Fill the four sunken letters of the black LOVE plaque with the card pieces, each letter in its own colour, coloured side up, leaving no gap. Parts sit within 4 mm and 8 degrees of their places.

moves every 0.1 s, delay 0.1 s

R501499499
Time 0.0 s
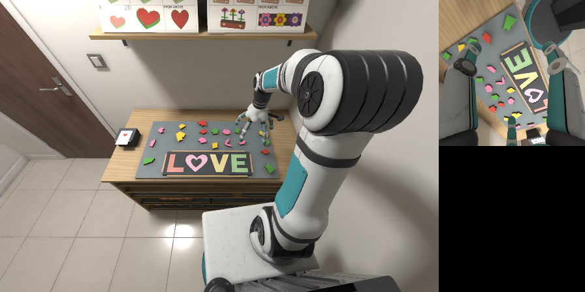C554 R544646383500600500401500486158t500410647i585472647m553573647r447573647l415472647e544531296

B504499494
B513498479
B522496463
B527495456
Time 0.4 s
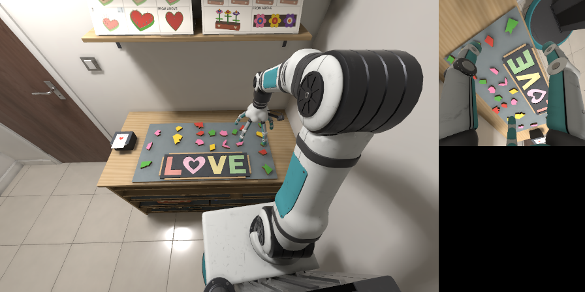C554 R544645384501600500401501486158t500410647i585472647m553573647r447573647l415472647e543531296

B525496460
B516497473
hold
hold
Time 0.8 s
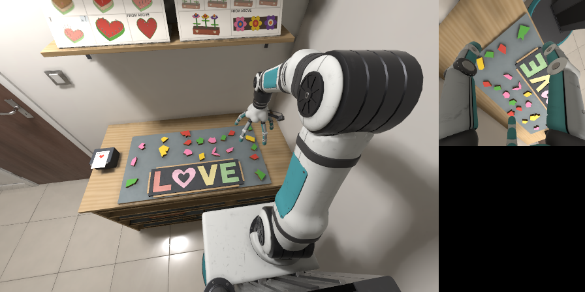C554 R544646383500600499401500486158t500410647i585472647m553573647r447573647l415472647e544531293

hold
hold
hold
hold
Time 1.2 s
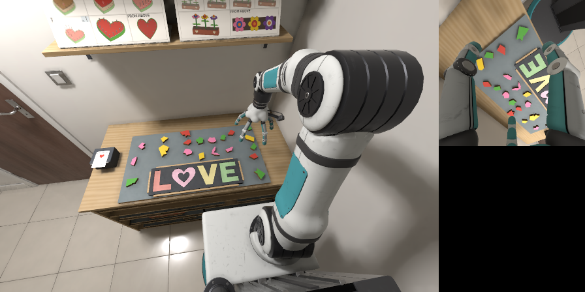C554 R544645384500600500401500486158t500410647i585472647m553573647r447573647l415472647e544531296

hold
hold
R501501499
R501507499e500508500
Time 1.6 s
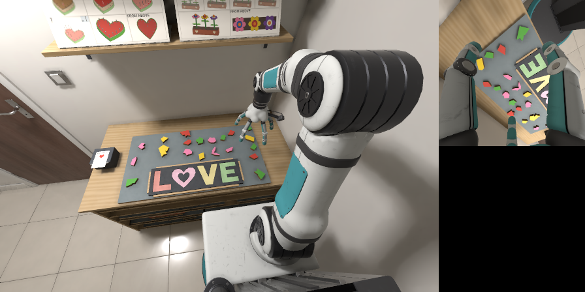C554 R544646384500600500401500486158t500410647i585472647m553573647r447573647l415472647e544531296

R501515499e500517500
R501518499e500521499
R501515499e500517499
R501508499e500510500
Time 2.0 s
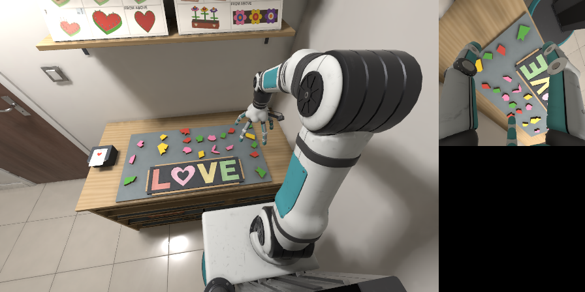C554 R544646384500600500401500486158t500410647i585472647m553573647r447573647l415472647e544530296

hold
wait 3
Ri501500500l499500500
Ri506498497l494498497
Ri515495492l485495492
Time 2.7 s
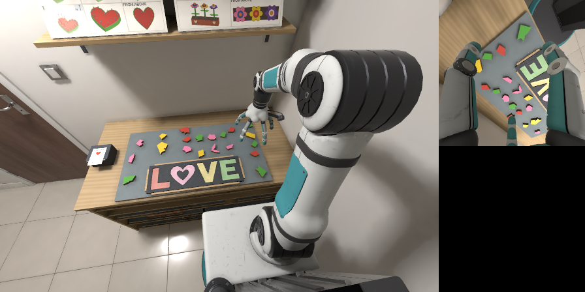C554 R544645384500600500401500486158t500410647i586472647m553573647r447573647l414472647e544531296

Ri517494490l483494490
Ri520494487l480494487
Ri515495489l485495489
Ri510497492l490497492
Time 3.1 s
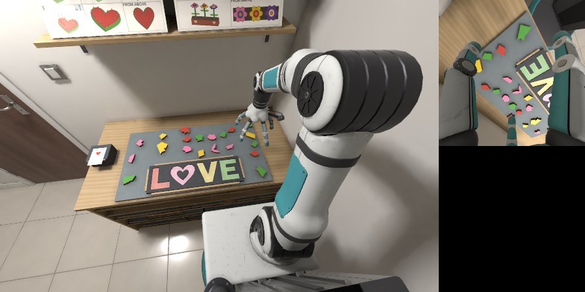C554 R544645384500600500401500486158t500410647i603466637m553573647r447573647l397466637e544531296

hold
hold
R498505504500502500500t500502500m499498500r501498500
R496512512500504500500t500506500m497495500r503495500
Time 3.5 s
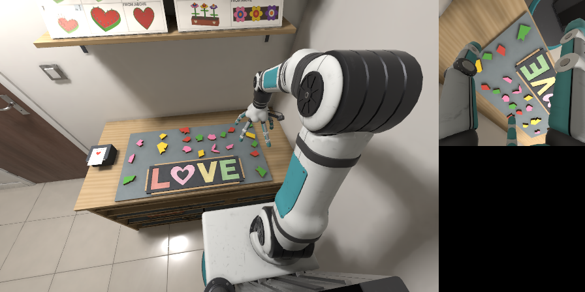C554 R544645384500600500401500486158t500410647i612464630m553573647r447573647l388464630e544531296

R492523522500506500500t500509500m495493500r505493500
R489530530500508500500t500510500m494492500r506492500
R487535536501510500500t500510500m494492500r506492500
R487537538501511500500t500507500m493491500r507491500
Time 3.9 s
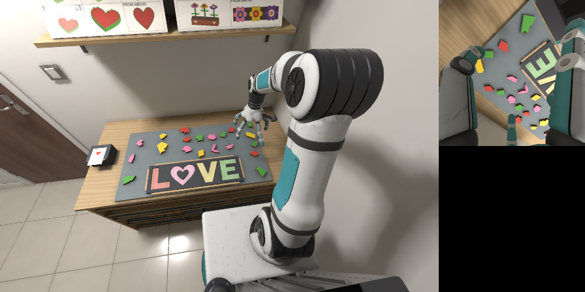C554 R540655393501600499400501495146t500419647i613463629m548565647r452565647l387463629e543536308

R486539538501512501500t500506500m494491500r506491500
R486538538501512501500t500505500m494491500r506491500
R486538539501512500500t500506500m494491500r506491500
R486538539501512500500t500507500m493491500r507491500
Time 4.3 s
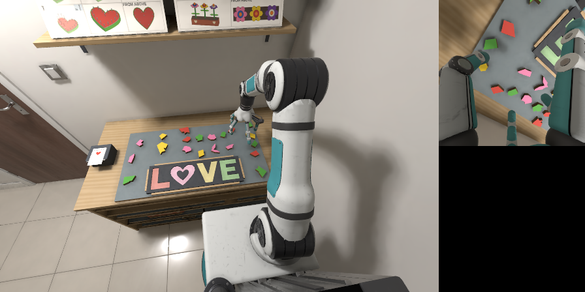C554 R534672409500600499401500513123t500428647i613463629m540555647r460555647l387463629e540549327

R486538539501512500500t500508500m493491500r507491500
R487538539501512500500t500508500m493491500r507491500
R487536537502512501500t500508500m493491500r507491500
R488533533502511501500t500508500m493491500r507491500
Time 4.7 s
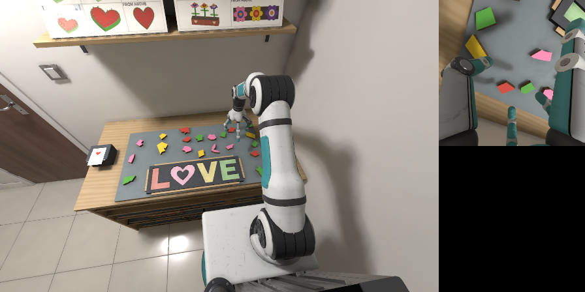C554 R528689427501600498405501530099t500437647i613463629m533545647r467545647l387463629e537569343

R491524525501508500500t500508500m493490500r507490500
R495515516501505500500t500509500m493490500r507490500
R498506508t500510500m493490500r507490500
Rt500511500m496495500r504495500
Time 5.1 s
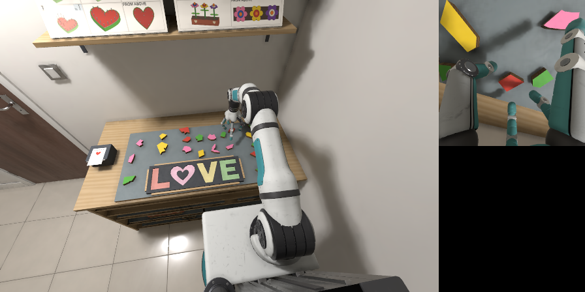C554 R524700438501600499409501542075t500447647i613463629m525534647r475534647l387463629e534585351

Rt500511500m497495500r503495500
Rt500511499
Rt500506500
Rt500506500
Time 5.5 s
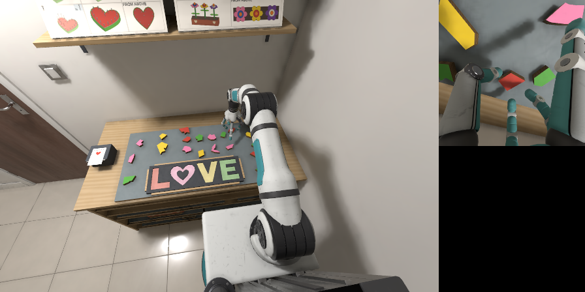C554 R524701439500600500409500542055t500460647i613463629m520527647r480527647l387463629e534586351

Rt500501500m499499499r501499499
R502498498t500505498i499500501m497497498r503497498l501500501
Rt500502500i500500499m500500499r500500499l500500499
Rt500502500m500501500r500501500
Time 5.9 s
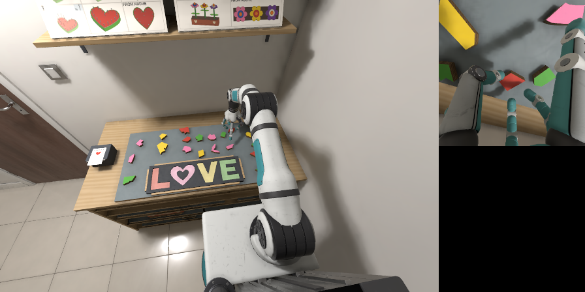C554 R524701439500600500409500542049t500465646i612463630m519525646r481525646l388463630e534586351

Rm501502501r499502501
Ri504499496l496499496
R501501499i504499496l496499496
R501506500
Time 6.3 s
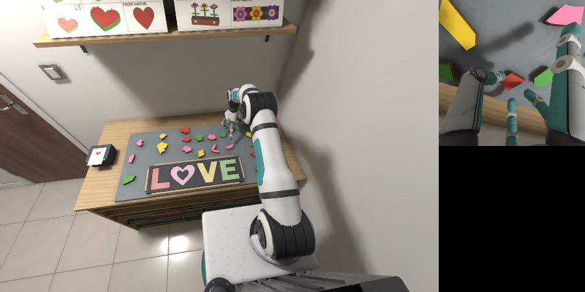C554 R524700439500600500409500542049t500467646i609464632m519526646r481526647l391464632e534586351

R501510500i504499496l496499496
R501513499
R501511499
R501508499
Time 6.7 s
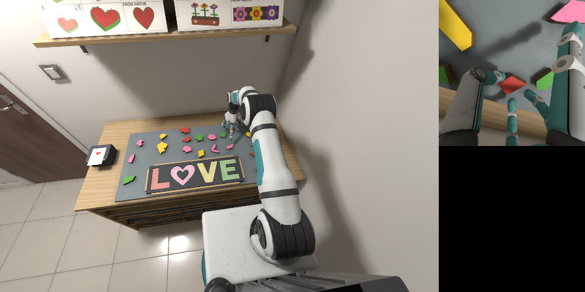C554 R524705439500600500409500542049t500467646i610464631m519526647r481526647l390464631e534589352

R500504500
hold
hold
R501499499
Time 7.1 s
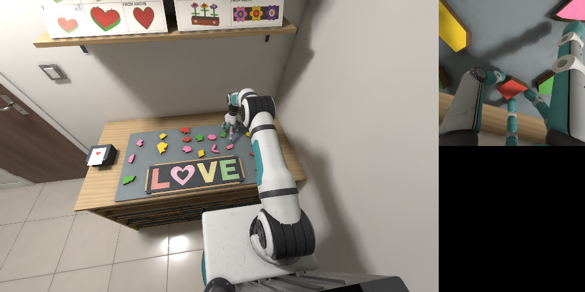C554 R524707439500600500409500542049t500467646i611464631m519526647r481526647l389464631e534590353

hold
Rt500508500i505498495m495493500r505493500l495498495
hold
Rt500507500m496494500r504494500
Ri504498495l496498495
Rt500503500m498498499r501498499
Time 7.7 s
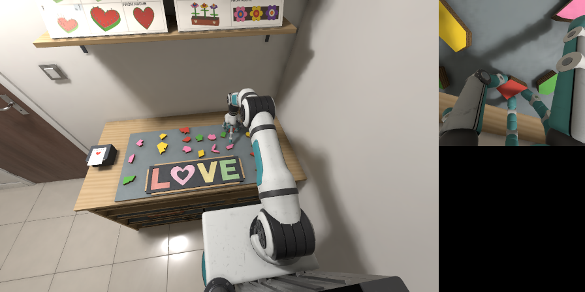C554 R524707439500600500409500542036t500474647i615462627m515521647r485521647l385462627e534590353

Rt500505500i503499497m498496499r502497499l497499497
Rt500506499i504499495m497495498r503496498l496499495
Rt500507498m497494498r503495498
Rt500507496i503499497m497494497r504494497l497499497
Rt500507495i504499496m497493496r504493497l496499496
hold
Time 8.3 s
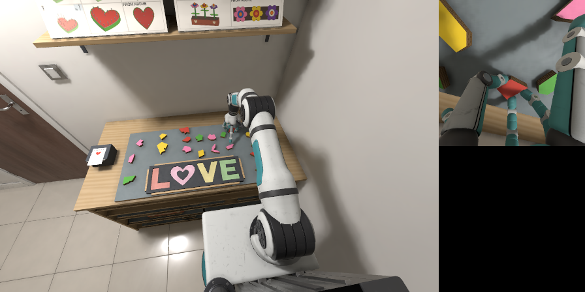C554 R524707439500600500409500542034t500475648i616462626m514520647r486520647l384462626e534590353

hold
hold
R501492499
R500485498500501500500
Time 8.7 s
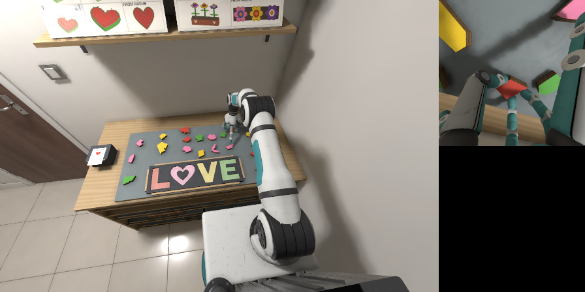C554 R524708439500600500409500542033t500475646i619461622m514519646r486519647l381461622e534590353

R495480493500503500500
R488480485500505500500
R477485474500509500500
R467492464500512500500
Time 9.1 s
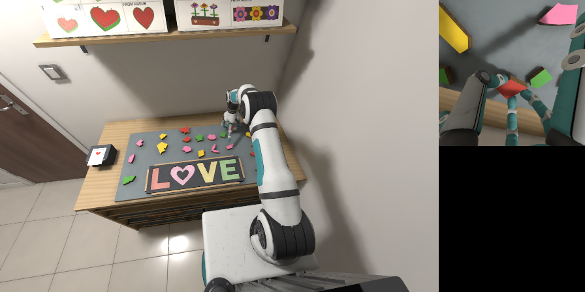C554 R521701436500600500411500546033t500474646i619461622m514519646r486519647l381461622e533583350

R462497459500514500500
R460498457500514500500
R459499456499514501500
R460499455499514501500
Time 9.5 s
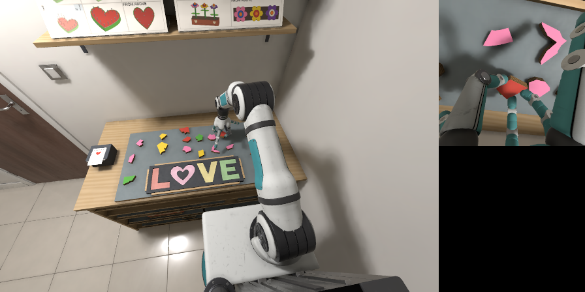C554 R505699419501600501422500563033t500474646i619461622m514519646r486519647l381461622e525571342

R460499455500513500500
R459499455500513500500
R459499456499513501500
R460499456499512501500
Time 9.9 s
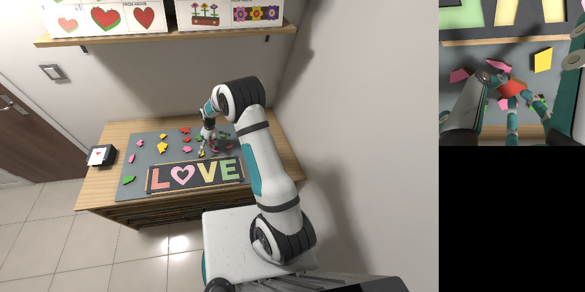C554 R487699400501600501437500577033t500475646i619461622m514519646r486519647l381461622e516563334

R460499456500512501500
R460499455500512500500
R460498456499511500500
R460499456499511501500
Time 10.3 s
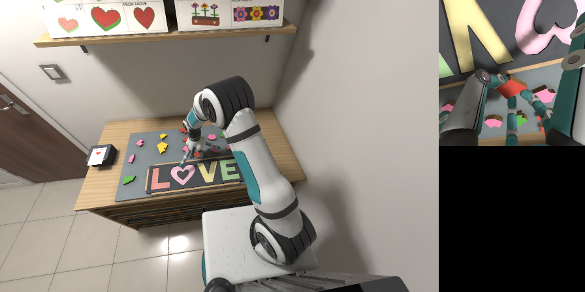C554 R469699381501600501452500588033t500474646i619461622m514519646r486519647l381461622e507559325

R460499456500511501500
R459499456500510501500
R459499455499510500500
R460499455499511500500
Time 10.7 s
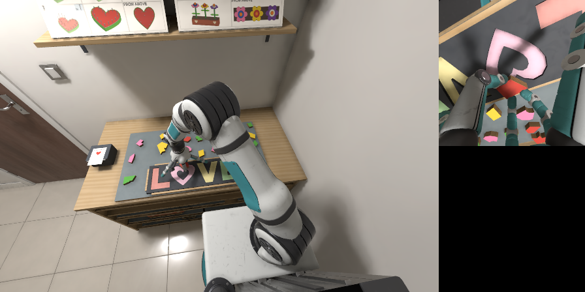C554 R451699363500600501467499594033t500475646i619461622m514519646r486519647l381461622e497557316

R462499458500510501500
R466499462500509501500
R474502471499507501500
R483505481499505501500
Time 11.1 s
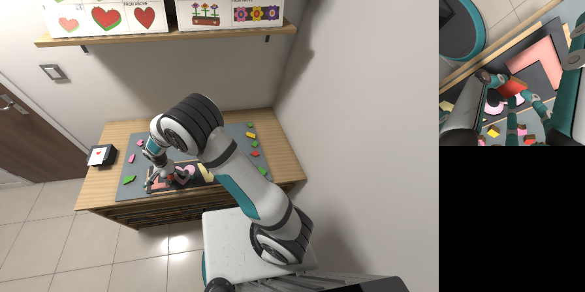C554 R434699345501600501482499598033t500474646i619461622m514519646r486519647l381461622e489558307

R493507491
R499508497
R501507499
R501504499
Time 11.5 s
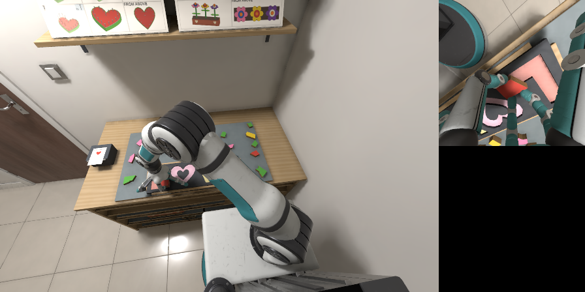C554 R429702340500600500486500599033t500474646i619461622m514519646r486519647l381461622e486561305

R501502499
hold
hold
hold
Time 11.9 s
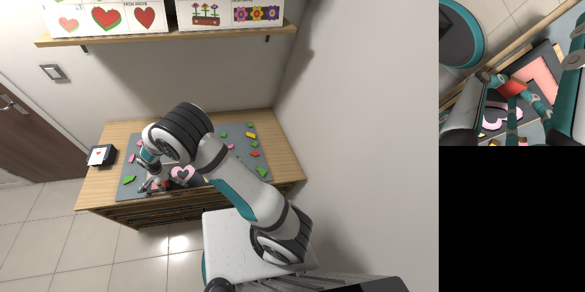C554 R429704340500600500486500599033t500474646i619461622m514519646r486519647l381461622e485562306

R501498500
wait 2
R501500500
hold
R501501499
R501502499
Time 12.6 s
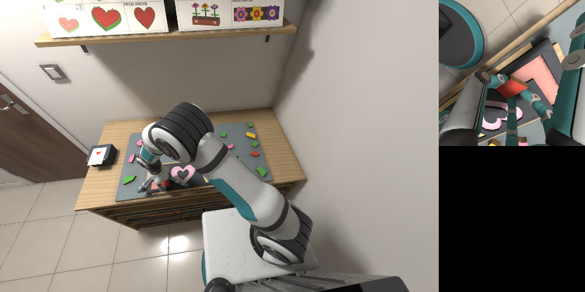C554 R429704340500600500486500599033t500474646i619461622m514519646r486519647l381461622e485562306

R501503499
hold
hold
hold
Rt500493500i497501503m504506499r496506499l503501503
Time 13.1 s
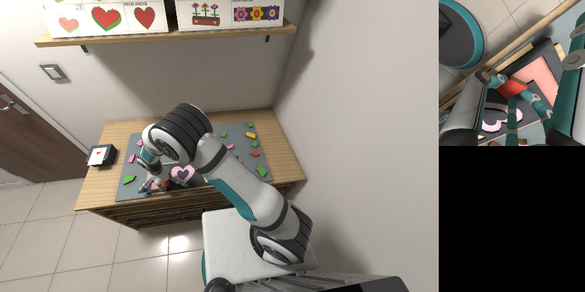C554 R429705340500600500486500599033t500474646i619461622m514519646r486519647l381461622e484563306

Rt500489500
Rt500487499i497501503l503501503
Rt500495500i496501503m503505501r496505501l504501503
Rt500503500i496501503m501501501r499501501l504501503
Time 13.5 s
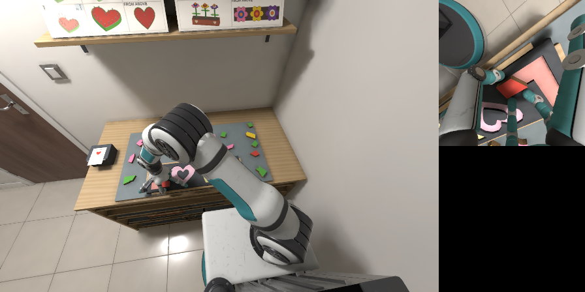C554 R429705340500600500486500599049t500463646i616462626m518524645r483525646l384462626e484563306

Rt500506501i497501503m500500501l503501503
Rt500505501m499499501
hold
hold
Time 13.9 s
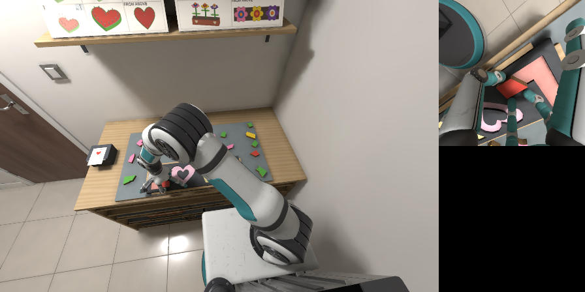C554 R429705340500600500486500599046t500469647i612463629m518525646r482525646l388463629e484563306

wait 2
R501492499t500497500i501500500m502503500r498502500l499500500
R502486500501501500500t500494500m504505500r496504500
R505483507501507500500
R509486515500514500500m502503500r498503500
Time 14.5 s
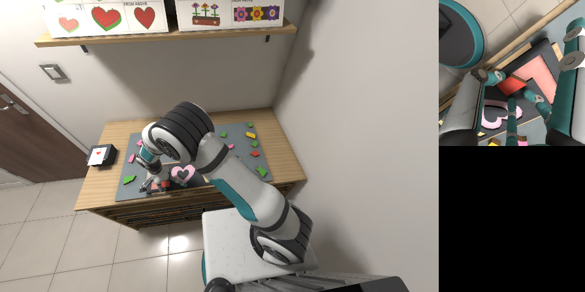C554 R429702340500600500487500599050t500467647i613463629m519527646r481527646l387463629e486561306

R515491528499524500500
R521496539500533500500
R524499546500539500500
R525499549500541500500
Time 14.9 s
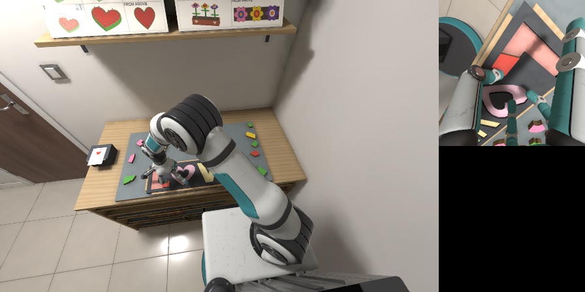C554 R435698352500600500521500598057t500463647i613463629m521530647r479529646l387463629e490560310

R526499550500541500500
R526499549500541500500
R526499549501541500500
R526499549501541499500
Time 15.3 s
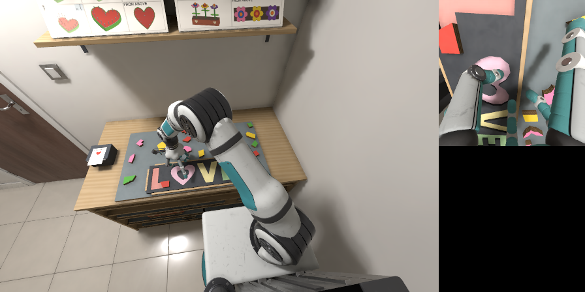C554 R446699373500600499574501567057t500463647i613463629m521530647r479529646l387463629e496563321

R526499549501540499500
R525499549500540500500
R525498549500540500500
R526498549501539500500
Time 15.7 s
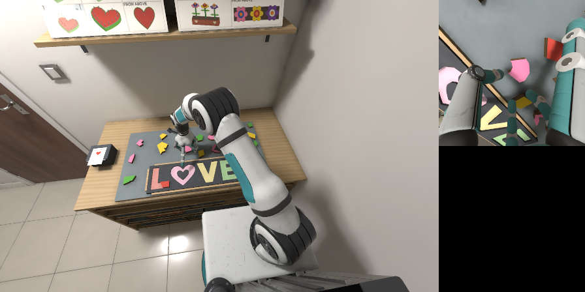C554 R457699395500600499599500512057t500463647i613463629m521530647r479529646l387463629e501570331

R525499547501537500500
R523500542501534500500
R517502532501525500500
R511504520501516500500
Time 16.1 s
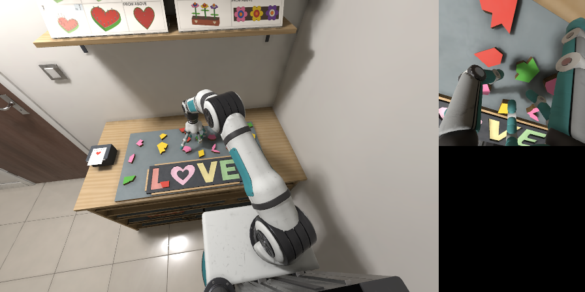C554 R467699415500600499590500457057t500463647i613463629m521530647r479529646l387463629e507580340

R506503509500508500500
hold
R501499499501500500500
hold
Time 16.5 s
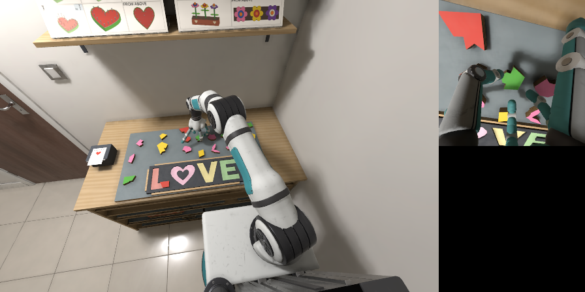C554 R470700421500600499582499443057t500463647i613463629m521530647r479529646l387463629e508584343

hold
R500503500
R500508500
R500512500
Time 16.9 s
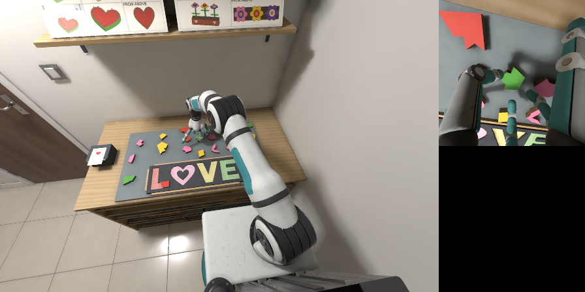C554 R470701421500600500583500444057t500463647i613463629m521530647r479529646l387463629e508584343

R500513500
R501510499
R501506499
hold
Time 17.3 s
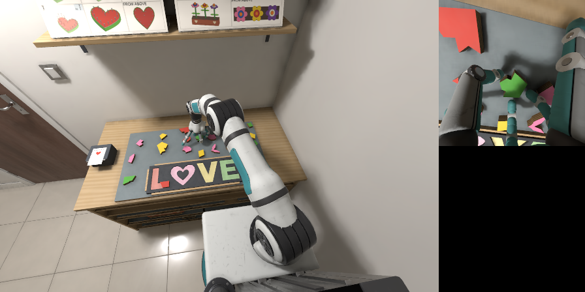C554 R469706421500600500583500444057t500463647i613463629m521530647r479529646l387463629e508588344

hold
hold
Rt500508500i503499496m495493500r504494500l497499496
hold
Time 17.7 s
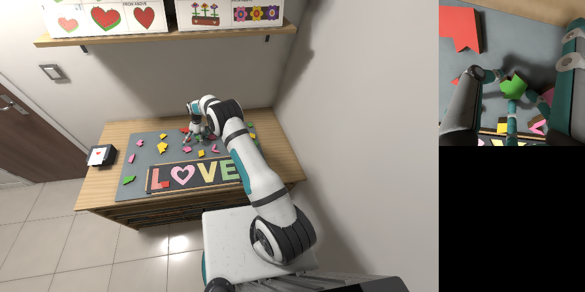C554 R469707421500600500583500444057t500463647i613463629m521530647r479529646l387463629e507589344

Ri502499497m496494500r504494500l498499497
Ri497501502l503501502
Rt500503499m499498500
Rt500504498m498497499r503496499
Rt500506497m497496498r504495499
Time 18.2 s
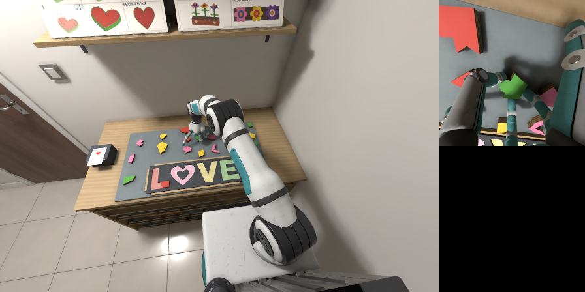C554 R469707421500600500583500444044t500470647i611464630m518524647r482524647l389464630e507589344

Rt500506497m496495498r504494499
Rt500507497m496495498r505494498
Rt500507497m496494497r505494497
hold
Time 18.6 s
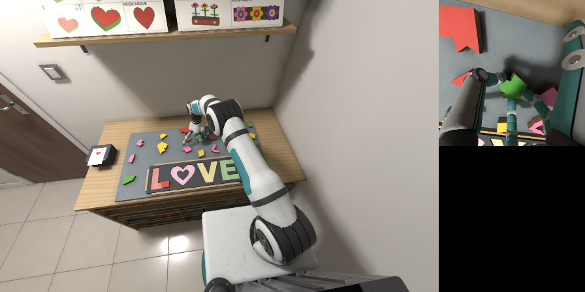C554 R469707421500600500583500444042t500471646i611464630m517523647r483523648l389464630e507589344

hold
R501492499
R502485498500499500500
R504480495500494500500
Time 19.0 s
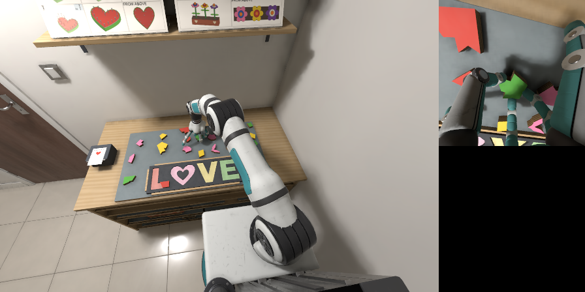C554 R469704421500600500583500444041t500471646i611464630m517523646r483523647l389464630e508587344

R507480491500487500500
R511485485500476500500
R516492479500467500500
R518497476500461500500
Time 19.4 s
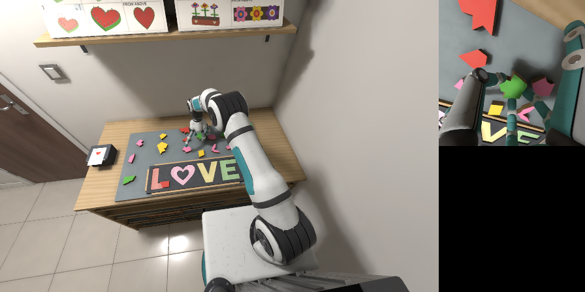C554 R474699415500600500597500475041t500471646i611464630m517523646r483523647l389464630e510576340

R519498474501458500500
R519499474501458500500
R519499474500458500500
R519499474500458500500
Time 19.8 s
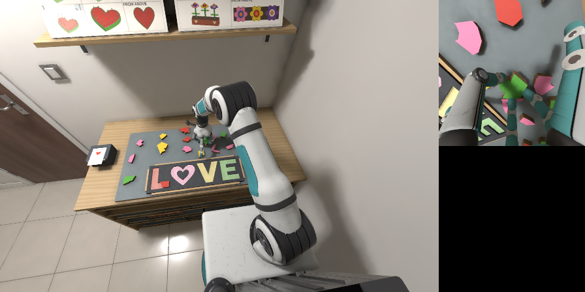C554 R480699406500600501596500529041t500471646i611464630m517523646r483523647l389464630e513569336

R520499474500458500500
R520499474500458500500
R519499474500458499500
R519499474500457499500
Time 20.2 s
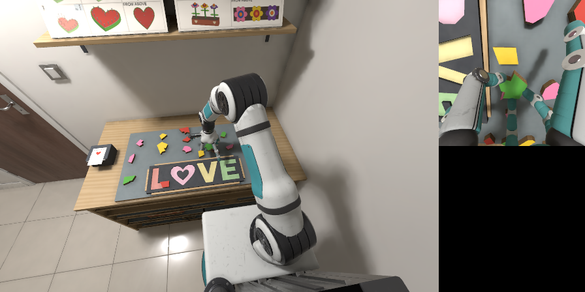C554 R488699395499600501559500580041t500471646i611464630m517523646r483523647l389464630e516561332

R519499473500457500500
R519499473501458500500
R520499474501459499500
R520499474500459499500
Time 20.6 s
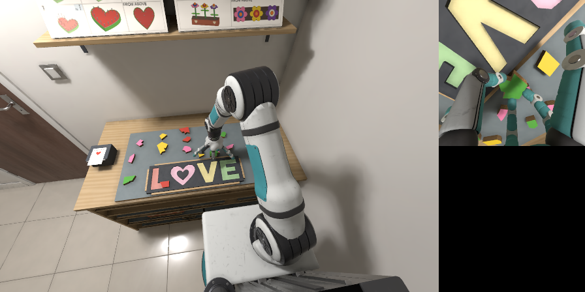C554 R496699383499600502500498600041t500471646i611464630m517523646r483523647l389464630e520554327

R519499474500458499500
R519499474501458500500
R519499474501459499500
R519499475500461499500
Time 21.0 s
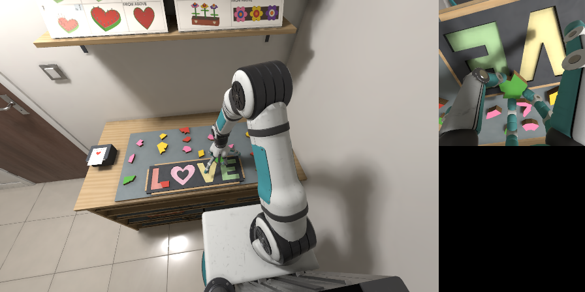C554 R504699372498600502441497581041t500471646i611464630m517523646r483523647l389464630e524549323

R517500477500464499500
R513502483500473500500
R508505489500483500500
R504507494500491499500
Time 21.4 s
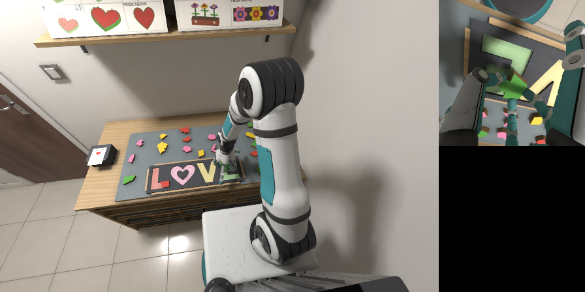C554 R510699364498600502411498545041t500471646i611464630m517523646r483523647l389464630e526545320

R502508497
R501507499500500500500
R502505500
hold
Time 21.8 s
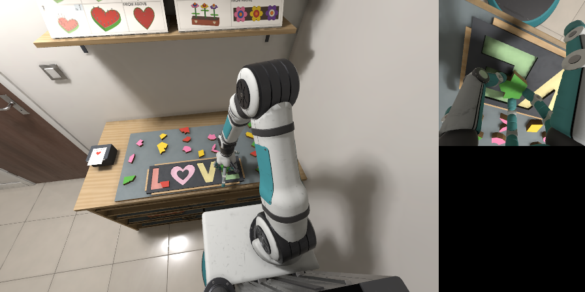C554 R511703363499600501409498541041t500471646i611464630m517523646r483523647l389464630e526547322

R501500499
hold
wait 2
R501500499501501501500
hold
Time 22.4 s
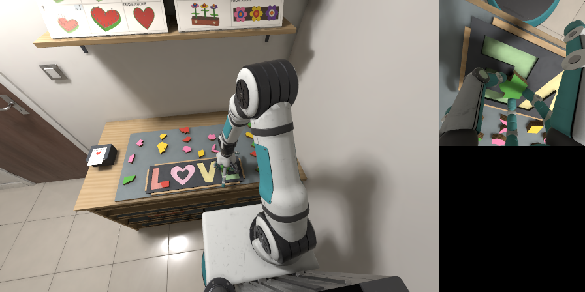C554 R511703363499600502409498541041t500471646i611464630m517523646r483523647l389464630e526548322

R501501499500500500500
R501503500
R500503500
hold
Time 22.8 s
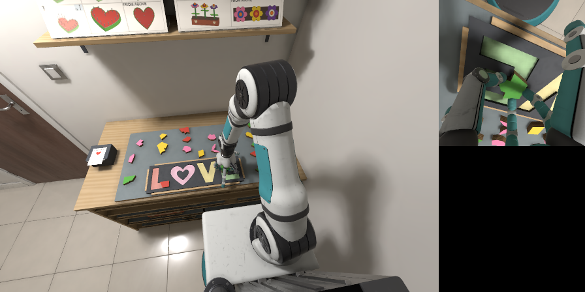C554 R511705363499600502409498541041t500471646i611464630m517523646r483523647l389464630e525548323

R501500499
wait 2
Rt500494500m505507500r497504500
Rt500491500m504506499r495507500
Rt500488500
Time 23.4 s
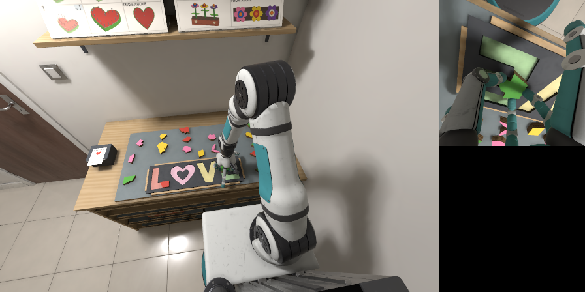C554 R511705363498600502409498541045t500469646i611464630m519525646r483524647l389464630e525549323

Rt500495500m503504500
Rt500501500m500501501r499500500
Rt500505500r501499500
Rm499499501
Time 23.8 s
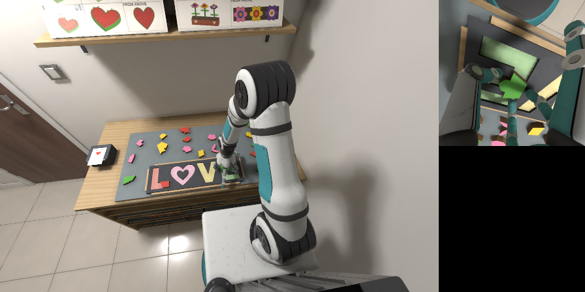C554 R511705363498600502409498541058t500461646i611464630m522529646r479530647l389464630e525549323

Rm499499500
hold
hold
R501492499t500503500i502499499m498497500r502496499l498499499
R502486501500501500500t500504500m497496500r503495499
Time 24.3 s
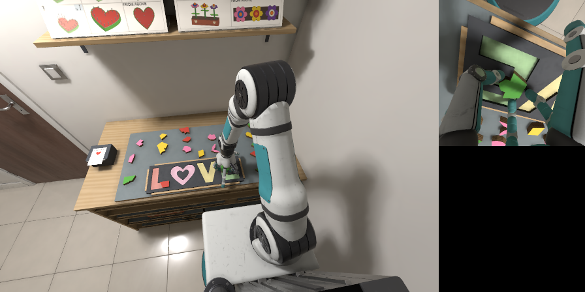C554 R511705363498600502409498541054t500465646i611464630m521528647r480528647l389464630e525549323

R505484507500507500500t500504500
R510486516500515500500m499498499r501498499
R517491531500526501500t500510496i497501503m494493497r506492497l503501503
R524497542499535501500t500502500i500500501m499499500r501499500l500500501
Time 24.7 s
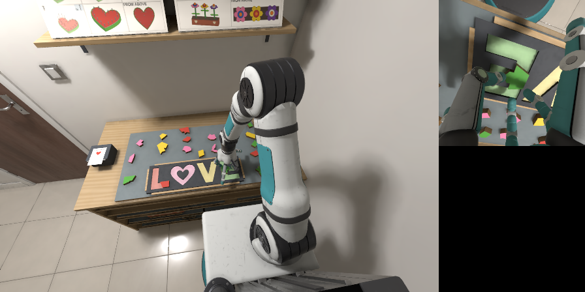C554 R513699369499600502417498555044t500470646i613463629m518524646r483524646l387463629e529546322

R528500549499540501500t500506497i498501502m496495498r503496498l502501502
R529499553499542500500t500496503i501500499m502502502r498503502l499500499
R529499554499542500500t500497502
R529499554500542500500i504499496l496499496
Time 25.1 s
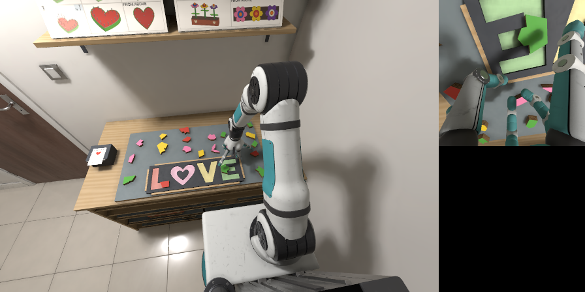C554 R523699387499600501456498590035t500475644i610464632m515521645r485521645l390464632e534552329

R530499553500541500500i504499496l496499496
R530499553500541500500
R530499554500540500500
R529499554500539500500
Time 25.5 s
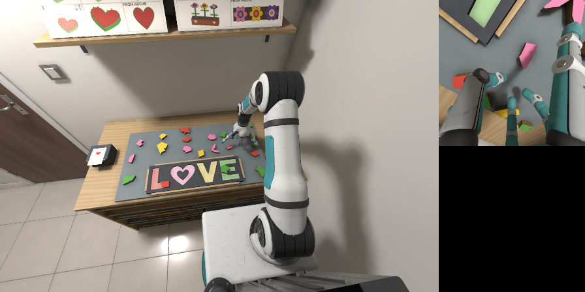C554 R536699411499600500517500598041t500471647i610465632m517523647r483523647l390465632e541563339

R529499553500539499500
R528499552500538499500
R526499547501534500500
R522499541501529500500
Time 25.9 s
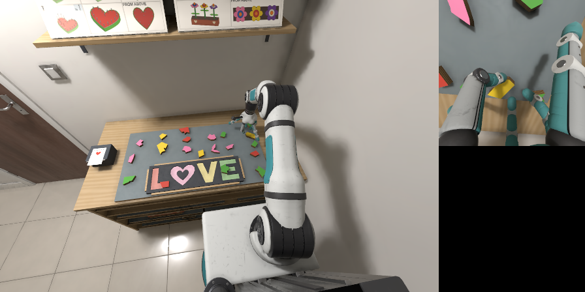C554 R549699434500600499569501572041t500471647i610465632m517523647r483523647l390465632e546580349

R518500534501524500500
R513504526501518499500
R509504515501511499500
R504502506
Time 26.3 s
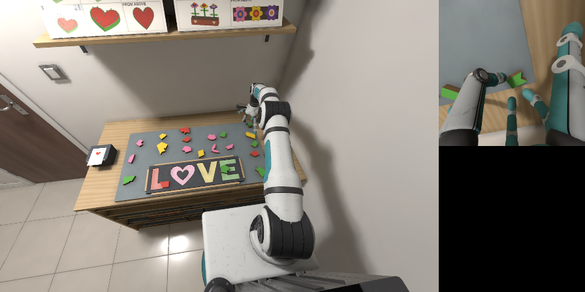C554 R556700449500600499591500542041t500471647i610465632m517523647r483523647l390465632e550599355

hold
hold
hold
hold
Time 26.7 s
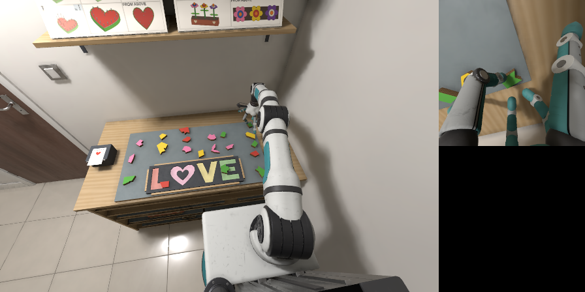C554 R557700451501600500592500539041t500471647i610465632m517523647r483523647l390465632e550603356

hold
R500499498
hold
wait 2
R499503498
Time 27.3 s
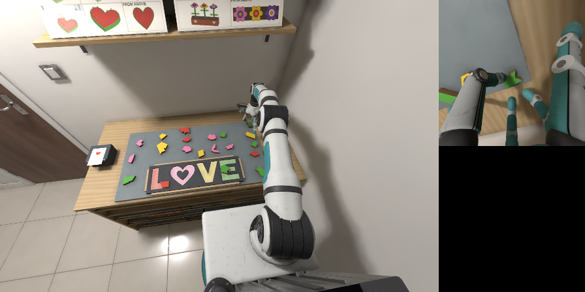C554 R557700451501600500592500539041t500471647i610465632m517523647r483523647l390465632e550602356

R499508498
R500512498
R500512499
R500510499
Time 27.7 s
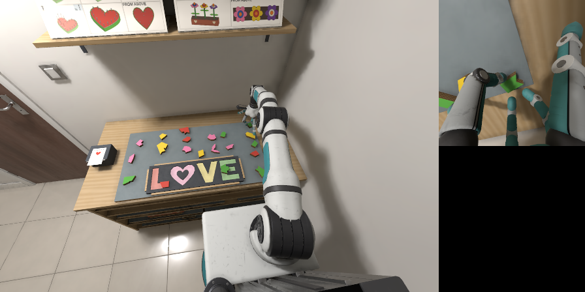C554 R557705451501600500592500539041t500471647i610465632m517523647r483523647l390465632e550604356

R500507499
R501502499
hold
hold
R500499499
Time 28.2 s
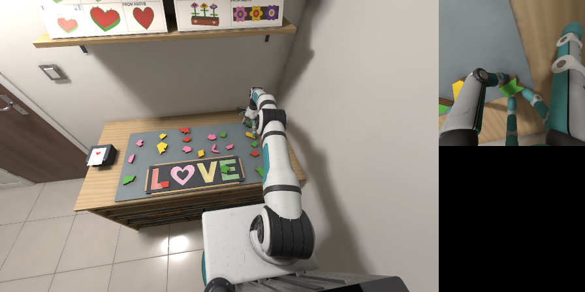C554 R557707451501600500592500539041t500471647i610465632m517523647r483523647l390465632e550607356

Rt500509500i505498495m495494500r504494500l495498495
hold
Rm495494500r504494500
Ri505498495l495498495
Rt500504499i505498495m497495499r504495499l495498495
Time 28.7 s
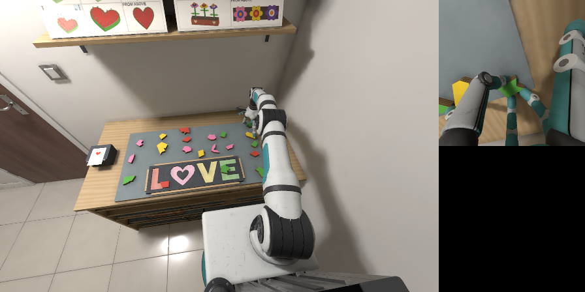C554 R557707451501600500592500539030t500478647i612464630m514519647r486519647l388464630e550607356

Rt500505498i505498495m496493497r505494498l495498495
Rt500507497m495492496r506492497
Rt500508496m495491495r506491496
Rt500509494i499500500r503491495l501500500
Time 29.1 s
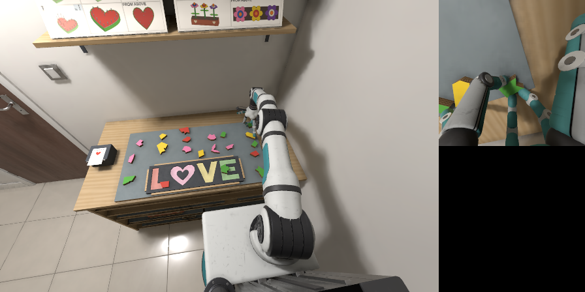C554 R557707451501600500592500539025t500478648i617462624m511517647r490517647l383462625e550607356

Rt500511493i498501502m498491495r500492496l502501501
hold
hold
hold
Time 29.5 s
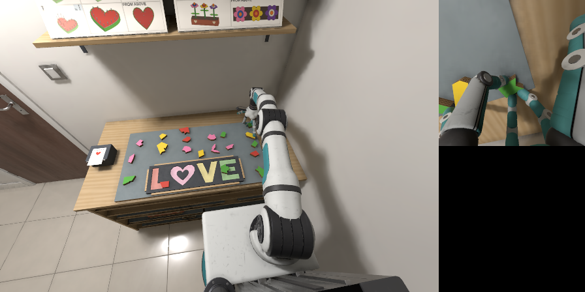C554 R557707451501600500592500539024t500478647i616463626m511516646r490516646l388464629e550607356

R500492499
R500485497
R497480491500497501500
R494480482500493501500
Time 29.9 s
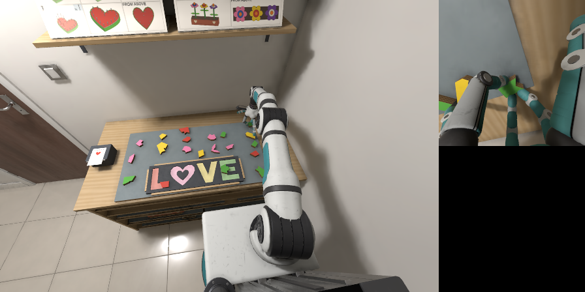C554 R557705451501600500592499539024t500478646i615463626m511516646r490516646l389464629e550604356

R489485471500489500500
R485492462500486500500
R481497455500483500500
R479498449500480500500
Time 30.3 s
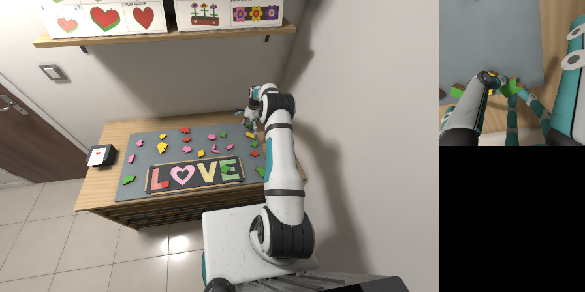C554 R552699440500600500585500553024t500478646i615463626m511516646r490516646l389464629e548585351

R479499445499478500500
R479499445499478500500
R479499446499478500500
R478499446499478500500
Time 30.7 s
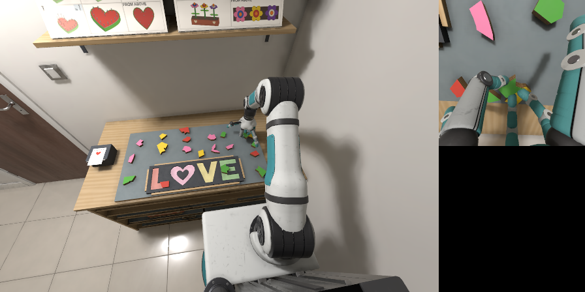C554 R543699417500600501564499577024t500478646i615463626m511516646r490516646l389464629e544566342

R478500445499477500500
R479500445499476500500
R479499446499476500500
R479499446499476500500
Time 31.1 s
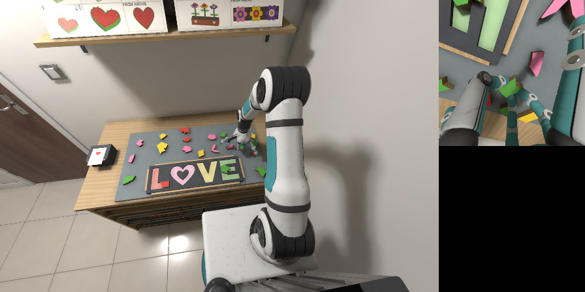C554 R533699394500600500534500594024t500478646i615463626m511516646r489516646l389464629e539554332

R480499448499476500500
R481499451499477500500
R485502461500481501500
R490505473500486501500
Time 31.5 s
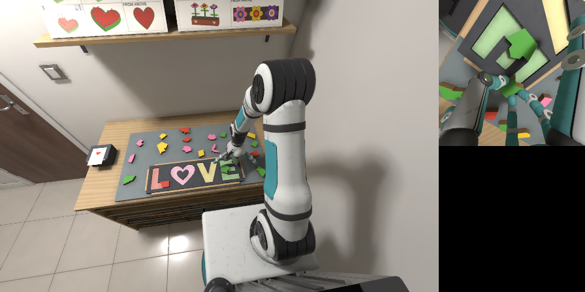C554 R524698372501600500498500600024t500478646i615463626m511516646r489516646l389464629e533547323

R495507486499493500500
R499508495499498500500
R500508498
R498506499
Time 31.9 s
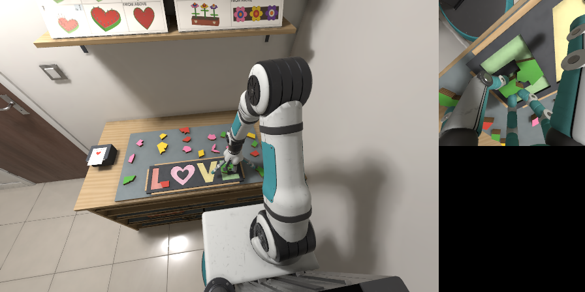C554 R521702365501600499485501599024t500478646i615463626m511516646r489516646l389464629e531547323

R497503499
R499500499
hold
hold
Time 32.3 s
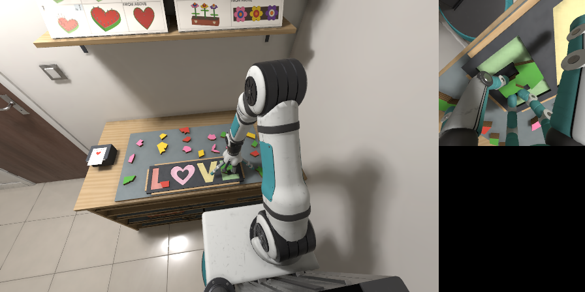C554 R520703364501600499485501599024t500478646i615463626m511516646r489516646l389464629e530548324

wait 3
R502499500
hold
hold
R501500499
R500501499500499500500
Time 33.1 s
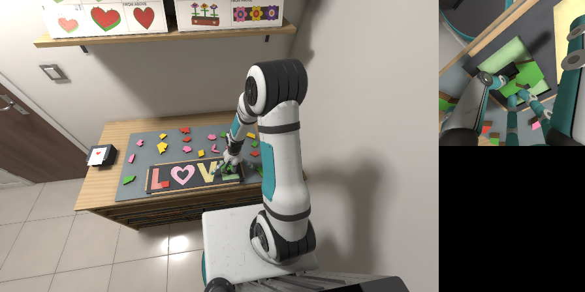C554 R520703365500600499485501599024t500478646i615463626m511516646r489516646l389464629e530548324

R500501499
R501501499
R501502499
R501503499
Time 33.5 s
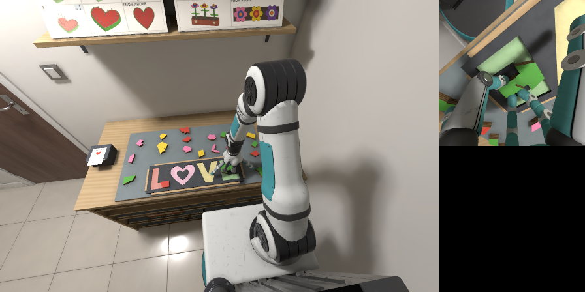C554 R520704365501600499484501599024t500478646i615463626m511516646r489516646l389464629e530548324

R501502500
hold
hold
hold
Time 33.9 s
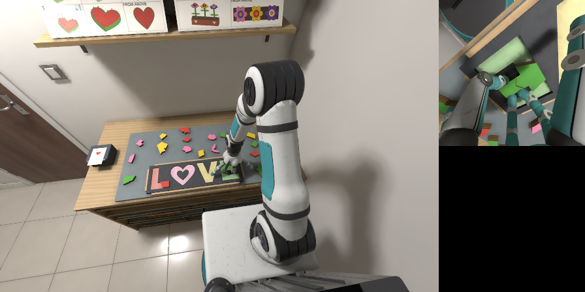C554 R520705365501600499484501599024t500478646i615463626m511516646r489516646l389464629e530549325

Rt500493500i497501503m504505500r496506500l499500500
Rt500489499
Rt500488499m504505499r496505499
Rt500494500m504505500r496505500l501500501
Rt500503501i499500500m502502501r498502501
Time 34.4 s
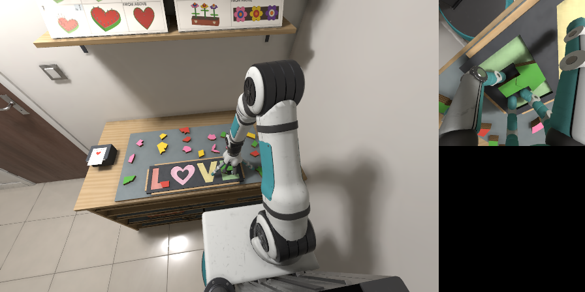C554 R520705365501600499484501599039t500467646i613463629m514520645r486521645l387464629e530549325

Rt500506501i499500500r499501501l501500500
Rt500506501r500499501
hold
Rt500502500
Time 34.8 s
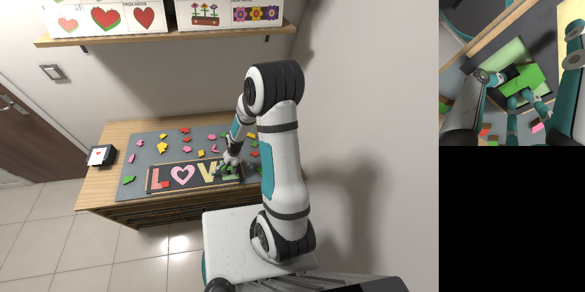C554 R520705365501600499484501599039t500472647i611464629m516522646r484522647l389464630e530549325

hold
hold
R501492499t500496500i502500500m502502500r498503500l498499500
R500486500500501500500t500493500m504505500r496506500
R498484504501506500500t500490500i501500500m506508500r494508500
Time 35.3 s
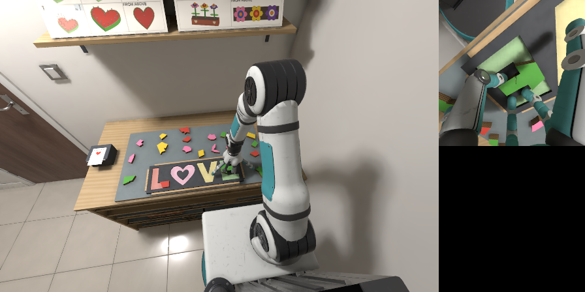C554 R520703365501600499485501599040t500472647i613463629m516523646r484522647l388463629e530548324

R495486510500513500500t500492500r495507500
R490491521500523500500
R487497528500531500500
R484499532500537500500r499501500
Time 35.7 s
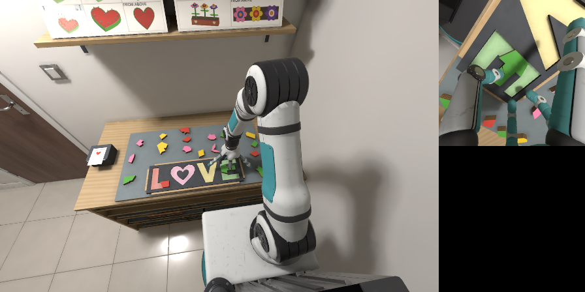C554 R517699372501600500511500599058t500463647i613464629m522530646r479530647l387463629e530547323

R483499534500540501500
R483499535501540501500
R483499535501541500500
R482499535501541500500
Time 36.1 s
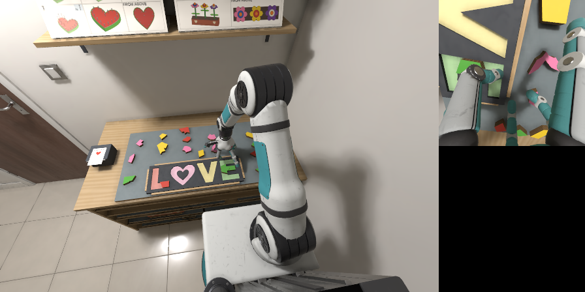C554 R509699387500600500564500576059t500462647i613464629m522530646r478530647l387463629e527553328

R482499536501541500500
R482499536501541501500
R483499535501542501500
R483499535500542500500
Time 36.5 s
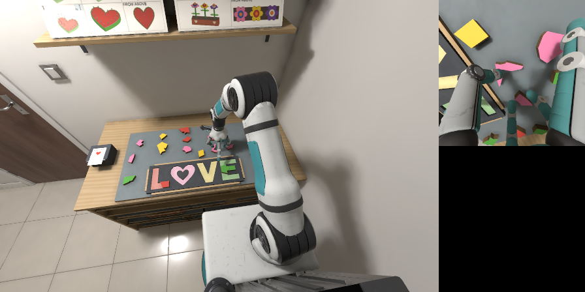C554 R501699402500600500597500524059t500462647i613464629m522530646r478530647l387463629e523561335

R483498535500541500500
R483499533501539501500
R485499530501536501500
R489502523501527500500
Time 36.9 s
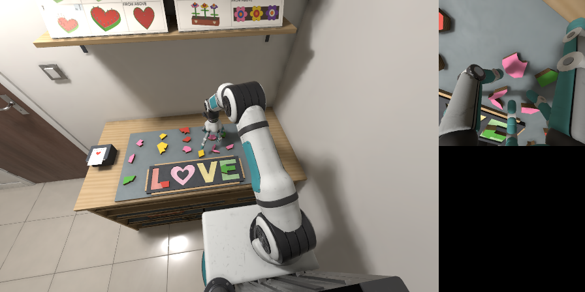C554 R493699417500600499594500465059t500462647i613464629m522530646r478530647l387463629e520571341

R493505515501518500500
R497504506501509500500
hold
hold
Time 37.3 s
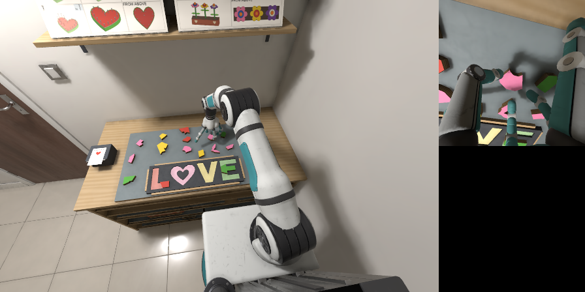C554 R490701423501600500583499444059t500462647i613464629m522530646r478530647l387463629e518578344

hold
hold
R501504500
R501509500500501501500
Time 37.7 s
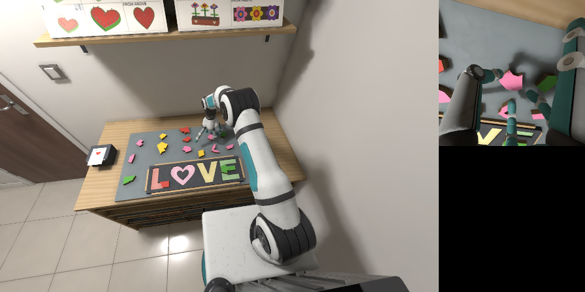C554 R490701423501600500583500444059t500462647i613464629m522530646r478530647l387463629e518579345

R501512500
R501511500
R501509499
R501506499
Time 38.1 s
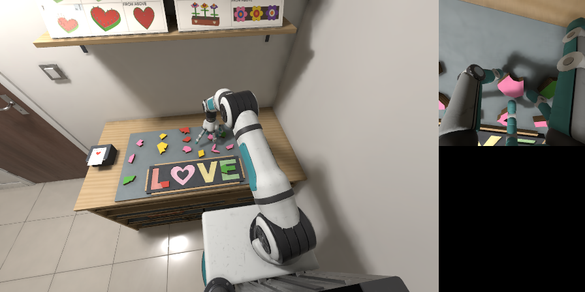C554 R490706423500600500582500443059t500462647i613464629m522530646r478530647l387463629e518582346

R501503499500500500500
hold
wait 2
Rt500509500i502499498m496495500r504494500l501500500
hold
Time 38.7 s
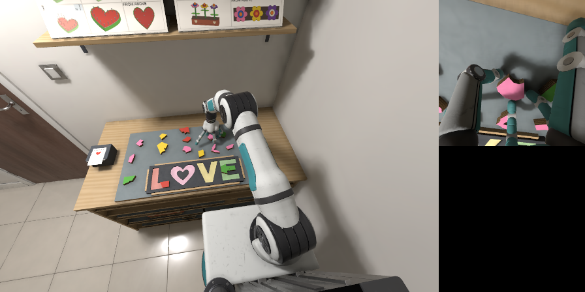C554 R490707423500600500582500443059t500462647i613464629m522530646r478530647l387463629e517583346

Ri502499498
Ri502499498
Rt500503499i502499498m498497500r502498499
Rt500504499m498496500r503497499
Rt500506498m497495500r504496499
Rm496494499r504495498
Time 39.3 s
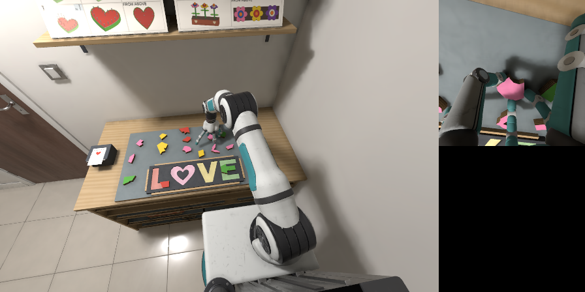C554 R490707423500600500582500443046t500471647i617462625m519525647r481526647l389463629e517583346

Rt500507497r505495498
Rm495494497r505494498
hold
hold
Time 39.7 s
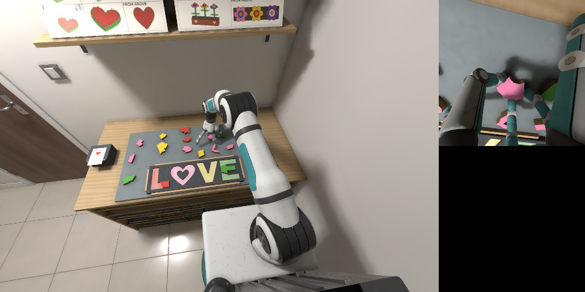C554 R490707423500600500582500443044t500471647i617462625m518525648r482525647l389463629e517583346

R501492499
R501485498500499500500
R498480493500493500500
R494480486500485500500
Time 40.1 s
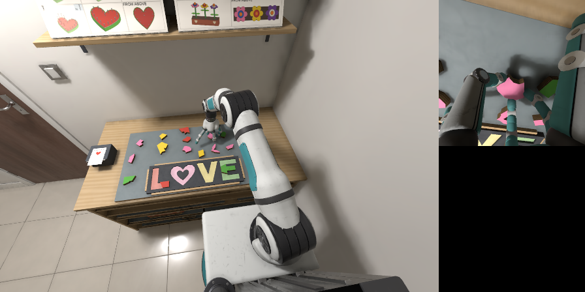C554 R490704423500600500583500445044t500471647i617462625m518524647r482525647l389463629e518581345

R489485475500474500500
R485492466500464500500
R482496460500457500500
R480498457500454501500
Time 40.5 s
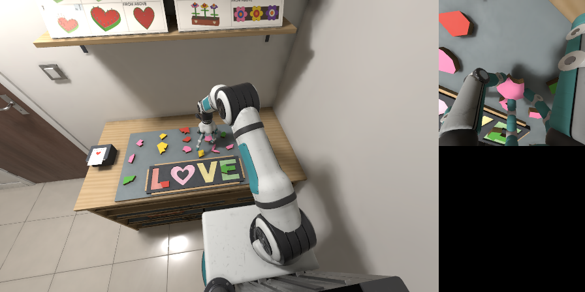C554 R484699411500600500599500486044t500471647i617462625m518524647r482525647l389463629e516572340

R480499456500452501500
R480499457500452500500
R480499457500452500500
R480499457500452500500
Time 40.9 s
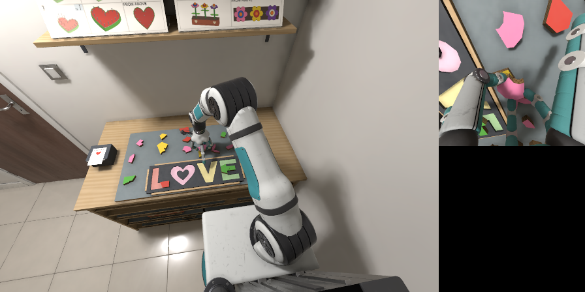C554 R475699393500600501584500555044t500471647i617462625m518524647r482525647l389463629e511563331

R481499456500451500500
R481499457500451500500
R481499459500453500500
R483499462500457500500
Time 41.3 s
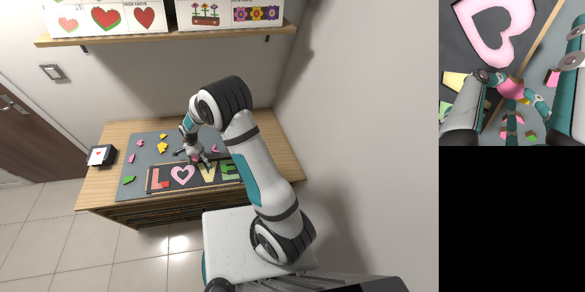C554 R466699375500600501525499597044t500471647i617462625m518524647r482525647l389463629e506557323

R488502471500467501500
R492505481499479501500
R497508491499490500500
R500508497
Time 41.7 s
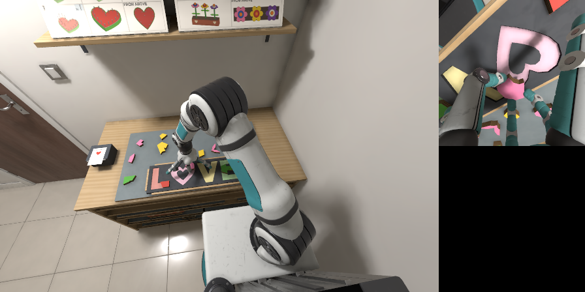C554 R461700364499600500482499598044t500471647i617462625m518524647r482525647l389463629e502555318

R501506499
R501504500
R501502500
hold
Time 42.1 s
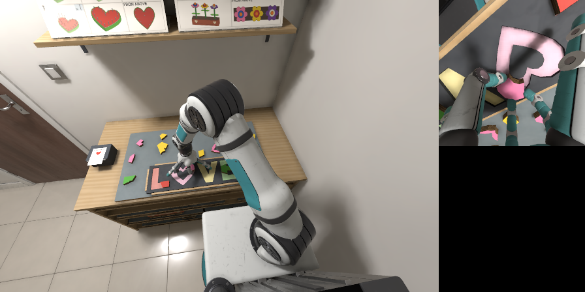C554 R461703364499600500481500598044t500471647i617462625m518524647r482525647l389463629e501557319

R501499499
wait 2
R501499500500499500500
hold
R502500500
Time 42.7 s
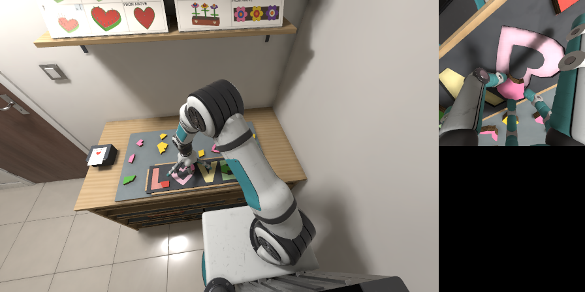C554 R461703364499600500481500598044t500471647i617462625m518524647r482525647l389463629e501557319

R501501499
R501503499
R501503499
hold
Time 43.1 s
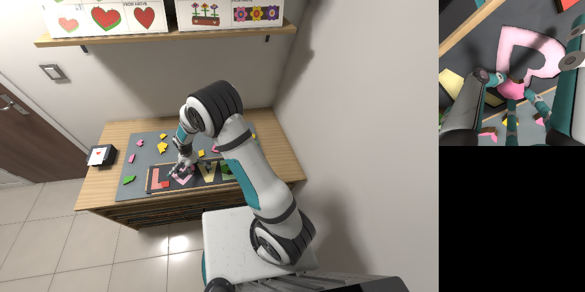C554 R461705364499600500481500598044t500471647i617462625m518524647r482525647l389463629e500558319

hold
R501499499
hold
Rt500492500m503505500r498502500
Rt500487499m505507500r497504500
Rt500487499r497505500
Rt500494500r498503500
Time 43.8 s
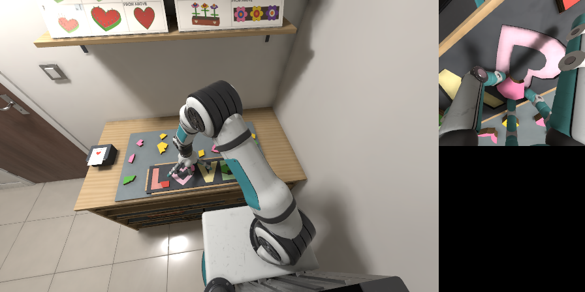C554 R461705364499600500481500598051t500465646i617462625m520527647r481526647l389463629e500558320

Rt500503501m500501500r500501500
Rt500506501m499499500
Rt500506500m499499499r501499499
hold
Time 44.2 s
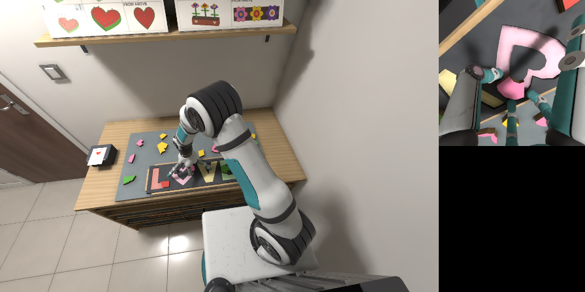C554 R461705364499600500481500598058t500462647i617462625m523531647r479529647l389463629e500558320

hold
hold
R501493500
R501487500
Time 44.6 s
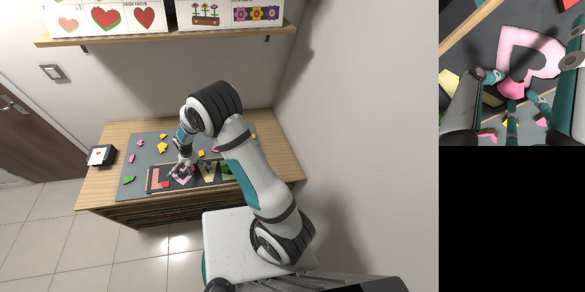C554 R461705364499600500481500598055t500465646i617462625m522530646r480528646l389463629e500558320

R501484499
R501485499
R501490499
hold
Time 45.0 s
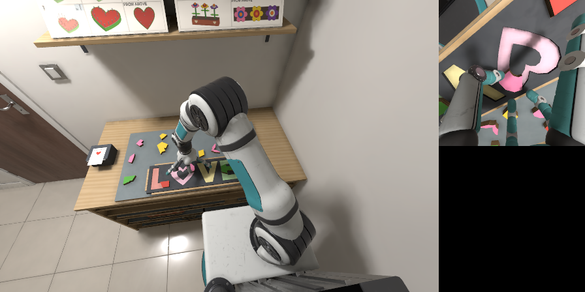C554 R461699364499600500481500598055t500465646i617462625m522530646r480528646l389463629e502555317

hold
hold
B500502500
B500510500
B501521500
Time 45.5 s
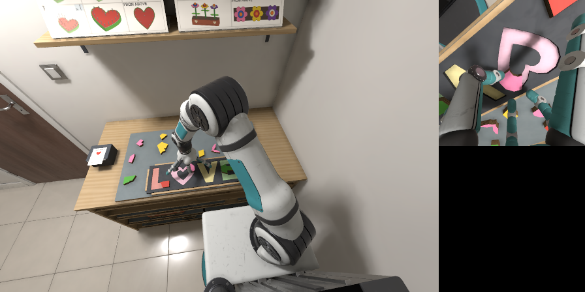C554 R460699364499600500481500598055t500465646i617462625m522530646r480528646l389463629e501555317

B501532500
B501541500
B501548501
B502553501
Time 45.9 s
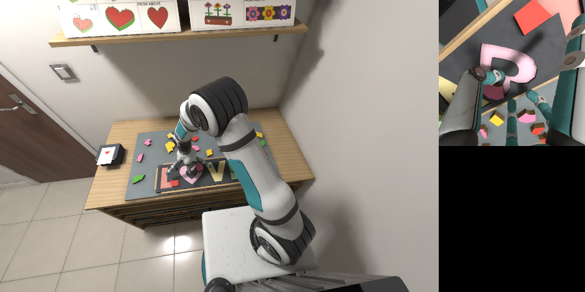C554 R461699364499600500481500598055t500465646i617462625m522530646r480528646l389463629e504555317

B502557500
B502559500
B502558501
B502555501
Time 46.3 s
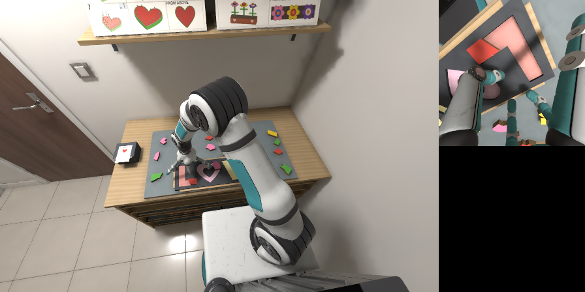C554 R461699364499600500481500598055t500465646i617462625m522530646r480528646l389463629e506555317

B501550500
B501543500
B501535500
B501525501
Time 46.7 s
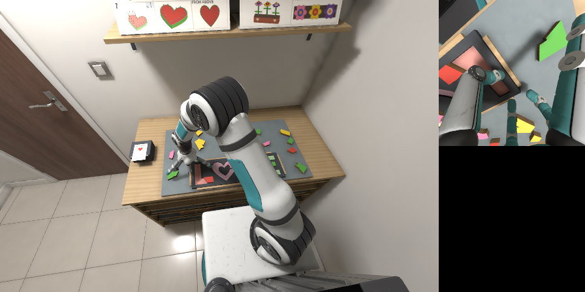C554 R462699364500600500481500598055t500465646i617462625m522530646r480528646l389463629e505554317

B500515500
hold
hold
hold
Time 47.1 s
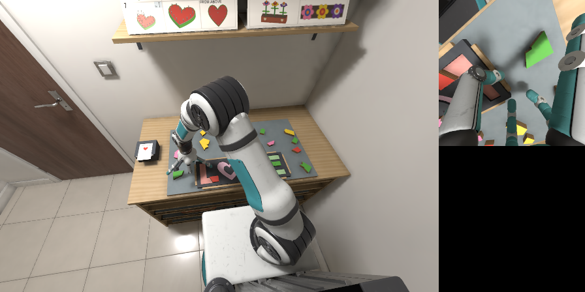C554 R462699364499600500481500598055t500465646i617462625m522530646r480528646l389463629e503554317

hold
hold
hold
hold
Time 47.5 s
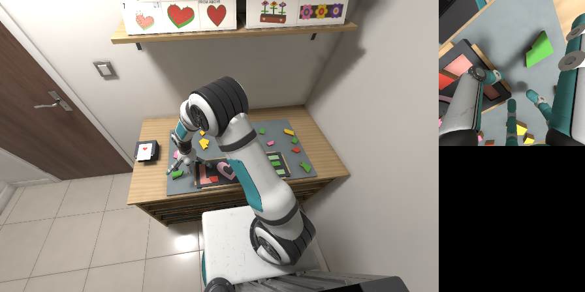C554 R461699364499600500481500598055t500465646i617462625m522530646r480528646l389463629e503555317

hold
R498499498500505500500t500497500i496502504m501501500r498503500l499500500
R494499496500512500500
R490499493500522500500t500497500l499500500
R486498491500530500500i499500501
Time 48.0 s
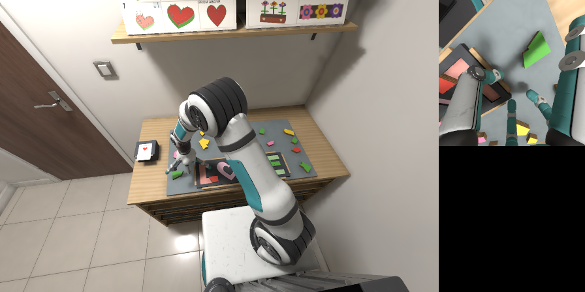C554 R460699363500600500489500599058t500463647i614463628m522531646r479529646l387463629e502555317

R484498490500534500500
R483499490500536500500
R482500490500537500500
R482499490500538500500
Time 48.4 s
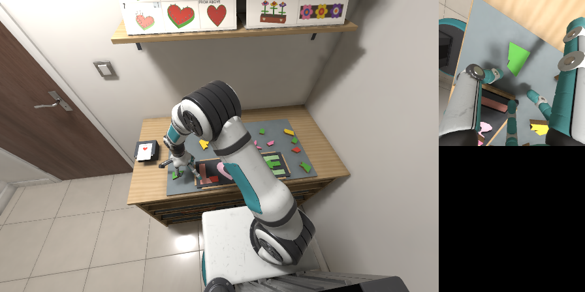C554 R453699359500600500537500593060t500462647i613463629m523531647r478530646l387463629e498556315

R483498490500536501500
R485499490500533501500
R489502493500525500500
R493505495500516500500
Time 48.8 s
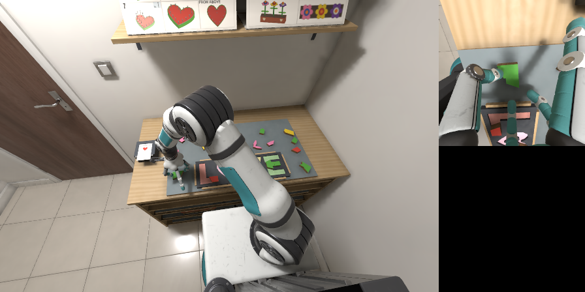C554 R445699356500600500580500560060t500462647i613463629m523531647r478530646l387463629e495557312

R497504497500508501500
hold
R501499499500500500500
hold
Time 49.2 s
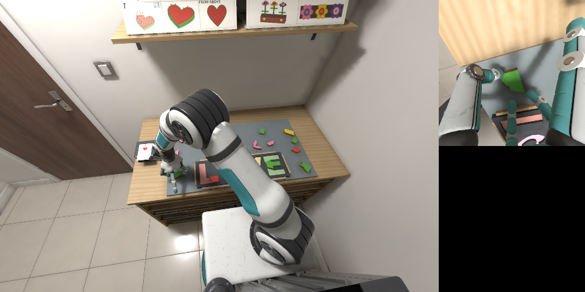C554 R443700354500600500588500547060t500462647i613463629m523531647r478530646l387463629e493558312

hold
R501503500
R500508501
R500512501
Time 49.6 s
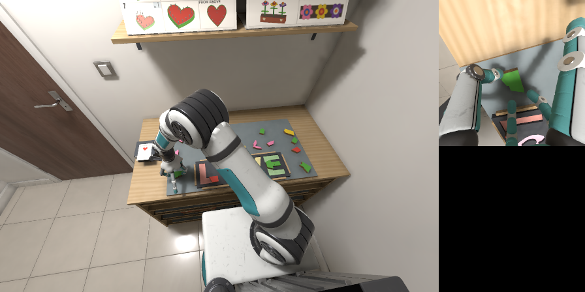C554 R443701354500600500588500548060t500462647i613463629m523531647r478530646l387463629e492559313

R501512500
R501510499
R501507499
hold
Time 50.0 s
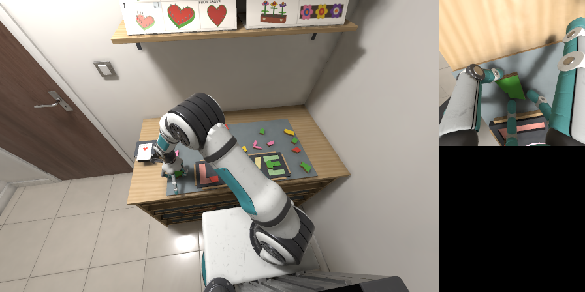C554 R442706355500600500588500548060t500462647i613463629m523531647r478530646l387463629e490563314

hold
hold
Rt500508500i501500498m495493500r504494500l499500498
hold
Ri500500499m495493500l500500499
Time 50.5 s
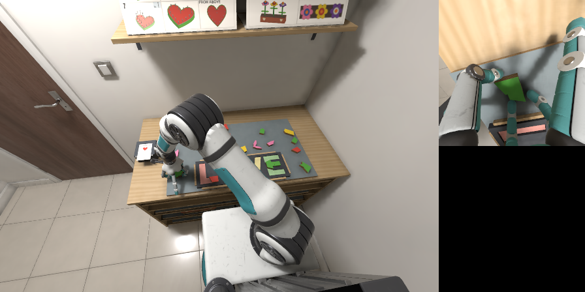C554 R442707355500600500588500548058t500463647i613463629m522530647r478530646l387463629e490563315

Ri499500501m497496500l501500501
Rt500502500m496496500r502497500
Rt500503500m495495499r503497500
Rt500504499m494493498r505496499
Rt500505498m493493496r506495498
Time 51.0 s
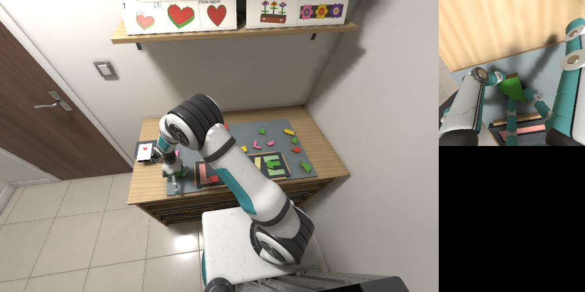C554 R442707355500600500588500548046t500468647i612463629m518524648r481525647l388463629e490563315

Rt500506497r506495497
Rt500507497r507495497
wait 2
R501492499
R503485499
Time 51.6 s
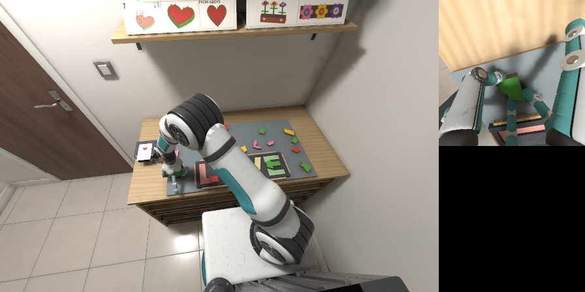C554 R442707355500600500588500548044t500469647i612463629m517523647r482524647l388463629e490563315

R510480501
R520480503500499500500
R534486507500498500500
R547493509500498500500
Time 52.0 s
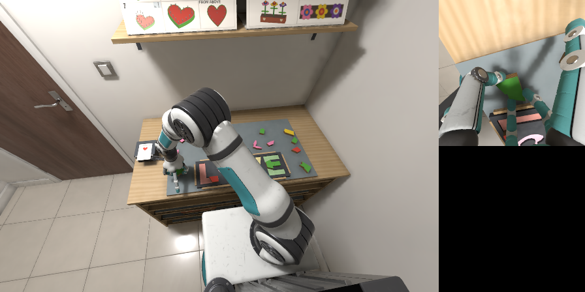C554 R447700356500600500588500548044t500469647i612463629m517523647r482524647l388463629e495557313

R555497511500498500500
R558498511500498500500
R559499511
R560499511
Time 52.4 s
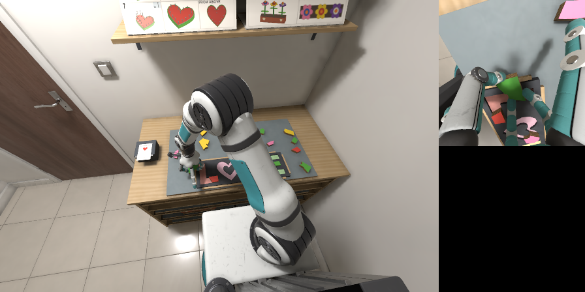C554 R469699360499600500586500551044t500469647i612463629m517523647r482524647l388463629e506551316

R560499512
R560499512500501499500
R559499511500502499500
R559499511
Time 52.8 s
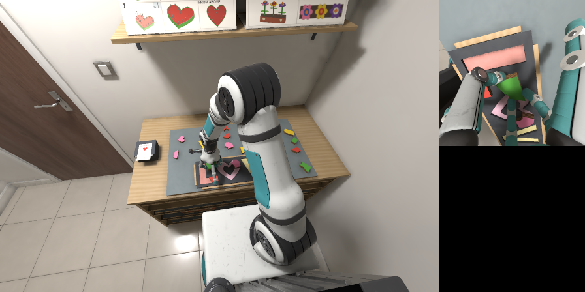C554 R494698365499600500586501551044t500469647i612463629m517523647r482524647l388463629e518548319

R560499511500502499500
R560499512500503499500
R559499512501503500500
R559499512501502500500
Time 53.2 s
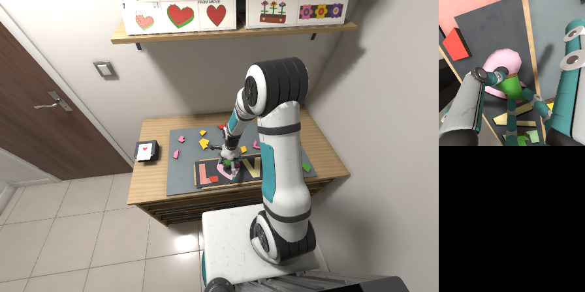C554 R520698370499600499588501548044t500469647i612463629m517523647r482524647l388463629e532546322

R560499512500502499500
R560500512500502499500
R560500512500502499500
R559499511500502499500
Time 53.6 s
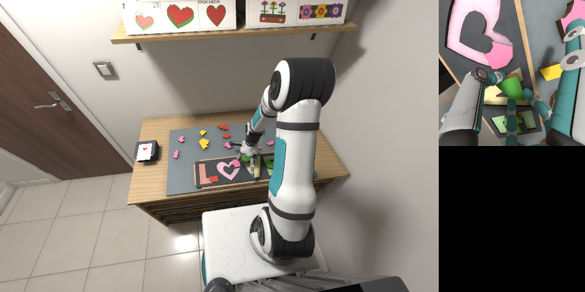C554 R545698376499600500589501545044t500469647i612463629m517523647r482524647l388463629e545547325

R556499511
R551499511
R539502508
R525505505
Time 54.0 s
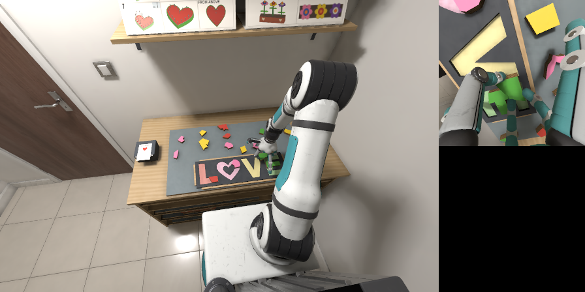C554 R569699380499600500590501544044t500469647i612463629m517523647r482524647l388463629e557550327

R512507502
R504508500
R500507498
R500505496
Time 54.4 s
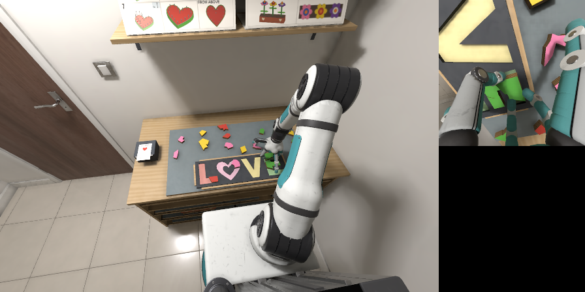C554 R576702382499600500590501544044t500469647i612463629m517523647r482524647l388463629e561553329

hold
hold
hold
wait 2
R499499499
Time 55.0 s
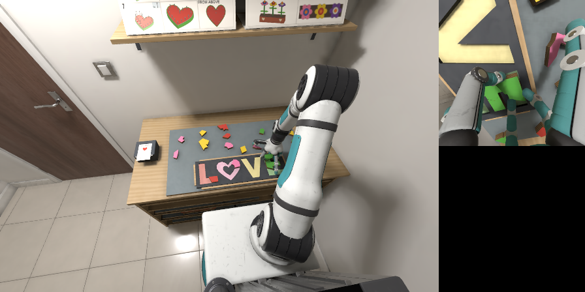C554 R576703381500600500590500544044t500469647i612463629m517523647r482524647l388463629e561554329

hold
hold
hold
R500501499
R500502499
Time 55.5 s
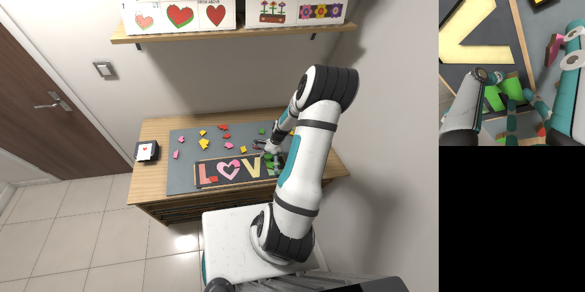C554 R576703381500600500590500544044t500469647i612463629m517523647r482524647l388463629e561554329

R500503500
R500503500
R500502499
hold
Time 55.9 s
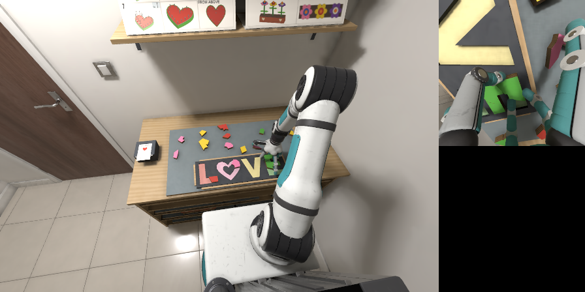C554 R575705381500600500590500544044t500469647i612463629m517523647r482524647l388463629e561555330

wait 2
Rt500489500m504506500r496506500
Rt500486499m505507500r495507500
Rt500487498m504506499
Rt500496500m502503500
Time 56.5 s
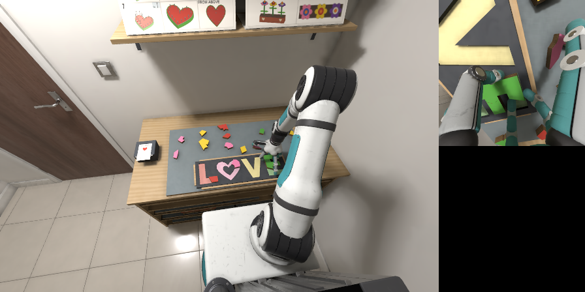C554 R575705381500600500590500544054t500461647i612463629m519526647r480528647l388463629e561555330

Rt500504501r500500499
Rt500507501m499499500
Rt500506500m499499500r501499500
hold
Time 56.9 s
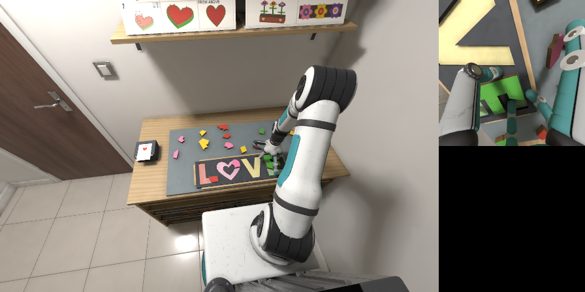C554 R575705381500600500590500544060t500460647i612463629m521529647r478530646l388463629e561555330

hold
Rt500501500
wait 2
R500493499t500503500i501500500m498498500r503497500l499500500
R501486500t500505500r504496500
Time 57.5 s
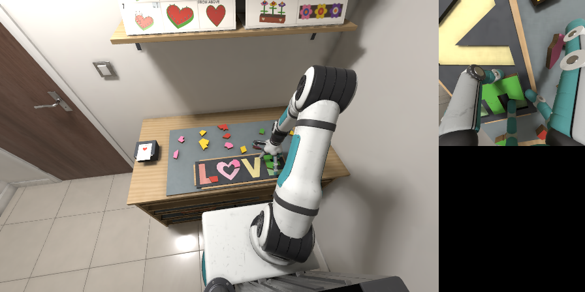C554 R575705381500600500590500544056t500463646i612463629m521528646r478530647l388463629e561555330

R507484502500497500500m498498500r503496500
R516487504500494500500t500503499i499500501m498497499r502497499l501501501
R529492509500490500500t500510496i497501503m494492497r506492496l503501503
R540496512500486500500t500501500i499500500m500500501r500499500l500500499
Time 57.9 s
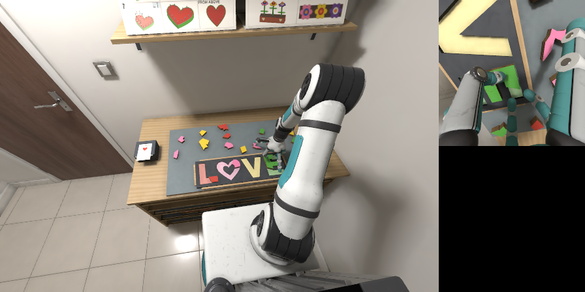C554 R580699383500600500587500549047t500468646i613463629m518525646r482526647l388464630e562552328

R547499514500482500500m501502501
R550500514500481500500i502499498l499500499
R551500515500480499500l496499497
R550499515501480499500l496499496
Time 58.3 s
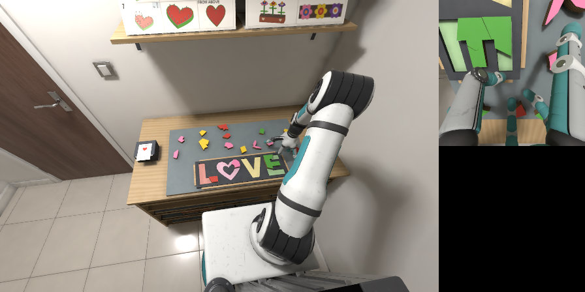C554 R601699389499600499571501570045t500469646i610464632m518525647r482525647l390464632e571557329

R547499514501480500500i502500498l498499498
R543499513500482500500
R533502510500486499500
R521505506501491499500
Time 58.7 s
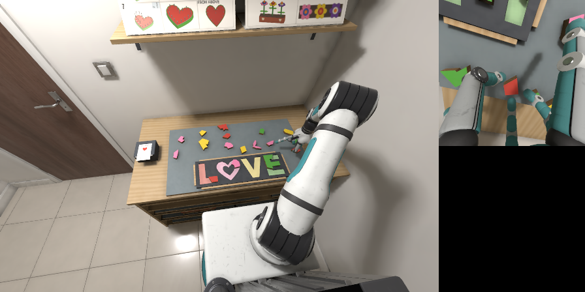C554 R620699395499600500548501588046t500469646i613464629m518526647r482525647l387463629e581566331

R510504502501495499500
hold
hold
hold
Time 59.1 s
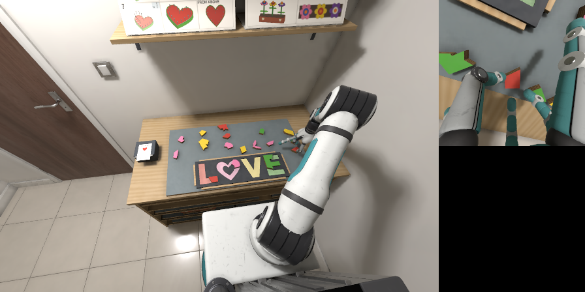C554 R624701397500600500542500591046t500469646i613464629m518526647r482525647l387463629e584570332

hold
R499503500
R499508500500501500500
R499512499
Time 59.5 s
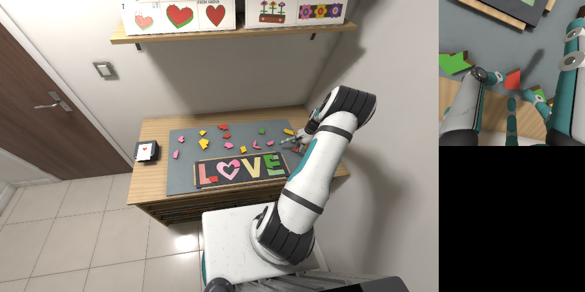C554 R624702397500600500543500590046t500469646i613464629m518526647r482525647l387463629e584570333

R499513499
R499510499
R500506499
hold
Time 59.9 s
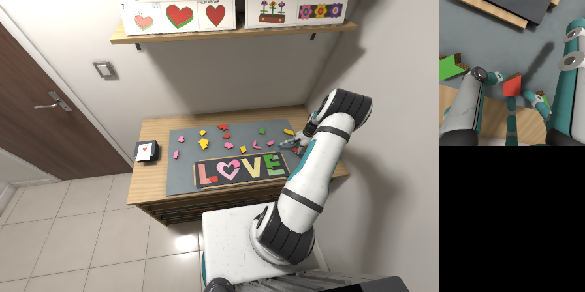C554 R624707397500600500543500590046t500469646i613464629m518526647r482525647l387463629e585573334

hold
R499499499
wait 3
Rt500508500i500500499m496494500r505494500l496499495
hold
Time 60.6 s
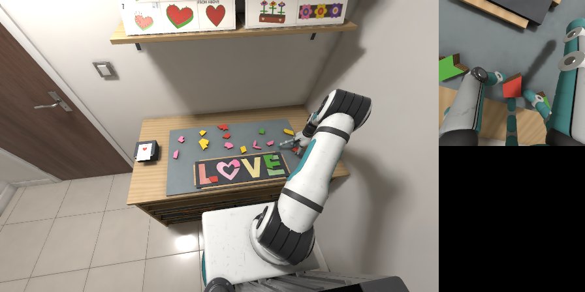C554 R624708397500600500543500590046t500469646i613464629m518526647r482525647l387463629e585574334

Rt500507500i499500500r505494500l497499497
Rl503501502
Rt500504500m498498499r503495499
Rt500505500m497497499r505493498l502501502
Rt500507499m497496498r506492496l501500501
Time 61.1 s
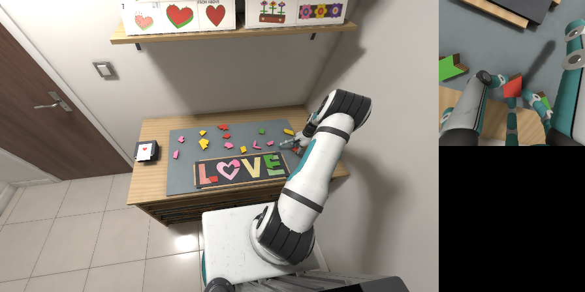C554 R624707397500600500543500590034t500476647i612464629m515521647r486520648l388464629e585574334

Rt500508498m496495498r507491495
Rt500509496m495494497r507490494
Rt500509495
hold
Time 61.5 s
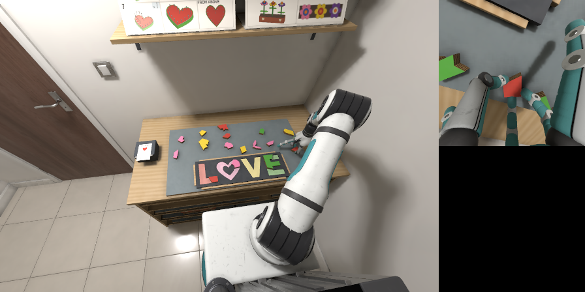C554 R624707397500600500543500590032t500477648i612464629m515520647r486519647l388464629e585574334

hold
R500492499
R498485499
R491480497500498500500
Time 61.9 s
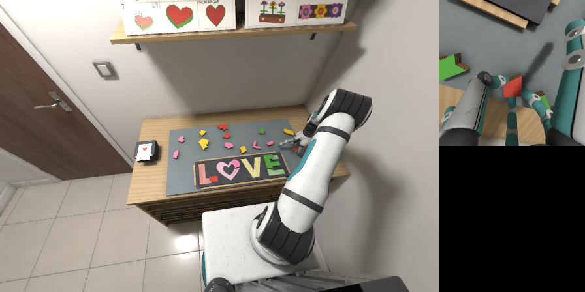C554 R624705397500600500543500590032t500477647i612464629m515520647r486519647l388464629e584572333

R480480495500497500500
R466485492500495500500
R453492490500493500500
R445497489500491500500
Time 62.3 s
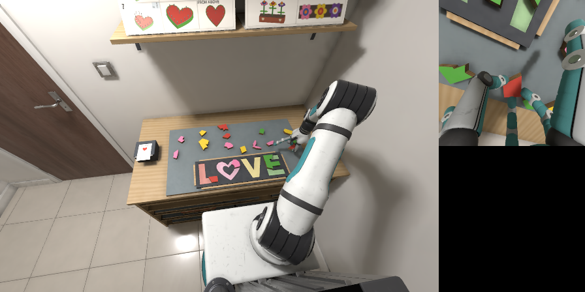C554 R610699394500600500536500593032t500477647i612464629m515520647r486519647l388464629e577563331

R441498488500490500500
R440499487500489500500
R441499487500488501500
R441499487499488501500
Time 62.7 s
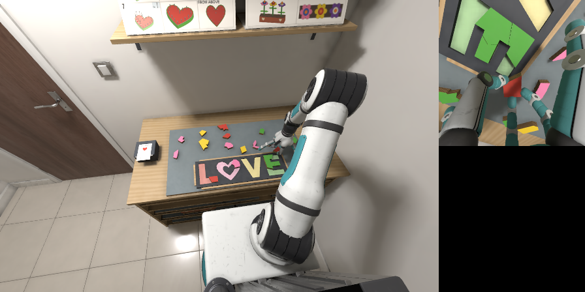C554 R588699390501600500523500597032t500477647i612464629m515520647r486519647l388464629e568557330

R441499487499487501500
R441499487500487500500
R441500487500486500500
R441499488500486501500
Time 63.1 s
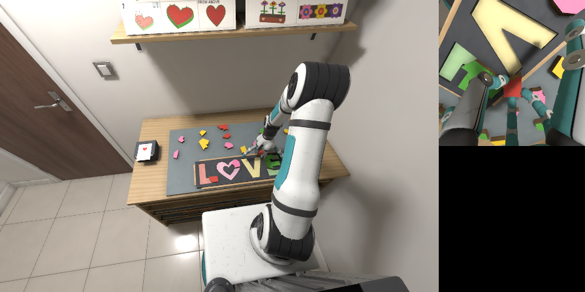C554 R562698384501600500503500600032t500477647i612464629m515520647r486519647l388464629e555551328

R442499488500485501500
R442499488500485501500
R441500487500485501500
R441499487500484501500
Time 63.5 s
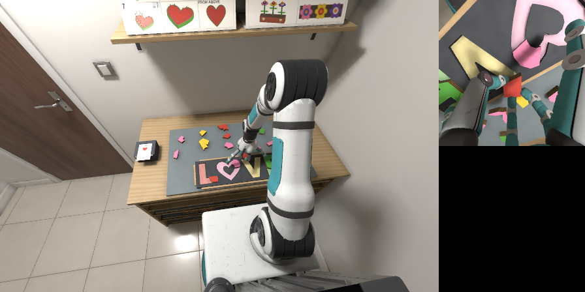C554 R537699380501600500481500598032t500477647i612464629m515520647r486519647l388464629e542549327

R442499488500484501500
R442499488500484501500
R442499488500484501500
R442499488500484501500
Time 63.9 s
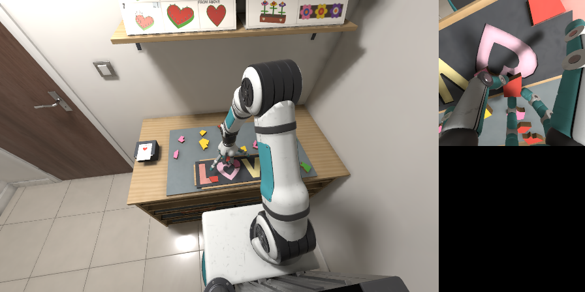C554 R511699374501600500458500591032t500477647i612464629m515520647r486519647l388464629e528548324

R443499488500485501500
R445499488499486501500
R450500489499488501500
R462502492500491501500
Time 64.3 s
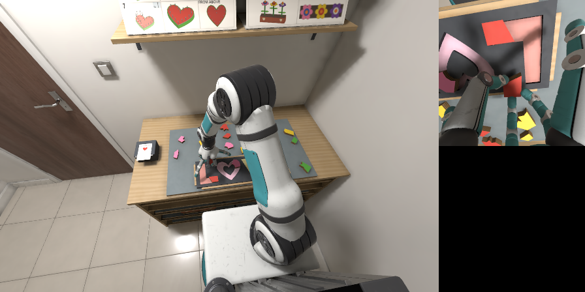C554 R484699369501600500438501578032t500477647i612464629m515520647r486519647l388464629e513551321

R476505495500494501500
R489507497500497501500
R498507499
R501506500
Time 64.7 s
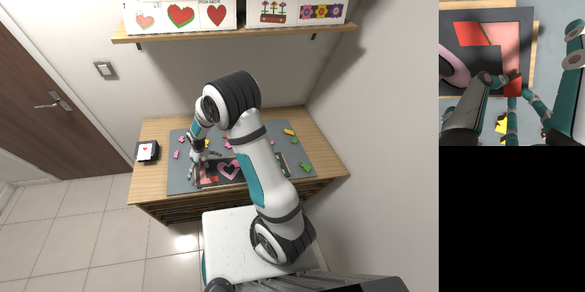C554 R477701368501600500433501574032t500477647i612464629m515520647r486519647l388464629e509553321

R501505500
hold
hold
hold
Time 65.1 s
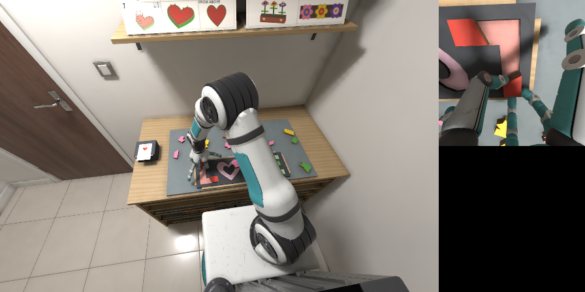C554 R477703368500600500433500574032t500477647i612464629m515520647r486519647l388464629e508555322

hold
hold
R502499499
hold
R502499499
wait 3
R501500500
hold
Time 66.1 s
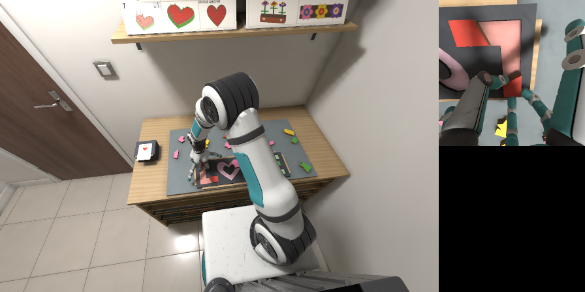C554 R477703368500600500433500574032t500477647i612464629m515520647r486519647l388464629e509555322

R501501499
R501503499
R502504499
hold
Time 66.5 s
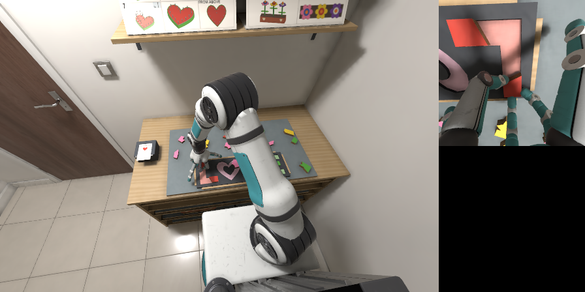C554 R477704368500600500433500574032t500477647i612464629m515520647r486519647l388464629e508555323

hold
hold
Rt500490500m502503500r496506500
Rt500490498m503504500r496505499
Rt500491497m504506500r496506499
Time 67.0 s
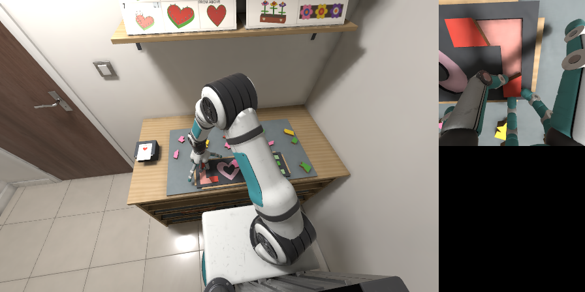C554 R478705368500600500433500574036t500473647i612464629m516520647r485520647l388464629e508556323

Rt500496499m502503500
Rt500502501m500501500r500501500
Rt500504502m499499500r501499501
hold
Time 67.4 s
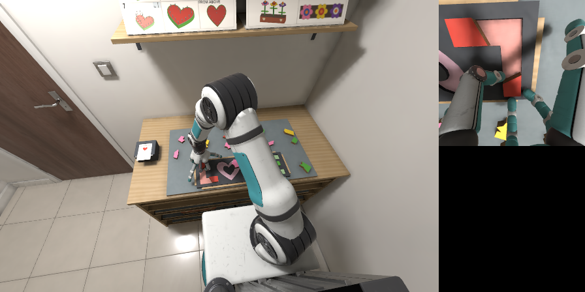C554 R478705368500600500433500574045t500468646i612464629m518524647r483525646l388464629e508556323

Rm499499500
Rt500501500r500499500
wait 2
R501492499t500497500i501500500m502503500r498502500l499500500
R500486500t500495500m503504500r497504500
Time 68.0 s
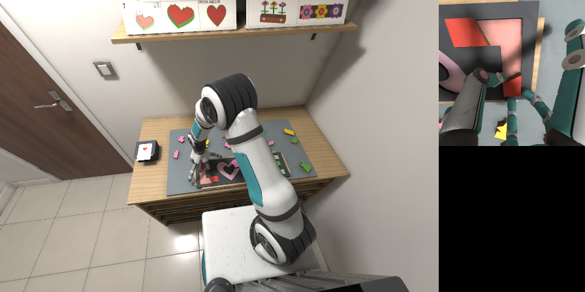C554 R478705368500600500433500574041t500471647i612464629m517523647r483523647l388464629e508556323

R496484506
R491486513500501500500
R484491524500502500500
R477496533500502500500
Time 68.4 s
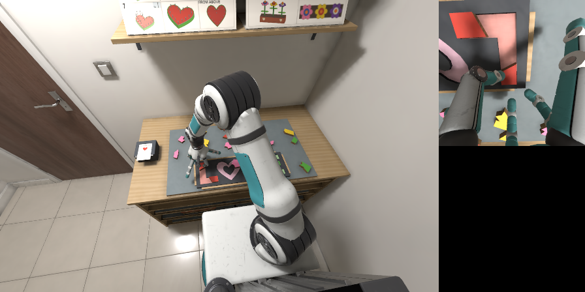C554 R474699372500600500434500575051t500466647i613464629m520527647r480527647l387463629e509554321

R473499539500502500500
R471499541500503500500
R471499542500503501500
R471499542501503501500
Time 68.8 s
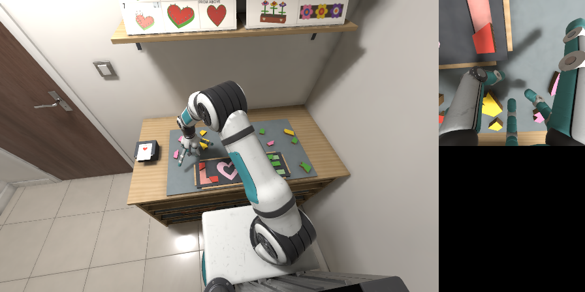C554 R462698389501600499437501578051t500466647i613464629m520527647r480527647l387464629e505563328

R471499542501503500500
R472498541501503500500
R474499538501503501500
R477499534501503501500
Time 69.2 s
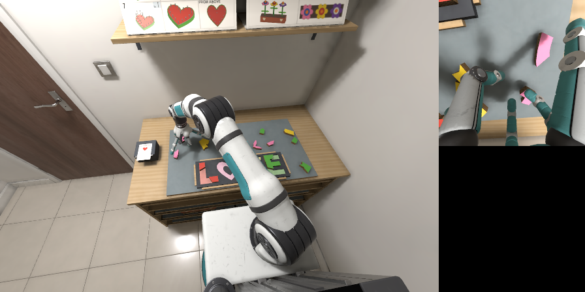C554 R450698408501600499441501580051t500466647i613464629m520527647r480527647l387464629e499579335

R482501527
R487504519501501501500
R492504511
hold
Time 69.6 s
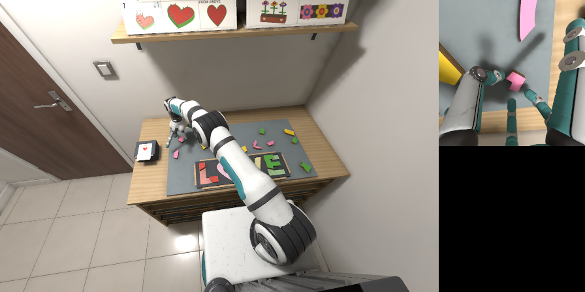C554 R442700418500600499443501582051t500466647i613464629m520527647r480527647l387464629e496597340

hold
hold
hold
R502503499
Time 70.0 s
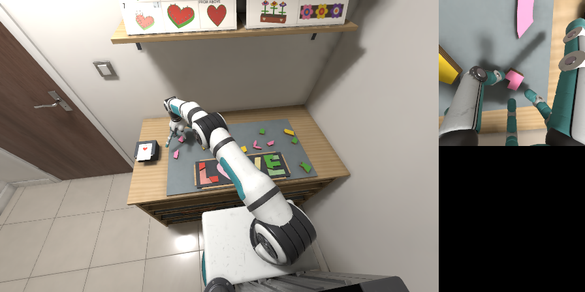C554 R442700419500600500443500582051t500466647i613464629m520527647r480527647l387464629e496599341

R502508499
R501512499
R501512499
R501510499
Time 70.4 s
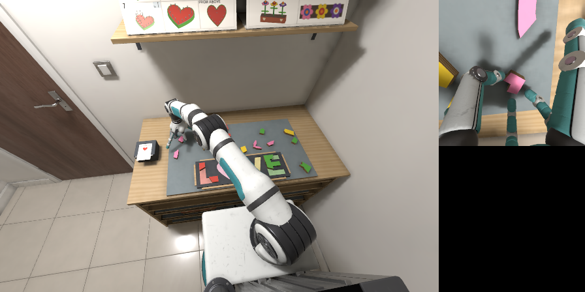C554 R442705419500600500443500582051t500466647i613464629m520527647r480527647l387464629e496602341

R501506499
R501502499
hold
hold
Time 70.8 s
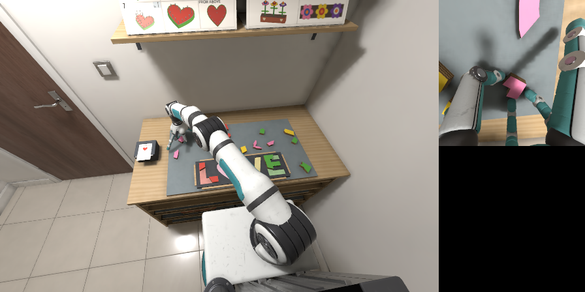C554 R442707419500600500443500582051t500466647i613464629m520527647r480527647l387464629e495604341

hold
Rt500507500m495493500r504494500l496498495
hold
Rl495498495
hold
Rt500502499m497497499r502498499
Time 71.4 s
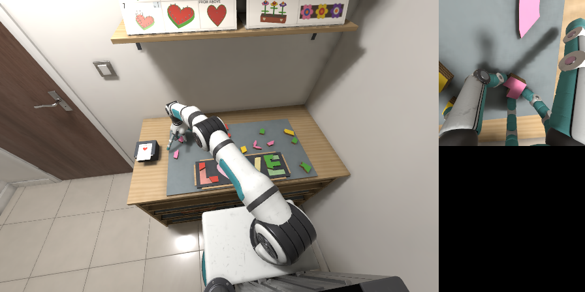C554 R442707419500600500443500582039t500472647i613464629m516522647r483522647l386463628e495604341

Rt500504499m496495499r503498499
Rt500505499m495494498r504497498
Rt500506498m494493497r505497497
Rt500507497m493492496
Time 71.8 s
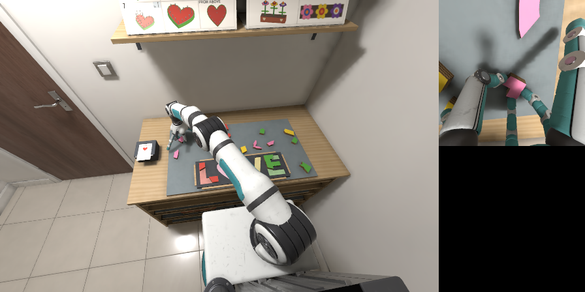C554 R442707419500600500443500582037t500473647i613464629m515521648r484522647l384462625e495604341

Rm493492495r505497497
hold
hold
R501492499
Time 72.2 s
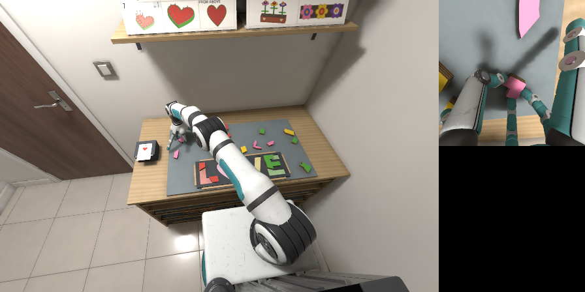C554 R442707419500600500443500582036t500473647i613464629m515520647r484521646l384462625e495604341

R503485498
R508479493500496500500
R516480486500491500500
R525485479500486500500
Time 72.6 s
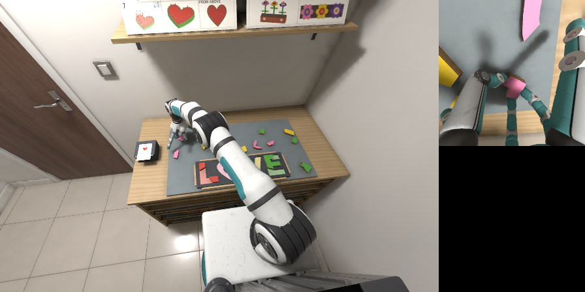C554 R444701417500600500439500580036t500473647i613464629m515520647r484521646l384462625e496598340

R532492472499482500500
R538496467499479500500
R544497462500475499500
R547498459500473499500
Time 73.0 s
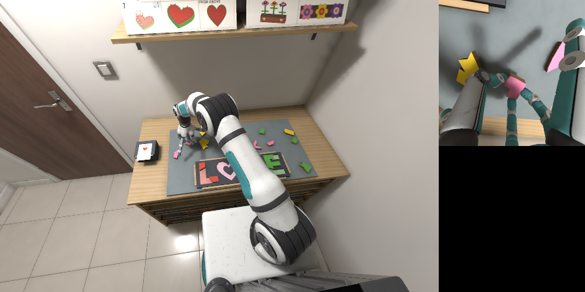C554 R458699405500600500419500559036t500473647i613464629m515520647r484521646l383462625e502578336

R548499458499473499500
R548500458499474500500
R548499458499474500500
R548499458499475499500
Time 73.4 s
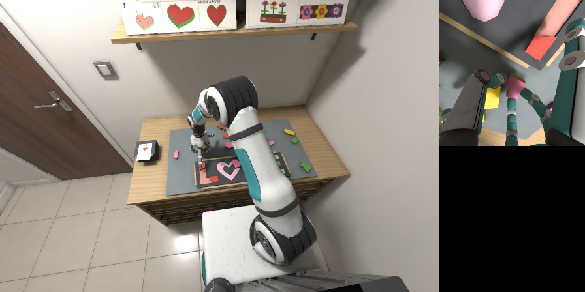C554 R478699387500600500403500522036t500473647i613464629m515520647r484521646l383462625e510561329

R547499459499475499500
R547499459499475499500
R548499459499476499500
R546499460499478500500
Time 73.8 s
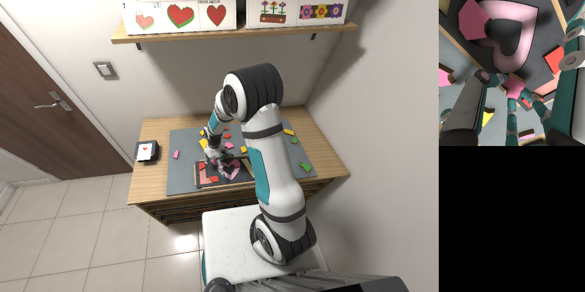C554 R501698367501600499402501480036t500473647i613464629m515520647r484521646l383462625e522547320

R543500462499480500500
R535502469499484499500
R525504478499489499500
R514507488500494500500
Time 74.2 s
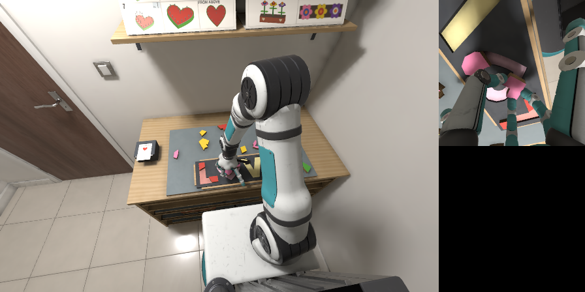C554 R515699355501600498409500459036t500473647i613464629m515520647r484521646l383462625e527543317

R506508495500497500500
R502507499
R501506500
hold
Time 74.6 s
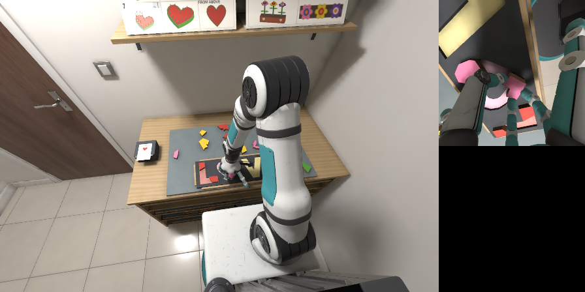C554 R517703353501600498411500455036t500473647i613464629m515520647r484521646l383462625e528545319

R501501499
hold
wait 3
R501501499
R501503499
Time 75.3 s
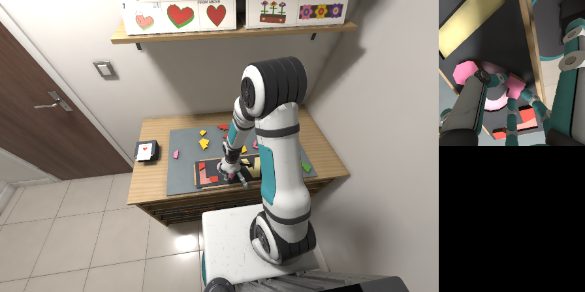C554 R517703353501600498411500455036t500473647i613464629m515520647r484521646l383462625e528545320

R501504499
hold
hold
hold
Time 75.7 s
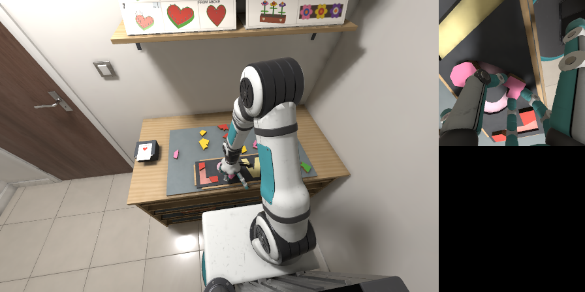C554 R517705353501600498411500455036t500473647i613464629m515520647r484521646l383462625e527546321

Rt500493500m504506500r496506500
Rt500489499r496506499
Rt500487499m504505499
Rt500496500m503503500r498502500
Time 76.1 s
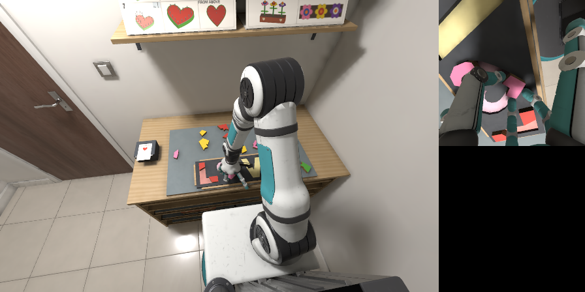C554 R517705353501600498411500455047t500466646i613464629m517524647r482525645l383462625e527546321

Rt500504500m500501500r500499501
Rt500507500m499500500r501498501
Rt500506500m499499500
hold
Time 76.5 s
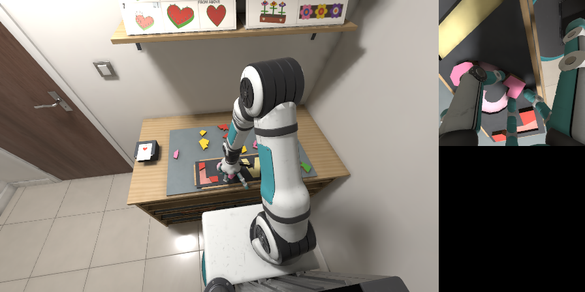C554 R517705353501600498411500455048t500467646i613464629m518526646r481526646l383462625e527546321

hold
hold
hold
R501493500t500503500m498498500r501498500l504501504
R502486501500501500500t500505500m497496500r502497500
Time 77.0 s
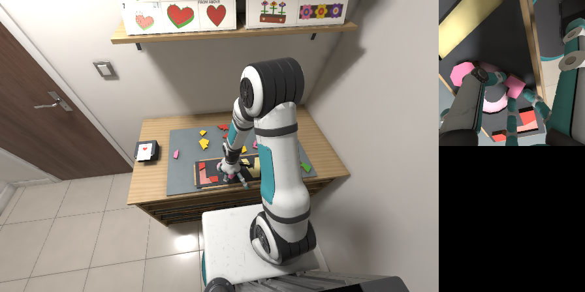C554 R517705353501600498411500455045t500469646i613464629m518525646r482525646l384462625e527546321

R506484506500504500500l503501503
R512486514500508500500t500505500m497496500r502497500
R521491526500513500500t500504500m498496500r502497500
R529497536501518500500r502497500
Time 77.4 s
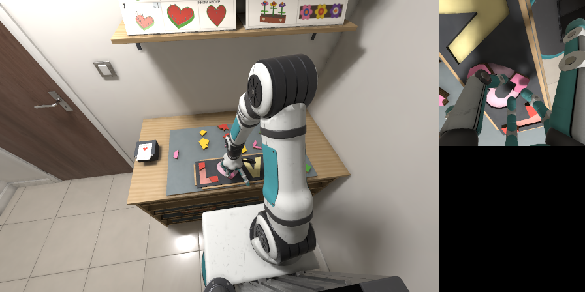C554 R521699357501600498407500463035t500475646i613464629m515521647r484522646l389464631e530543318

R534500542501520500500r503497500
R536499545501520500500t500504498i499500501m498497498r502498499l499500499
R536499546501520500500t500500501i500499500m499500500r500500501l498500498
R536499545501520499500t500499500r500499500l497499497
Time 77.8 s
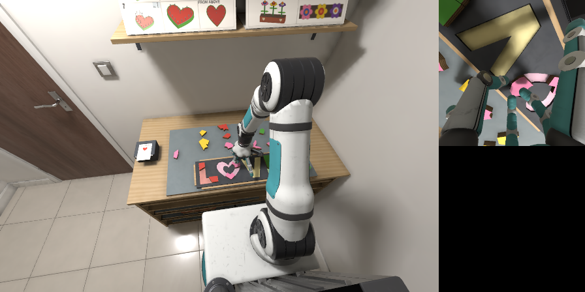C554 R535698376500600499400500492028t500479646i612464629m513517646r486519646l390464631e538547324

R536499545501518499500t500498501m501501501r500500501
R535499546501517500500
R534499543501516500500
R531500539501514500500i500501500
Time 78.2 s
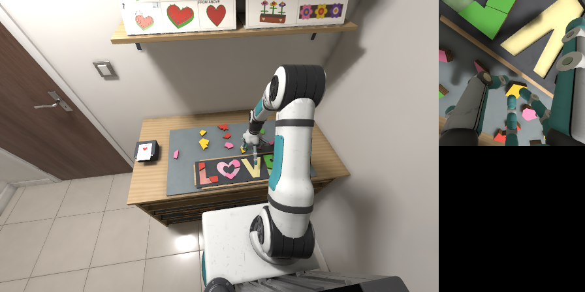C554 R550699396500600499402500519030t500477647i613463629m513518646r486519647l388463630e546555332

R524502529501511500500
R516505519501507500500
R507503509501503499500
R502501502
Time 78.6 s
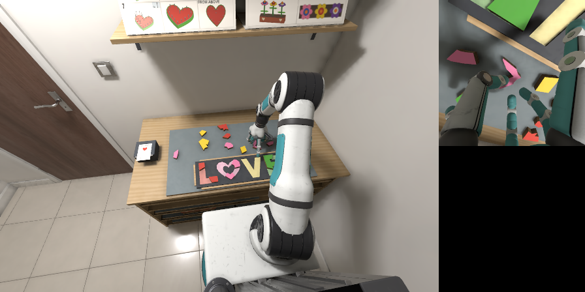C554 R559700407500600499406500533030t500477647i612464629m513518646r486519647l388463630e552562338

hold
hold
hold
hold
R499499499
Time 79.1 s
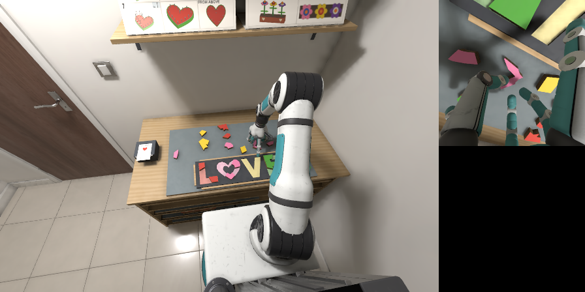C554 R559700408500600500406500533030t500477647i613464629m513518646r486519647l388463630e552563339

hold
hold
hold
R501504499
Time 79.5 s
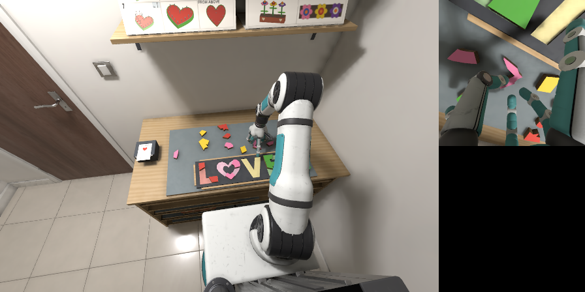C554 R559700408500600500406500533030t500477647i613464629m513518646r486519647l388463630e552563339

R501509499
R501512499
R500512499
R500510499
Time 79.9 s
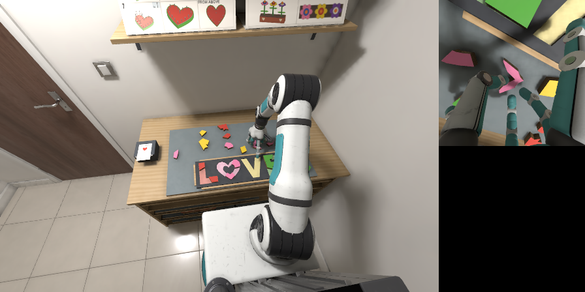C554 R559705408500600500406500533030t500477647i613464629m513518646r486519647l388463630e552565340

R500507499
hold
hold
hold
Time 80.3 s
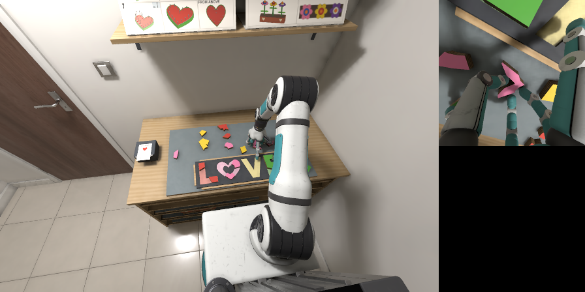C554 R559707408500600500406500533030t500477647i613464629m513518646r486519647l388463630e552567342

hold
Rt500509500m496495500r504495500l495499495
hold
Rm496495500r504494500
Rm496495500r503496500l496498495
Rm497496500r504495499
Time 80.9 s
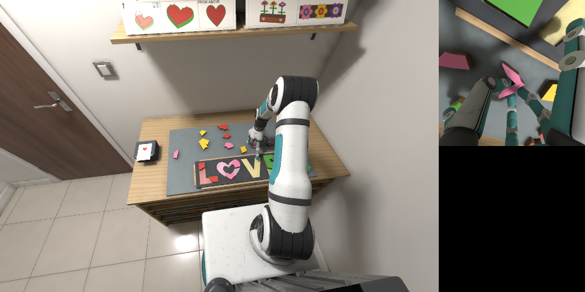C554 R559707408500600500406500533018t500485647i613464629m510514647r489515647l385463627e552567342

Rt500502499m496495499r505493498
Rt500504499m495494499r506492497l496499495
R501500499t500505498m494493498r507491496
Rt500507497m494492497r507491494
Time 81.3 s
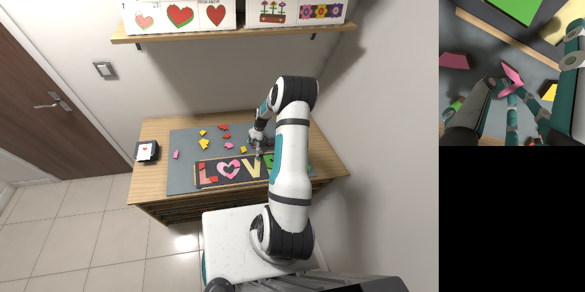C554 R559707408500600500406500533014t500484648i613464629m508511648r491512648l385462627e552567342

Rt500509495m493492494r505493495
hold
hold
R500493500
R499486499
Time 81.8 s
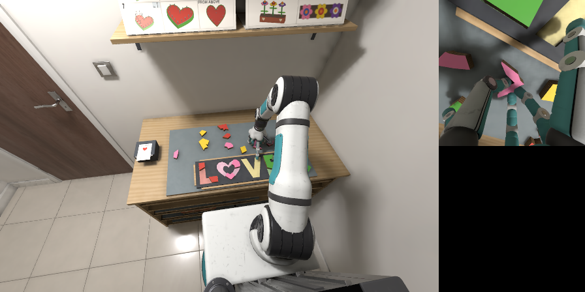C554 R559707408500600500406500533012t500484647i613464629m507510648r492512648l385463627e552567342

R493480493500495501500
R485480486500489501500
R472486477500480500500
R461493469500472500500
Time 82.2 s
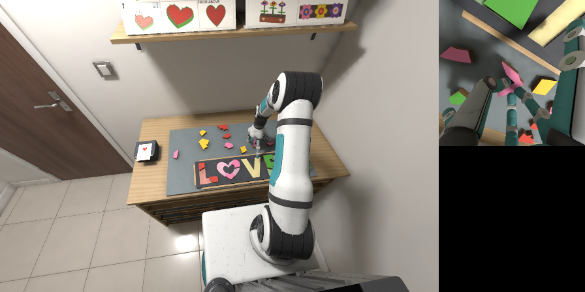C554 R556700405500600500403500525012t500484648i613464629m507510648r491512648l385463627e550561338

R454497464500467500500
R452499462500465500500
R451499461500463500500
R452499461499462500500
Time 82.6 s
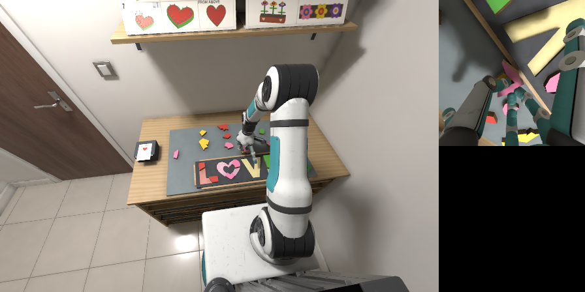C554 R537699391500600500402500479012t500484648i613464629m507510648r491511648l385463627e540553331

R454499462499463500500
R458500466500466501500
R469502474500474501500
R481504483499483501500
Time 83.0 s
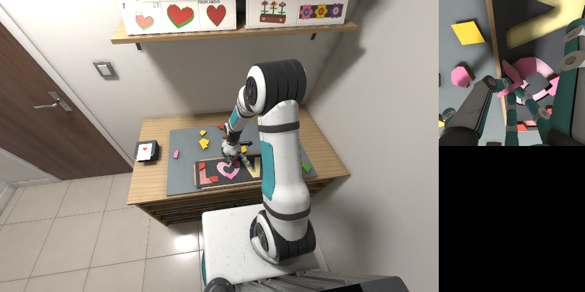C554 R517699375501600500428501430012t500484648i613464629m507510648r491511648l385463627e530548324

R491507492499492501500
R498508497
R502507498
R503505497
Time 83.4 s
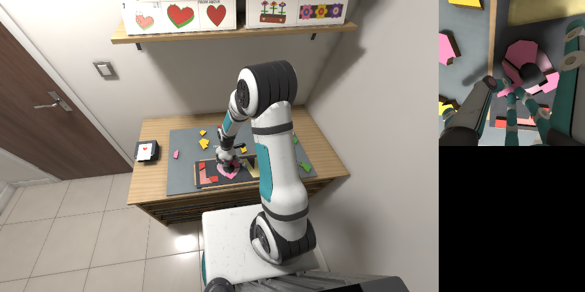C554 R511702371500600500440500420012t500484648i613464629m507510648r491511648l385463627e526549324

hold
hold
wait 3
R502499500
hold
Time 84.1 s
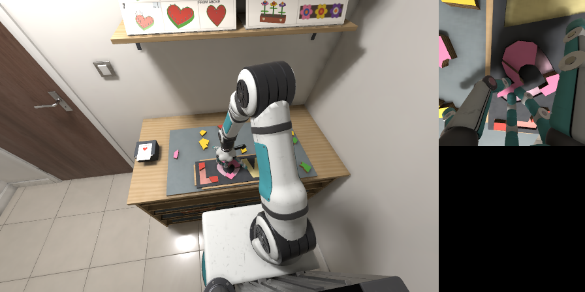C554 R512703370500600499440499420012t500484648i613464629m507510648r491511648l385463627e526550325

hold
hold
R501500499501499500500
R502500499501497500500
R502500499500498500500
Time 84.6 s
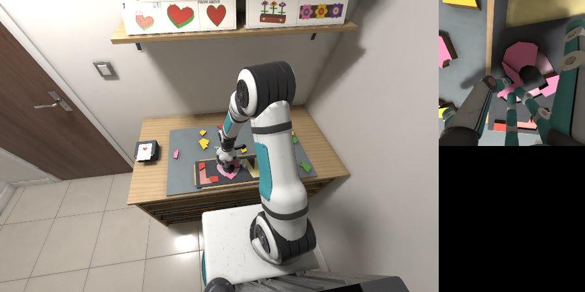C554 R512703370500600500441500419012t500484648i613464629m507510648r491511648l385463627e526550325

R501501499
R501503499
R501503499
hold
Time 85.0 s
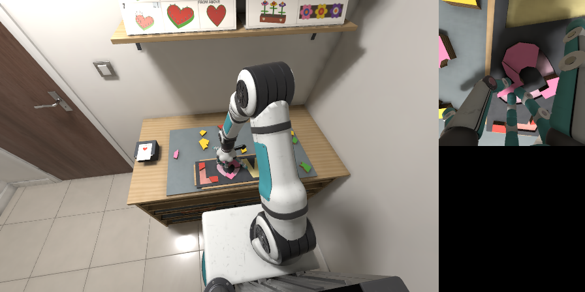C554 R512704370500600500442500419012t500484648i613464629m507510648r491511648l385463627e526551326

R501500499
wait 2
Rt500492500m503504500r497504500
Rt500491498m504506500r496506500
Rt500491498
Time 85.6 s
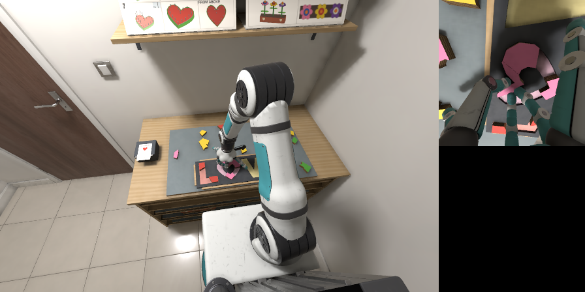C554 R512705370500600500442500419013t500483647i613464629m507510647r491512647l385463627e526551326

Rt500495499m503505500
Rt500501501m501501500r499501500
Rt500504501
Rt500505501
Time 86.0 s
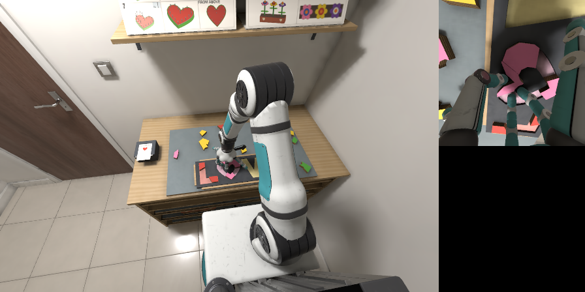C554 R512705370500600500442500419028t500475646i613464629m511516647r488517647l385463627e526551326

Rt500503500m500499499r501500499
hold
hold
R501492499t500498500m503504500r498502500l500500501
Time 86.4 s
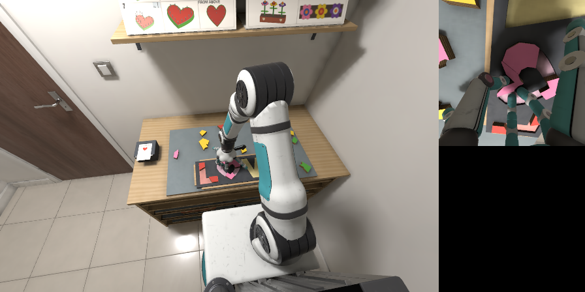C554 R512705370500600500442500419023t500479647i613464629m511515646r488517646l385463627e526551326

R501486501500501500500t500494500m505507500r496505500
R501484508500507500500t500491500m507509500r494507500l502501502
R502487517500516500500t500490500m507509500r494508500
R502492531500529500500
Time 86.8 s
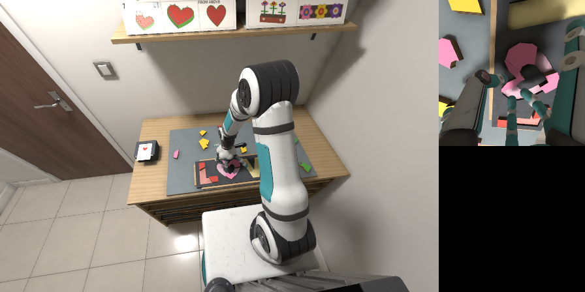C554 R512700373500600500436500423037t500473647i613464629m515521646r484521646l386463628e527549324

R503497543500540500500
R503499552500547500500t500499500
R504499555500550500500
R504499555501551500500
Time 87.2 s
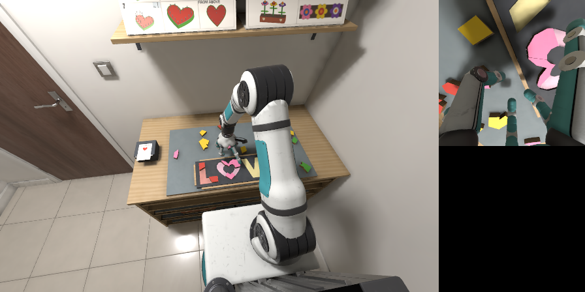C554 R513699392500600499403500475049t500467647i613464629m519526646r481526646l387464629e528554330

R504499554501550500500
R503499552501547500500
R503500548501543501500
R503502536501533501500
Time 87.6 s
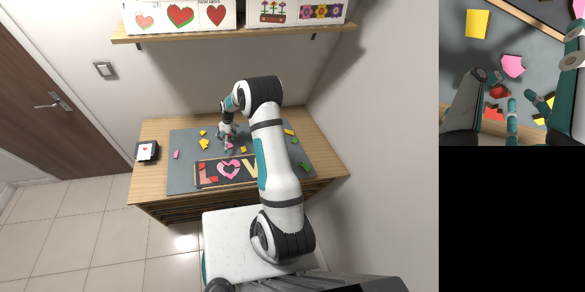C554 R514699416501600500411501546049t500467647i613464629m519526646r481526646l387464629e529566340

R502505523501522500500
R501503510500511500500
R501500502
hold
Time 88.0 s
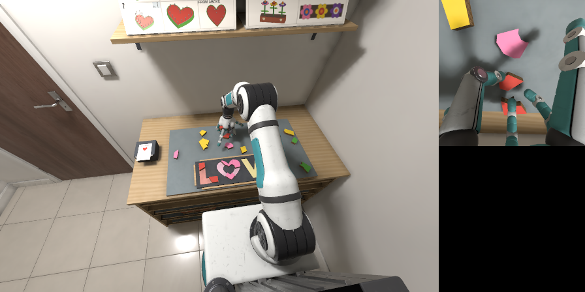C554 R515700424500600499428501569049t500467647i613464629m519526646r481526646l387464629e530575345

hold
R501504500
R501509500
R501513499501500500500
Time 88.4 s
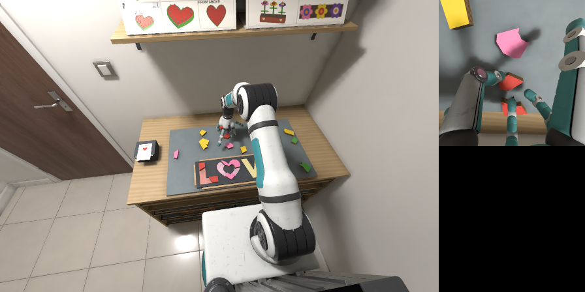C554 R515702425500600499427500569049t500467647i613464629m519526646r481526646l387464629e530575346

R501513499
R501510499
R501506500
hold
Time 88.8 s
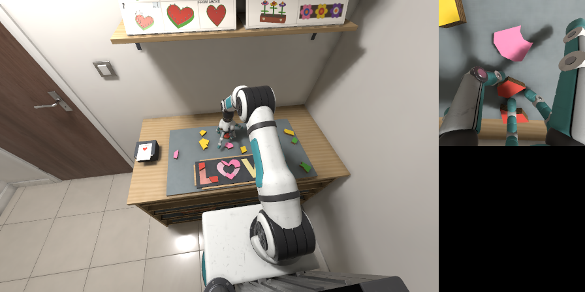C554 R515707425500600500427500569049t500467647i613464629m519526646r481526646l387464629e529578347

R501500499
hold
hold
Rt500508500m495494500r505494500l499499499
hold
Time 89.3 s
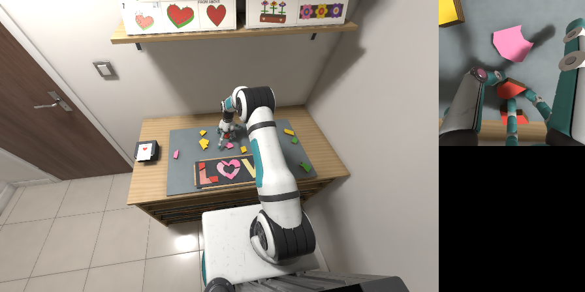C554 R515707425500600500427500569049t500468647i613464629m519526646r481526646l387464629e529579347

Rl499499498
Rm498497500r502497500l498499497
Rt500503499m498497500r501497500l498500498
Rt500504499m498496500r502496500l502501501
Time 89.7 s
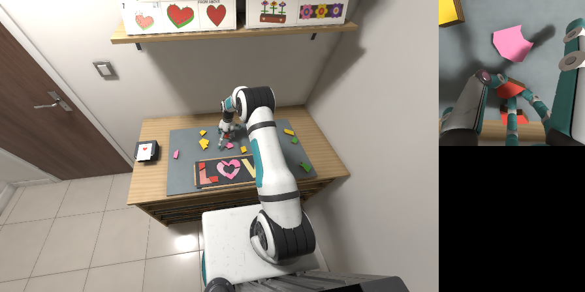C554 R515707425500600500427500569036t500474647i613464629m515521647r485521647l386462627e529579347

Rt500505498m497495499r502495499
Rt500506498m497494499r502494498
Rt500507497m497494498r502494497
Rt500508496m497494496r502494496
hold
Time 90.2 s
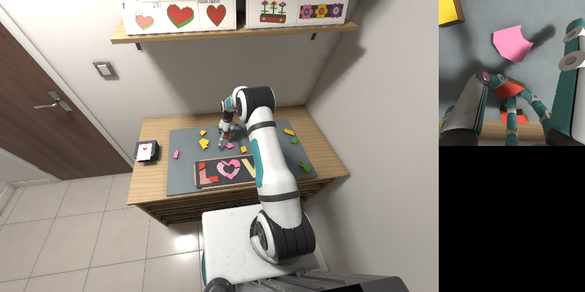C554 R515707425500600500427500569033t500474647i613464629m514520648r485520647l390464630e529579347

hold
R500492499
R500485498500501500500
R498480493500506500500
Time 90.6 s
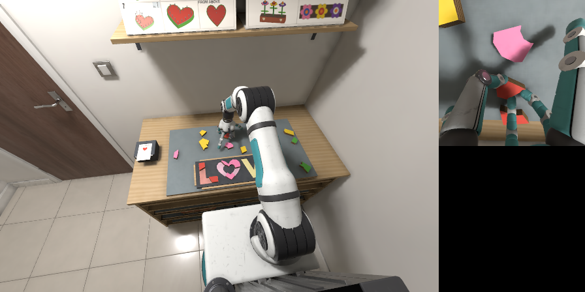C554 R515706424500600500427500569033t500475647i613464629m514519646r485519646l390464630e529578347

R494480486500513500500
R488485476500523500500
R484492467499532500500
R481497462499538500500
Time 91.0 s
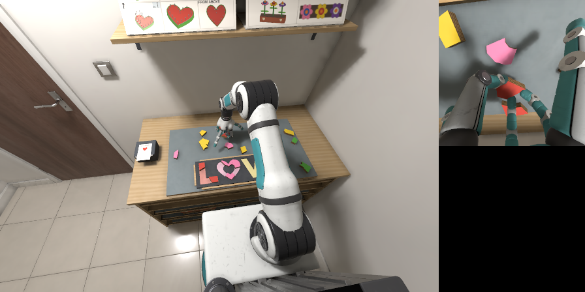C554 R511699419500600501442500582033t500475647i613464629m514520646r485519646l390464630e528570342

R480499459500540500500
R479499458500541501500
R479499458500541501500
R480499459500541500500
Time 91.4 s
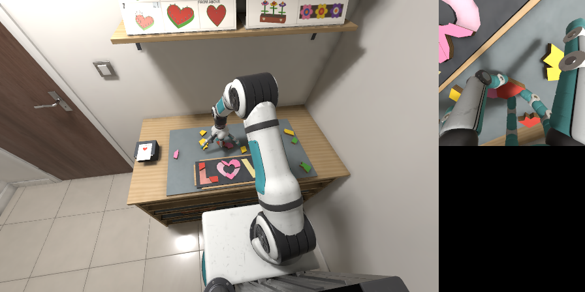C554 R503699402500600501498499600033t500475647i613464629m514520646r485519646l390464630e524561335

R480499458499540500500
R479499458499539501500
R479499459500539501500
R480499459500539501500
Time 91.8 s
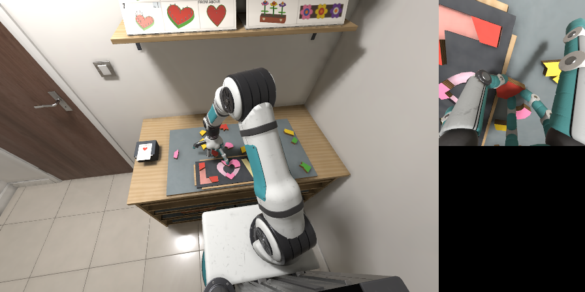C554 R493699384501600500555499584033t500475647i613464629m514520646r485519646l390464630e518555327

R480499458500538501500
R481499460499536500500
R482500464499533500500
R487502473500525501500
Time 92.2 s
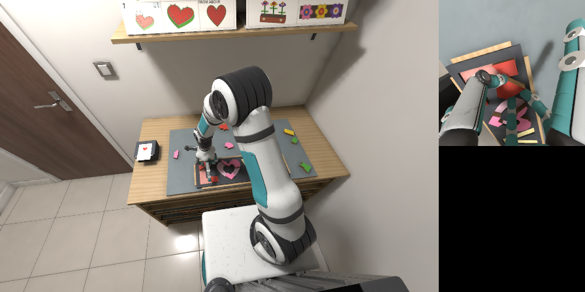C554 R484699367501600500591499541033t500475647i613464629m514520646r485519646l390464630e513550319

R492505482500516501500
R497507491
R500508497499502500500
R500507501
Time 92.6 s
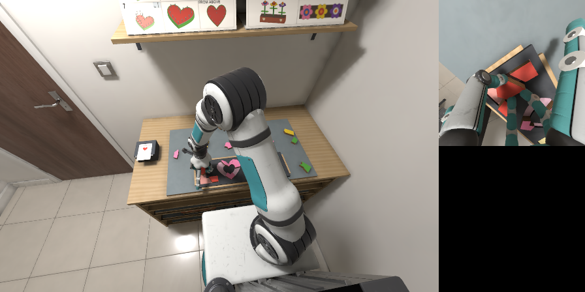C554 R480701359500600501599500516033t500475647i613464629m514519646r485519646l390464630e510550317

R499505503
R500502502
hold
hold
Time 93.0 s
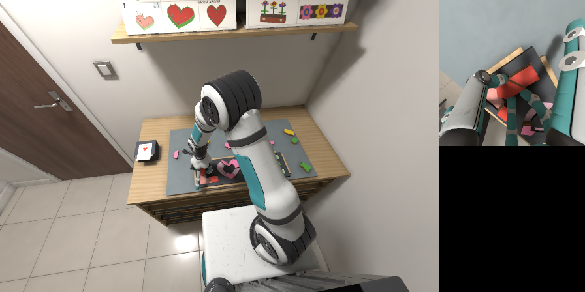C554 R479703359500600500599500515033t500475647i613464629m514519646r485519646l390464630e509552319

R501500499
R501502499
R501503499501500500500
R501503500
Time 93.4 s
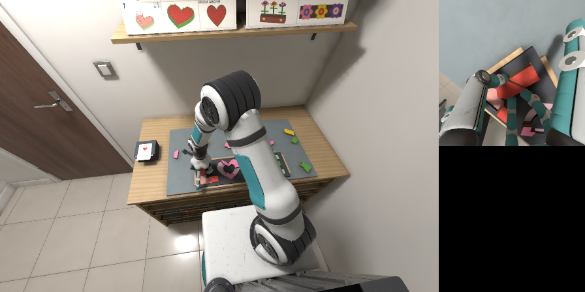C554 R479704359500600500599500515033t500475647i613464629m514519646r485519646l390464630e508552319

hold
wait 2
Rt500489499m504506499r496506499
Rt500489498
Rt500489498
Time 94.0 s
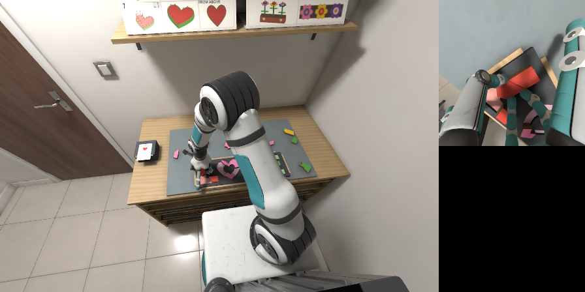C554 R479705360500600501599499515034t500473646i613464629m514520646r485520646l390464630e508553319

Rt500496500m503504501r497504501
Rt500503501m501501501r499501501
Rt500505501r500500501
Rt500505501m500499501
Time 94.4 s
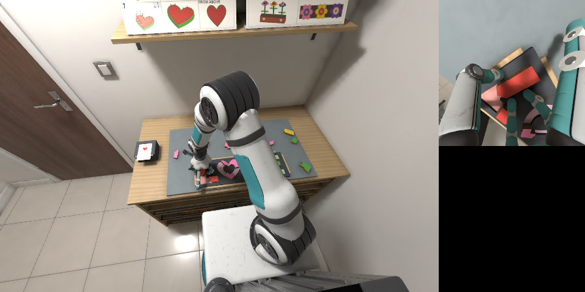C554 R479705360500600501599499515050t500464645i613464629m518526646r481525646l390464630e508553319

hold
hold
hold
hold
R501492499t500503500m498497500r502498501l498499499
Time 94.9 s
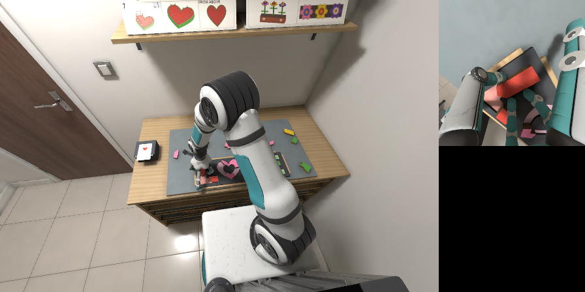C554 R479705360500600501599499515046t500469646i613464629m518525647r481525646l390464630e508553319

R500486500t500504500r502497501
R494484503500501500500m498497500r503497500
R487486508500502500500t500506498i499500501m496495498r504496498l500500501
R476491517500503500500t500501500i500499500m499499500r501499500
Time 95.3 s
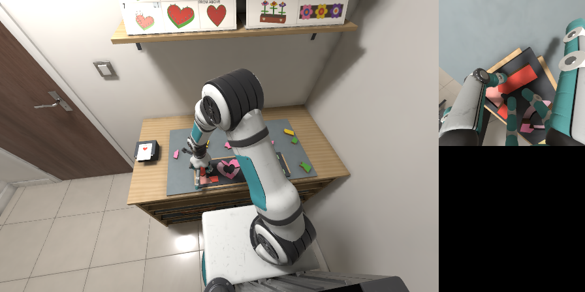C554 R478701360500600501599499515040t500473646i613464629m516522647r483523647l387463629e509550317

R466496523500503500500
R460499527499504501500
R458499528500505501500
R457499529500505500500
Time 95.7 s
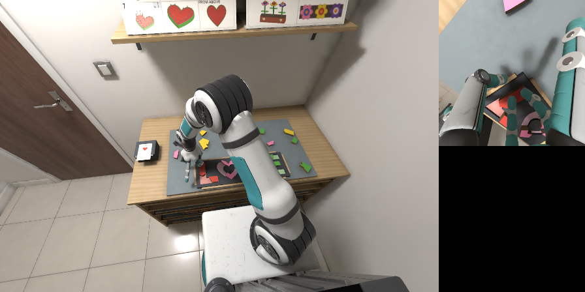C554 R464698370500600500600500510036t500474646i613463629m515521647r484522647l387463629e504556320

R457499529500505500500
R459499527500505501500
R463499525501505501500l500500499
R473502519501504501500
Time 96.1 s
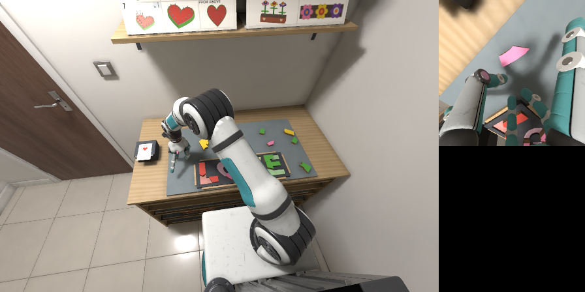C554 R446699382501600499600499502037t500474646i613463629m515521647r484522647l388463630e496568325

R483505512500503501500l499500499
R492503505
hold
hold
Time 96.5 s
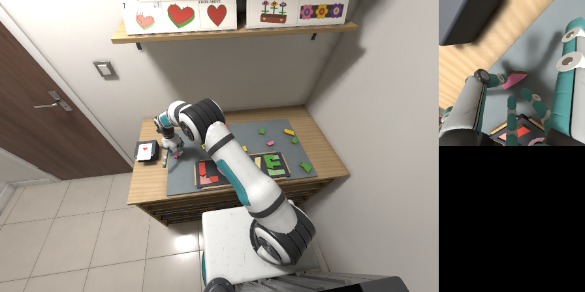C554 R437700388500600499600500497037t500474646i613463629m515521647r484522647l387463629e492576328

hold
R501504500
R501509500501500500500
R501512499
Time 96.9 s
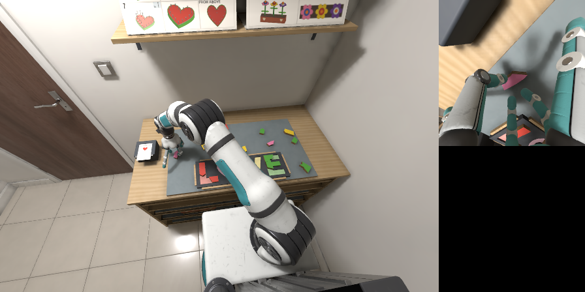C554 R437701389500600499600500497037t500474646i613463629m515521647r484522647l387463629e492577328

R501512499
R501510499
R501506499
R501502499
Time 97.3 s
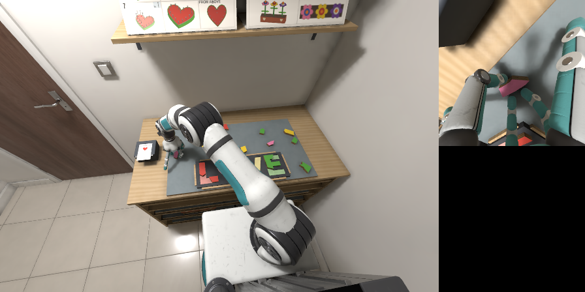C554 R437706389500600500600500497037t500474646i613463629m515521647r484522647l387463629e491580329

hold
hold
Rt500508500i503500497m496494500r504494500l499500499
hold
Ri502500498r505494500
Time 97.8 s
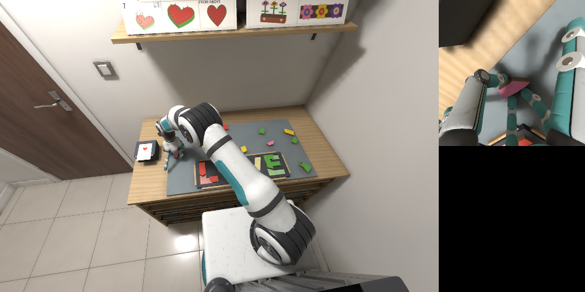C554 R437707389500600500600500497035t500475646i613463629m515520647r485521647l387463629e490580329

Ri499500500l501500500
Rt500503500m497496499r503496499l501500500
Rt500504500i498501501m496495499r503495498l501500501
Rt500506499i498501501m495494498r503493497l501500500
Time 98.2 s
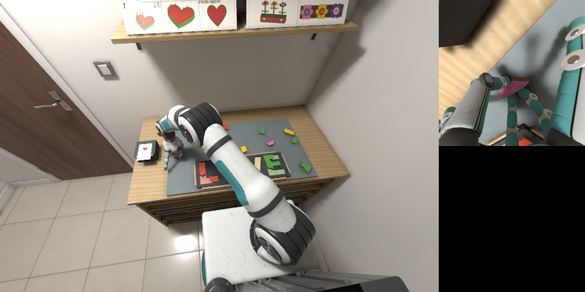C554 R437707389500600500600500497024t500480647i613463628m512516647r489517648l387464629e490580329

Rt500506498m495493497r504492496
Rt500507496m496492495r504492495
Rt500508494m498493496
hold
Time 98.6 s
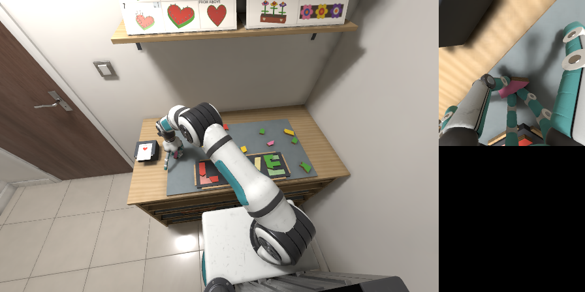C554 R437707389500600500600500497021t500481648i609465631m510515647r489515647l390464630e490580329

hold
R501492499
R503485499
R510480497500501500500
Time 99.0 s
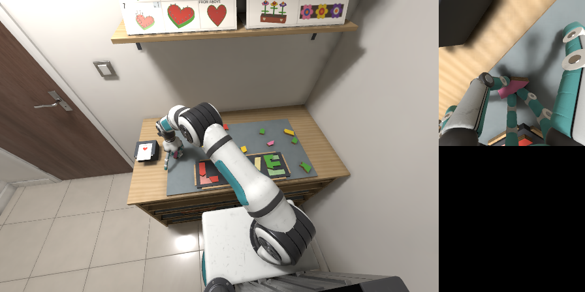C554 R437706389500600500600500497020t500480647i609465631m510514647r490514646l390464631e491580329

R519480494500502500500
R533485489500503501500
R546492485500504501500
R554496483500505500500
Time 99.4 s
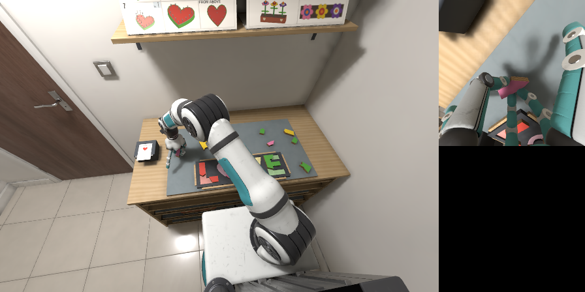C554 R445699386500600500600500495020t500480647i609465631m510514647r490514646l390464631e496570326

R557498481500506500500
R557499481500507500500
R558499481500507500500
R558499481500508500500
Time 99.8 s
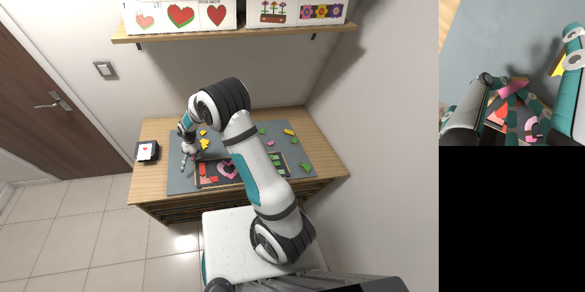C554 R471698378499600501599502484020t500480647i609465631m510514647r490514646l390464631e510555323

R558499481500509500500
R557499481500509500500
R557499481500510500500
R558499481500511500500
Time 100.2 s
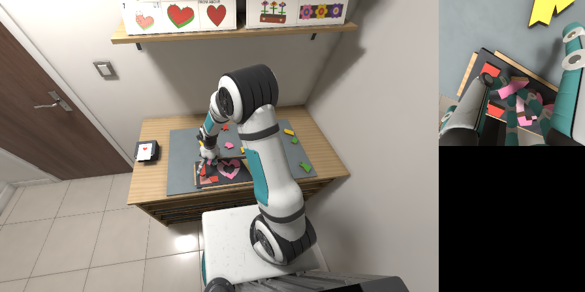C554 R496698370498600501596503472020t500480647i609465631m510514647r490514646l390464631e521548320

R558499481500512500500
R555499482500512500500
R549500484500512500500
R538503487500510500500
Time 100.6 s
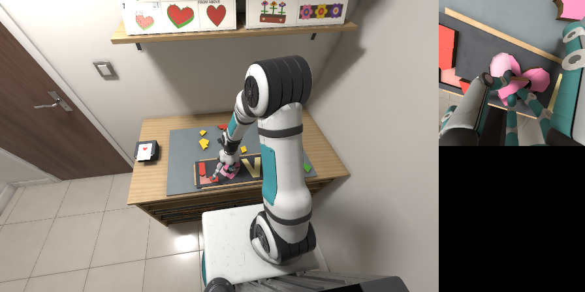C554 R517698363497600502590504457020t500480647i609465631m510514647r490514646l390464631e531544319

R525505491500507499500
R513507496
R504508499
R498507501
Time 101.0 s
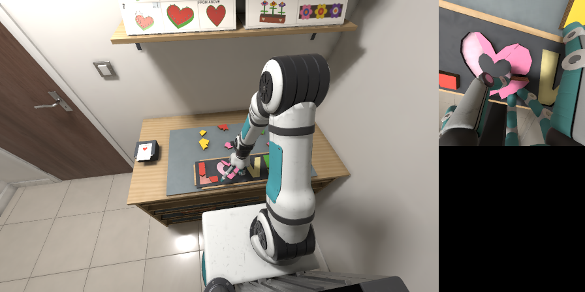C554 R528701359497600502585503447020t500480647i609465631m510514647r490514646l390464631e536544320

R495505501
R497502500
hold
hold
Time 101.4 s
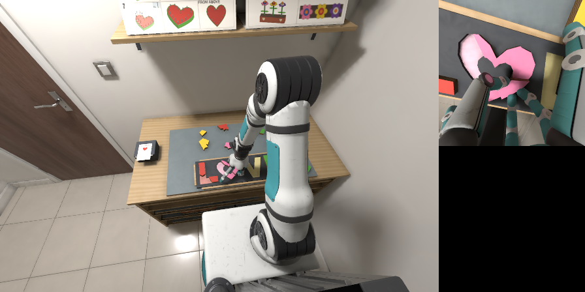C554 R527703359498600502585503448020t500480647i609465631m510514647r490514646l390464631e535545322

hold
R500500499500501499500
R500501499499502498500
R500501499
R501502500
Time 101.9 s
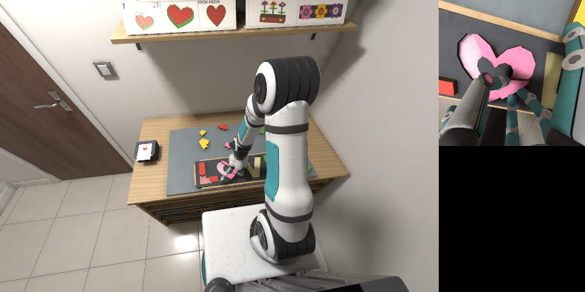C554 R527703359499600502584501446020t500480647i609465631m510514647r490514646l390464631e534546322

R501503500
R501503500
hold
R501500499
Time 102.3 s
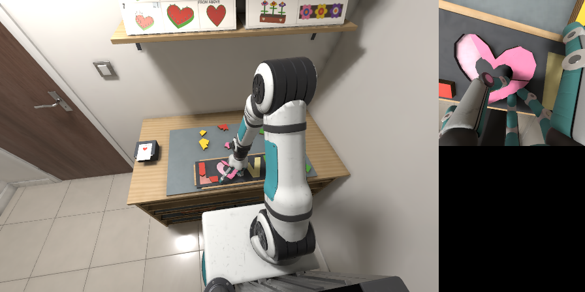C554 R527705359500600501584501446020t500480647i609465631m510514647r490514646l390464631e534547323

hold
hold
Rt500494500i502499499m504506500r496506500l498500499
Rt500491500i502499498
Rt500488500
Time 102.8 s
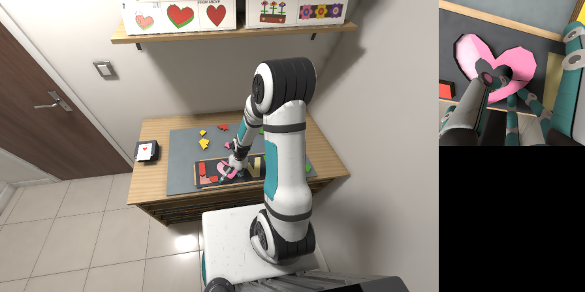C554 R527705359500600501584501446024t500478646i611464630m511516646r489515645l389464630e534547323

Rt500495500m503505500r496505500
Rt500502500m501502500r499502501
Rt500506500m501500500r500500501
Rm500499500
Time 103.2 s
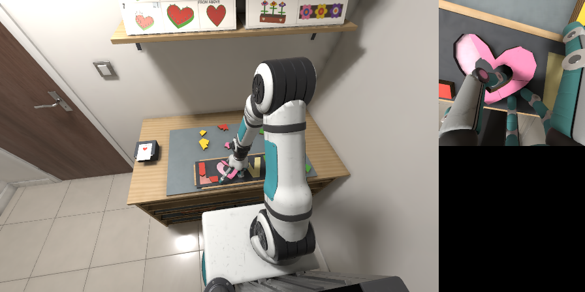C554 R527705359500600501584501446037t500472647i609465631m515521646r485521646l388464629e534547323

hold
hold
hold
R501492499t500496500i503499499m502503500r497503500l499499500
R501486500500499500500t500493500m504506500r495506500
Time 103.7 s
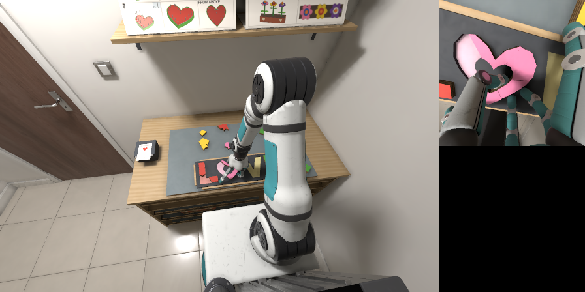C554 R527705359500600501584501446033t500475646i609464631m515520646r486520647l388464629e534547323

R500484506500493500500t500491500m505507500r494508500
R498486515500486500500i499500500r496506500
R496491527500475500500
R494497537500466499500i501500499
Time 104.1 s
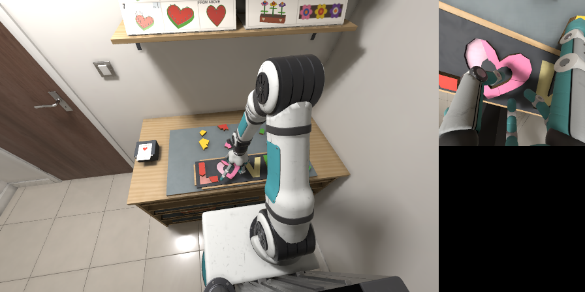C554 R526699364500600501591501460050t500466647i612464630m519526646r480527647l387463629e535544320

R493499544500460499500i504499496
R492499546499457500500i504499496
R493499547499456500500
R493499547500456500500i503499497
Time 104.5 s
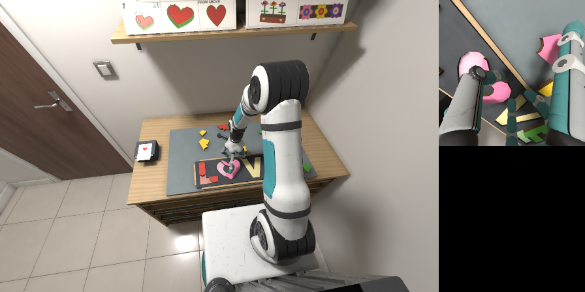C554 R523699383500600500598500520052t500466647i611464631m520527646r480528647l387463629e533550327

R493499545501458500500i502499498
R493500540501462501500
R495502530500471501500i503499497
R498505520500481500500
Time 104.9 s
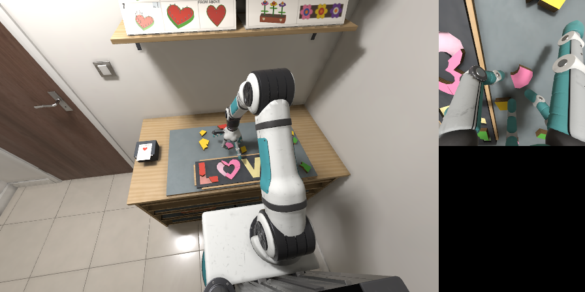C554 R519699402500600500570501571052t500466647i611464631m520527646r480528647l387463629e532558335

R500504509501490500500
R500501502
hold
hold
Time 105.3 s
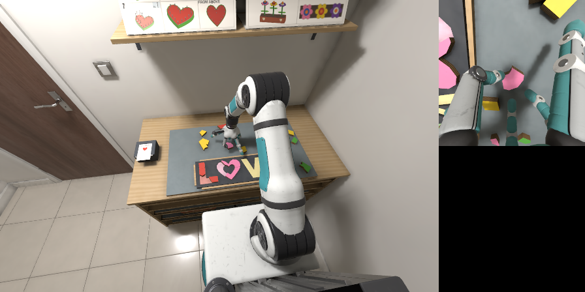C554 R519700406500600500560500580052t500466647i611464631m520527646r480528647l387463629e532562338

R501504499
R501509499
R501512499
R501512499
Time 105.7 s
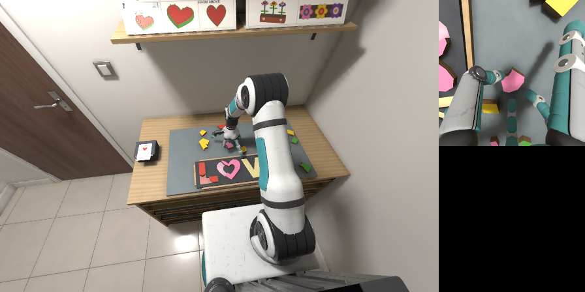C554 R519703406500600500560500580052t500466647i611464631m520527646r480528647l387463629e531563339

R501510499
R501506499
R501503499
hold
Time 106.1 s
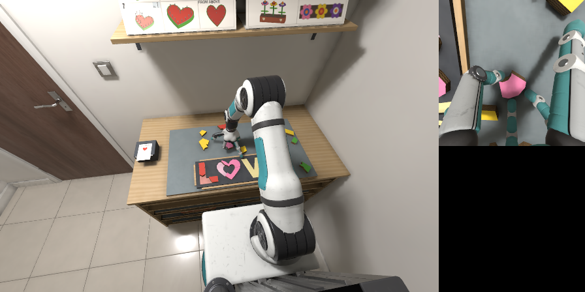C554 R519707406500600500560500580052t500466647i611464631m520527646r480528647l387463629e531566341

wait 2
Rt500508500i505498495m496494501r504494500l495499495
hold
Rm495494500
Ri503499496m497496499r502497500
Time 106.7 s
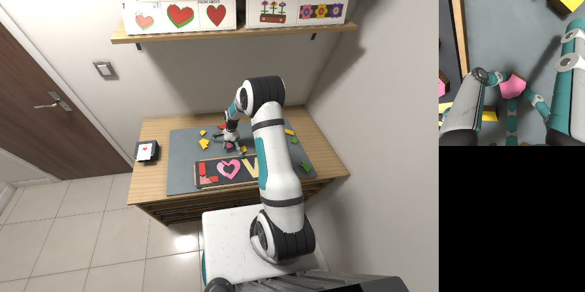C554 R519707406500600500560500580043t500471647i614463628m518524647r482524647l384463626e531566341

Rt500502500m497497499r503497499
Rt500503500i502500498m496495499r504495499
Rt500504499i504499495m495494498r504494498
Rt500505498m494493497r504494498
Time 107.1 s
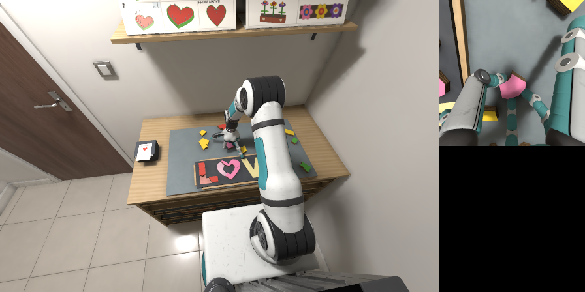C554 R519707406500600500560500580038t500472647i614463627m515521647r484522647l383462625e531566341

Rt500506497i503499497m494492496r504494497
Rt500507496i503499496
hold
hold
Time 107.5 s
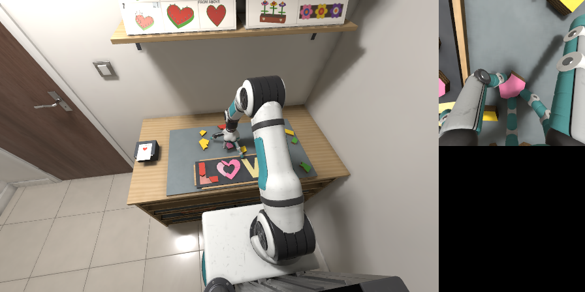C554 R519707406500600500560500580035t500472647i616462626m513520647r485521647l383462625e531566341

R501492499
R501485499500499500500
R499480495500494500500
R496480489500486500500
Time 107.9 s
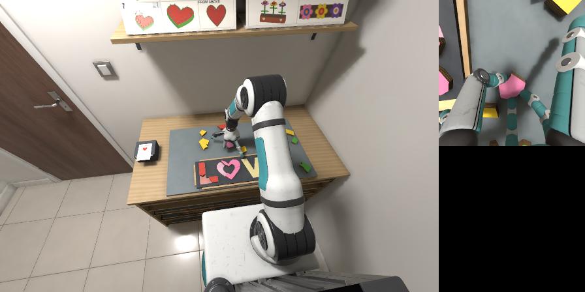C554 R519704406500600500560500580035t500472647i615463627m513520647r486520646l383462625e531565340

R493486481500474500500
R490493474500464500500
R488497470500458500500
R487498468500455500500
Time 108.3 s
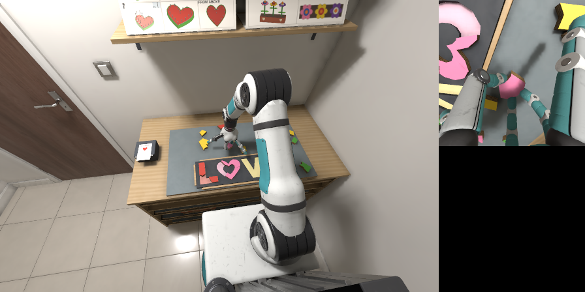C554 R516699398500600500528500596034t500472647i615463627m513520647r486520646l383462625e530558334

R487499467500454500500
R488499468499454500500
R488499468499453500500
R487499468500453500500
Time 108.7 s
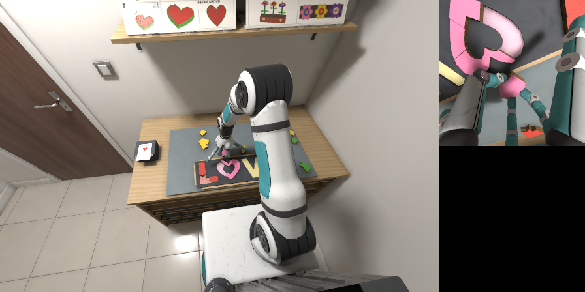C554 R510698385500600500460500592034t500472647i615463627m513520647r486520646l383462625e527552328

R488499469500455500500
R489500471499459500500
R492502478499469500500
R496505486500480501500
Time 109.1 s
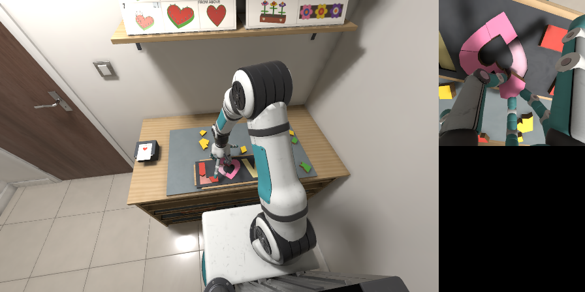C554 R504699372501600500412501547034t500472647i615463627m513520647r486520646l383462625e523549323

R499507493500490501500
R500508497
R502507500
R504505500500500500500
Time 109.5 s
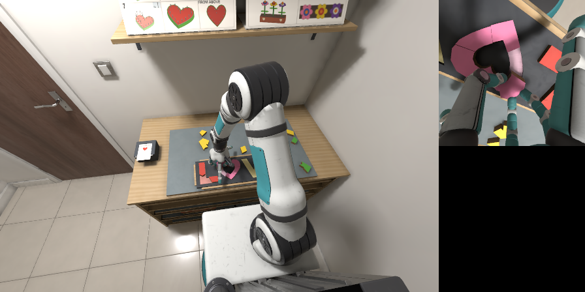C554 R503702368500600500404500529034t500472647i615463627m513520647r486520646l383462625e522549323

hold
hold
R501499499
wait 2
R501501499
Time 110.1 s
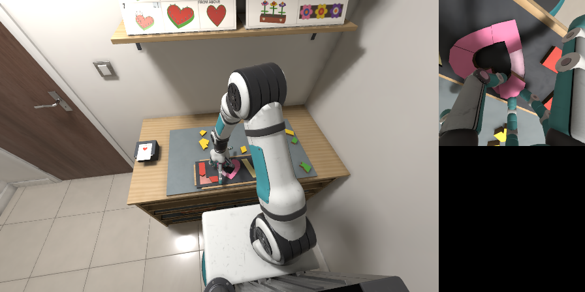C554 R503703368500600499404500529034t500472647i615463627m513519647r486520646l383462625e522550324

R501502499500499500500
R501503500
R501504500
hold
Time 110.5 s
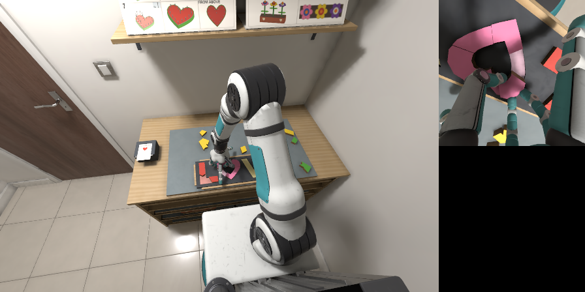C554 R503704368500600499404500528035t500472647i615463627m513519647r486520646l383462625e521551325

hold
hold
Rt500494500m505506500r496506499
Rt500490500m504505499
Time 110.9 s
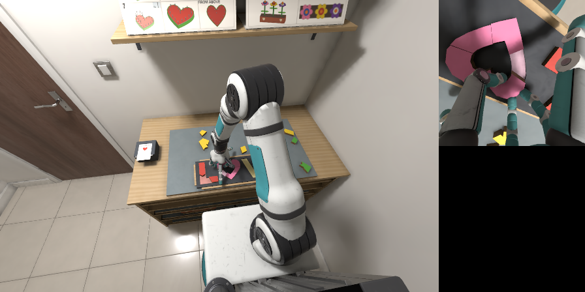C554 R503705368500600499404500528035t500472647i615463627m513519647r486520646l383462625e521552325

Rt500488500m504505499
Rt500495500m504505500r496506500
Rt500503500m502502501r498502501
Rt500506500m501500501
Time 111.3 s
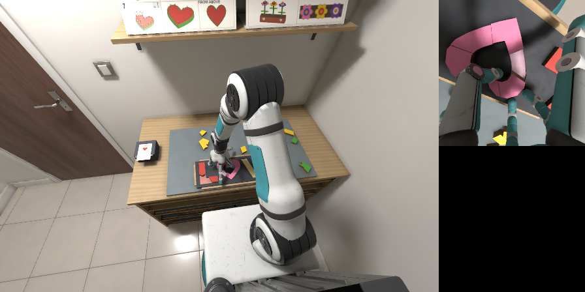C554 R503705368500600499404500528052t500461647i615463627m518525646r481527645l383462625e521552325

Rr500499501
hold
Rt500501500
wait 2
R501492499
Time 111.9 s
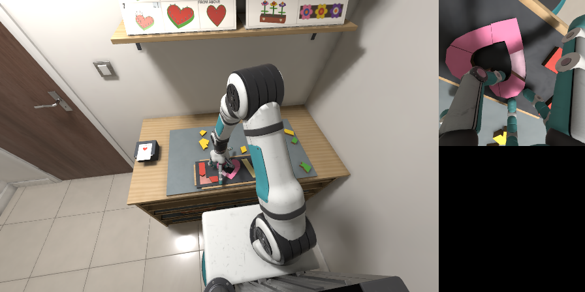C554 R503705368500600499404500528048t500467647i615463627m518525647r481527646l383462625e521552325

R500486500501499500500
R497484507501494500500
R493486516500488500500
R487491530499478500500
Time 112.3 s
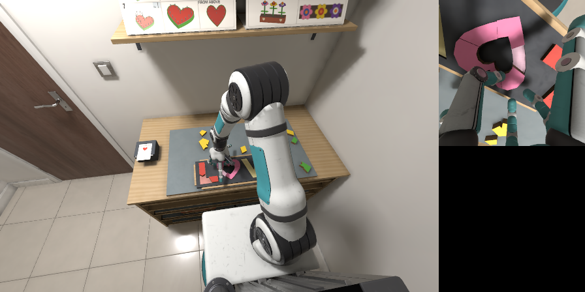C554 R502700371500600500402500522048t500467647i615463627m518525647r481527646l383462625e522549323

R482497542500469500500
R479499550500464500500
R477499553500462501500
R477499553501461501500
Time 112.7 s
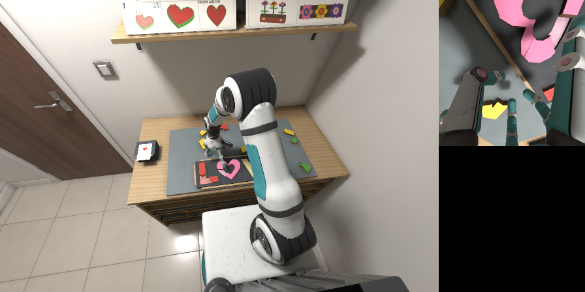C554 R494699390501600499403500475048t500467647i615463627m518525647r481527646l383462625e519556329

R477499553501461501500
R476498553501461500500
R477498553501461500500
R479499549501464501500
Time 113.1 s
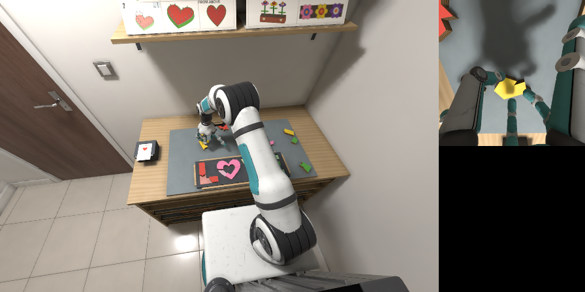C554 R483699413501600499433500425048t500467647i615463627m518525647r481527646l383462625e515570338

R481499544501468501500
R485501534501475501500
R490504524501482501500
R495504513501490501500
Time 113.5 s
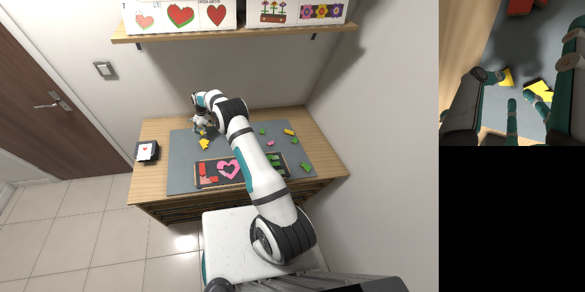C554 R476699430500600499471499404048t500467647i615463627m518525647r481527646l383462625e512589346

hold
hold
hold
R502504499
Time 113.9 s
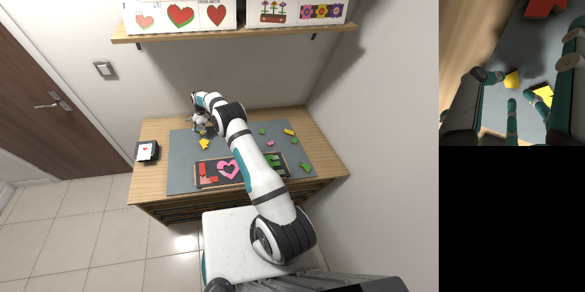C554 R475700432500600500477500403048t500467647i615463627m518525647r481527646l383462625e511594347

R502509499
R502512499
R501511500
R501509499
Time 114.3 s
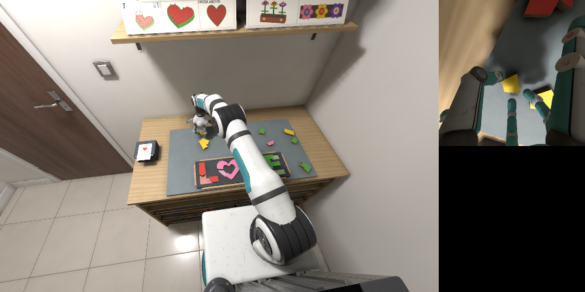C554 R475705432500600500477500403048t500467647i615463627m518525647r481527646l383462625e511596348

R501506499
R501502499
hold
hold
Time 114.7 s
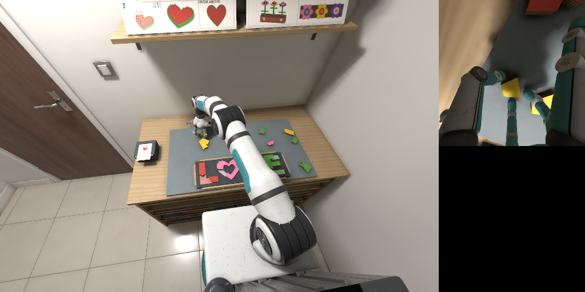C554 R475707432500600500477500403048t500467647i615463627m518525647r481527646l383462625e511598348

hold
Rt500508500m496495500r504494500
hold
Rt500507500r504494500
hold
Rr502497500
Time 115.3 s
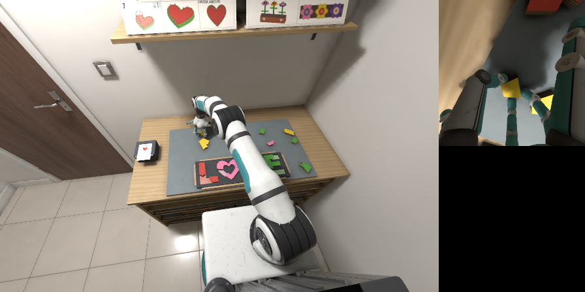C554 R475707432500600500477500403036t500474647i615463627m515521647r484522647l383462625e511598348

Rt500502499m499498499r503496499
Rt500503499r504495499
Rt500504498m499498499r504494498
Rt500505498m498498499r504494498
Rt500506498m497498499r504494497
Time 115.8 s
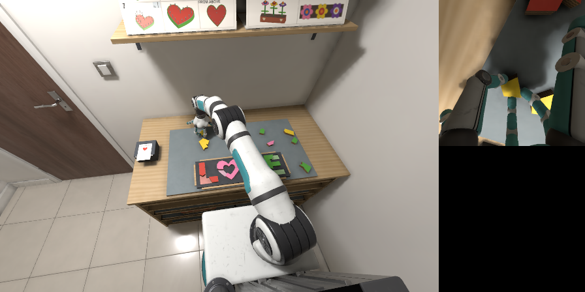C554 R475707432500600500477500403034t500475647i615463627m515520647r486520647l383462625e511598348

Rt500506498
hold
R501498499
R501492499
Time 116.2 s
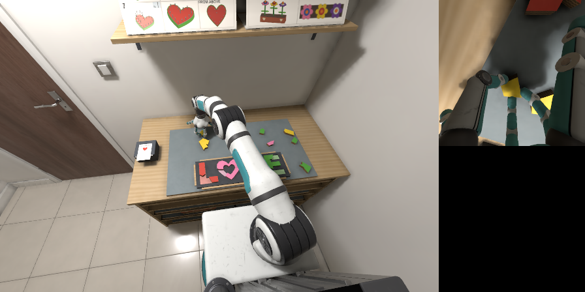C554 R475707432500600500477500403033t500475647i615463627m515519647r486520647l383462625e511598348

R502485498500501500500
R508480494501506500500
R516481486500512500500
R527485477500521500500
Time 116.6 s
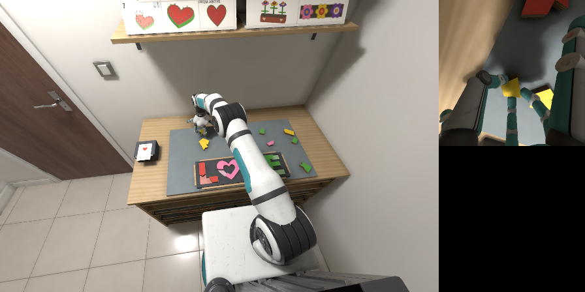C554 R476702431500600500473500404033t500475647i615463627m515519647r486520647l383462625e512593347

R537492469500529500500
R544496464500535500500
R547498461499538500500
R548499459499539500500
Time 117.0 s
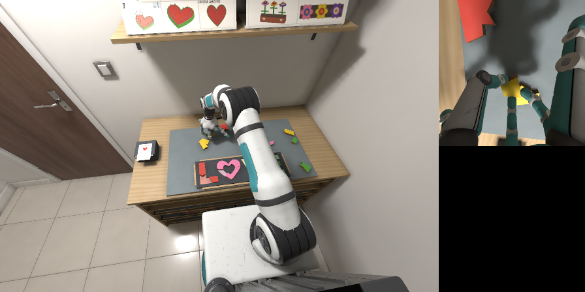C554 R490699420500600501437501422033t500475647i615463627m515519647r486520647l383462625e518574342

R548499459499540500500
R548499459499541500500
R548499459499541499500
R548499460499542499500
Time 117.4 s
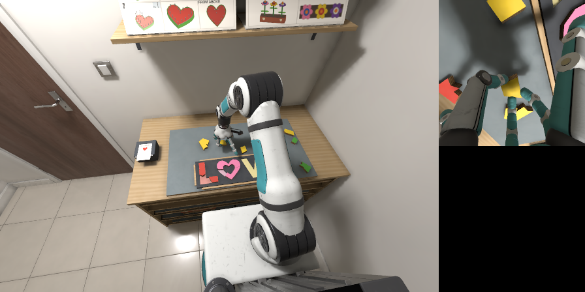C554 R511698402499600501404500472033t500475647i615463627m515519647r486520647l383462625e528560335

R548500460499542500500
R546500461500541500500
R543499464500539500500
R533501472499531500500
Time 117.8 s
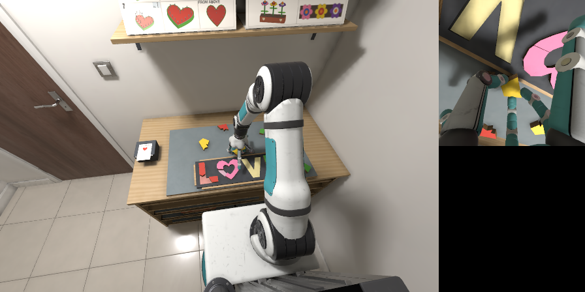C554 R531699385500600501406499534033t500475647i615463627m515519647r486520647l383462625e537551328

R522505482499520499500
R511508491499510499500
R504508496
R501507499
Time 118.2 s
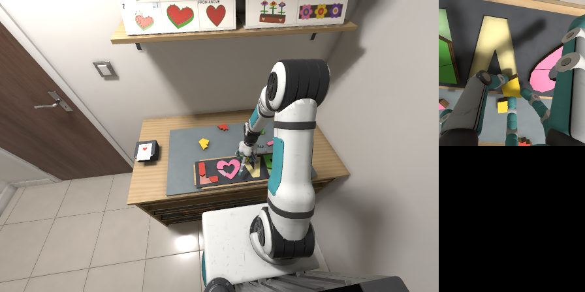C554 R541701377500600500423500563033t500475647i615463627m515519647r486520647l383462625e542549327

R500505500
R500502500
hold
hold
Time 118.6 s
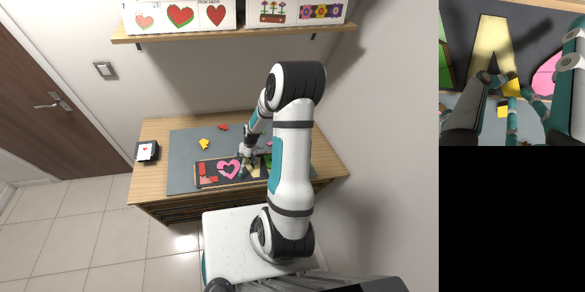C554 R541703377500600500423500564033t500475647i615463627m515519647r486520647l383462625e542550328

R501500499
hold
R501501499501500500500
R500502499
R500503499
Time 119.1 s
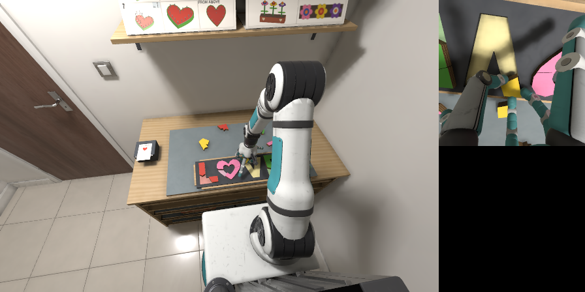C554 R541704376500600500423500564033t500475647i615463627m515519647r486520647l383462625e542551329

R501503499
hold
R501500499
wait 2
Rt500489500m502503500r498503500
Rt500489499m503504500r497504500
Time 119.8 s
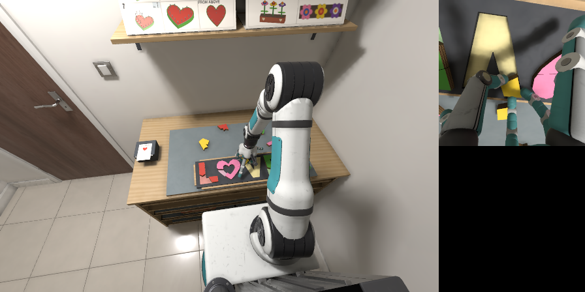C554 R541705376500600501423500564033t500475647i615463627m515519647r486520647l383462625e542551329

Rt500490497m504506500r496506500
Rt500496499m502503500r498503500
Rt500502501m500501500r500501500
Rt500504502m499499500r501499500
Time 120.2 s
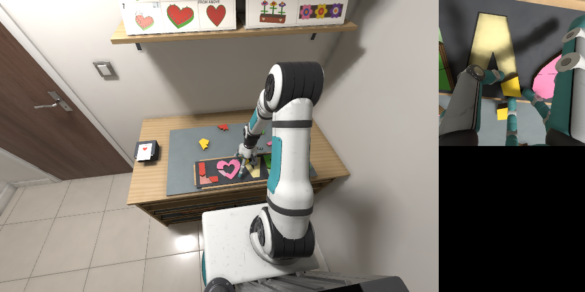C554 R541705376500600501423500564048t500465645i615463627m518524647r482524647l383462625e542551329

Rt500504501
Rt500503500m499499500
hold
hold
R500493499t500499500i499500501m502503500r498503500l505501505
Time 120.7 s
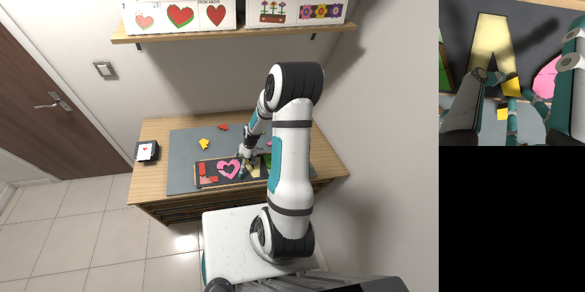C554 R541705376500600501423500564043t500469647i615463627m517523647r483523647l383462625e542551329

R500486500500499500500
R500484505500493500500l504501504
R501486512500485500500
R500491521500474500500i500500499
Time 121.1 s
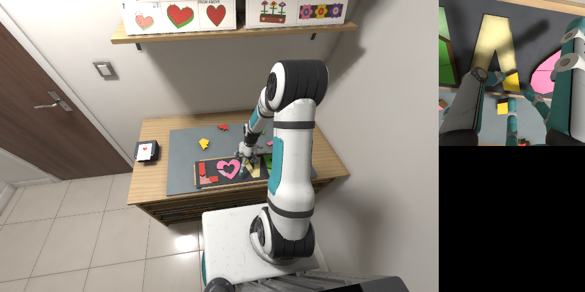C554 R541701378500600501420500560047t500468647i613463629m519525647r482526647l387463629e542549327

R500496529500464500500
R499500532499459500500i501500499
R499500531500460500500i504499497
R500502524500469500500i504499496
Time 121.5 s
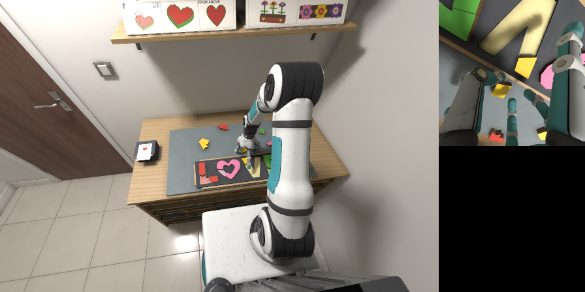C554 R541699389500600500401500515048t500468647i610464632m519526647r481526647l387463629e542552330

R500505515500480500500i502499498
R500504507501490500500
hold
hold
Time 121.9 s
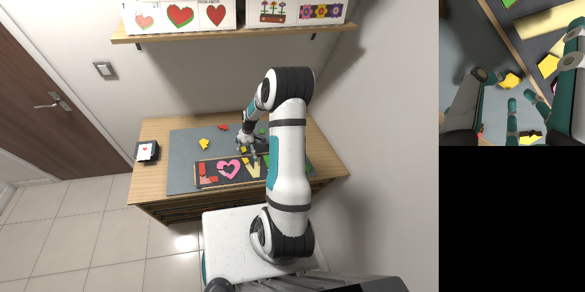C554 R540700397500600500402500482048t500468647i614463628m519526647r481526647l387463629e542557334

R501499499
R501500499
R501504499
R501509499
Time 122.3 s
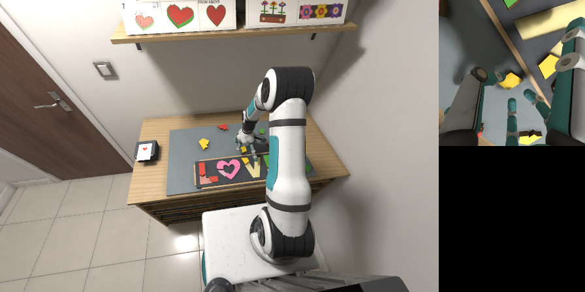C554 R540700397500600500402500482048t500468647i613463629m519526647r481526647l387463629e542557334

R501512499
R501512499
R500510499
R500507499
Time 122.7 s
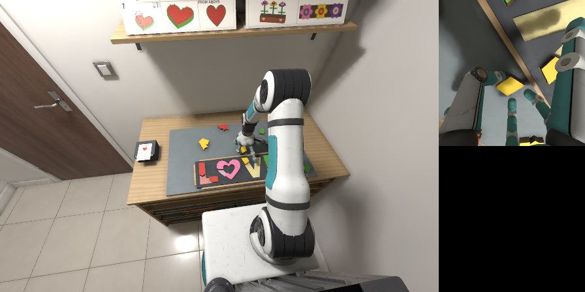C554 R540705396500600500402500482048t500468647i613463629m519526647r481526647l387463629e542559337

hold
R501500500
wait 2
Rt500507500i504499495m495494500r504493499l498499497
hold
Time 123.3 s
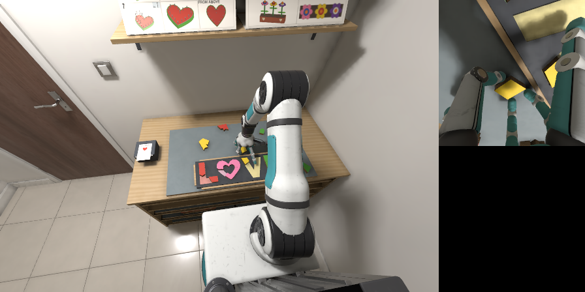C554 R540707397500600500402500482048t500468647i613463629m519526647r481526647l387463629e542561338

Ri505499495r504494500l499500498
Rl502501501
Rt500503500m499498500r502498500
Rt500504499i502499498m499497499r502497499
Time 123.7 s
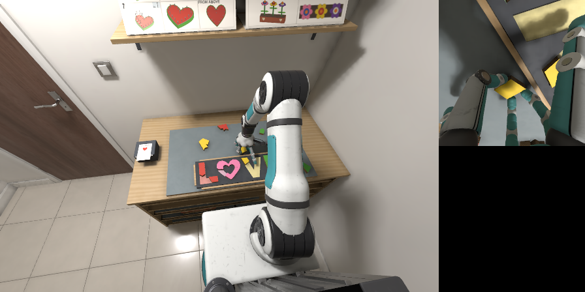C554 R540707397500600500402500482036t500474647i616462626m515521647r485521647l388464629e542561338

Rt500506499m498496499r503496499
Rt500506498m498495498r503496498
Rt500507497i499500501m498494497r503495497
Rm498493497r502495496
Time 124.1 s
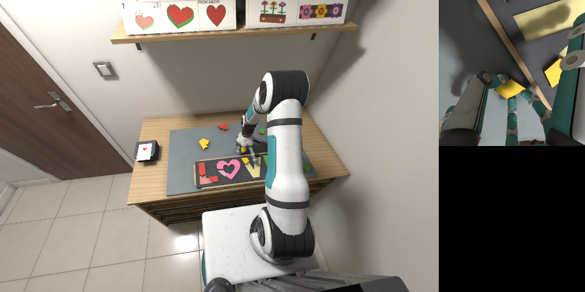C554 R540707397500600500402500482034t500475647i618462624m515520647r486520647l390464630e542561338

hold
hold
R501492499
R501485499500501500500
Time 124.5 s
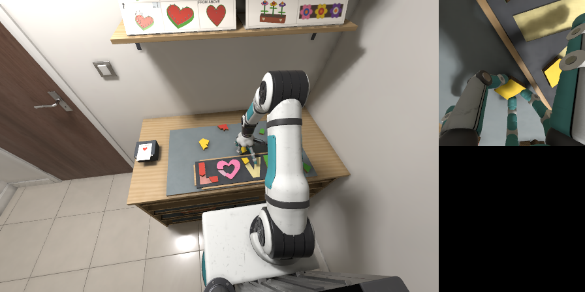C554 R540707397500600500402500482033t500475647i617462625m515519647r486520646l390464630e542561338

R501481497500507501500
R501481494500514501500
R502485490500525500500
R503492486499535500500
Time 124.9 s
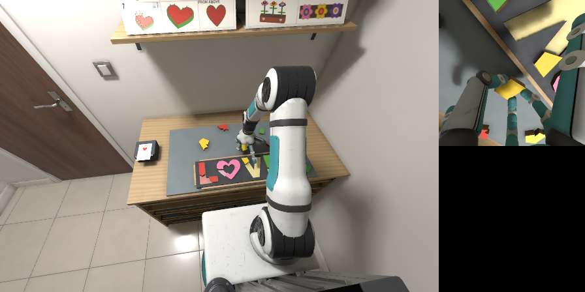C554 R541700395500600500400500497033t500475647i617462625m515519647r486520645l390464630e542556334

R504497484499541500500
R504499484500544500500
R504500483500545500500
R504499483500545501500
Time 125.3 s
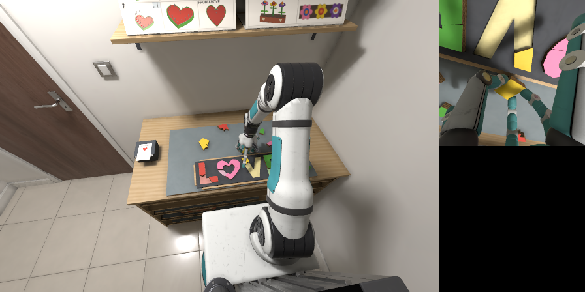C554 R542699388500600500417500556033t500475647i617462625m515519647r486520645l390464630e543552330

R504499484500545501500
R504499484499545500500
R504499483499545500500
R504499483500545500500
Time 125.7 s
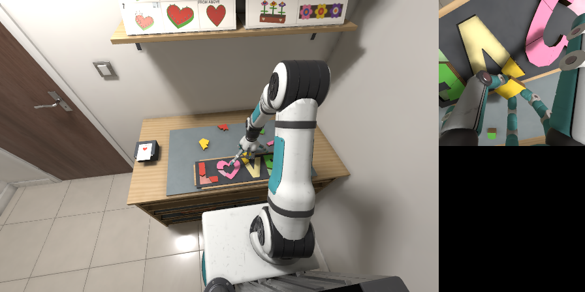C554 R543698382500600500471500596033t500475647i617462625m515519647r486520645l390464630e544550328

R504500483500545500500
R504499483500545500500
R504499483500545501500
R504499484500545501500
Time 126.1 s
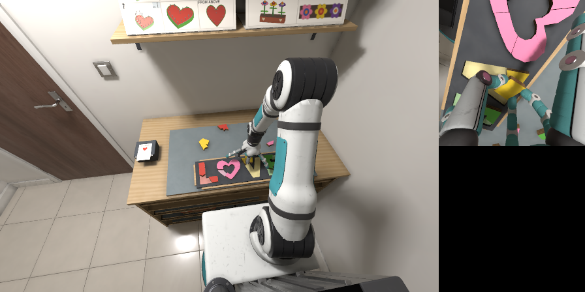C554 R545698375500600500538500593033t500475647i617462625m515519647r486520645l390464630e544547325

R504499484499543500500
R503500485499539500500
R502503489500530500500
R502506493500520500500
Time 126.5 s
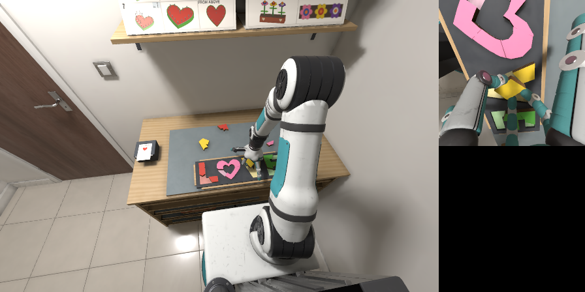C554 R546699368499600500584500554033t500475647i617462625m515519647r486520645l390464630e545545322

R502508496500510500500
R501508498
R500507501
R500505503
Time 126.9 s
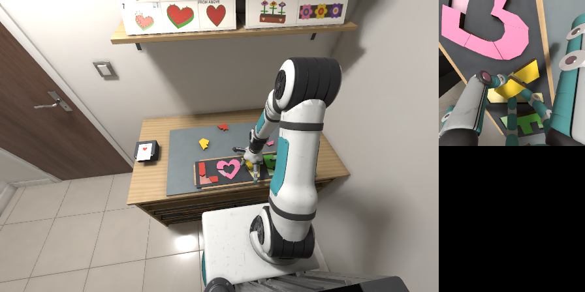C554 R546702367500600500591500542033t500475647i617462625m515519647r486520645l390464630e546547324

R500502502
hold
hold
R501500499501500502500
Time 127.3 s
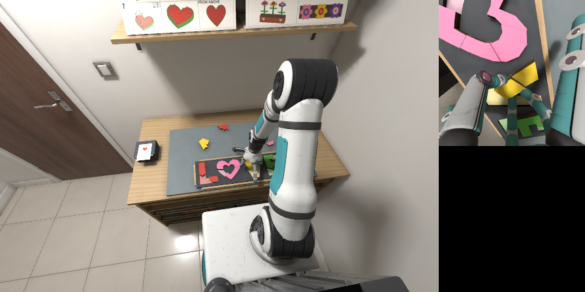C554 R546703368500600500591500542033t500475647i617462625m515519647r486520645l390464630e545548326

R501500500501501503500
R501501500
R501501500500500501500
R501502499
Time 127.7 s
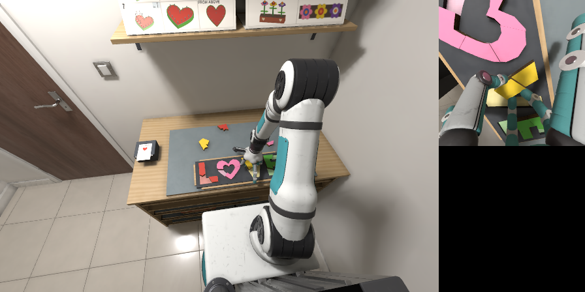C554 R546704368497600501591502542033t500475647i617462625m515519647r486520645l390464630e546548326

R501502499
hold
hold
hold
Rt500489500m504506499r496506499
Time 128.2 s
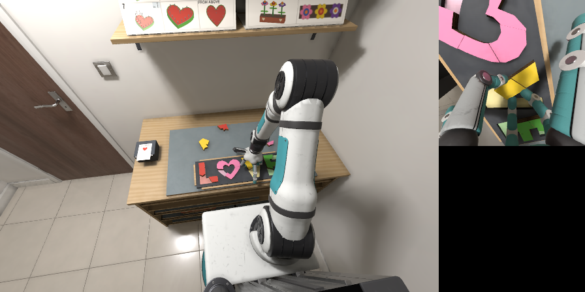C554 R546705368497600501591503542033t500475647i617462625m515519647r486520645l390464630e547549327

Rt500489499
Rt500490498
Rt500496499m503505500r497504501
Rt500502501m501501501r499501502
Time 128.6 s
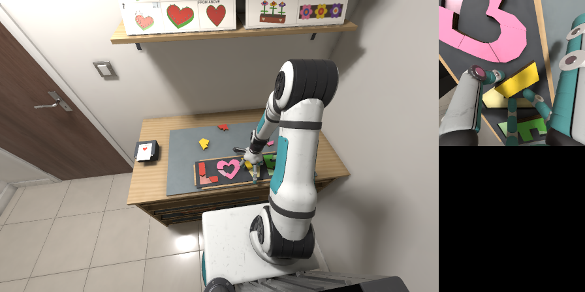C554 R546705368497600501591503542048t500465646i617462625m518525646r483525644l390464630e547549327

Rt500504501m500500501r499500502
Rt500505501m499499501r500499501
Rt500503500
hold
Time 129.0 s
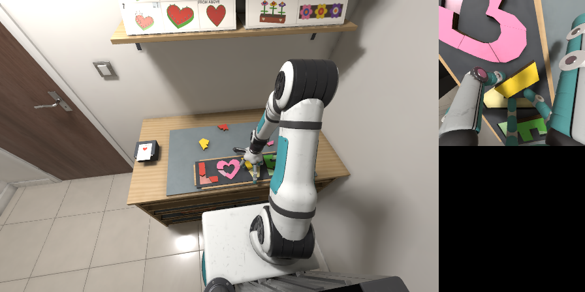C554 R546705368497600501591503542047t500469647i617462625m519525647r482526646l390464630e547549327

hold
R500493499t500502500i496502504m499499500r500499500l497499499
R501486500t500504500m497497500r502496500
R506484504501495500500
R512487510501488500500t500507497i497501503m496495498r503495498l502501502
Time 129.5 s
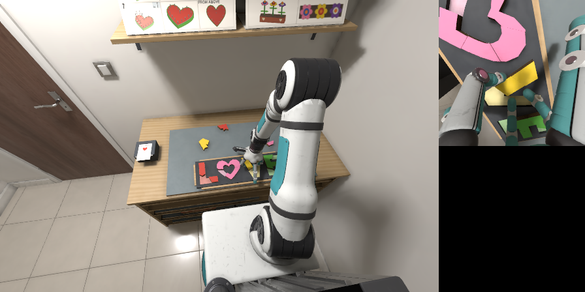C554 R546702369497600501591503542043t500471647i614463628m518524647r482524646l386463628e546547324

R519492520500479499500t500501500i500500501m499499500r501500500l501500500
R526497528500472499500r501500500
R531499532501467499500m501501501r500501501l497499497
R534499533501464499500l498499498
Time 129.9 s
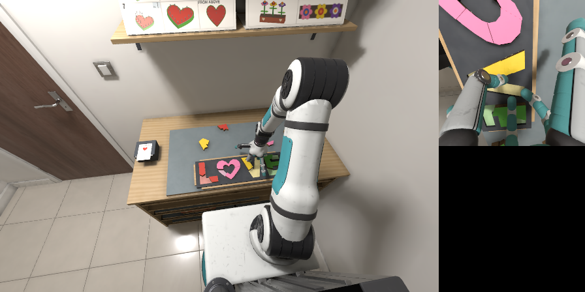C554 R555699379497600501570502571037t500474647i613464630m515522646r484522646l391464632e552549327

R534499534501462499500i501499499
R533500535501461499500l496499497
R533500535501461498500
R533499534501461498500i501500499l497499497
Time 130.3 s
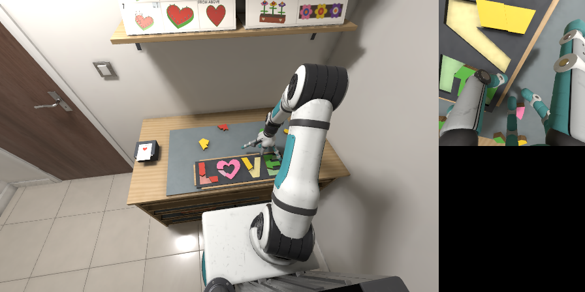C554 R568699392498600500528501596037t500474647i612463630m516522647r484522646l390464632e557555331

R532498532501462499500
R529499530501465499500
R522503522501474499500
R514505514500483499500
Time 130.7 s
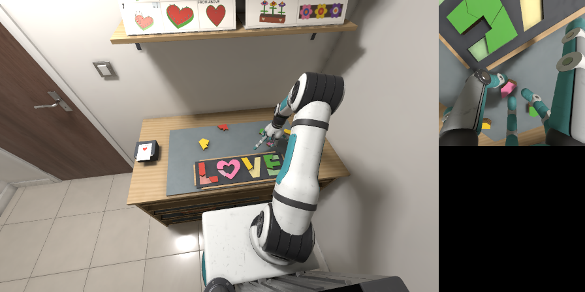C554 R582699406499600500472500596037t500474647i613463629m516522647r484522646l387463628e563563337

R506503506500491499500
R502501501
R500499499
hold
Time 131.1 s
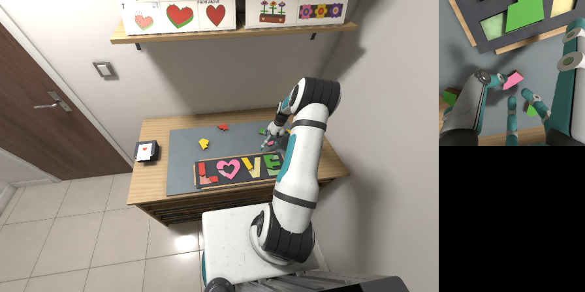C554 R586700410500600499457500590037t500474647i613463629m516522647r484522646l387463629e565567339

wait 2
R499499499
hold
R499499499
hold
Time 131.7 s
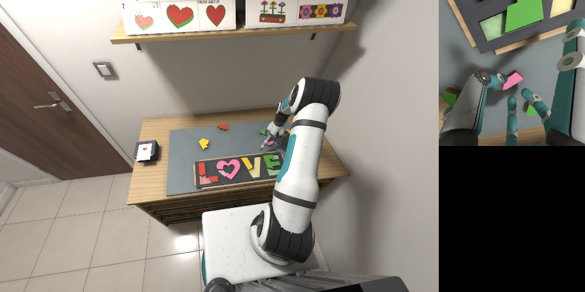C554 R585700410500600500457500590037t500474647i613463629m516522647r484522646l387463629e565567339

hold
hold
R500504499
R500509499
R500512499
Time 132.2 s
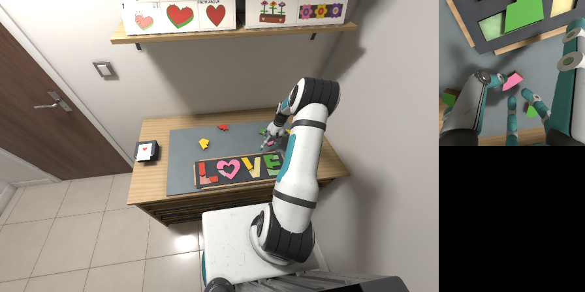C554 R585702410500600500457500590037t500474647i613463629m516522647r484522646l387463629e565567340

R500513499
R500510499
R500506499
R500503499
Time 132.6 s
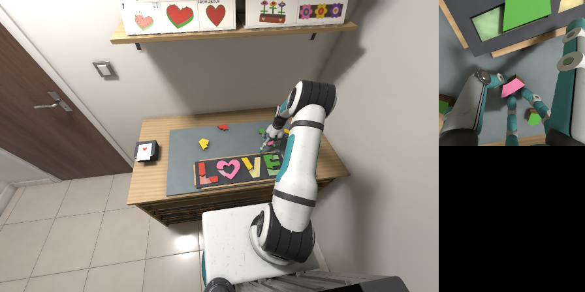C554 R585707410500600500457500590037t500474647i613463629m516522647r484522646l387463629e565571341

hold
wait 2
Rt500508500i502499498m496494501r504494501l499500498
hold
Ri502499498m495494500r504494500l500500499
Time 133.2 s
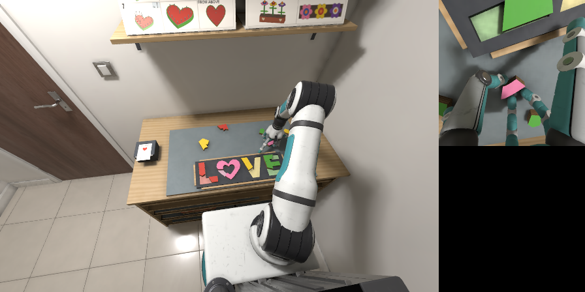C554 R585707410500600500457500590032t500477647i614463628m514520648r486520647l387463628e565571342

Ri502499497m497496499r503496499l502501501
Rt500502499m498496498r502496499
Rt500504499i503499497m498495497r503495498
Rt500505498i505499495m497494496r504493497
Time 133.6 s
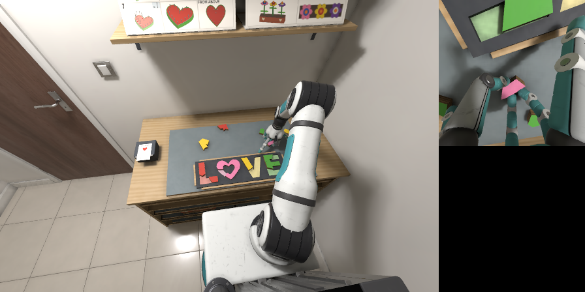C554 R585707410500600500457500590024t500480647i614463628m511516647r488516647l390465631e565571342

Rt500507497i505499495r505492496
Rt500508496i502499497m497495497r505492496
Rt500510495
hold
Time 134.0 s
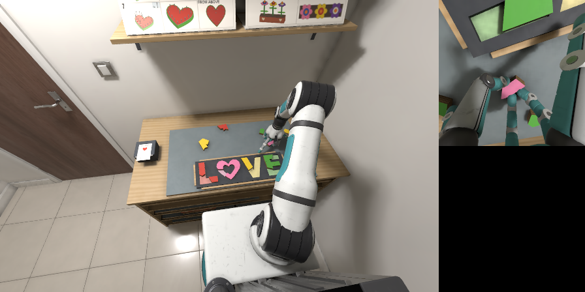C554 R585707410500600500457500590021t500480647i617462624m511514646r490515647l391465631e565571342

hold
R500492499
R499485498
R493481494501496500500
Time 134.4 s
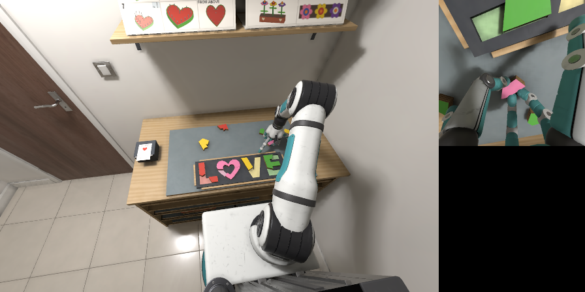C554 R585705410500600500457500590021t500481647i614462627m511515646r490515647l391465631e565571341

R484481488501491500500
R472485480500483500500
R461492473500476500500
R455497468500472500500
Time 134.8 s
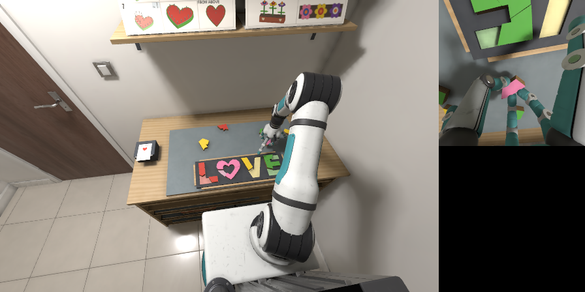C554 R576699404500600501441500581021t500481647i614462627m511515646r490515647l391465631e561562337

R452498466501470499500
R451499466501469499500
R451499466500468500500
R452499466500467500500
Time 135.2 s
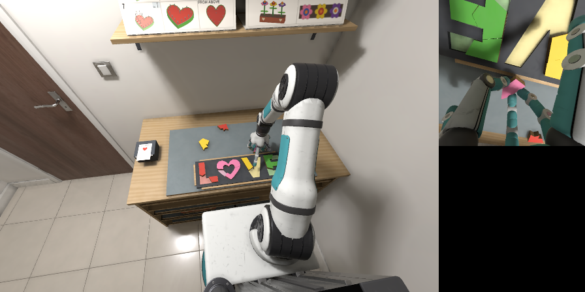C554 R555699390501600502411500546021t500481647i614462627m511515646r490515647l391465631e551553331

R452499466500467500500
R452500466500466499500
R452500465500465499500
R452499465500464499500
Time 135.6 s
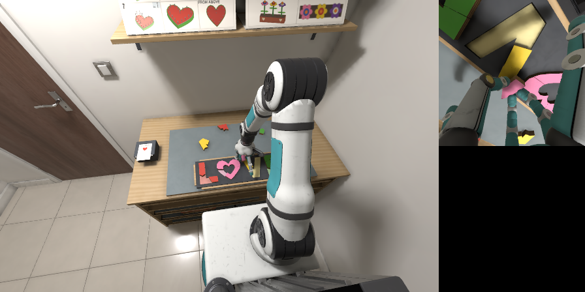C554 R534699375501600503400502496021t500481647i614462627m511515646r490515647l391465631e540547325

R452499466500464500500
R454499468500465500500
R459500471500468499500
R469503477500475499500
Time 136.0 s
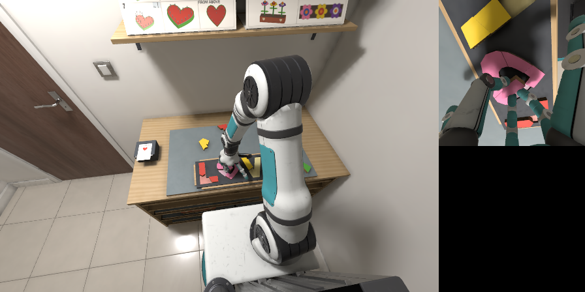C554 R514698362502600504416504446021t500481647i614462627m511515646r490515647l391465631e529544318

R480506485499483500500
R492508492499492501500
R499508498
R503507501
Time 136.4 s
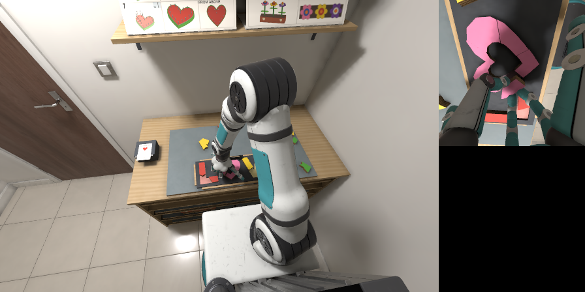C554 R506701356502600504430504429021t500481647i614462627m511515646r490515647l391465631e522545317

R505505503
hold
hold
hold
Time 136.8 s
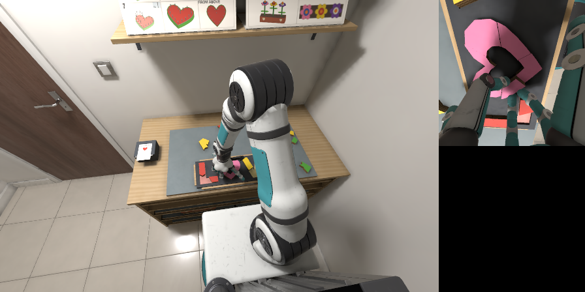C554 R507703357501600503430503429021t500481647i614462627m511515646r490515647l391465631e522546319

hold
R502499500
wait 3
R502499499
hold
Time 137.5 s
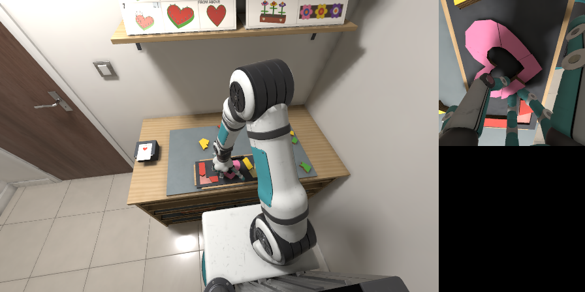C554 R507703357501600503430503429021t500481647i614462627m511515646r490515647l391465631e522546319

hold
R501500500
R501501500
R501501499
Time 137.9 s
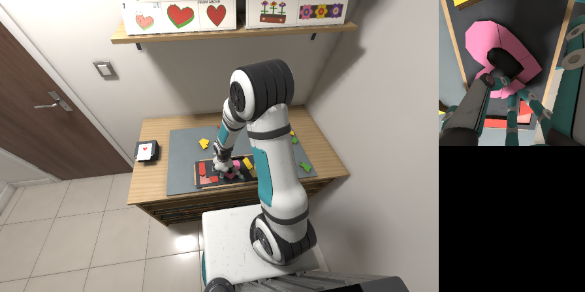C554 R508704357501600503430503429021t500481647i614462627m511515646r490515647l391465631e522546319

R501502499
R501503499
hold
hold
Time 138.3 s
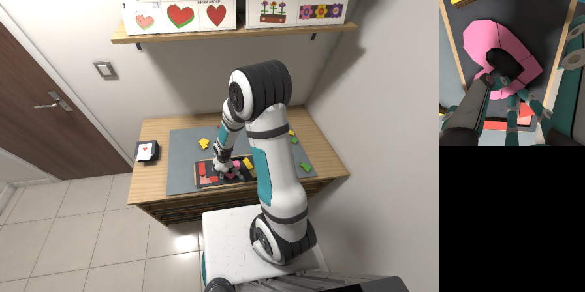C554 R508705357501600504430503429021t500481647i614462627m511515646r490515647l391465631e522547320

hold
Rt500489499i497501502m504506499r496506500
Rt500491498
Rt500491498
Rt500496500m503504501
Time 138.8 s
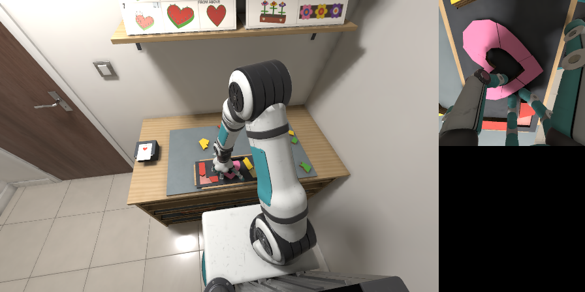C554 R508705357501600504430503429032t500473646i610464630m513518645r487519647l391465631e522547320

Rt500501501m501501501r499500500
Rt500504502i502500499
Rt500504501m499499501
hold
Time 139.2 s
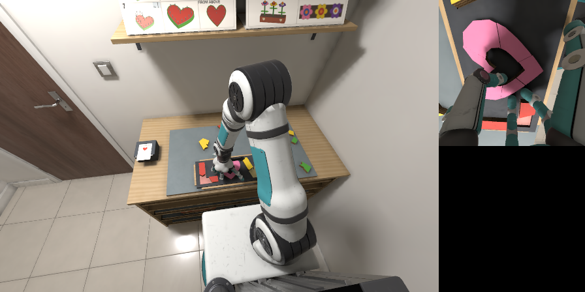C554 R508705357501600504430503429035t500474647i611464630m515520646r485520647l391465631e522547320

Rt500501500
Rt500501500
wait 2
R501493499t500497500m502503500r498503500l498499499
R501486501500501500500t500493500m504506500r496505500
R501483509501507500500t500492500m505506500r496506500
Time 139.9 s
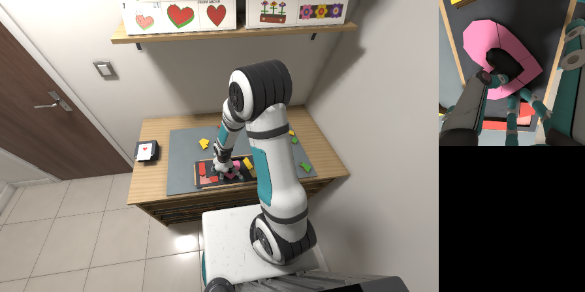C554 R508704357501600503430503429034t500475647i612464629m514520646r485520647l390464630e522547320

R501486519500514500500l499499499
R500492536500525501500l499500500
R499497550500534502500m501501500
R499499558500540502500
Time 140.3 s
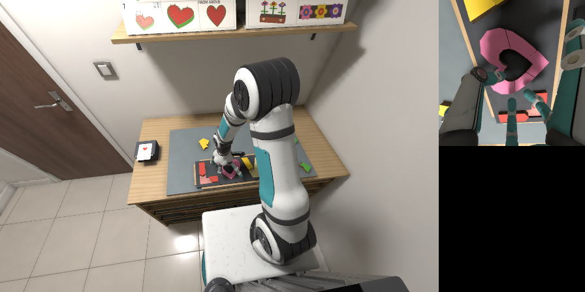C554 R507699366502600504416503446048t500468647i612464629m519526646r481526647l388463629e524546320

R500499562500542502500
R500499563500543501500
R500499563500543501500
R500499562500542501500
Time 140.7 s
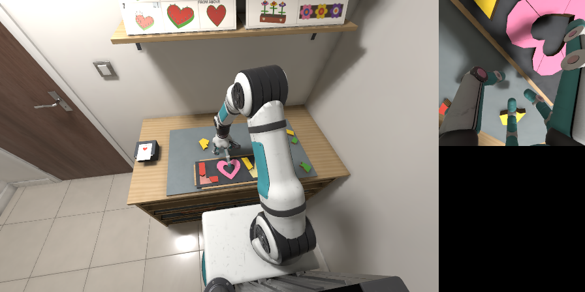C554 R507699392501600502400501505049t500467647i612464629m519526646r481526647l387464629e525556331

R499499562500541502500
R499499562500540501500
R500499560500539501500
R500499553501535501500
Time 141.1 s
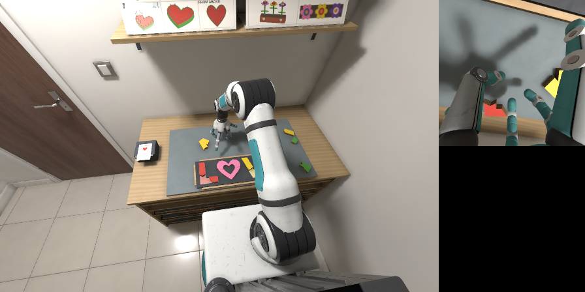C554 R506699420501600500422501563049t500467647i612464629m519526646r481526647l387464629e526571343

R500498547501530501500
R499499540501526500500
R500503531501520500500
R500505520501513500500
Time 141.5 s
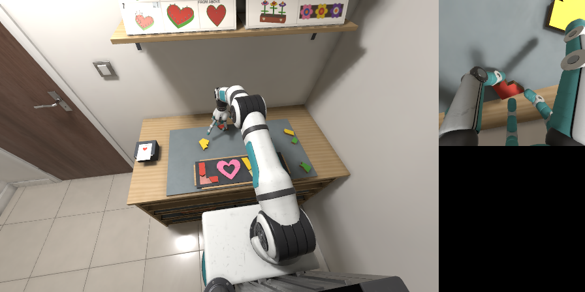C554 R506699441500600499460501592049t500467647i612464629m519526646r481526647l387464629e526591351

R501502509501506501500
hold
R502498499501500500500
R501499499
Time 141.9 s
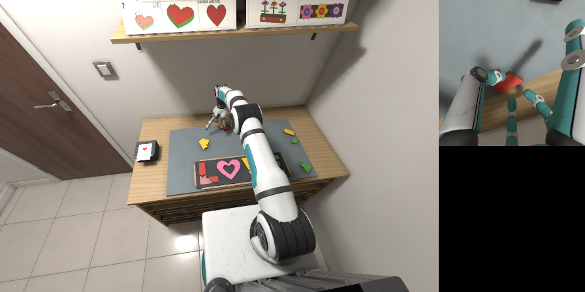C554 R506700446500600500471500596049t500467647i612464629m519526646r481526647l387464630e526599353

hold
R501501499
R501505499
R501509499
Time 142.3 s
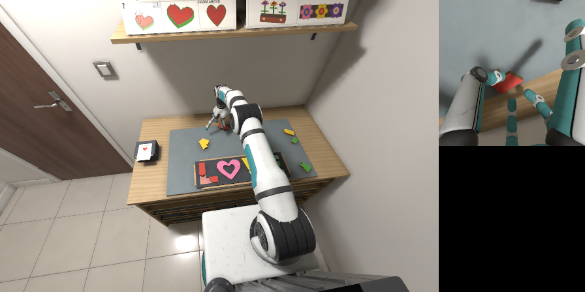C554 R506701446500600500471500596049t500467647i612464629m519526646r481526647l387464630e526599353

R501512499
R501512499
R501509499
R501505499
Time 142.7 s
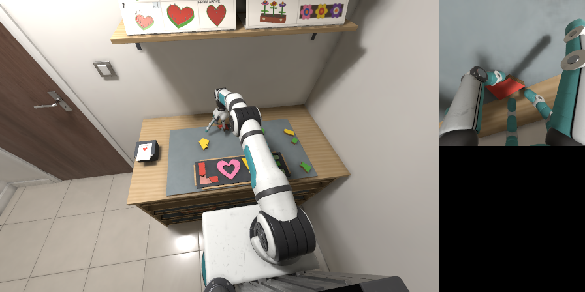C554 R506706446500600500471500596049t500467647i612464629m519526646r481526647l387464630e526603354

hold
hold
hold
hold
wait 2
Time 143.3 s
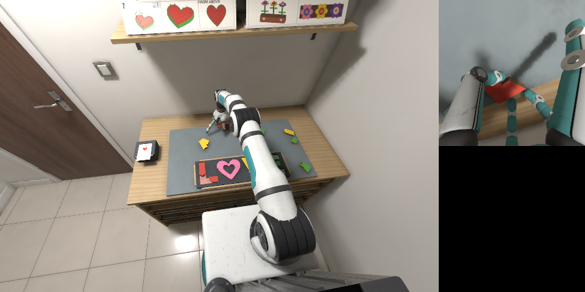C554 R506707446500600500471500596049t500467647i612464629m519526646r481526647l387464630e526604354

hold
Rt500508500m495494500r504494500l496498495
hold
Rr504494500l497499496
Rl502501501
Rt500503499m498497499r502497499l503501503
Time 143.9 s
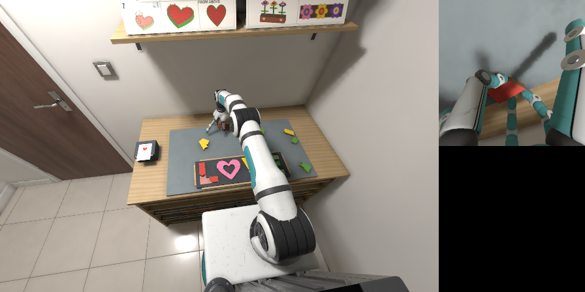C554 R506707446500600500471500596036t500474647i612464629m515521647r485521647l387463628e526604354

Rt500504499m498496500r502496499
Rt500506498m497495499r503495498
Rt500507498m497494499r503495497
Rt500508497m497494498r504494497
Rt500508496m497493497r504494496
hold
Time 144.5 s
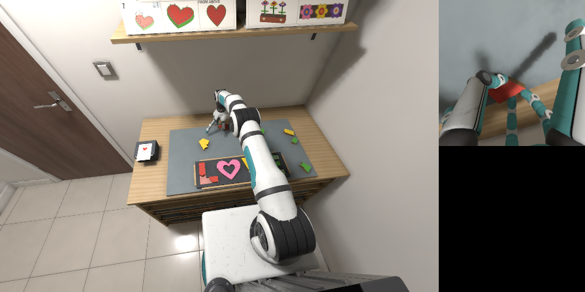C554 R506707446500600500471500596033t500475647i612464629m514520648r486520647l388464629e526604354

hold
R501492498
R501485497500499500500
R500479491500494500500
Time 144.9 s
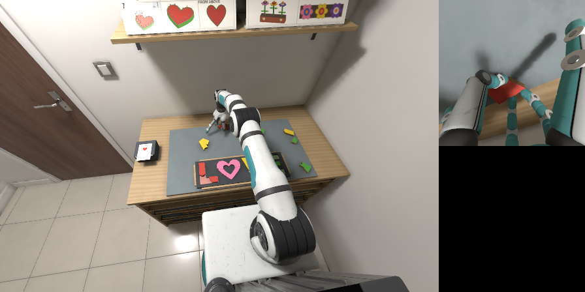C554 R506707446500600500471500596033t500475647i612464629m514519647r487520646l388464629e526603354

R498480481500487500500
R495484469500477500500
R493492459499469500500
R491496451499463500500
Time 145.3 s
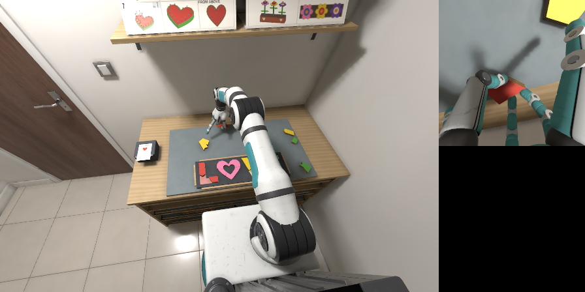C554 R505699439500600500453500588032t500475647i612464629m514519647r487520646l388464629e525588350

R491498446500459500500
R491499443500456500500
R490499443499455500500
R490499443499455499500
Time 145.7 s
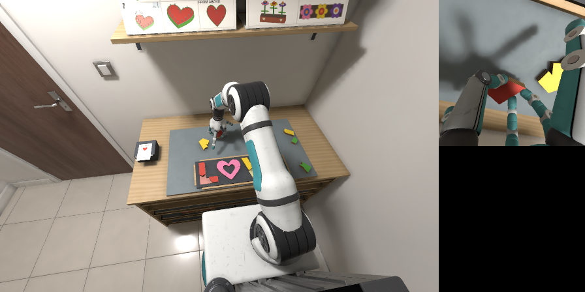C554 R500698416500600501411500546032t500475647i612464629m514519647r487520646l388464629e523570341

R491499443499455499500
R491499443499454500500
R490499444499454500500
R490499444499454500500
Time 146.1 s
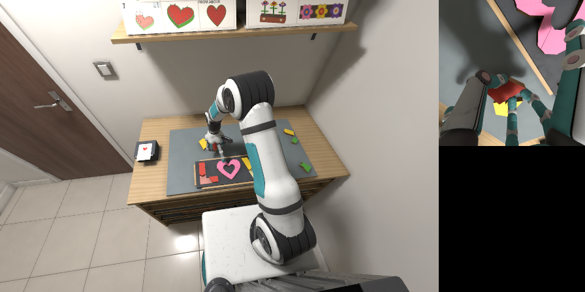C554 R496698392501600500402501479032t500475647i612464629m514519647r487520646l388463629e520557331

R490499443499453500500
R491499443499452500500
R491499444499451500500
R491499446499452500500
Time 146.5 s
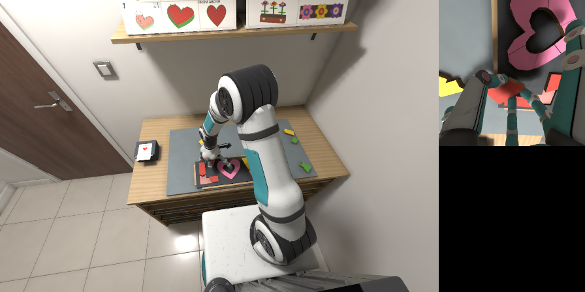C554 R491698368501600500440501420032t500475647i612464629m514519647r487520646l388463629e516549320

R492500449499455500500
R494502460500464500500
R496504473500476501500
R498507486499487501500
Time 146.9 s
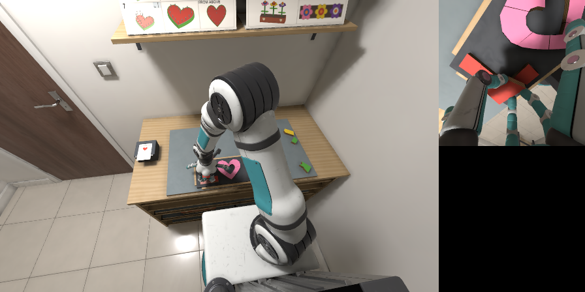C554 R487699347502600501501501400032t500475647i612464629m514519647r487520646l388463629e513544311

R500509495
R501507501
R502505504
hold
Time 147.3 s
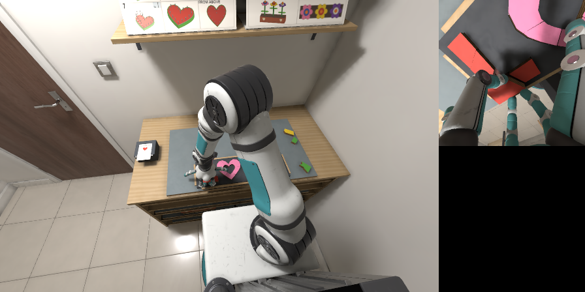C554 R486702344501600500513500401032t500475647i612464629m514519647r487520646l388463629e511546312

R502500500
hold
hold
R502499500
hold
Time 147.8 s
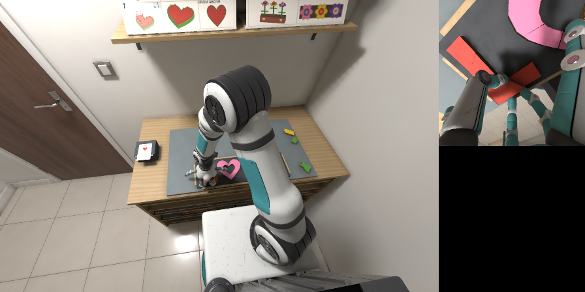C554 R487703344501600500513500401032t500475647i612464629m514519647r487520646l388463629e511547313

R502499500500501500500
R501500499
R501501499
R501501499
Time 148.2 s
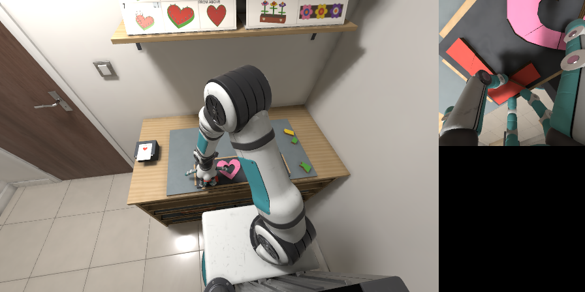C554 R487703345501600500512500401032t500475647i612464629m514519647r487520646l388463629e511547313

R501502499
R501503499
R501503499
hold
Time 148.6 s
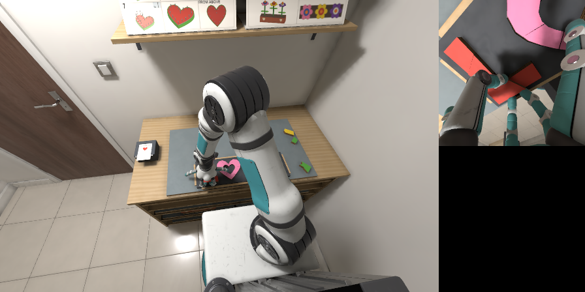C554 R487704345501600500512500401032t500474647i612464629m514519647r487519645l388463629e510547314

hold
hold
R501499499
R501498499
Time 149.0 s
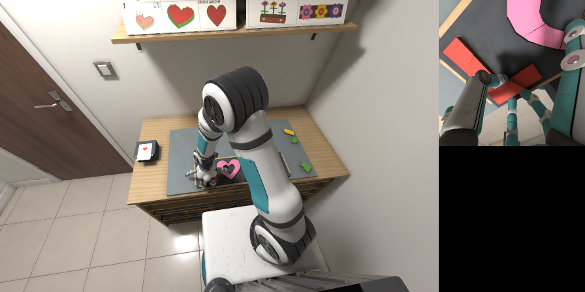C554 R487705345501600500512500401032t500474647i612464629m513519647r487519645l388463629e510548314

R501498500
hold
R501499500
R501500500
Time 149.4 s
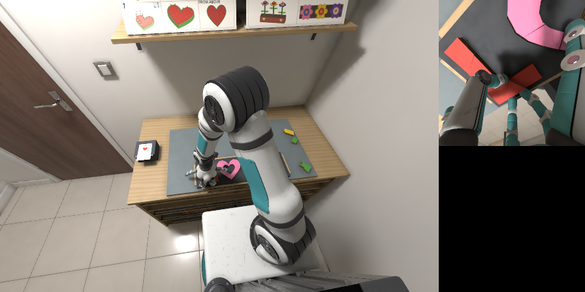C554 R487704345501600500512500401032t500474647i612464629m513519647r487519645l388463629e510547314

R501501500
hold
R500500499
hold
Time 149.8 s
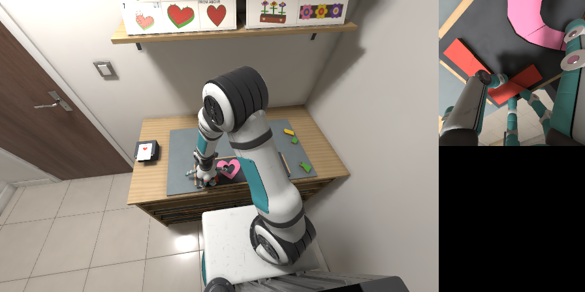C554 R487705345501600500512500401032t500474647i612464629m513519647r487519645l388463629e510548314

R501499499
hold
Rt500492500m505506500r496506499
Rt500487499m504505499
Rt500489498m504506499
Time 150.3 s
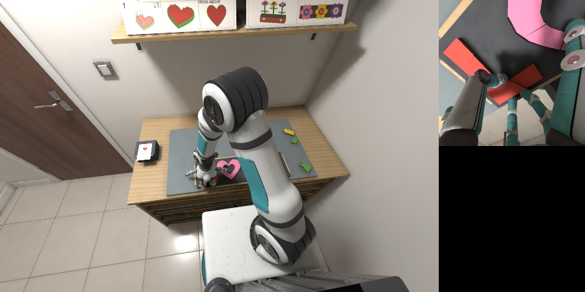C554 R487705345501600500512500401036t500471647i612464629m515520646r486521644l388463629e510548314

Rt500494500m503505500r495505501
Rt500503501m501502501r498502502
Rt500506501r499500502
hold
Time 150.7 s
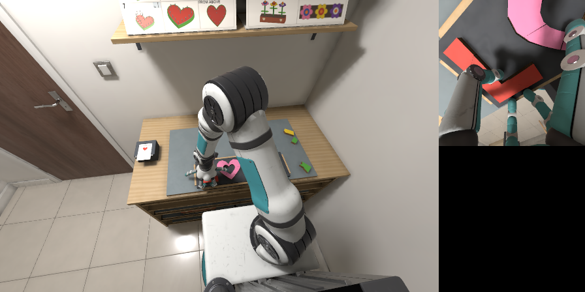C554 R487705345501600500512500401050t500464647i612464629m518526646r482526645l388463629e510548314

hold
hold
Rt500501500
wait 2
R501492499t500496500m502503500r497503500l499500500
R501486501t500492500m504506500r495506500
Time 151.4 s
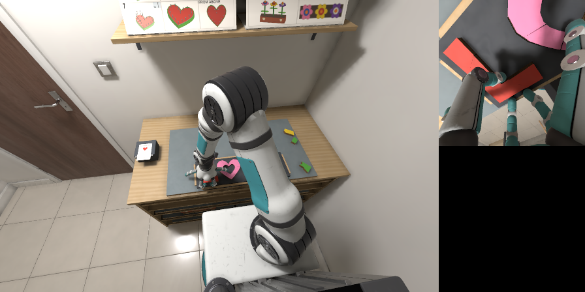C554 R487705345501600500512500401045t500469646i612464629m518525647r482525646l388463629e510548314

R500484507500502500500t500489500m506508500r493508500
R499486516500505500500t500489500m507509500r493509500
R498492530500509500500t500493500
R497497542500512500500
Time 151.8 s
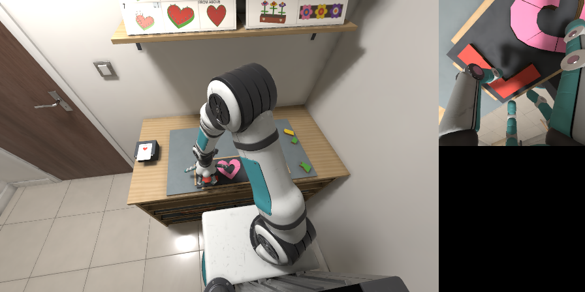C554 R486699349501600500509500400065t500459647i612464629m523532647r476532646l387463629e513545312

R496499550500514500500
R495499553500515500500
R496499553501514500500
R496499553501513500500
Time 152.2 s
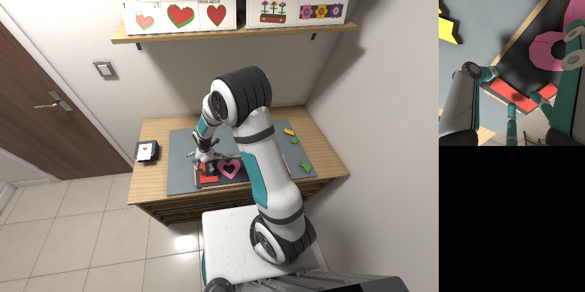C554 R484699369501600499488499401073t500455647i612464629m526536647r474536646l387463629e513551321

R496498553501513501500
R496499553501513501500
R496499550501512500500
R496499546501510500500
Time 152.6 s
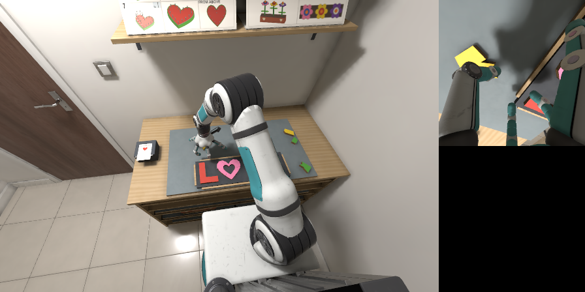C554 R482699392500600499469499405073t500455647i612464629m526536647r474536646l387463629e513561331

R497502534501507500500
R499505522501505500500
R500503510
R501500503
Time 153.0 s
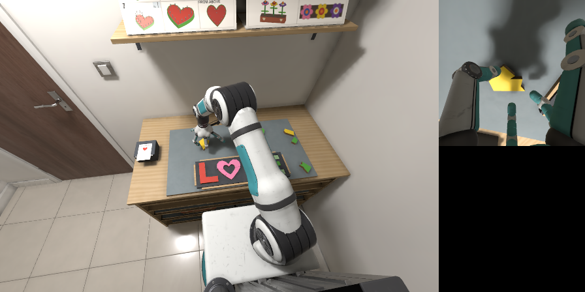C554 R481700408501600499458500409073t500455647i612464629m526536647r474536646l387463629e513570338

R501499499500500501500
hold
hold
R501504499
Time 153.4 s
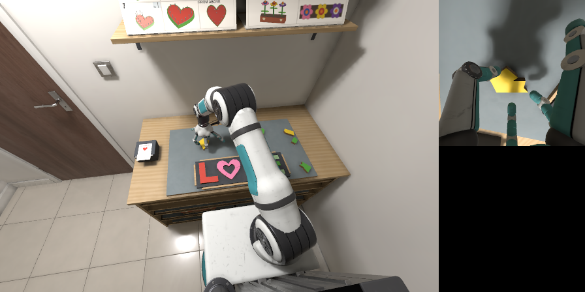C554 R481700409500600500457500410073t500455647i612464629m526536647r474536646l387463629e513571338

R501509499
R501512500
R501512500501501500500
R502510499
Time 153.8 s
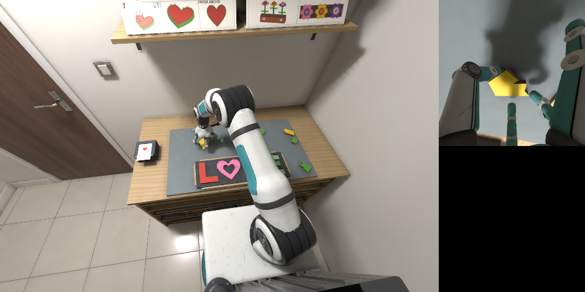C554 R480704409500600500457500410073t500455647i612464629m526536647r474536646l387463629e512573339

R501506499500500500500
R501502499
R501500499
hold
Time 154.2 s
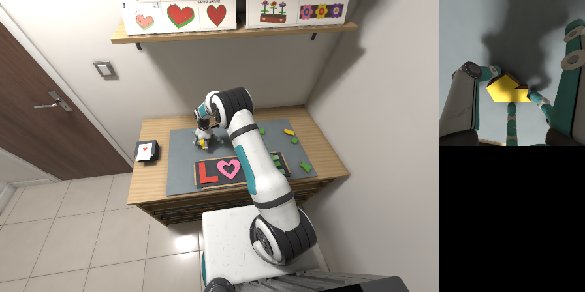C554 R481707409500600500457500410073t500455647i612464629m526536647r474536646l387463629e512575340

hold
Rt500508500m495494500r505494500l496499496
hold
Rm496494500r504494500
Rl498499498
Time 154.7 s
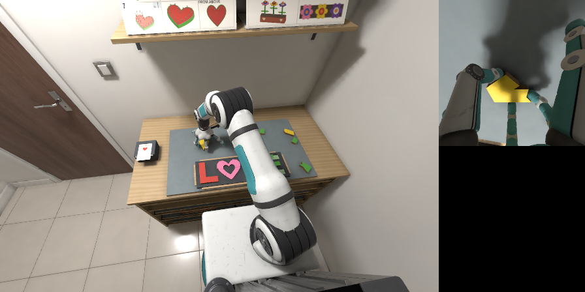C554 R481707409500600500457500410062t500462647i612464629m523532647r477532646l384463626e512575340

Rt500503500m498497499r502496500l499499498
Rt500504500m498496499r504495500
Rt500505499m497495498r505494500l498499498
Rt500506498m496495498r505493499l496499495
Rm495494498r505493498l495499495
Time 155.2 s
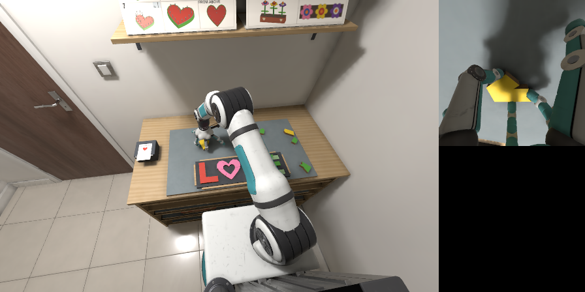C554 R481707409500600500457500410059t500462647i612464629m523530647r478530648l385462627e512575340

Rt500507497r505493497l497499497
hold
hold
R501492499
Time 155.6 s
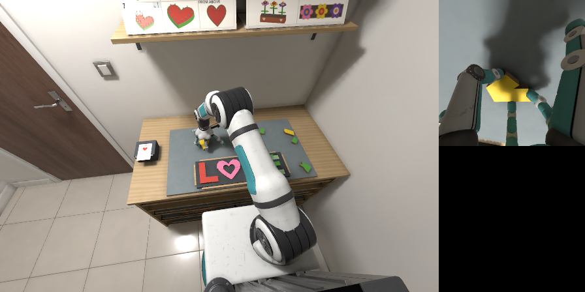C554 R481707409500600500457500410058t500462647i612464629m522529647r479530647l382462624e512575340

R502485499500501500500
R506480496500507500500
R512480492500516500500
R521485486500529500500
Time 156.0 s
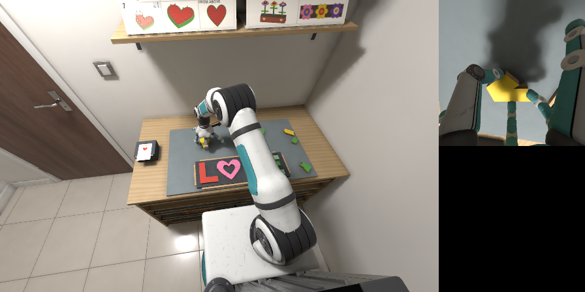C554 R482701408500600500450500413058t500462647i612464629m522529647r478529647l382461623e513572339

R529492481500540500500
R534497477500546500500
R536499476500549500500
R536499476500551500500
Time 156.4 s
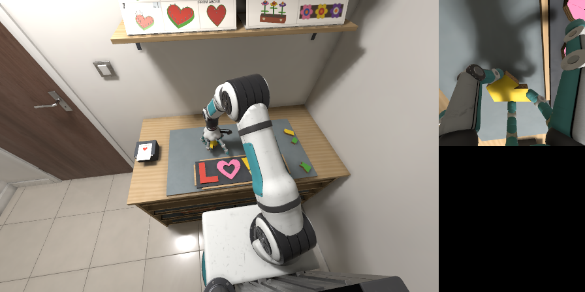C554 R494699400500600500409500458058t500462647i612464629m522529647r478529647l382461623e519562334

R536499476499552500500
R536499476499552500500
R537499476500552500500
R537499476500553500500
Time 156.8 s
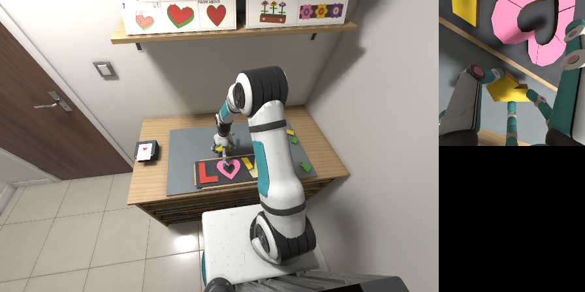C554 R510699390500600500406500534058t500462647i612464629m522529647r478529647l382461623e526555331

R536499475499553500500
R536499475499553500500
R536499476500554499500
R537499476500555499500
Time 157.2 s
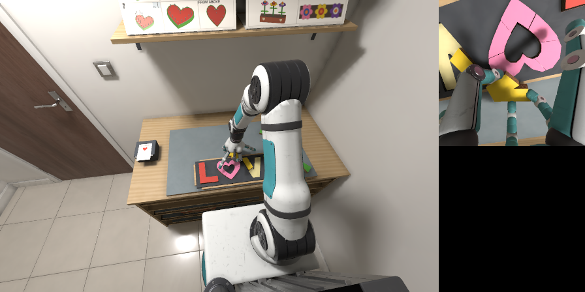C554 R525698379500600500459500591058t500462647i612464629m522529647r478529647l382461623e534550327

R536500476500555500500
R536500476500555500500
R536499476499555500500
R535499477499553500500
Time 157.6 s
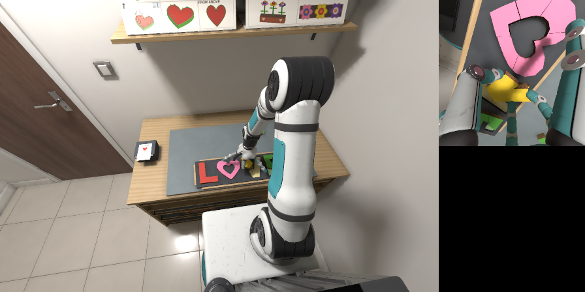C554 R540699369500600500540500592058t500462647i612464629m522529647r478529647l382461623e541546323

R531499479500549500500
R524502484500538500500
R516505489500525499500
R508507494500512499500
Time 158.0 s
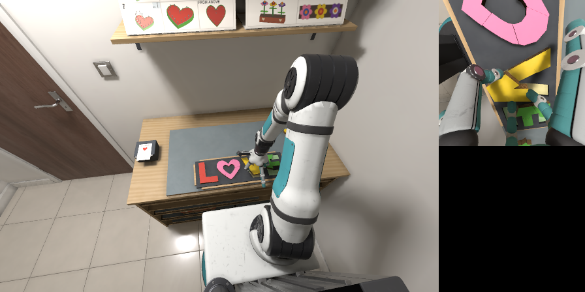C554 R552699361499600500588501548058t500462647i612464629m522529647r478529647l382461623e548543320

R502508498
R500507501
R501505502500500500500
R501502501
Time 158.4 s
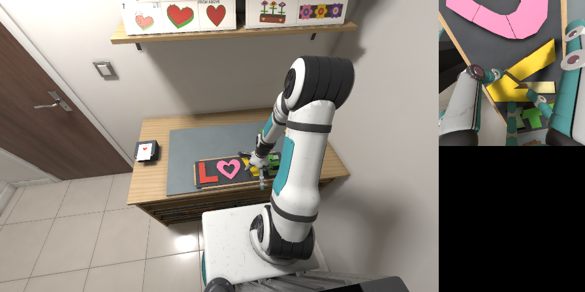C554 R553703361500600500590500543058t500462647i612464629m522529647r478529647l382461623e549545322

hold
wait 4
R500500500
hold
hold
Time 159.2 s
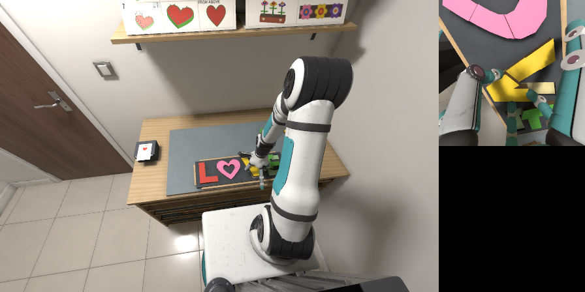C554 R553703361500600500591500542058t500462647i612464629m522529647r478529647l382461623e550546323

hold
R501500499
R501501499
R500503499
R500504499
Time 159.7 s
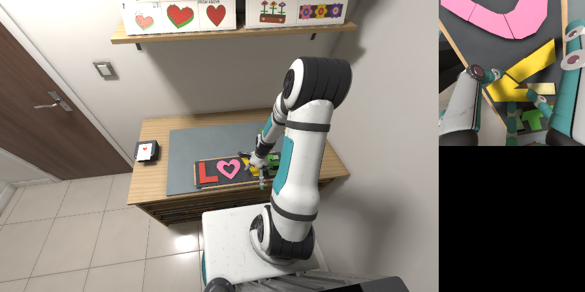C554 R553704361500600500591500542058t500462647i612464629m522529647r478529647l382461623e550546324

hold
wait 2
Rt500493500m506508500r496506500l502501502
Rt500489500m505507499r494508500
Rt500486500r494508500l502501502
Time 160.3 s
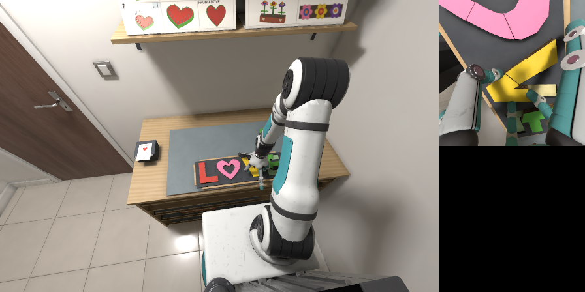C554 R553705361500600500591500542059t500461647i612464629m523530647r478530647l382462624e550547324

Rt500495500m502504500r497504500l503501503
Rt500503500m500500501r500499500l504501503
Rt500507500m499499501r502498500
Rl503501502
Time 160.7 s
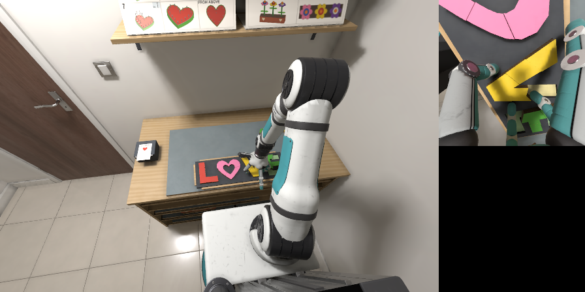C554 R553705361500600500591500542077t500452647i612464629m527536646r473537647l386463627e550547324

Rm499499500r501499499
hold
hold
R501493499t500504500i501500500m497497500r502497500l498499499
R502486500t500507500m495494500r504494500
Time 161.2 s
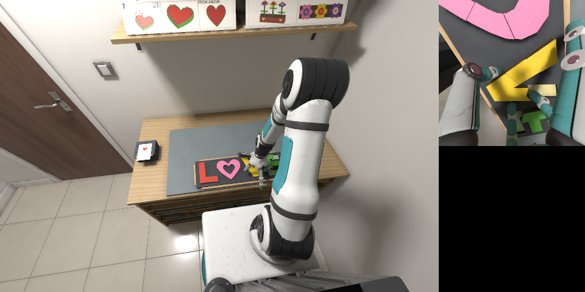C554 R553705361500600500591500542070t500457647i612464629m526535647r475535646l389464630e550547324

R507484506500499500500t500510500m494492500r506492500
R514487514500497500500t500505500m497495500r503496500
R524492526500495500500t500505500m497496500r503496500
R533497535500493500500t500504499m498497499r502498499l501501501
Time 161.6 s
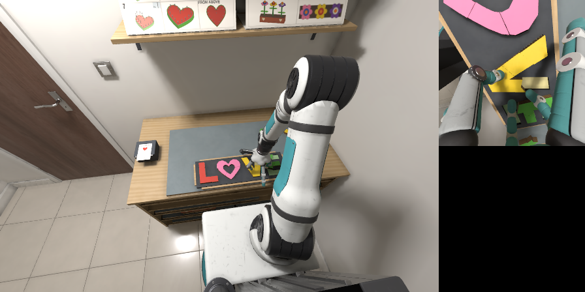C554 R556699364500600500590500544054t500466647i613464629m521528647r479528646l387463629e551544321

R540499541500492500500t500510497i497501502m494493497r505493498l503501503
R543499543500491500500t500501500i500499500m499499500r500499500l500501500
R543499544500489500500t500498501i501499499r500500501l499500499
R542499545501488500500
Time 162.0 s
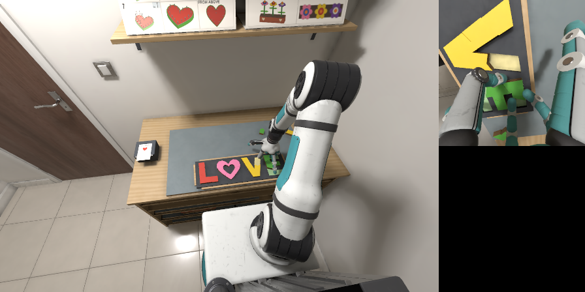C554 R572699381500600499584501554041t500473645i611464631m517523645r483524645l389464630e559551327

R542499545501488499500
R543499544501488499500
R542499544501487500500
R542499544501486500500
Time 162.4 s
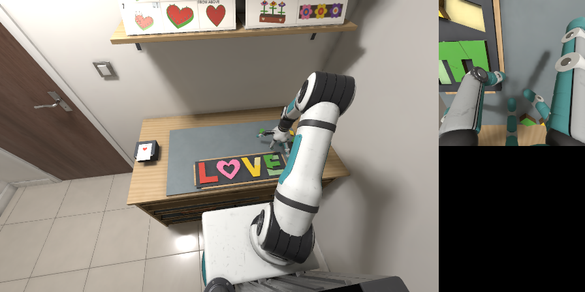C554 R591699401500600499572501569047t500468647i613463629m518526647r481526647l387464629e567562335

R542499544501486499500
R540499542501487499500
R535499538501488499500
R531499533501489499500
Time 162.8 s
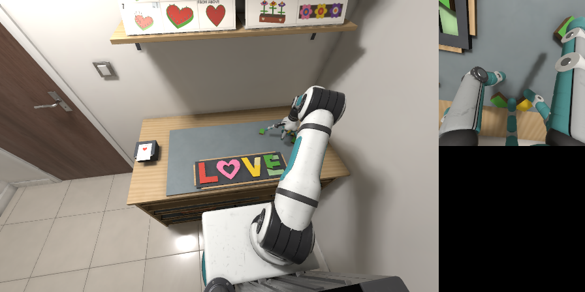C554 R609699420499600499557501582047t500468647i613463629m518526647r481526647l387464629e576579342

R527500528501491499500
R521503522501493500500
R513504515501495500500
R506502506
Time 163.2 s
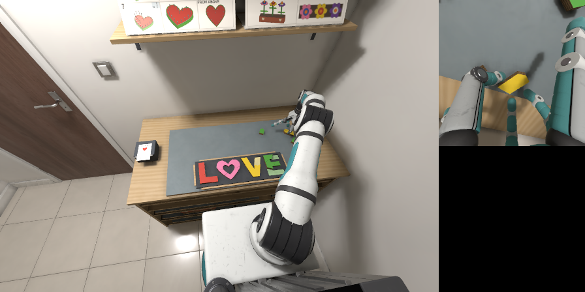C554 R620700433499600499544501590047t500468647i613463629m518526647r481526647l387464629e581599347

R501499501
hold
hold
hold
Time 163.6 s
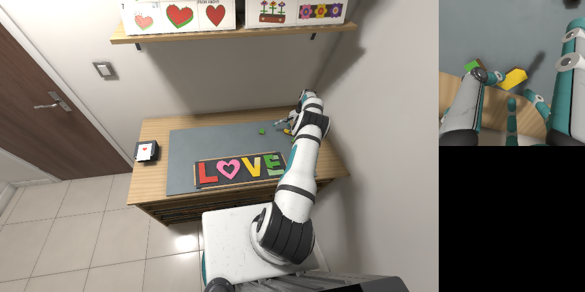C554 R622700434500600500543500590047t500468647i613463629m518526647r481526647l387464629e581603348

hold
R498498499
hold
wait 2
R499504498
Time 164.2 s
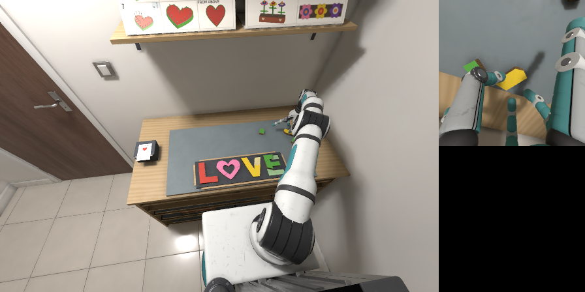C554 R622700435500600500543500590047t500468647i613463629m518526647r481526647l387464629e581603347

R499509497
R499512498
R499512499
R499510499
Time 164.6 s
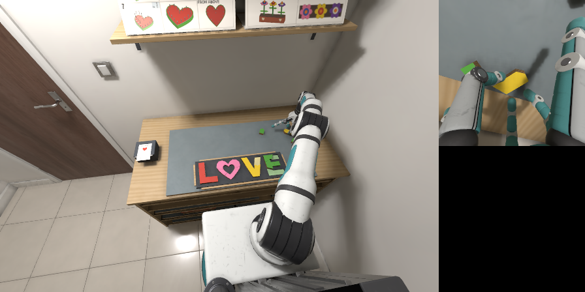C554 R622704434500600500543500590047t500468647i613463629m518526647r481526647l387464629e581605348

R499506499
hold
hold
R500499499
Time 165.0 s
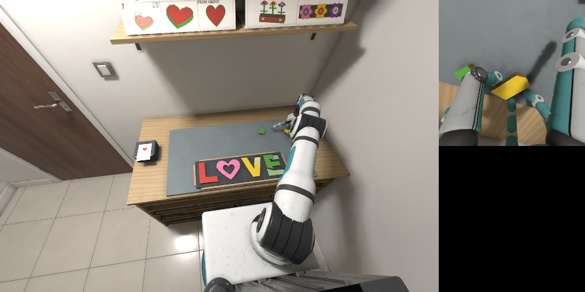C554 R621707434500600500543500590047t500468647i613463629m518526647r481526647l387464629e581607348

hold
hold
Rt500507500i504499495m496494500r504494500l501500500
hold
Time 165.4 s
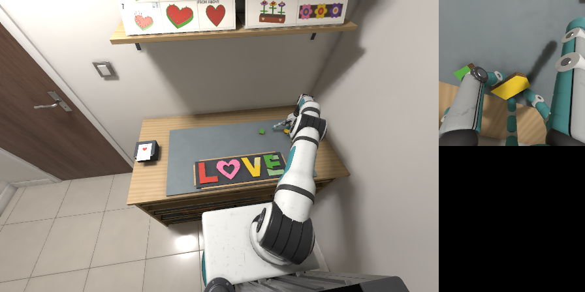C554 R622707434500600500543500590047t500468647i613463629m518526647r481526647l387464629e581608348

Ri504499495
Ri505499495
Rt500503499m498497499r502497499
Rt500505499m498496499r503496499
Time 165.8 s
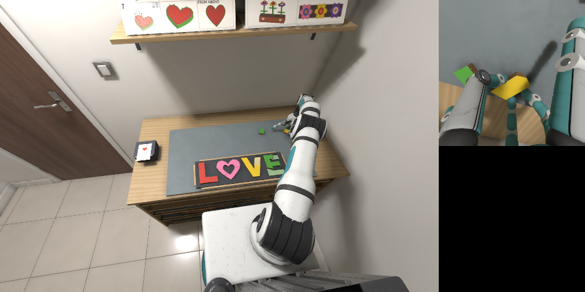C554 R622707434500600500543500590036t500474647i615463627m515521647r485521647l389464630e581608348

Rt500506499i501499498m497496499r504495499
Rt500507498m497495498r504495498
Rt500508497i498500502m496495497r504494497
Ri496501503
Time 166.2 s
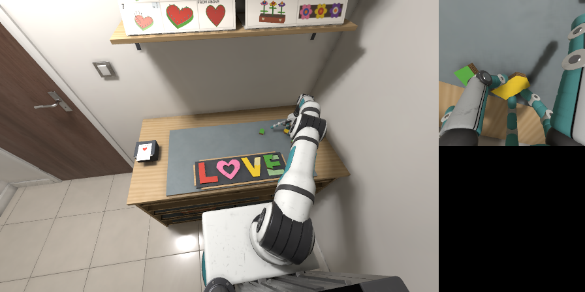C554 R622707434500600500543500590034t500475648i616462626m514520647r486520647l389464630e581608348

hold
hold
R499492498
R498485498500499500500
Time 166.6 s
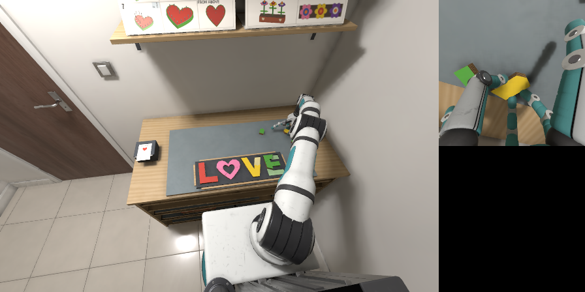C554 R622707434500600500543500590032t500475647i611464629m513520646r486520647l389464630e581608348

R493480493500495500500
R485480486500490500500
R476484479500482500500
R470491472500476500500
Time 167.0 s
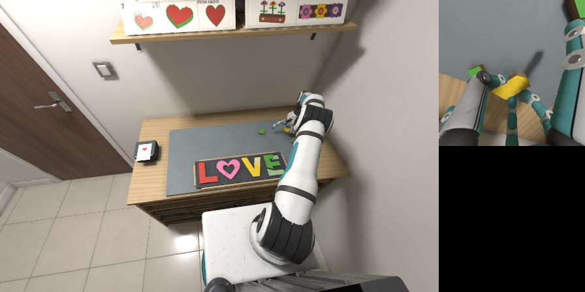C554 R617700430500600500533500595032t500475647i611464630m513520646r486520647l389464630e580596347

R464496466500472500500
R459498461500468500500
R455499459500465500500
R455499458499463500500
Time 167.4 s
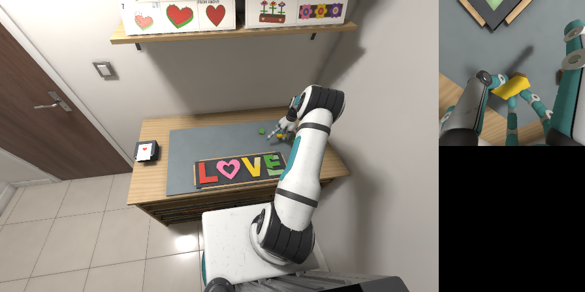C554 R601699416500600501488499599032t500475647i611464630m513520646r487520647l389464630e573575341

R455499458499463500500
R455499458499463500500
R455499458499462500500
R455499458499462500500
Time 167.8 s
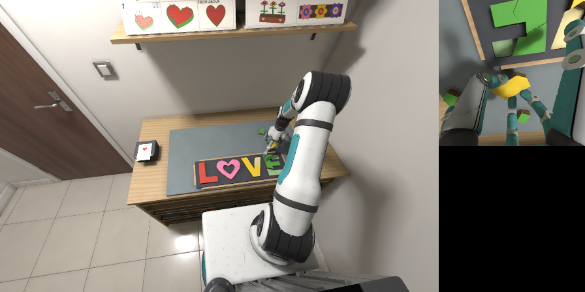C554 R582698398501600500436500577032t500475647i611464630m513520646r487520647l389464630e564560334

R457499460500462500500
R459500462500464501500
R467502469499470501500
R478504478499479500500
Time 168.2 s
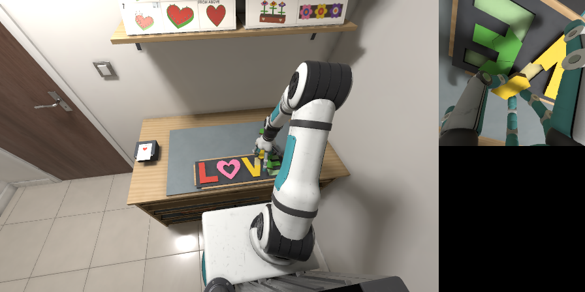C554 R563699382500600500405500532032t500475647i611464630m513520646r487520647l389464630e555551328

R488506488499488500500
R495508494
R500508497
R501506496
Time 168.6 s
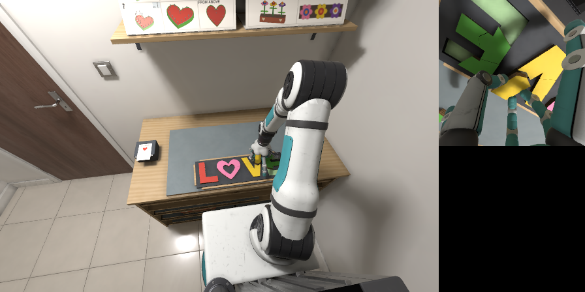C554 R559702377501600499401501517032t500475647i611464630m513520646r487520647l389464630e552550327

R500503496
hold
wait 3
R501500499
R502500500
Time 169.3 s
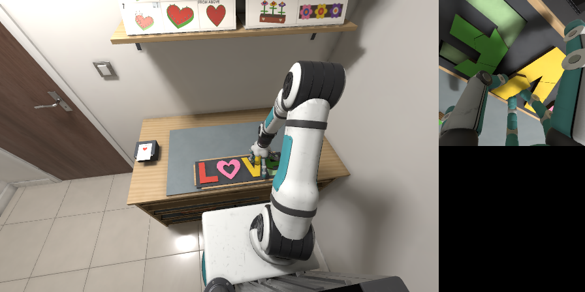C554 R558703376500600499402501518032t500475647i611464630m513520646r487520647l389464630e552551328

hold
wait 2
R501500499
R501501499
R500503499
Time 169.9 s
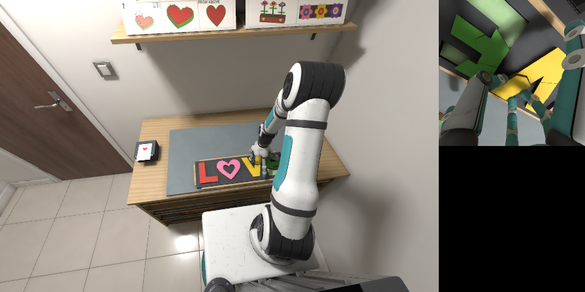C554 R559704376500600499402501518032t500475647i611464630m513520646r487520647l389464630e552551329

R500504499
hold
R501500499
hold
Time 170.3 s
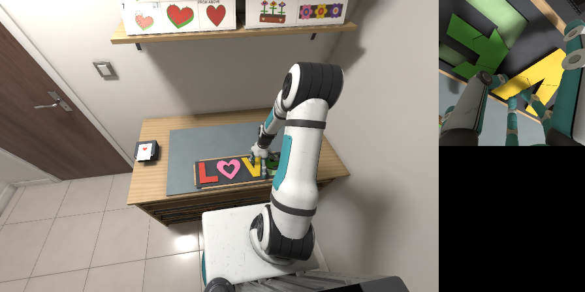C554 R559705376500600499402501518032t500475647i611464630m513520646r487520647l389464630e552552329

hold
hold
Rt500490500i501500499m505506500r495506500
Rt500490498m504505499r496505499
Rt500491497m504505499r496505499
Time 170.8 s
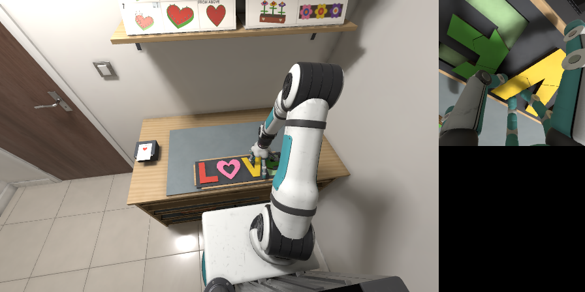C554 R559705376500600499402501518037t500472647i611464630m515521646r485521647l389464630e552552329

Rt500495499i501500499m503504500r497504500
Rt500501501m501501501r499502501
Rt500503502r500500501
Rt500504501
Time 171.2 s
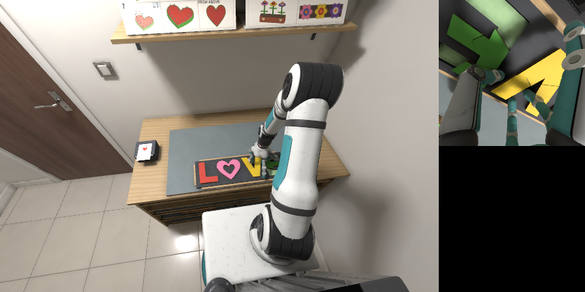C554 R559705376500600499402501518049t500466646i610464630m518526646r482526647l389464630e552552329

Rr500499500
hold
Rt500501500
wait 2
R500493499
R501486500
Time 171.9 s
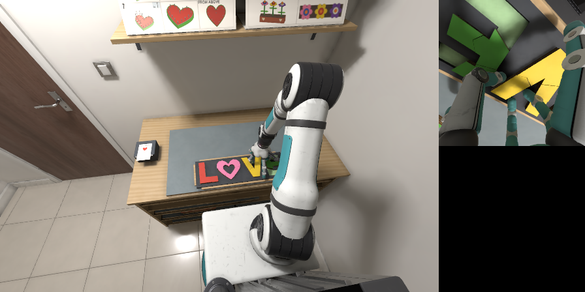C554 R559705376500600499402501518045t500469647i610464630m518525646r482525647l389464630e552552329

R507483503501501500500
R516486508500504500500
R528492516500507501500
R538497522500509501500
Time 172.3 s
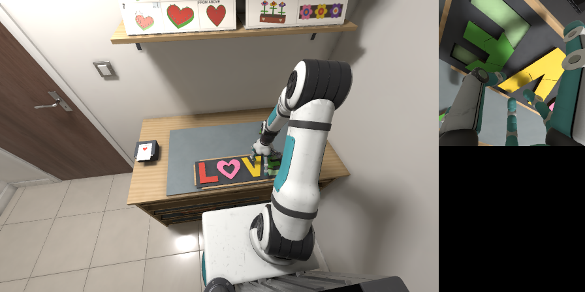C554 R562699378501600500402501520045t500469647i610464630m518525646r482525647l389464630e554549326

R544499525500510500500
R547499526500510499500
R548499527500509499500
R547499527501509500500
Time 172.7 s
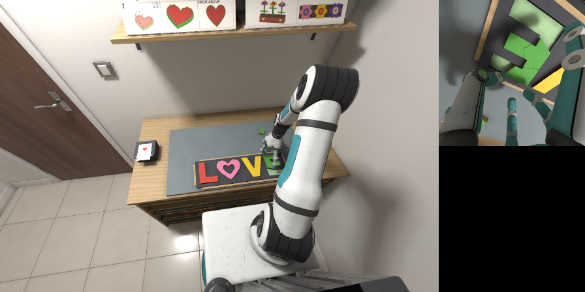C554 R580699389500600500406500534045t500469647i610464630m518525646r482525647l389464630e562555330

R547499527501509500500
R547499527501508499500
R547499528500507499500
R547499527500507500500
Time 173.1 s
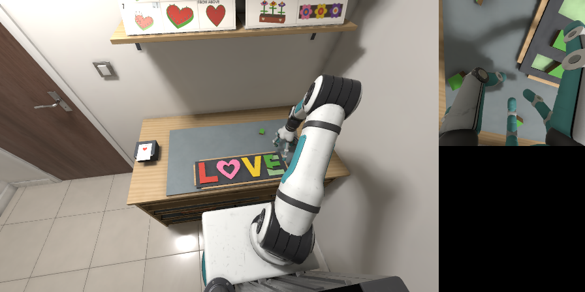C554 R601699401500600500411500546045t500469647i610464630m518525646r482525647l389464630e572564334

R545499526501507500500
R541500523501506499500
R530503517501504499500
R519505511
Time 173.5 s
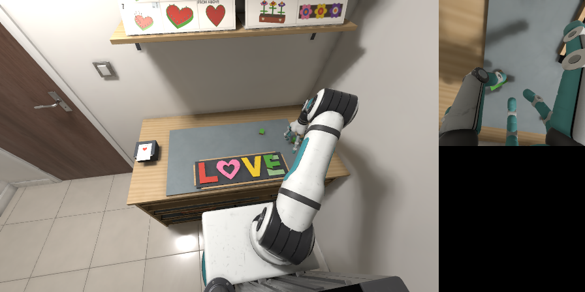C554 R620699412500600500416500555045t500469647i610464630m518525646r482525647l389464630e581577339

R509503505
R502500501500501499500
hold
hold
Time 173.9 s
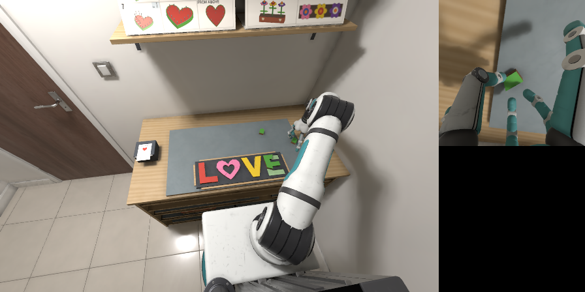C554 R626701415500600500417500556045t500469647i610464630m518525646r482525647l389464630e584583340

hold
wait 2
R498498499
hold
hold
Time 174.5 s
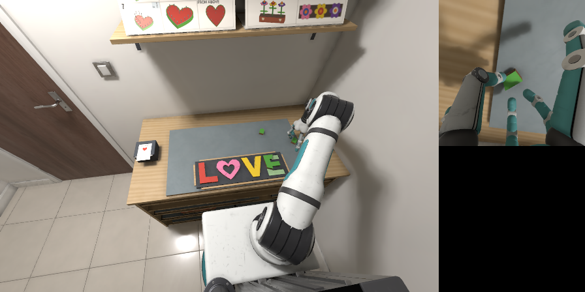C554 R625700416500600500418500557045t500469647i610464630m518525646r482525647l389464630e583583340

R500499499
hold
R500501499
R500506499
R499510499
R499513499
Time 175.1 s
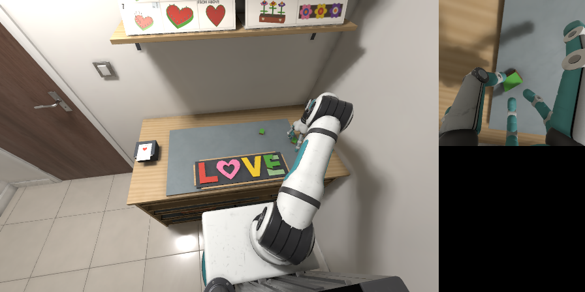C554 R625702416500600500418500557045t500469647i610464630m518525646r482525647l389464630e584583340

R500511499
R500508499
R499505498
hold
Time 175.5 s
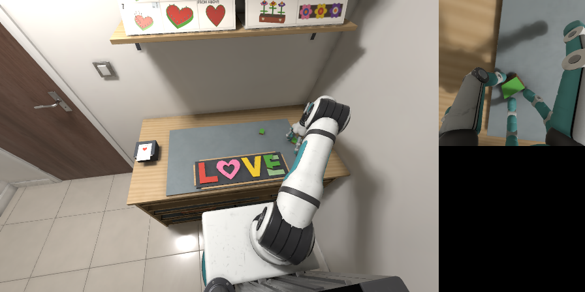C554 R625707416500600500418500557045t500469647i610464630m518525646r482525647l389464630e584587341

hold
hold
Rt500508500m496494501r505493500
hold
Rm496494500
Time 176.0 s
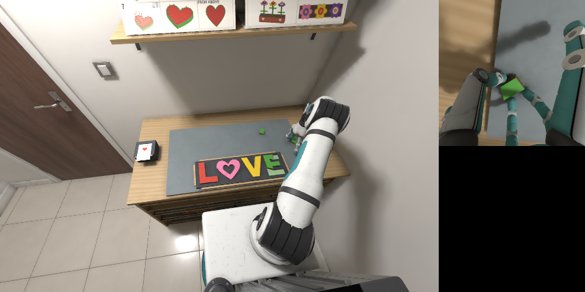C554 R625708415500600500418500557039t500473647i610464630m516523647r484523647l389464630e584587342

Rm498496499
Rt500502499
Rt500504499m498496499r502497499
Rt500505498m497495498r502496498
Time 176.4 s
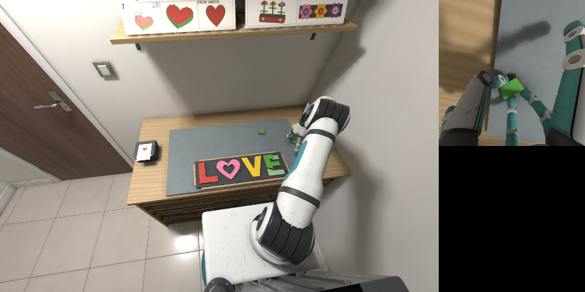C554 R625707415500600500418500557032t500476647i610464630m514520647r486519647l389464630e584587342

Rt500506498m497494497r503495497
Rt500506497m496493496r503495497
Rt500507497m497493496
hold
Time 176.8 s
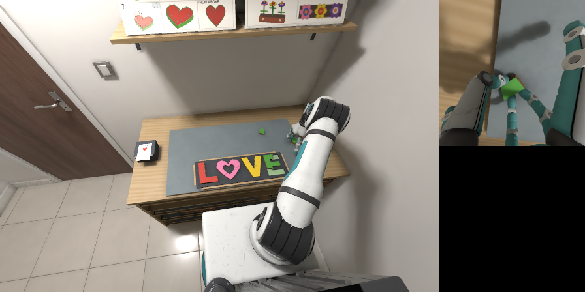C554 R625708415500600500418500557029t500477647i610464630m513518646r487518646l389464630e584587342

hold
R500492499
R499485499500501500500
R497480497500507500500
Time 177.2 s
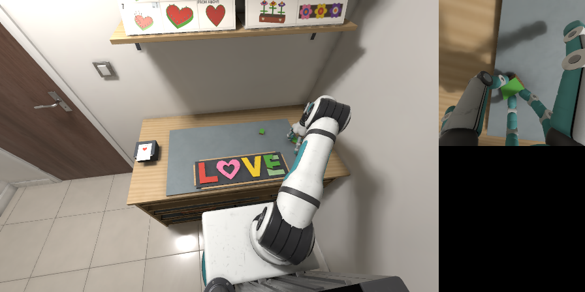C554 R625706415500600500418500557028t500477647i610464630m513517646r488518646l389464630e584586341

R495480495501514501500
R491485492501526501500
R488492489500536500500
R486496487499542500500
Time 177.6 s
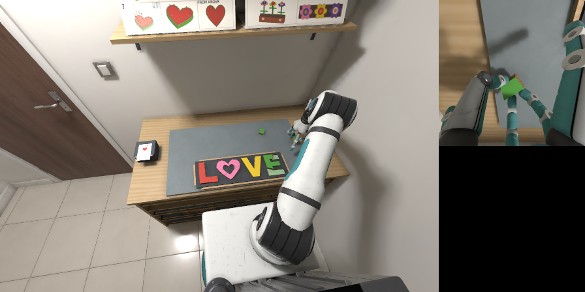C554 R622699412500600501444499583028t500477647i610464630m513517646r488518646l389464630e582577338

R485498486500545500500
R484499486500546501500
R485499486500546501500
R485499486500546501500
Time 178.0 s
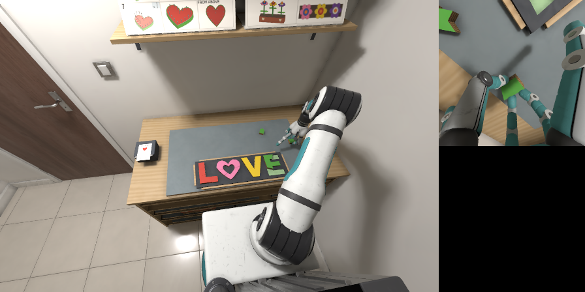C554 R616699408500600501500499600028t500477647i610464630m513517646r488518646l389464630e580572337

R485498486500546501500
R485499486500546501500
R485499485500546501500
R485499486500546500500
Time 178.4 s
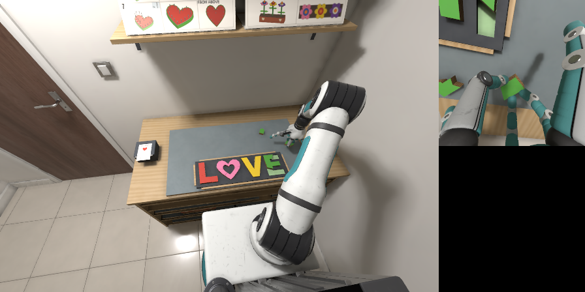C554 R610699402500600501564499577028t500477647i610464630m513517646r488518646l389464630e577567334

R485499486500546501500
R485499486500546501500
R485499486500546501500
R485498486500546501500
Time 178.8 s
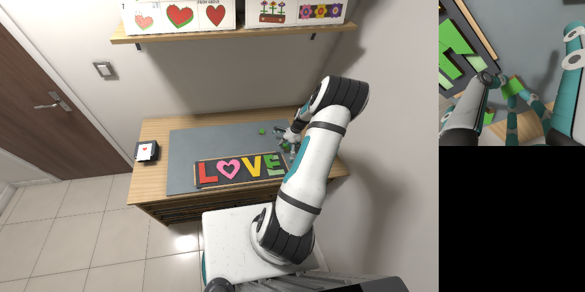C554 R603699396500600501598500518028t500477647i610464630m513517646r488518646l389464630e574562332

R485499486500546501500
R485499486500546501500
R485499486500546501500
R485499486500546501500
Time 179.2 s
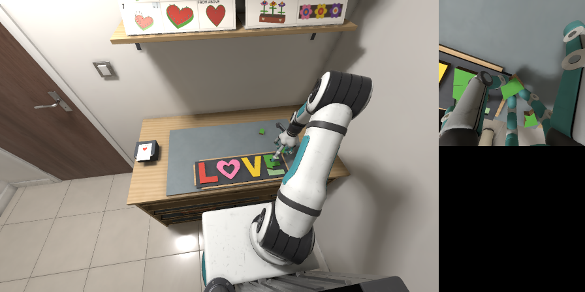C554 R597698391500600502587501450028t500477647i610464630m513517646r488518646l389464630e571558330

R486500486500545502500
R486499486500543502500
R487499487499539501500
R490503490499530501500
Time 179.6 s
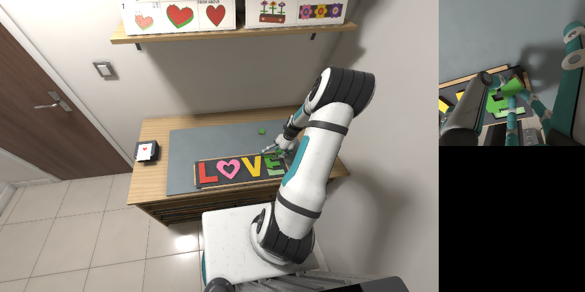C554 R591698385499600502538502408028t500477647i610464630m513517646r488518646l389464630e568554327

R494506494500520501500
R497508496500510500500
R499508498
R499507499
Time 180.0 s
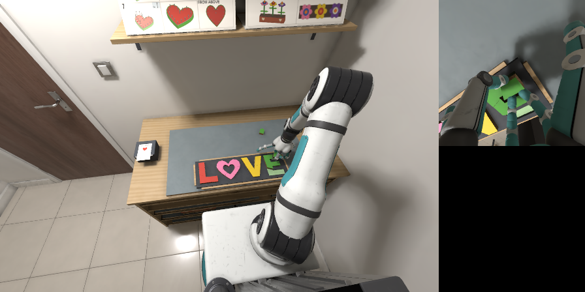C554 R588701383499600502513502401028t500477647i610464630m513517646r488518646l389464630e568554328

R498505499
R498502499
hold
hold
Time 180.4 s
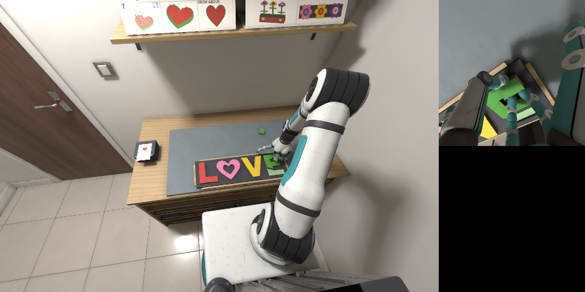C554 R588703383499600502514502401028t500477647i610464630m513517646r488518646l389464630e568556329

hold
hold
hold
R501500499
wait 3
R500498500501501500500
hold
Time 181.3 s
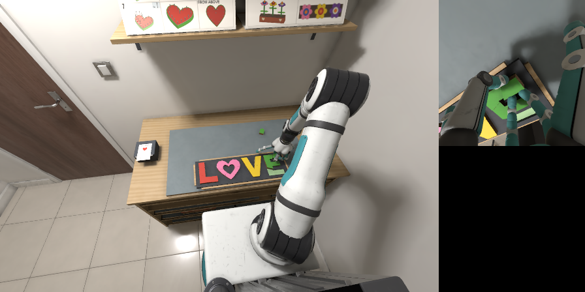C554 R588704383499600502513502401028t500477647i610464630m513517646r488518646l389464630e568556329

R500499499500501500500
hold
R499501499
R499502499
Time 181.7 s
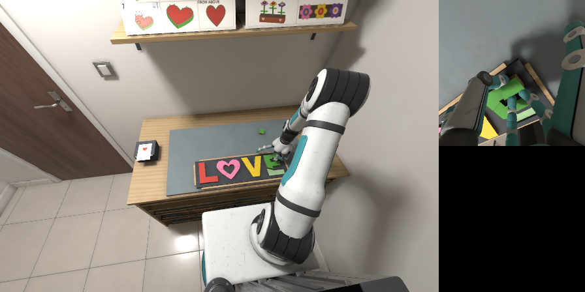C554 R588704383499600502512502401028t500477647i610464630m513517646r488518646l389464630e568556329

R500502499
R501502499
hold
R500500499
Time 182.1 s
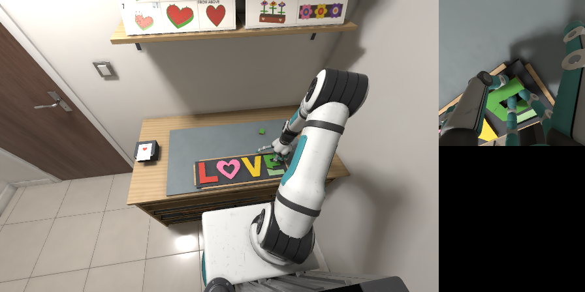C554 R588705383499600502512502401028t500477647i610464630m513517646r488518646l389464630e568556330

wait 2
Rt500489499m504505499r496505499
Rt500490498
Rt500491497m504506499r496506499
Rt500497500m503505501r497505501
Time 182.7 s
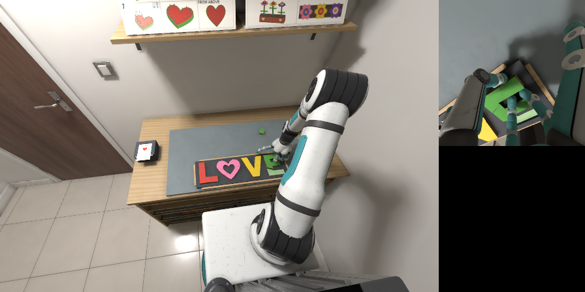C554 R588705383499600502512502401037t500470646i610464630m514520645r486520645l389464630e568557330

Rt500502501m501502501r499502501
Rt500504502m500500502r500500502
Rt500504501
Rr500498502
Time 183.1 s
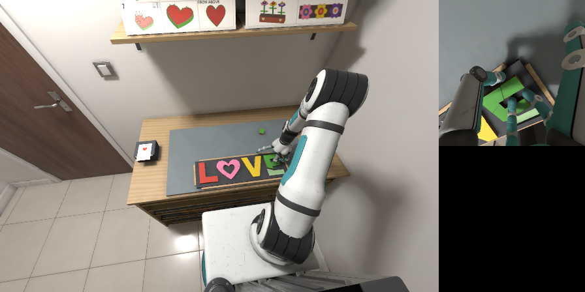C554 R588705383499600502512502401044t500469646i610464630m517524646r483524646l389464630e568557330

Rr500498501
hold
Rr500500499
hold
R500498500t500499500i499500502m501501500r499502499l501500502
R500492500m501502500
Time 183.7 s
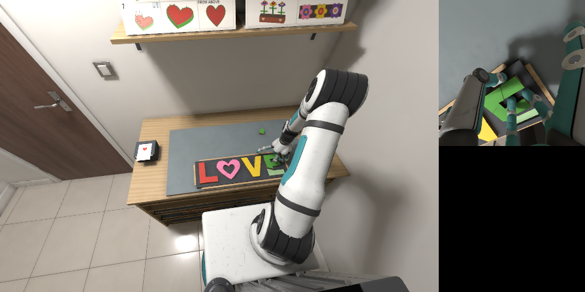C554 R588705383499600502512502401040t500471647i610464630m517523647r483522647l389464630e568557330

R499486500500499500500i499500501r499502500l500500501
R498484506500495500500i502499498m501501500l498500499
R496487516500489500500
R493492531500481500500i503499498
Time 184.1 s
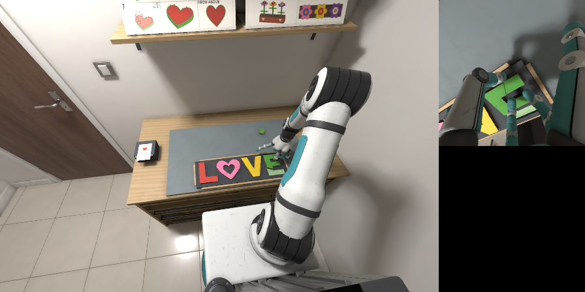C554 R587700385499600502517502402044t500470647i611464630m518525647r482524647l388464630e567554328

R490497542500473499500
R488499549500469499500
R487499552500468499500
R488499552500467499500
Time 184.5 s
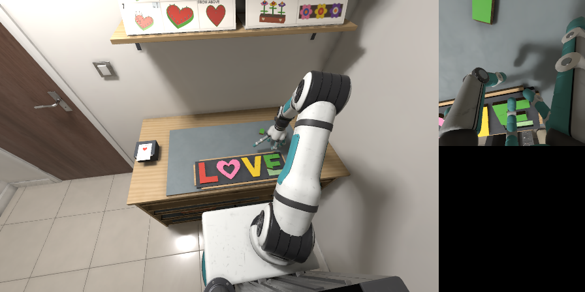C554 R582699407500600501560501420044t500470647i613463629m518524647r482524647l387464629e563563337

R488499552500468500500
R488499550500470500500
R489500546500472500500
R492502534500479500500
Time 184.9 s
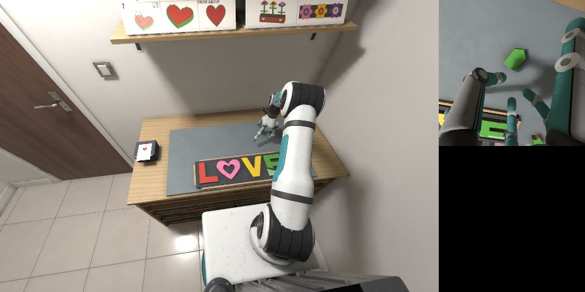C554 R578699426500600500587500451044t500470647i613463629m518524647r482524647l387464629e561574344

R495505521501487500500
R498503510501494500500
R499500503501498500500
R500499499
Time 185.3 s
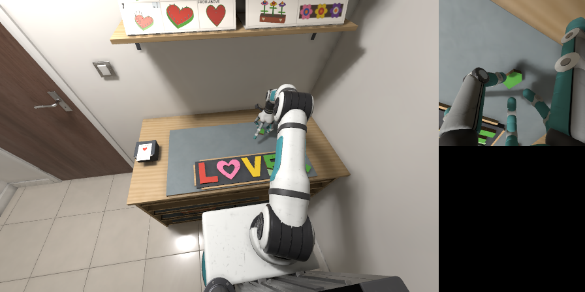C554 R576700435500600499594500467044t500470647i613463629m518524647r482524647l387464629e560584349

hold
R500500499
R500504499
R500508499
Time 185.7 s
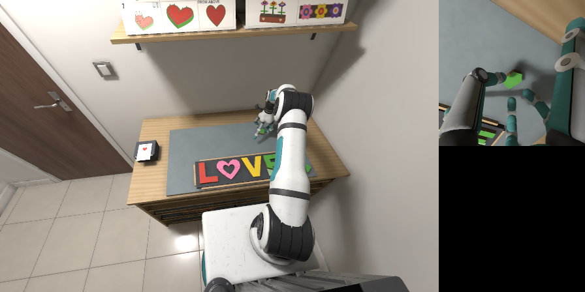C554 R576701435500600500594500467044t500470647i613463629m518524647r482524647l387464629e560584349

R501511499
R501512499
R500511499
R500507499
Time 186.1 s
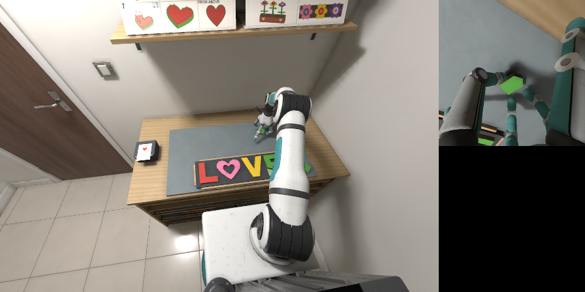C554 R576706435500600500594500467044t500470647i613463629m518524647r482524647l387464629e560587350

hold
R500500499
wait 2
Rt500507500i504499495m495494500r505494500l496498496
hold
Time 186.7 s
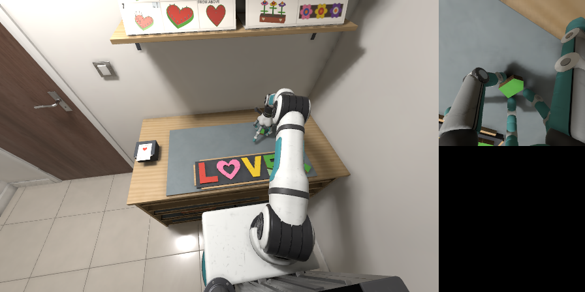C554 R576707435500600500594500467044t500470647i613463629m518524647r482524647l387464629e560588351

Ri505499495l496498496
Rt500503500r502497500l497499496
Rt500503500m499498500l498499497
Rt500504499i502499498m499496499r501496499l501500501
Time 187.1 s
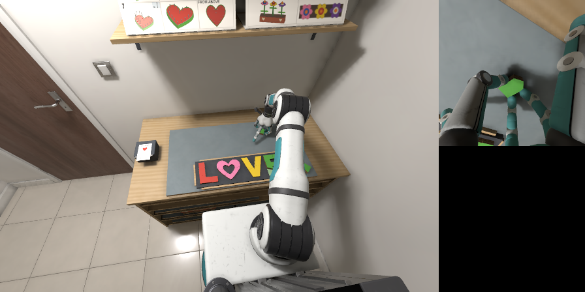C554 R576707435500600500594500467031t500476647i617462625m514520647r486519647l384462625e560588351

Rt500505498m498495498r502495498l504501503
Rt500506498m498494498
Rt500506497i499500501m497494497r502494497l503501502
Rt500507496m497494497l501501501
hold
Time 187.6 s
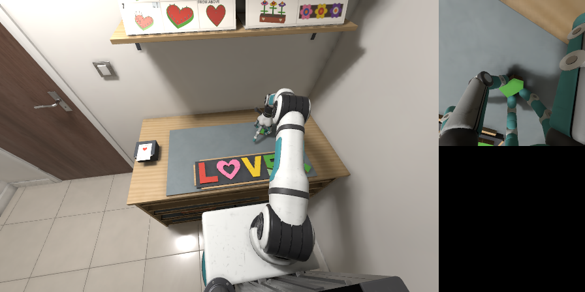C554 R576707435500600500594500467029t500477647i617462624m513518647r487518647l389464629e560588351

hold
R500492499
R500485498500499500500
R502480492500494500500
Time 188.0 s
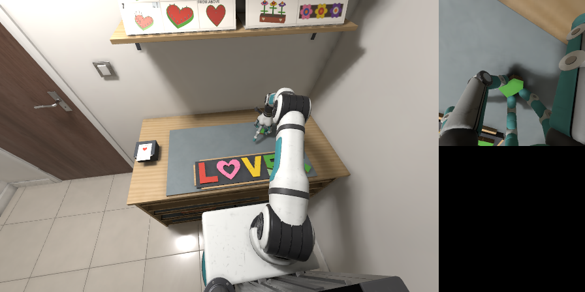C554 R576705435500600500594500467029t500477647i617462625m513518647r487518647l388464629e560588351

R503480484500488500500
R506485473500479500500
R508492463500471500500
R509497456500465500500
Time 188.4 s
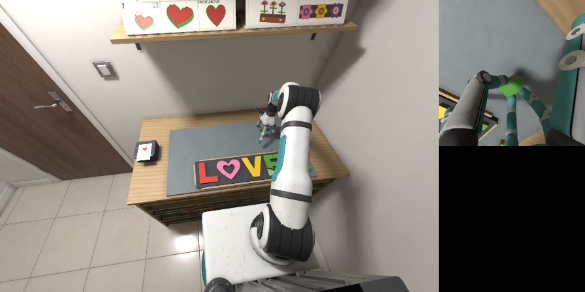C554 R578699426500600500600500491029t500477647i617462625m513518647r487518647l388464629e560577346

R509499454500463500500
R510499453499463500500
R510499453499463500500
R510499453500463500500
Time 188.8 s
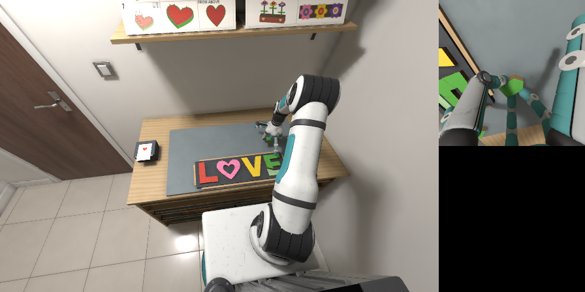C554 R582699404500600500586500551029t500477647i617462625m513518647r487518646l388464629e563562336

R509499453500463500500
R510499452499463500500
R510499453499464500500
R510499453500464500500
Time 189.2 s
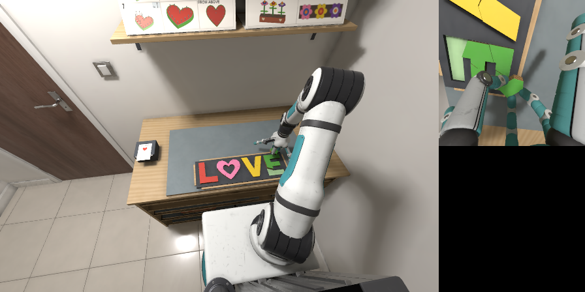C554 R586698386500600500553500585029t500477647i617462625m513518647r487518646l388464629e565555330

R510499453500465499500
R509500455499467499500
R508500460499470500500
R506502469499478500500
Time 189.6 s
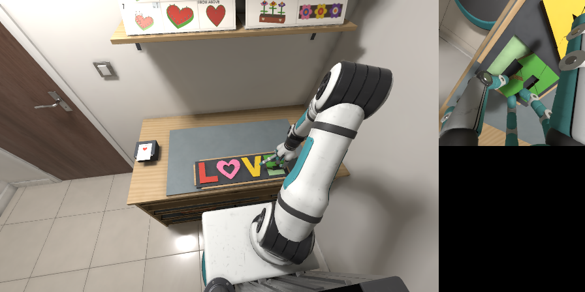C554 R590699367500600500504500600029t500477647i617462625m513518647r487518646l388464629e568549321

R504505479500486500500
R502508490500493500500
R501509496
R500507499
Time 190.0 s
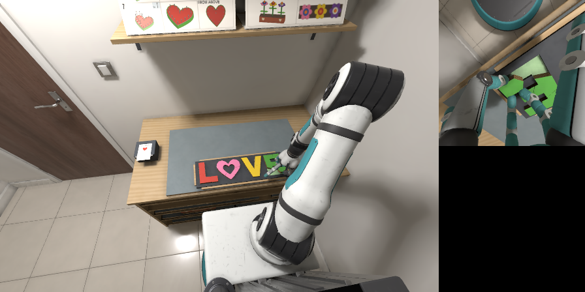C554 R591701360500600500485500599029t500477647i617462625m513518647r487518646l388464629e570547319

R500505500
hold
R500500499
hold
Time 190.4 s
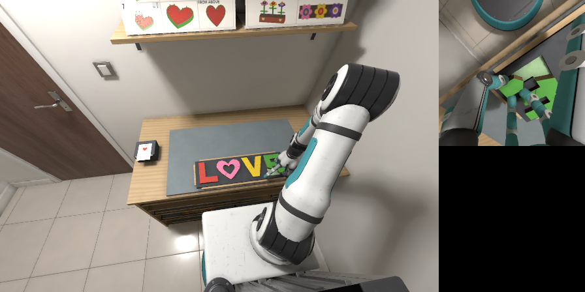C554 R591703360500600500486500599029t500477647i617462625m513518647r487518646l388464629e571549320

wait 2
R499500499500499500500
R499501499
R500502499
R501503499
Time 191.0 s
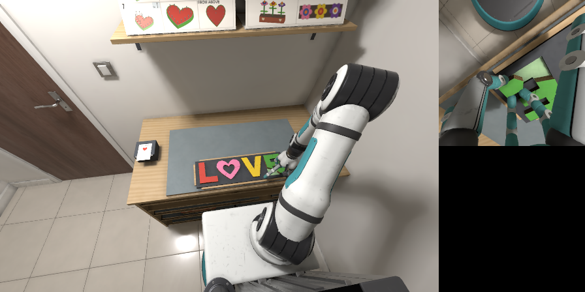C554 R591704360500600499485501599029t500477647i617462625m513518647r487518646l388464629e571549321

R500503499
hold
hold
hold
Rt500489499m504505499r496505499
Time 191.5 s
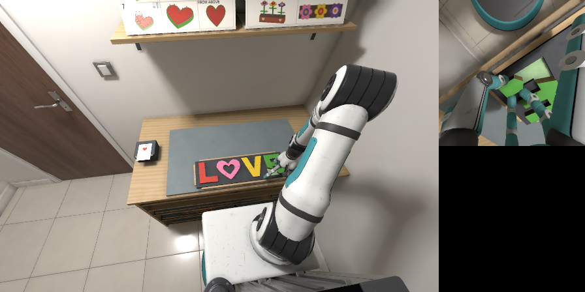C554 R591705360500600499485501599029t500477647i617462625m513518647r487518646l388464629e571550321

Rt500490498
Rt500491497m504506499r496506499
Rt500497500m503505501r497505501
Rt500502502m501502501r499502501
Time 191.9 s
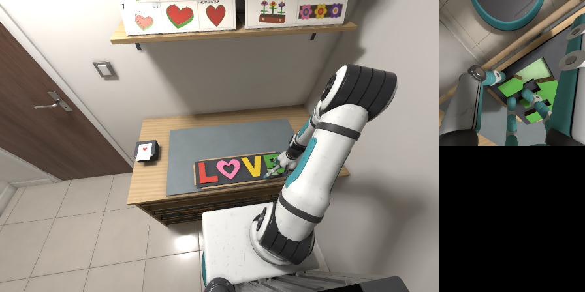C554 R591705360500600499485500599043t500467644i617462625m516523645r483522645l388464629e571550321

Rt500504502m500500501r500500501
Rt500504501
hold
hold
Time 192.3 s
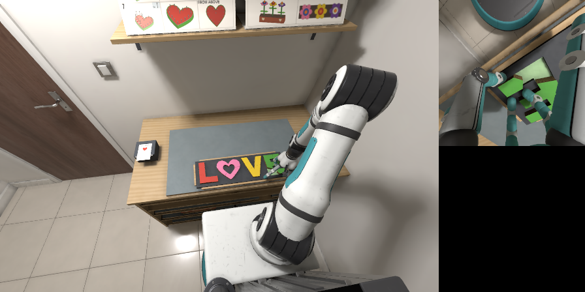C554 R591705360500600499485500599042t500471646i617462625m517523646r483523646l388464629e571550321

hold
R500493499t500498500i496502504m501501500r499502500l499499500
R502486499500502500500
R510484502500508500500
R521486505500516500500i499500501m501501500
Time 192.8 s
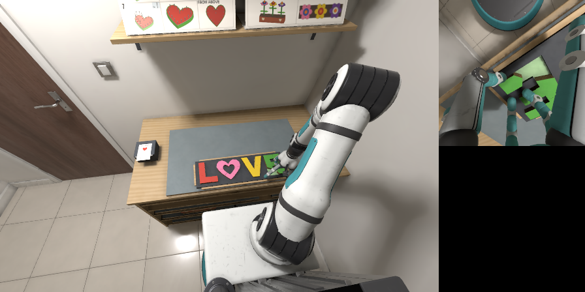C554 R592702360500600500486500599044t500470646i614463628m517524646r482524646l386463628e571548319

R538491511500528500500
R552497514500538500500
R559500516500542500500
R557500515500540499500
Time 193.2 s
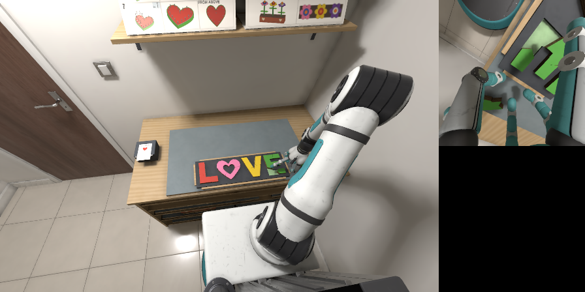C554 R607698364499600500525501597046t500469646i613463629m518525646r482525646l387463629e577550318

R544502511500531499500
R528505507501520499500
R513504503501510499500
hold
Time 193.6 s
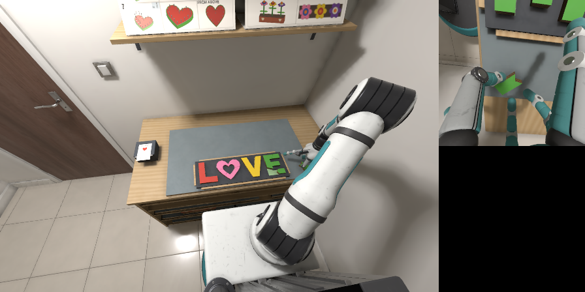C554 R626700369500600500567501575046t500469646i613463629m518525646r482525646l387463629e586558320

hold
R499498499
hold
hold
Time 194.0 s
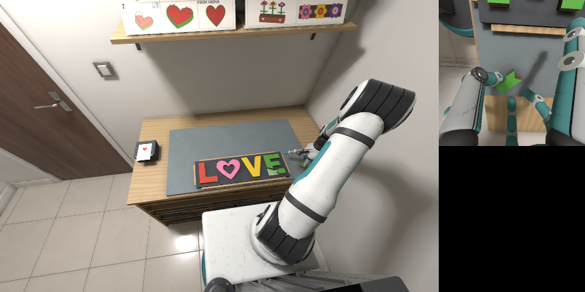C554 R627700370500600500569500573046t500469646i613463629m518525646r482525646l387463629e586558320

R499504499
R499509499
R499512499
R499512499
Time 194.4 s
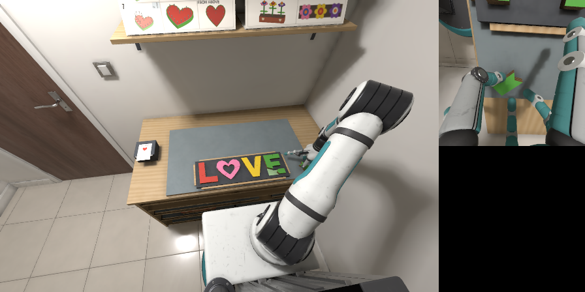C554 R627704370500600500569500573046t500469646i613463629m518525646r482525646l387463629e587560322

R499510499
R500506499
R500503499
hold
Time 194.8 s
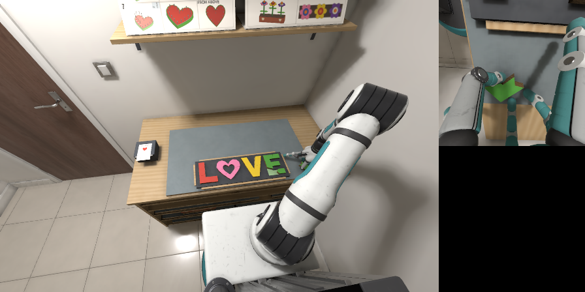C554 R627707370500600500568500573046t500469646i613463629m518525646r482525646l387463629e588562323

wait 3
Rt500508501i501500499m496495501r504494501l495499495
hold
Rt500507500m496494501r505494500
Ri500500499m496494499r503496499
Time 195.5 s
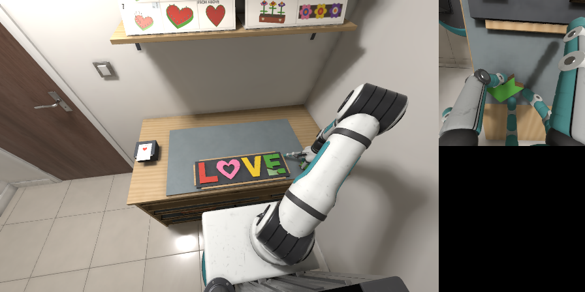C554 R627707370500600500568500573037t500475647i613463628m516522647r484522647l384462626e588562323

Rt500502499
Rt500503498i499500501m496495498r502496498
Rt500504498i499500501m495493497r503495498
Rt500506498m494492497r503494498
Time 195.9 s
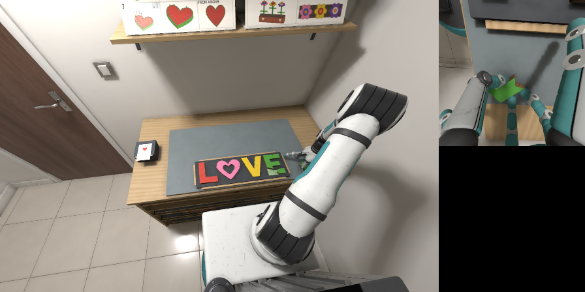C554 R627707370500600500568500573031t500476647i613463628m513518647r486519647l383462624e588562323

Rt500507497m495491496r503494498
Rt500509497m496491496
Rt500511496m497491496r501497499
hold
R499498499
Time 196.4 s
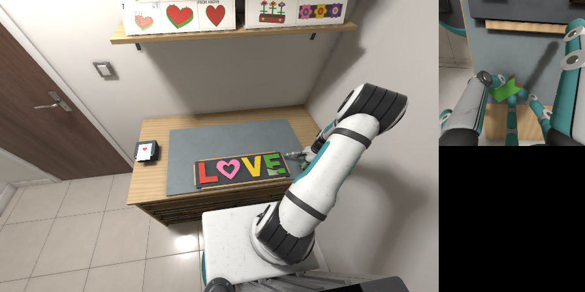C554 R627707370500600500568500573027t500476647i612464629m511517647r488517646l382462624e588562323

R499492499
R499486498
R495481497500506500500
R490480496500513500500
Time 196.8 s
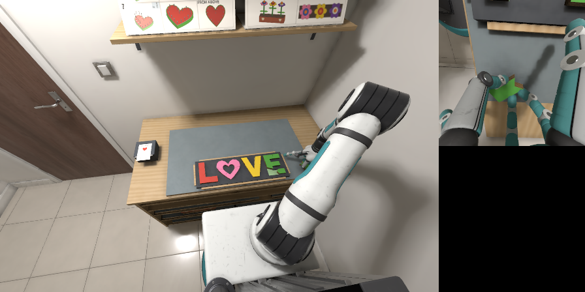C554 R627705370500600500568500573027t500477648i612464629m511517647r488517647l382462624e587560322

R483485495500523500500
R477492493500532500500
R474497491500537501500
R472499490500539501500
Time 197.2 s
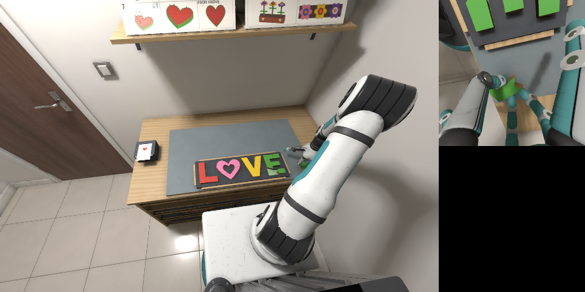C554 R620699368501600500588500547027t500477648i612463629m511517647r488517647l382462624e582554319

R471499490500540500500
R471499490500540500500
R471499491500540501500
R472499491501540501500
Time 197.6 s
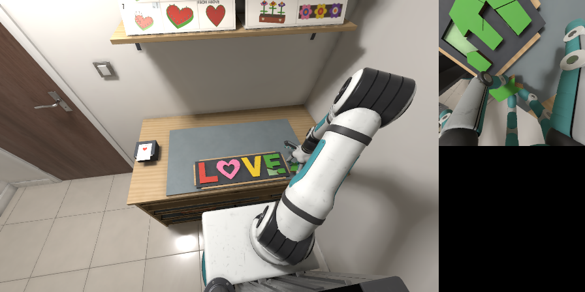C554 R608699364500600500599500489027t500477648i612463629m511517647r488517647l382462624e577550318

R472499490500540500500
R472499490500540500500
R471499491500539500500
R471499491500538501500
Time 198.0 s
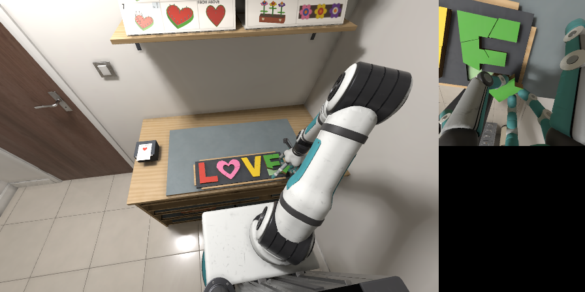C554 R596698361500600500576500435027t500477648i612463629m511517647r488517647l382462624e571547317

R473500491500537501500
R476500491500534500500
R482502493500525500500
R488506496501516500500
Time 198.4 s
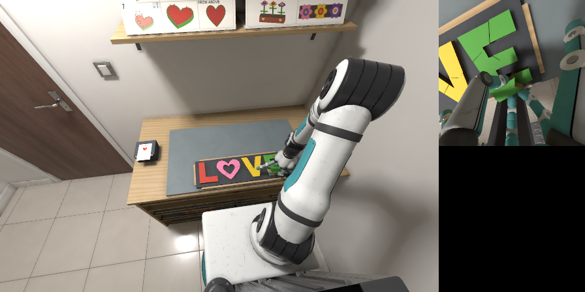C554 R584699357500600500530500405027t500477648i612463629m511517647r488517647l382462624e565544316

R494508497500508501500
R499508499
R503507500
R505505501500500500500
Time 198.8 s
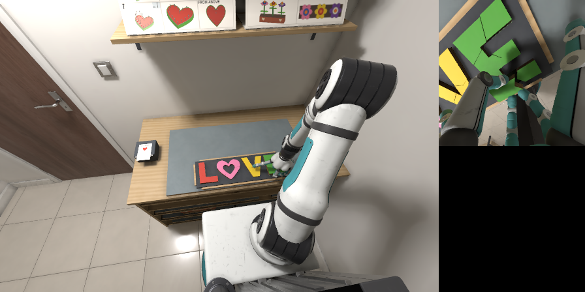C554 R581702356500600500516500401027t500477648i612463629m511517647r488517647l382462624e565546318

R504502501
Rt500500499m502498499r498501500
R501502499m503497498r497501500
Rt500502498m504497498r496501500
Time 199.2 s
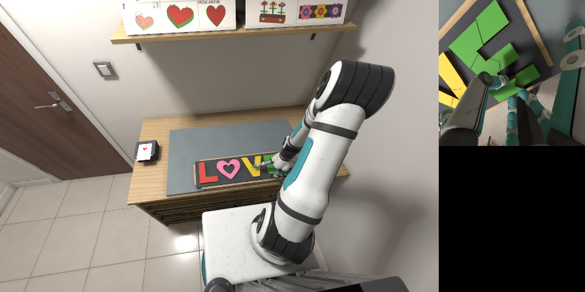C554 R582703357500600500515500401028t500477647i612463629m511518647r488518647l382462624e566547320

Rt500504497m503496497r496499499
Rt500506497m501496498
Rt500507497m499495499r500497499
hold
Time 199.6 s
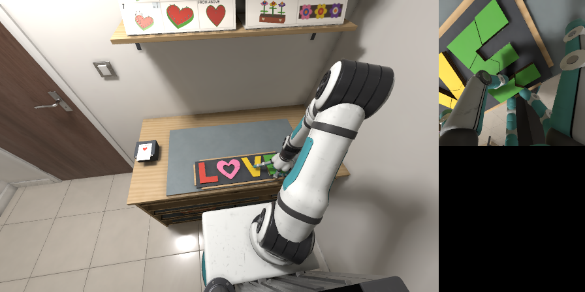C554 R582704357500600500516500401031t500476646i612463629m514517646r484519646l382462624e566547320

R500499499501503499500
R499499500501507499500
R499499500500508500500t500501501m496499500r504497500
Rt500502501m494498499r506496499
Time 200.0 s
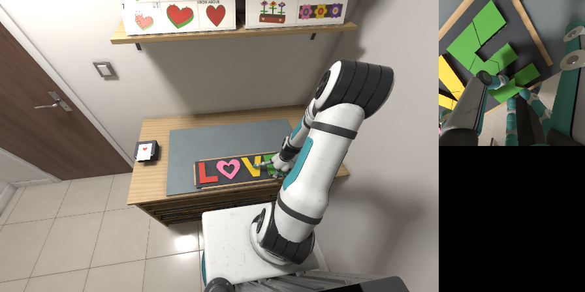C554 R582703357501600501509501400031t500477646i612463629m514517647r485520647l382462624e566547320

Rt500503501m493497498r507496499
Rt500505500m494495498r507495499
Rt500507498m497494498r503495499
Rt500508495m501493497r499495498
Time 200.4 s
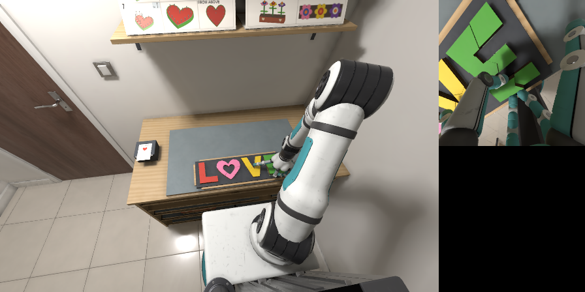C554 R582703357501600500507500400027t500476649i612463629m508518647r491518647l382462624e566547320

hold
hold
R501498499500497500500t500503498m506500501r493501500
R501497499500495500500t500504497m509500501r490501500
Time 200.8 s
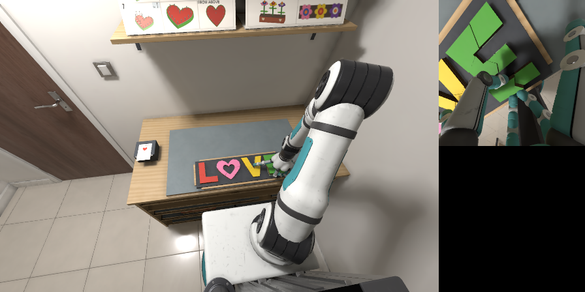C554 R582703357501600500507500400025t500476647i612463629m509517646r491517646l382462624e566547320

Rt500506496m511499501r488500499
Rt500507496m509498500r491500499
R500501499t500507497m503495499r497498499
R500502499t500507499m495493498r505496500
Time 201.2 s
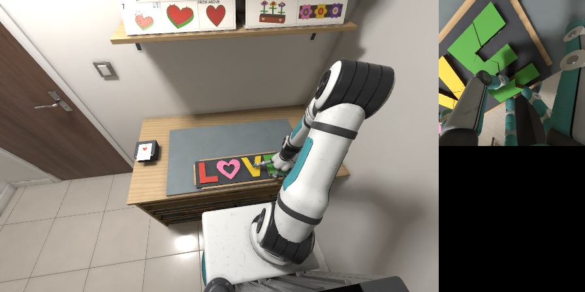C554 R582703357501600500511500401036t500478646i612463629m519519648r480520646l382462624e566547319

R500503499
R500503499
hold
hold
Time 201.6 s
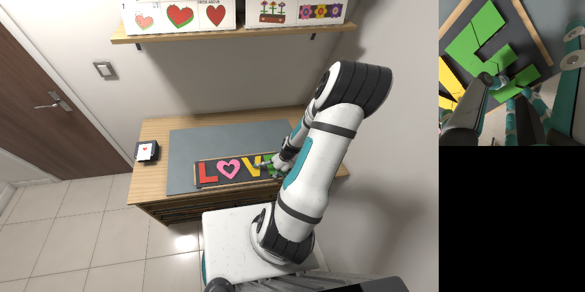C554 R582704357500600500511500401033t500478647i612463629m518518649r483520648l382462624e566548320

R500499499t500500499m489497496r507497498
R500498499t500500498m485496494r511496497
R500498500m483495493r513494496
R500499501500501500500t500502497m488493493r510494496
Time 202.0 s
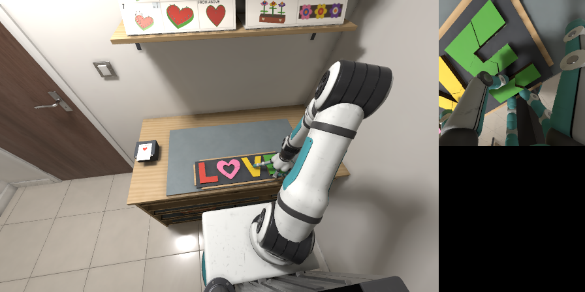C554 R582704357501600500511500401029t500476647i612463629m510518647r488519647l382462624e566547320

R500500501t500505497m496493497r503496498
Rt500507498m503497501r497499500
R501501500t500510498m507499502r496500501
R500503500t500512499m512498503r492501501
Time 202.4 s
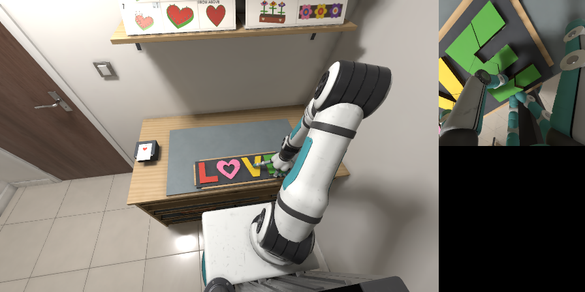C554 R582704357500600500510500401025t500475646i612463629m505517645r492517646l382462624e566548321

Rt500512499m513499503r489500501
R500501499m512497501r488497500
Rt500507497m507493498r491493498
Rt500504495m504490496r498489496
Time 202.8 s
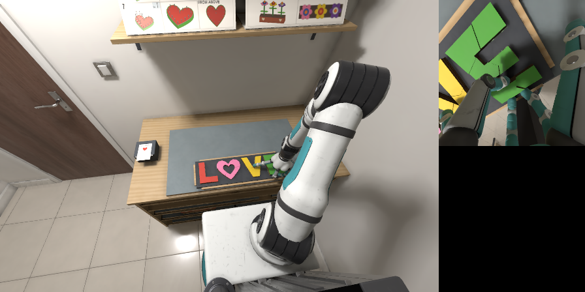C554 R582705358501600500510500401033t500480649i612463629m515520649r482522648l382462624e566548321

Rt500492497m507497498r499497497
Rt500492497m506501498r503501497
Rt500492497m503506499r505506498
Rt500489500m497509499r507508499
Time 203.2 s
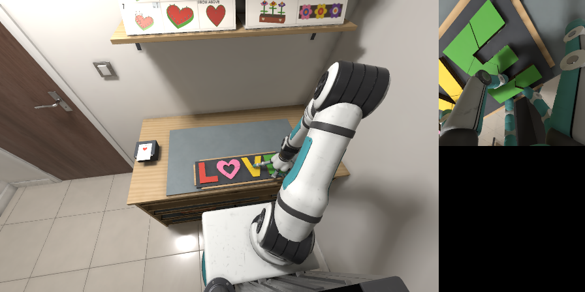C554 R582705357500600500510500401038t500474646i612463629m521518647r480519646l382462624e567548321

Rt500495502m494506499r504505501
Rt500498504m495500500r500500501
Rt500503505m497497501r497498502
Rt500505503m499496501
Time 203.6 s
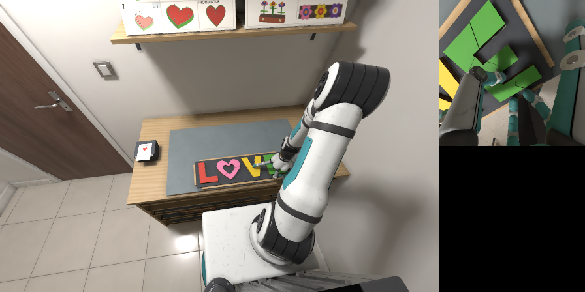C554 R582705358501600500510500401044t500469646i612463629m517525646r486526645l382462624e567548321

Rt500502504
Rt500499502r500499500
Rt500495500
Rt500491498
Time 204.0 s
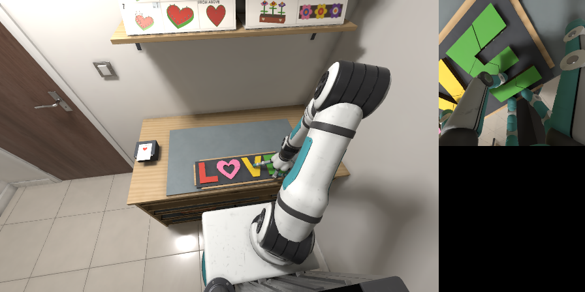C554 R582705358501600501511501401039t500473650i612463629m516522647r483524647l382462624e566548321

Rt500491497
R500499499t500503498i501500500r501498500l505501505
R500493500t500502499m502503500r499501500
R501486500t500499499m504505500r497504500
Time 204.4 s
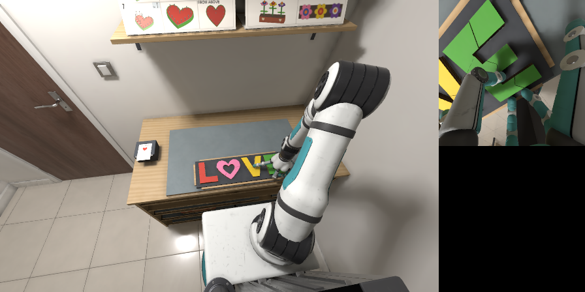C554 R582705357500600500510500401042t500469647i612463629m516522647r483523647l383462625e566548321

R507481501500502500500t500492500m506508500r495507500
R516479502500504500500t500489500m506509500r494509500
R529479506500506500500t500488500m507510500r493509500
R539479509500508500500t500489500m507510500r493510500
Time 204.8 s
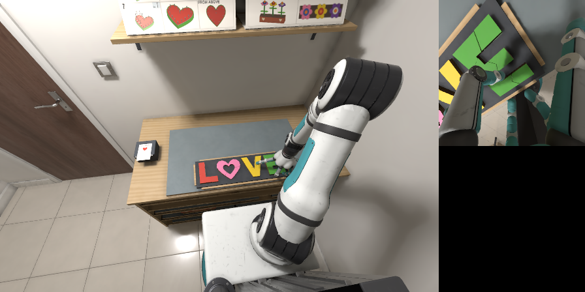C554 R586698358501600500507500400055t500464647i613463629m521528647r479528647l387463629e566544316

R546479510500510500500t500489500m507509500r493509500
R549479511500510500500
R550479512500509500500t500496500
R549479511500508500500
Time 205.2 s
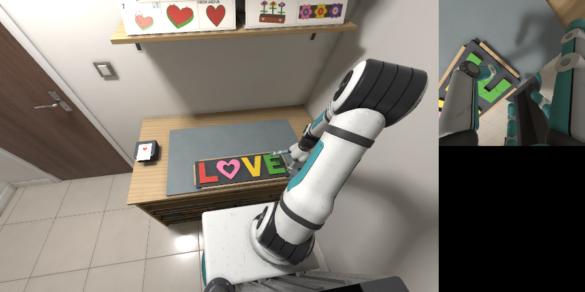C554 R607688364500600500492500400082t500451646i613463629m529539647r471539647l387463629e574544312

R547479510500507500500
R543479510500506500500
R532483507500505499500
R520488504500503499500
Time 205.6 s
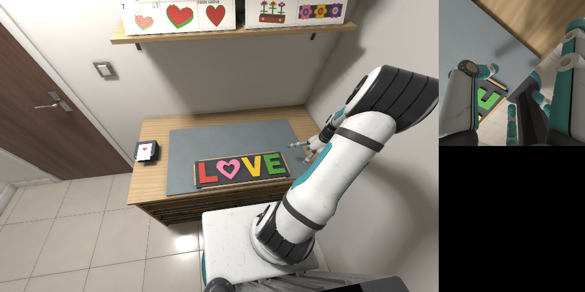C554 R627679368500600500482500402083t500450646i613463629m529540647r471540647l387463629e579547311

R510493502
hold
hold
hold
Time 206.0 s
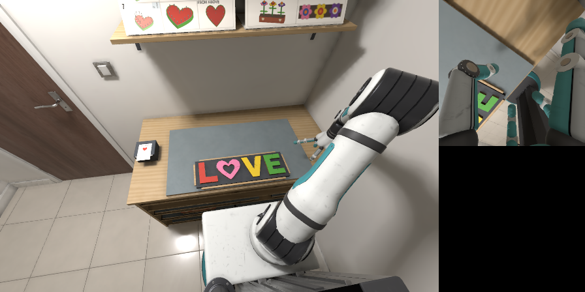C554 R631677369500600500480500402083t500450646i613463629m529540647r471540647l387463629e580547311

hold
hold
R498499499
hold
hold
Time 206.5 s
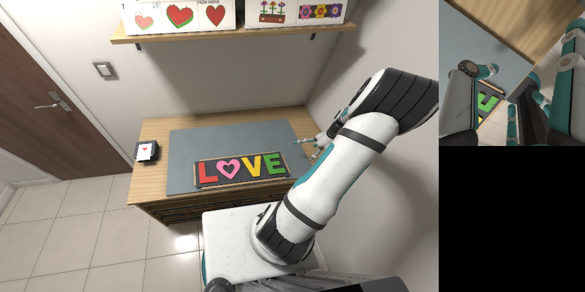C554 R630677369500600500480500402083t500450646i613463629m529540647r471540647l387463629e580547311

hold
hold
hold
hold
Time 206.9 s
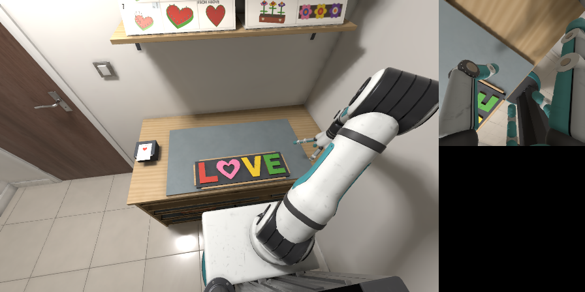C554 R630677369500600500480500402083t500450646i613463629m529540647r471540647l387463629e580547311

hold
hold
hold
hold
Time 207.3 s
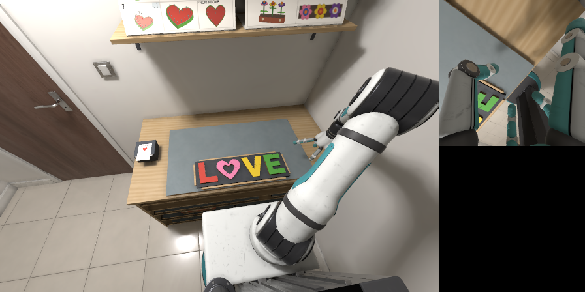C554 R630677369500600500480500402083t500450646i613463629m529540647r471540647l387463629e580547311

done
